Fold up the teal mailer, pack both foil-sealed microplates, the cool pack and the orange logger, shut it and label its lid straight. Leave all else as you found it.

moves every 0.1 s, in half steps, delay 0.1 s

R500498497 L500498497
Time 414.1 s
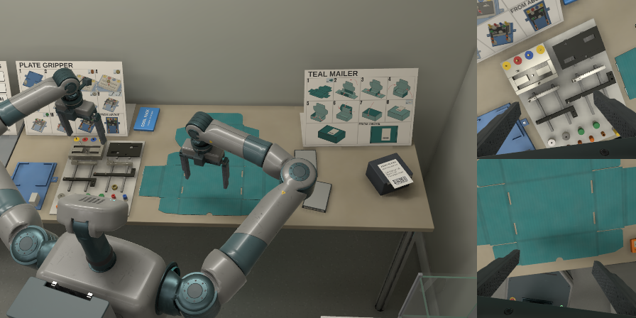C550 R465846522500600500595500468128e536789475 L355840569500600500595500468128e290785516

B504499506
B514495521
B526491539
B533489549
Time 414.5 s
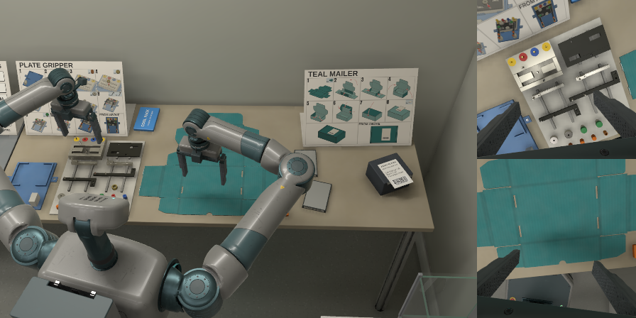C550 R461846529500600500597500474128e535789488 L347840570500600500597500474128e286785513

B534489549
B527492539
L501492492 B514496522
hold
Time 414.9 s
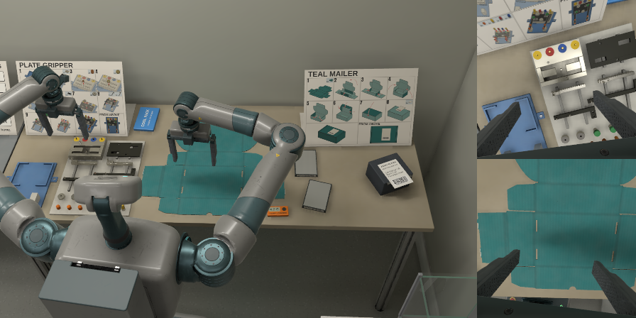C550 R453847546500600499599500485128e530789512 L335841574500600499599500485128e280785508

hold
hold
hold
hold
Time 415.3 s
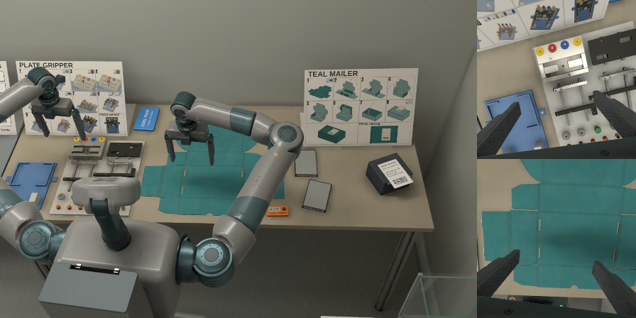C550 R452846544500600500599500485128e530789512 L335840572500600500599500485128e280785508

hold
hold
L502496496
hold
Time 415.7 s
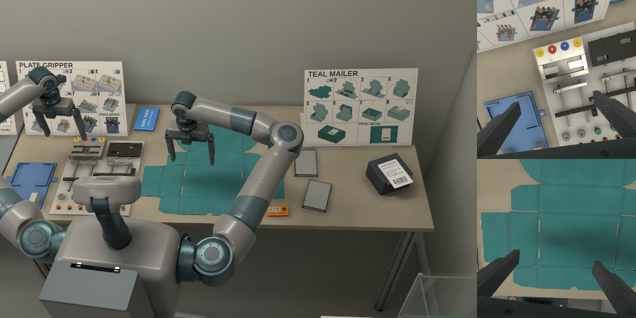C550 R452846545500600500599500485128e530789512 L335840572500600500599500485128e280785508

R499500496498502501500
R498502491495504504500
R493502485494506508500e506506498
R490500479491508511500e509502495
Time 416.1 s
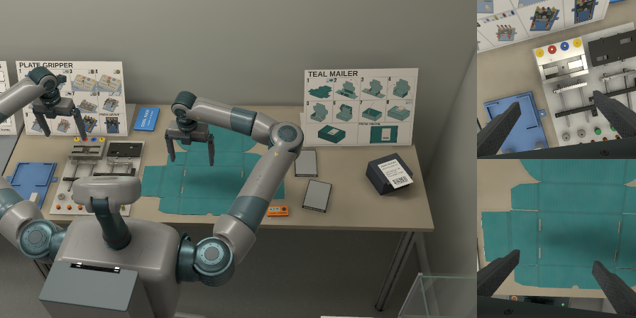C550 R451847543497600497598502482128e530789512 L335840572500600500599500485128e280785508

R485500473490510513500e510500494
R482500469486512514500e510500494
R478498464484516518500e516508492
R474494459480520522500e518508490
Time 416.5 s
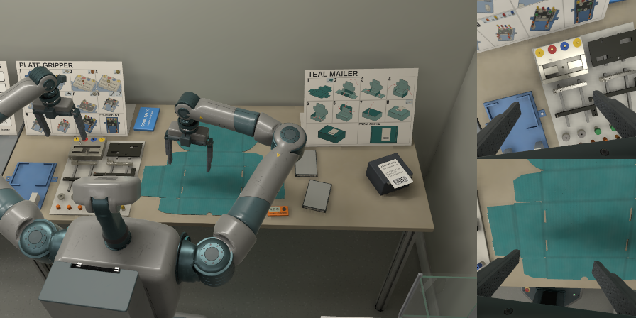C550 R448847539489599490597508475128e533789510 L335840572500600500599500485128e280785508

R470490458475522523500e519508489
R467486454472526526500e523506486
R463478453471528527500e524508485
R459472451466532528500e526506484
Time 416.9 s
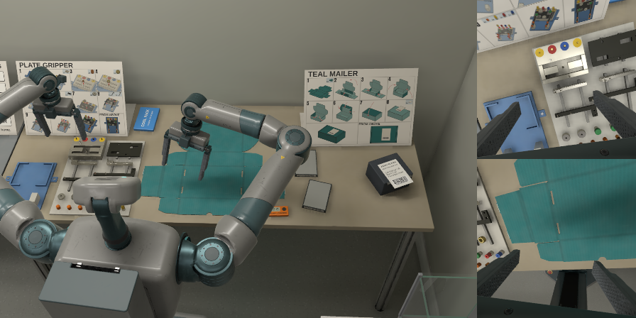C550 R442845531471593478589518458128e537790508 L335840572500600500599500485128e280785508

R456462453462536529500e527508483
R454452458456540532500e530510480
R454442463454544533500e533514477
R456434472450546534500e536514475
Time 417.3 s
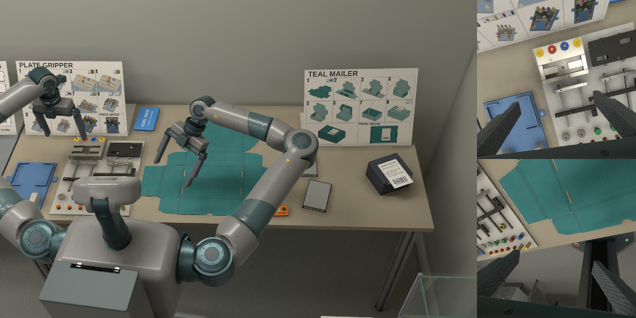C550 R433837523448578466572519433128e542790504 L335840572500600500599500485128e280785508

R458424481444548533500e532510476
R462416492440552534500e537514472
R467408507436554533500e534512472
R475404523433556532500e538516468
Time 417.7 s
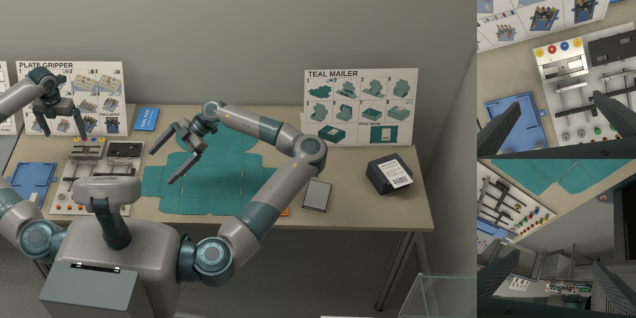C550 R426823522423551463544502410128e549792499 L335840572500600500599500485128e280785508

R485400541429558533500e537514466
R496400558425560534500e539516465
R509406573419560534500e537516464
R525414589416560534500e538512461
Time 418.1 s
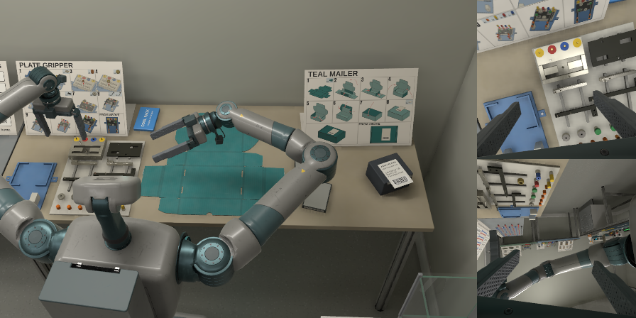C550 R424805531404520479512463408128e556793492 L335840572500600500599500485128e280785508

R540426604413560533500e536514459
R555438616412560535500e535514461
R566454625413558536500e528518468
R568472634416558536500e519516479
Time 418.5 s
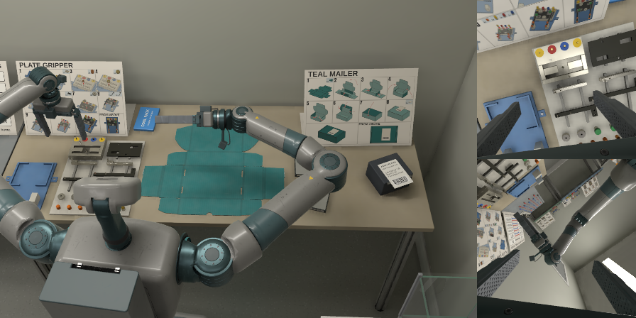C550 R434792555402494517496416446128e562794485 L335840572500600500599500485128e280785508

R560494640420558533500e508510491
R547516643427558525500e494508508
R530534636433556517500e479510528
R516554622438550507500
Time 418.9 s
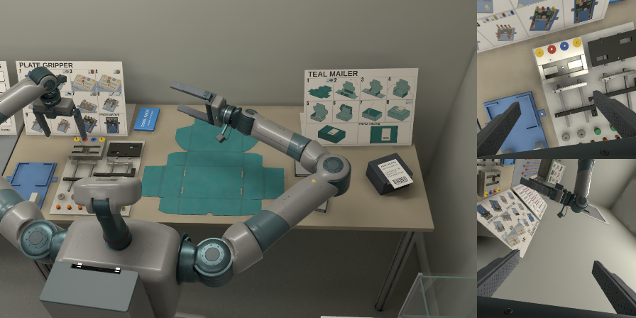C550 R442795578413495549498401486128e562795485 L335840572500600500599500485128e280785508

R508574600439544499500
R504592580438540494500e460510546
R506602560439536489500e461510543
R508610540439532486500e461508541
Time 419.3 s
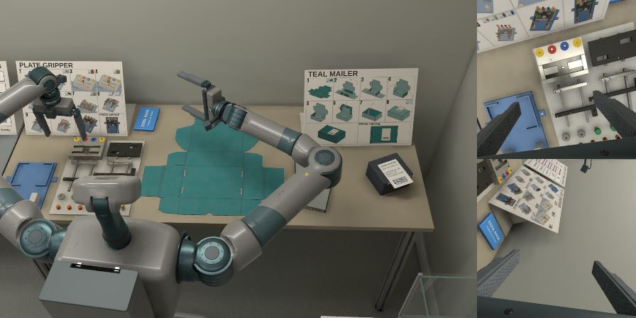C550 R444810595428519567498403526128e556796493 L335841572500600500599500485128e280785508

R516608526440530485500e464506538
R528602515443528482500e466502534
R542592507445528481500e469500528
R554584502449526480500e472504526
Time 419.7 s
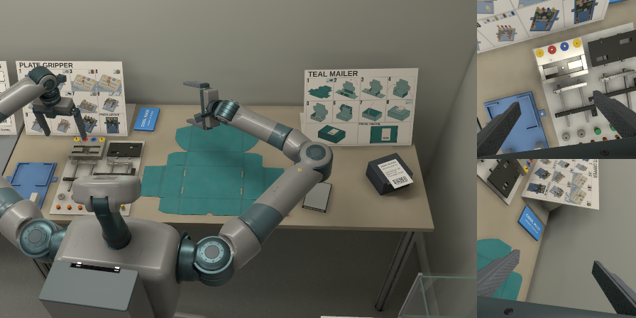C550 R449832599446554565497422563128e550796498 L335841572500600500599500485128e280785508

R561572496451526481500e475504523
R562564487453522482500e480500517
R562558477455520483500e482504515
R557548471457518483500e480504517
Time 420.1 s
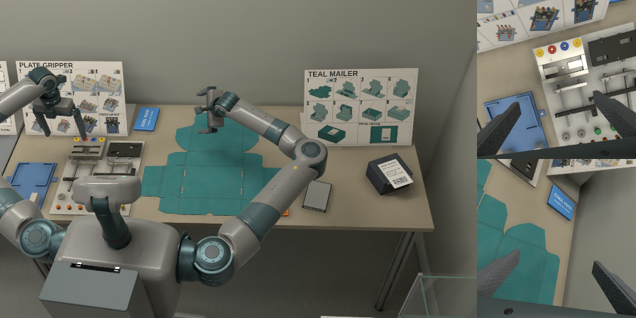C550 R459843597460574554499441581128e547797501 L335841572500600500599500485128e280785508

R550540463459516485500e482502515
R543536458460512486500e480504517
R540528454461510488500e482504515
R534520453463508490500e480506517
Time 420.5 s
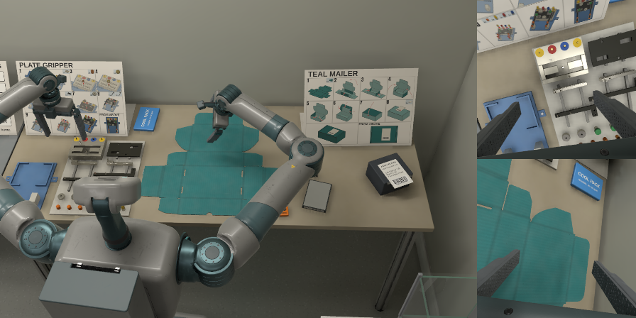C550 R468850589471590533503466594128e544797503 L335840572500600500599500485128e280785508

R530514452465506490500e482506515
R526512453470504492500
R521508456472502495500
R519504458475502495500
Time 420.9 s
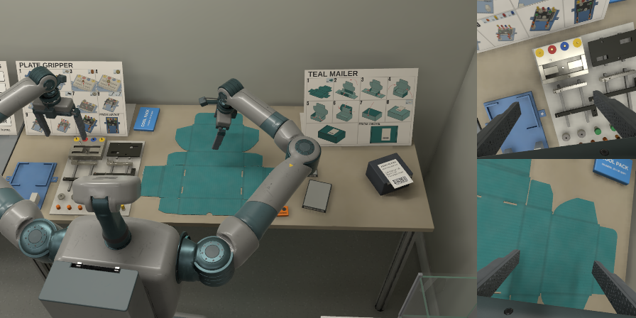C550 R472852581476596516504485599128e543797505 L335840572500600500599500485128e280785508

R516500463478502495500e485504513
R514498467481500495500
R511500473483500496500
R508498478487500497500
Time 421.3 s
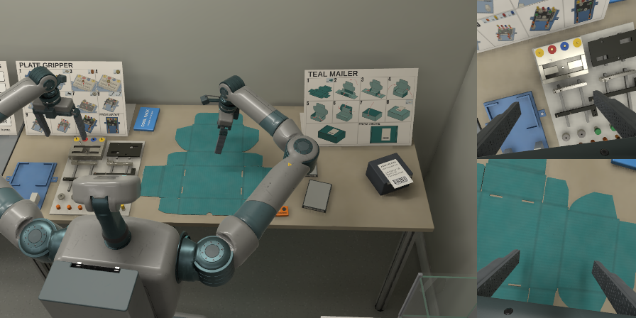C550 R475852576478598505504496600128e541798506 L335840572500600500599500485128e280784508

R506496482492500499500
R505496488494500499500
hold
hold
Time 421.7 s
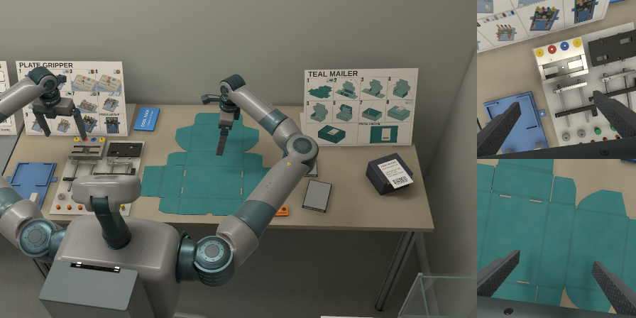C550 R475852574479598501504500600128e541797506 L335840572500600500599500485128e280784508

hold
hold
hold
R502498496
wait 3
R500526497500500500460 L544510500500498500460
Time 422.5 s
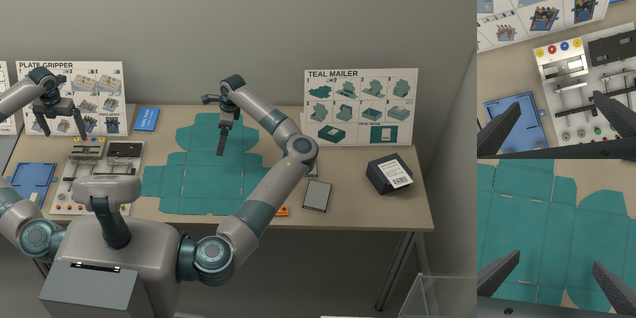C550 R475852574479598501504500600128e541797506 L335840572500600500599500485128e280784508

R502554499500500500460 L589524501500498497460
R503578497500500500460 L621534501500496497460
R504576499500500500460 L626536501500496497460e566498560
R502552496500500500468 L623534501500496497460
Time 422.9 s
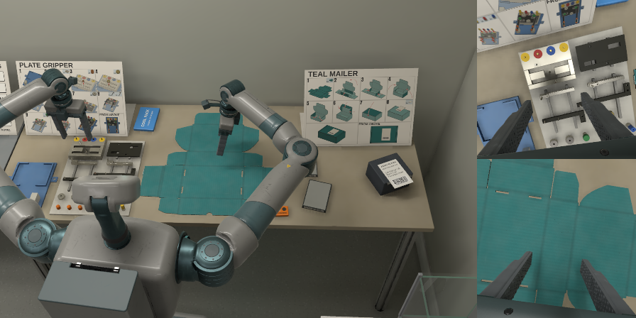C550 R476862574479598500504500600061e541804506 L350845573501600500599499487071e289785517

L623534501501496494488
R500502497 L623534501501496494500
L623536501501496494500
L625536503499496496500e585510554
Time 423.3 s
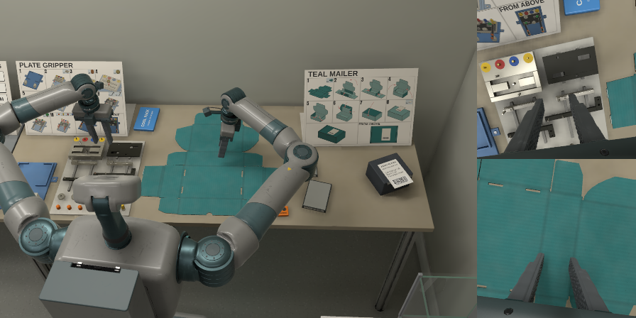C550 R476867574479598501504500600044e541805506 L373852574503600500599497489044e302786527

L625536503499496496500
L623534501502496496500
L623536501502496496500
L623534501502496496500
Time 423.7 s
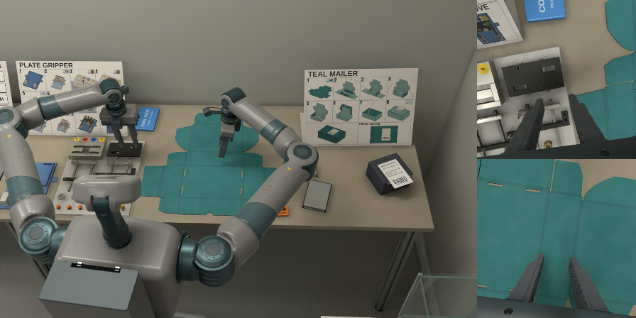C550 R476867574479598501504500600044e541805506 L398859574505600499600495492044e319788536

L623536501501496494500e602520537
L623534501501496494500
L615532500502496496500
L578522500
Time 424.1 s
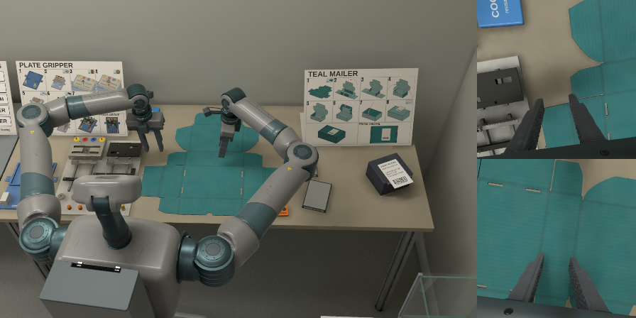C550 R476867574479598501504500600044e541805506 L418866575507600499600493495044e337791542

L538510499
hold
L499498498500500497500
hold
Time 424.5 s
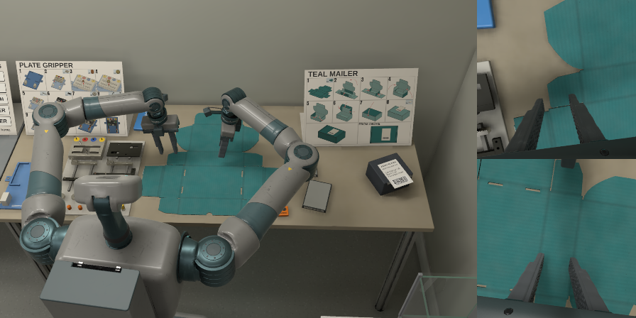C550 R476867574479598501504500600044e542805506 L426868575508600500600492495044e341792543

hold
hold
L497496497
hold
hold
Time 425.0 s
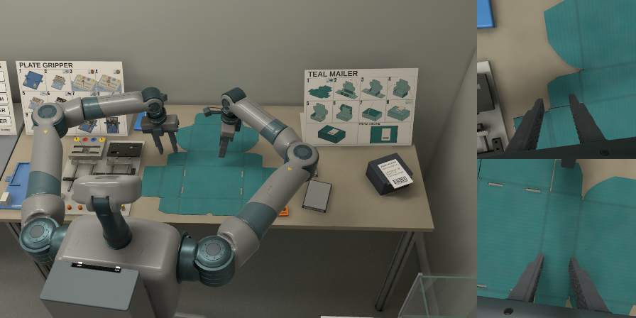C550 R476867574479598501504500600044e542805506 L425868575509600500600491495044e341793543

L499496498
hold
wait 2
R499526498 L500524500
R500550497502502499500e497522503 L500550503500502500500
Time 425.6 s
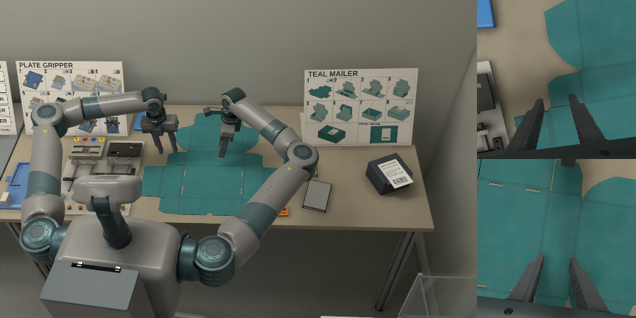C550 R476868574479598501504500600044e542806506 L425868575509600500600491495044e341793543

R500560497 L500558503e512532505
R500548497 L501544502
R499534498 L500530500
R499530496 L500526497
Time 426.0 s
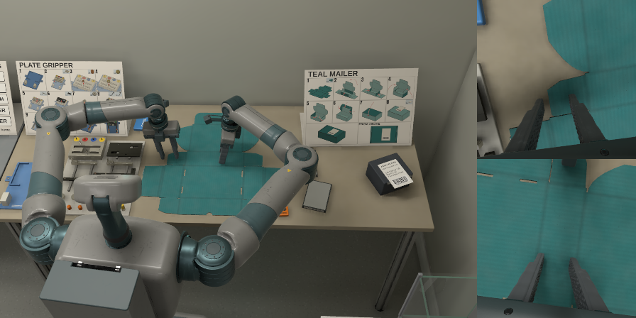C550 R476878574480598501505500600044e542809505 L426878576509600499599491495044e342798544

R499518498 L499516498
R500518497
hold
hold
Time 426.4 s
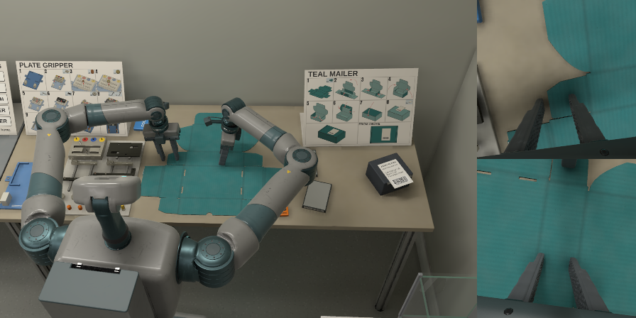C550 R476878574480598502505499600044e542810506 L426879575508600500599492494044e342798544

R500520497 L504504499500498500500
R500522497 L512502498
L522502498
L531500497
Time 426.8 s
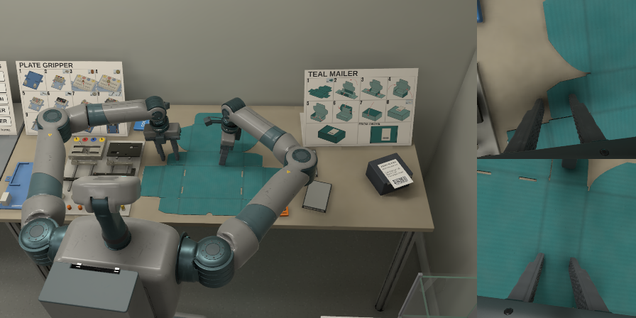C550 R476878574480598501505500600044e541810506 L427879575508600500600492495044e344799544

L524498498
L514494498
R499522498 L514484498500500497500
L514472498500500500500
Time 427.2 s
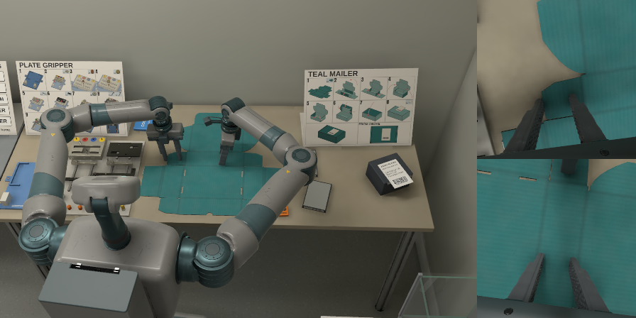C550 R476878574480598501505500600044e541810506 L428877575506600500600494496045e346798544

L522456498501500502500
L531446497501500502500
L546442496500500497500
L557446497499500493500
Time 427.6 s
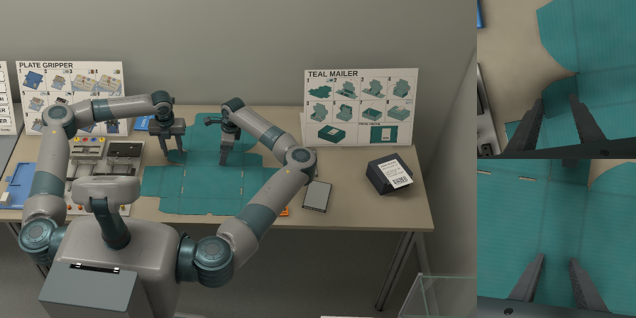C550 R476878574480598501505500600044e541810506 L431869575503600500600497496046e351793544

L567456496500500484500e526484499
R499522498500500503500 L574468495499502477500
L576486494499502467500
L573502497498500463500
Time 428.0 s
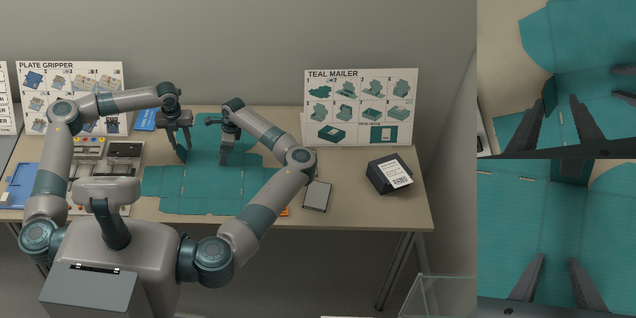C550 R476878574480598501505500600044e541810506 L443860575514599500599486495044e355790544

L566520495498500460500
L560536497498500463500
R500522497 L550552497499500467500
L544550500500500472500
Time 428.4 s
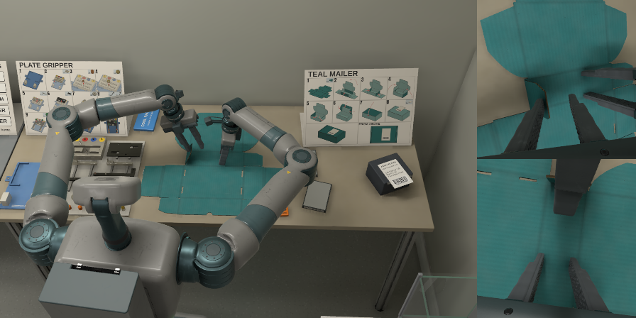C550 R476878574479598501505500600044e542810506 L454865574535594498594465496044e352800545

L531548497501500476500e480554498
L522550498499500480500
L510538499
L502516499
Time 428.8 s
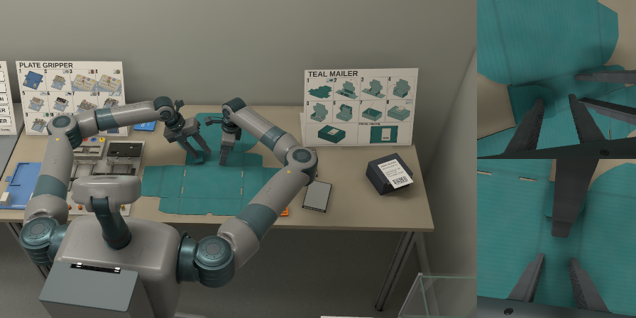C550 R476878574479598501505500600044e542810506 L459873574546589498589454496044e349809544

L490478501499500506500
L476446502500500516500
L454416502502500527500
R499518498 L433410501502500537500
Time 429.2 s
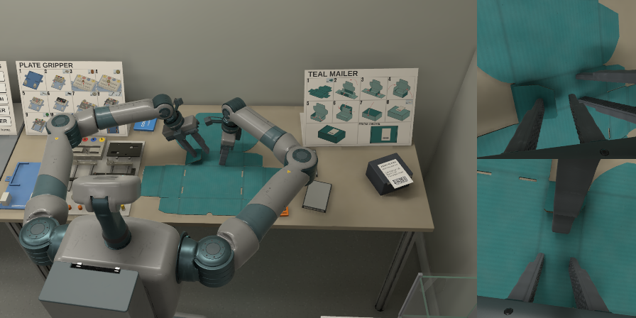C550 R476878574479598501505500600044e542810506 L455866574539592498592461496044e349802545

R499500498 L415422498502500540500e508406494
R498482491 L403442493501500536500
R497476459 L399466473501500526500
R494474421 L398484450501500517500
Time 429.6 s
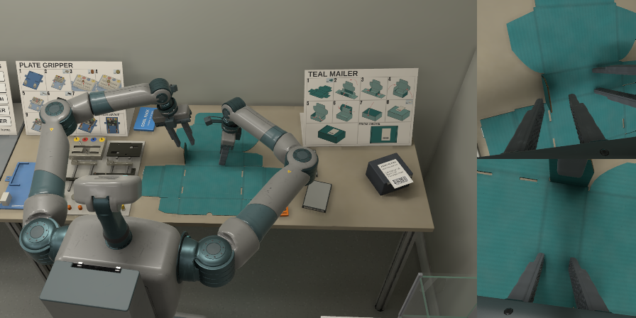C550 R476876572479598501505500600044e543809505 L439855573519598499598481496044e346788543

R495482395 L401496434499500511500
R494488390 L405502431499500508500
R495502397 L407506432499500508500e420492479
R494516411498498501500 L406508435499500508500e419490474
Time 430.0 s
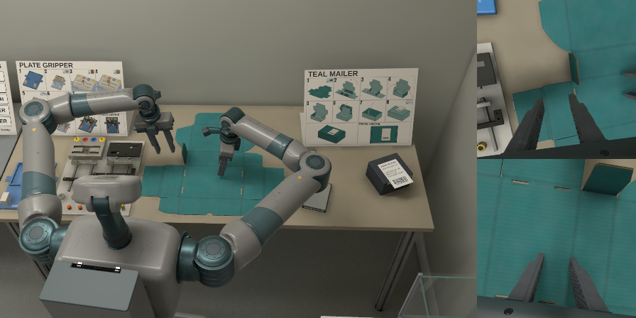C550 R475875551479598502505499600044e553809496 L419855560513599501599487496044e330786540

R495532441 L408512434498500507500
R498540473 L413524437498500507500
R499532493 L435552453
R500524497 L461576472498500504500
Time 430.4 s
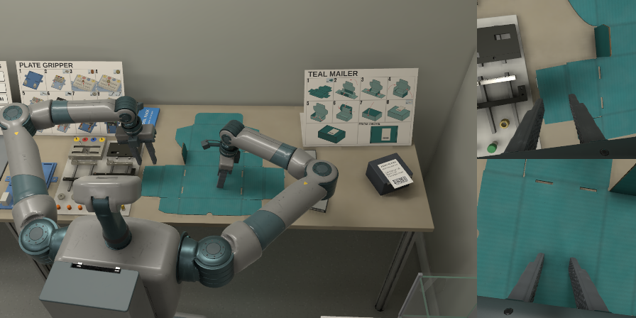C550 R474878546479598502505499600044e556812493 L406859551510600501599490496044e317786535

L483564489
hold
hold
L502500499
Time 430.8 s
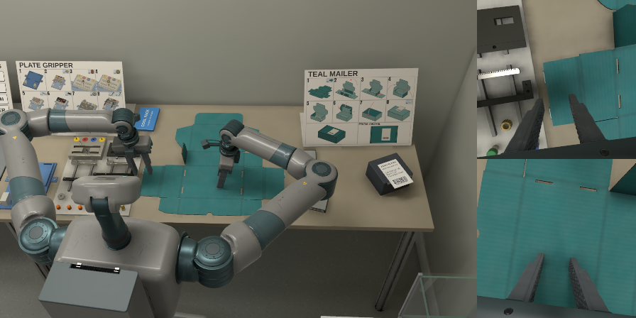C550 R474878546479598501505500600044e555812493 L404867549509600500600491496044e315791535

hold
hold
L500500500
hold
L501502502
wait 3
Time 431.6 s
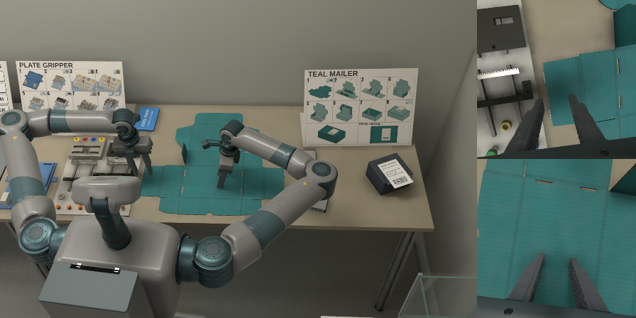C550 R474878546479598501505500600044e555812493 L404868549508600500600492496044e316792535

L503532497
L505562496500502500500
L505568496e505536506
Re498506501 L503548497e504522505
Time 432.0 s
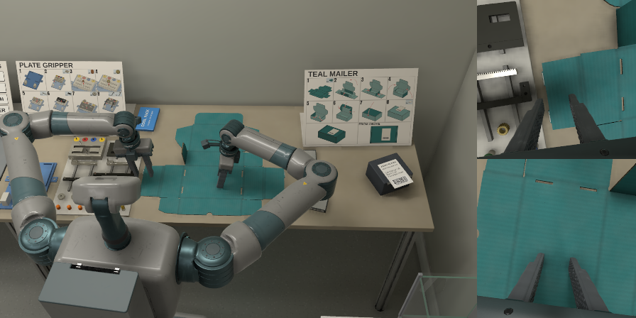C550 R474878546479598501505500600044e555812493 L405876549508600499600492495044e317796536

L504524499
L507508499
L516502500
L524502498
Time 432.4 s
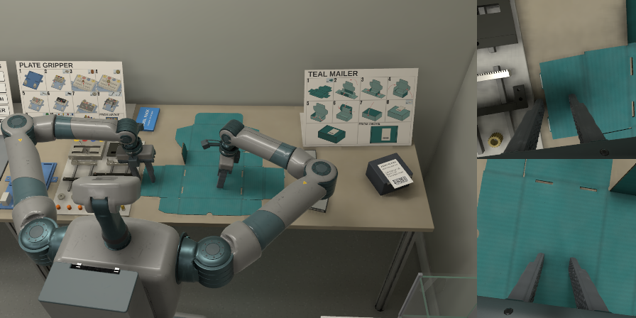C550 R474878546479598501505500600044e555811493 L406879549508600500600492495045e318797537

L523498499
L516494500
R500522497500500500500 L514484498500500497500
L514472498500500500500
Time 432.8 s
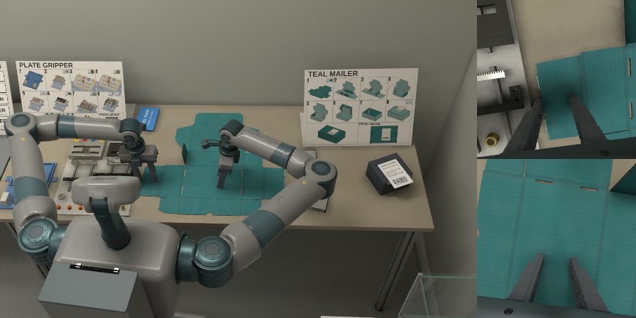C550 R474878546480598501505500600044e555811493 L407878549506600500600494496046e320796537

L520460499
L527452498500500500500
L534448497
R497522497 L543448498
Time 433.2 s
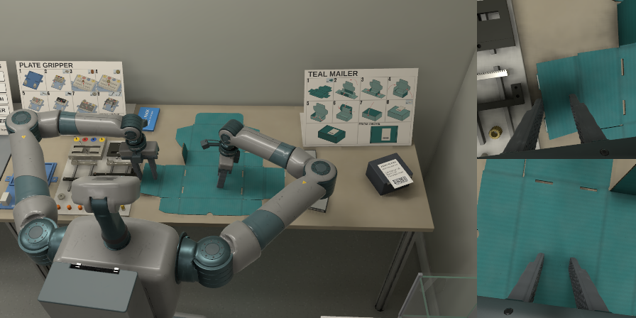C550 R475878546480598501505500600044e555811493 L408871549504600500600496496046e324792538

L551454496
L550466497
L514490498501502489500
L474514501499502480500e424524478
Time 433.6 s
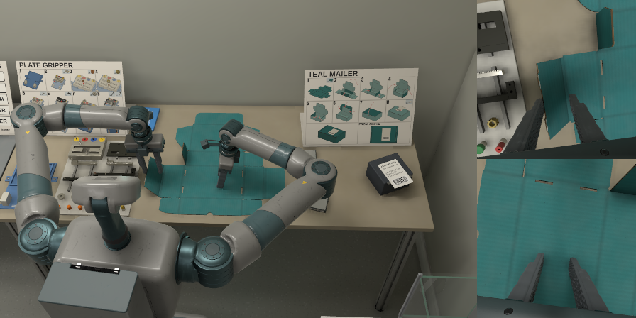C550 R475878546480598501505500600044e555811493 L415863549504600500600496496045e328788539

L444536502499500467500
L439548502498500460500
L459546501498500454500
L484538500497500453500
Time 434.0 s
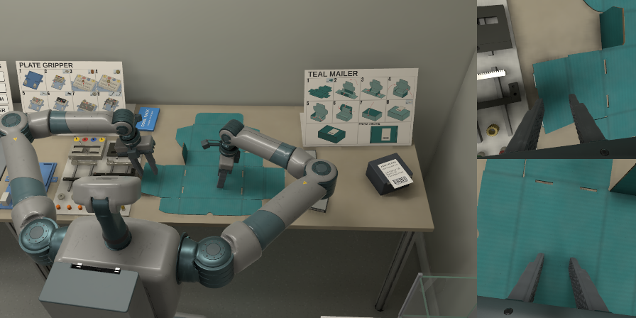C550 R475878546480598501505500600044e555811493 L407870549523597499597477495044e306799531

L507524499499500452500
L520510499498500454500
L537500498498500463500
L554498496498500476500e504526502
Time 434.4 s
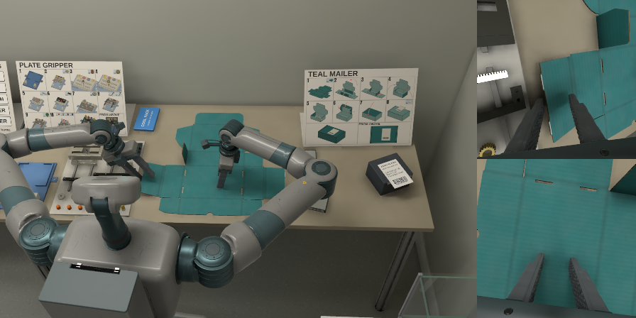C550 R475878546480598501505500600044e555811493 L408874549550587497586450496044e294810523

L570502496501500494500e549504534
L579506494501500507500e575490552
L566504497500500513500
L546496498501500510500
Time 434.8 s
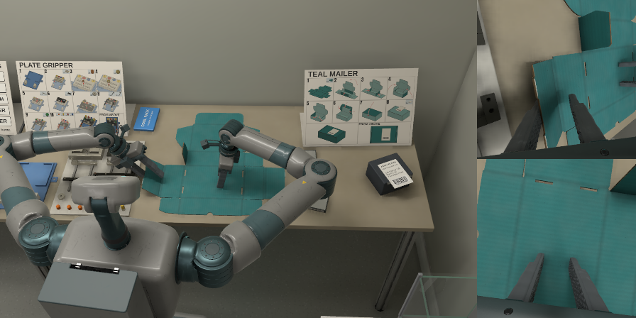C550 R475878546480598501505500600044e555811493 L420874548553585497585447496044e304809530

L527480498501500510500
L522464498501500510500
L527450498502500514500
L536446499503500519500
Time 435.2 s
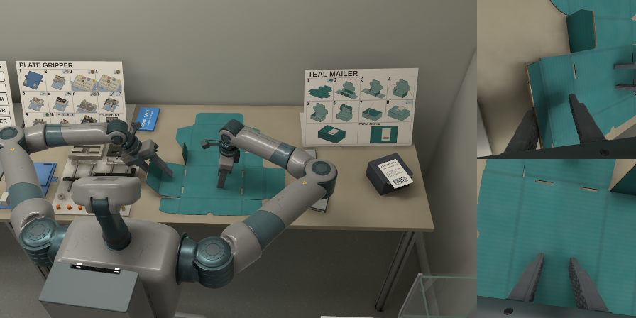C550 R475878546480598501505500600044e555811493 L425869548546589497589454496044e311804534

L547450497502500524500
L556458498502500530500
L563468497501500533500
L567478496501500533500
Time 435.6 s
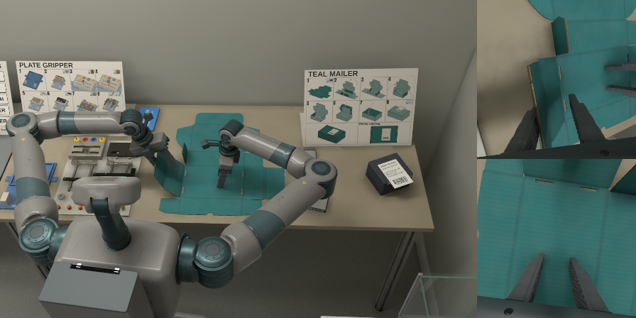C550 R475878546480598501505500600044e555811493 L433862548532595498594467495044e330793541

L567490496503500529500e632452520
L556502495502500524500
L504508499502500512500
L449508501500500500500
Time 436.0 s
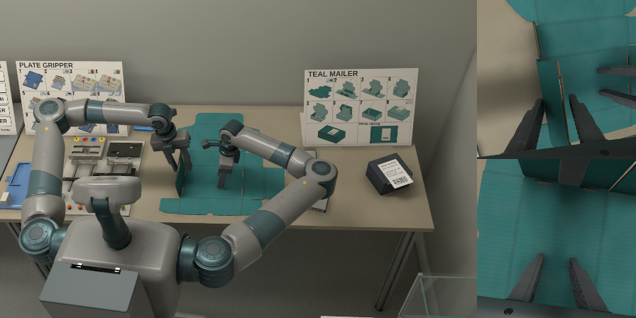C550 R475878546480598501505500600044e555811494 L444860547515599499599485495044e349786543

L420498504499500490500
L422488503500500487500
L432482502500500487500
L434478503499500490500
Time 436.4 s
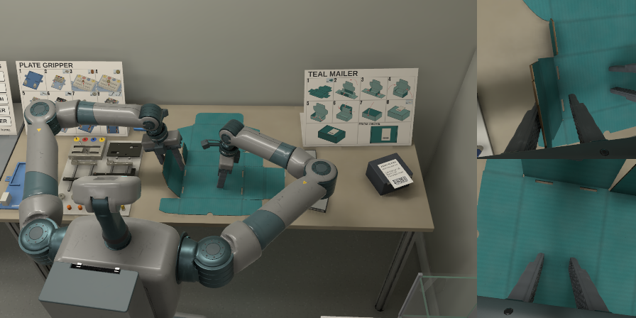C550 R475878546480598501505500600044e555811493 L432860548520598499598480495044e332788540

L423462504497500497500
R497520497 L415446498498500504500e430470470
R499502496 L438454460499500508500e457460476
R498482491 L470476418501500510500
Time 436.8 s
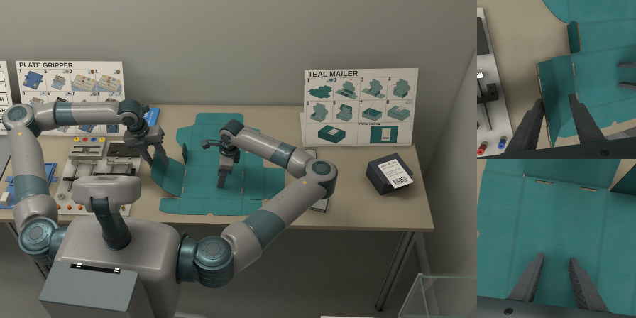C550 R475878546480598501505500600044e555810493 L417851547522598499598478495044e318784535

R497476459 L496494386500500513500
R496476423 L505502381500500513500
R495484395 L515526399499500511500
R494490390 L525556424499500511500
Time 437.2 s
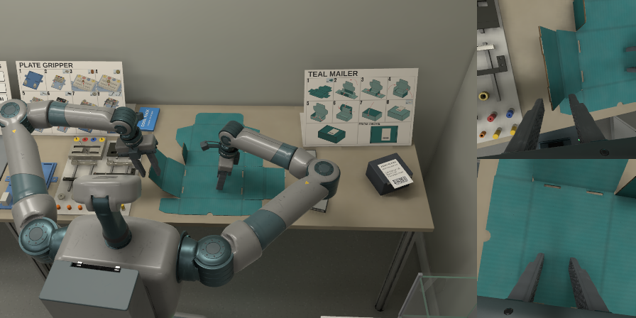C550 R474875538480598502505499600044e560809489 L416851529515599500599485495044e323780536

R495502400 L534582456498500510500e577528530
R496516414 L535588476499500508500e576540528
R497532443 L525564489
R497540471
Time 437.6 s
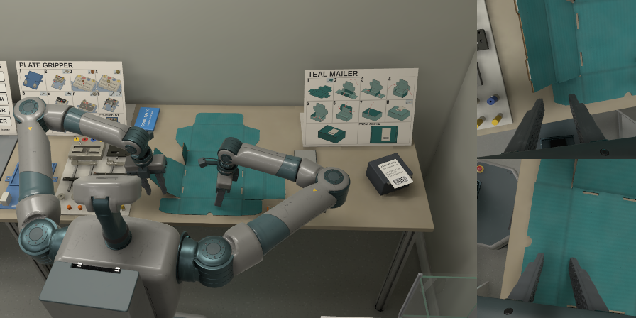C550 R473876521479598502505499600044e564811483 L422865521509600499600491496044e335785541

R498532491
hold
hold
hold
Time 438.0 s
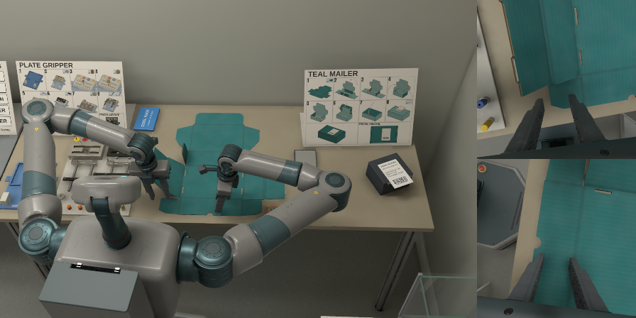C550 R473878519479598502505499600044e564812483 L423867521509600500599491496044e336786541

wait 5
L500498500
hold
hold
L502532499
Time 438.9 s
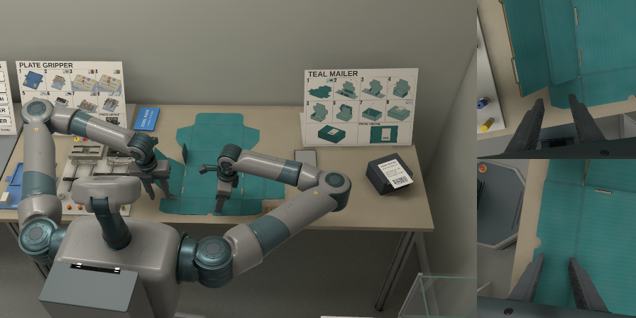C550 R473878519480598501505500600044e564812483 L423867521509600500599491496044e336786541

L503564497500502500500
L503570497
L503548500
L507522499
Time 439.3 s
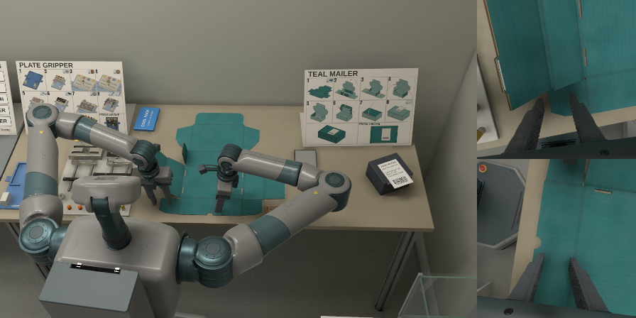C550 R473878519480598501505500600044e564812483 L424878521509600499599491495044e337793542

L513508500
L522502498
L527500498500500500500
L524498498
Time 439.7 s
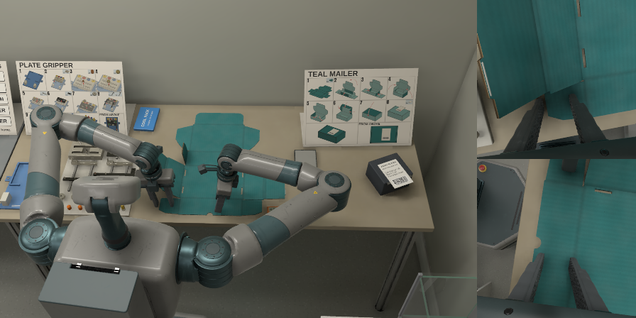C550 R473878519480598501505500600044e564812483 L426879521508600499600492495045e341794543

L514492498
L514484498500500497500
L514472498500500500500
L523458499e522466498
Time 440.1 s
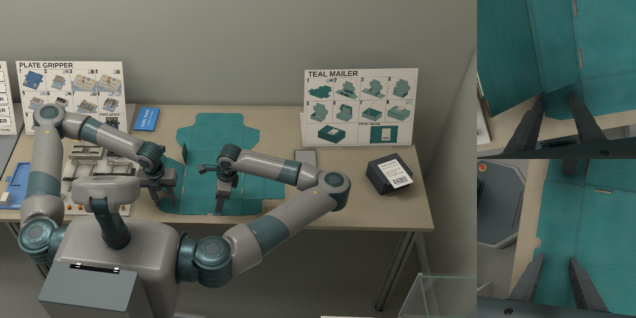C550 R473878519480598501505500600044e564812483 L426877521505600499600495495046e343792543

L533446499500500500500
L546442498
L557444497501500492500
L567456496502502483500
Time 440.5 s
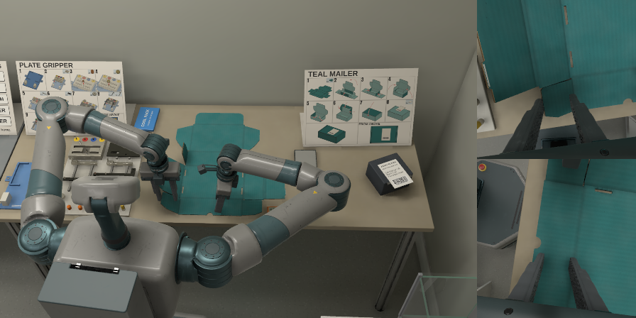C550 R473878519480598501505499600044e564812483 L431866521503600499600497496046e349784543

L573468497499502474500
L574484495499502467500
L573502497498500460500
L567518496498500460500
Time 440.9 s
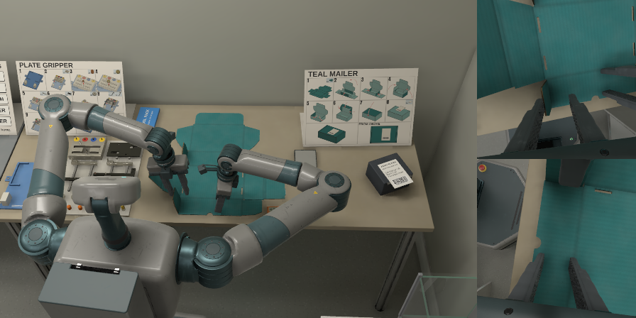C550 R473878519479598502505499600044e564812483 L446860520522597499597478495043e350785543

L560534497496500461500
L550550497499500467500
L544550497498500470500
L531548497501500476500e483566501
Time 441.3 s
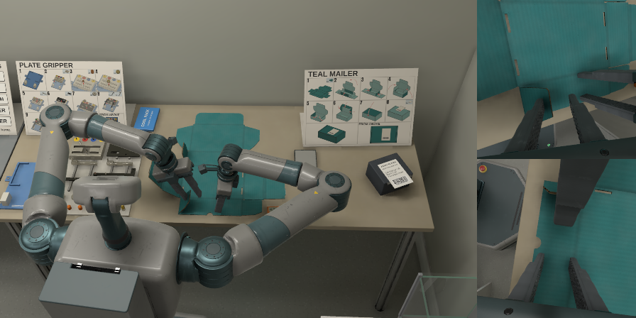C550 R473878519479598501505500600044e564812483 L454867520539592498592461496044e347797544

L520550496500500482500e479562500
Re500508500 L509538498500500487500e483544496
L502516499501500494500
L490476501501500504500
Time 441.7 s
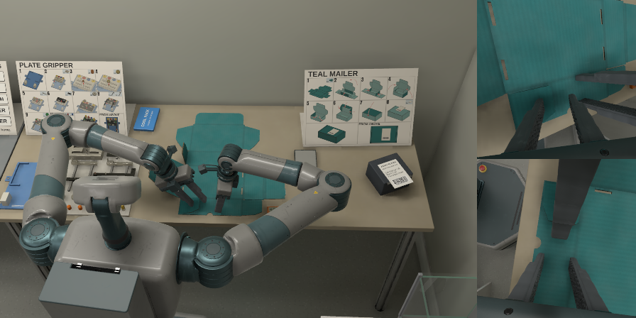C550 R473878519480598501505500600044e564811483 L456873519547588498588453496044e344805544

L477444501500500516500
L456416503502500527500
L440414503503500534500
L452438501502500527500
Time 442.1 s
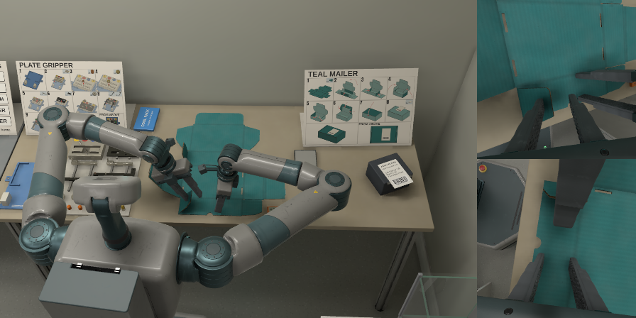C550 R473878519479598501505500600044e564811483 L450862520534594499594466495044e345791543

L474470501500500516500
L492492499
hold
hold
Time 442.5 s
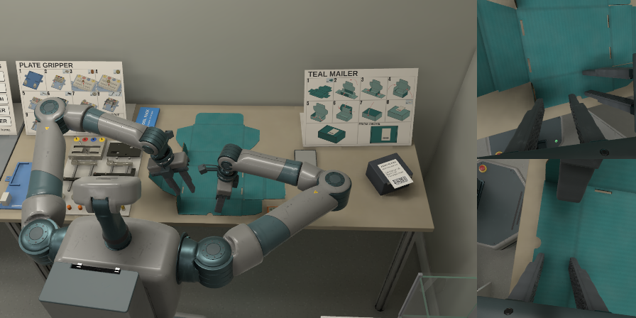C550 R473878519479598501505500600044e564811483 L446858520528596499596472495044e346786543

hold
hold
hold
R498518494 L500498503501504502500
R498494494 L495486519505518512500
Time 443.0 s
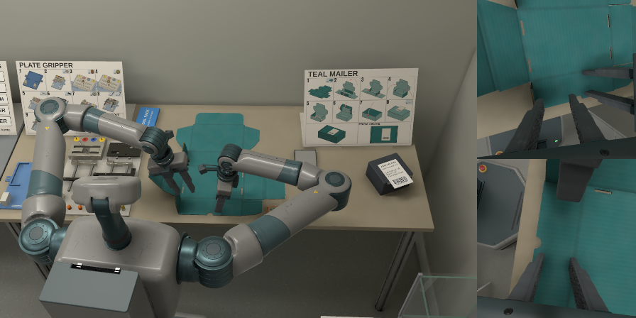C550 R473878519479598501505500600044e564811483 L446858520527596499596473495044e347786543

R502468499500504500500 L493476542508534519500
R517456520497524500500 L504482564514552517500e531482500
R534458544493548498500 L514500577515564508500e524506504
R547468560490564498500 L522516586516570500500e521526506
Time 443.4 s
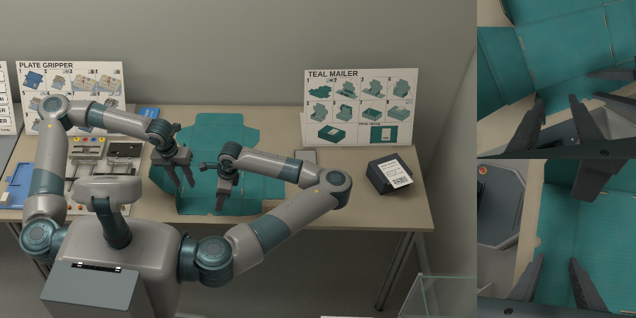C550 R475873521480598502513501599044e565808482 L447855528518598499594482471044e351783543

R551476564489570496500 L525522589514572498500
R552474566491570495500 L528524589516572497500
R553476563491570495500 L528522586516574497500
R553474560491570495500 L528522586516574497500
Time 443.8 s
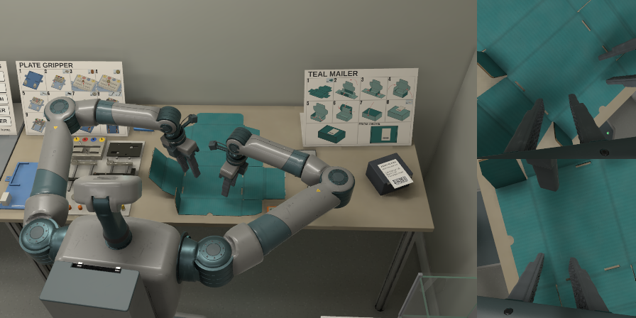C550 R485868533483599503554507584044e565805481 L452859545519598499571486432044e355790544

R551474561491572495500e493480511 L526522588516572497500e520526502
R553474563491572495500e489478515 L528522589517572496500e537530503
R553476563491570495500e489478515 L528520589517572496500
R553476563489570496500 L529522588516574497500
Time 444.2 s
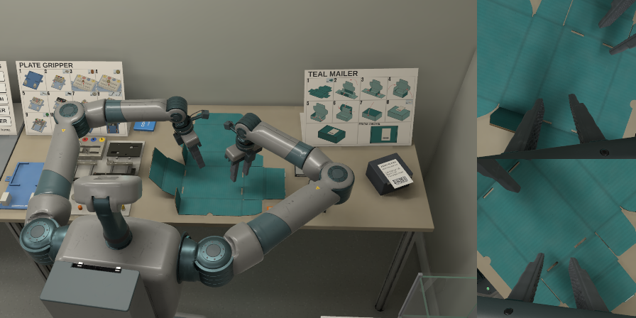C550 R495864544487599503585510551044e564801483 L457863561520598498533492406044e361795545

R553478563489570496500 L527520582516570497500
R555484572491568495500 L518514556512548498500
R554498580493560495500 L506506526
R548524588496540495500
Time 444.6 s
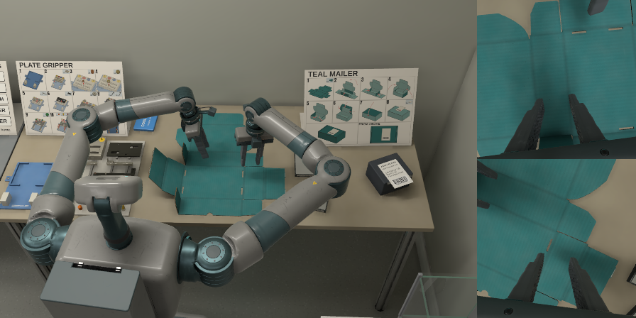C550 R505861557490599501599510509044e560799488 L462867574520598497496498400044e368800545

R535544585497522497500
R522540560
R509520529
hold
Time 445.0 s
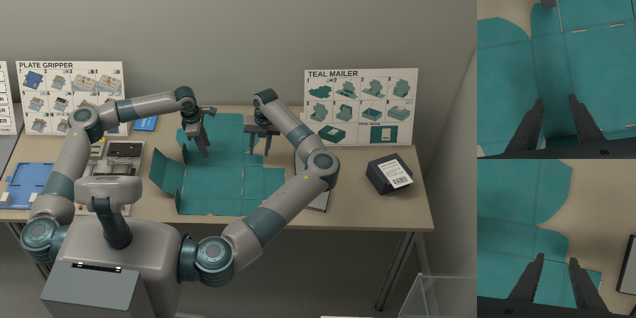C550 R511867571491600499599509495044e555802494 L462867575520598498495499400044e368800545

hold
hold
hold
hold
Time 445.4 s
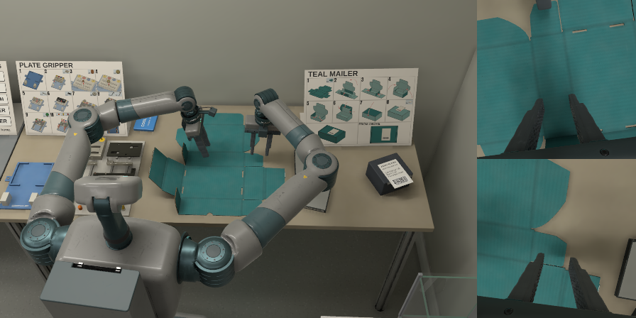C550 R512867571491600500600509495044e555802494 L462866574520598499495500400044e368799545

R497498500
R494498499 L496498498
hold
hold
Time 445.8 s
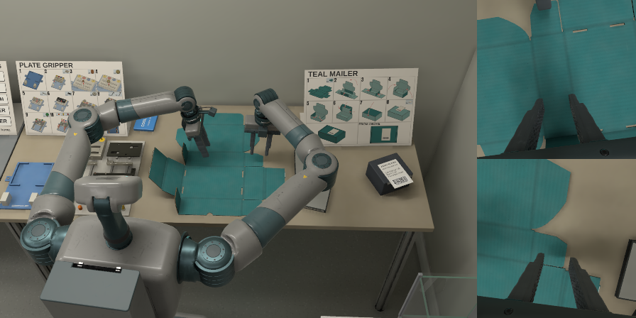C550 R511867571491600500600509495044e555802494 L461867574520598499495500400044e368799545

hold
hold
R500532500e497514505 L499534498502500499500
R504564502e495530504 L500566500
R504570502e495534504 L500582500
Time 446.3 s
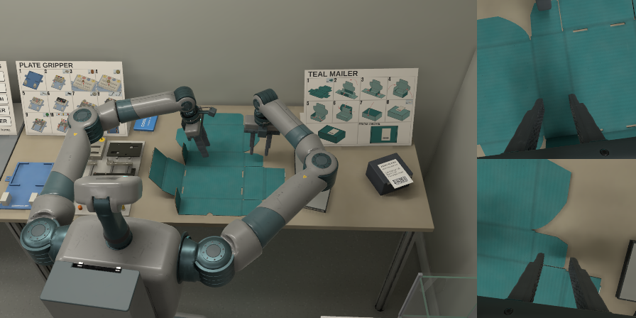C550 R511870571491600500600509495044e555804494 L461870574521598499495500400044e368802545

R500550500e495526504 L501566502
R492520499 L499538498
R497492497 L499500498
hold
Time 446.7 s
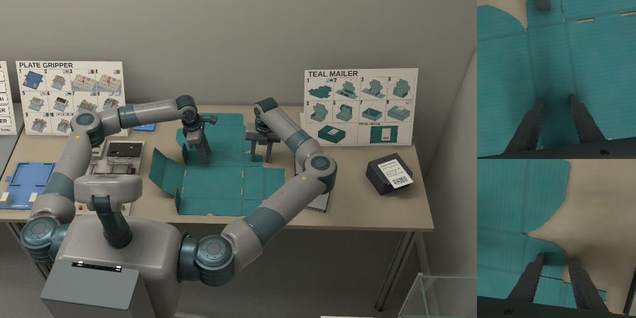C550 R511878572492600500600508495044e554806495 L462877575521598499495500400044e368806545

hold
hold
hold
R500504497 L499504498
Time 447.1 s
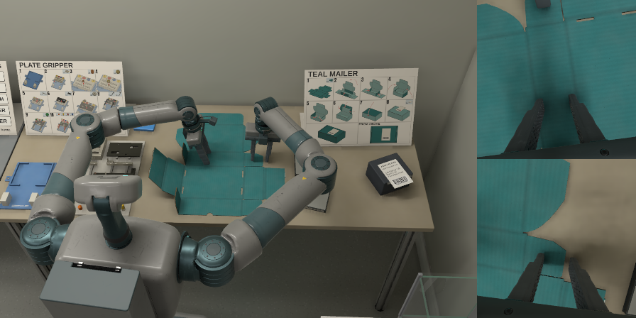C550 R512878572491600500600509495044e554806494 L462878575521598499495500400044e368806545

R499508496 L499510498
R495508497 L499514498
R486504499 L499520498
R477502501
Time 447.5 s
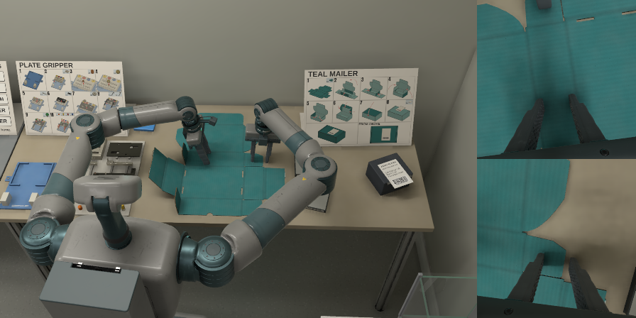C550 R512878571492600501600508495045e554807494 L462878575521598499495500400044e368806545

R470502502
R474498501
R483494501 L499520498
R484484500
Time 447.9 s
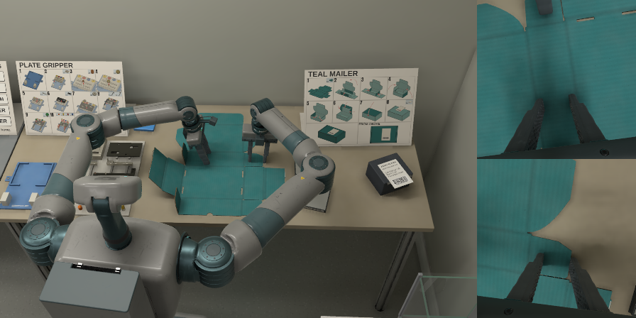C550 R509878571493600500600507495046e553807496 L462878575520598499495500400044e368806545

R483472501500498500500
R476456499499498498500
R466446500
R452442501
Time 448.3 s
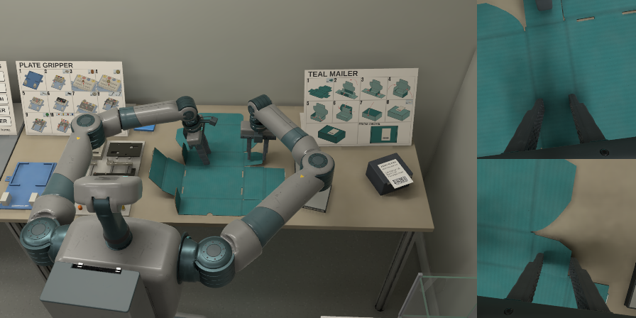C550 R508872571496600500600504495046e552803497 L462878575520598499495500400044e368806545

R442446502501500507500
R432456502502500514500
R426470502501500523500
R424486503500498531500e497516503
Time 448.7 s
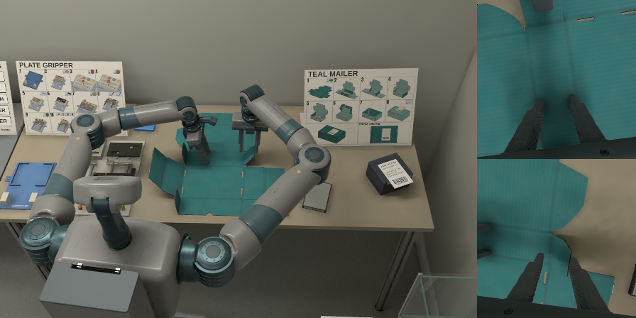C550 R497861572489599501599511495045e549800500 L462878575521598499495500400044e368806545

R426502502501498538500e503526497
R432520502502500540500
R437536503501500538500
R449552504501500533500
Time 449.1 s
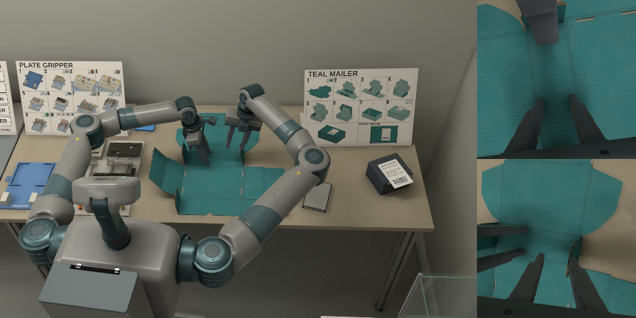C550 R485864572467595501594533495044e550804499 L462878575521598499495500400044e368807545

R456552503502500530500
R467548501502500524500
R477550498503500519500
R489538499502500512500
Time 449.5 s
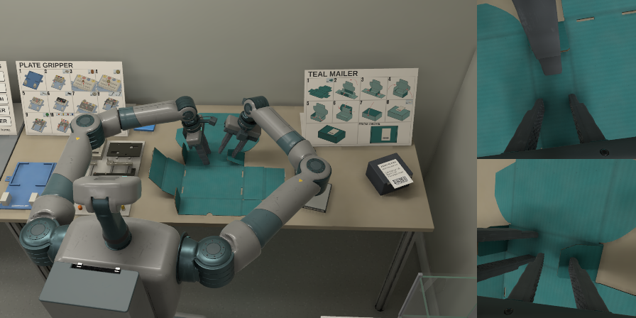C550 R479872573455589502589545496044e551814497 L462878575521598499495500400044e368806545

R497516500501500504500
R507476499499500493500
R522446498499500483500
R543416498498500473500e493424514
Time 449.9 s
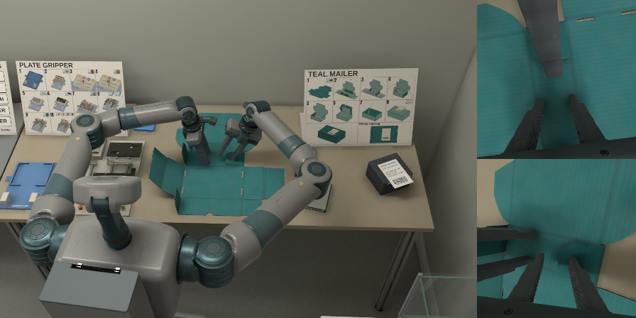C550 R481870573457590502590543496044e551813497 L462878575521598499495500400044e368806545

R564410496498500463500 L499518498
R584422492498500460500 L499500498
R595442483499500464500 L499480490
R597468463498500476500 L498474457
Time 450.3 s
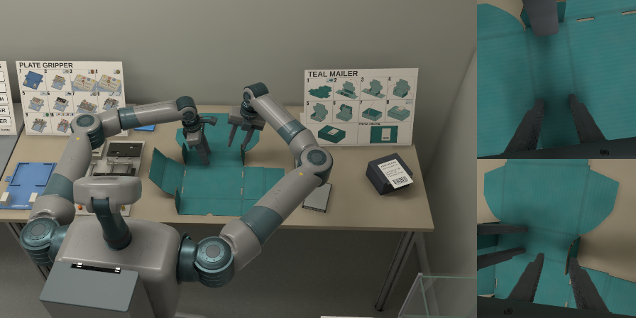C550 R495856572478598501597522495044e552799497 L461878575520598499495500400044e368806545

R592484441499500483500 L498472416e476478502
R586496428498500488500 L494482387e473478502
R583502425499500493500 L495490382
R583506425499500493500 L494506396
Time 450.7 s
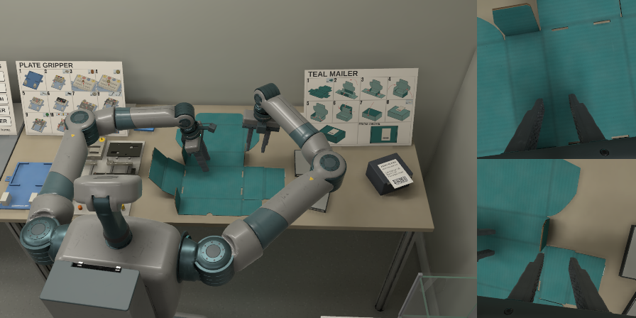C550 R513855559486599501599514495044e562797486 L461874555521598500495501400044e363802545

R583508425499500493500 L496518417
R582512426499500493500 L496524449497500500500
R576522432498500494500e542504428 L497524474
R554550449e529518450 L496524493
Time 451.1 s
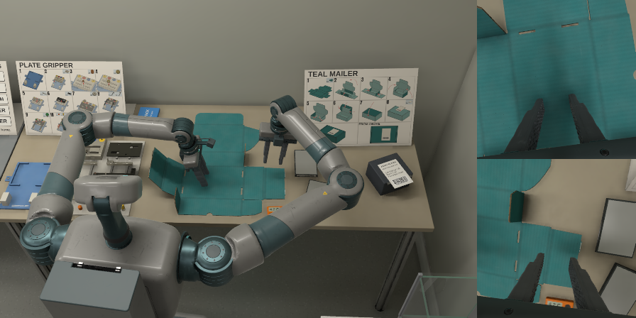C550 R528858546490600501599510495044e572799471 L461878547521598499495500400044e362804545

R531572469e517530470 L497524497
R513560487499500498500e507528489
R505532496e500514500
hold
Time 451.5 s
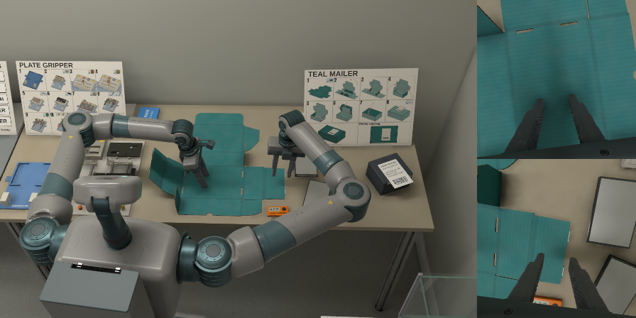C550 R531867543491600500599509495044e574803467 L461878547521598499495500400044e362804545

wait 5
R498498501
hold
hold
hold
R497526497
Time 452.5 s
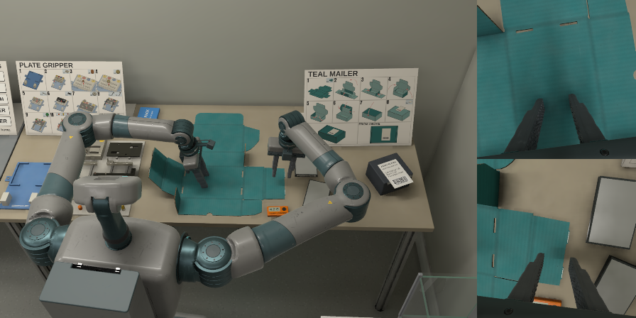C550 R531867544491600500599509495044e574803467 L461878547521598499495500400044e362804545

R496552495
R498558494
R497544497
R499528498
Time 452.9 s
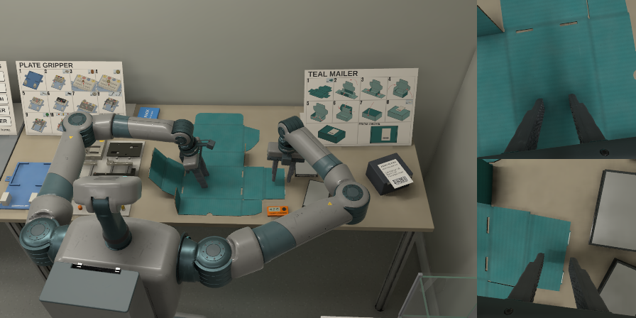C550 R531875543491600500599509495044e574806467 L461878547521598499495500400044e362804545

R497522500
R494512499
R487504500
R479502500
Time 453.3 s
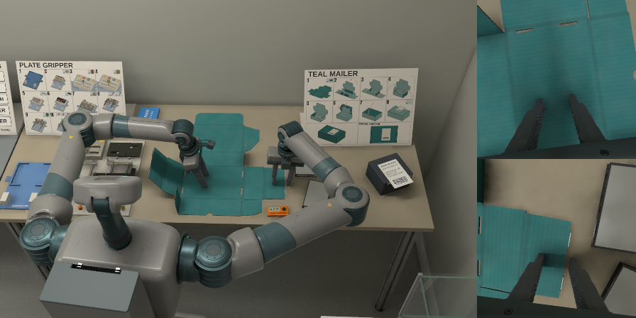C550 R531878543492600500600508495045e574807467 L461878547521598499495500400044e362804545

R469502500
R474500501
R483494501
R484486500500500500500 L499520498500500500500
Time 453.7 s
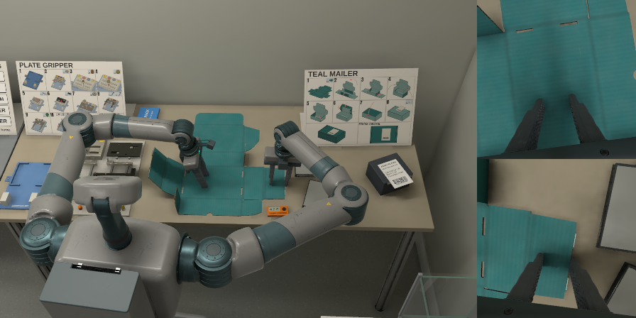C550 R528879543493600500600507495046e573807468 L461878547521598499495500400044e362804545

R484474500
R479460500502498499500e495478512
R472450500500498500500
R464446501
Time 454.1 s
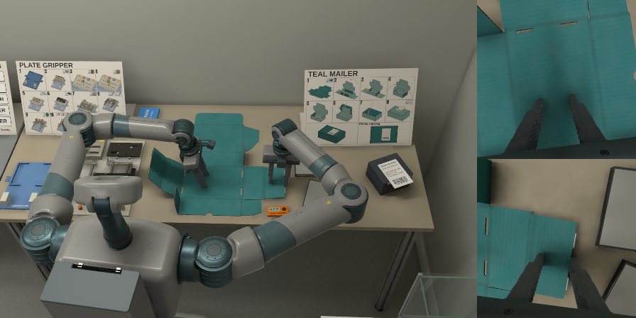C550 R527873543496600500600504495046e573804469 L460878547520598499495500400044e362804545

R457450502500500503500
R450458503
R450466503
R484488500500500513500
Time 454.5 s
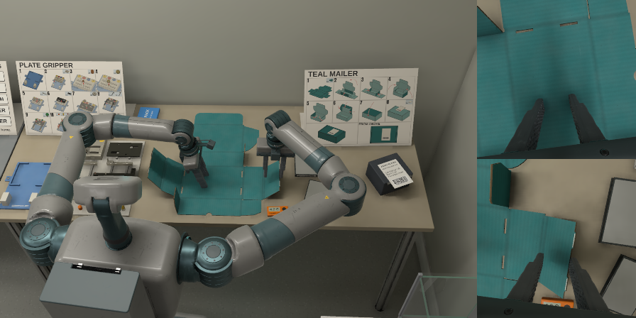C550 R520864543497600500600503495045e570800473 L460878547521598499495500400044e362804545

R524512498501498520500
R556538498503500531500
R558548498502500540500
R540546498503500544500
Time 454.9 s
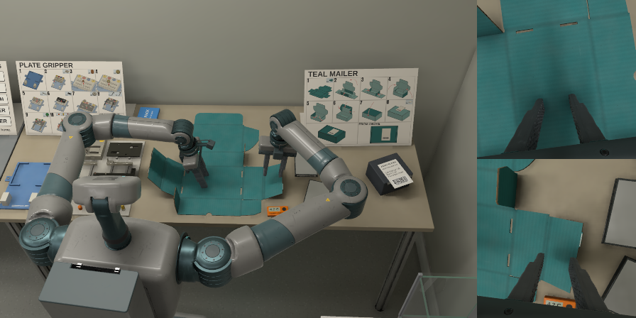C550 R526868543484599501599516495044e575805465 L460878547521598499495500400044e362804545

R514536498503500547500
R493522501503500547500
R478510502503500544500
R461500504503502534500e502518490
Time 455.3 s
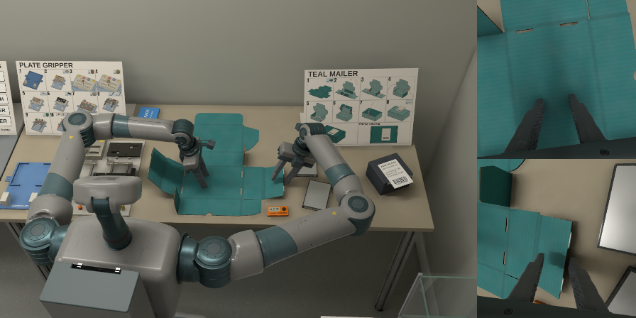C550 R528874543456590502589545496044e577812459 L460878547521598499495500400044e362804545

R444498502502502524500e498510501
R430500501501500507500
R420504501499498493500
R434504503500500487500
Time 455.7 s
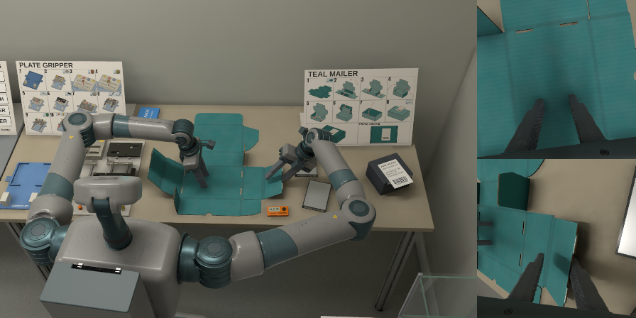C550 R518873543446584503584554496044e577812460 L460878547520598499495500400044e362804545

R447504502498500488500
R469482503499500490500
R477464501499500490500
R472450500500500487500
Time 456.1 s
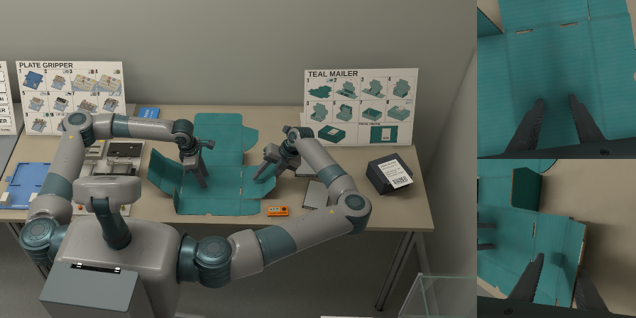C550 R510872544452588502588548496044e575811464 L460878547520598499495500400044e362804545

R464444501500500482500
R453448503499500474500
R444456502498500470500
R436468504497500469500e458458574 Le500516500
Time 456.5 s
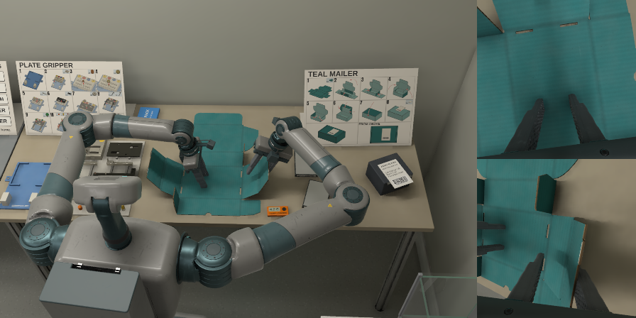C550 R505864544463593502593537495044e572805471 L460878547520598499495500400044e362804545

R432480502497500469500e452456577
R432492502498500470500e446468579
R444500502499500477500e453480563
R494504499e485494520
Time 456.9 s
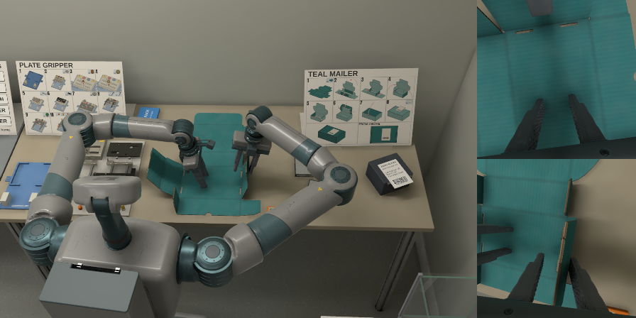C550 R492860545484599501598517495044e563798484 L460878547520598499495500400044e362804545

R550504497498500501500
R577496496501500510500
R576490494500500513500
R567484496502500512500
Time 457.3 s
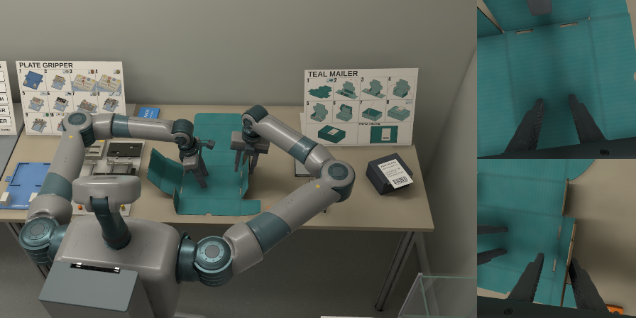C550 R500860544481598501598519495044e568800477 L460878547520598499495500400044e362804545

R566476497501500510500
R576460497500500503500
R582446489499500496500 L502518499
R556454458499500490500e521476456 L502500499
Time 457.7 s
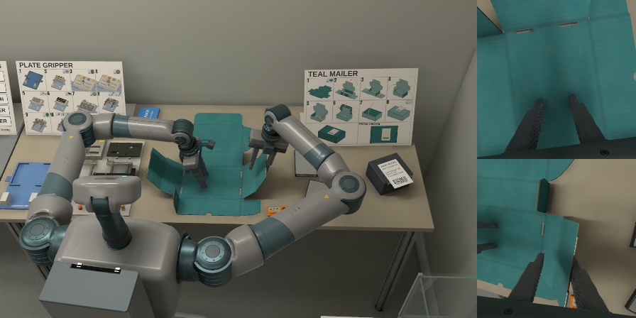C550 R513855544477597501597523495044e573799469 L460878547520598499495500400044e362804545

R521476422500500487500e523484450 L501480492
R492494397500500487500e525490443 L499474459
R480504392499500490500 L494474419
R471528412499500490500 L491482393
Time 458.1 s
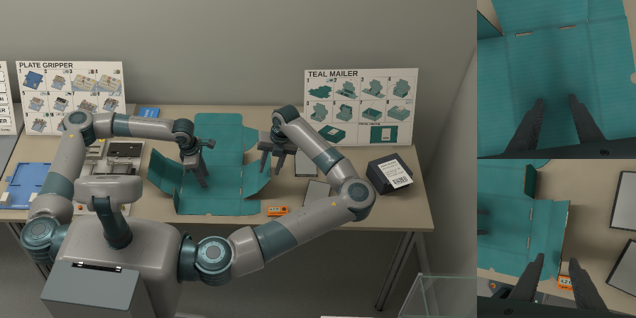C550 R518851528484599502599516495044e577796458 L461875540521598499495500400044e362802545

R466558440497498490500 L492490387e510488499
R460582468497498490500 L493504401
R462586485496500493500 L494518421498502501500
R471560493499500496500 L495524450
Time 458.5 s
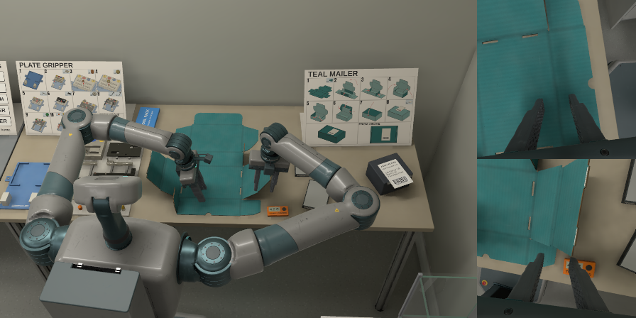C550 R511864520491600500599509495044e577800460 L459875522521598500495501400044e364801545

L498526476
L498524491
L497522497
L497520500
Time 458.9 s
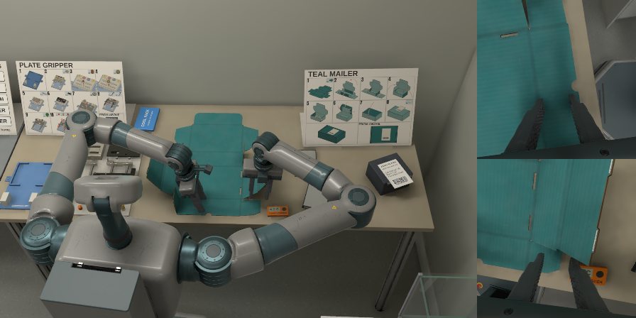C550 R509867520491600500600509495044e577802461 L459878519521598499495500400044e365803545

R500500500
hold
L497520500500500500500
hold
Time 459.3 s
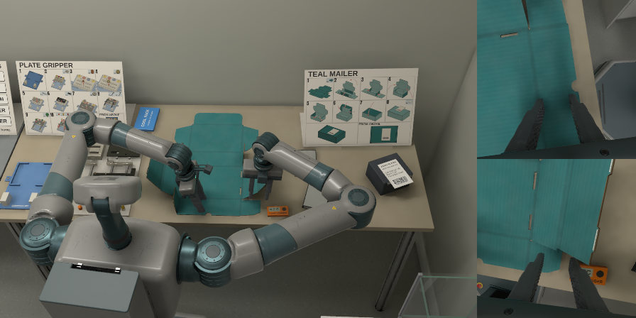C550 R510867520491600500600509495044e577802461 L459878519521598499495500400044e365803545

R497502500
R492526499
R485548497e495514512
R486554499
R492542499
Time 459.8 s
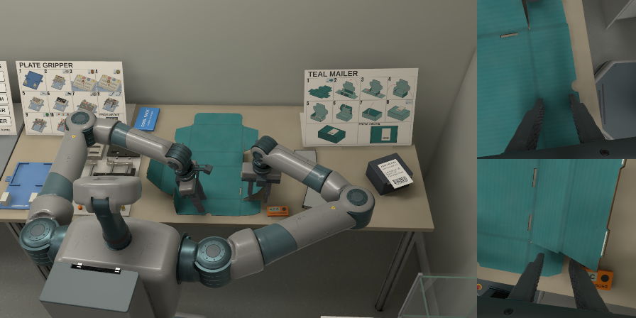C550 R508875520491600500600509495044e576804462 L459878519521598499495500400044e365803545

R496530498500502500500
R499520498
R494512499
R490504501
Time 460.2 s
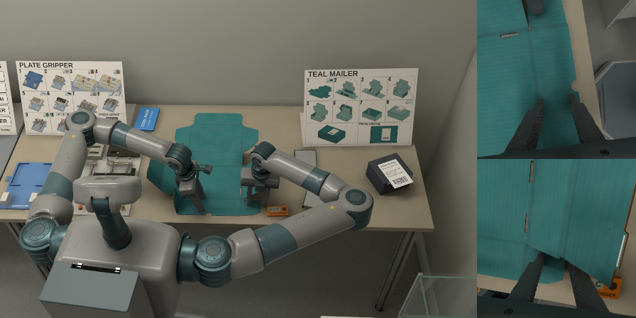C550 R508878520492600500599508494044e576806462 L459878519521598499495500400044e365803545

R480504501
R472502500
R474500501
R483494501
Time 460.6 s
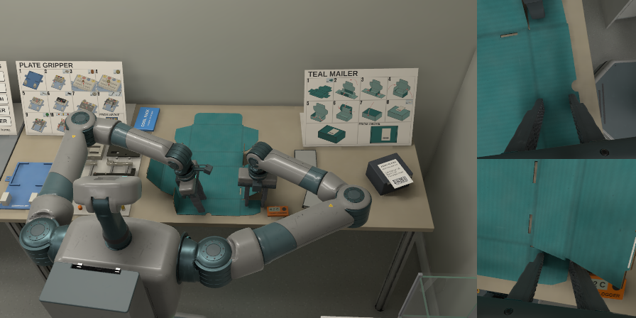C550 R506879520493600500600507494046e575806465 L459878519520598499495500400044e365803545

R484486500500498503500 L499520498
R482474500500498500500
R474458501
R464446501500500500500
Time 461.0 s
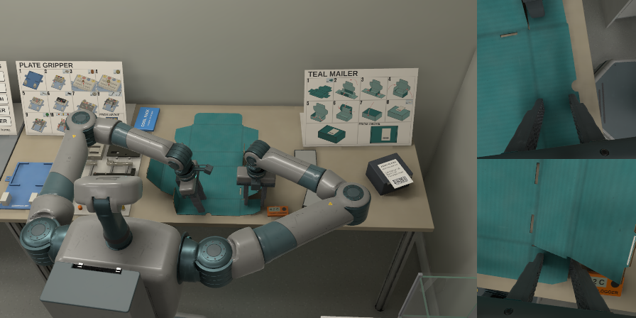C550 R505875520496600500600504495046e574804467 L459878519520598499495500400044e365803545

R453442503
R442446502501500507500
R433456501501500517500
R434464503501500523500e493492511
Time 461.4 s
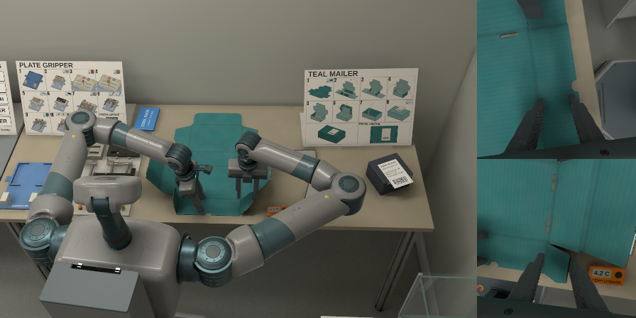C550 R496865520493600500600507495044e571800473 L459878519521598499495500400044e365803545

R434476503502500530500e500500497
R434488503503500534500
R437504503502500537500
R442514502501500536500
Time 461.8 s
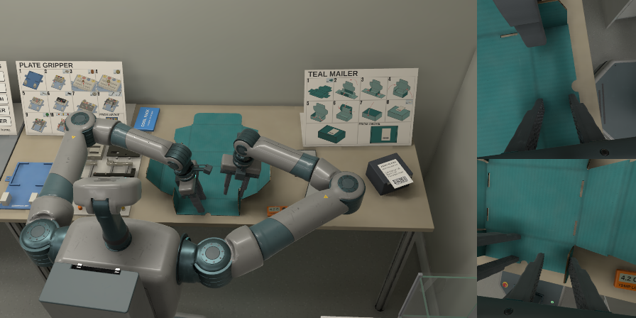C550 R484863521474597502596526495044e571802471 L459878519520598499495500400044e365804545

R447530502502500530500
R454542502501500526500
R467552501502500522500
R479554500503500519500
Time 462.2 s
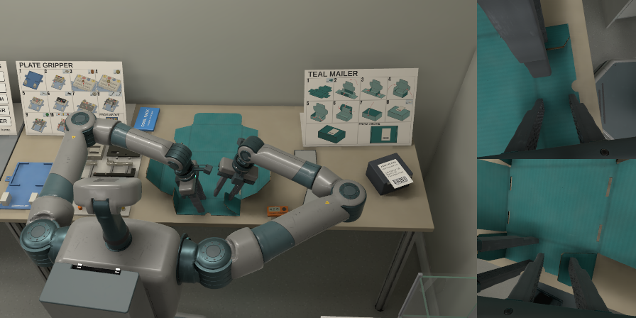C550 R476869521458591502591542495044e572809469 L459878519520598499495500400044e365803545

R489538499502500512500
R497514500
R507478499498500494500
R523446499497500484500
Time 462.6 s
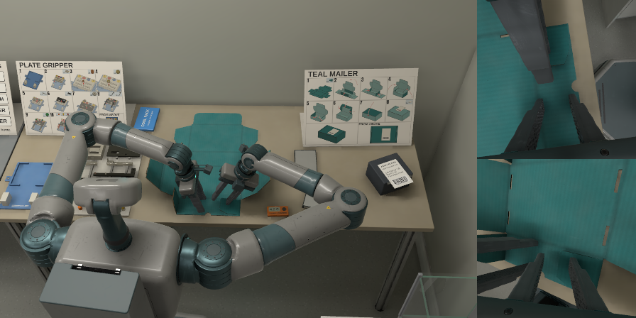C550 R476873521455589502589546495044e573812468 L459878519520598499495500400044e365803545

R544418500500500472500e494436518
R560410497499500464500e491424518 L499516498e498512501
R563426494498500460500 L499500498
R555448488496500461500 L501480504500500497500
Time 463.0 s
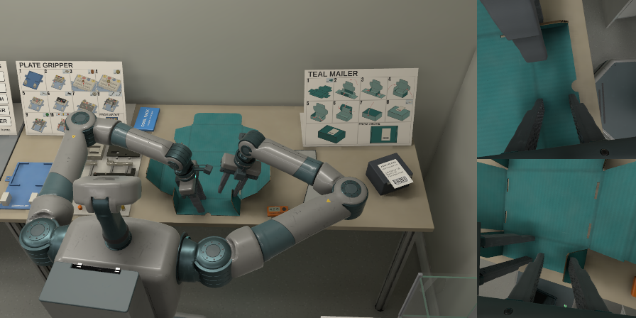C550 R485859521472596502596528495044e572800470 L459878519520598499495500400044e365803545

R541468465499500464500 L514472532499500493500e487486500
R528484437499500467500 L525468565501500489500
R520498415500500472500 L533474587500500487500
R515512412498500476500 L537478594500500484500
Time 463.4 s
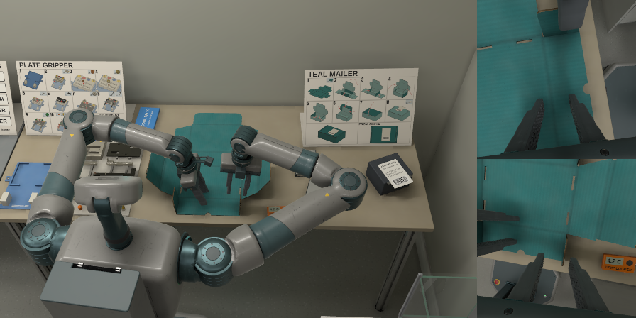C550 R492855510494600501600506495044e571794471 L464873531526596498495500400044e363801545

R509538435497500484500 L537482597500500484500
R505558465 L534484591500500484500
R501548486497500497500 L523488562
R501524494
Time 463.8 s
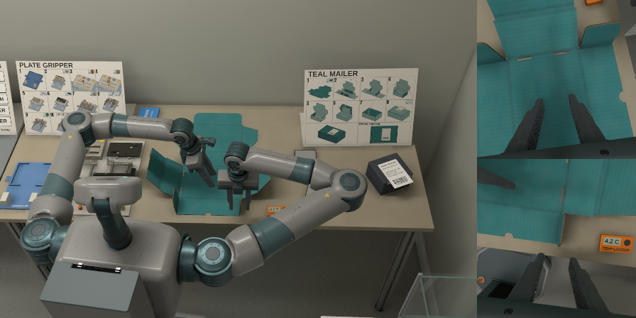C550 R493864503500600500600500495044e571797471 L470871546533594497495499400044e362805545

R497504497 L501496504
hold
L497498500
hold
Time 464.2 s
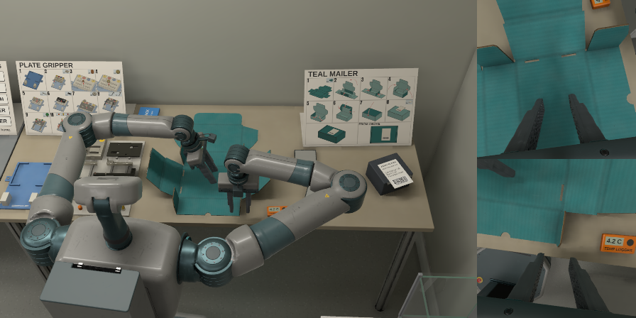C550 R493864503500600500600500495044e571798471 L470870546534594498495500400044e362805545

hold
R496510501500498500460e497500505 L496508501502498499540
R494522505500498500460 L493518501502498499540
R494538505500498500468 L493526501502498499531
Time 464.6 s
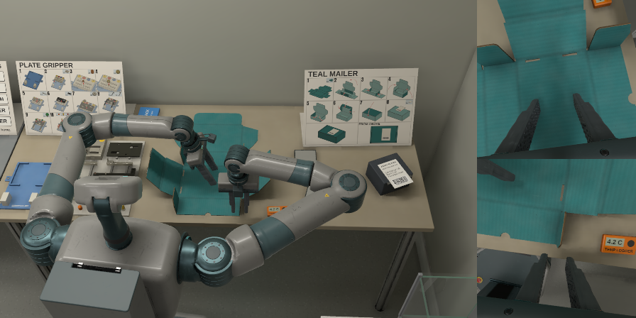C550 R493865504500600500600500495002e571798472 L469872546534594499495500400084e361805545

R495546504 L494530499
R497544500502500499500 L497532500
R497534500 L499534498
R498514507 L499532498
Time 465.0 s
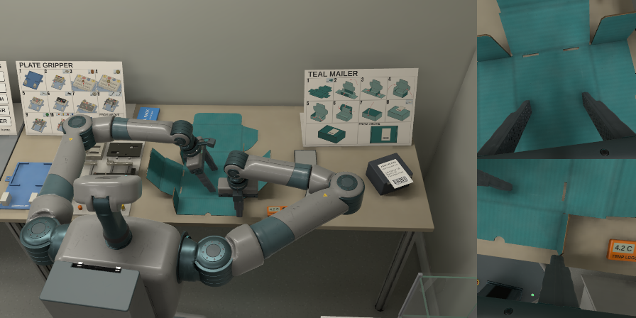C550 R493873504500600500600500496000e571802473 L469877546534594499496500400090e361809545

R499496514 L499532498
R500482518 L499534498
R500472518
R501464523
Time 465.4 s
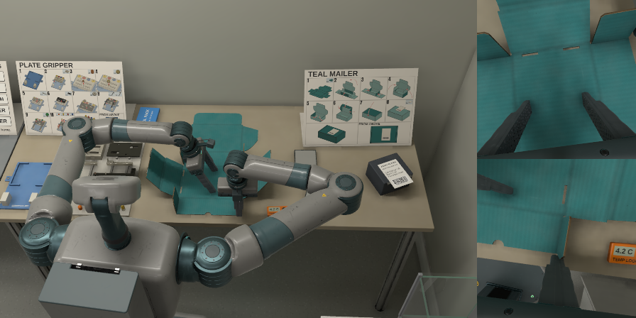C550 R492871507500600500600500496000e570802474 L469878546535594499496500400090e361810545

R502460530
R502458540
R501458548 L499534498
R502464556
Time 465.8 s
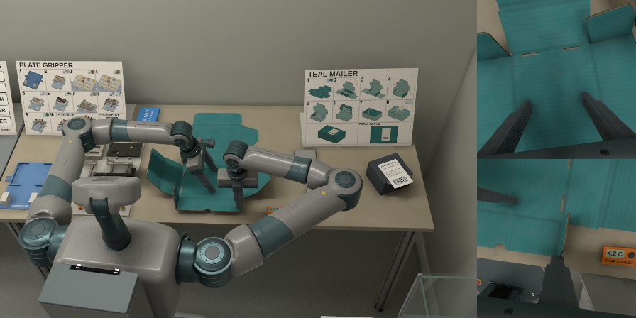C550 R493864511500600499600500496000e569798476 L469878546535594499496500400090e361810545

R502470561
R504480564
R503488566e484490524
R503498566e484496524
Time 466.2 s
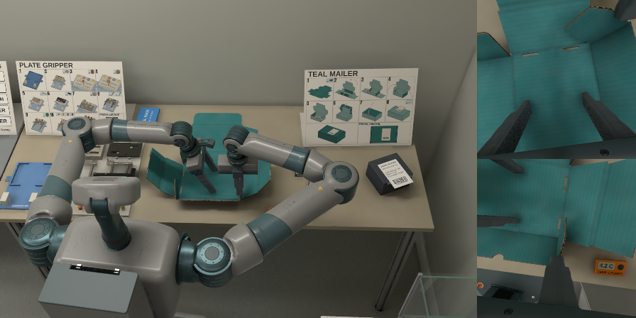C550 R493859523500600499600500496000e566796480 L469878546535594499496500400090e361810545

R501506564e481498527
R502516561
R503518550
R502506512
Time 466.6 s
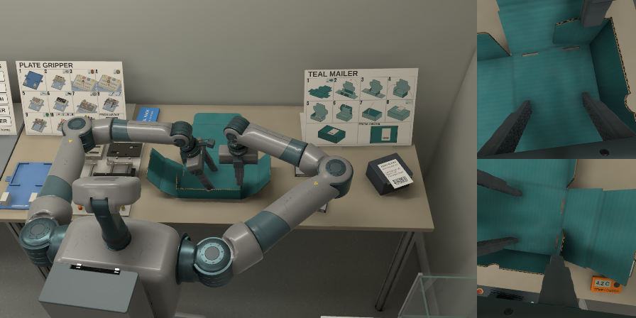C550 R493861532500600500600500496000e563796484 L469878546535594499496500400090e361810545

R500486472
R498466447
R498452454
R499450506
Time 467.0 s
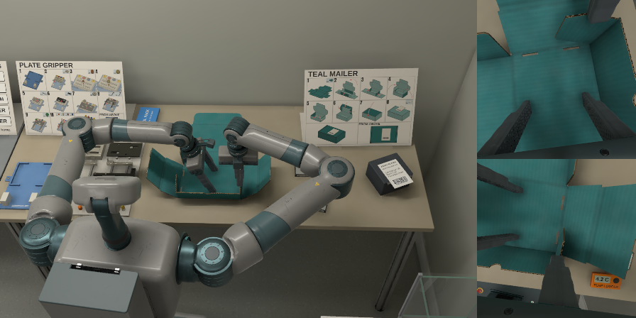C550 R493857526500600501600500496000e565794481 L469878546535594499496500400090e361810545

R502456561
R504472601500500500500
R505486615504500499500e460492549
R505496618507500499500e460494546
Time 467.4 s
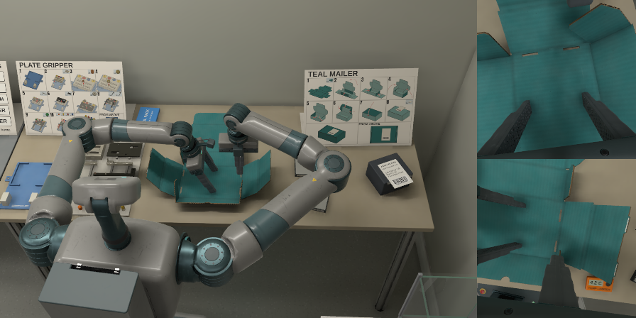C550 R494851540500600501600500496000e560792487 L469878546535594499496500400090e361810545

R506500620510500499500e461496543
R505504621512500498500 Le507514499
R505504621512500498500
R505504621512500498500
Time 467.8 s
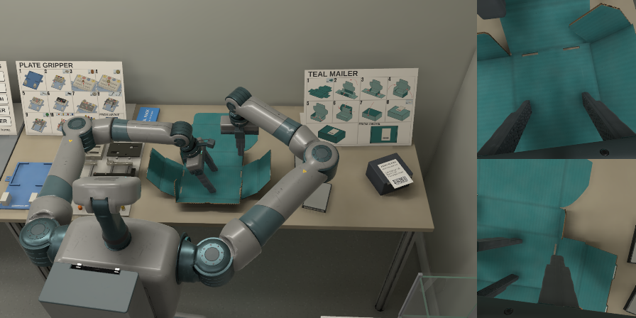C550 R495851562500600506600500496000e552791496 L469878546535594499496500400090e361809545

R506506620513500500500
R507514617513500500500
R506528607512500498500
R503560573
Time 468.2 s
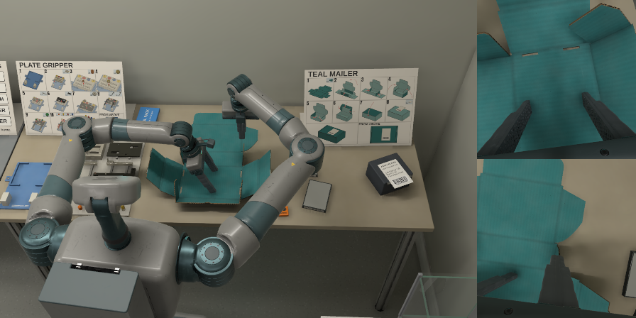C550 R496854585500599512600500496000e542794505 L469878546535594499496500400090e361809545

R501590536e484546516
R501606507e501548502
R501598494
R501562486
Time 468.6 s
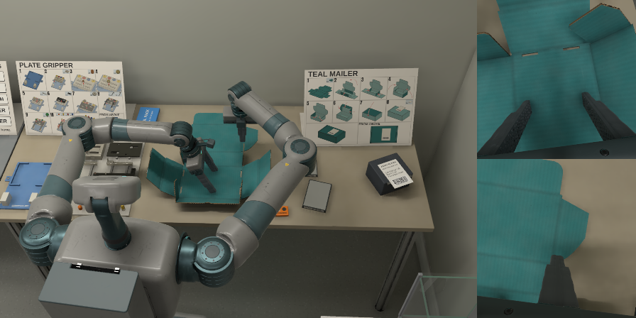C550 R496870587501599513600499496000e541801506 L469878546535594499496500400090e361809545

R499522477
R499488477
R500472482
R499466480
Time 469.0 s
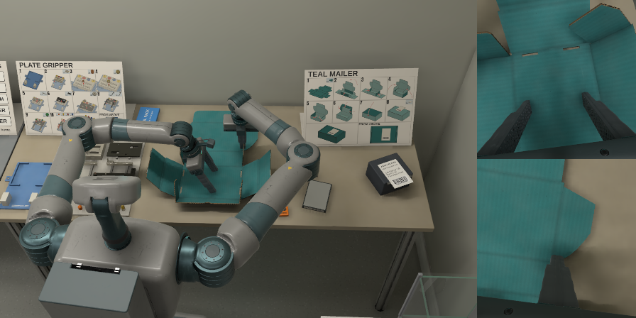C550 R496871584501599514600499496000e544802504 L469878546535594499496500400090e361809545

R498460473
R498460463
R498462457
R499464449
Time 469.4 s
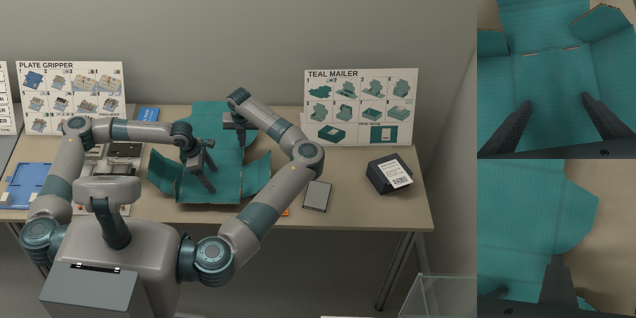C550 R496863578501599515600499496000e547799501 L469878546535594499496500400090e361809545

R498468444
R498476439
R497486437e528486471
R498498439
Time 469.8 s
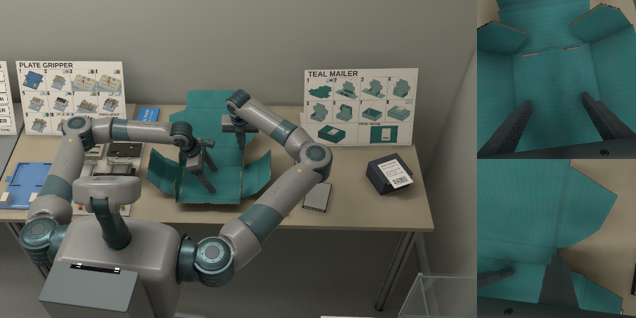C550 R495859567501599515600499496000e552796496 L469878546535594499496500400090e361809545

R498506444
R497512450
R497518459
R495522473
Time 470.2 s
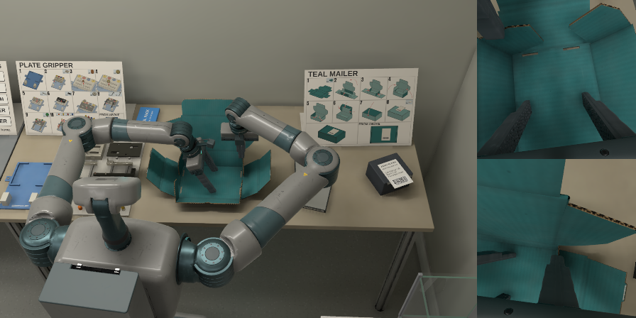C550 R495860559501599515600499496000e556796492 L469878546535594499496500400090e361810545

R494524487 L499530498
R495522497498500501500 L499508498
L496482495
L487460487505500506500
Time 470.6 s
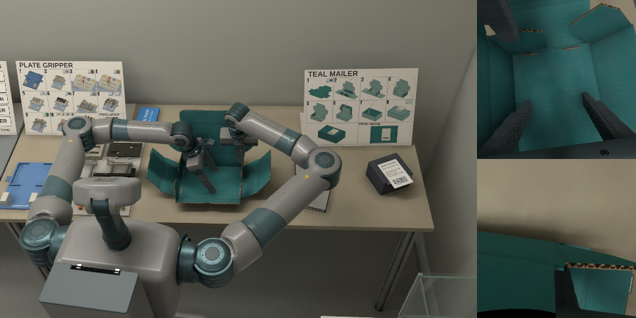C550 R494862557501599514600500496000e557797492 L469877546534594498496500400090e361809545

L478438480509500511500e506438501
L469432476513500515500e504426499
L469438476511500517500e506430498
L477460482
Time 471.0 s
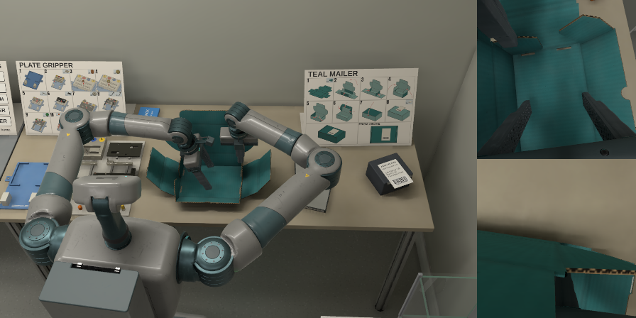C550 R494862557501599514600500496000e557797492 L464866542527596505496506400090e361798545

hold
hold
hold
hold
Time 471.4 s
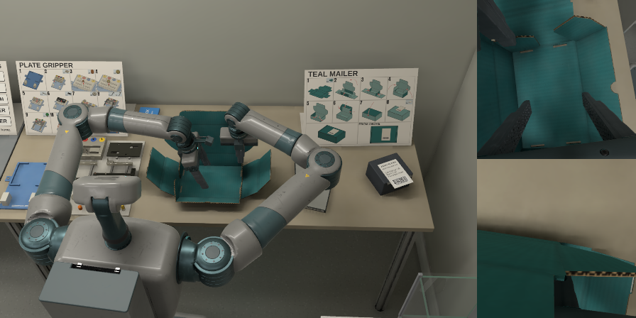C550 R494862558501599514600500496000e557797492 L463864542525597506496507400090e362795545

hold
L500500500
L502500499
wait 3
L471476480504498507490
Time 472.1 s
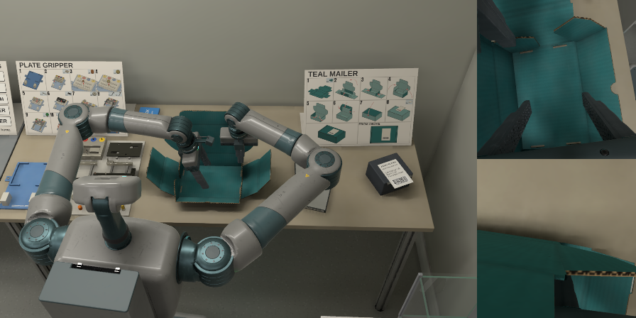C550 R494862558501599514600500496000e557797492 L463864541525597506496507400090e362795545

L443454459507496518500
L421438446509496524500
L414442444508496525500
L404460450505496525500e474438488
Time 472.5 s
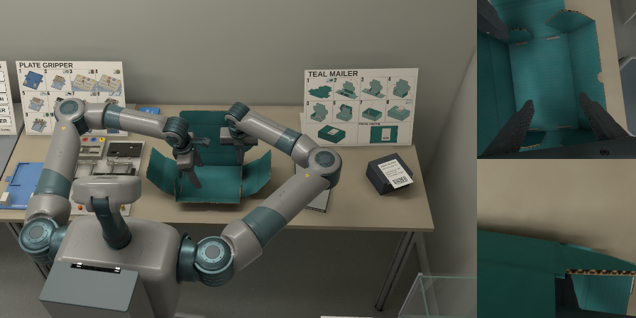C550 R494862558501599514600500496000e557797492 L454856535515598510497511401080e360784543

L399486457503496526500
L420528473501498520500
L450558490499498514500
L478552511
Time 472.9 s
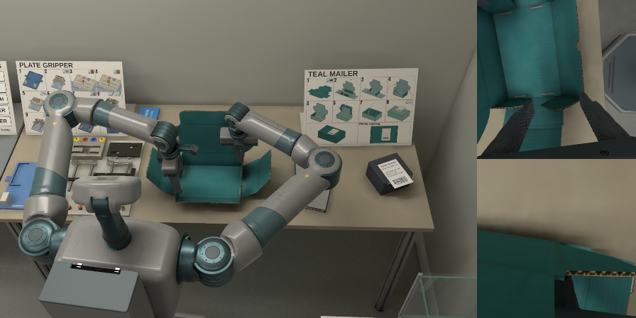C550 R494862557501599514600500496000e557797492 L437857528502599513497513401080e356781542

L492524528
L498500538
L499492543
L502494546
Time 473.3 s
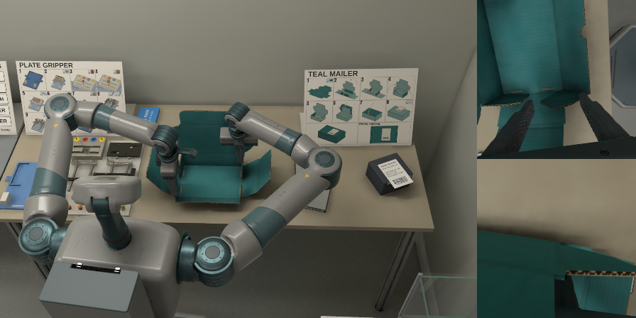C550 R494862558501599514600500496000e557797492 L437859534500599512497512401080e354783543

L503498550
L504504551
L504512551
L503520547494500499500
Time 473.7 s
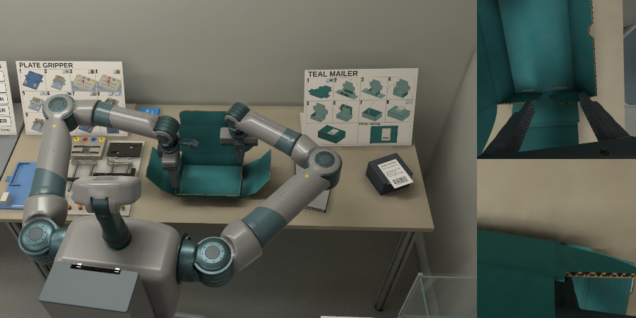C550 R494862557501599514600500496000e557797492 L437859541500599511497511401080e354784543

L501528538487500500500
L501534526484500500500
L499536511487500500500e501528504
L498530501492500499500
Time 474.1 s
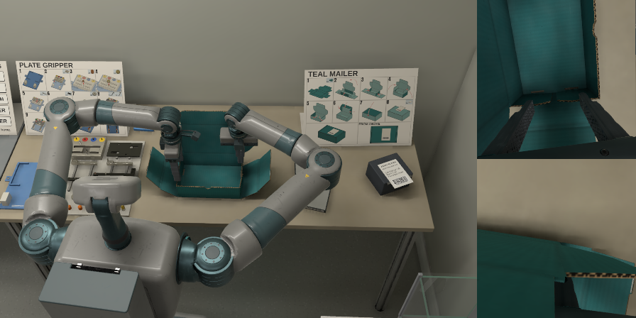C550 R494862557501599514600500496000e557797492 L438861548500600502497502400079e353789544

hold
hold
hold
R502482506
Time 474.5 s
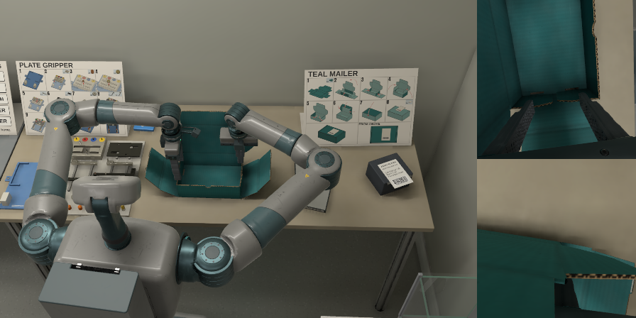C550 R494862557501599514600500495000e557797492 L438862548501600499497499400079e353789544

R507450505
R516418484504500505500
R524404454506500510500 L499524496
R544414437509498514500
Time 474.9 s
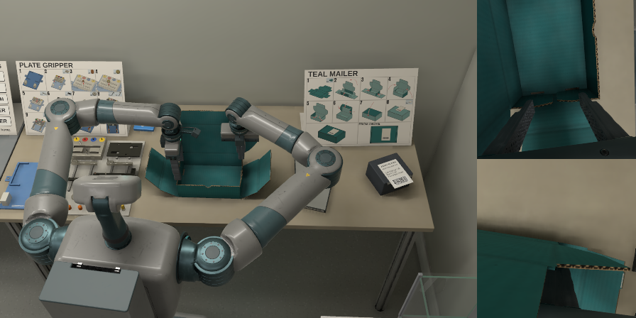C550 R496853556499599515600501496000e560792487 L438862548501600499497499400079e353789544

R564432433507498515500 L499524496
R589458441507498515500
R604478450506498513500e567514381
R612492453506496513500e559520380
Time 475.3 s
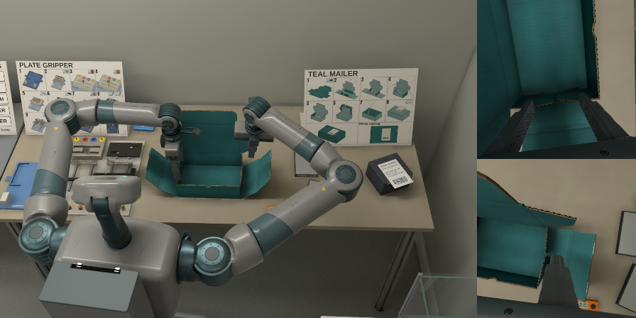C550 R511841544489597521599512497000e573793467 L438862548500600500497500400079e353789544

R610496457506496513500e550522382
R603512461507496515500
R587534467506496516500
R556564477504496520500
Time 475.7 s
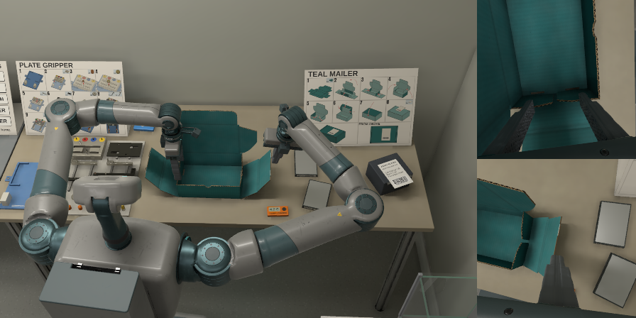C550 R530843536479595524598521501000e581798446 L438862548500600500497500400079e353789544

R521582488502494527500
R473580496502490540500
R443560501503488550500
R449532501502490540500
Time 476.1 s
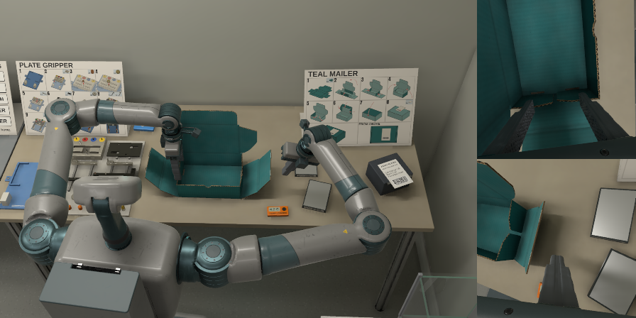C550 R530856535461589524592539506000e583804438 L438862548500600499497499400079e353789544

hold
hold
R497500500
hold
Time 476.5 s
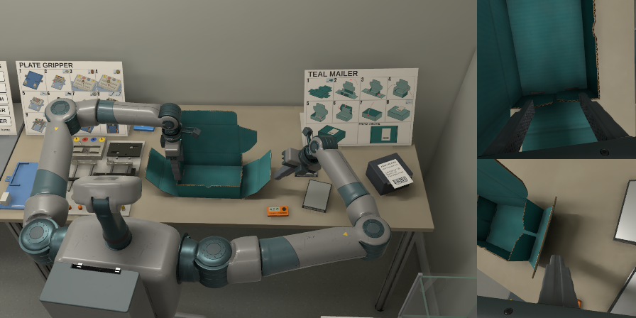C550 R526859535448582523585551509000e583806438 L438862548500600500497500400079e353789544

hold
hold
R456498500501494526540
R415496501503488547540
R390498503503488550540e495524522
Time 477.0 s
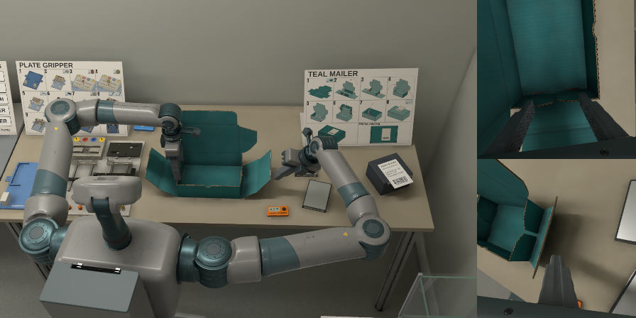C550 R521859535441578522581558511025e583808439 L438862548500600500497500400079e353789544

R389500504502492537513e493520529
R395504505502496522500e491514536
R404506504
R417506504500500497500
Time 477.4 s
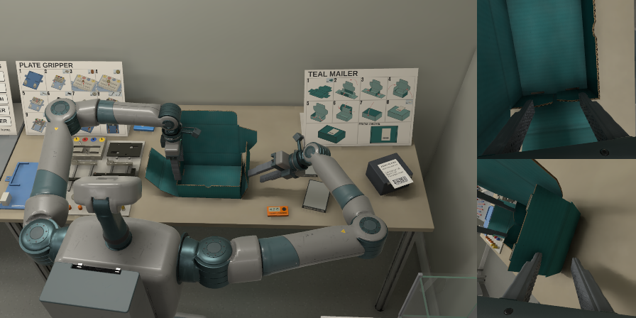C550 R502859536425563520566574515053e582811444 L438862548500600500497500400079e353789544

R432508502498504486500
R449512501496508464500
R464520501495512444500
R480526504496516430500
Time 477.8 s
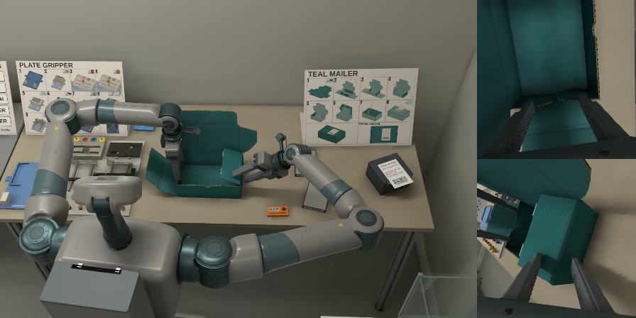C550 R490861536438576521578561511053e580808452 L438862548500600500497500400079e353789544

R490530506498518426500
R495534507498520423500e445450621
R499536508498520426500e429450633
R506540508498516439500e433468613
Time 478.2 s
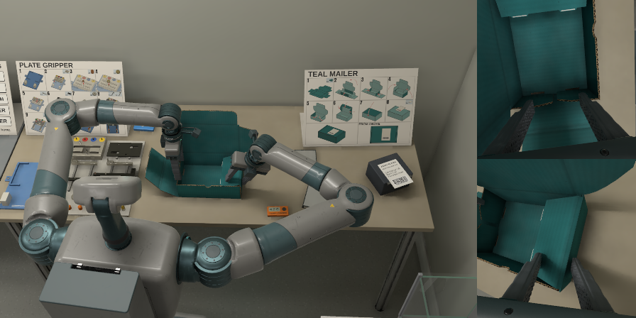C550 R489867537480595524598520500053e571799472 L438862548500600500497500400079e353789544

R515544506500510456500
R524544501499506474500
R530542498
R524528498
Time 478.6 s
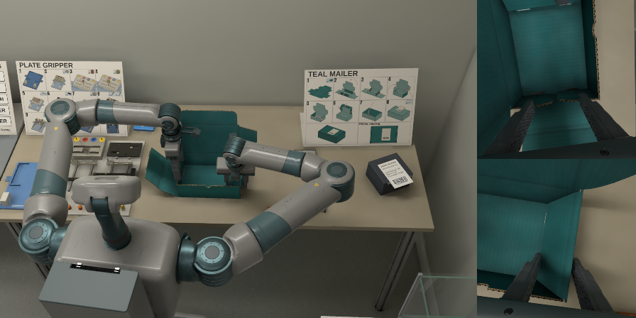C550 R492875538501597524600500495053e565799481 L438862548501600500497500400079e353789544

hold
R503502500
hold
hold
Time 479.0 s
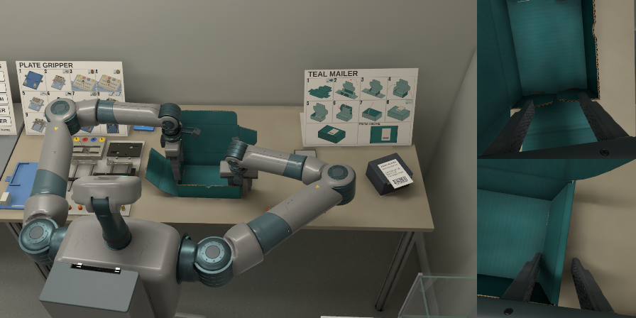C550 R494877537501597524600500495053e566800480 L438862548500600500497500400079e353789544

R500500500500500500460
R500500500500500500460
R502500499500500497460
R502502499500500497490
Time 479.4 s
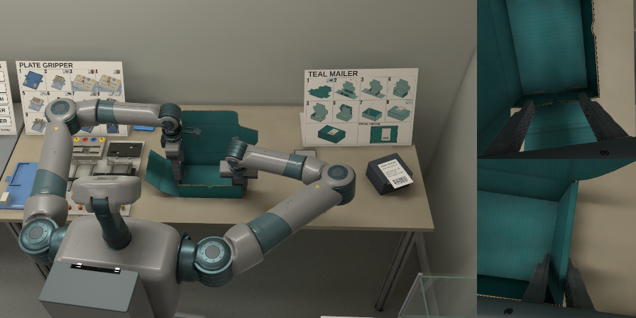C550 R494876537501597524600500495009e566800480 L439862548500600500497500400079e353789544

R494502499500500497495 L495506497
R496502501500500500494 L495472497
L497458497
L499460498
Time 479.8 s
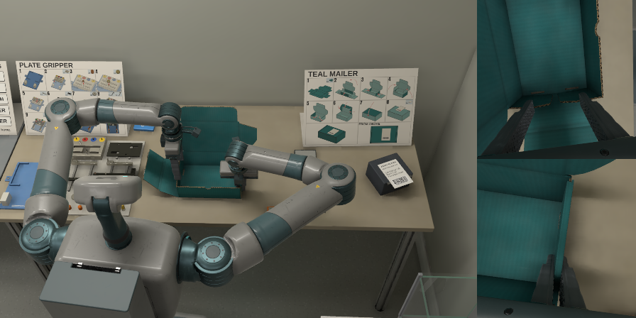C550 R494877538501597524600500495009e566800480 L438858548500600500497500400080e353787544

L499482496
hold
hold
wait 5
L496498498
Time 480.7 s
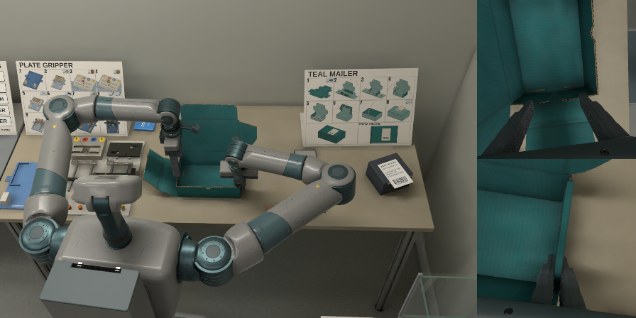C550 R494877538501597524600500495009e566800480 L438856548500600500497500400080e353785543

hold
hold
hold
L509496495500474497460
L520494493499448493460e507494499
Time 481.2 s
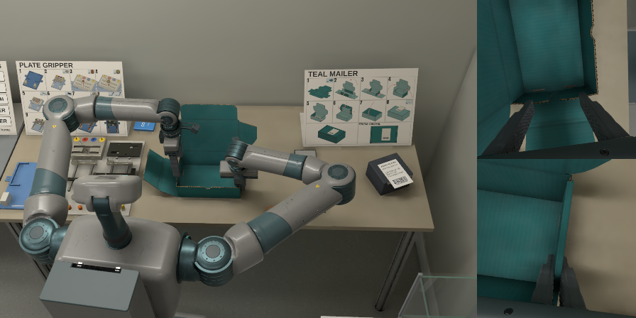C550 R494877538501597524600500495009e566800480 L438856547501600500501500400078e353785543

L528490493499430490460e504492499
L529490494500428487460e502492499
L527490495500426487462e502492499
L526490494497426487500e504494499
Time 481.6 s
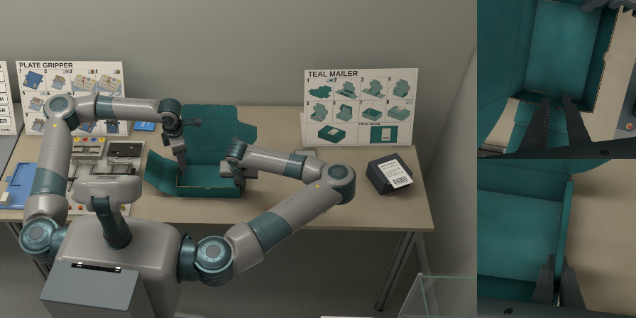C550 R494877538501597524600500495009e566800480 L444854547507600501544498410000e354783543

L529490494497426487500e504494499
L529490494497426487500e509490498
L527490495498428488500
L527490495498428488500
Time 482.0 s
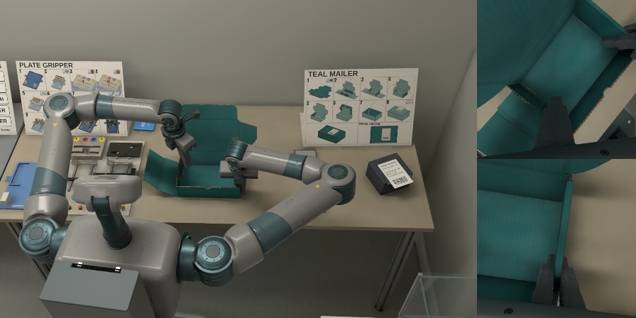C550 R494877538501597524600500495009e566800480 L449853546513599504576493436000e355781542

L527490495498426488500
L530490496498426486500
L531488497498426486500
L536490499498428486500
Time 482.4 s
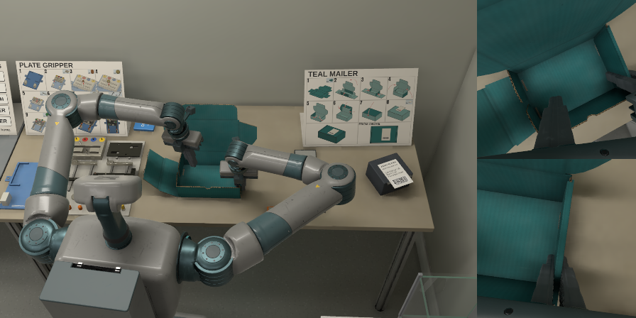C550 R494877538501597524600500495009e566800480 L454851545517598510596486477000e359778542

L544492500496428485500e536488496
L557494502493432482500e544494497
L581498510492458478500e548516501
L606504518492490475500e555542506
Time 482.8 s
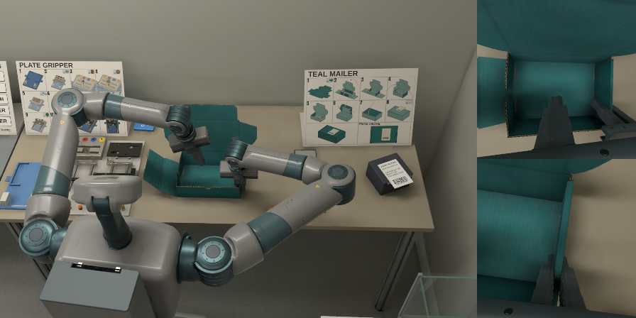C550 R494877538501597524600500495009e566800480 L465850546522596515594475522000e366777541

L623512525492522475500e559566508
L624518527492542475500e560578507
L609530524494548477500
L586540519496542480500
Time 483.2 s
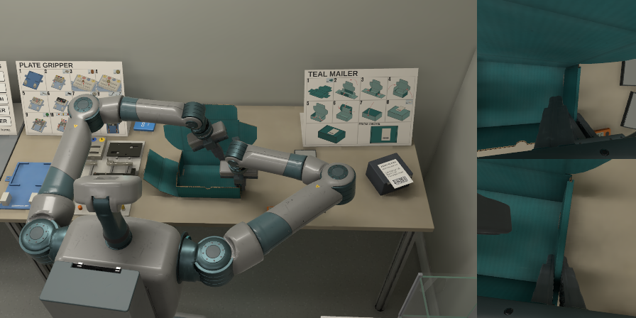C550 R494877538501597524600500495009e566800480 L485853550535593506593464510000e377789542

L552532509500528487500
hold
L504500499
hold
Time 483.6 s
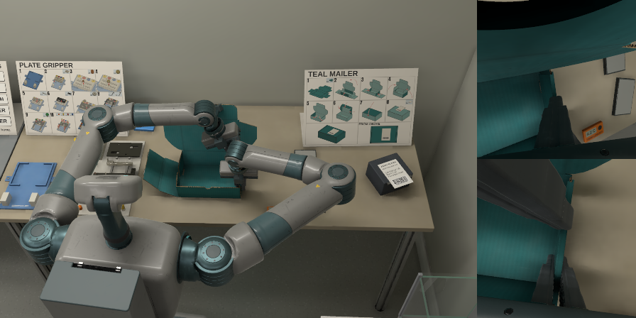C550 R494877538501597524600500495009e566800480 L494858552542591498591458496000e381796542

hold
L497508500
L497518500
L499524498
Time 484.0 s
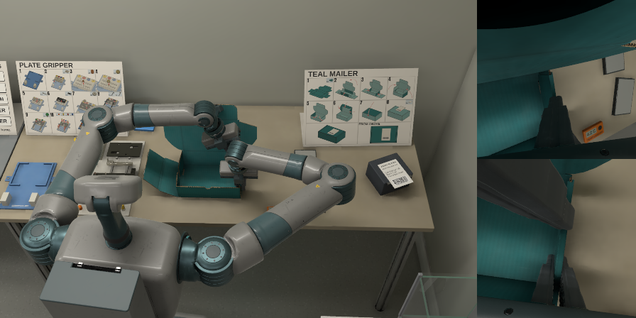C550 R494877538501597524600500495009e566800480 L494859552542591498591458495000e381797543

L499526498
L499534498
L499542498
L497552500
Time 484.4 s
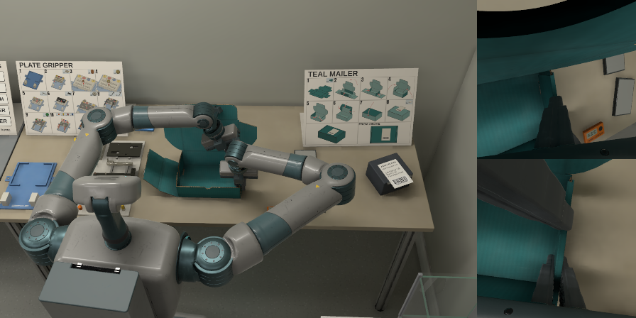C550 R494877538501597524600500495009e566800480 L494860552544590498590456496000e380799543

L497560500
hold
L497560500
hold
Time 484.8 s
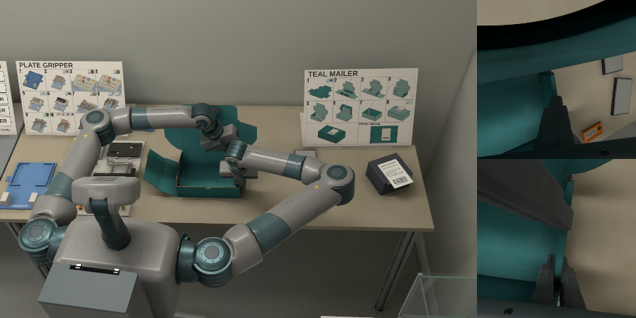C550 R494877538502597524600500495009e566800480 L494860552546589498589454496000e379800543

hold
L499562498
L499566498
hold
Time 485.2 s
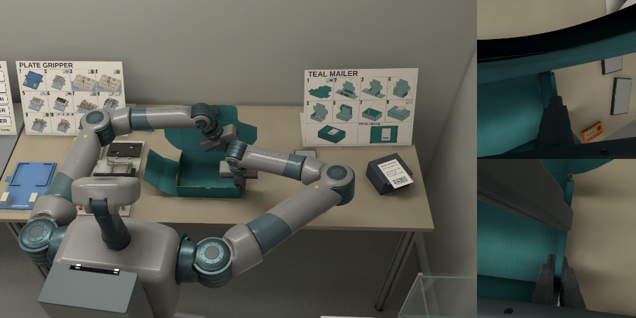C550 R494877538502597524600500495009e566800480 L494860552546589498589454496000e379800543

L499566498
hold
hold
L499534498e517496496
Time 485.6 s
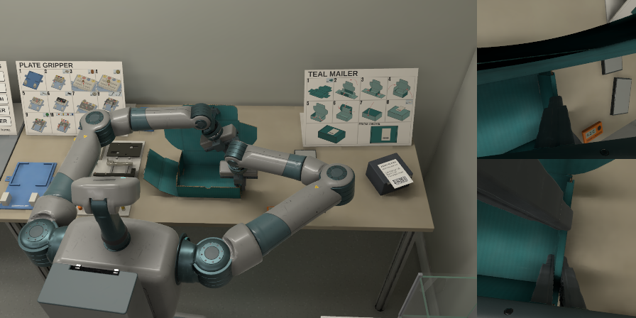C550 R494877538502597524600500495009e566800480 L494860552546589498588454496000e379801543

L499502498
L499476498
L492454496502500509500
L455440490506498516500
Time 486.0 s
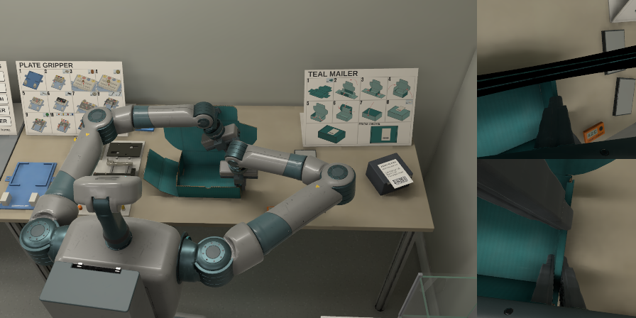C550 R494877538501597524600500495009e566800480 L494856552542591498591458496000e381796543

L411446483509498529500e478422495
L381454482511498538500e468414493
L371458480511498541500
L370460481512498539500
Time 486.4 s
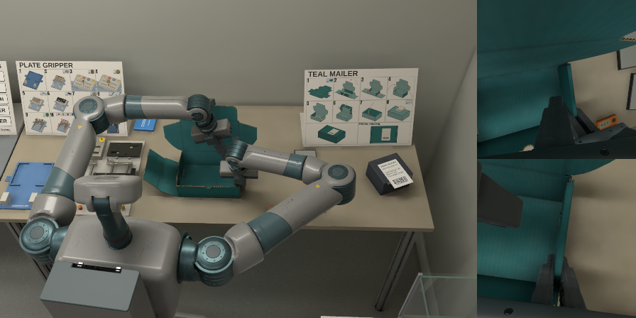C550 R494877538501597524600500495009e566800480 L476849550524597504597476495000e375782542

L371462480512498537500
L370468481510498528500
L371474483508500519500e421458493
L371484486506500508500e396472494
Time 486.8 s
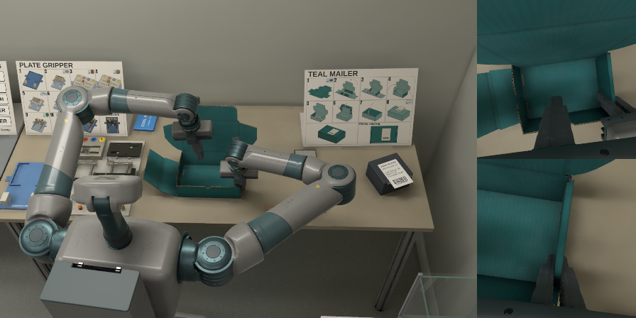C550 R494877538501597524600500495009e566800480 L453843547506599512600494495000e364771540

L373490486507502499500
L375496487506502492500
L376496486507502489500
L378496488507502489500
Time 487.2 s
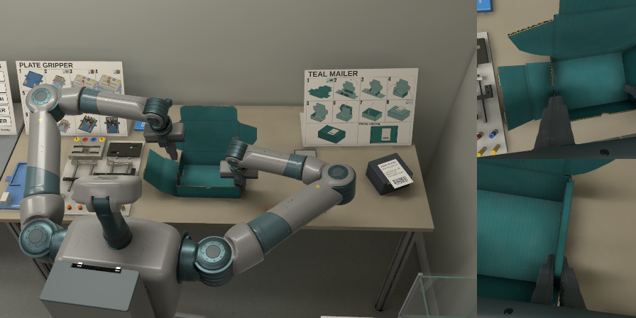C550 R494877538501597524600500495009e566800480 L428841544511598517599490493000e339770538

L379496486507502489500
L379496486507502489500e352524454
L380500488505502488500e353528443
L392518489506504485500e359544438
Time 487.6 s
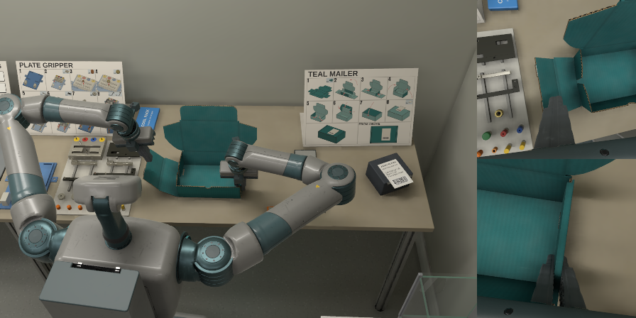C550 R494877538501597524600500495009e566800480 L409841543518596521598483491000e312774530

L410540489503504482500
L444568492500504479500
L479582494499506474500
L525576495499510462500
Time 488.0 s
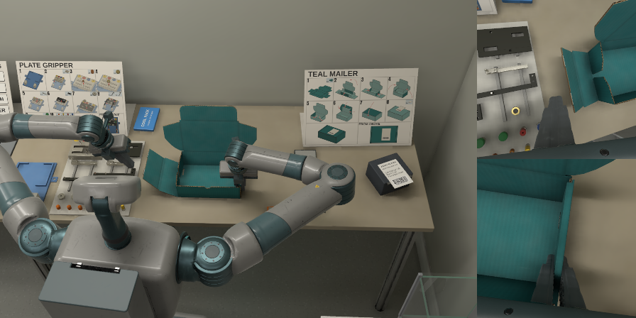C550 R493877538501597524600500495009e566800480 L398851541531592522595470488000e292787520

L555558494497512450500
L549530493499510459500
L527510495
hold
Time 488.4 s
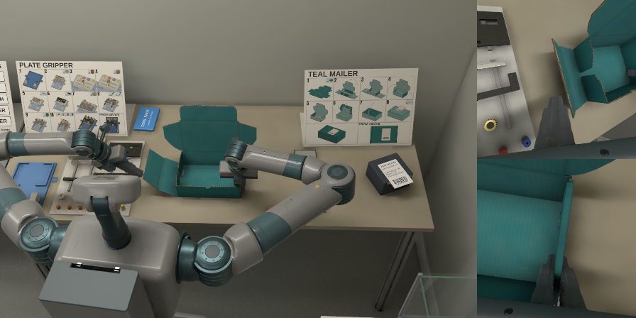C550 R493877538501597524600500495009e566800480 L405859541553583519585449483000e285800516

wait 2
L499500498
hold
L502500499
hold
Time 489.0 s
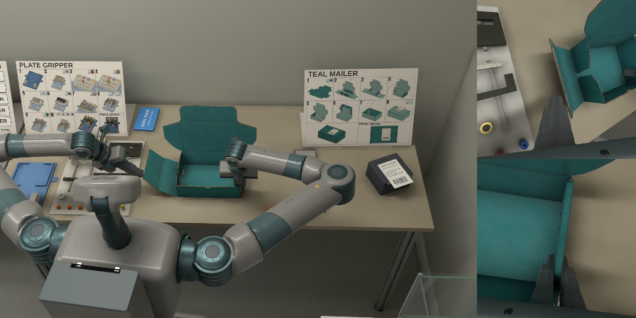C550 R493877538501597524600500495009e566800480 L405859541554582519584449483000e285800516

hold
hold
L542496494498508476540e499520498
L583494490497512453540e499550498
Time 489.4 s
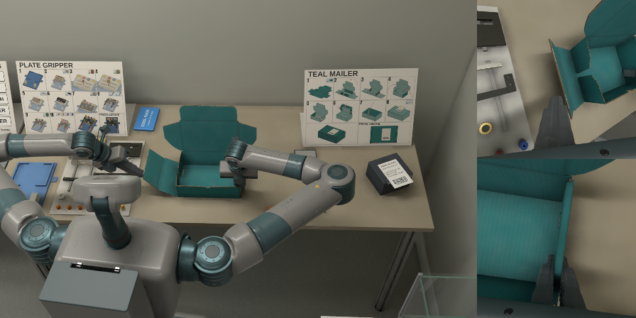C550 R493877538501597524600500495009e566800480 L407859541557580518582446482009e285801516

L607498491497512450540e516562516
L611502493499510462513e544560537
L606504492499506477500e566544551
L596506493e575532555
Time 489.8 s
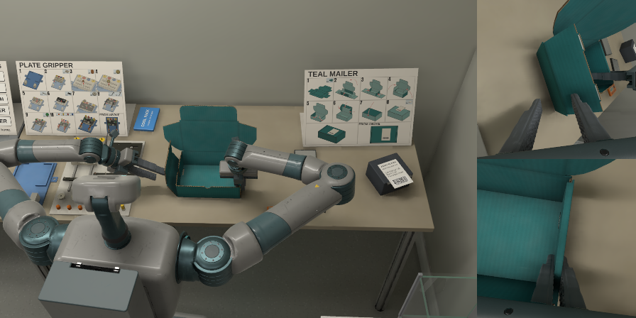C550 R493877538501597524600500495009e566800480 L427859539576564512565427478052e291811521

L581504494501498502500
L569506495502496514500
L550512497503492534500
L533518499502486556500
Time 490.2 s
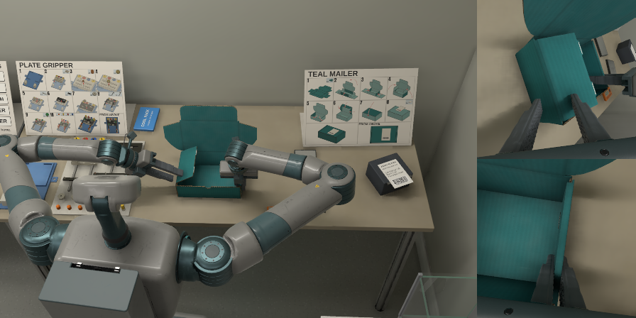C550 R494877538502597524600500495009e566800480 L440861539568572514573435480052e307811531

L518524500504482570500e667406572
L510528502505482574500e682400559
L503532503506482576500e689406542
L498536504505482574500e691424526
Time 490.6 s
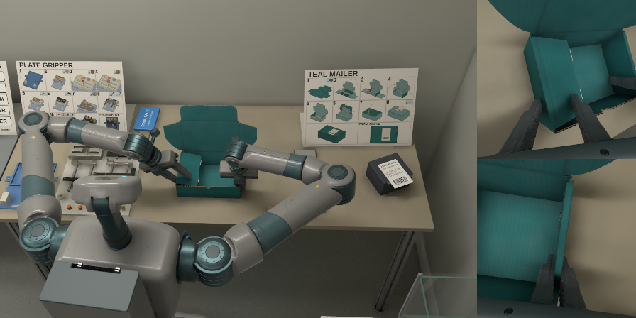C550 R494877538502597524600500495009e566800480 L443866539534592521594468487052e337795542

L491540502504484561500
L486544502503488544500
L473544502502494524500
L467540501
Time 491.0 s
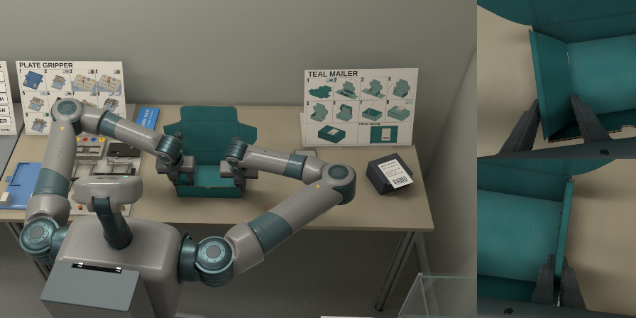C550 R494877538501597524600500495009e566800480 L440875540502597524600499495052e359790544

L473526499
hold
hold
hold
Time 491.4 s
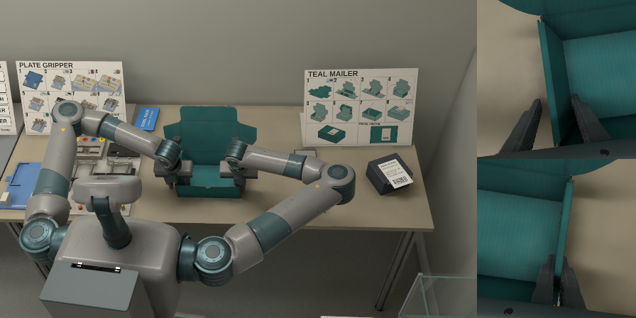C550 R494877538501597524600500495009e566800480 L438877540502597524600499495052e357792544

R499500498500500500513 L499502498498500501460
L499500498498500501460
L499498498500500500460
L496500498501500502490
L497500497501500502494
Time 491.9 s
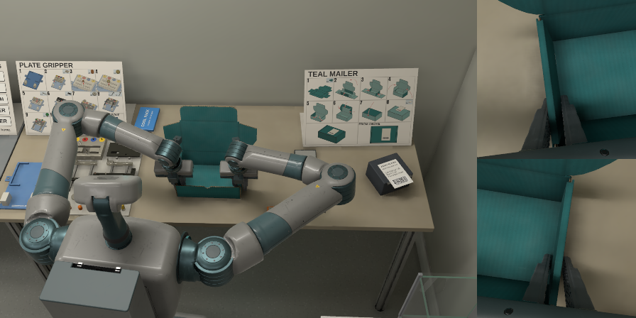C550 R494877538501597524600500495022e566800480 L438877540502597524600499495011e357792544

L499498498501500502492
hold
L497498500500500500500
hold
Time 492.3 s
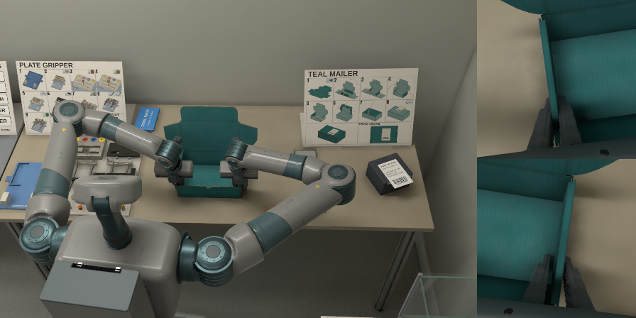C550 R494877538501597524600500495022e566800480 L438877540501597524600500495009e357792544

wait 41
R499490498
R499454498
R499410498
R499380498e499438493
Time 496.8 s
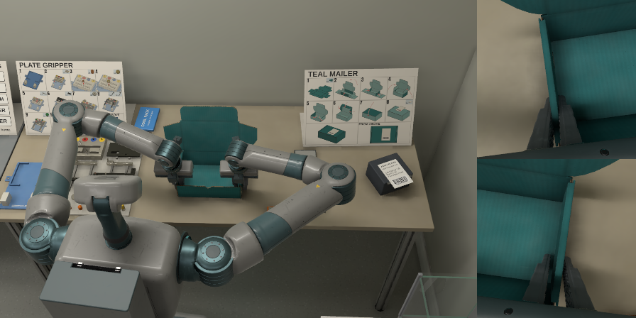C550 R494873538501597524600500495022e566797479 L438877540501597524600500495009e357792544

R497380497e495432494
R496416498e492452499
hold
hold
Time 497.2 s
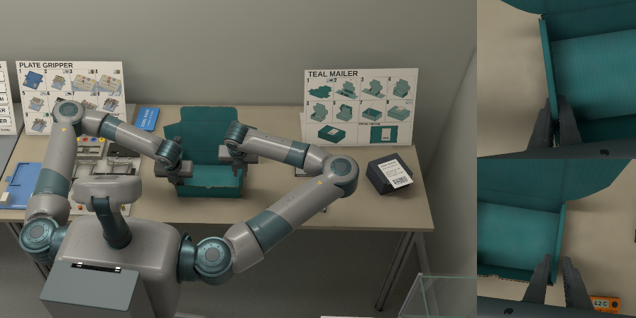C550 R494854538501597524600500495022e566788478 L438877540501597524600500495009e357792544

hold
hold
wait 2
R497498497
R499498496
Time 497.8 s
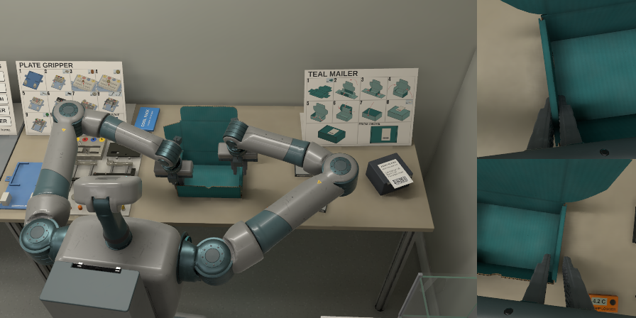C550 R494854538501597524600500495022e566787478 L438877540501597524600500495009e357792544

hold
hold
hold
R463492518491498508478
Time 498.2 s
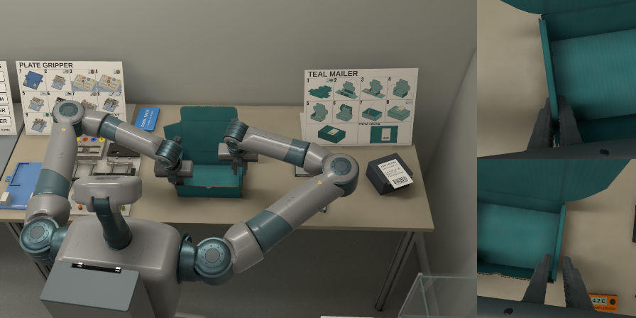C550 R494854537501597524600500495022e566788478 L438877540501597524600500495009e357792544

R427488538479498515500
R402484551473496520500 L497498500
R395486552472496523500
R394488544478496524500
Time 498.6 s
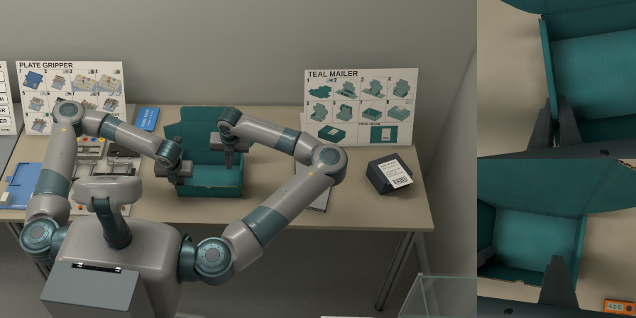C550 R479852545490599509599510496000e556788491 L437877540501597524600500495009e357792544

R390492537485498526500e439514564
R387498530491498526500e444518555
R383504522496500527500
R382508518500500528500
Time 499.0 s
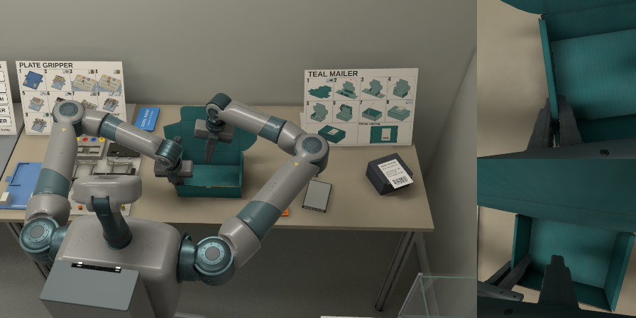C550 R456852552472596501596528496000e545790502 L438877540501597524600500495009e357792544

R384512517502500527500
R399522514502500524500
R422532510503500519500
R454528504
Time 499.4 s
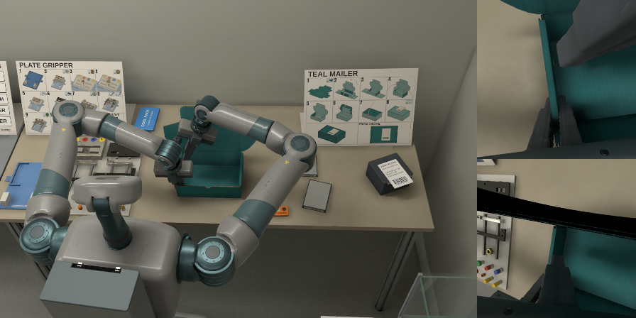C550 R441856554461592501592539496000e539798508 L437877540501597524600500495009e357792544

R480514501502502506500
hold
hold
hold
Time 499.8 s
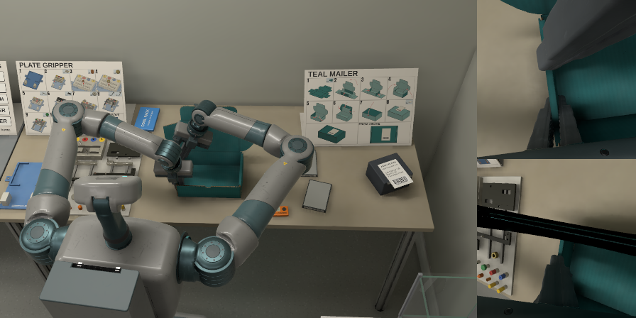C550 R438858555458591502591542496000e538800508 L437877540501597524600500495009e357792544

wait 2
R497508497 L499498498500500500496
R497518497e497506503 L499496498500500500497
R499524498
R499526498 L499498498
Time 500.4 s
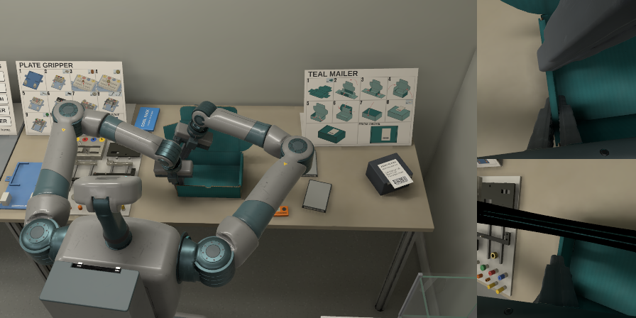C550 R438859555458591502591542496000e538800508 L437877540501597524600500495008e357792544

R502534499
R502544499
R502550499
R502554499
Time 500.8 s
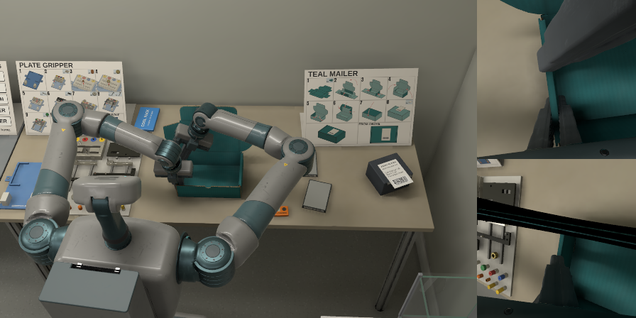C550 R438860555456590503590544496000e539802508 L437877540501597524600500495009e357792544

R502554499 L499496498500500500508
hold
hold
L498500501
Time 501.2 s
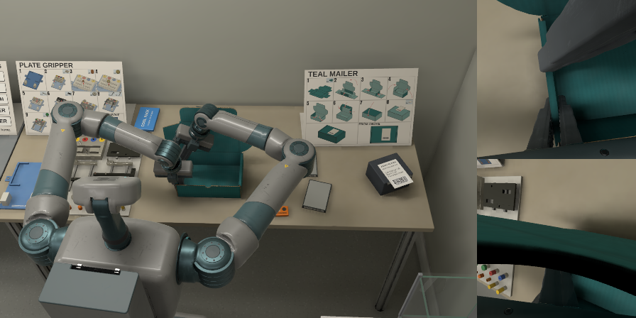C550 R438860555455589503589545496000e539802507 L437877540501597524600500495009e357792544

hold
hold
hold
R502526499 L498500501500500500517
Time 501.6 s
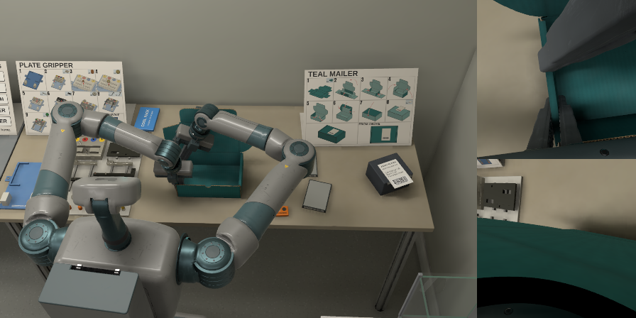C550 R438860555455589503589545496000e539802507 L437877540501597524600500495014e357792544

R500502500
R499480498
R506460498499500493500 L499490498
R545458491501500486500 L501458494
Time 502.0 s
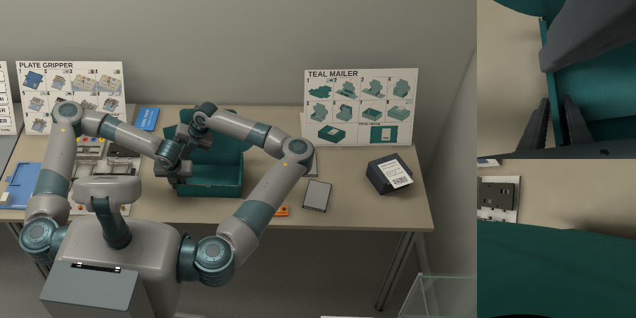C550 R438858555458591502591542495000e538800508 L437877541501597524600500495026e356792544

R589474485500500479500e529456476 L499424493
R621490482500500472500 L501402494
R632496483498500470500 L500398497
R633496485499500467500 L499398498
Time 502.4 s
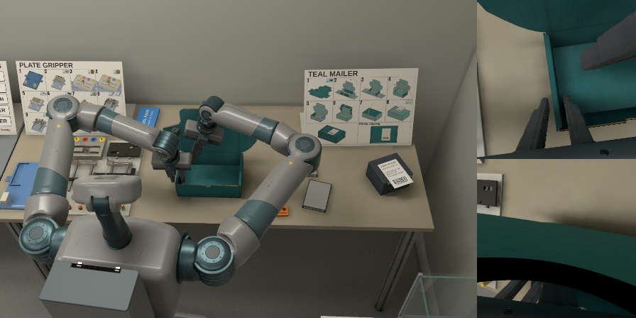C550 R457854553472596502596528495000e545793502 L438862540502597524600500495026e355782543

R632496486499500467500 L497404500e493440485
R631496485499500467500 L499434498
R626498483497500469500
R611514486498500473500e525492474
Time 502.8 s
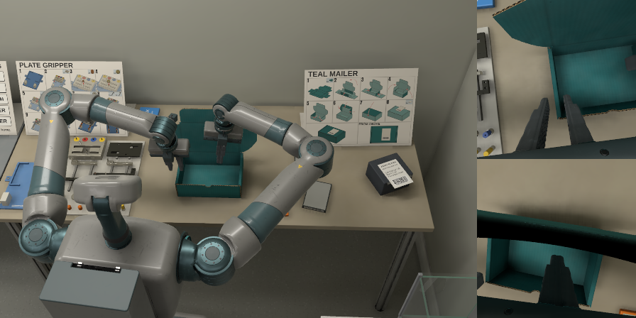C550 R481854550491600501599509495000e553789495 L437849540501597524600500495026e354774541

R583528490498500478500e517502483 L499500498
R547536494e509508492
R519534495
R503532497
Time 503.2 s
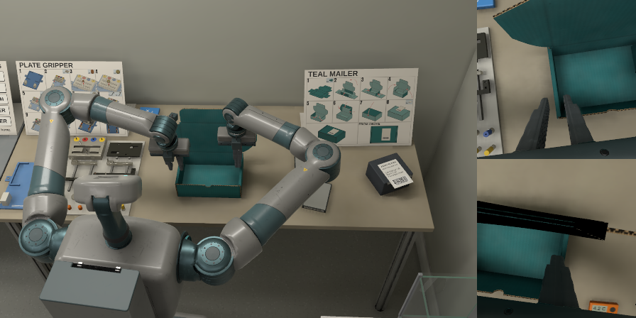C550 R492860549500600500600500495000e556789492 L438849540501597524600500495026e354774541

R499532498
R499538498
R500546497
R500548497
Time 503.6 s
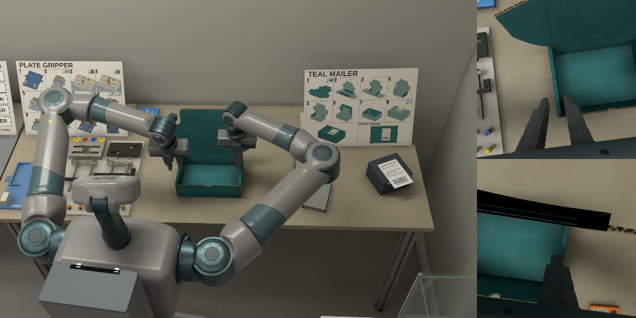C550 R492861549501600501600499495000e555790492 L437849539501597524600500495026e354774541

R500540497
R500508497
R500474497
R500466497
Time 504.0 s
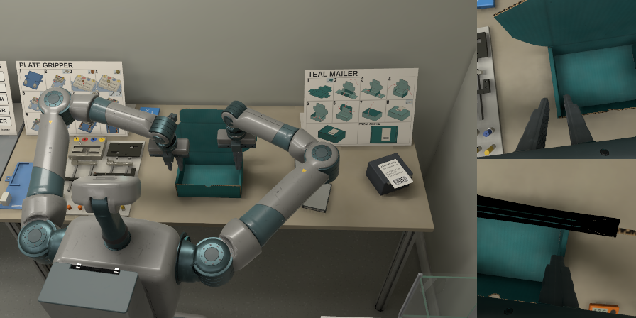C550 R492860549501600500600499495000e555790492 L438850540501597524600500495026e354774541

hold
hold
hold
R497498500
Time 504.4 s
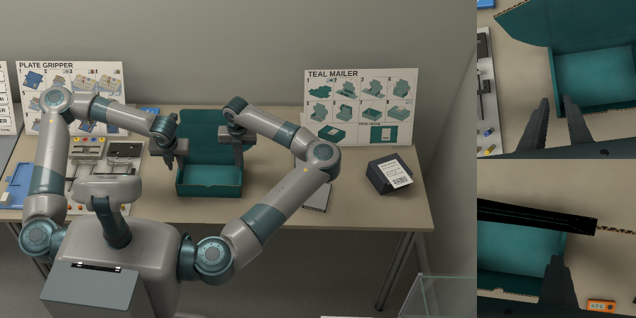C550 R492857549500600500600500495000e556789492 L438849540501597524600500495026e354774541

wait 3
L499500498
hold
hold
R519472505500500500540 L463494502
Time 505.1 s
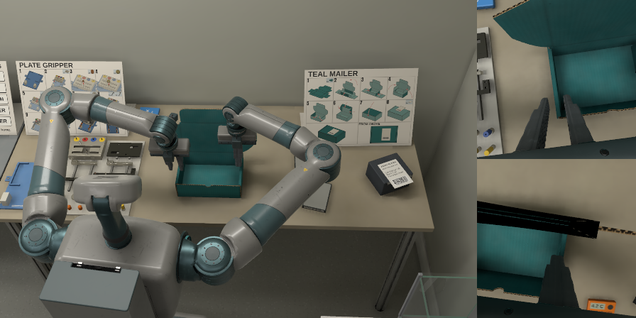C550 R492857549500600500600500495000e555789492 L438849540501597524600500495026e354774541

R543450511500500500540 L426488505
R571454519502500499540e519482473 L399482507
R590478524502500499540e526494468 L396482506
R607498528500500500540 L397484508
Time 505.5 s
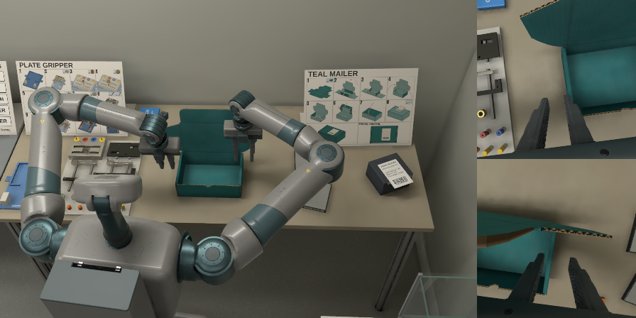C550 R503850552500600500600500495073e559786487 L423847541502597524600500495026e338774539

R614504530500500500529 L400484508
R614504530 L399484507
R611504530 L403484506
R611504530 L433488504
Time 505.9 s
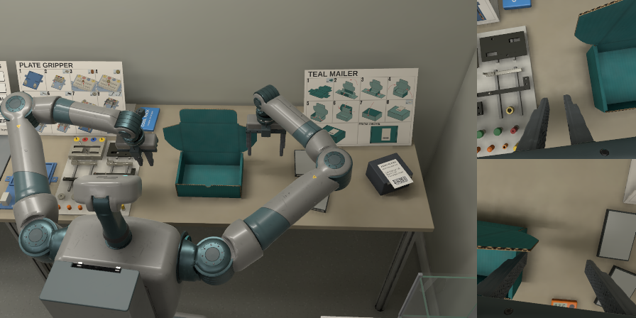C550 R522851557499600500600501495102e564789482 L407845543502597524600499495026e319775533

R612504531e506508492 L467494501
R612506531e500504500 L492498499e497494497
R611512530e498506504 L499500498
R596530527
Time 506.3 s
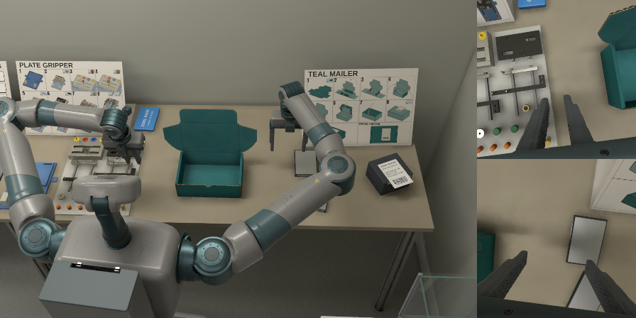C550 R545853564499600500600501495102e565790481 L401844543501597524600500495026e315774531

R575554521
R544580512
R521588506
R506564501
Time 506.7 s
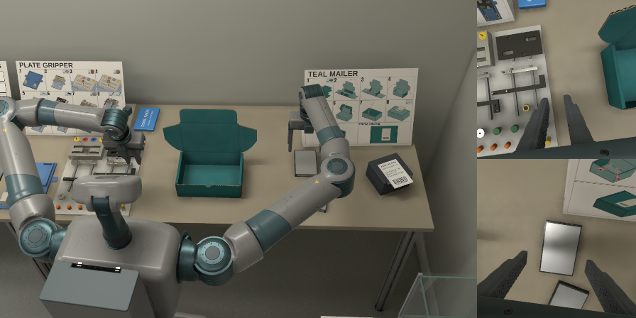C550 R555863566499600500600501495102e565796482 L401844543501597524600500495026e315774531

R499530498
hold
hold
hold
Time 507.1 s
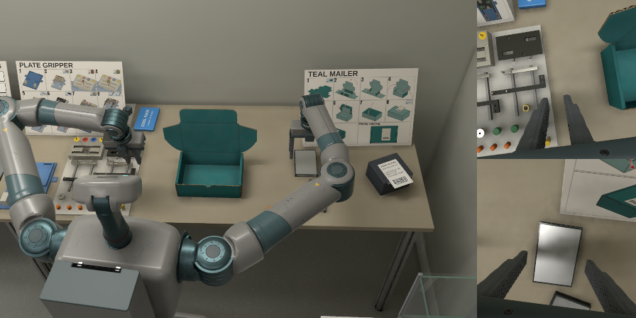C550 R556870567500600500600500495102e565798481 L401844543501597524600500495026e315774531

R499518498
R500536500
R500548500e493518511
R500542500
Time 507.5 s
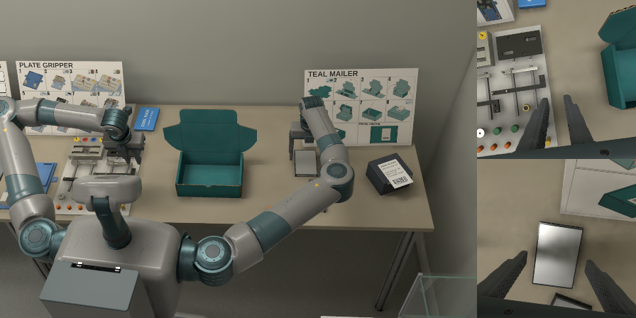C550 R556874567500600500600500495102e565801482 L401844543501597524600500495026e315774531

R499526498
hold
hold
hold
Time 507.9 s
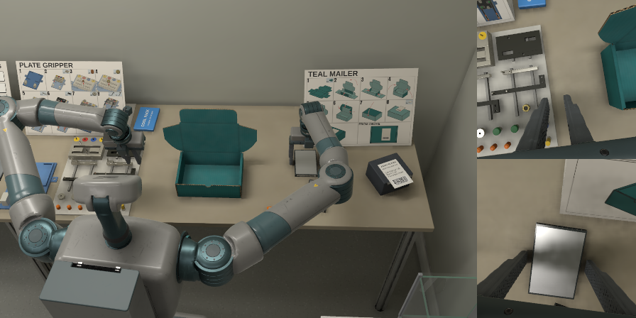C550 R556879567500600500600500495102e565802482 L401844543501597524600500495026e315774531

R499496498500500500460
R499496498500500500460
R497496497500500500460
R497498497500500500490
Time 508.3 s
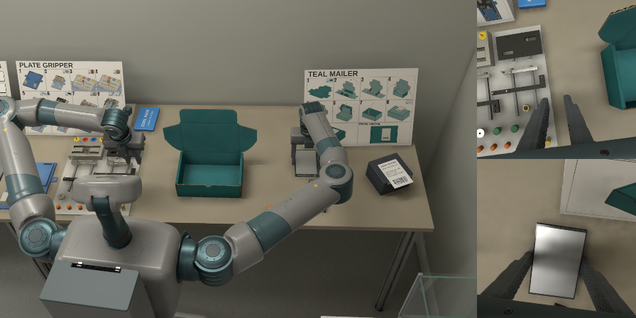C550 R556879567500600500600500495084e565802482 L401844543501597524600500495026e315774531

R499498498500500500490
R499496498500500500490
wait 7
R499496498
hold
hold
R499456498
R497414497
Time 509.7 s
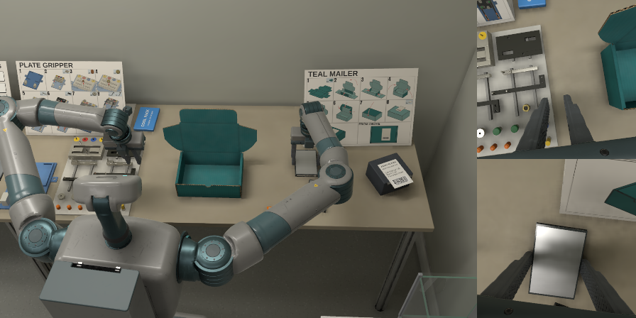C550 R556878567500600500600500495084e565801482 L401844543501597524600500495026e315774531

R496384498
R492382491499498498500e493446504
R478396474499486498500
R459414451500472500500
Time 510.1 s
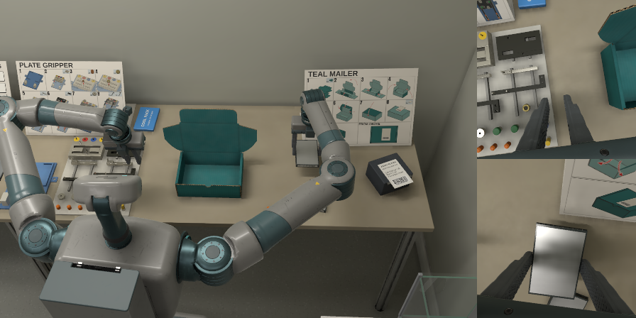C550 R555859566500600500600500496084e565792480 L401844543501597524600500495026e315774531

R438446426498458501500
R424472412498450501500
R412490410498444501500
R402496417498440501500
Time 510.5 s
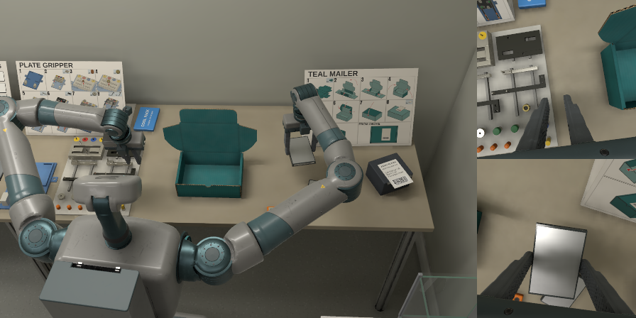C550 R544850554501600501597499522084e571790471 L401844543501597524600500495026e315774531

R391500438498440501500e498496501
R380500459497438500500e485494526
R371500483497440500500e468490553
R368500498498442501500e459492566
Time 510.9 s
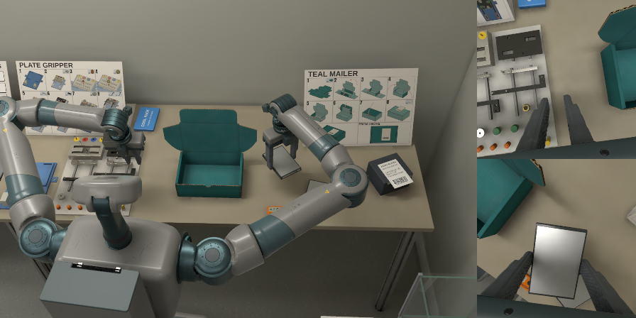C550 R525850543501600501582499557084e569789473 L401844543501597524600500495026e315774531

R369500505498442501500e451490572
R370502507500442503500
R372500506498444501500
R372500506498444501500
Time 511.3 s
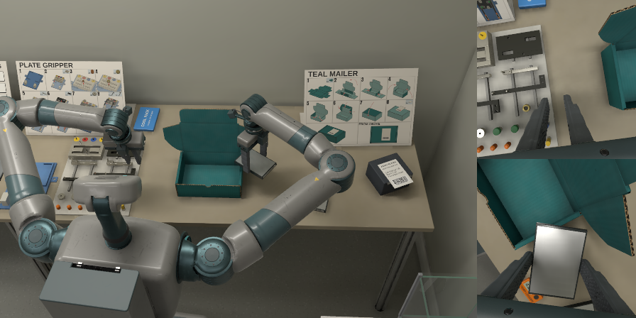C550 R498850545501600500552500585084e560787486 L401844543501597524600500495026e315774531

R373500507500444500500
R373502507501444502500e424494574
R379512508501446502500
R390526506501452502500
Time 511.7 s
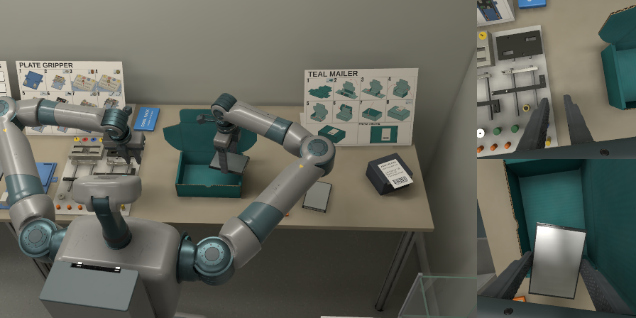C550 R478851546501600500524500597084e546786500 L401844543501597524600500495026e315774531

R426554502501468502500
R463580500501484502500
R490598498
R500600497e498554507
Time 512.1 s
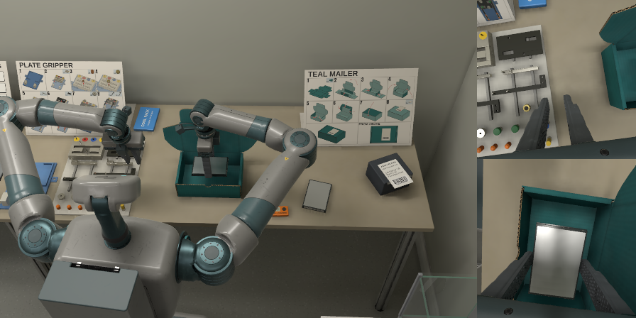C550 R466862547501600500505500600084e540794506 L400844543501597524600500495026e315774531

R502584499e497544505
R500562497500500500500
R500536497
hold
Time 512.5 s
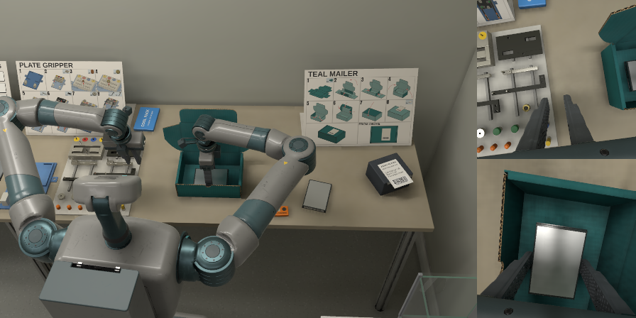C550 R466877547500600500505500600084e540801507 L400844543501597524600500495026e315774531

hold
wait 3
R502500499
hold
hold
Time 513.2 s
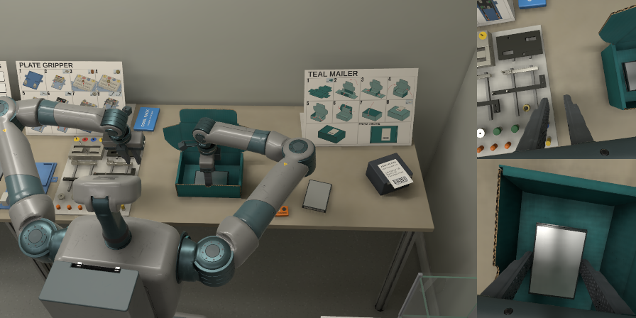C550 R466878547500600500505500600084e540801507 L400844543501597524600500495026e315774531

R502498499500500500513
R502496499
R502488499
R500474497
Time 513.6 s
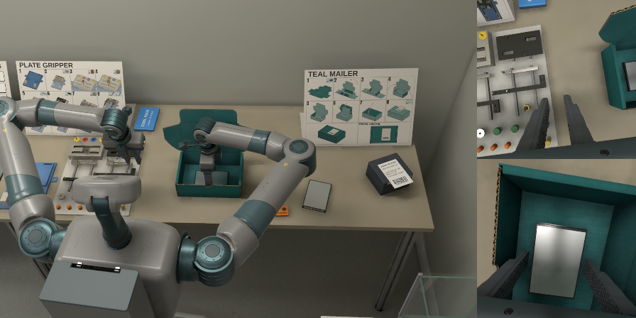C550 R466878547500600500505500600097e541801506 L401844543501597524600500495026e315774531

R499438498
R499404498
R500380497
R509380495500504500500
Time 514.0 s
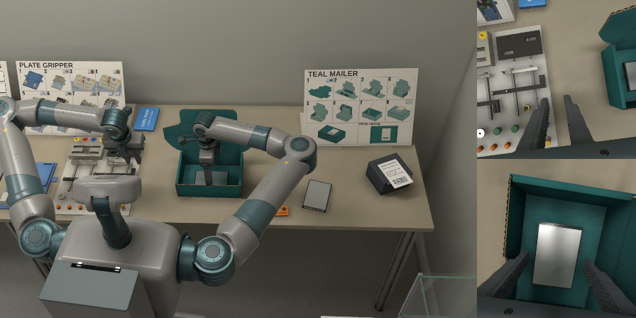C550 R466866547500600500505500600097e541793506 L401844543501597524600500495026e315774531

R541408489499522498500e525450474
R580442483499542498500e550464453
R609474477500558500500
R619492474500564500500
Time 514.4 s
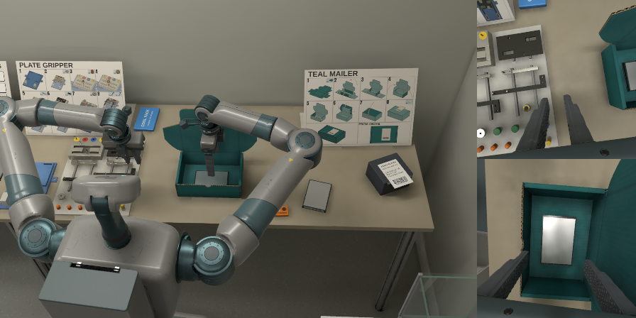C550 R475851545500600500521500598097e549786498 L400844543501597524600500495026e315774531

R622502474500566500500
R622502474499566498500
R622502474499566498500e567506418
R622502474500566500500
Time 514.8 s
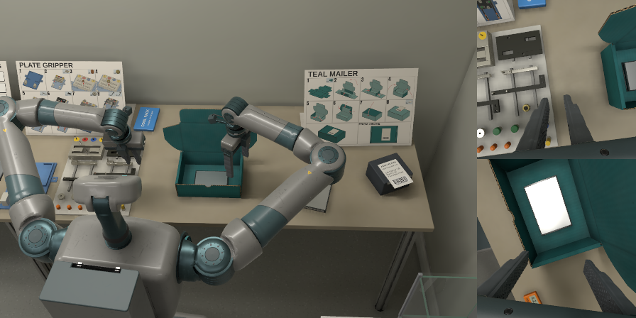C550 R497851541500600500559500581097e563788483 L401844543501597524600500495026e315774531

R622502474500566500500
R622504474499566498500
R622502474499566498500
R622502474499566498500e540512423
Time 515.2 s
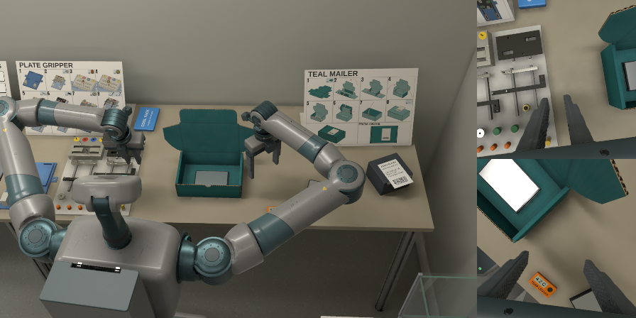C550 R520852537500600500587500549097e573790467 L401844543501597524600500495026e315774531

R622502474502566499500e533512428
R622500474500566497500e529510432
R622502474500566497500e524508435
R617506475499564498500
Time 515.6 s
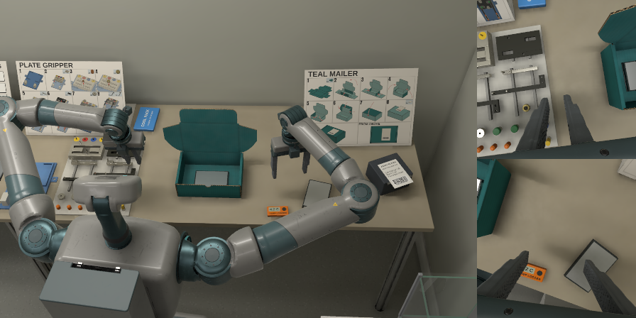C550 R545852531500600500600500504097e579792453 L401844543501597524600500495026e315774531

R606526477500558500500
R587550479500548500500
R557578487500530497500
R526590494500514497500
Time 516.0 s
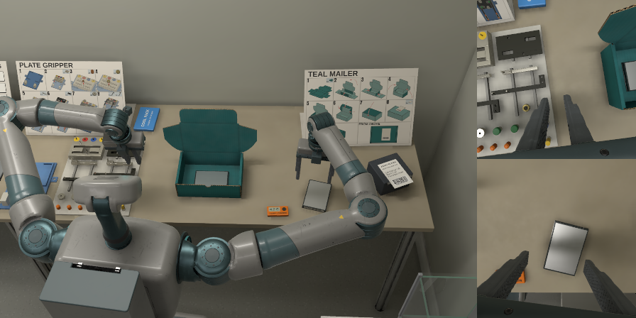C550 R561859528499600500597501475097e581796445 L401844543501597524600500495026e315774531

R506568498
hold
R497506497
hold
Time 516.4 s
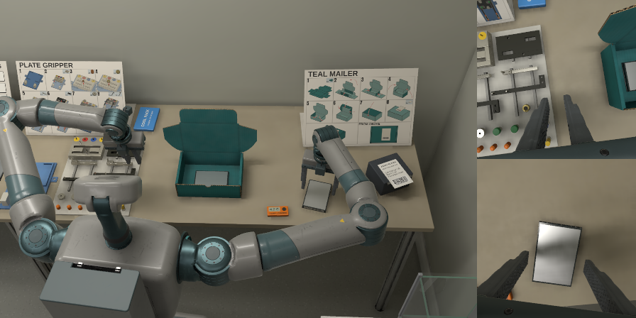C550 R563870528500600500596500471097e582799445 L401844543501597524600500495026e315774531

hold
hold
R497496500
R496496501
R494494502
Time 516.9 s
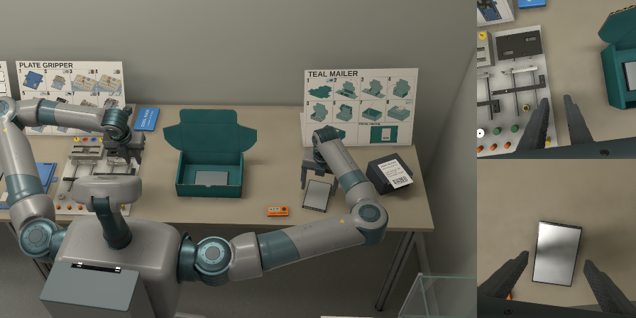C550 R563870528500600500596500471097e582799445 L401844543501597524600500495026e315774531

hold
hold
hold
R500518497500500500504
R500538497
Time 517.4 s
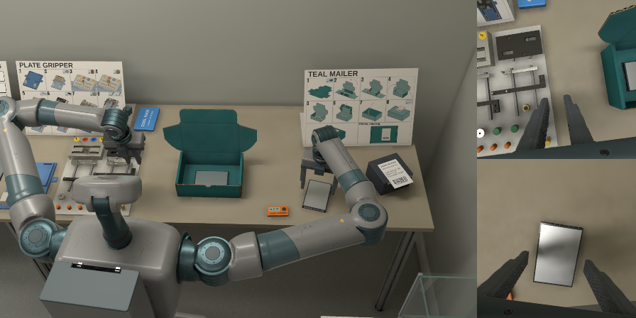C550 R563870528500600500596500471097e582799445 L401844543501597524600500495026e315774531

R501548494
R499542496
R499524498
R497510500
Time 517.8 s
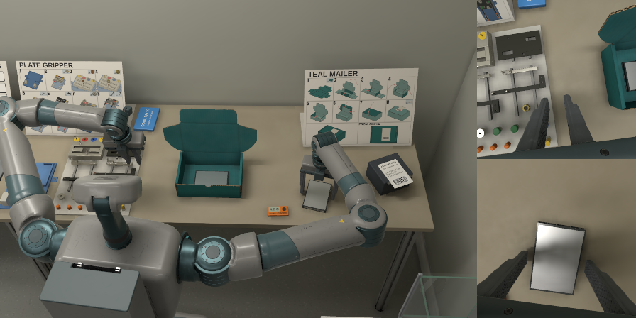C550 R563878528500600499596500471101e582802445 L401844543501597524600500495026e315774531

R497500500
hold
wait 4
R500498497
hold
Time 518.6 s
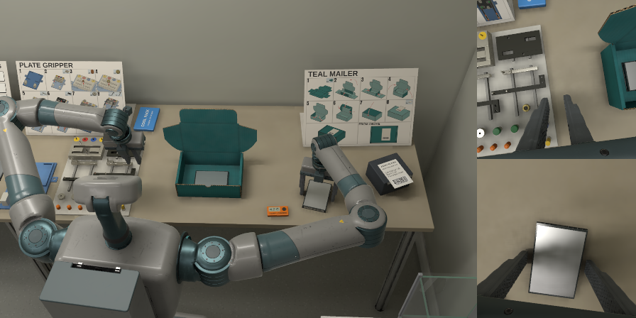C550 R563879528500600500596500471101e582802445 L401844543501597524600500495026e315774531

hold
hold
R497496497501500502460
R497496497501500502460
R499496498500500500460
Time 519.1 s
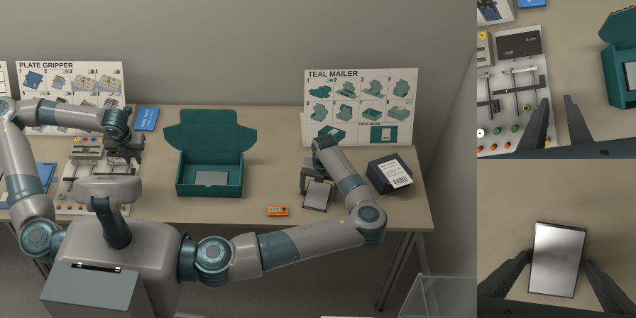C550 R563879528500600500596500471086e582802444 L401844543501597524600500495026e315774531

R497498500500500500490
R497498500502500499490
R497498500502500499490
R499498498
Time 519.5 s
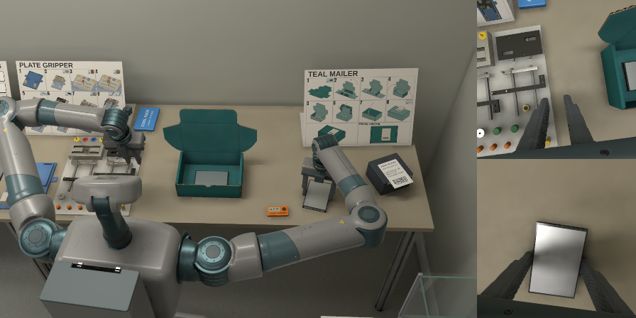C550 R563879528500600500596500471084e582802445 L401844543501597524600500495026e315774531

hold
hold
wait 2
R499458498e498480501
R499418498500500500500
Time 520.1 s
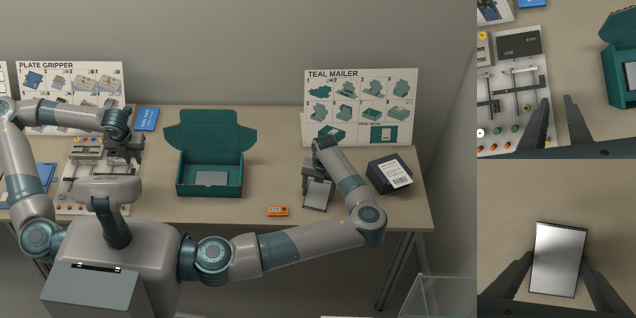C550 R563877528500600500596500471084e582801444 L401844543501597524600500495026e315774531

R497386500
R492384499
R471394506499486498500
R444414511499472498500
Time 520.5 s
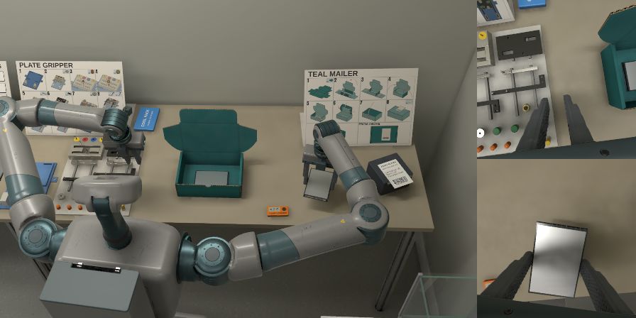C550 R562857528500600501596500473084e581795445 L401844543501597524600500495026e315774531

R412444516499454498500
R392472520498444501500e481480558
R379492523498436501500e476480567
R376498523500434500500
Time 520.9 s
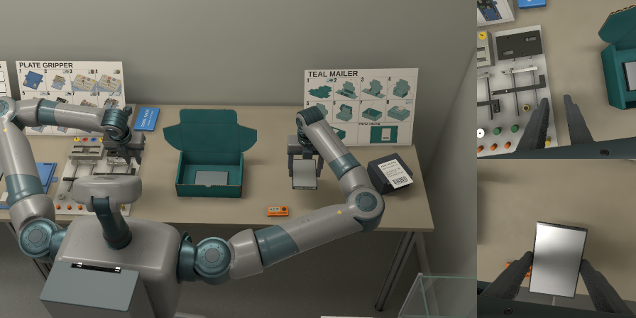C550 R544851532500600500600500506084e578791454 L401844543501597524600500495026e315774531

R376498523501434502500
R376498523501434502500
R376498523500436503500
R376498523500436500500e451488588
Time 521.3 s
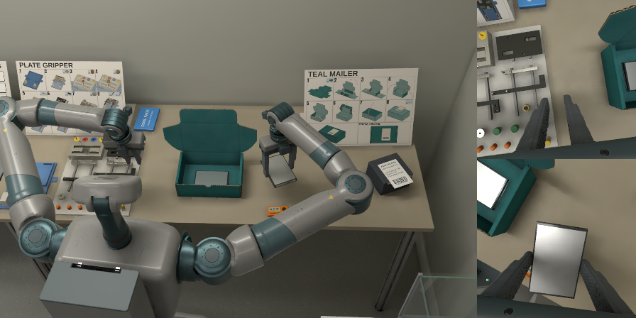C550 R522851536500600500589500546084e572790468 L401844543501597524600500495026e315774531

R376498523500436500500e447486586
R376498523500434500500e443490587
R377498522501434502500e435494588
R377498522501434502500e433496585
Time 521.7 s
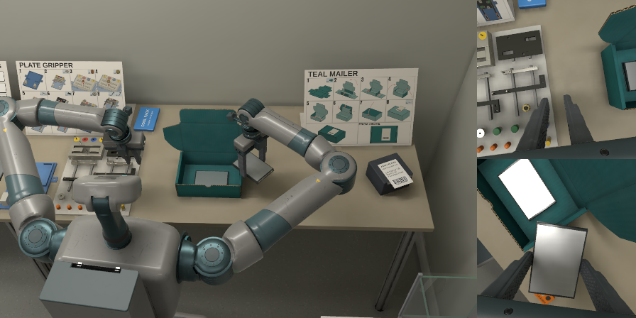C550 R499851541501600500563500578084e562787484 L401844543501597524600500495026e315774531

R377500522501436502500e426496583
R376498523501436502500e422498581
R379502523500436500500e413498580
R387510521500440500500
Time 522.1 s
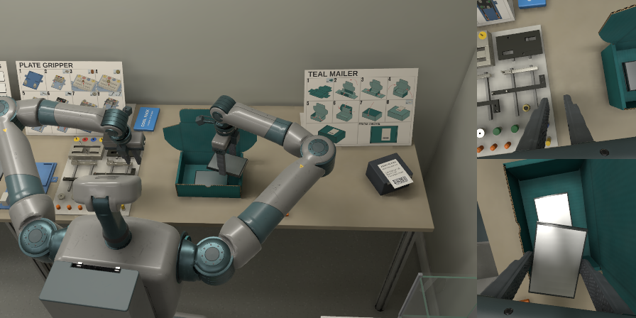C550 R477851546500600500526500597084e548786499 L401844543501597524600500495026e315774531

R418542514500456500500
R452572509501474502500
R483594501
R496596498
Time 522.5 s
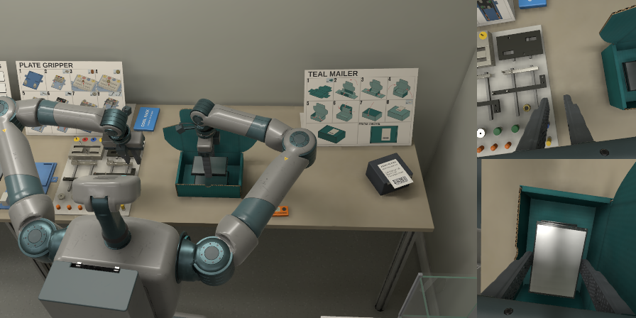C550 R466862548501600500505500600084e540793506 L400844543501597524600500495026e315774531

R500582497e503546503
R500562497
R500534500
R500514497
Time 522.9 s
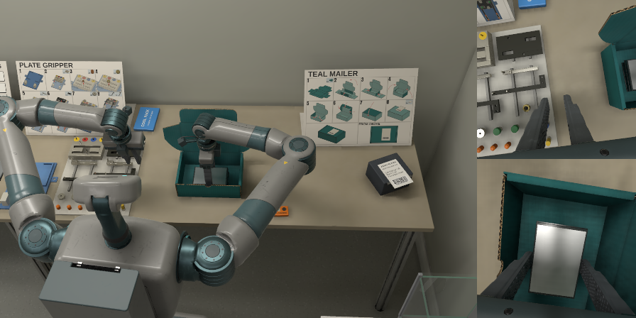C550 R466875548500600500505500600084e540799507 L401844543501597524600500495026e315774531

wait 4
R502498499
hold
hold
hold
R502498499500500500513 L496498542498500501540
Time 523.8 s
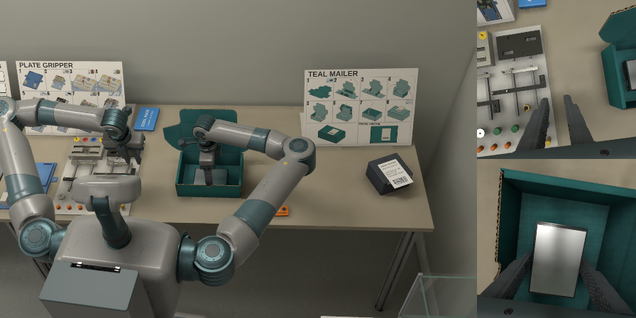C550 R466875548500600500505500600084e540800507 L401844543501597524600500495026e315774531

R502496499 L494500586498502501540
R500488500 L491502617497502503540
R499476498 L490504623498502504540
R499442498 L496504623500502503540e527518517
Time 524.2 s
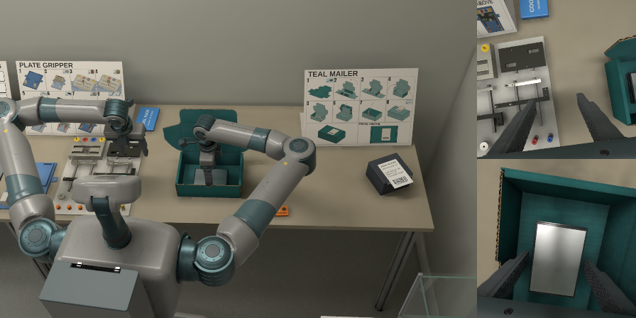C550 R466874548500600500505500600097e540799507 L399844561500598522600501494106e316778532

R502408496 L500506622500502503522e534516519
R505386496 L505510621e545518522
R513386494 L508514621500502503500e552520524
R545412488 L513516622e566522529
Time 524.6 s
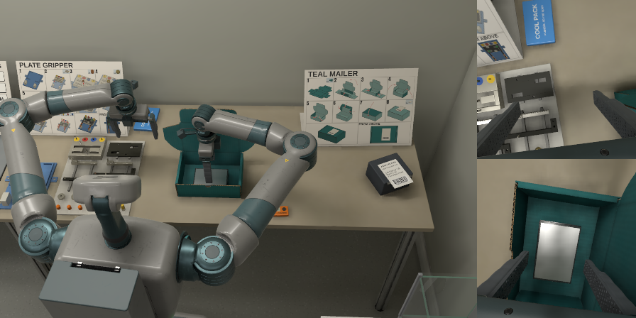C550 R467858548500600500505500600097e541789505 L400846581499598520600502493128e323780536

R580444483 L516518622500504503500e577524530
R606470477 L519520622e584528529
R614482475 L520518621501502502500e593528527
R614488475 L519520617501502502500
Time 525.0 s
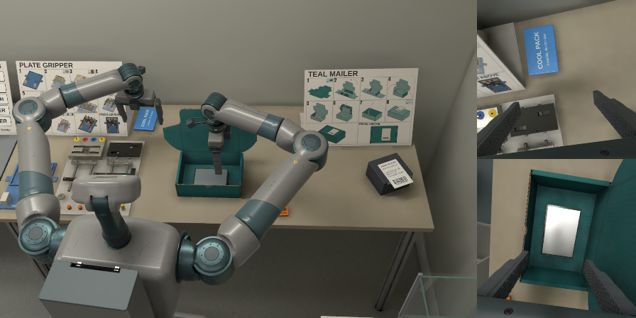C550 R481849545500600500505500600097e553786494 L403850603498598518600504491128e337784541

R610490476 L517520611501502502500
R609490477 L511538598503502503500
R610488476e556508427 L503558581503502503500
R614488475e552504425 L492580553
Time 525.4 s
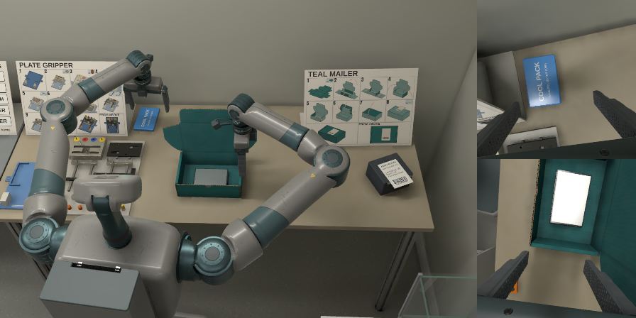C550 R502847541500600500505500600097e564788481 L405855623497599517599505490128e356791544

R614486475 L485588528
R614488475 L484568508
R610488476 L490536501
R581490482
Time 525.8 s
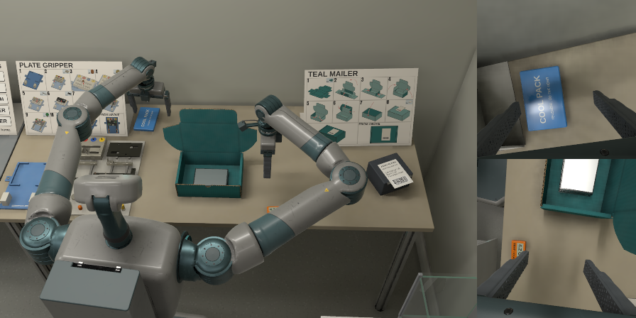C550 R525845536499600500505500600097e573790466 L403869628497598518599505489128e358799545

R542494488
hold
hold
hold
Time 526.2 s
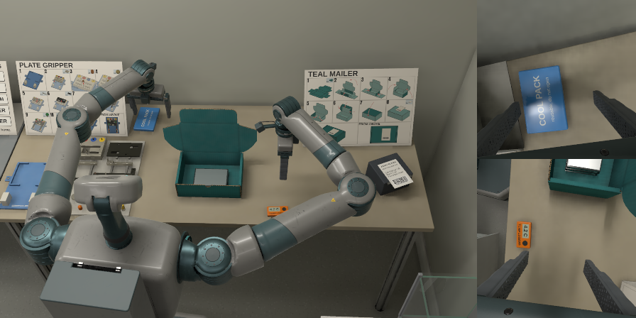C550 R531844535500600500505500600097e575790463 L404869628497598518599505489128e358799545

hold
hold
hold
R496496498 L499496496
hold
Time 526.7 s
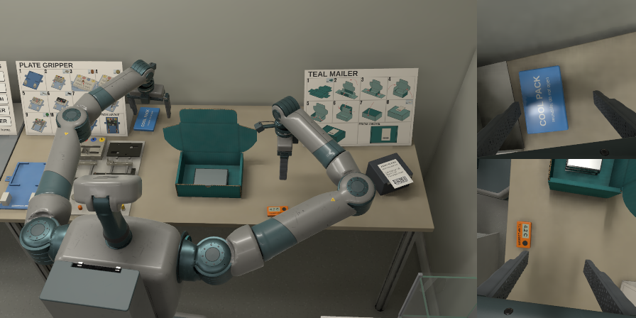C550 R531844535500600500505500600097e575790463 L404869628497598518599505489128e358799545

hold
hold
L491514495499500498500
L484528493
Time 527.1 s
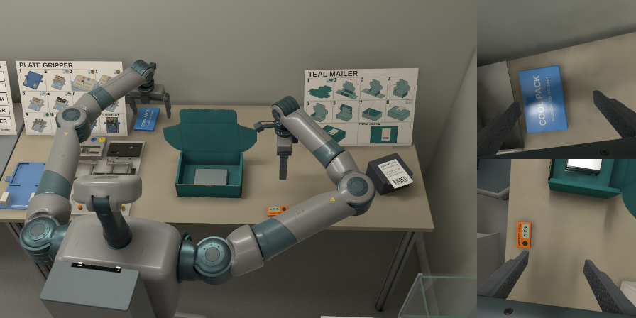C550 R531844535500600500505500600097e575790463 L403870628497598518599505489128e358799545

L481532493500500497500
L486526496
L490522498
L496520498
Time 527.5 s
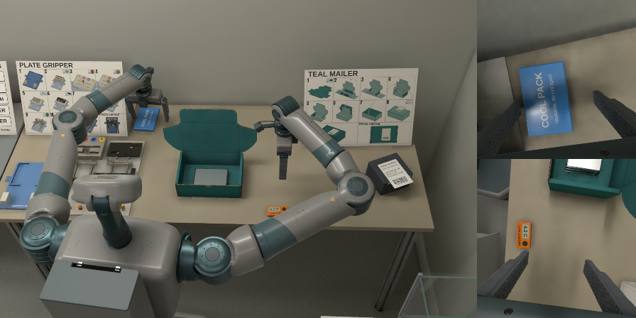C550 R531844535500600500505500600097e575790463 L401875628498598518599504489128e354802545

L497516497
L500510497
L503504497499500498500e514502501
R496498498 L507500496499500496500
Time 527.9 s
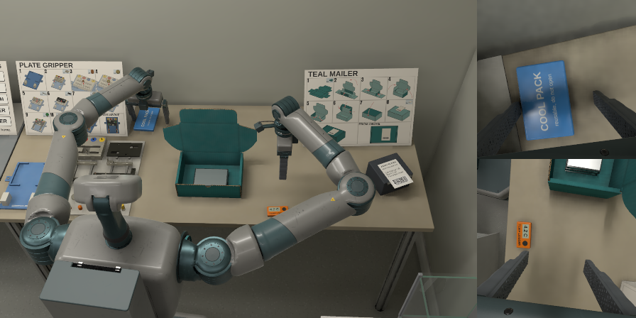C550 R531844535500600500505500600097e575790463 L401878628498598517599504489128e354804545

L515498496499500493500
L517500496499500493500
L512500495
hold
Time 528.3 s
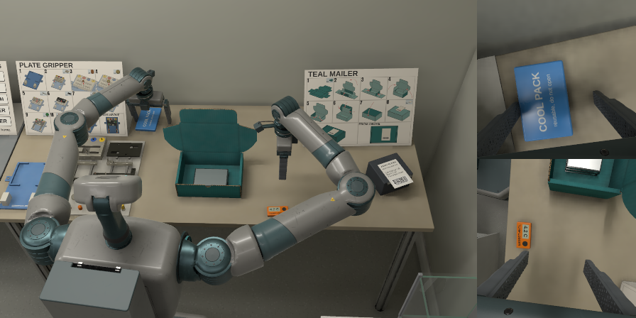C550 R530844535500600500505500600097e575790463 L404878627502599517599500489128e355804545

L500498497
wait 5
L497500497
hold
hold
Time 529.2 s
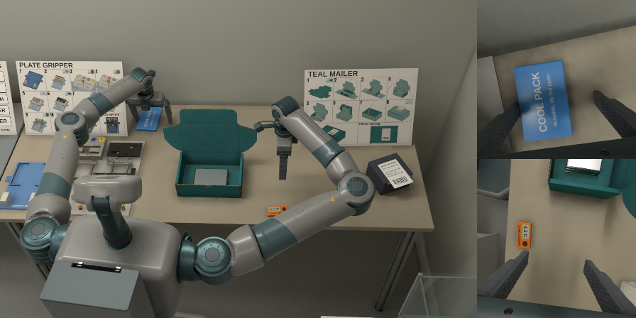C550 R531844535500600500505500600097e575790463 L404878627502599517599500489128e355804545

hold
L497498497502500499460
L497498497502500499460
L499498498500500500460
L499498498500500500460
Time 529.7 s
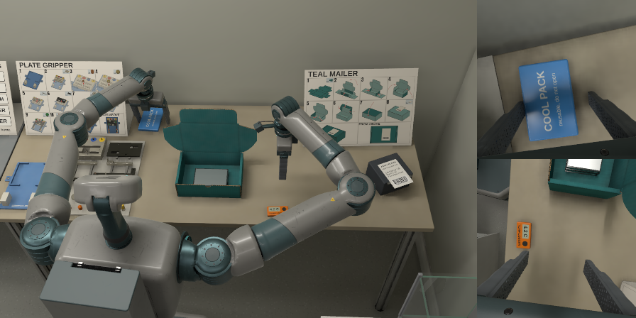C550 R530844535500600500505500600097e575790463 L404878627502598517599500489086e354804545

L499498498500500500460
L497498497500500500490
L497498497500500500490
L497498497500500500490
hold
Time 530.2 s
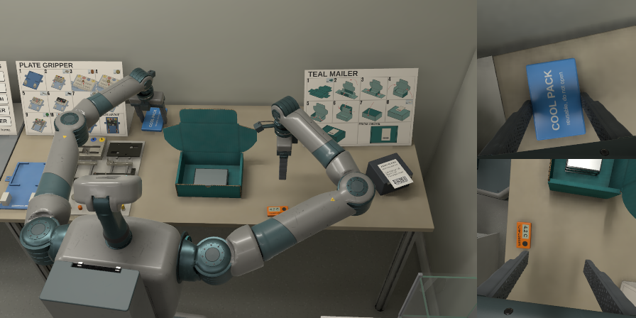C550 R531844535500600500505500600097e575790463 L404878627502598517599500489084e355804545

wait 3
L497456497
L497416497
L497382497
L495380491500502500500e503440495
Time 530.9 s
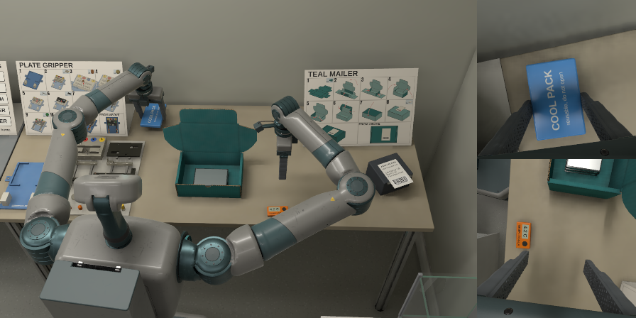C550 R531844535500600500505500600097e575790463 L404867627502598517599500489084e354798545

L488392471500510500500e472438492
L478412443500518500500e429448487
L471446412499528498500e397466482
L467472389499534498500e380480475
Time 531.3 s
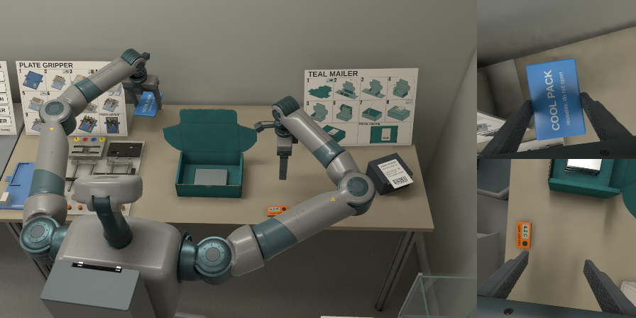C550 R530844535500600500505500600097e575790463 L401850617504598518597500477084e342788543

L474492376499536498500e385492471
L485498369497538500500e403496471
L495500369497540500500
L497500369497540500500
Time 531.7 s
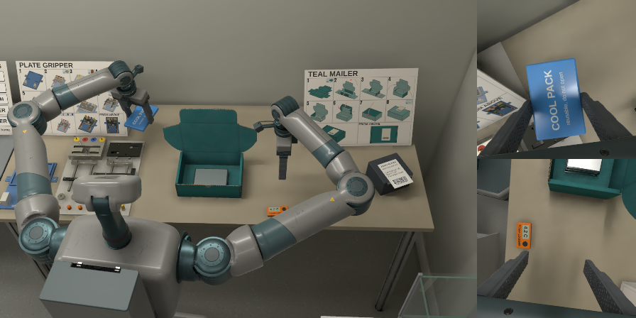C550 R530844535500600500505500600097e575790463 L398850597507598517590501457084e322786537

L499500368497538500500
L499500368497538500500e445498475
L499500368497538500500
L503500370497540500500
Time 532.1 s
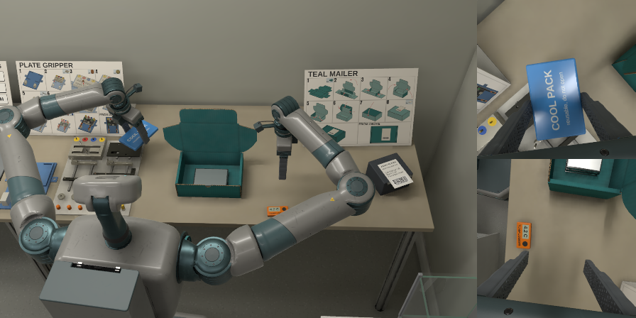C550 R530844535500600500505500600097e575790463 L398850573511598515578501437084e311786532

L517498374497542500500
L536498381497546500500
L571500410497546500500
L599500441500546500500e578496537
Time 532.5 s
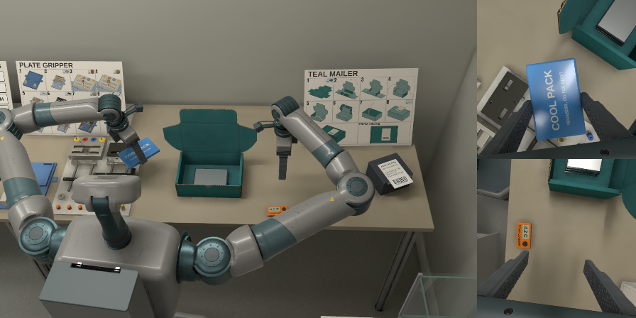C550 R530844535500600500505500600097e575790463 L406850552515598510555500416084e310786532

L619500468500544500500e605494545
L626500483500540500500e614496543
L627500490499538498500e619504539
L627498493500538497500e621506532
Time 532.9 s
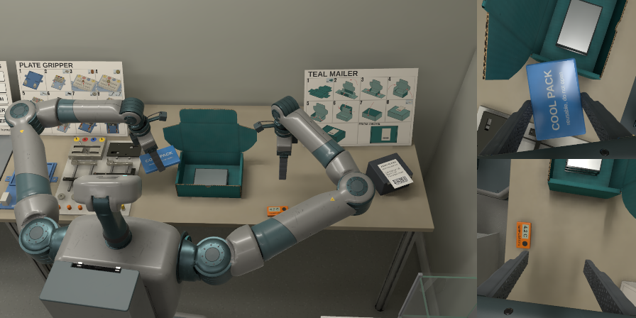C550 R531844535500600500505500600097e575790463 L429850549516599505532500405084e331785539

L625498494502538499500e621508526
L624498493502538499500e623510520
L626498491502538499500e621512514
L621502492500536497500e619516508
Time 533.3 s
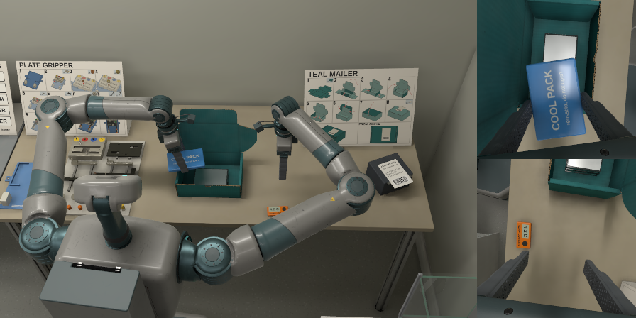C550 R531844535500600500505500600097e575790463 L452851548517599501508500400084e353786543

L600526495503530497500e598528504
L571556498503522497500e571542503
L538582499e542554504
L513592500e519558505
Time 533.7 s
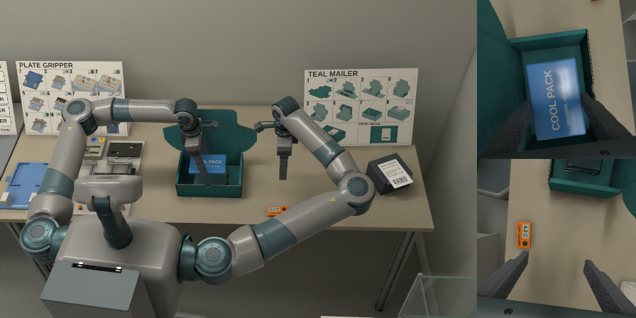C550 R531844535500600500505500600097e574790464 L465859547517599499495500400084e368792544

L500582500e501554504
L496562498e500544503
L497534497e498526501
L497514497500500500500e500512500
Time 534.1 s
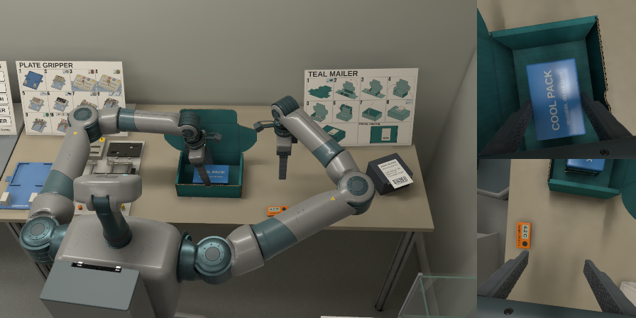C550 R530844535500600500505500600097e575790463 L465872547518598500495501400084e368800545

Le500502500
L497498500
hold
R496500493500500500460e500514500 L499500498500500500513
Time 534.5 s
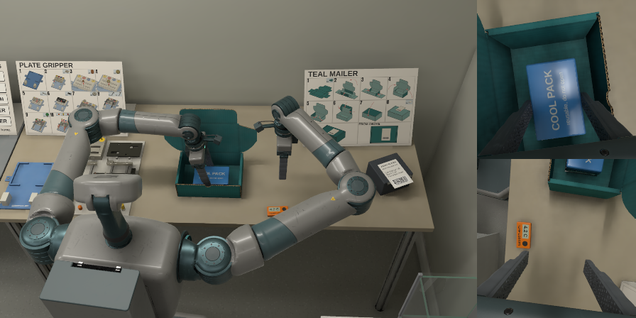C550 R531844535500600500505500600097e575790463 L465872547518598500495500400084e368800545

R491512461500498500460e510522478 L499496498
R482524426500494500471e521524454 L499494498
R478534401500492500500e527522438 L497484497
R477542397500492500500e527520433 L496474495
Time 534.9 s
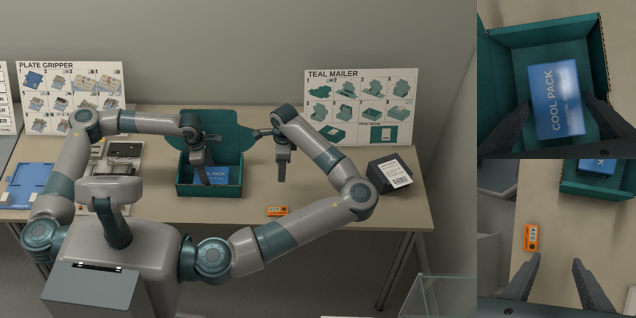C550 R528848524500600500503500600057e578793456 L465872547518598499495500400097e368800545

R479558413500494500500 L496440498
R483574433 L494406499
R489590459498498501500 L479388500
R493592480498498501500 L455398496
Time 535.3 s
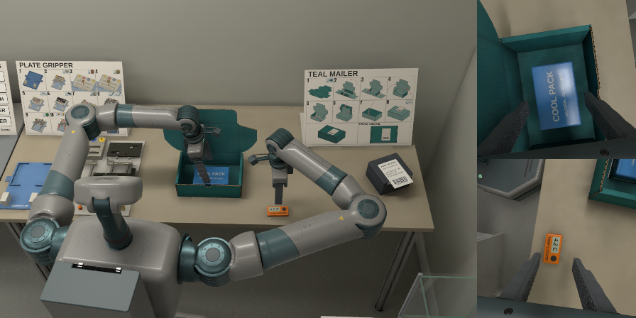C550 R526861512500600501500499600057e581798447 L464858547518598500495501400097e367792544

R496566493 L420430491e427460496
L394460489e400476495
L376480486e384492493
L371486486e380502488
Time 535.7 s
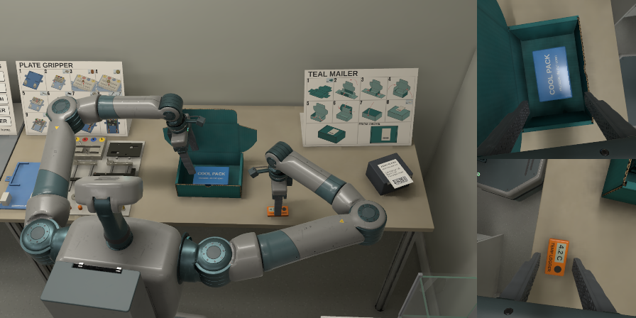C550 R525870511500600500499500600057e581802447 L447848546518598500495501400097e350786543

L371488486e380502481
R499498498 L372488487e379500474
L373488486
L371488486
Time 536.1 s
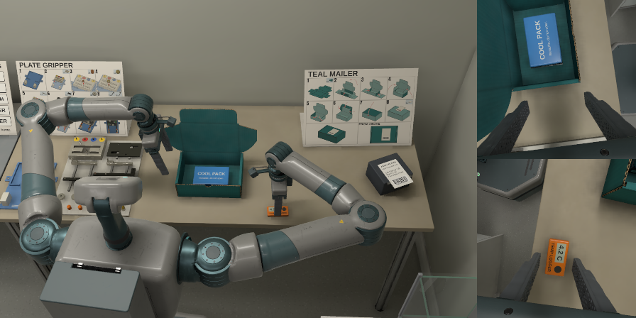C550 R525870511500600500499500600057e581802447 L424846544518598500495501400097e327786539

L371488486
L376490486
L416492490
hold
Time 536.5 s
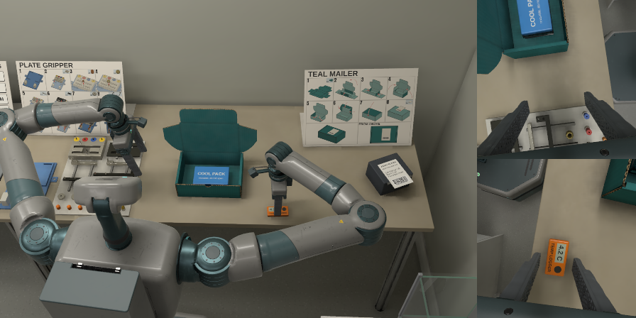C550 R525870511500600500499500600057e581802447 L403844542518598500495501400097e307788530

L490498498
hold
hold
hold
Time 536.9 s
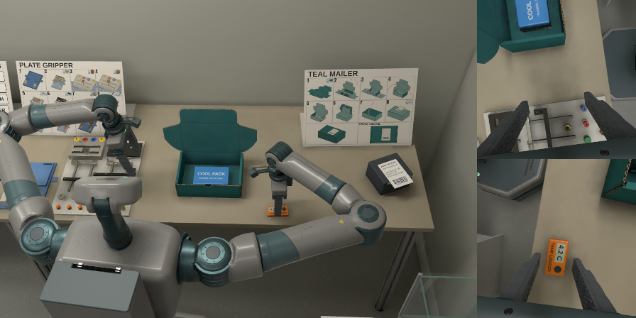C550 R525870511500600500499500600057e581802447 L402844542518598499495500400097e307788530

hold
R504518499
R507538499
R507548499
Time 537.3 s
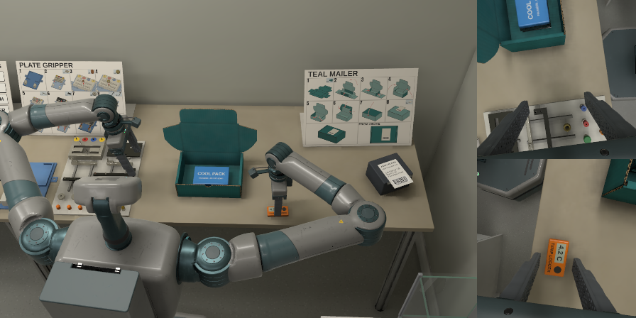C550 R526873511500600500499500600057e581803446 L402844542518598500495500400097e307788530

R502542499
R499526498
R499510498
hold
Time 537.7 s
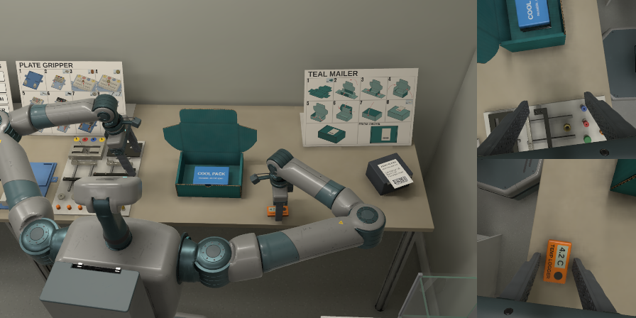C550 R527879511500600500499500600057e581805446 L402844542518598500495500400097e307788530

hold
hold
R499498498500500500460
R499498498500500500460
R499498498500500500460
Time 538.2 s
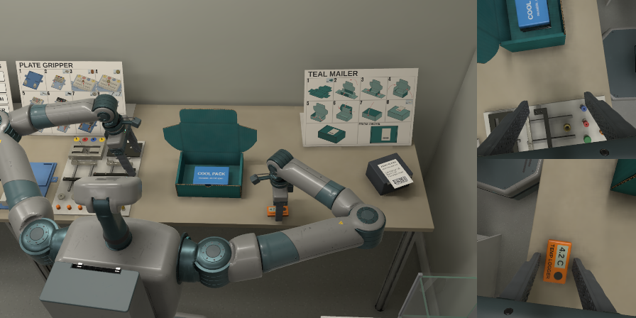C550 R527879511500600500499500600041e581805446 L402844542518598500495500400097e307788530

R499498498500500500490
R499498498500500500490
R499498498500500500490
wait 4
R499458498
R499418498e498468501
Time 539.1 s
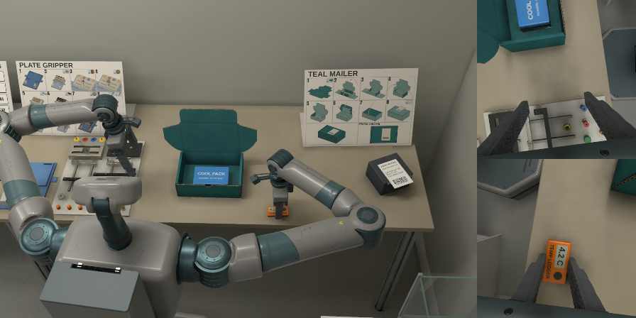C550 R527877511500600500499500600039e581805446 L402844542517598499495500400097e307788530

R497388500
R492386499
R475398511
R454414526
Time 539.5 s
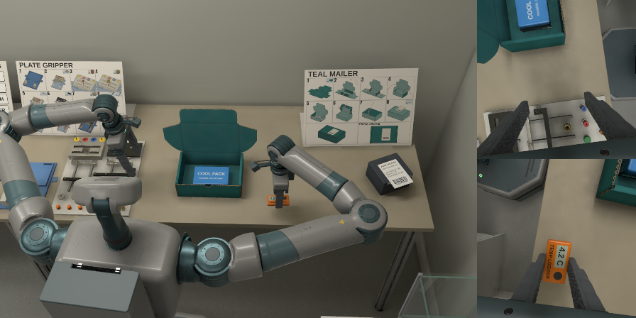C550 R524856512499600500499500600039e581798447 L402844541517598500495500400097e307788530

R427444543500502500500
R407472554500504500500
R395492559e446474616
R392498561500502500500
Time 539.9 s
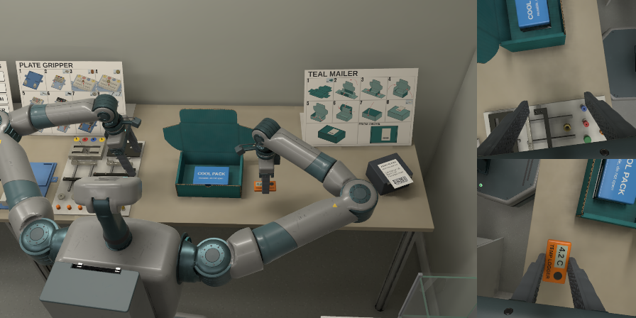C550 R511851521500600500501500600039e574793465 L402844542517598499495500400097e307788530

R391498560500502500500
R392498561501504502500
R394500560
R394500560503504500500
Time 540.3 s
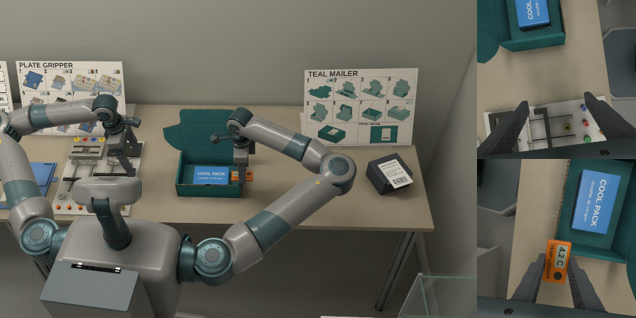C550 R491851532500600499503501600039e561790485 L402844542517598500495500400097e307788530

R394498560e414488593
R394502560e413492586
R404516554501502502500e417502575
R419536547
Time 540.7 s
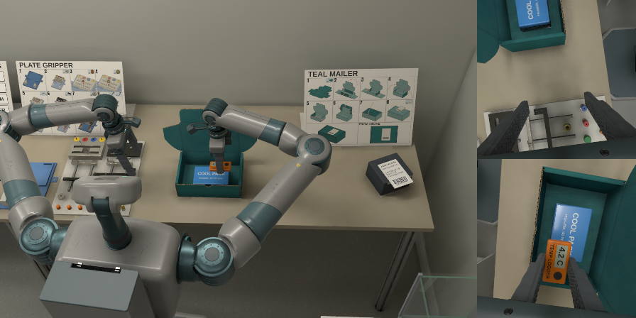C550 R472852543500600499504501600039e545788501 L402844542518598500495500400097e307788530

R449562530
R476580512
R496578501
R503560497
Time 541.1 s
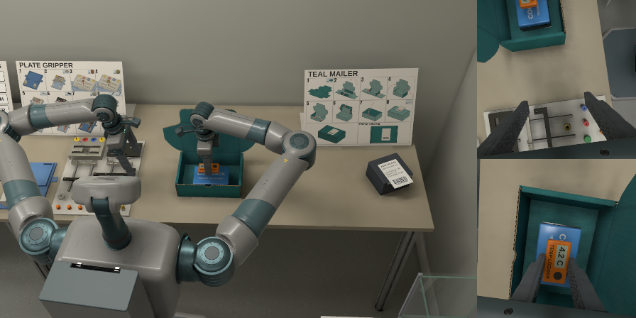C550 R465865547500600500505500600039e540795506 L402844542518598499495500400097e307788530

R502532499
R500514497
hold
hold
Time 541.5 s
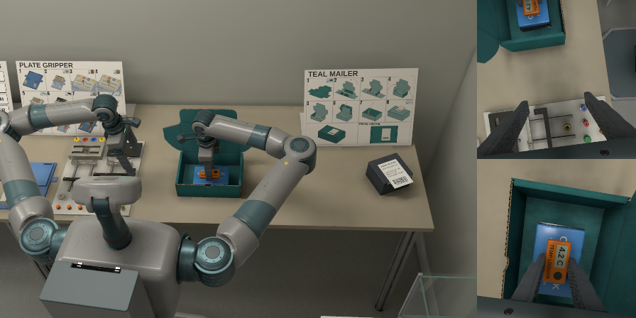C550 R465869547500600500505500600039e540798506 L402844542518598500495500400097e307788530

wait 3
R502498499
hold
hold
R502498499
hold
hold
R500496497500502500513 L504454499499500490460e489482491
R500494497 L511412507499500483460
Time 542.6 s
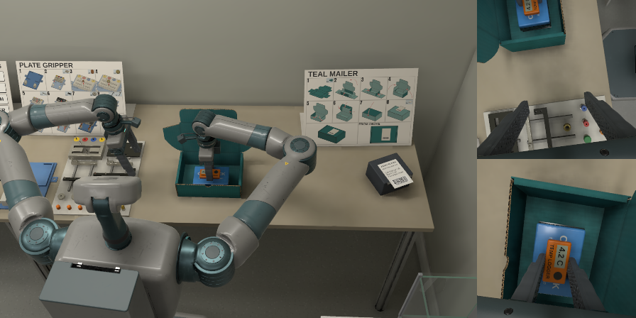C550 R466869548500600500505500600052e540798506 L402842542519598499495500400079e306787530

R500488497 L527400532498500478465
R500476497 L546424561499500480500
R502442499 L562462586498500486500
R504410499e496446495 L571488600499500490500
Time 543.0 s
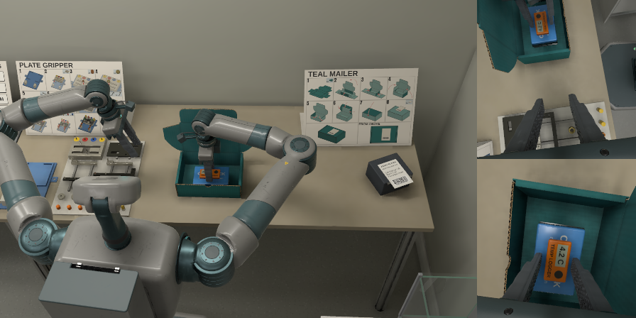C550 R466867547500600500505500600052e541796506 L407828549530595498495500400044e309784530

R517392499502500499500 L573504603501500494500e580510540
R537394495500500497500 L568508597503500495500e579508535
R565408493501500494500 L545506567
R587424492499500493500 L523504530
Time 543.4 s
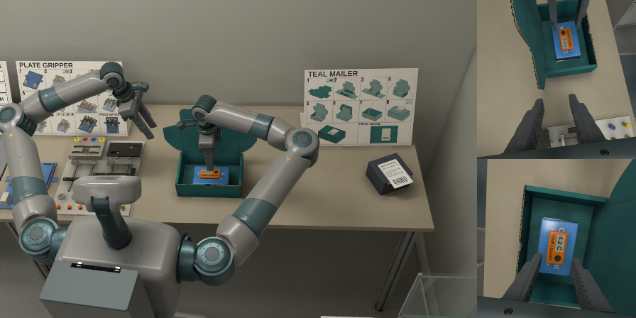C550 R470848547501600501505499600052e543785502 L420829567534594497495499400044e322785537

R600434492498500491500
R603436492498500491500
R601436496498500491500
R599436506499500490500e528468461
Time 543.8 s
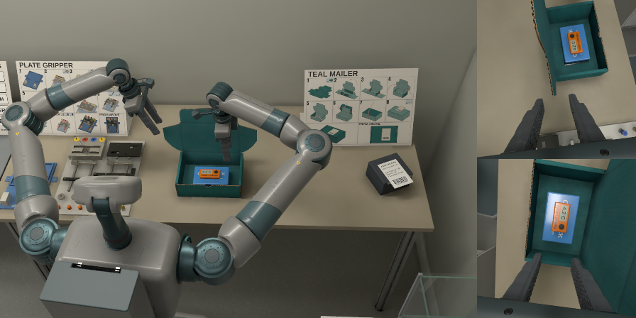C550 R488836546505600500505500600052e552780493 L421829569534594498495500400044e323785537

R587442532499500490500e505452478
R570448559501500489500e480452501
R540462589499500490500e451468535
R515476599499500490500e434482555
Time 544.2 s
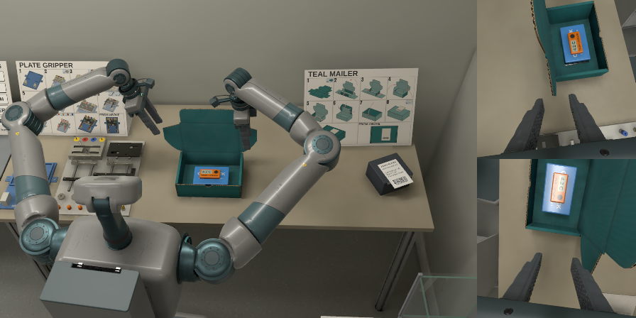C550 R503826553510599499505500600052e550773492 L422829569534594499495500400044e323785537

R502490574 L497498500499500498500
hold
R499498508503500497500
R499498498
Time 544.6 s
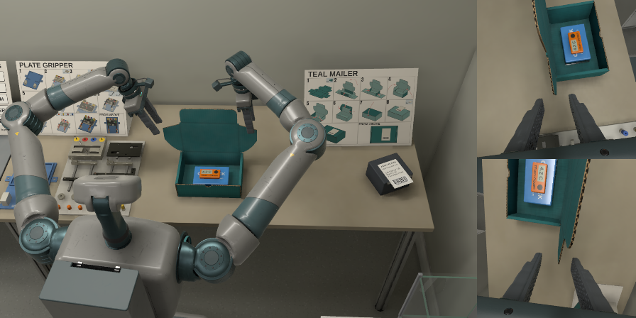C550 R504824565514599498505501600052e544771497 L421829570535594498495500400044e322786537

hold
hold
hold
L502500499
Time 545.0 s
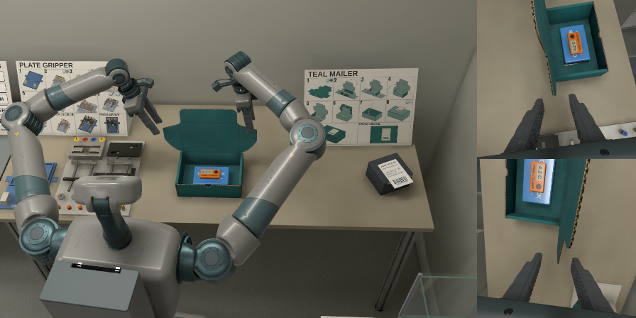C550 R504824565514599499505500600052e544771497 L421829570535594498495500400044e322786537

R496500498 L502498499
hold
hold
hold
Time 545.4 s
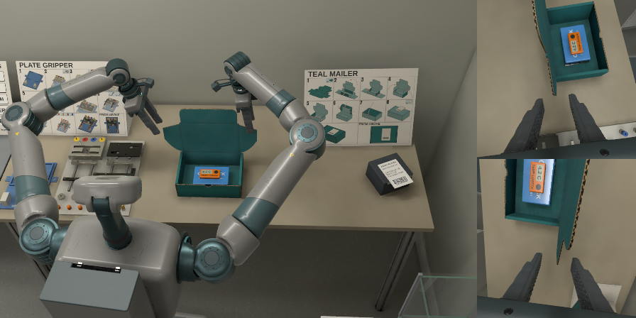C550 R504825565514599499505500600052e544771497 L422829570535594498495500400044e323786537

R502512499500500500492 L507518496
R504526499 L516540497
R507536499 L522556498
R509538498 L523558496501500502500
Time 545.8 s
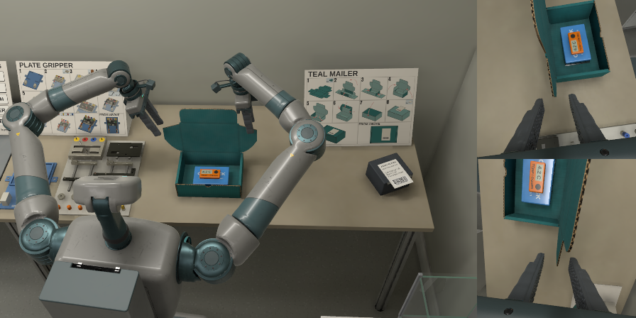C550 R505828565514599499505500600044e545774498 L424835570535594498495500400044e324789538

R507538496 L520556496
R507536496 L519552495
R503524497 L513536497
hold
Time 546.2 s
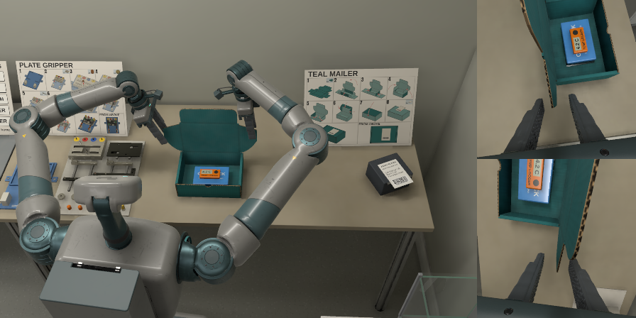C550 R506835565514599499505500600044e546777497 L427845569534594498495500400044e326794539

hold
hold
hold
hold
R500496497
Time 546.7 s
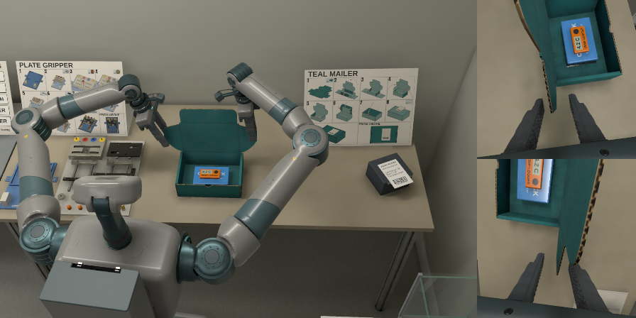C550 R506835565514599499505500600044e547778497 L428845569534594499495500400044e326794540

hold
R500496497
L500498497
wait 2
R500498497500500500460 L499498498500500500460
R500498497500500500460 L499498498500500500460
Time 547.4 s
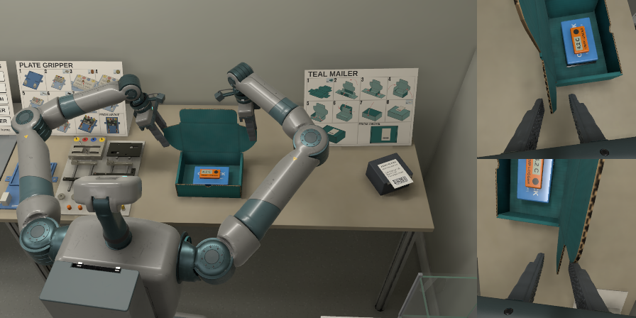C550 R506835565514599499505500600023e547778497 L428845569534594499495500400026e326794540

R499498498500500500462 L499498498500500500460
L500498497500500500489
hold
hold
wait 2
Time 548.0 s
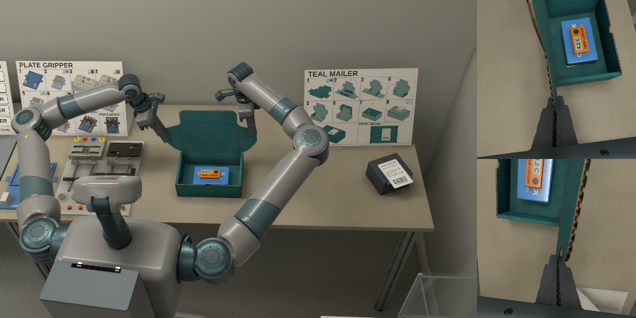C550 R506835565514599499505500600002e547778497 L428845569534594498495500400002e327794540

R497498490501518502500 L499498490500484500500e495488497
R495500481501536502500 L500498482500464500500e491484495
R492500475501552502500 L504498473502448499500e486480493
R488500473500562500500 L506498469500440500500
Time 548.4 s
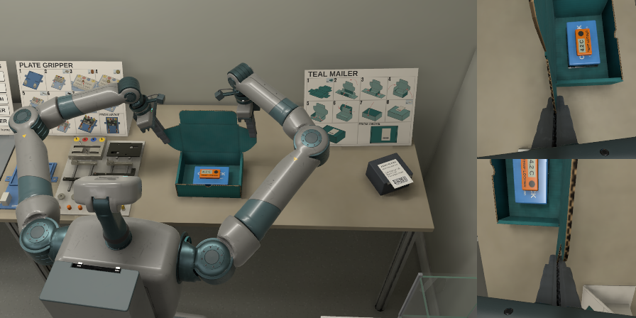C550 R506835562514599497527499596002e547777496 L428845566533594507518501402002e324791539

R484500472498568501500e496492501 L510498468500434500500
R481500471498572501500e496492501 L513498468500430500500
R480500473500572500500e496492501 L518498469500430500500
R478500474498572501500e496494501 L521498469500430500500
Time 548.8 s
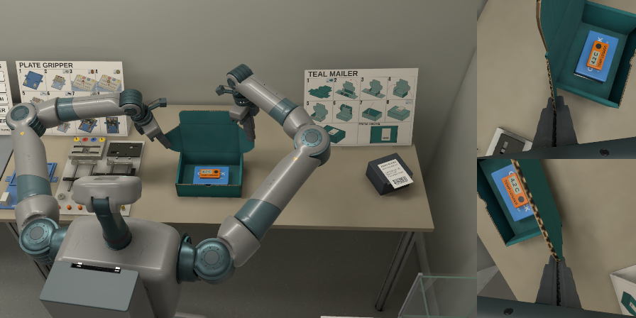C550 R503835558511599492566499575002e547776496 L430845561528594521558501419002e326786538

R475500476498572501500 L524498472500430500500
R472500479498574501500 L526498475500430500500
R472500482498574501500 L529498478500430500500
R470500486498572501500 L531498482500430500500
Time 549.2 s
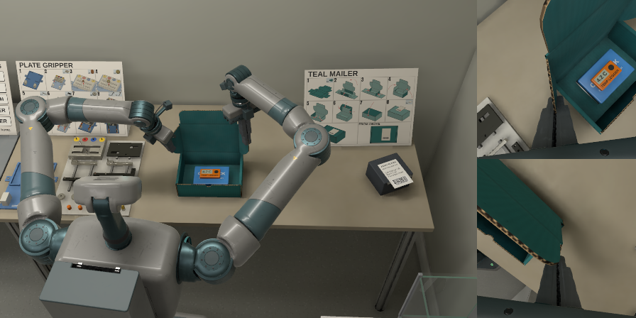C550 R499835555506599488590500544002e547774496 L434845557518594530585500447002e337781540

R470500489500570500500 L531498484500430500500
R470500492500568500500e493492504 L531498487500434500500e588478505
R471500493500564500500 L529498491500438500500e582480502
R475502495503558500500 L526500494502446499500e575484500
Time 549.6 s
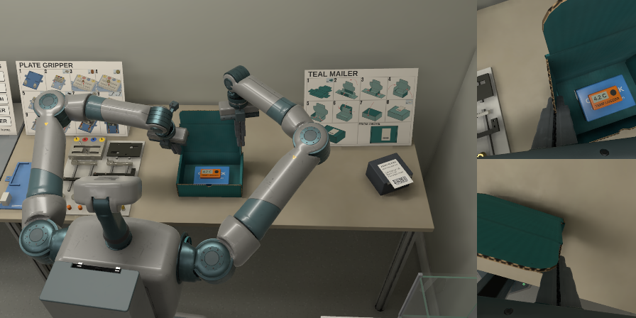C550 R494835553501599487600500503002e546773496 L439845555504594534599500487002e352777541

R482510484520540502500 L517508489519462497500
R489520468538522499500 L509520479537480498500
R496532454554508499500 L501530473554492496500
R497538450560500497500 L498534470558498498500
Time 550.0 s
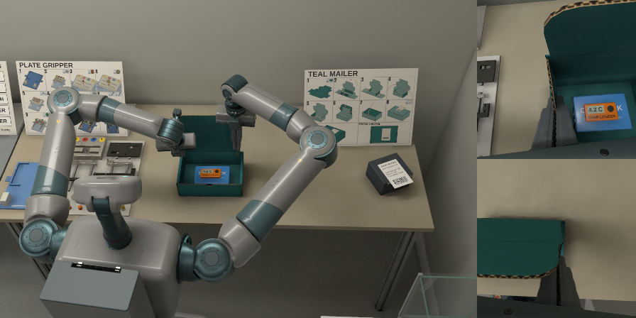C550 R491839549499600508599502484002e555773487 L442848553499585553600498505002e363774541

R502542456557492494500 L494536477558508501500
R503540463552484490500 L489534481554516505500
R502526475534486490500 L491522486535514505500
L495510491
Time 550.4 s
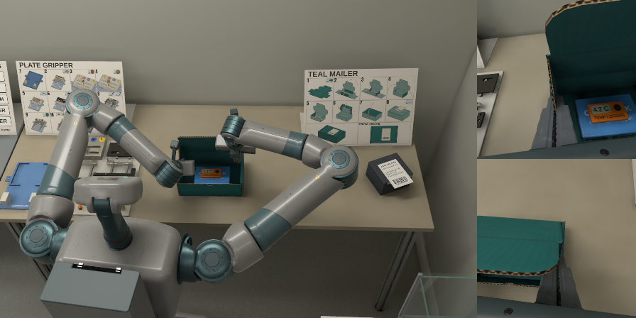C550 R492846542502591540600502492002e565778475 L441854549503563578600499497002e375777540

R496500495502498499500
hold
hold
R496498498499500498540
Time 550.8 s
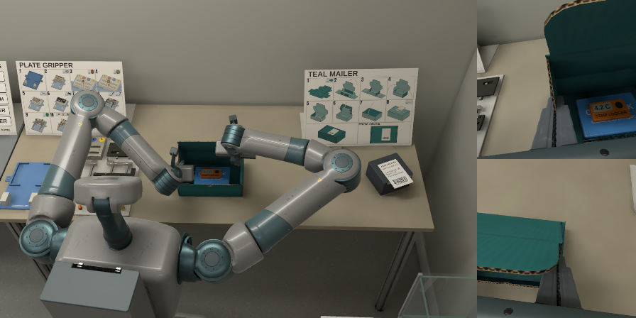C550 R492846542502591542600502493002e566779475 L441855549503562579600499497002e376778540

R499490496499500498540e497490500
R511460483499498498540e506476476
R527426473499494498527
R546406480499478498500
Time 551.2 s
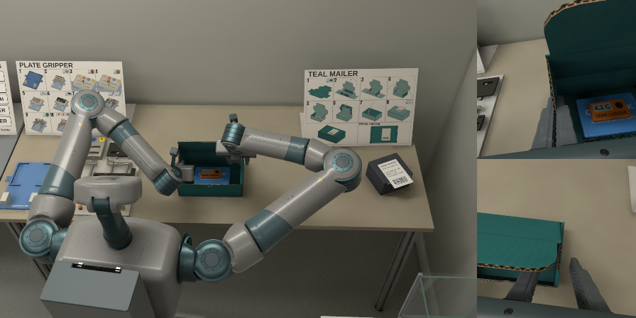C550 R494840540502591541600501494068e567775471 L441855549503562579600500496002e376777540

R560402500499460496500
R567406517498446494500
R563410526499438493500
R536424527499432493500
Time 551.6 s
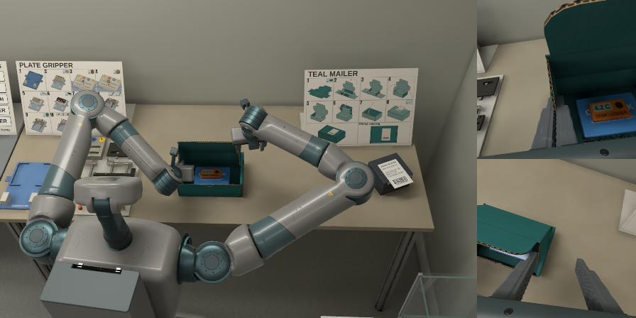C550 R507821542490592539596498529068e573775459 L441855549503562579600500497002e376778540

R502440527501430492500
R464460525501428492500e481490537
R437474524501426492500e471484553
R421484524501426492500e463484565
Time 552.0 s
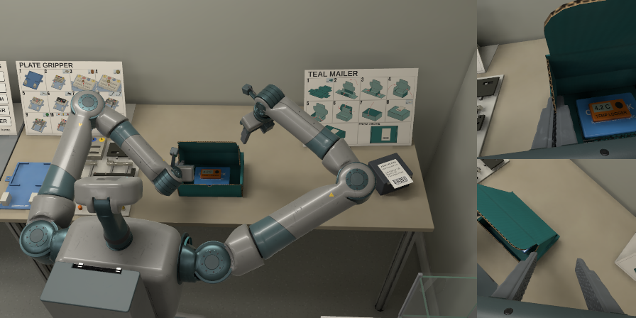C550 R501814547478593531572494569068e571774463 L441855549503562579600500496002e376778540

R416488521501426492500e458488572
R416490521501426492500e452492577
R415490519501426492500e446492579
R409494519501428494500e439492583 L499500498
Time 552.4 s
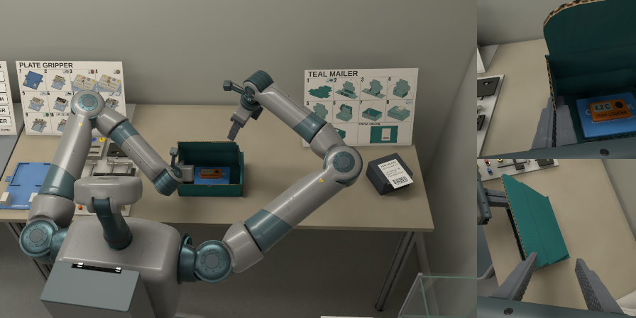C550 R488813550472594520538492592068e562771476 L441855549503562579600499497002e376778540

R405496517501434494500
R401504507502452496500
R404516494500474497500
R431526474497490500500
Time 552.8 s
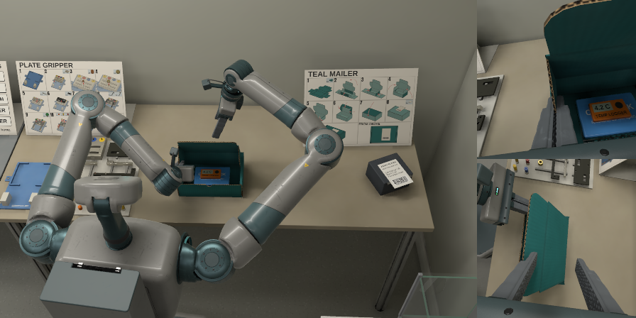C550 R469815552470595510506492599068e551770489 L441855549503562579600500496002e376778540

R464534460493498501500
R490540456488500502500
R495546460486500502500e508522501 L499500498500500500500
R496554470e508522501
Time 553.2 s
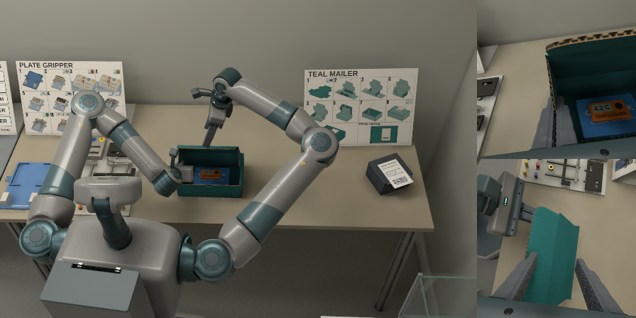C550 R466821546469595504505497600067e552773490 L441855549504561579600499496002e376778540

R496556480
R498556491506500501500
R500552503517502499500
R500546513530502498500
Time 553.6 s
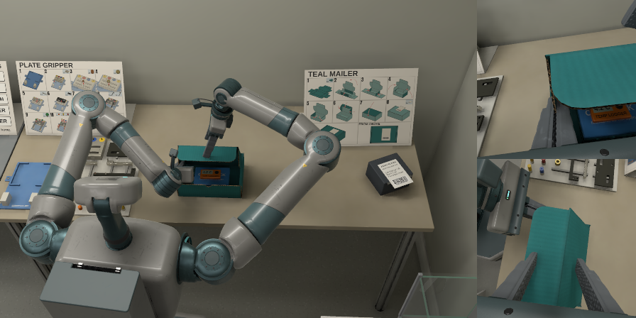C550 R466830544469595506505495600068e554777489 L441855549504561580600499496002e376778540

R500538521541500497500
R501528526547500497500
R499518527547500497500
R501510520533500499500
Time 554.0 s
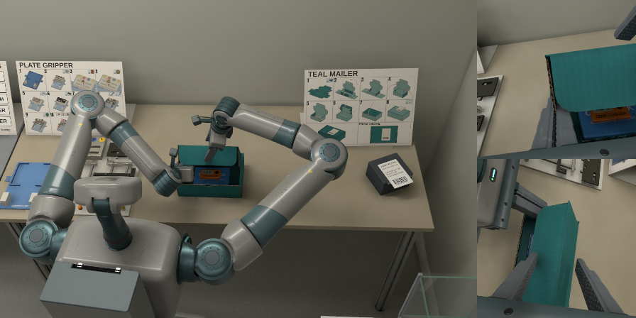C550 R466836548471591531505470595068e559780485 L441855549504561579600499496002e376778540

R499504511518500500500
hold
hold
hold
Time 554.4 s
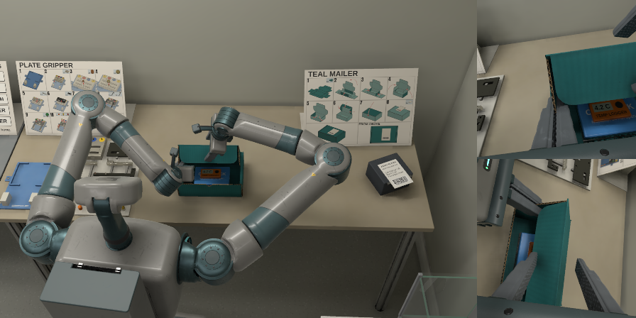C550 R466836549471588537505463593068e560781484 L441855549503561579600500496002e376778540

R498498501502500499460
R498498501502500499460
R498498501502500499460
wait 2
R498498501501502502460
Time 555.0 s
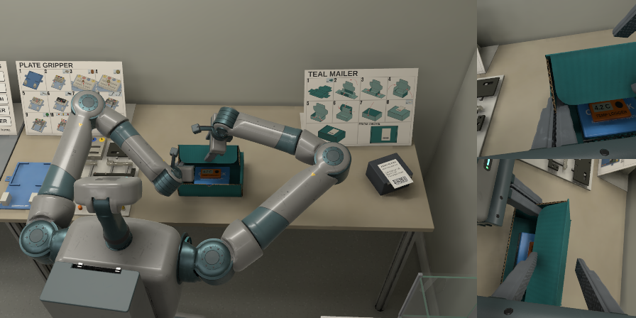C550 R466836549471588537504462593031e560781484 L440855549502561579600501497002e376778540

R497498500500502500490
R497500497500500500490
R497500500500500500490
R497500500500500500490
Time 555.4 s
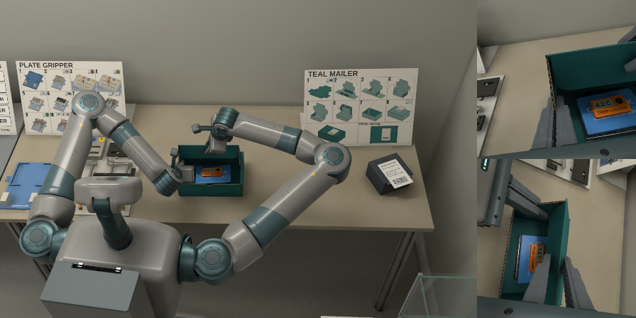C550 R467836550471588538505462592013e560781484 L441855549503561579600500496002e376778540

R497502497500500500496 L497498500
hold
R497502497497500500497
R499504496497500500497
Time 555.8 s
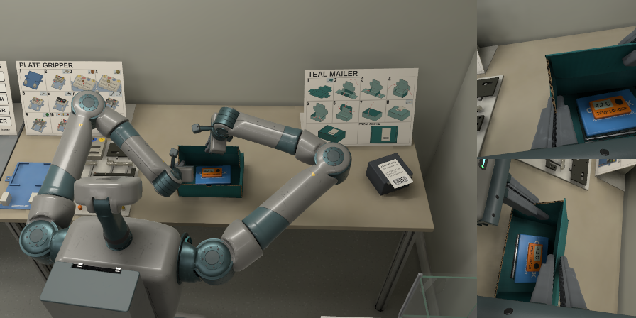C550 R466836550471588539505461592010e560781484 L441855549504561579600499496002e376778540

hold
R498504494
hold
hold
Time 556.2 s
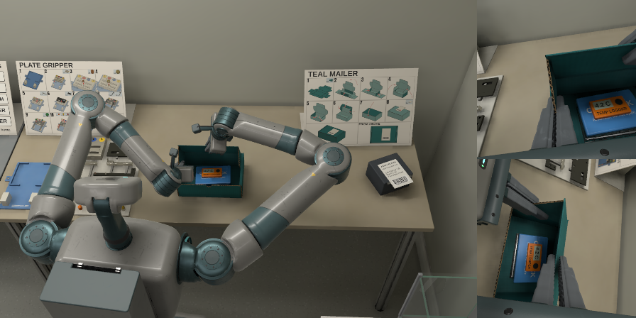C550 R467836550471587539505461592008e560781484 L441855549504561579600499496002e376778540

hold
R499498498500500500504 L499498498500500500500
hold
R497496500500500500497
hold
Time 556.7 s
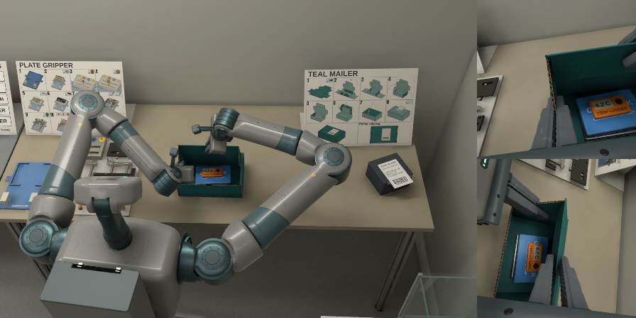C550 R467835550471587539505460592009e561781483 L441855549504561579600499496002e376778540

hold
R496502495497500500500 L496498498
R495504494494500499500 L494498499502498499500
hold
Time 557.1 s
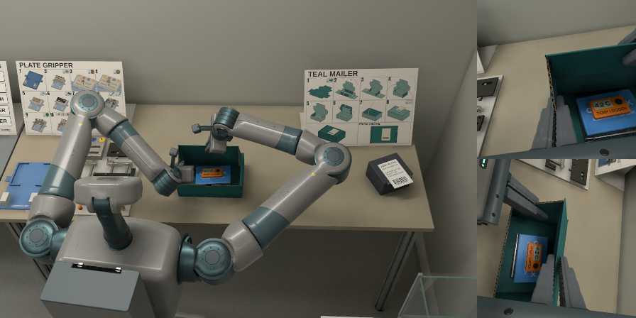C550 R466836550471588538505461592010e560781484 L441855549504561579600499496002e376778540

hold
hold
R498502491494500499540
R497502490490500501540
R497502487480500501540
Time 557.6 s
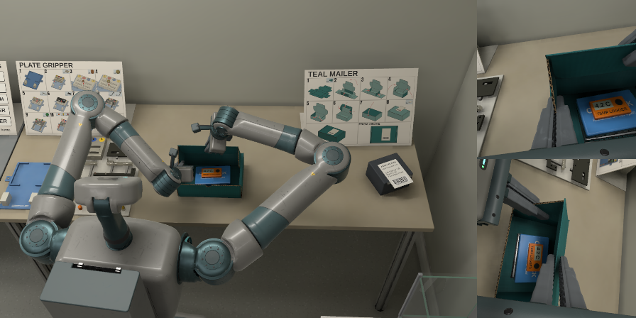C550 R466836549471589535505465593040e560781485 L440855549504561579600499496002e375778540

R497500487473500502528
R497512481472500500500
R497522474477500501500
R496520477484500500500
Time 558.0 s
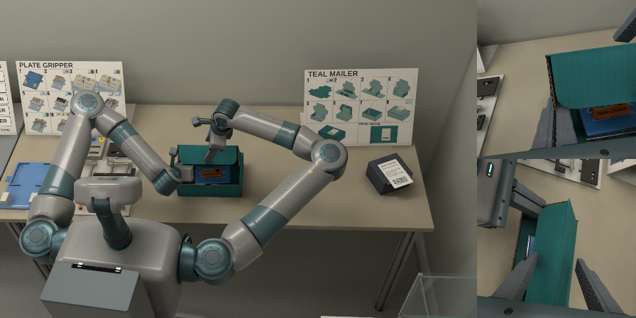C550 R466838546470593521505480598068e557781487 L440855549503561579600499496002e376778540

hold
R498502494
R499502496500500500500
hold
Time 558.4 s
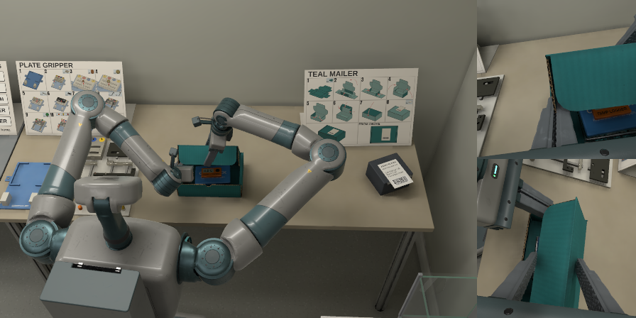C550 R466839545470594518505483598068e557782488 L440855549503561579600499496002e376778540

L499498498500500500522
L499496498
L498494491494500499500
R497502497 L496492454473502502500
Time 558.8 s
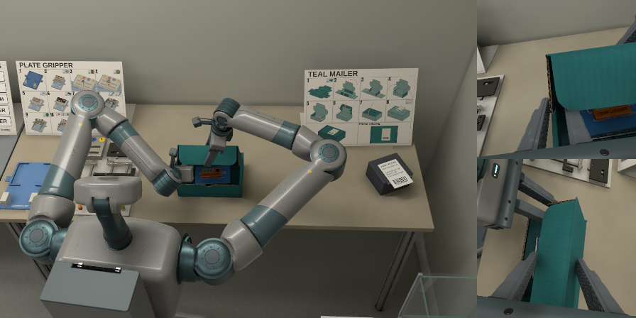C550 R466839545470594518505482598069e558782487 L440855549503562579600499496024e376778540

L487488419450502503500
R498506494502500499500 L462482414435504500500e399484504
R496512493 L433476439434506495500
R498520488504500499500 L413472471445506491500
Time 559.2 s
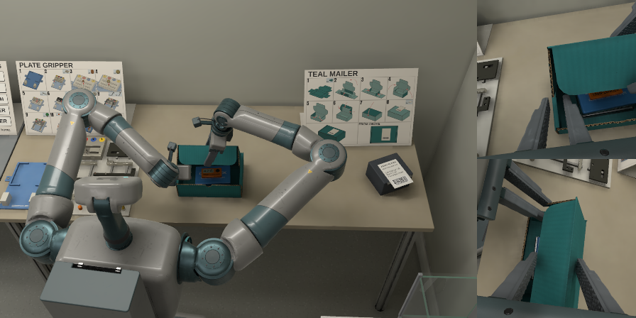C550 R466840544470593519505481598068e558782487 L435852536504584553600498494024e360775541

R497526484509500498500 L404470494458506488500
R497534481514500498500 L403472506467506489500
R499540477520500499500e519518482 L404470510470506489500
R498542478524500501500 L404470510471504487500
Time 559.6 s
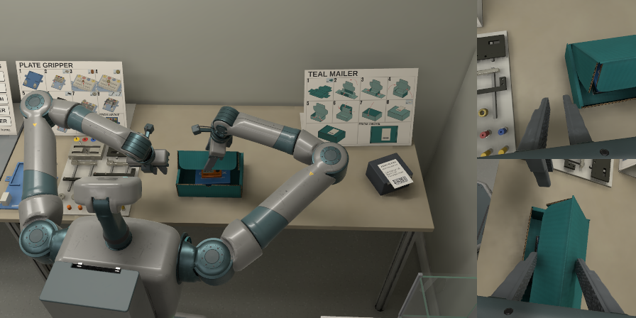C550 R466844542471592525505475597068e561785485 L420847536512593534599491492024e328778537

R499542480528500500500 L410472510474504488500
R499542483530500498500 L438480507482502491500
R498538486527500498500 L470490504
R498528486497500500500
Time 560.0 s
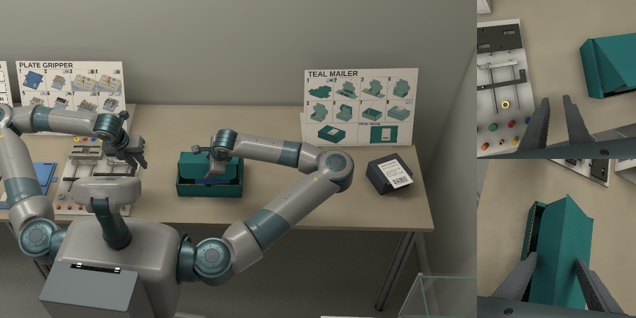C550 R466851539472586542505458590068e564790481 L406843538519596520598482491024e308782530

R500518484464500501500
R498508486440500503500
R497504487434500505500
R495506488436500504500e459492547
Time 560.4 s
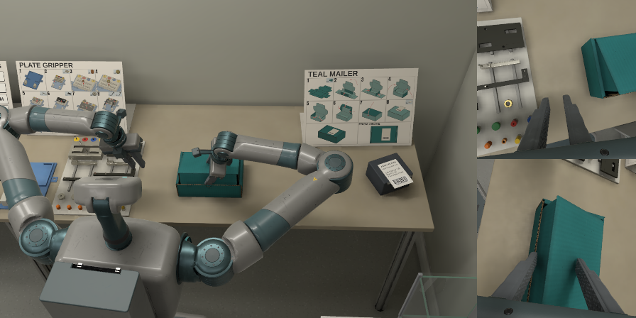C550 R466855537471594518505482598068e561789485 L405843538519596520598483492024e308782530

R497510490443500503500 L500498497
R496516493457500502500
R498522494473500502500
R499528496486500502500
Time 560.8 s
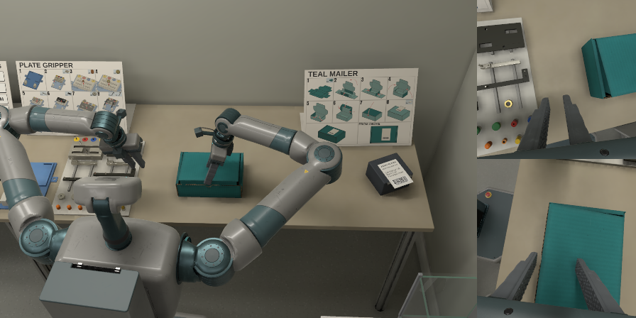C550 R465857536469595492506510599068e555790492 L405843538519596520598483492024e308782530

R500530497
hold
R500520497
hold
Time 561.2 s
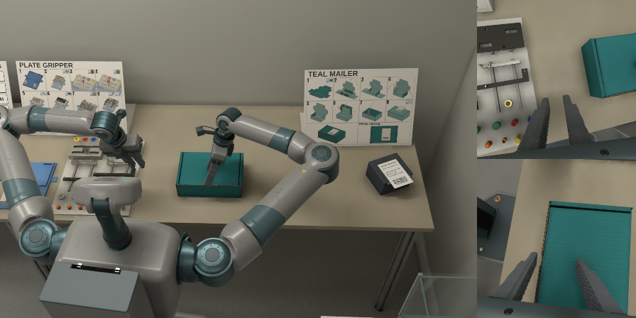C550 R465859536468594490506513599068e555791493 L405843537519596520598483492024e308782530

hold
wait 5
R500516497
R500514497
R500506497
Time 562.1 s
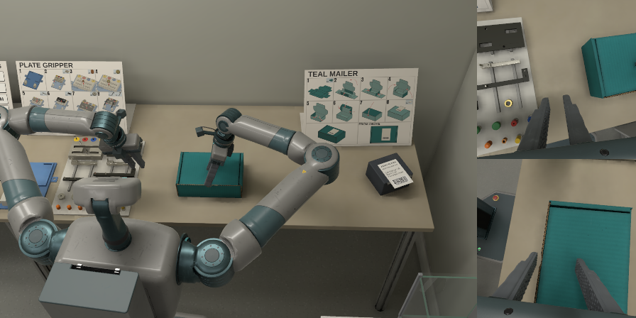C550 R465859536468594490506512599067e555791492 L405843538519596520598483492024e308782530

R503494497
R520466502494506502500 L500498500
R543440508494516505500
R577438514495528509500e546484443
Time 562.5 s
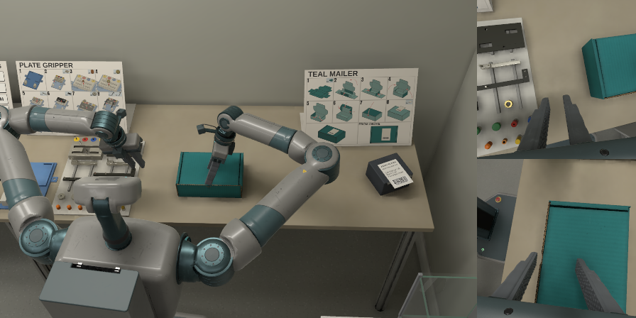C550 R468854537466594489509515598068e557790490 L405843538519596520598483492024e308782530

R602460516492536512500
R619480521492540515500
R621488524490542516500
R621488524490544516500
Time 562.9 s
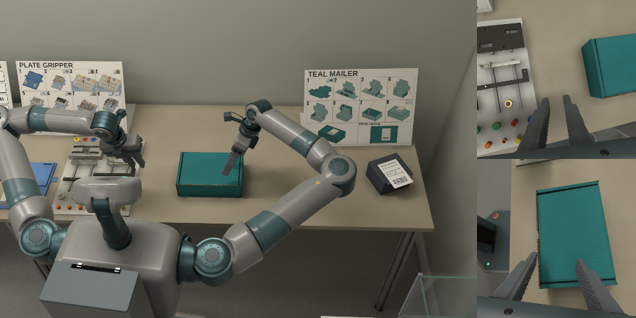C550 R488849541456590493531522593068e568792476 L406843538519596520598483492024e308781529

R620486525492544515500e540518433
R621486524492544515500e534512438
R623486525492544515500e528512446
R623486525492544515500e523512452 L499500498
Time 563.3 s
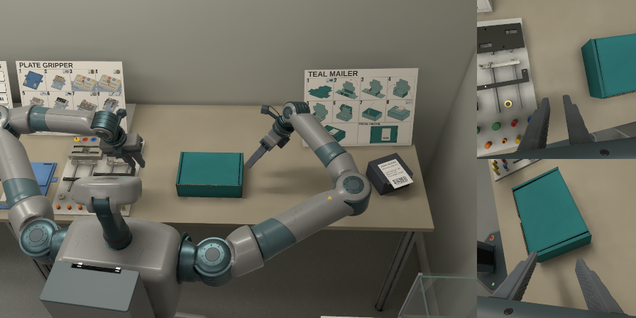C550 R511846545446584502552531579068e575795464 L406843538519596520598483492024e308781530

R623486525492542515500e516510466
R621484526492542515500e513508468
R621484526490544513500
R623486525490544513500
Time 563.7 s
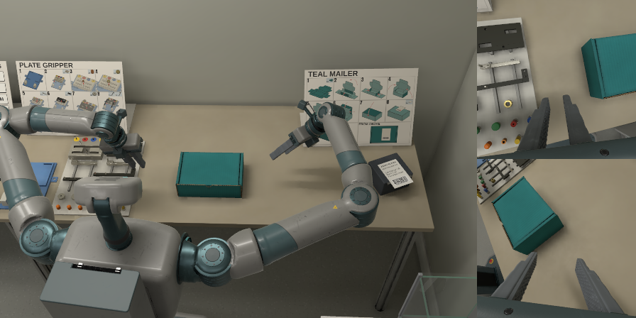C550 R534844550440579512568542561068e578797457 L406843538519596520598483492024e308782530

R624488524492544515500
R626488520492546515500
R625488515490546516500e501502494
R625488510490548516500e501500494
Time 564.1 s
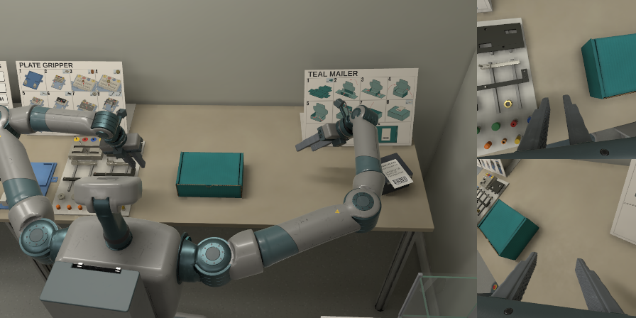C550 R557842554437574525577553537068e579798454 L406843538519596520598483492024e308782530

R625488503490550516500e502502493
R627490493490550516500e502508490
R626492483489552517500e504508489
R626496473489554517500e506506479
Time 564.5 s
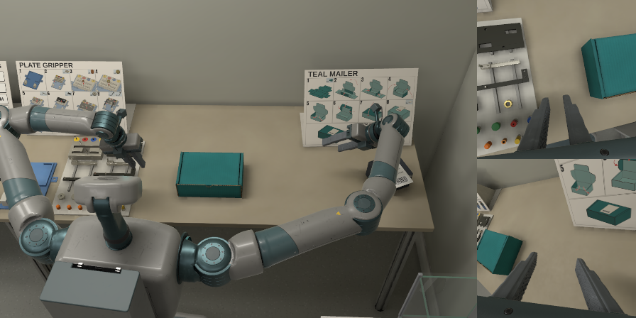C550 R583840553440568542576564504068e580799452 L406843538519596520598483492024e308781530

R623498463490554519500e509508474
R618500451490554519500e511510460
R613502442490554519500e512510449
R608504433489554517500e514508442
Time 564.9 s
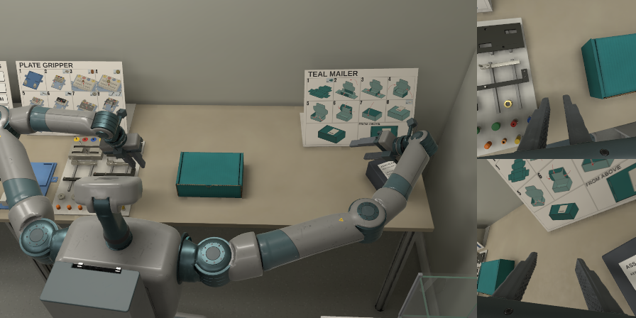C550 R603841546447565555566572479068e582800445 L406843538519596520598483492024e308782530

R605504426489554517500e513506434
R602506420489554517500
R600506417490552519500
R600508417490552519500
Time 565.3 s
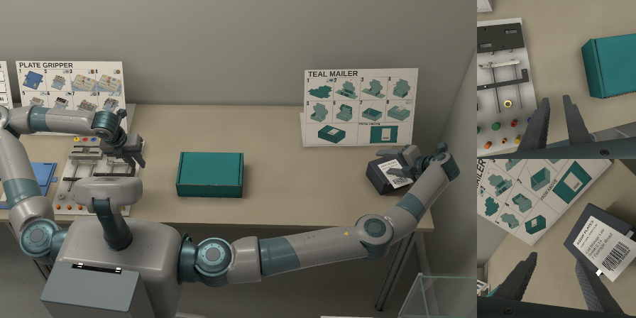C550 R622842532460564566546576454068e584802432 L406843538519596520598483492024e308782529

R595514420489550517500
R572538445490540513500
R543560474495528509500
R518552493
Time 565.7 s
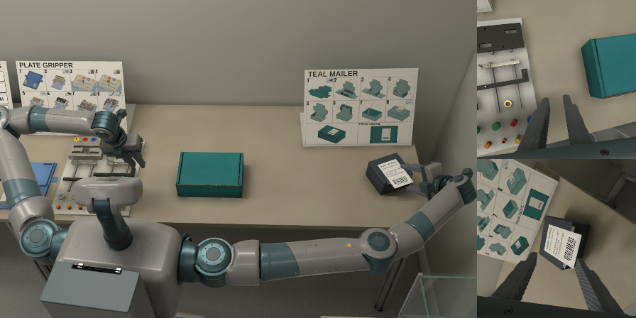C550 R636849522472564571524577440068e585804425 L406843538519596520598483492024e308782529

R506526498498506501500
hold
hold
hold
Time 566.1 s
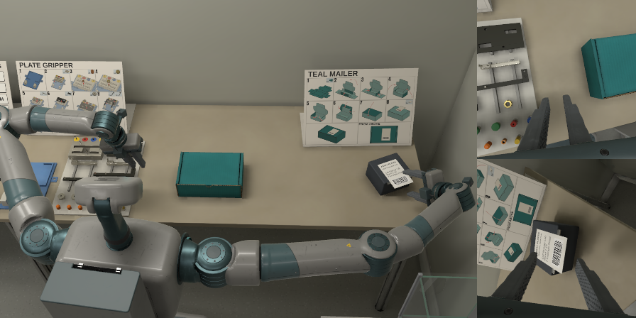C550 R637853521473565571522576439068e585805425 L406843538519596520598483492024e308782529

hold
hold
R496496501
R494496502
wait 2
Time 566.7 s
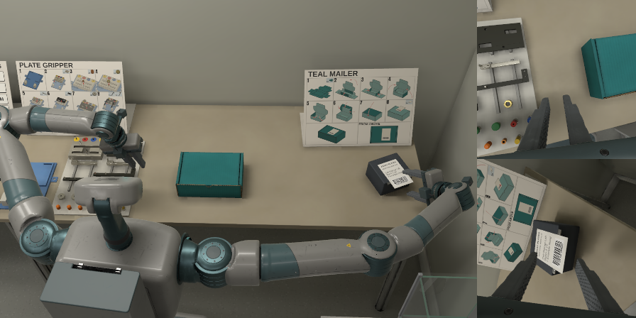C550 R637853522473565571522576439068e585805425 L406843538519596520598483492024e308782529

hold
R493508514500498500478
R489522527500496500500
R487528537
R487526532
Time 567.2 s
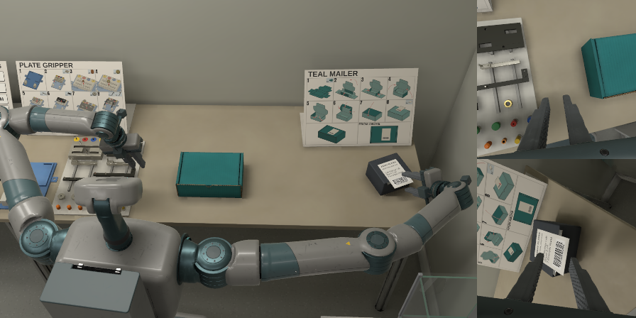C550 R636856526472565571523576440046e584806430 L406843538519596520598483492024e308782529

R490516519
hold
hold
hold
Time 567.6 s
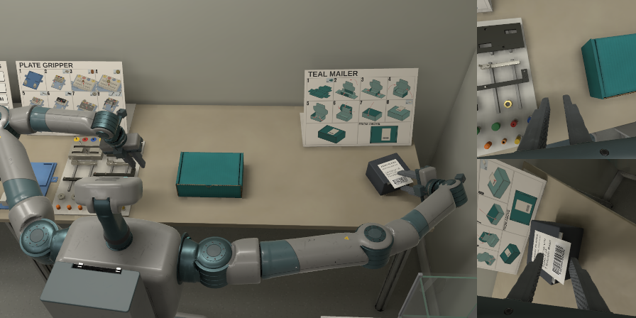C550 R635858529472565571523576440046e584807432 L406843538519596520598483492024e308782529

hold
R499496498502500499460
R499496498502500499460
R496496498500500500465
R492496509
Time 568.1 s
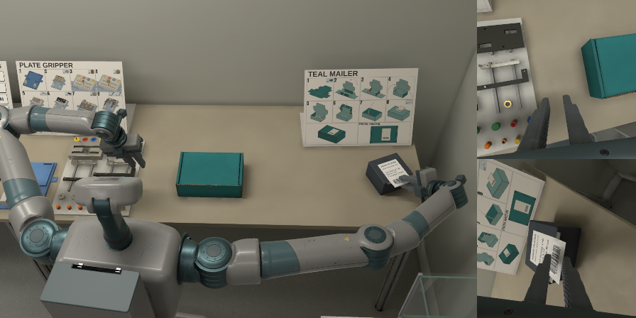C550 R636857527472564572523577441002e584807431 L406843537519596520598483491024e308782530

hold
hold
hold
hold
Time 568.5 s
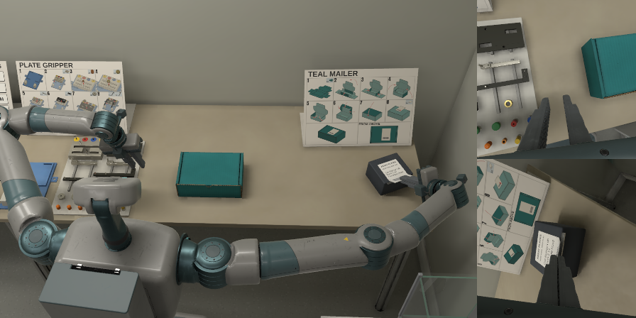C550 R635856528472563573523578441000e584807431 L406843538519596520598483492024e309782530

hold
R492494515
R488474526496498498500
R484448537e498474525 Le500498500
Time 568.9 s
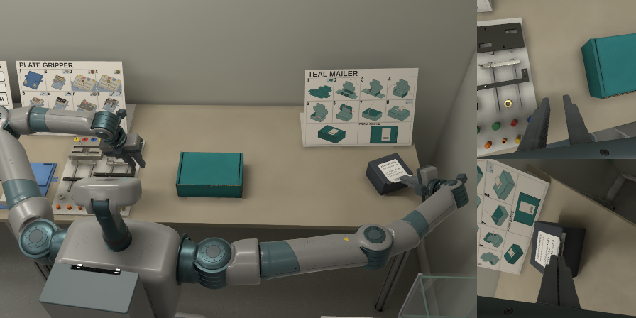C550 R635855530472564572523577440000e584806432 L406843538518596520598483492024e308782530

R481428537
R482412528
R481412527 L496498495500500500500
R464424535500502500500
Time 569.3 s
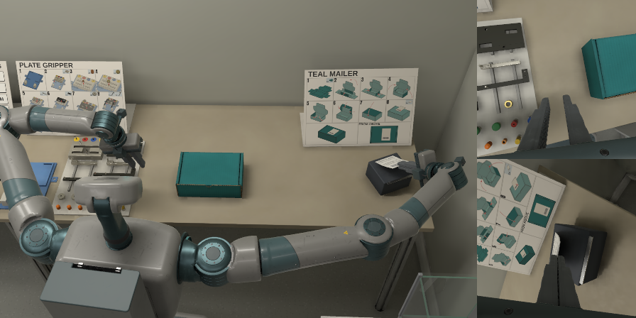C550 R631840537472564571524577440000e583801436 L405843538518596520598483492024e308781529

R442440543500504500500
R415462548500506500500
R396480548502508499500
R386494548503508500500
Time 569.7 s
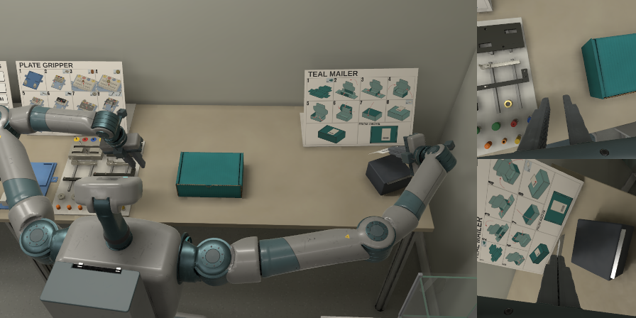C550 R619834545475565572522576439000e584799429 L406843538518596520598483492024e308781530

R384500548501508502500
R382502549501508502500 L499498498
R382500549501508502500e499496496
R382498549501508502500e498494504
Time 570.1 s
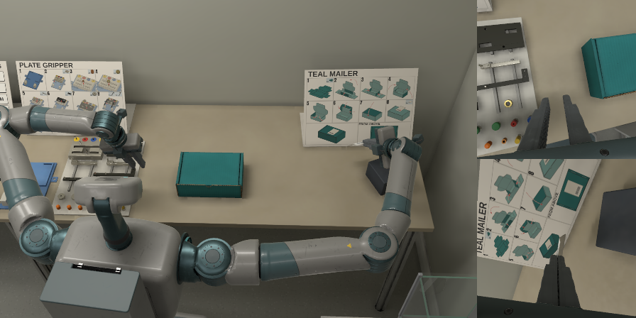C550 R598834554479565573518576438000e585800424 L406843538518596519598483492024e308781530

R384498548500508500500e497488515
R384500548500508500500
R384500548500508500500
R384500548501508502500
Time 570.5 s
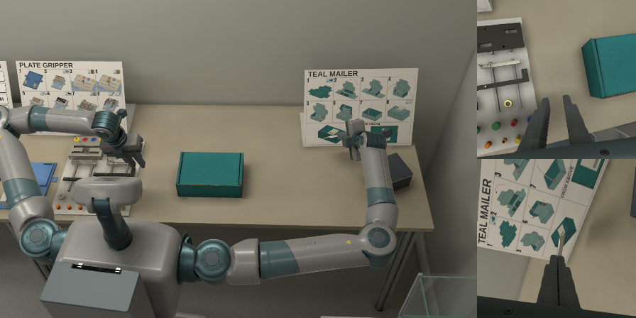C550 R578835564483565575515576437000e584798428 L406843538518596520598483492024e309781530

R384500548501508502500
R384500548501508502500
R391498547500508500500e487474566
R422498531
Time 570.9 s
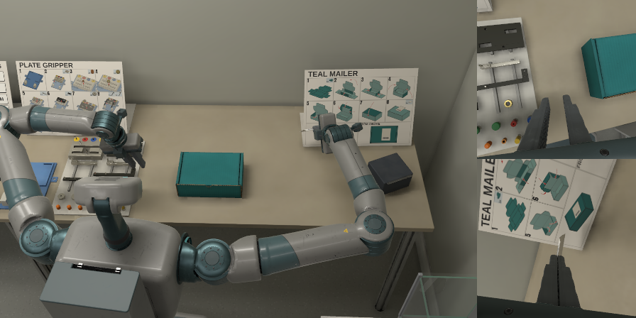C550 R555835574487564575511577437000e583795438 L406843538518596520598483492024e309781530

hold
hold
hold
hold
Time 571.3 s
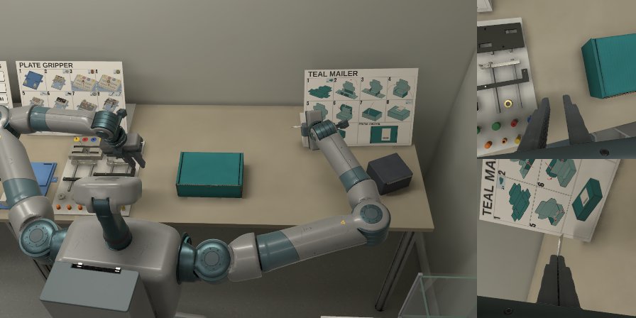C550 R553835575488564576511577436000e582794441 L406843538518596520598483492024e309781530

hold
hold
R498498501 L497498500
R498498504 L498498504 B498500500
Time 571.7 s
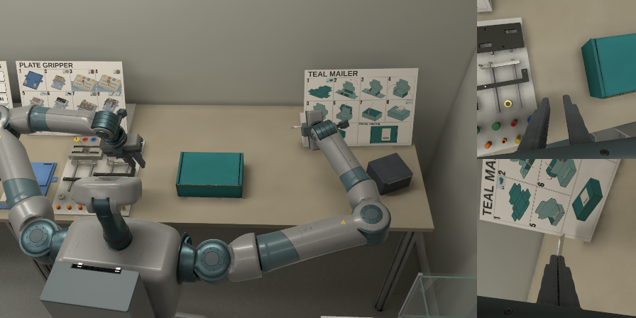C550 R553835575488564576511577436000e582794441 L406843538518596520598483492024e309781530

R498498507 L499498508 B496500500
R501496510 L499498511 B494500500
R502494514 L502498514 B492500500
R501496520 L501500520 B490500500
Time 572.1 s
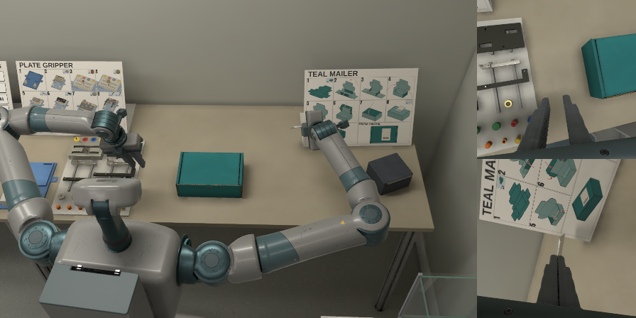C550 R553835575488564575511576436000e581793440 L406843538518596519598483492024e308782527

R499496524 L502500524 B488500500
R502498527 L502498527 B487500500
R503498529 L503498529 B486500500
R503498531 L503498531 B485500500
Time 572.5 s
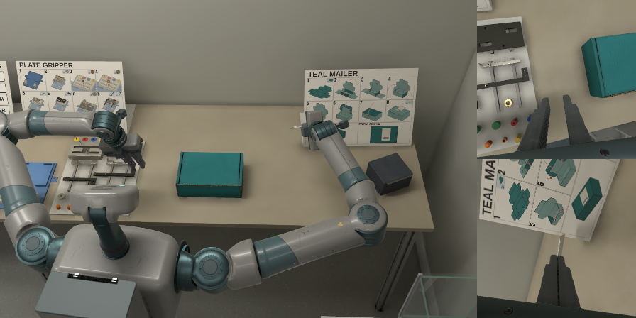C550 R553835574487564575511576436000e579793440 L406843537518596519598483492024e308783522

R503496534 L503500534e507504505 B485500500
R504496536 L503498534e509502505 B485500500
R504496536 L504498536e509500505 B484500500
R503498534 L504498536 B484500500
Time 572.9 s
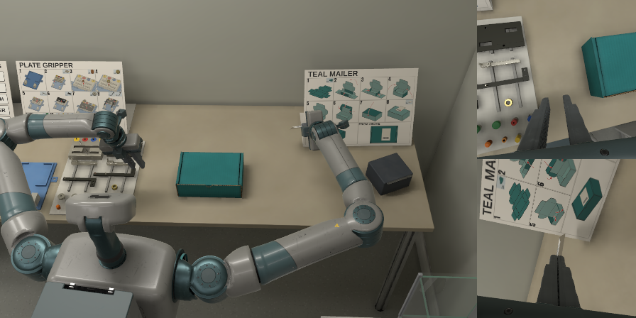C550 R553836574487565575511576436000e576792439 L405843537518596519598483492024e309783517

R503494531 L503498534 B485500500
R503496531 L503498531 B486500500
R503498531 L502500530 B487500500
R502498527502502499500 L502498527 B488500501
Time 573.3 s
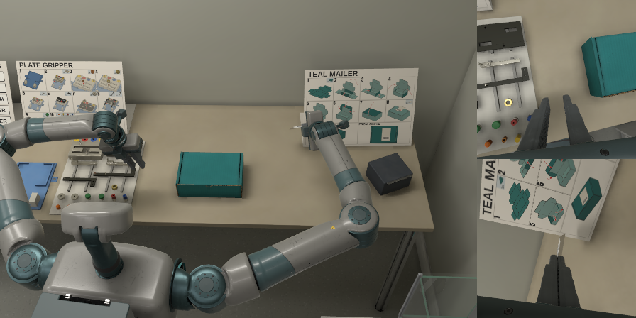C550 R553835574487565575511576436000e573792439 L405843537518596519598483492024e309784511

R501496523 L502498524 B489500500
R500496518 L501498520 B491500500
R502496514 L502498514 B493500500
R499498511 L501498510 B495500500
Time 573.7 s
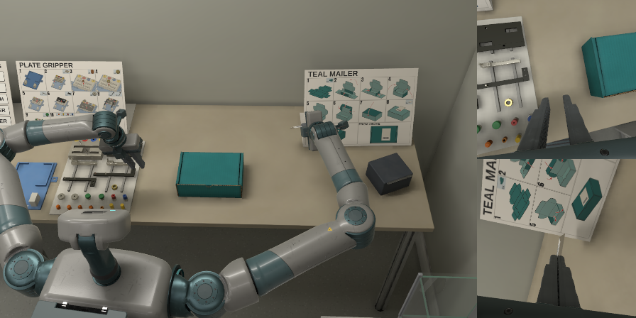C550 R552835574488564576510577437000e571792438 L405843537518596519598483492024e310784508

R498498507 L499500506
hold
hold
hold
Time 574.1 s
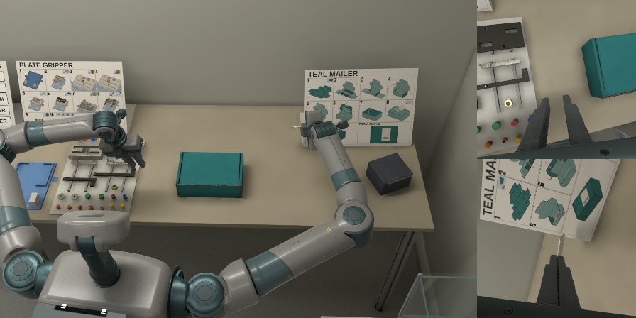C550 R552836575488564576510577437000e570792438 L405843538518596519598483492024e310784507

hold
R458496481500504500500
R418498467500506500500
R390500456500508500500
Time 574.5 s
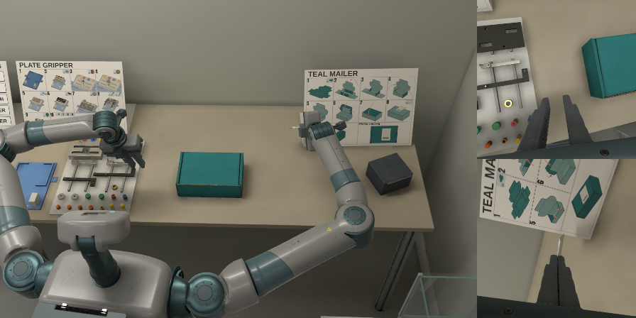C550 R546836572490564576509577436000e571791437 L406843538518596520598483492024e310784507

R386498454500508500500
R385500453500508500500e493488511
R385500453500508500500e492486515
R385500453500508500500
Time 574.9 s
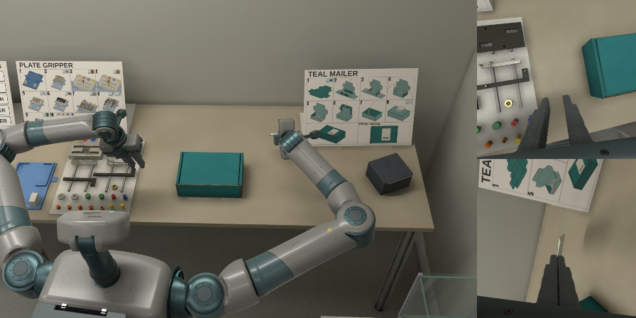C550 R526836564494564577506577436000e571789437 L405843538518596520598483492024e310784507

R388500453498508501500
R388500453498508501500
R386500454498506501500e473486549
R388502453500506500500e465486558
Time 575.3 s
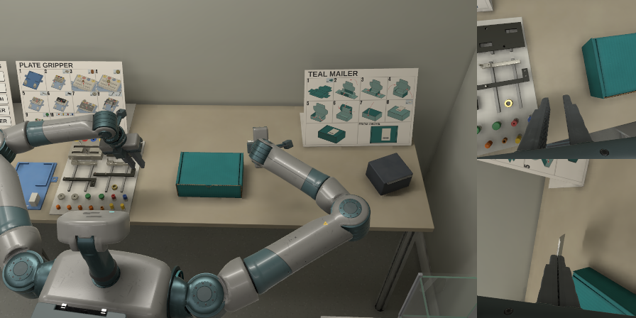C550 R506836556498564577502577436000e567787444 L405843538518596520598483492024e310784507

R388500453500508500500e460498567
R386500452500508500500e453522578
R386500454500508500500e450548586
R386502454500508500500e440566594
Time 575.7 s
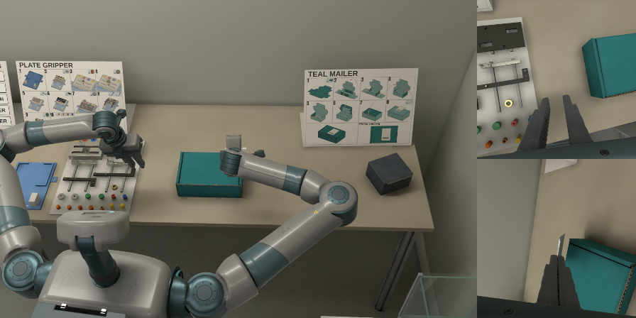C550 R485836547502564577499577436000e559790457 L405843538518596520598483492024e310784507

R393502456500508500500e432590596
R427500469e446578569
R466500484
hold
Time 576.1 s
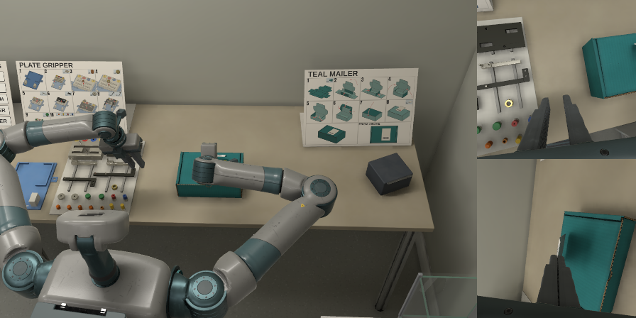C550 R471837542504564577497577436000e550802470 L405843538518596520598483492024e310784508

hold
hold
hold
hold
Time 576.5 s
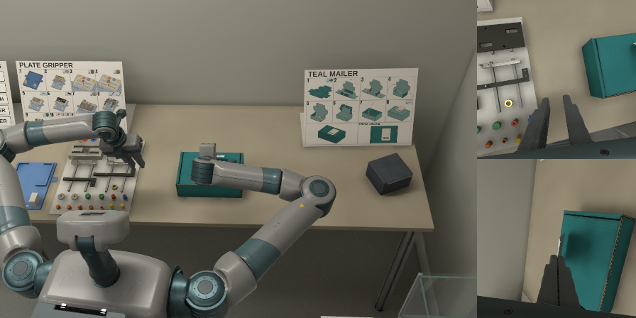C550 R471837542504564577497577436000e550802470 L405843538518596520598483492024e310784507

R500498497
R502500496
hold
hold
hold
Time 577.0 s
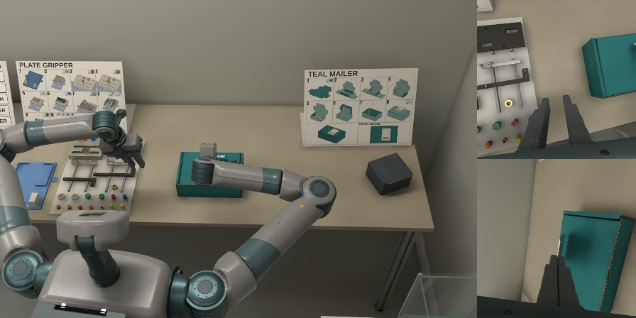C550 R471837542504564577497577436000e550802470 L405843538518596520598483492024e310784507

R499522496498500501500e502532499 Le501504502
R498544494498498501500e499562498
R498560488e499586496
R500558484e501584492
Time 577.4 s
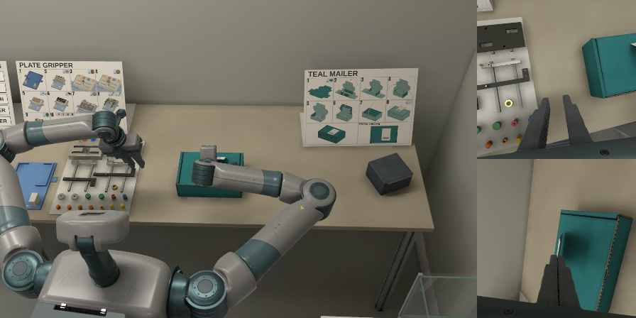C550 R471842541503565576497576435000e550811469 L405843538519596520598483492024e310784508

R499552480e499582490
R497546481e498578488
R497542484e491578489
R499536490e493568488
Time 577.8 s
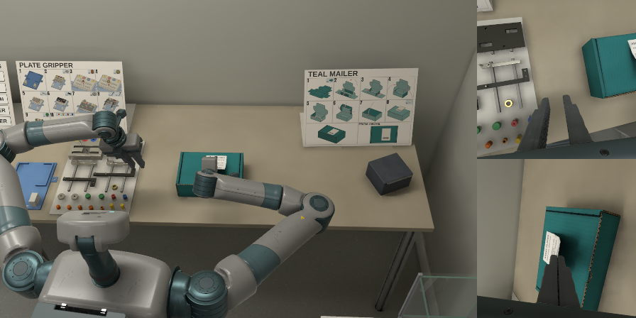C550 R471852538503565576497576435000e549825467 L405843538518596520598483492024e310784507

R501522494e495546491
hold
R500500497
hold
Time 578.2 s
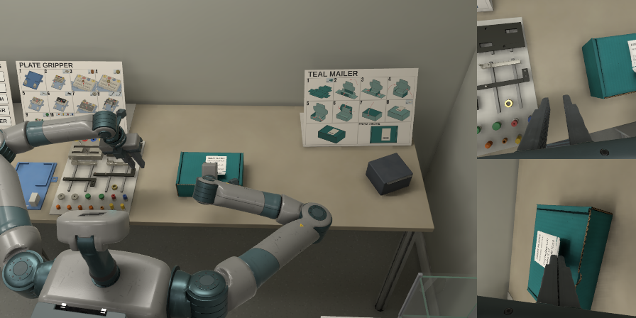C550 R471856538503565576497576436000e549831466 L405843538518596520598483492024e310784507

hold
hold
hold
R499498496
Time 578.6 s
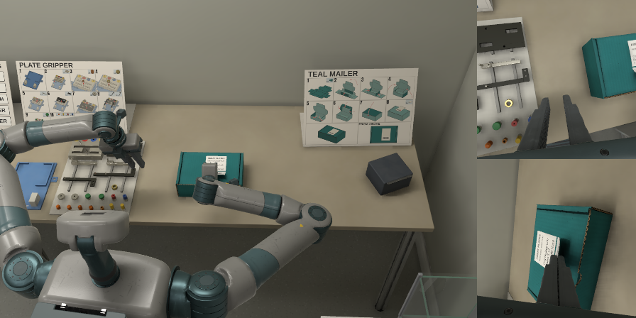C550 R471856537503564576497576436000e549831466 L405843538518596520598483492024e310784508

hold
hold
R500498497
hold
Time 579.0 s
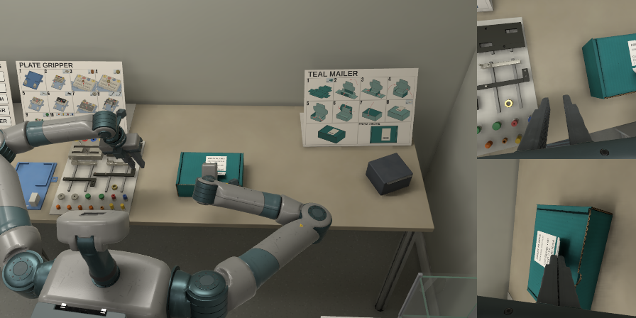C550 R471856537503564576497576436000e549831466 L405843538518596520598483492024e310784508

hold
R500498497500500500514
Re500512497
R500496497
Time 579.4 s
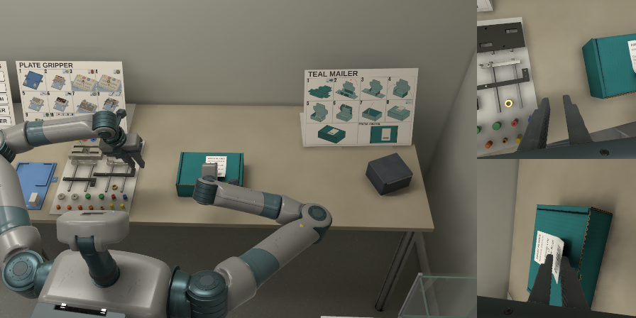C550 R471856537503565576497576436014e549831466 L405843538518596520598483492024e310784508

hold
R501492494e497510500
R498486486e497512500
R499478474e497508500
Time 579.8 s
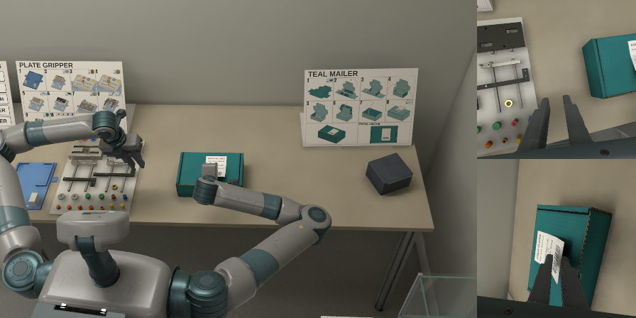C550 R471855536503565576497576435014e548833466 L405843538518596520598483492024e310785507

R498468463
R499474467487500500500
R498484486464500501500e489456527
R501498507444500502500e482434538
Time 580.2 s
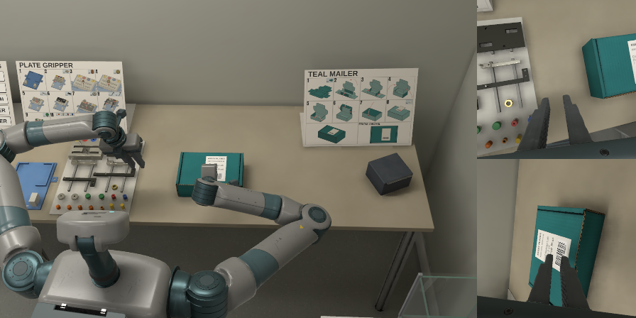C550 R471851531503571571497571430014e547830468 L405843538518596520598483492024e310784508

R498504517436500504500
R500508518433500504500
R498514520433500504500e456452547
R498518523434500503500e452436548
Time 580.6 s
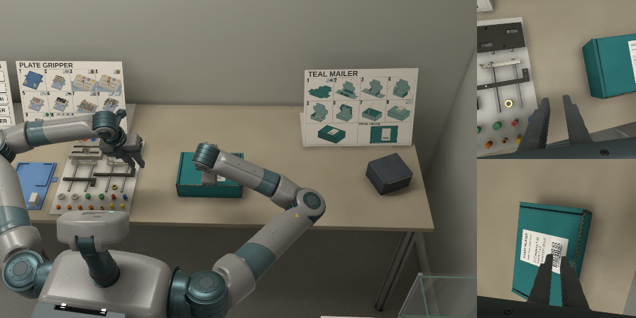C550 R471853535501593536496536407014e541820476 L405843538518596520598483492024e310785508

R499520524434500503500e447420549
R500522521447500502500e457424539 Le501504502
R500526513470500502500e477452519
R503528503
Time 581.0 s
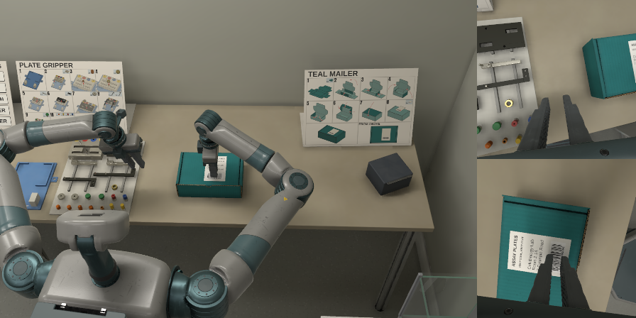C550 R470858539500600502496502400014e534807483 L405843538518596520598483492024e310785507

R503526497
R503520497
hold
R499500498
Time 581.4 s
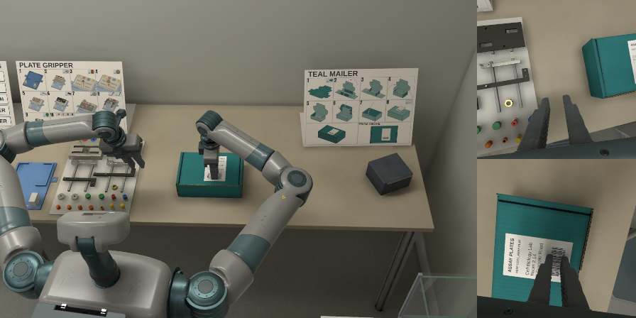C550 R471861539500600503496503400014e534807483 L405843538519596520598483492024e310785507

R499488498
R501480523
R501480564
R503496576
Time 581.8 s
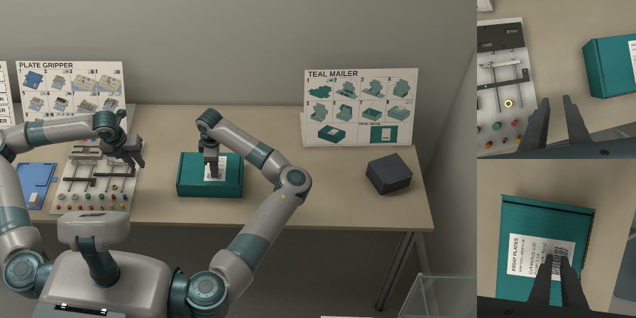C550 R471859544500600502496502400014e532806485 L405843538518596520598483492024e310785507

R501516551
R501522520
R501514502
R502502499
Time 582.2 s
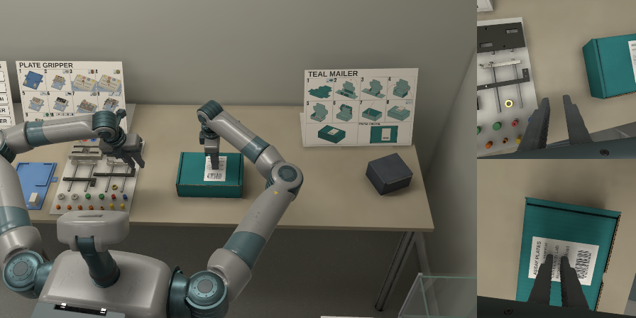C550 R471861551500600502496502400014e528807487 L405843538518596520598483492024e310785507

R502490499
R502484512
R503484531
R501496536
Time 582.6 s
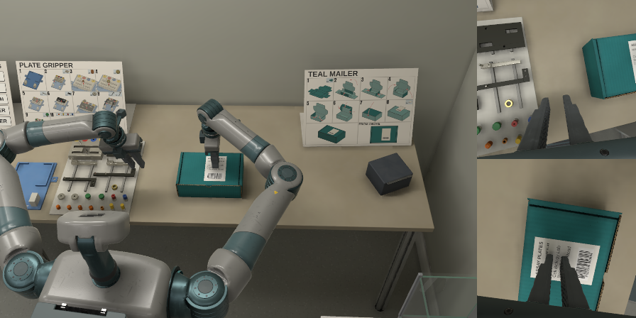C550 R472859554500600502496502400014e526806488 L405843538518596520598483492024e310785507

R499512524
R499520508
hold
R502508499
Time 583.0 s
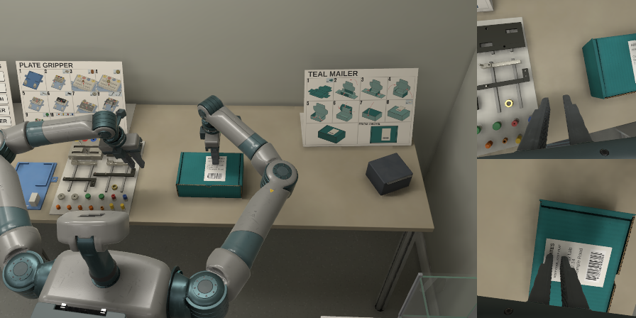C550 R471860556500600503496503400014e524807489 L405843538519596520598483492024e310785507

hold
hold
R502476499500500500540e495482504 L502500499500500500540
R505444496500500500540e496464501 L502500499500500500540e501498502
R517414489500500500540e508454494 L500498497500500500540
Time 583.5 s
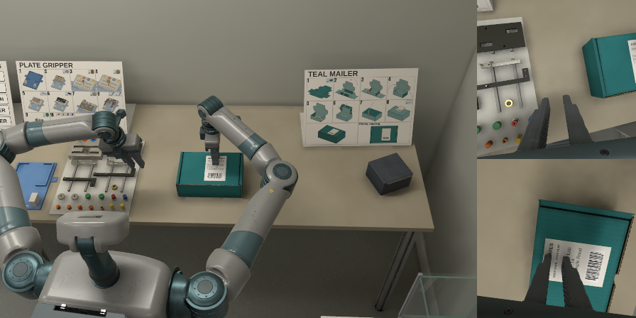C550 R472859557500600502496502400050e524804489 L405843538518596520598483492051e310784508

R532410476500500500540e523452484 L499496496500500500540
R554422462500500500540e544446471 L500496497500500500540
R571436451500500500520e562448456 L502496499500500500516
R582446445e570458449 L502498499
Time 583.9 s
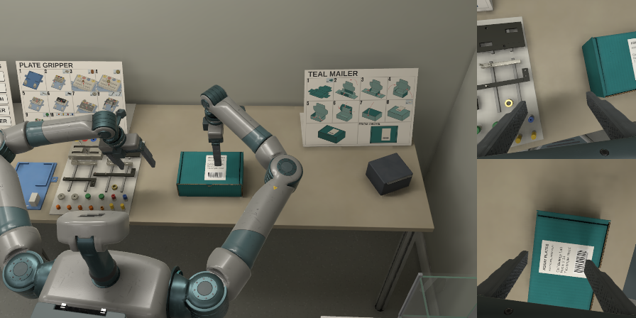C550 R478844552500600503496503400110e532794484 L405843538519596519598483492104e310784507

R586450444e569454442
R584448445e565456440
R579452447
R553466464
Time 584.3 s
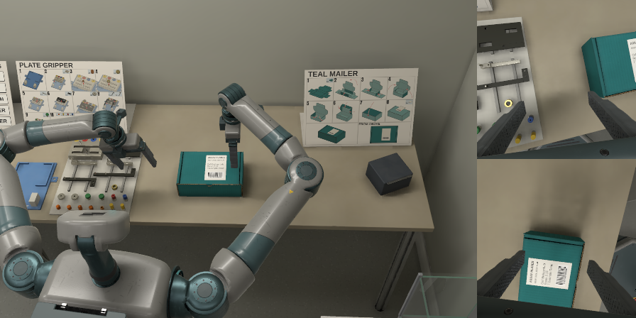C550 R494835543500600503496503400110e545786473 L405843538519596519598483492110e310784507

hold
R505496493
R499498498
hold
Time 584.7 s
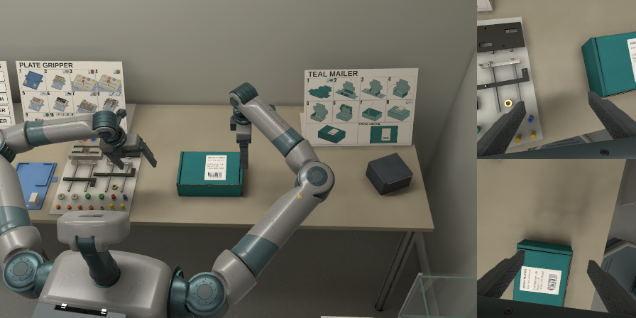C550 R498832539500600503496503400110e547786470 L405843538519596519598483492110e310784507

hold
hold
L499498496
hold
L499498496
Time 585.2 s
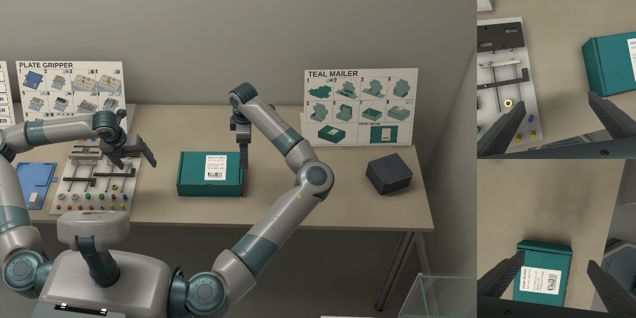C550 R499832539500600503496503400110e547786471 L405843538519596519598483492110e310784507

hold
hold
hold
hold
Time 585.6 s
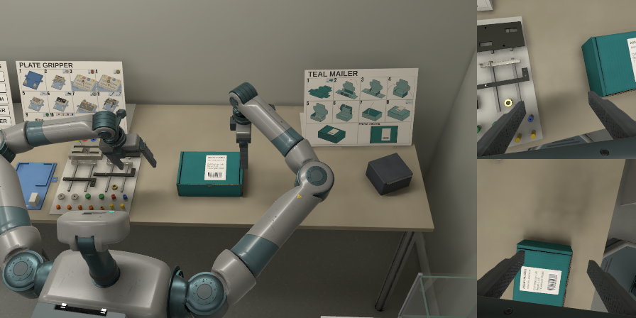C550 R498832539500600503496503400110e547786471 L405843537519596519598483492110e310784507

hold
hold
hold
hold
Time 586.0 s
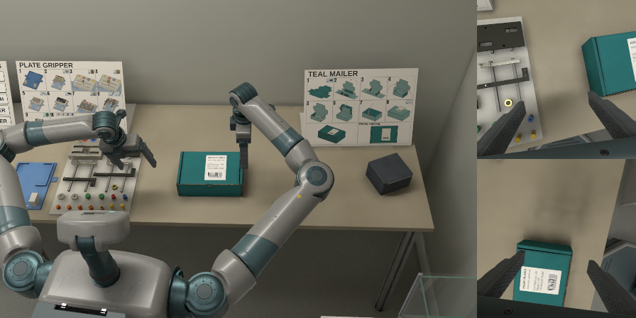C550 R498832539500600503496503400110e547786471 L405843537519596519598483492110e310784507

done
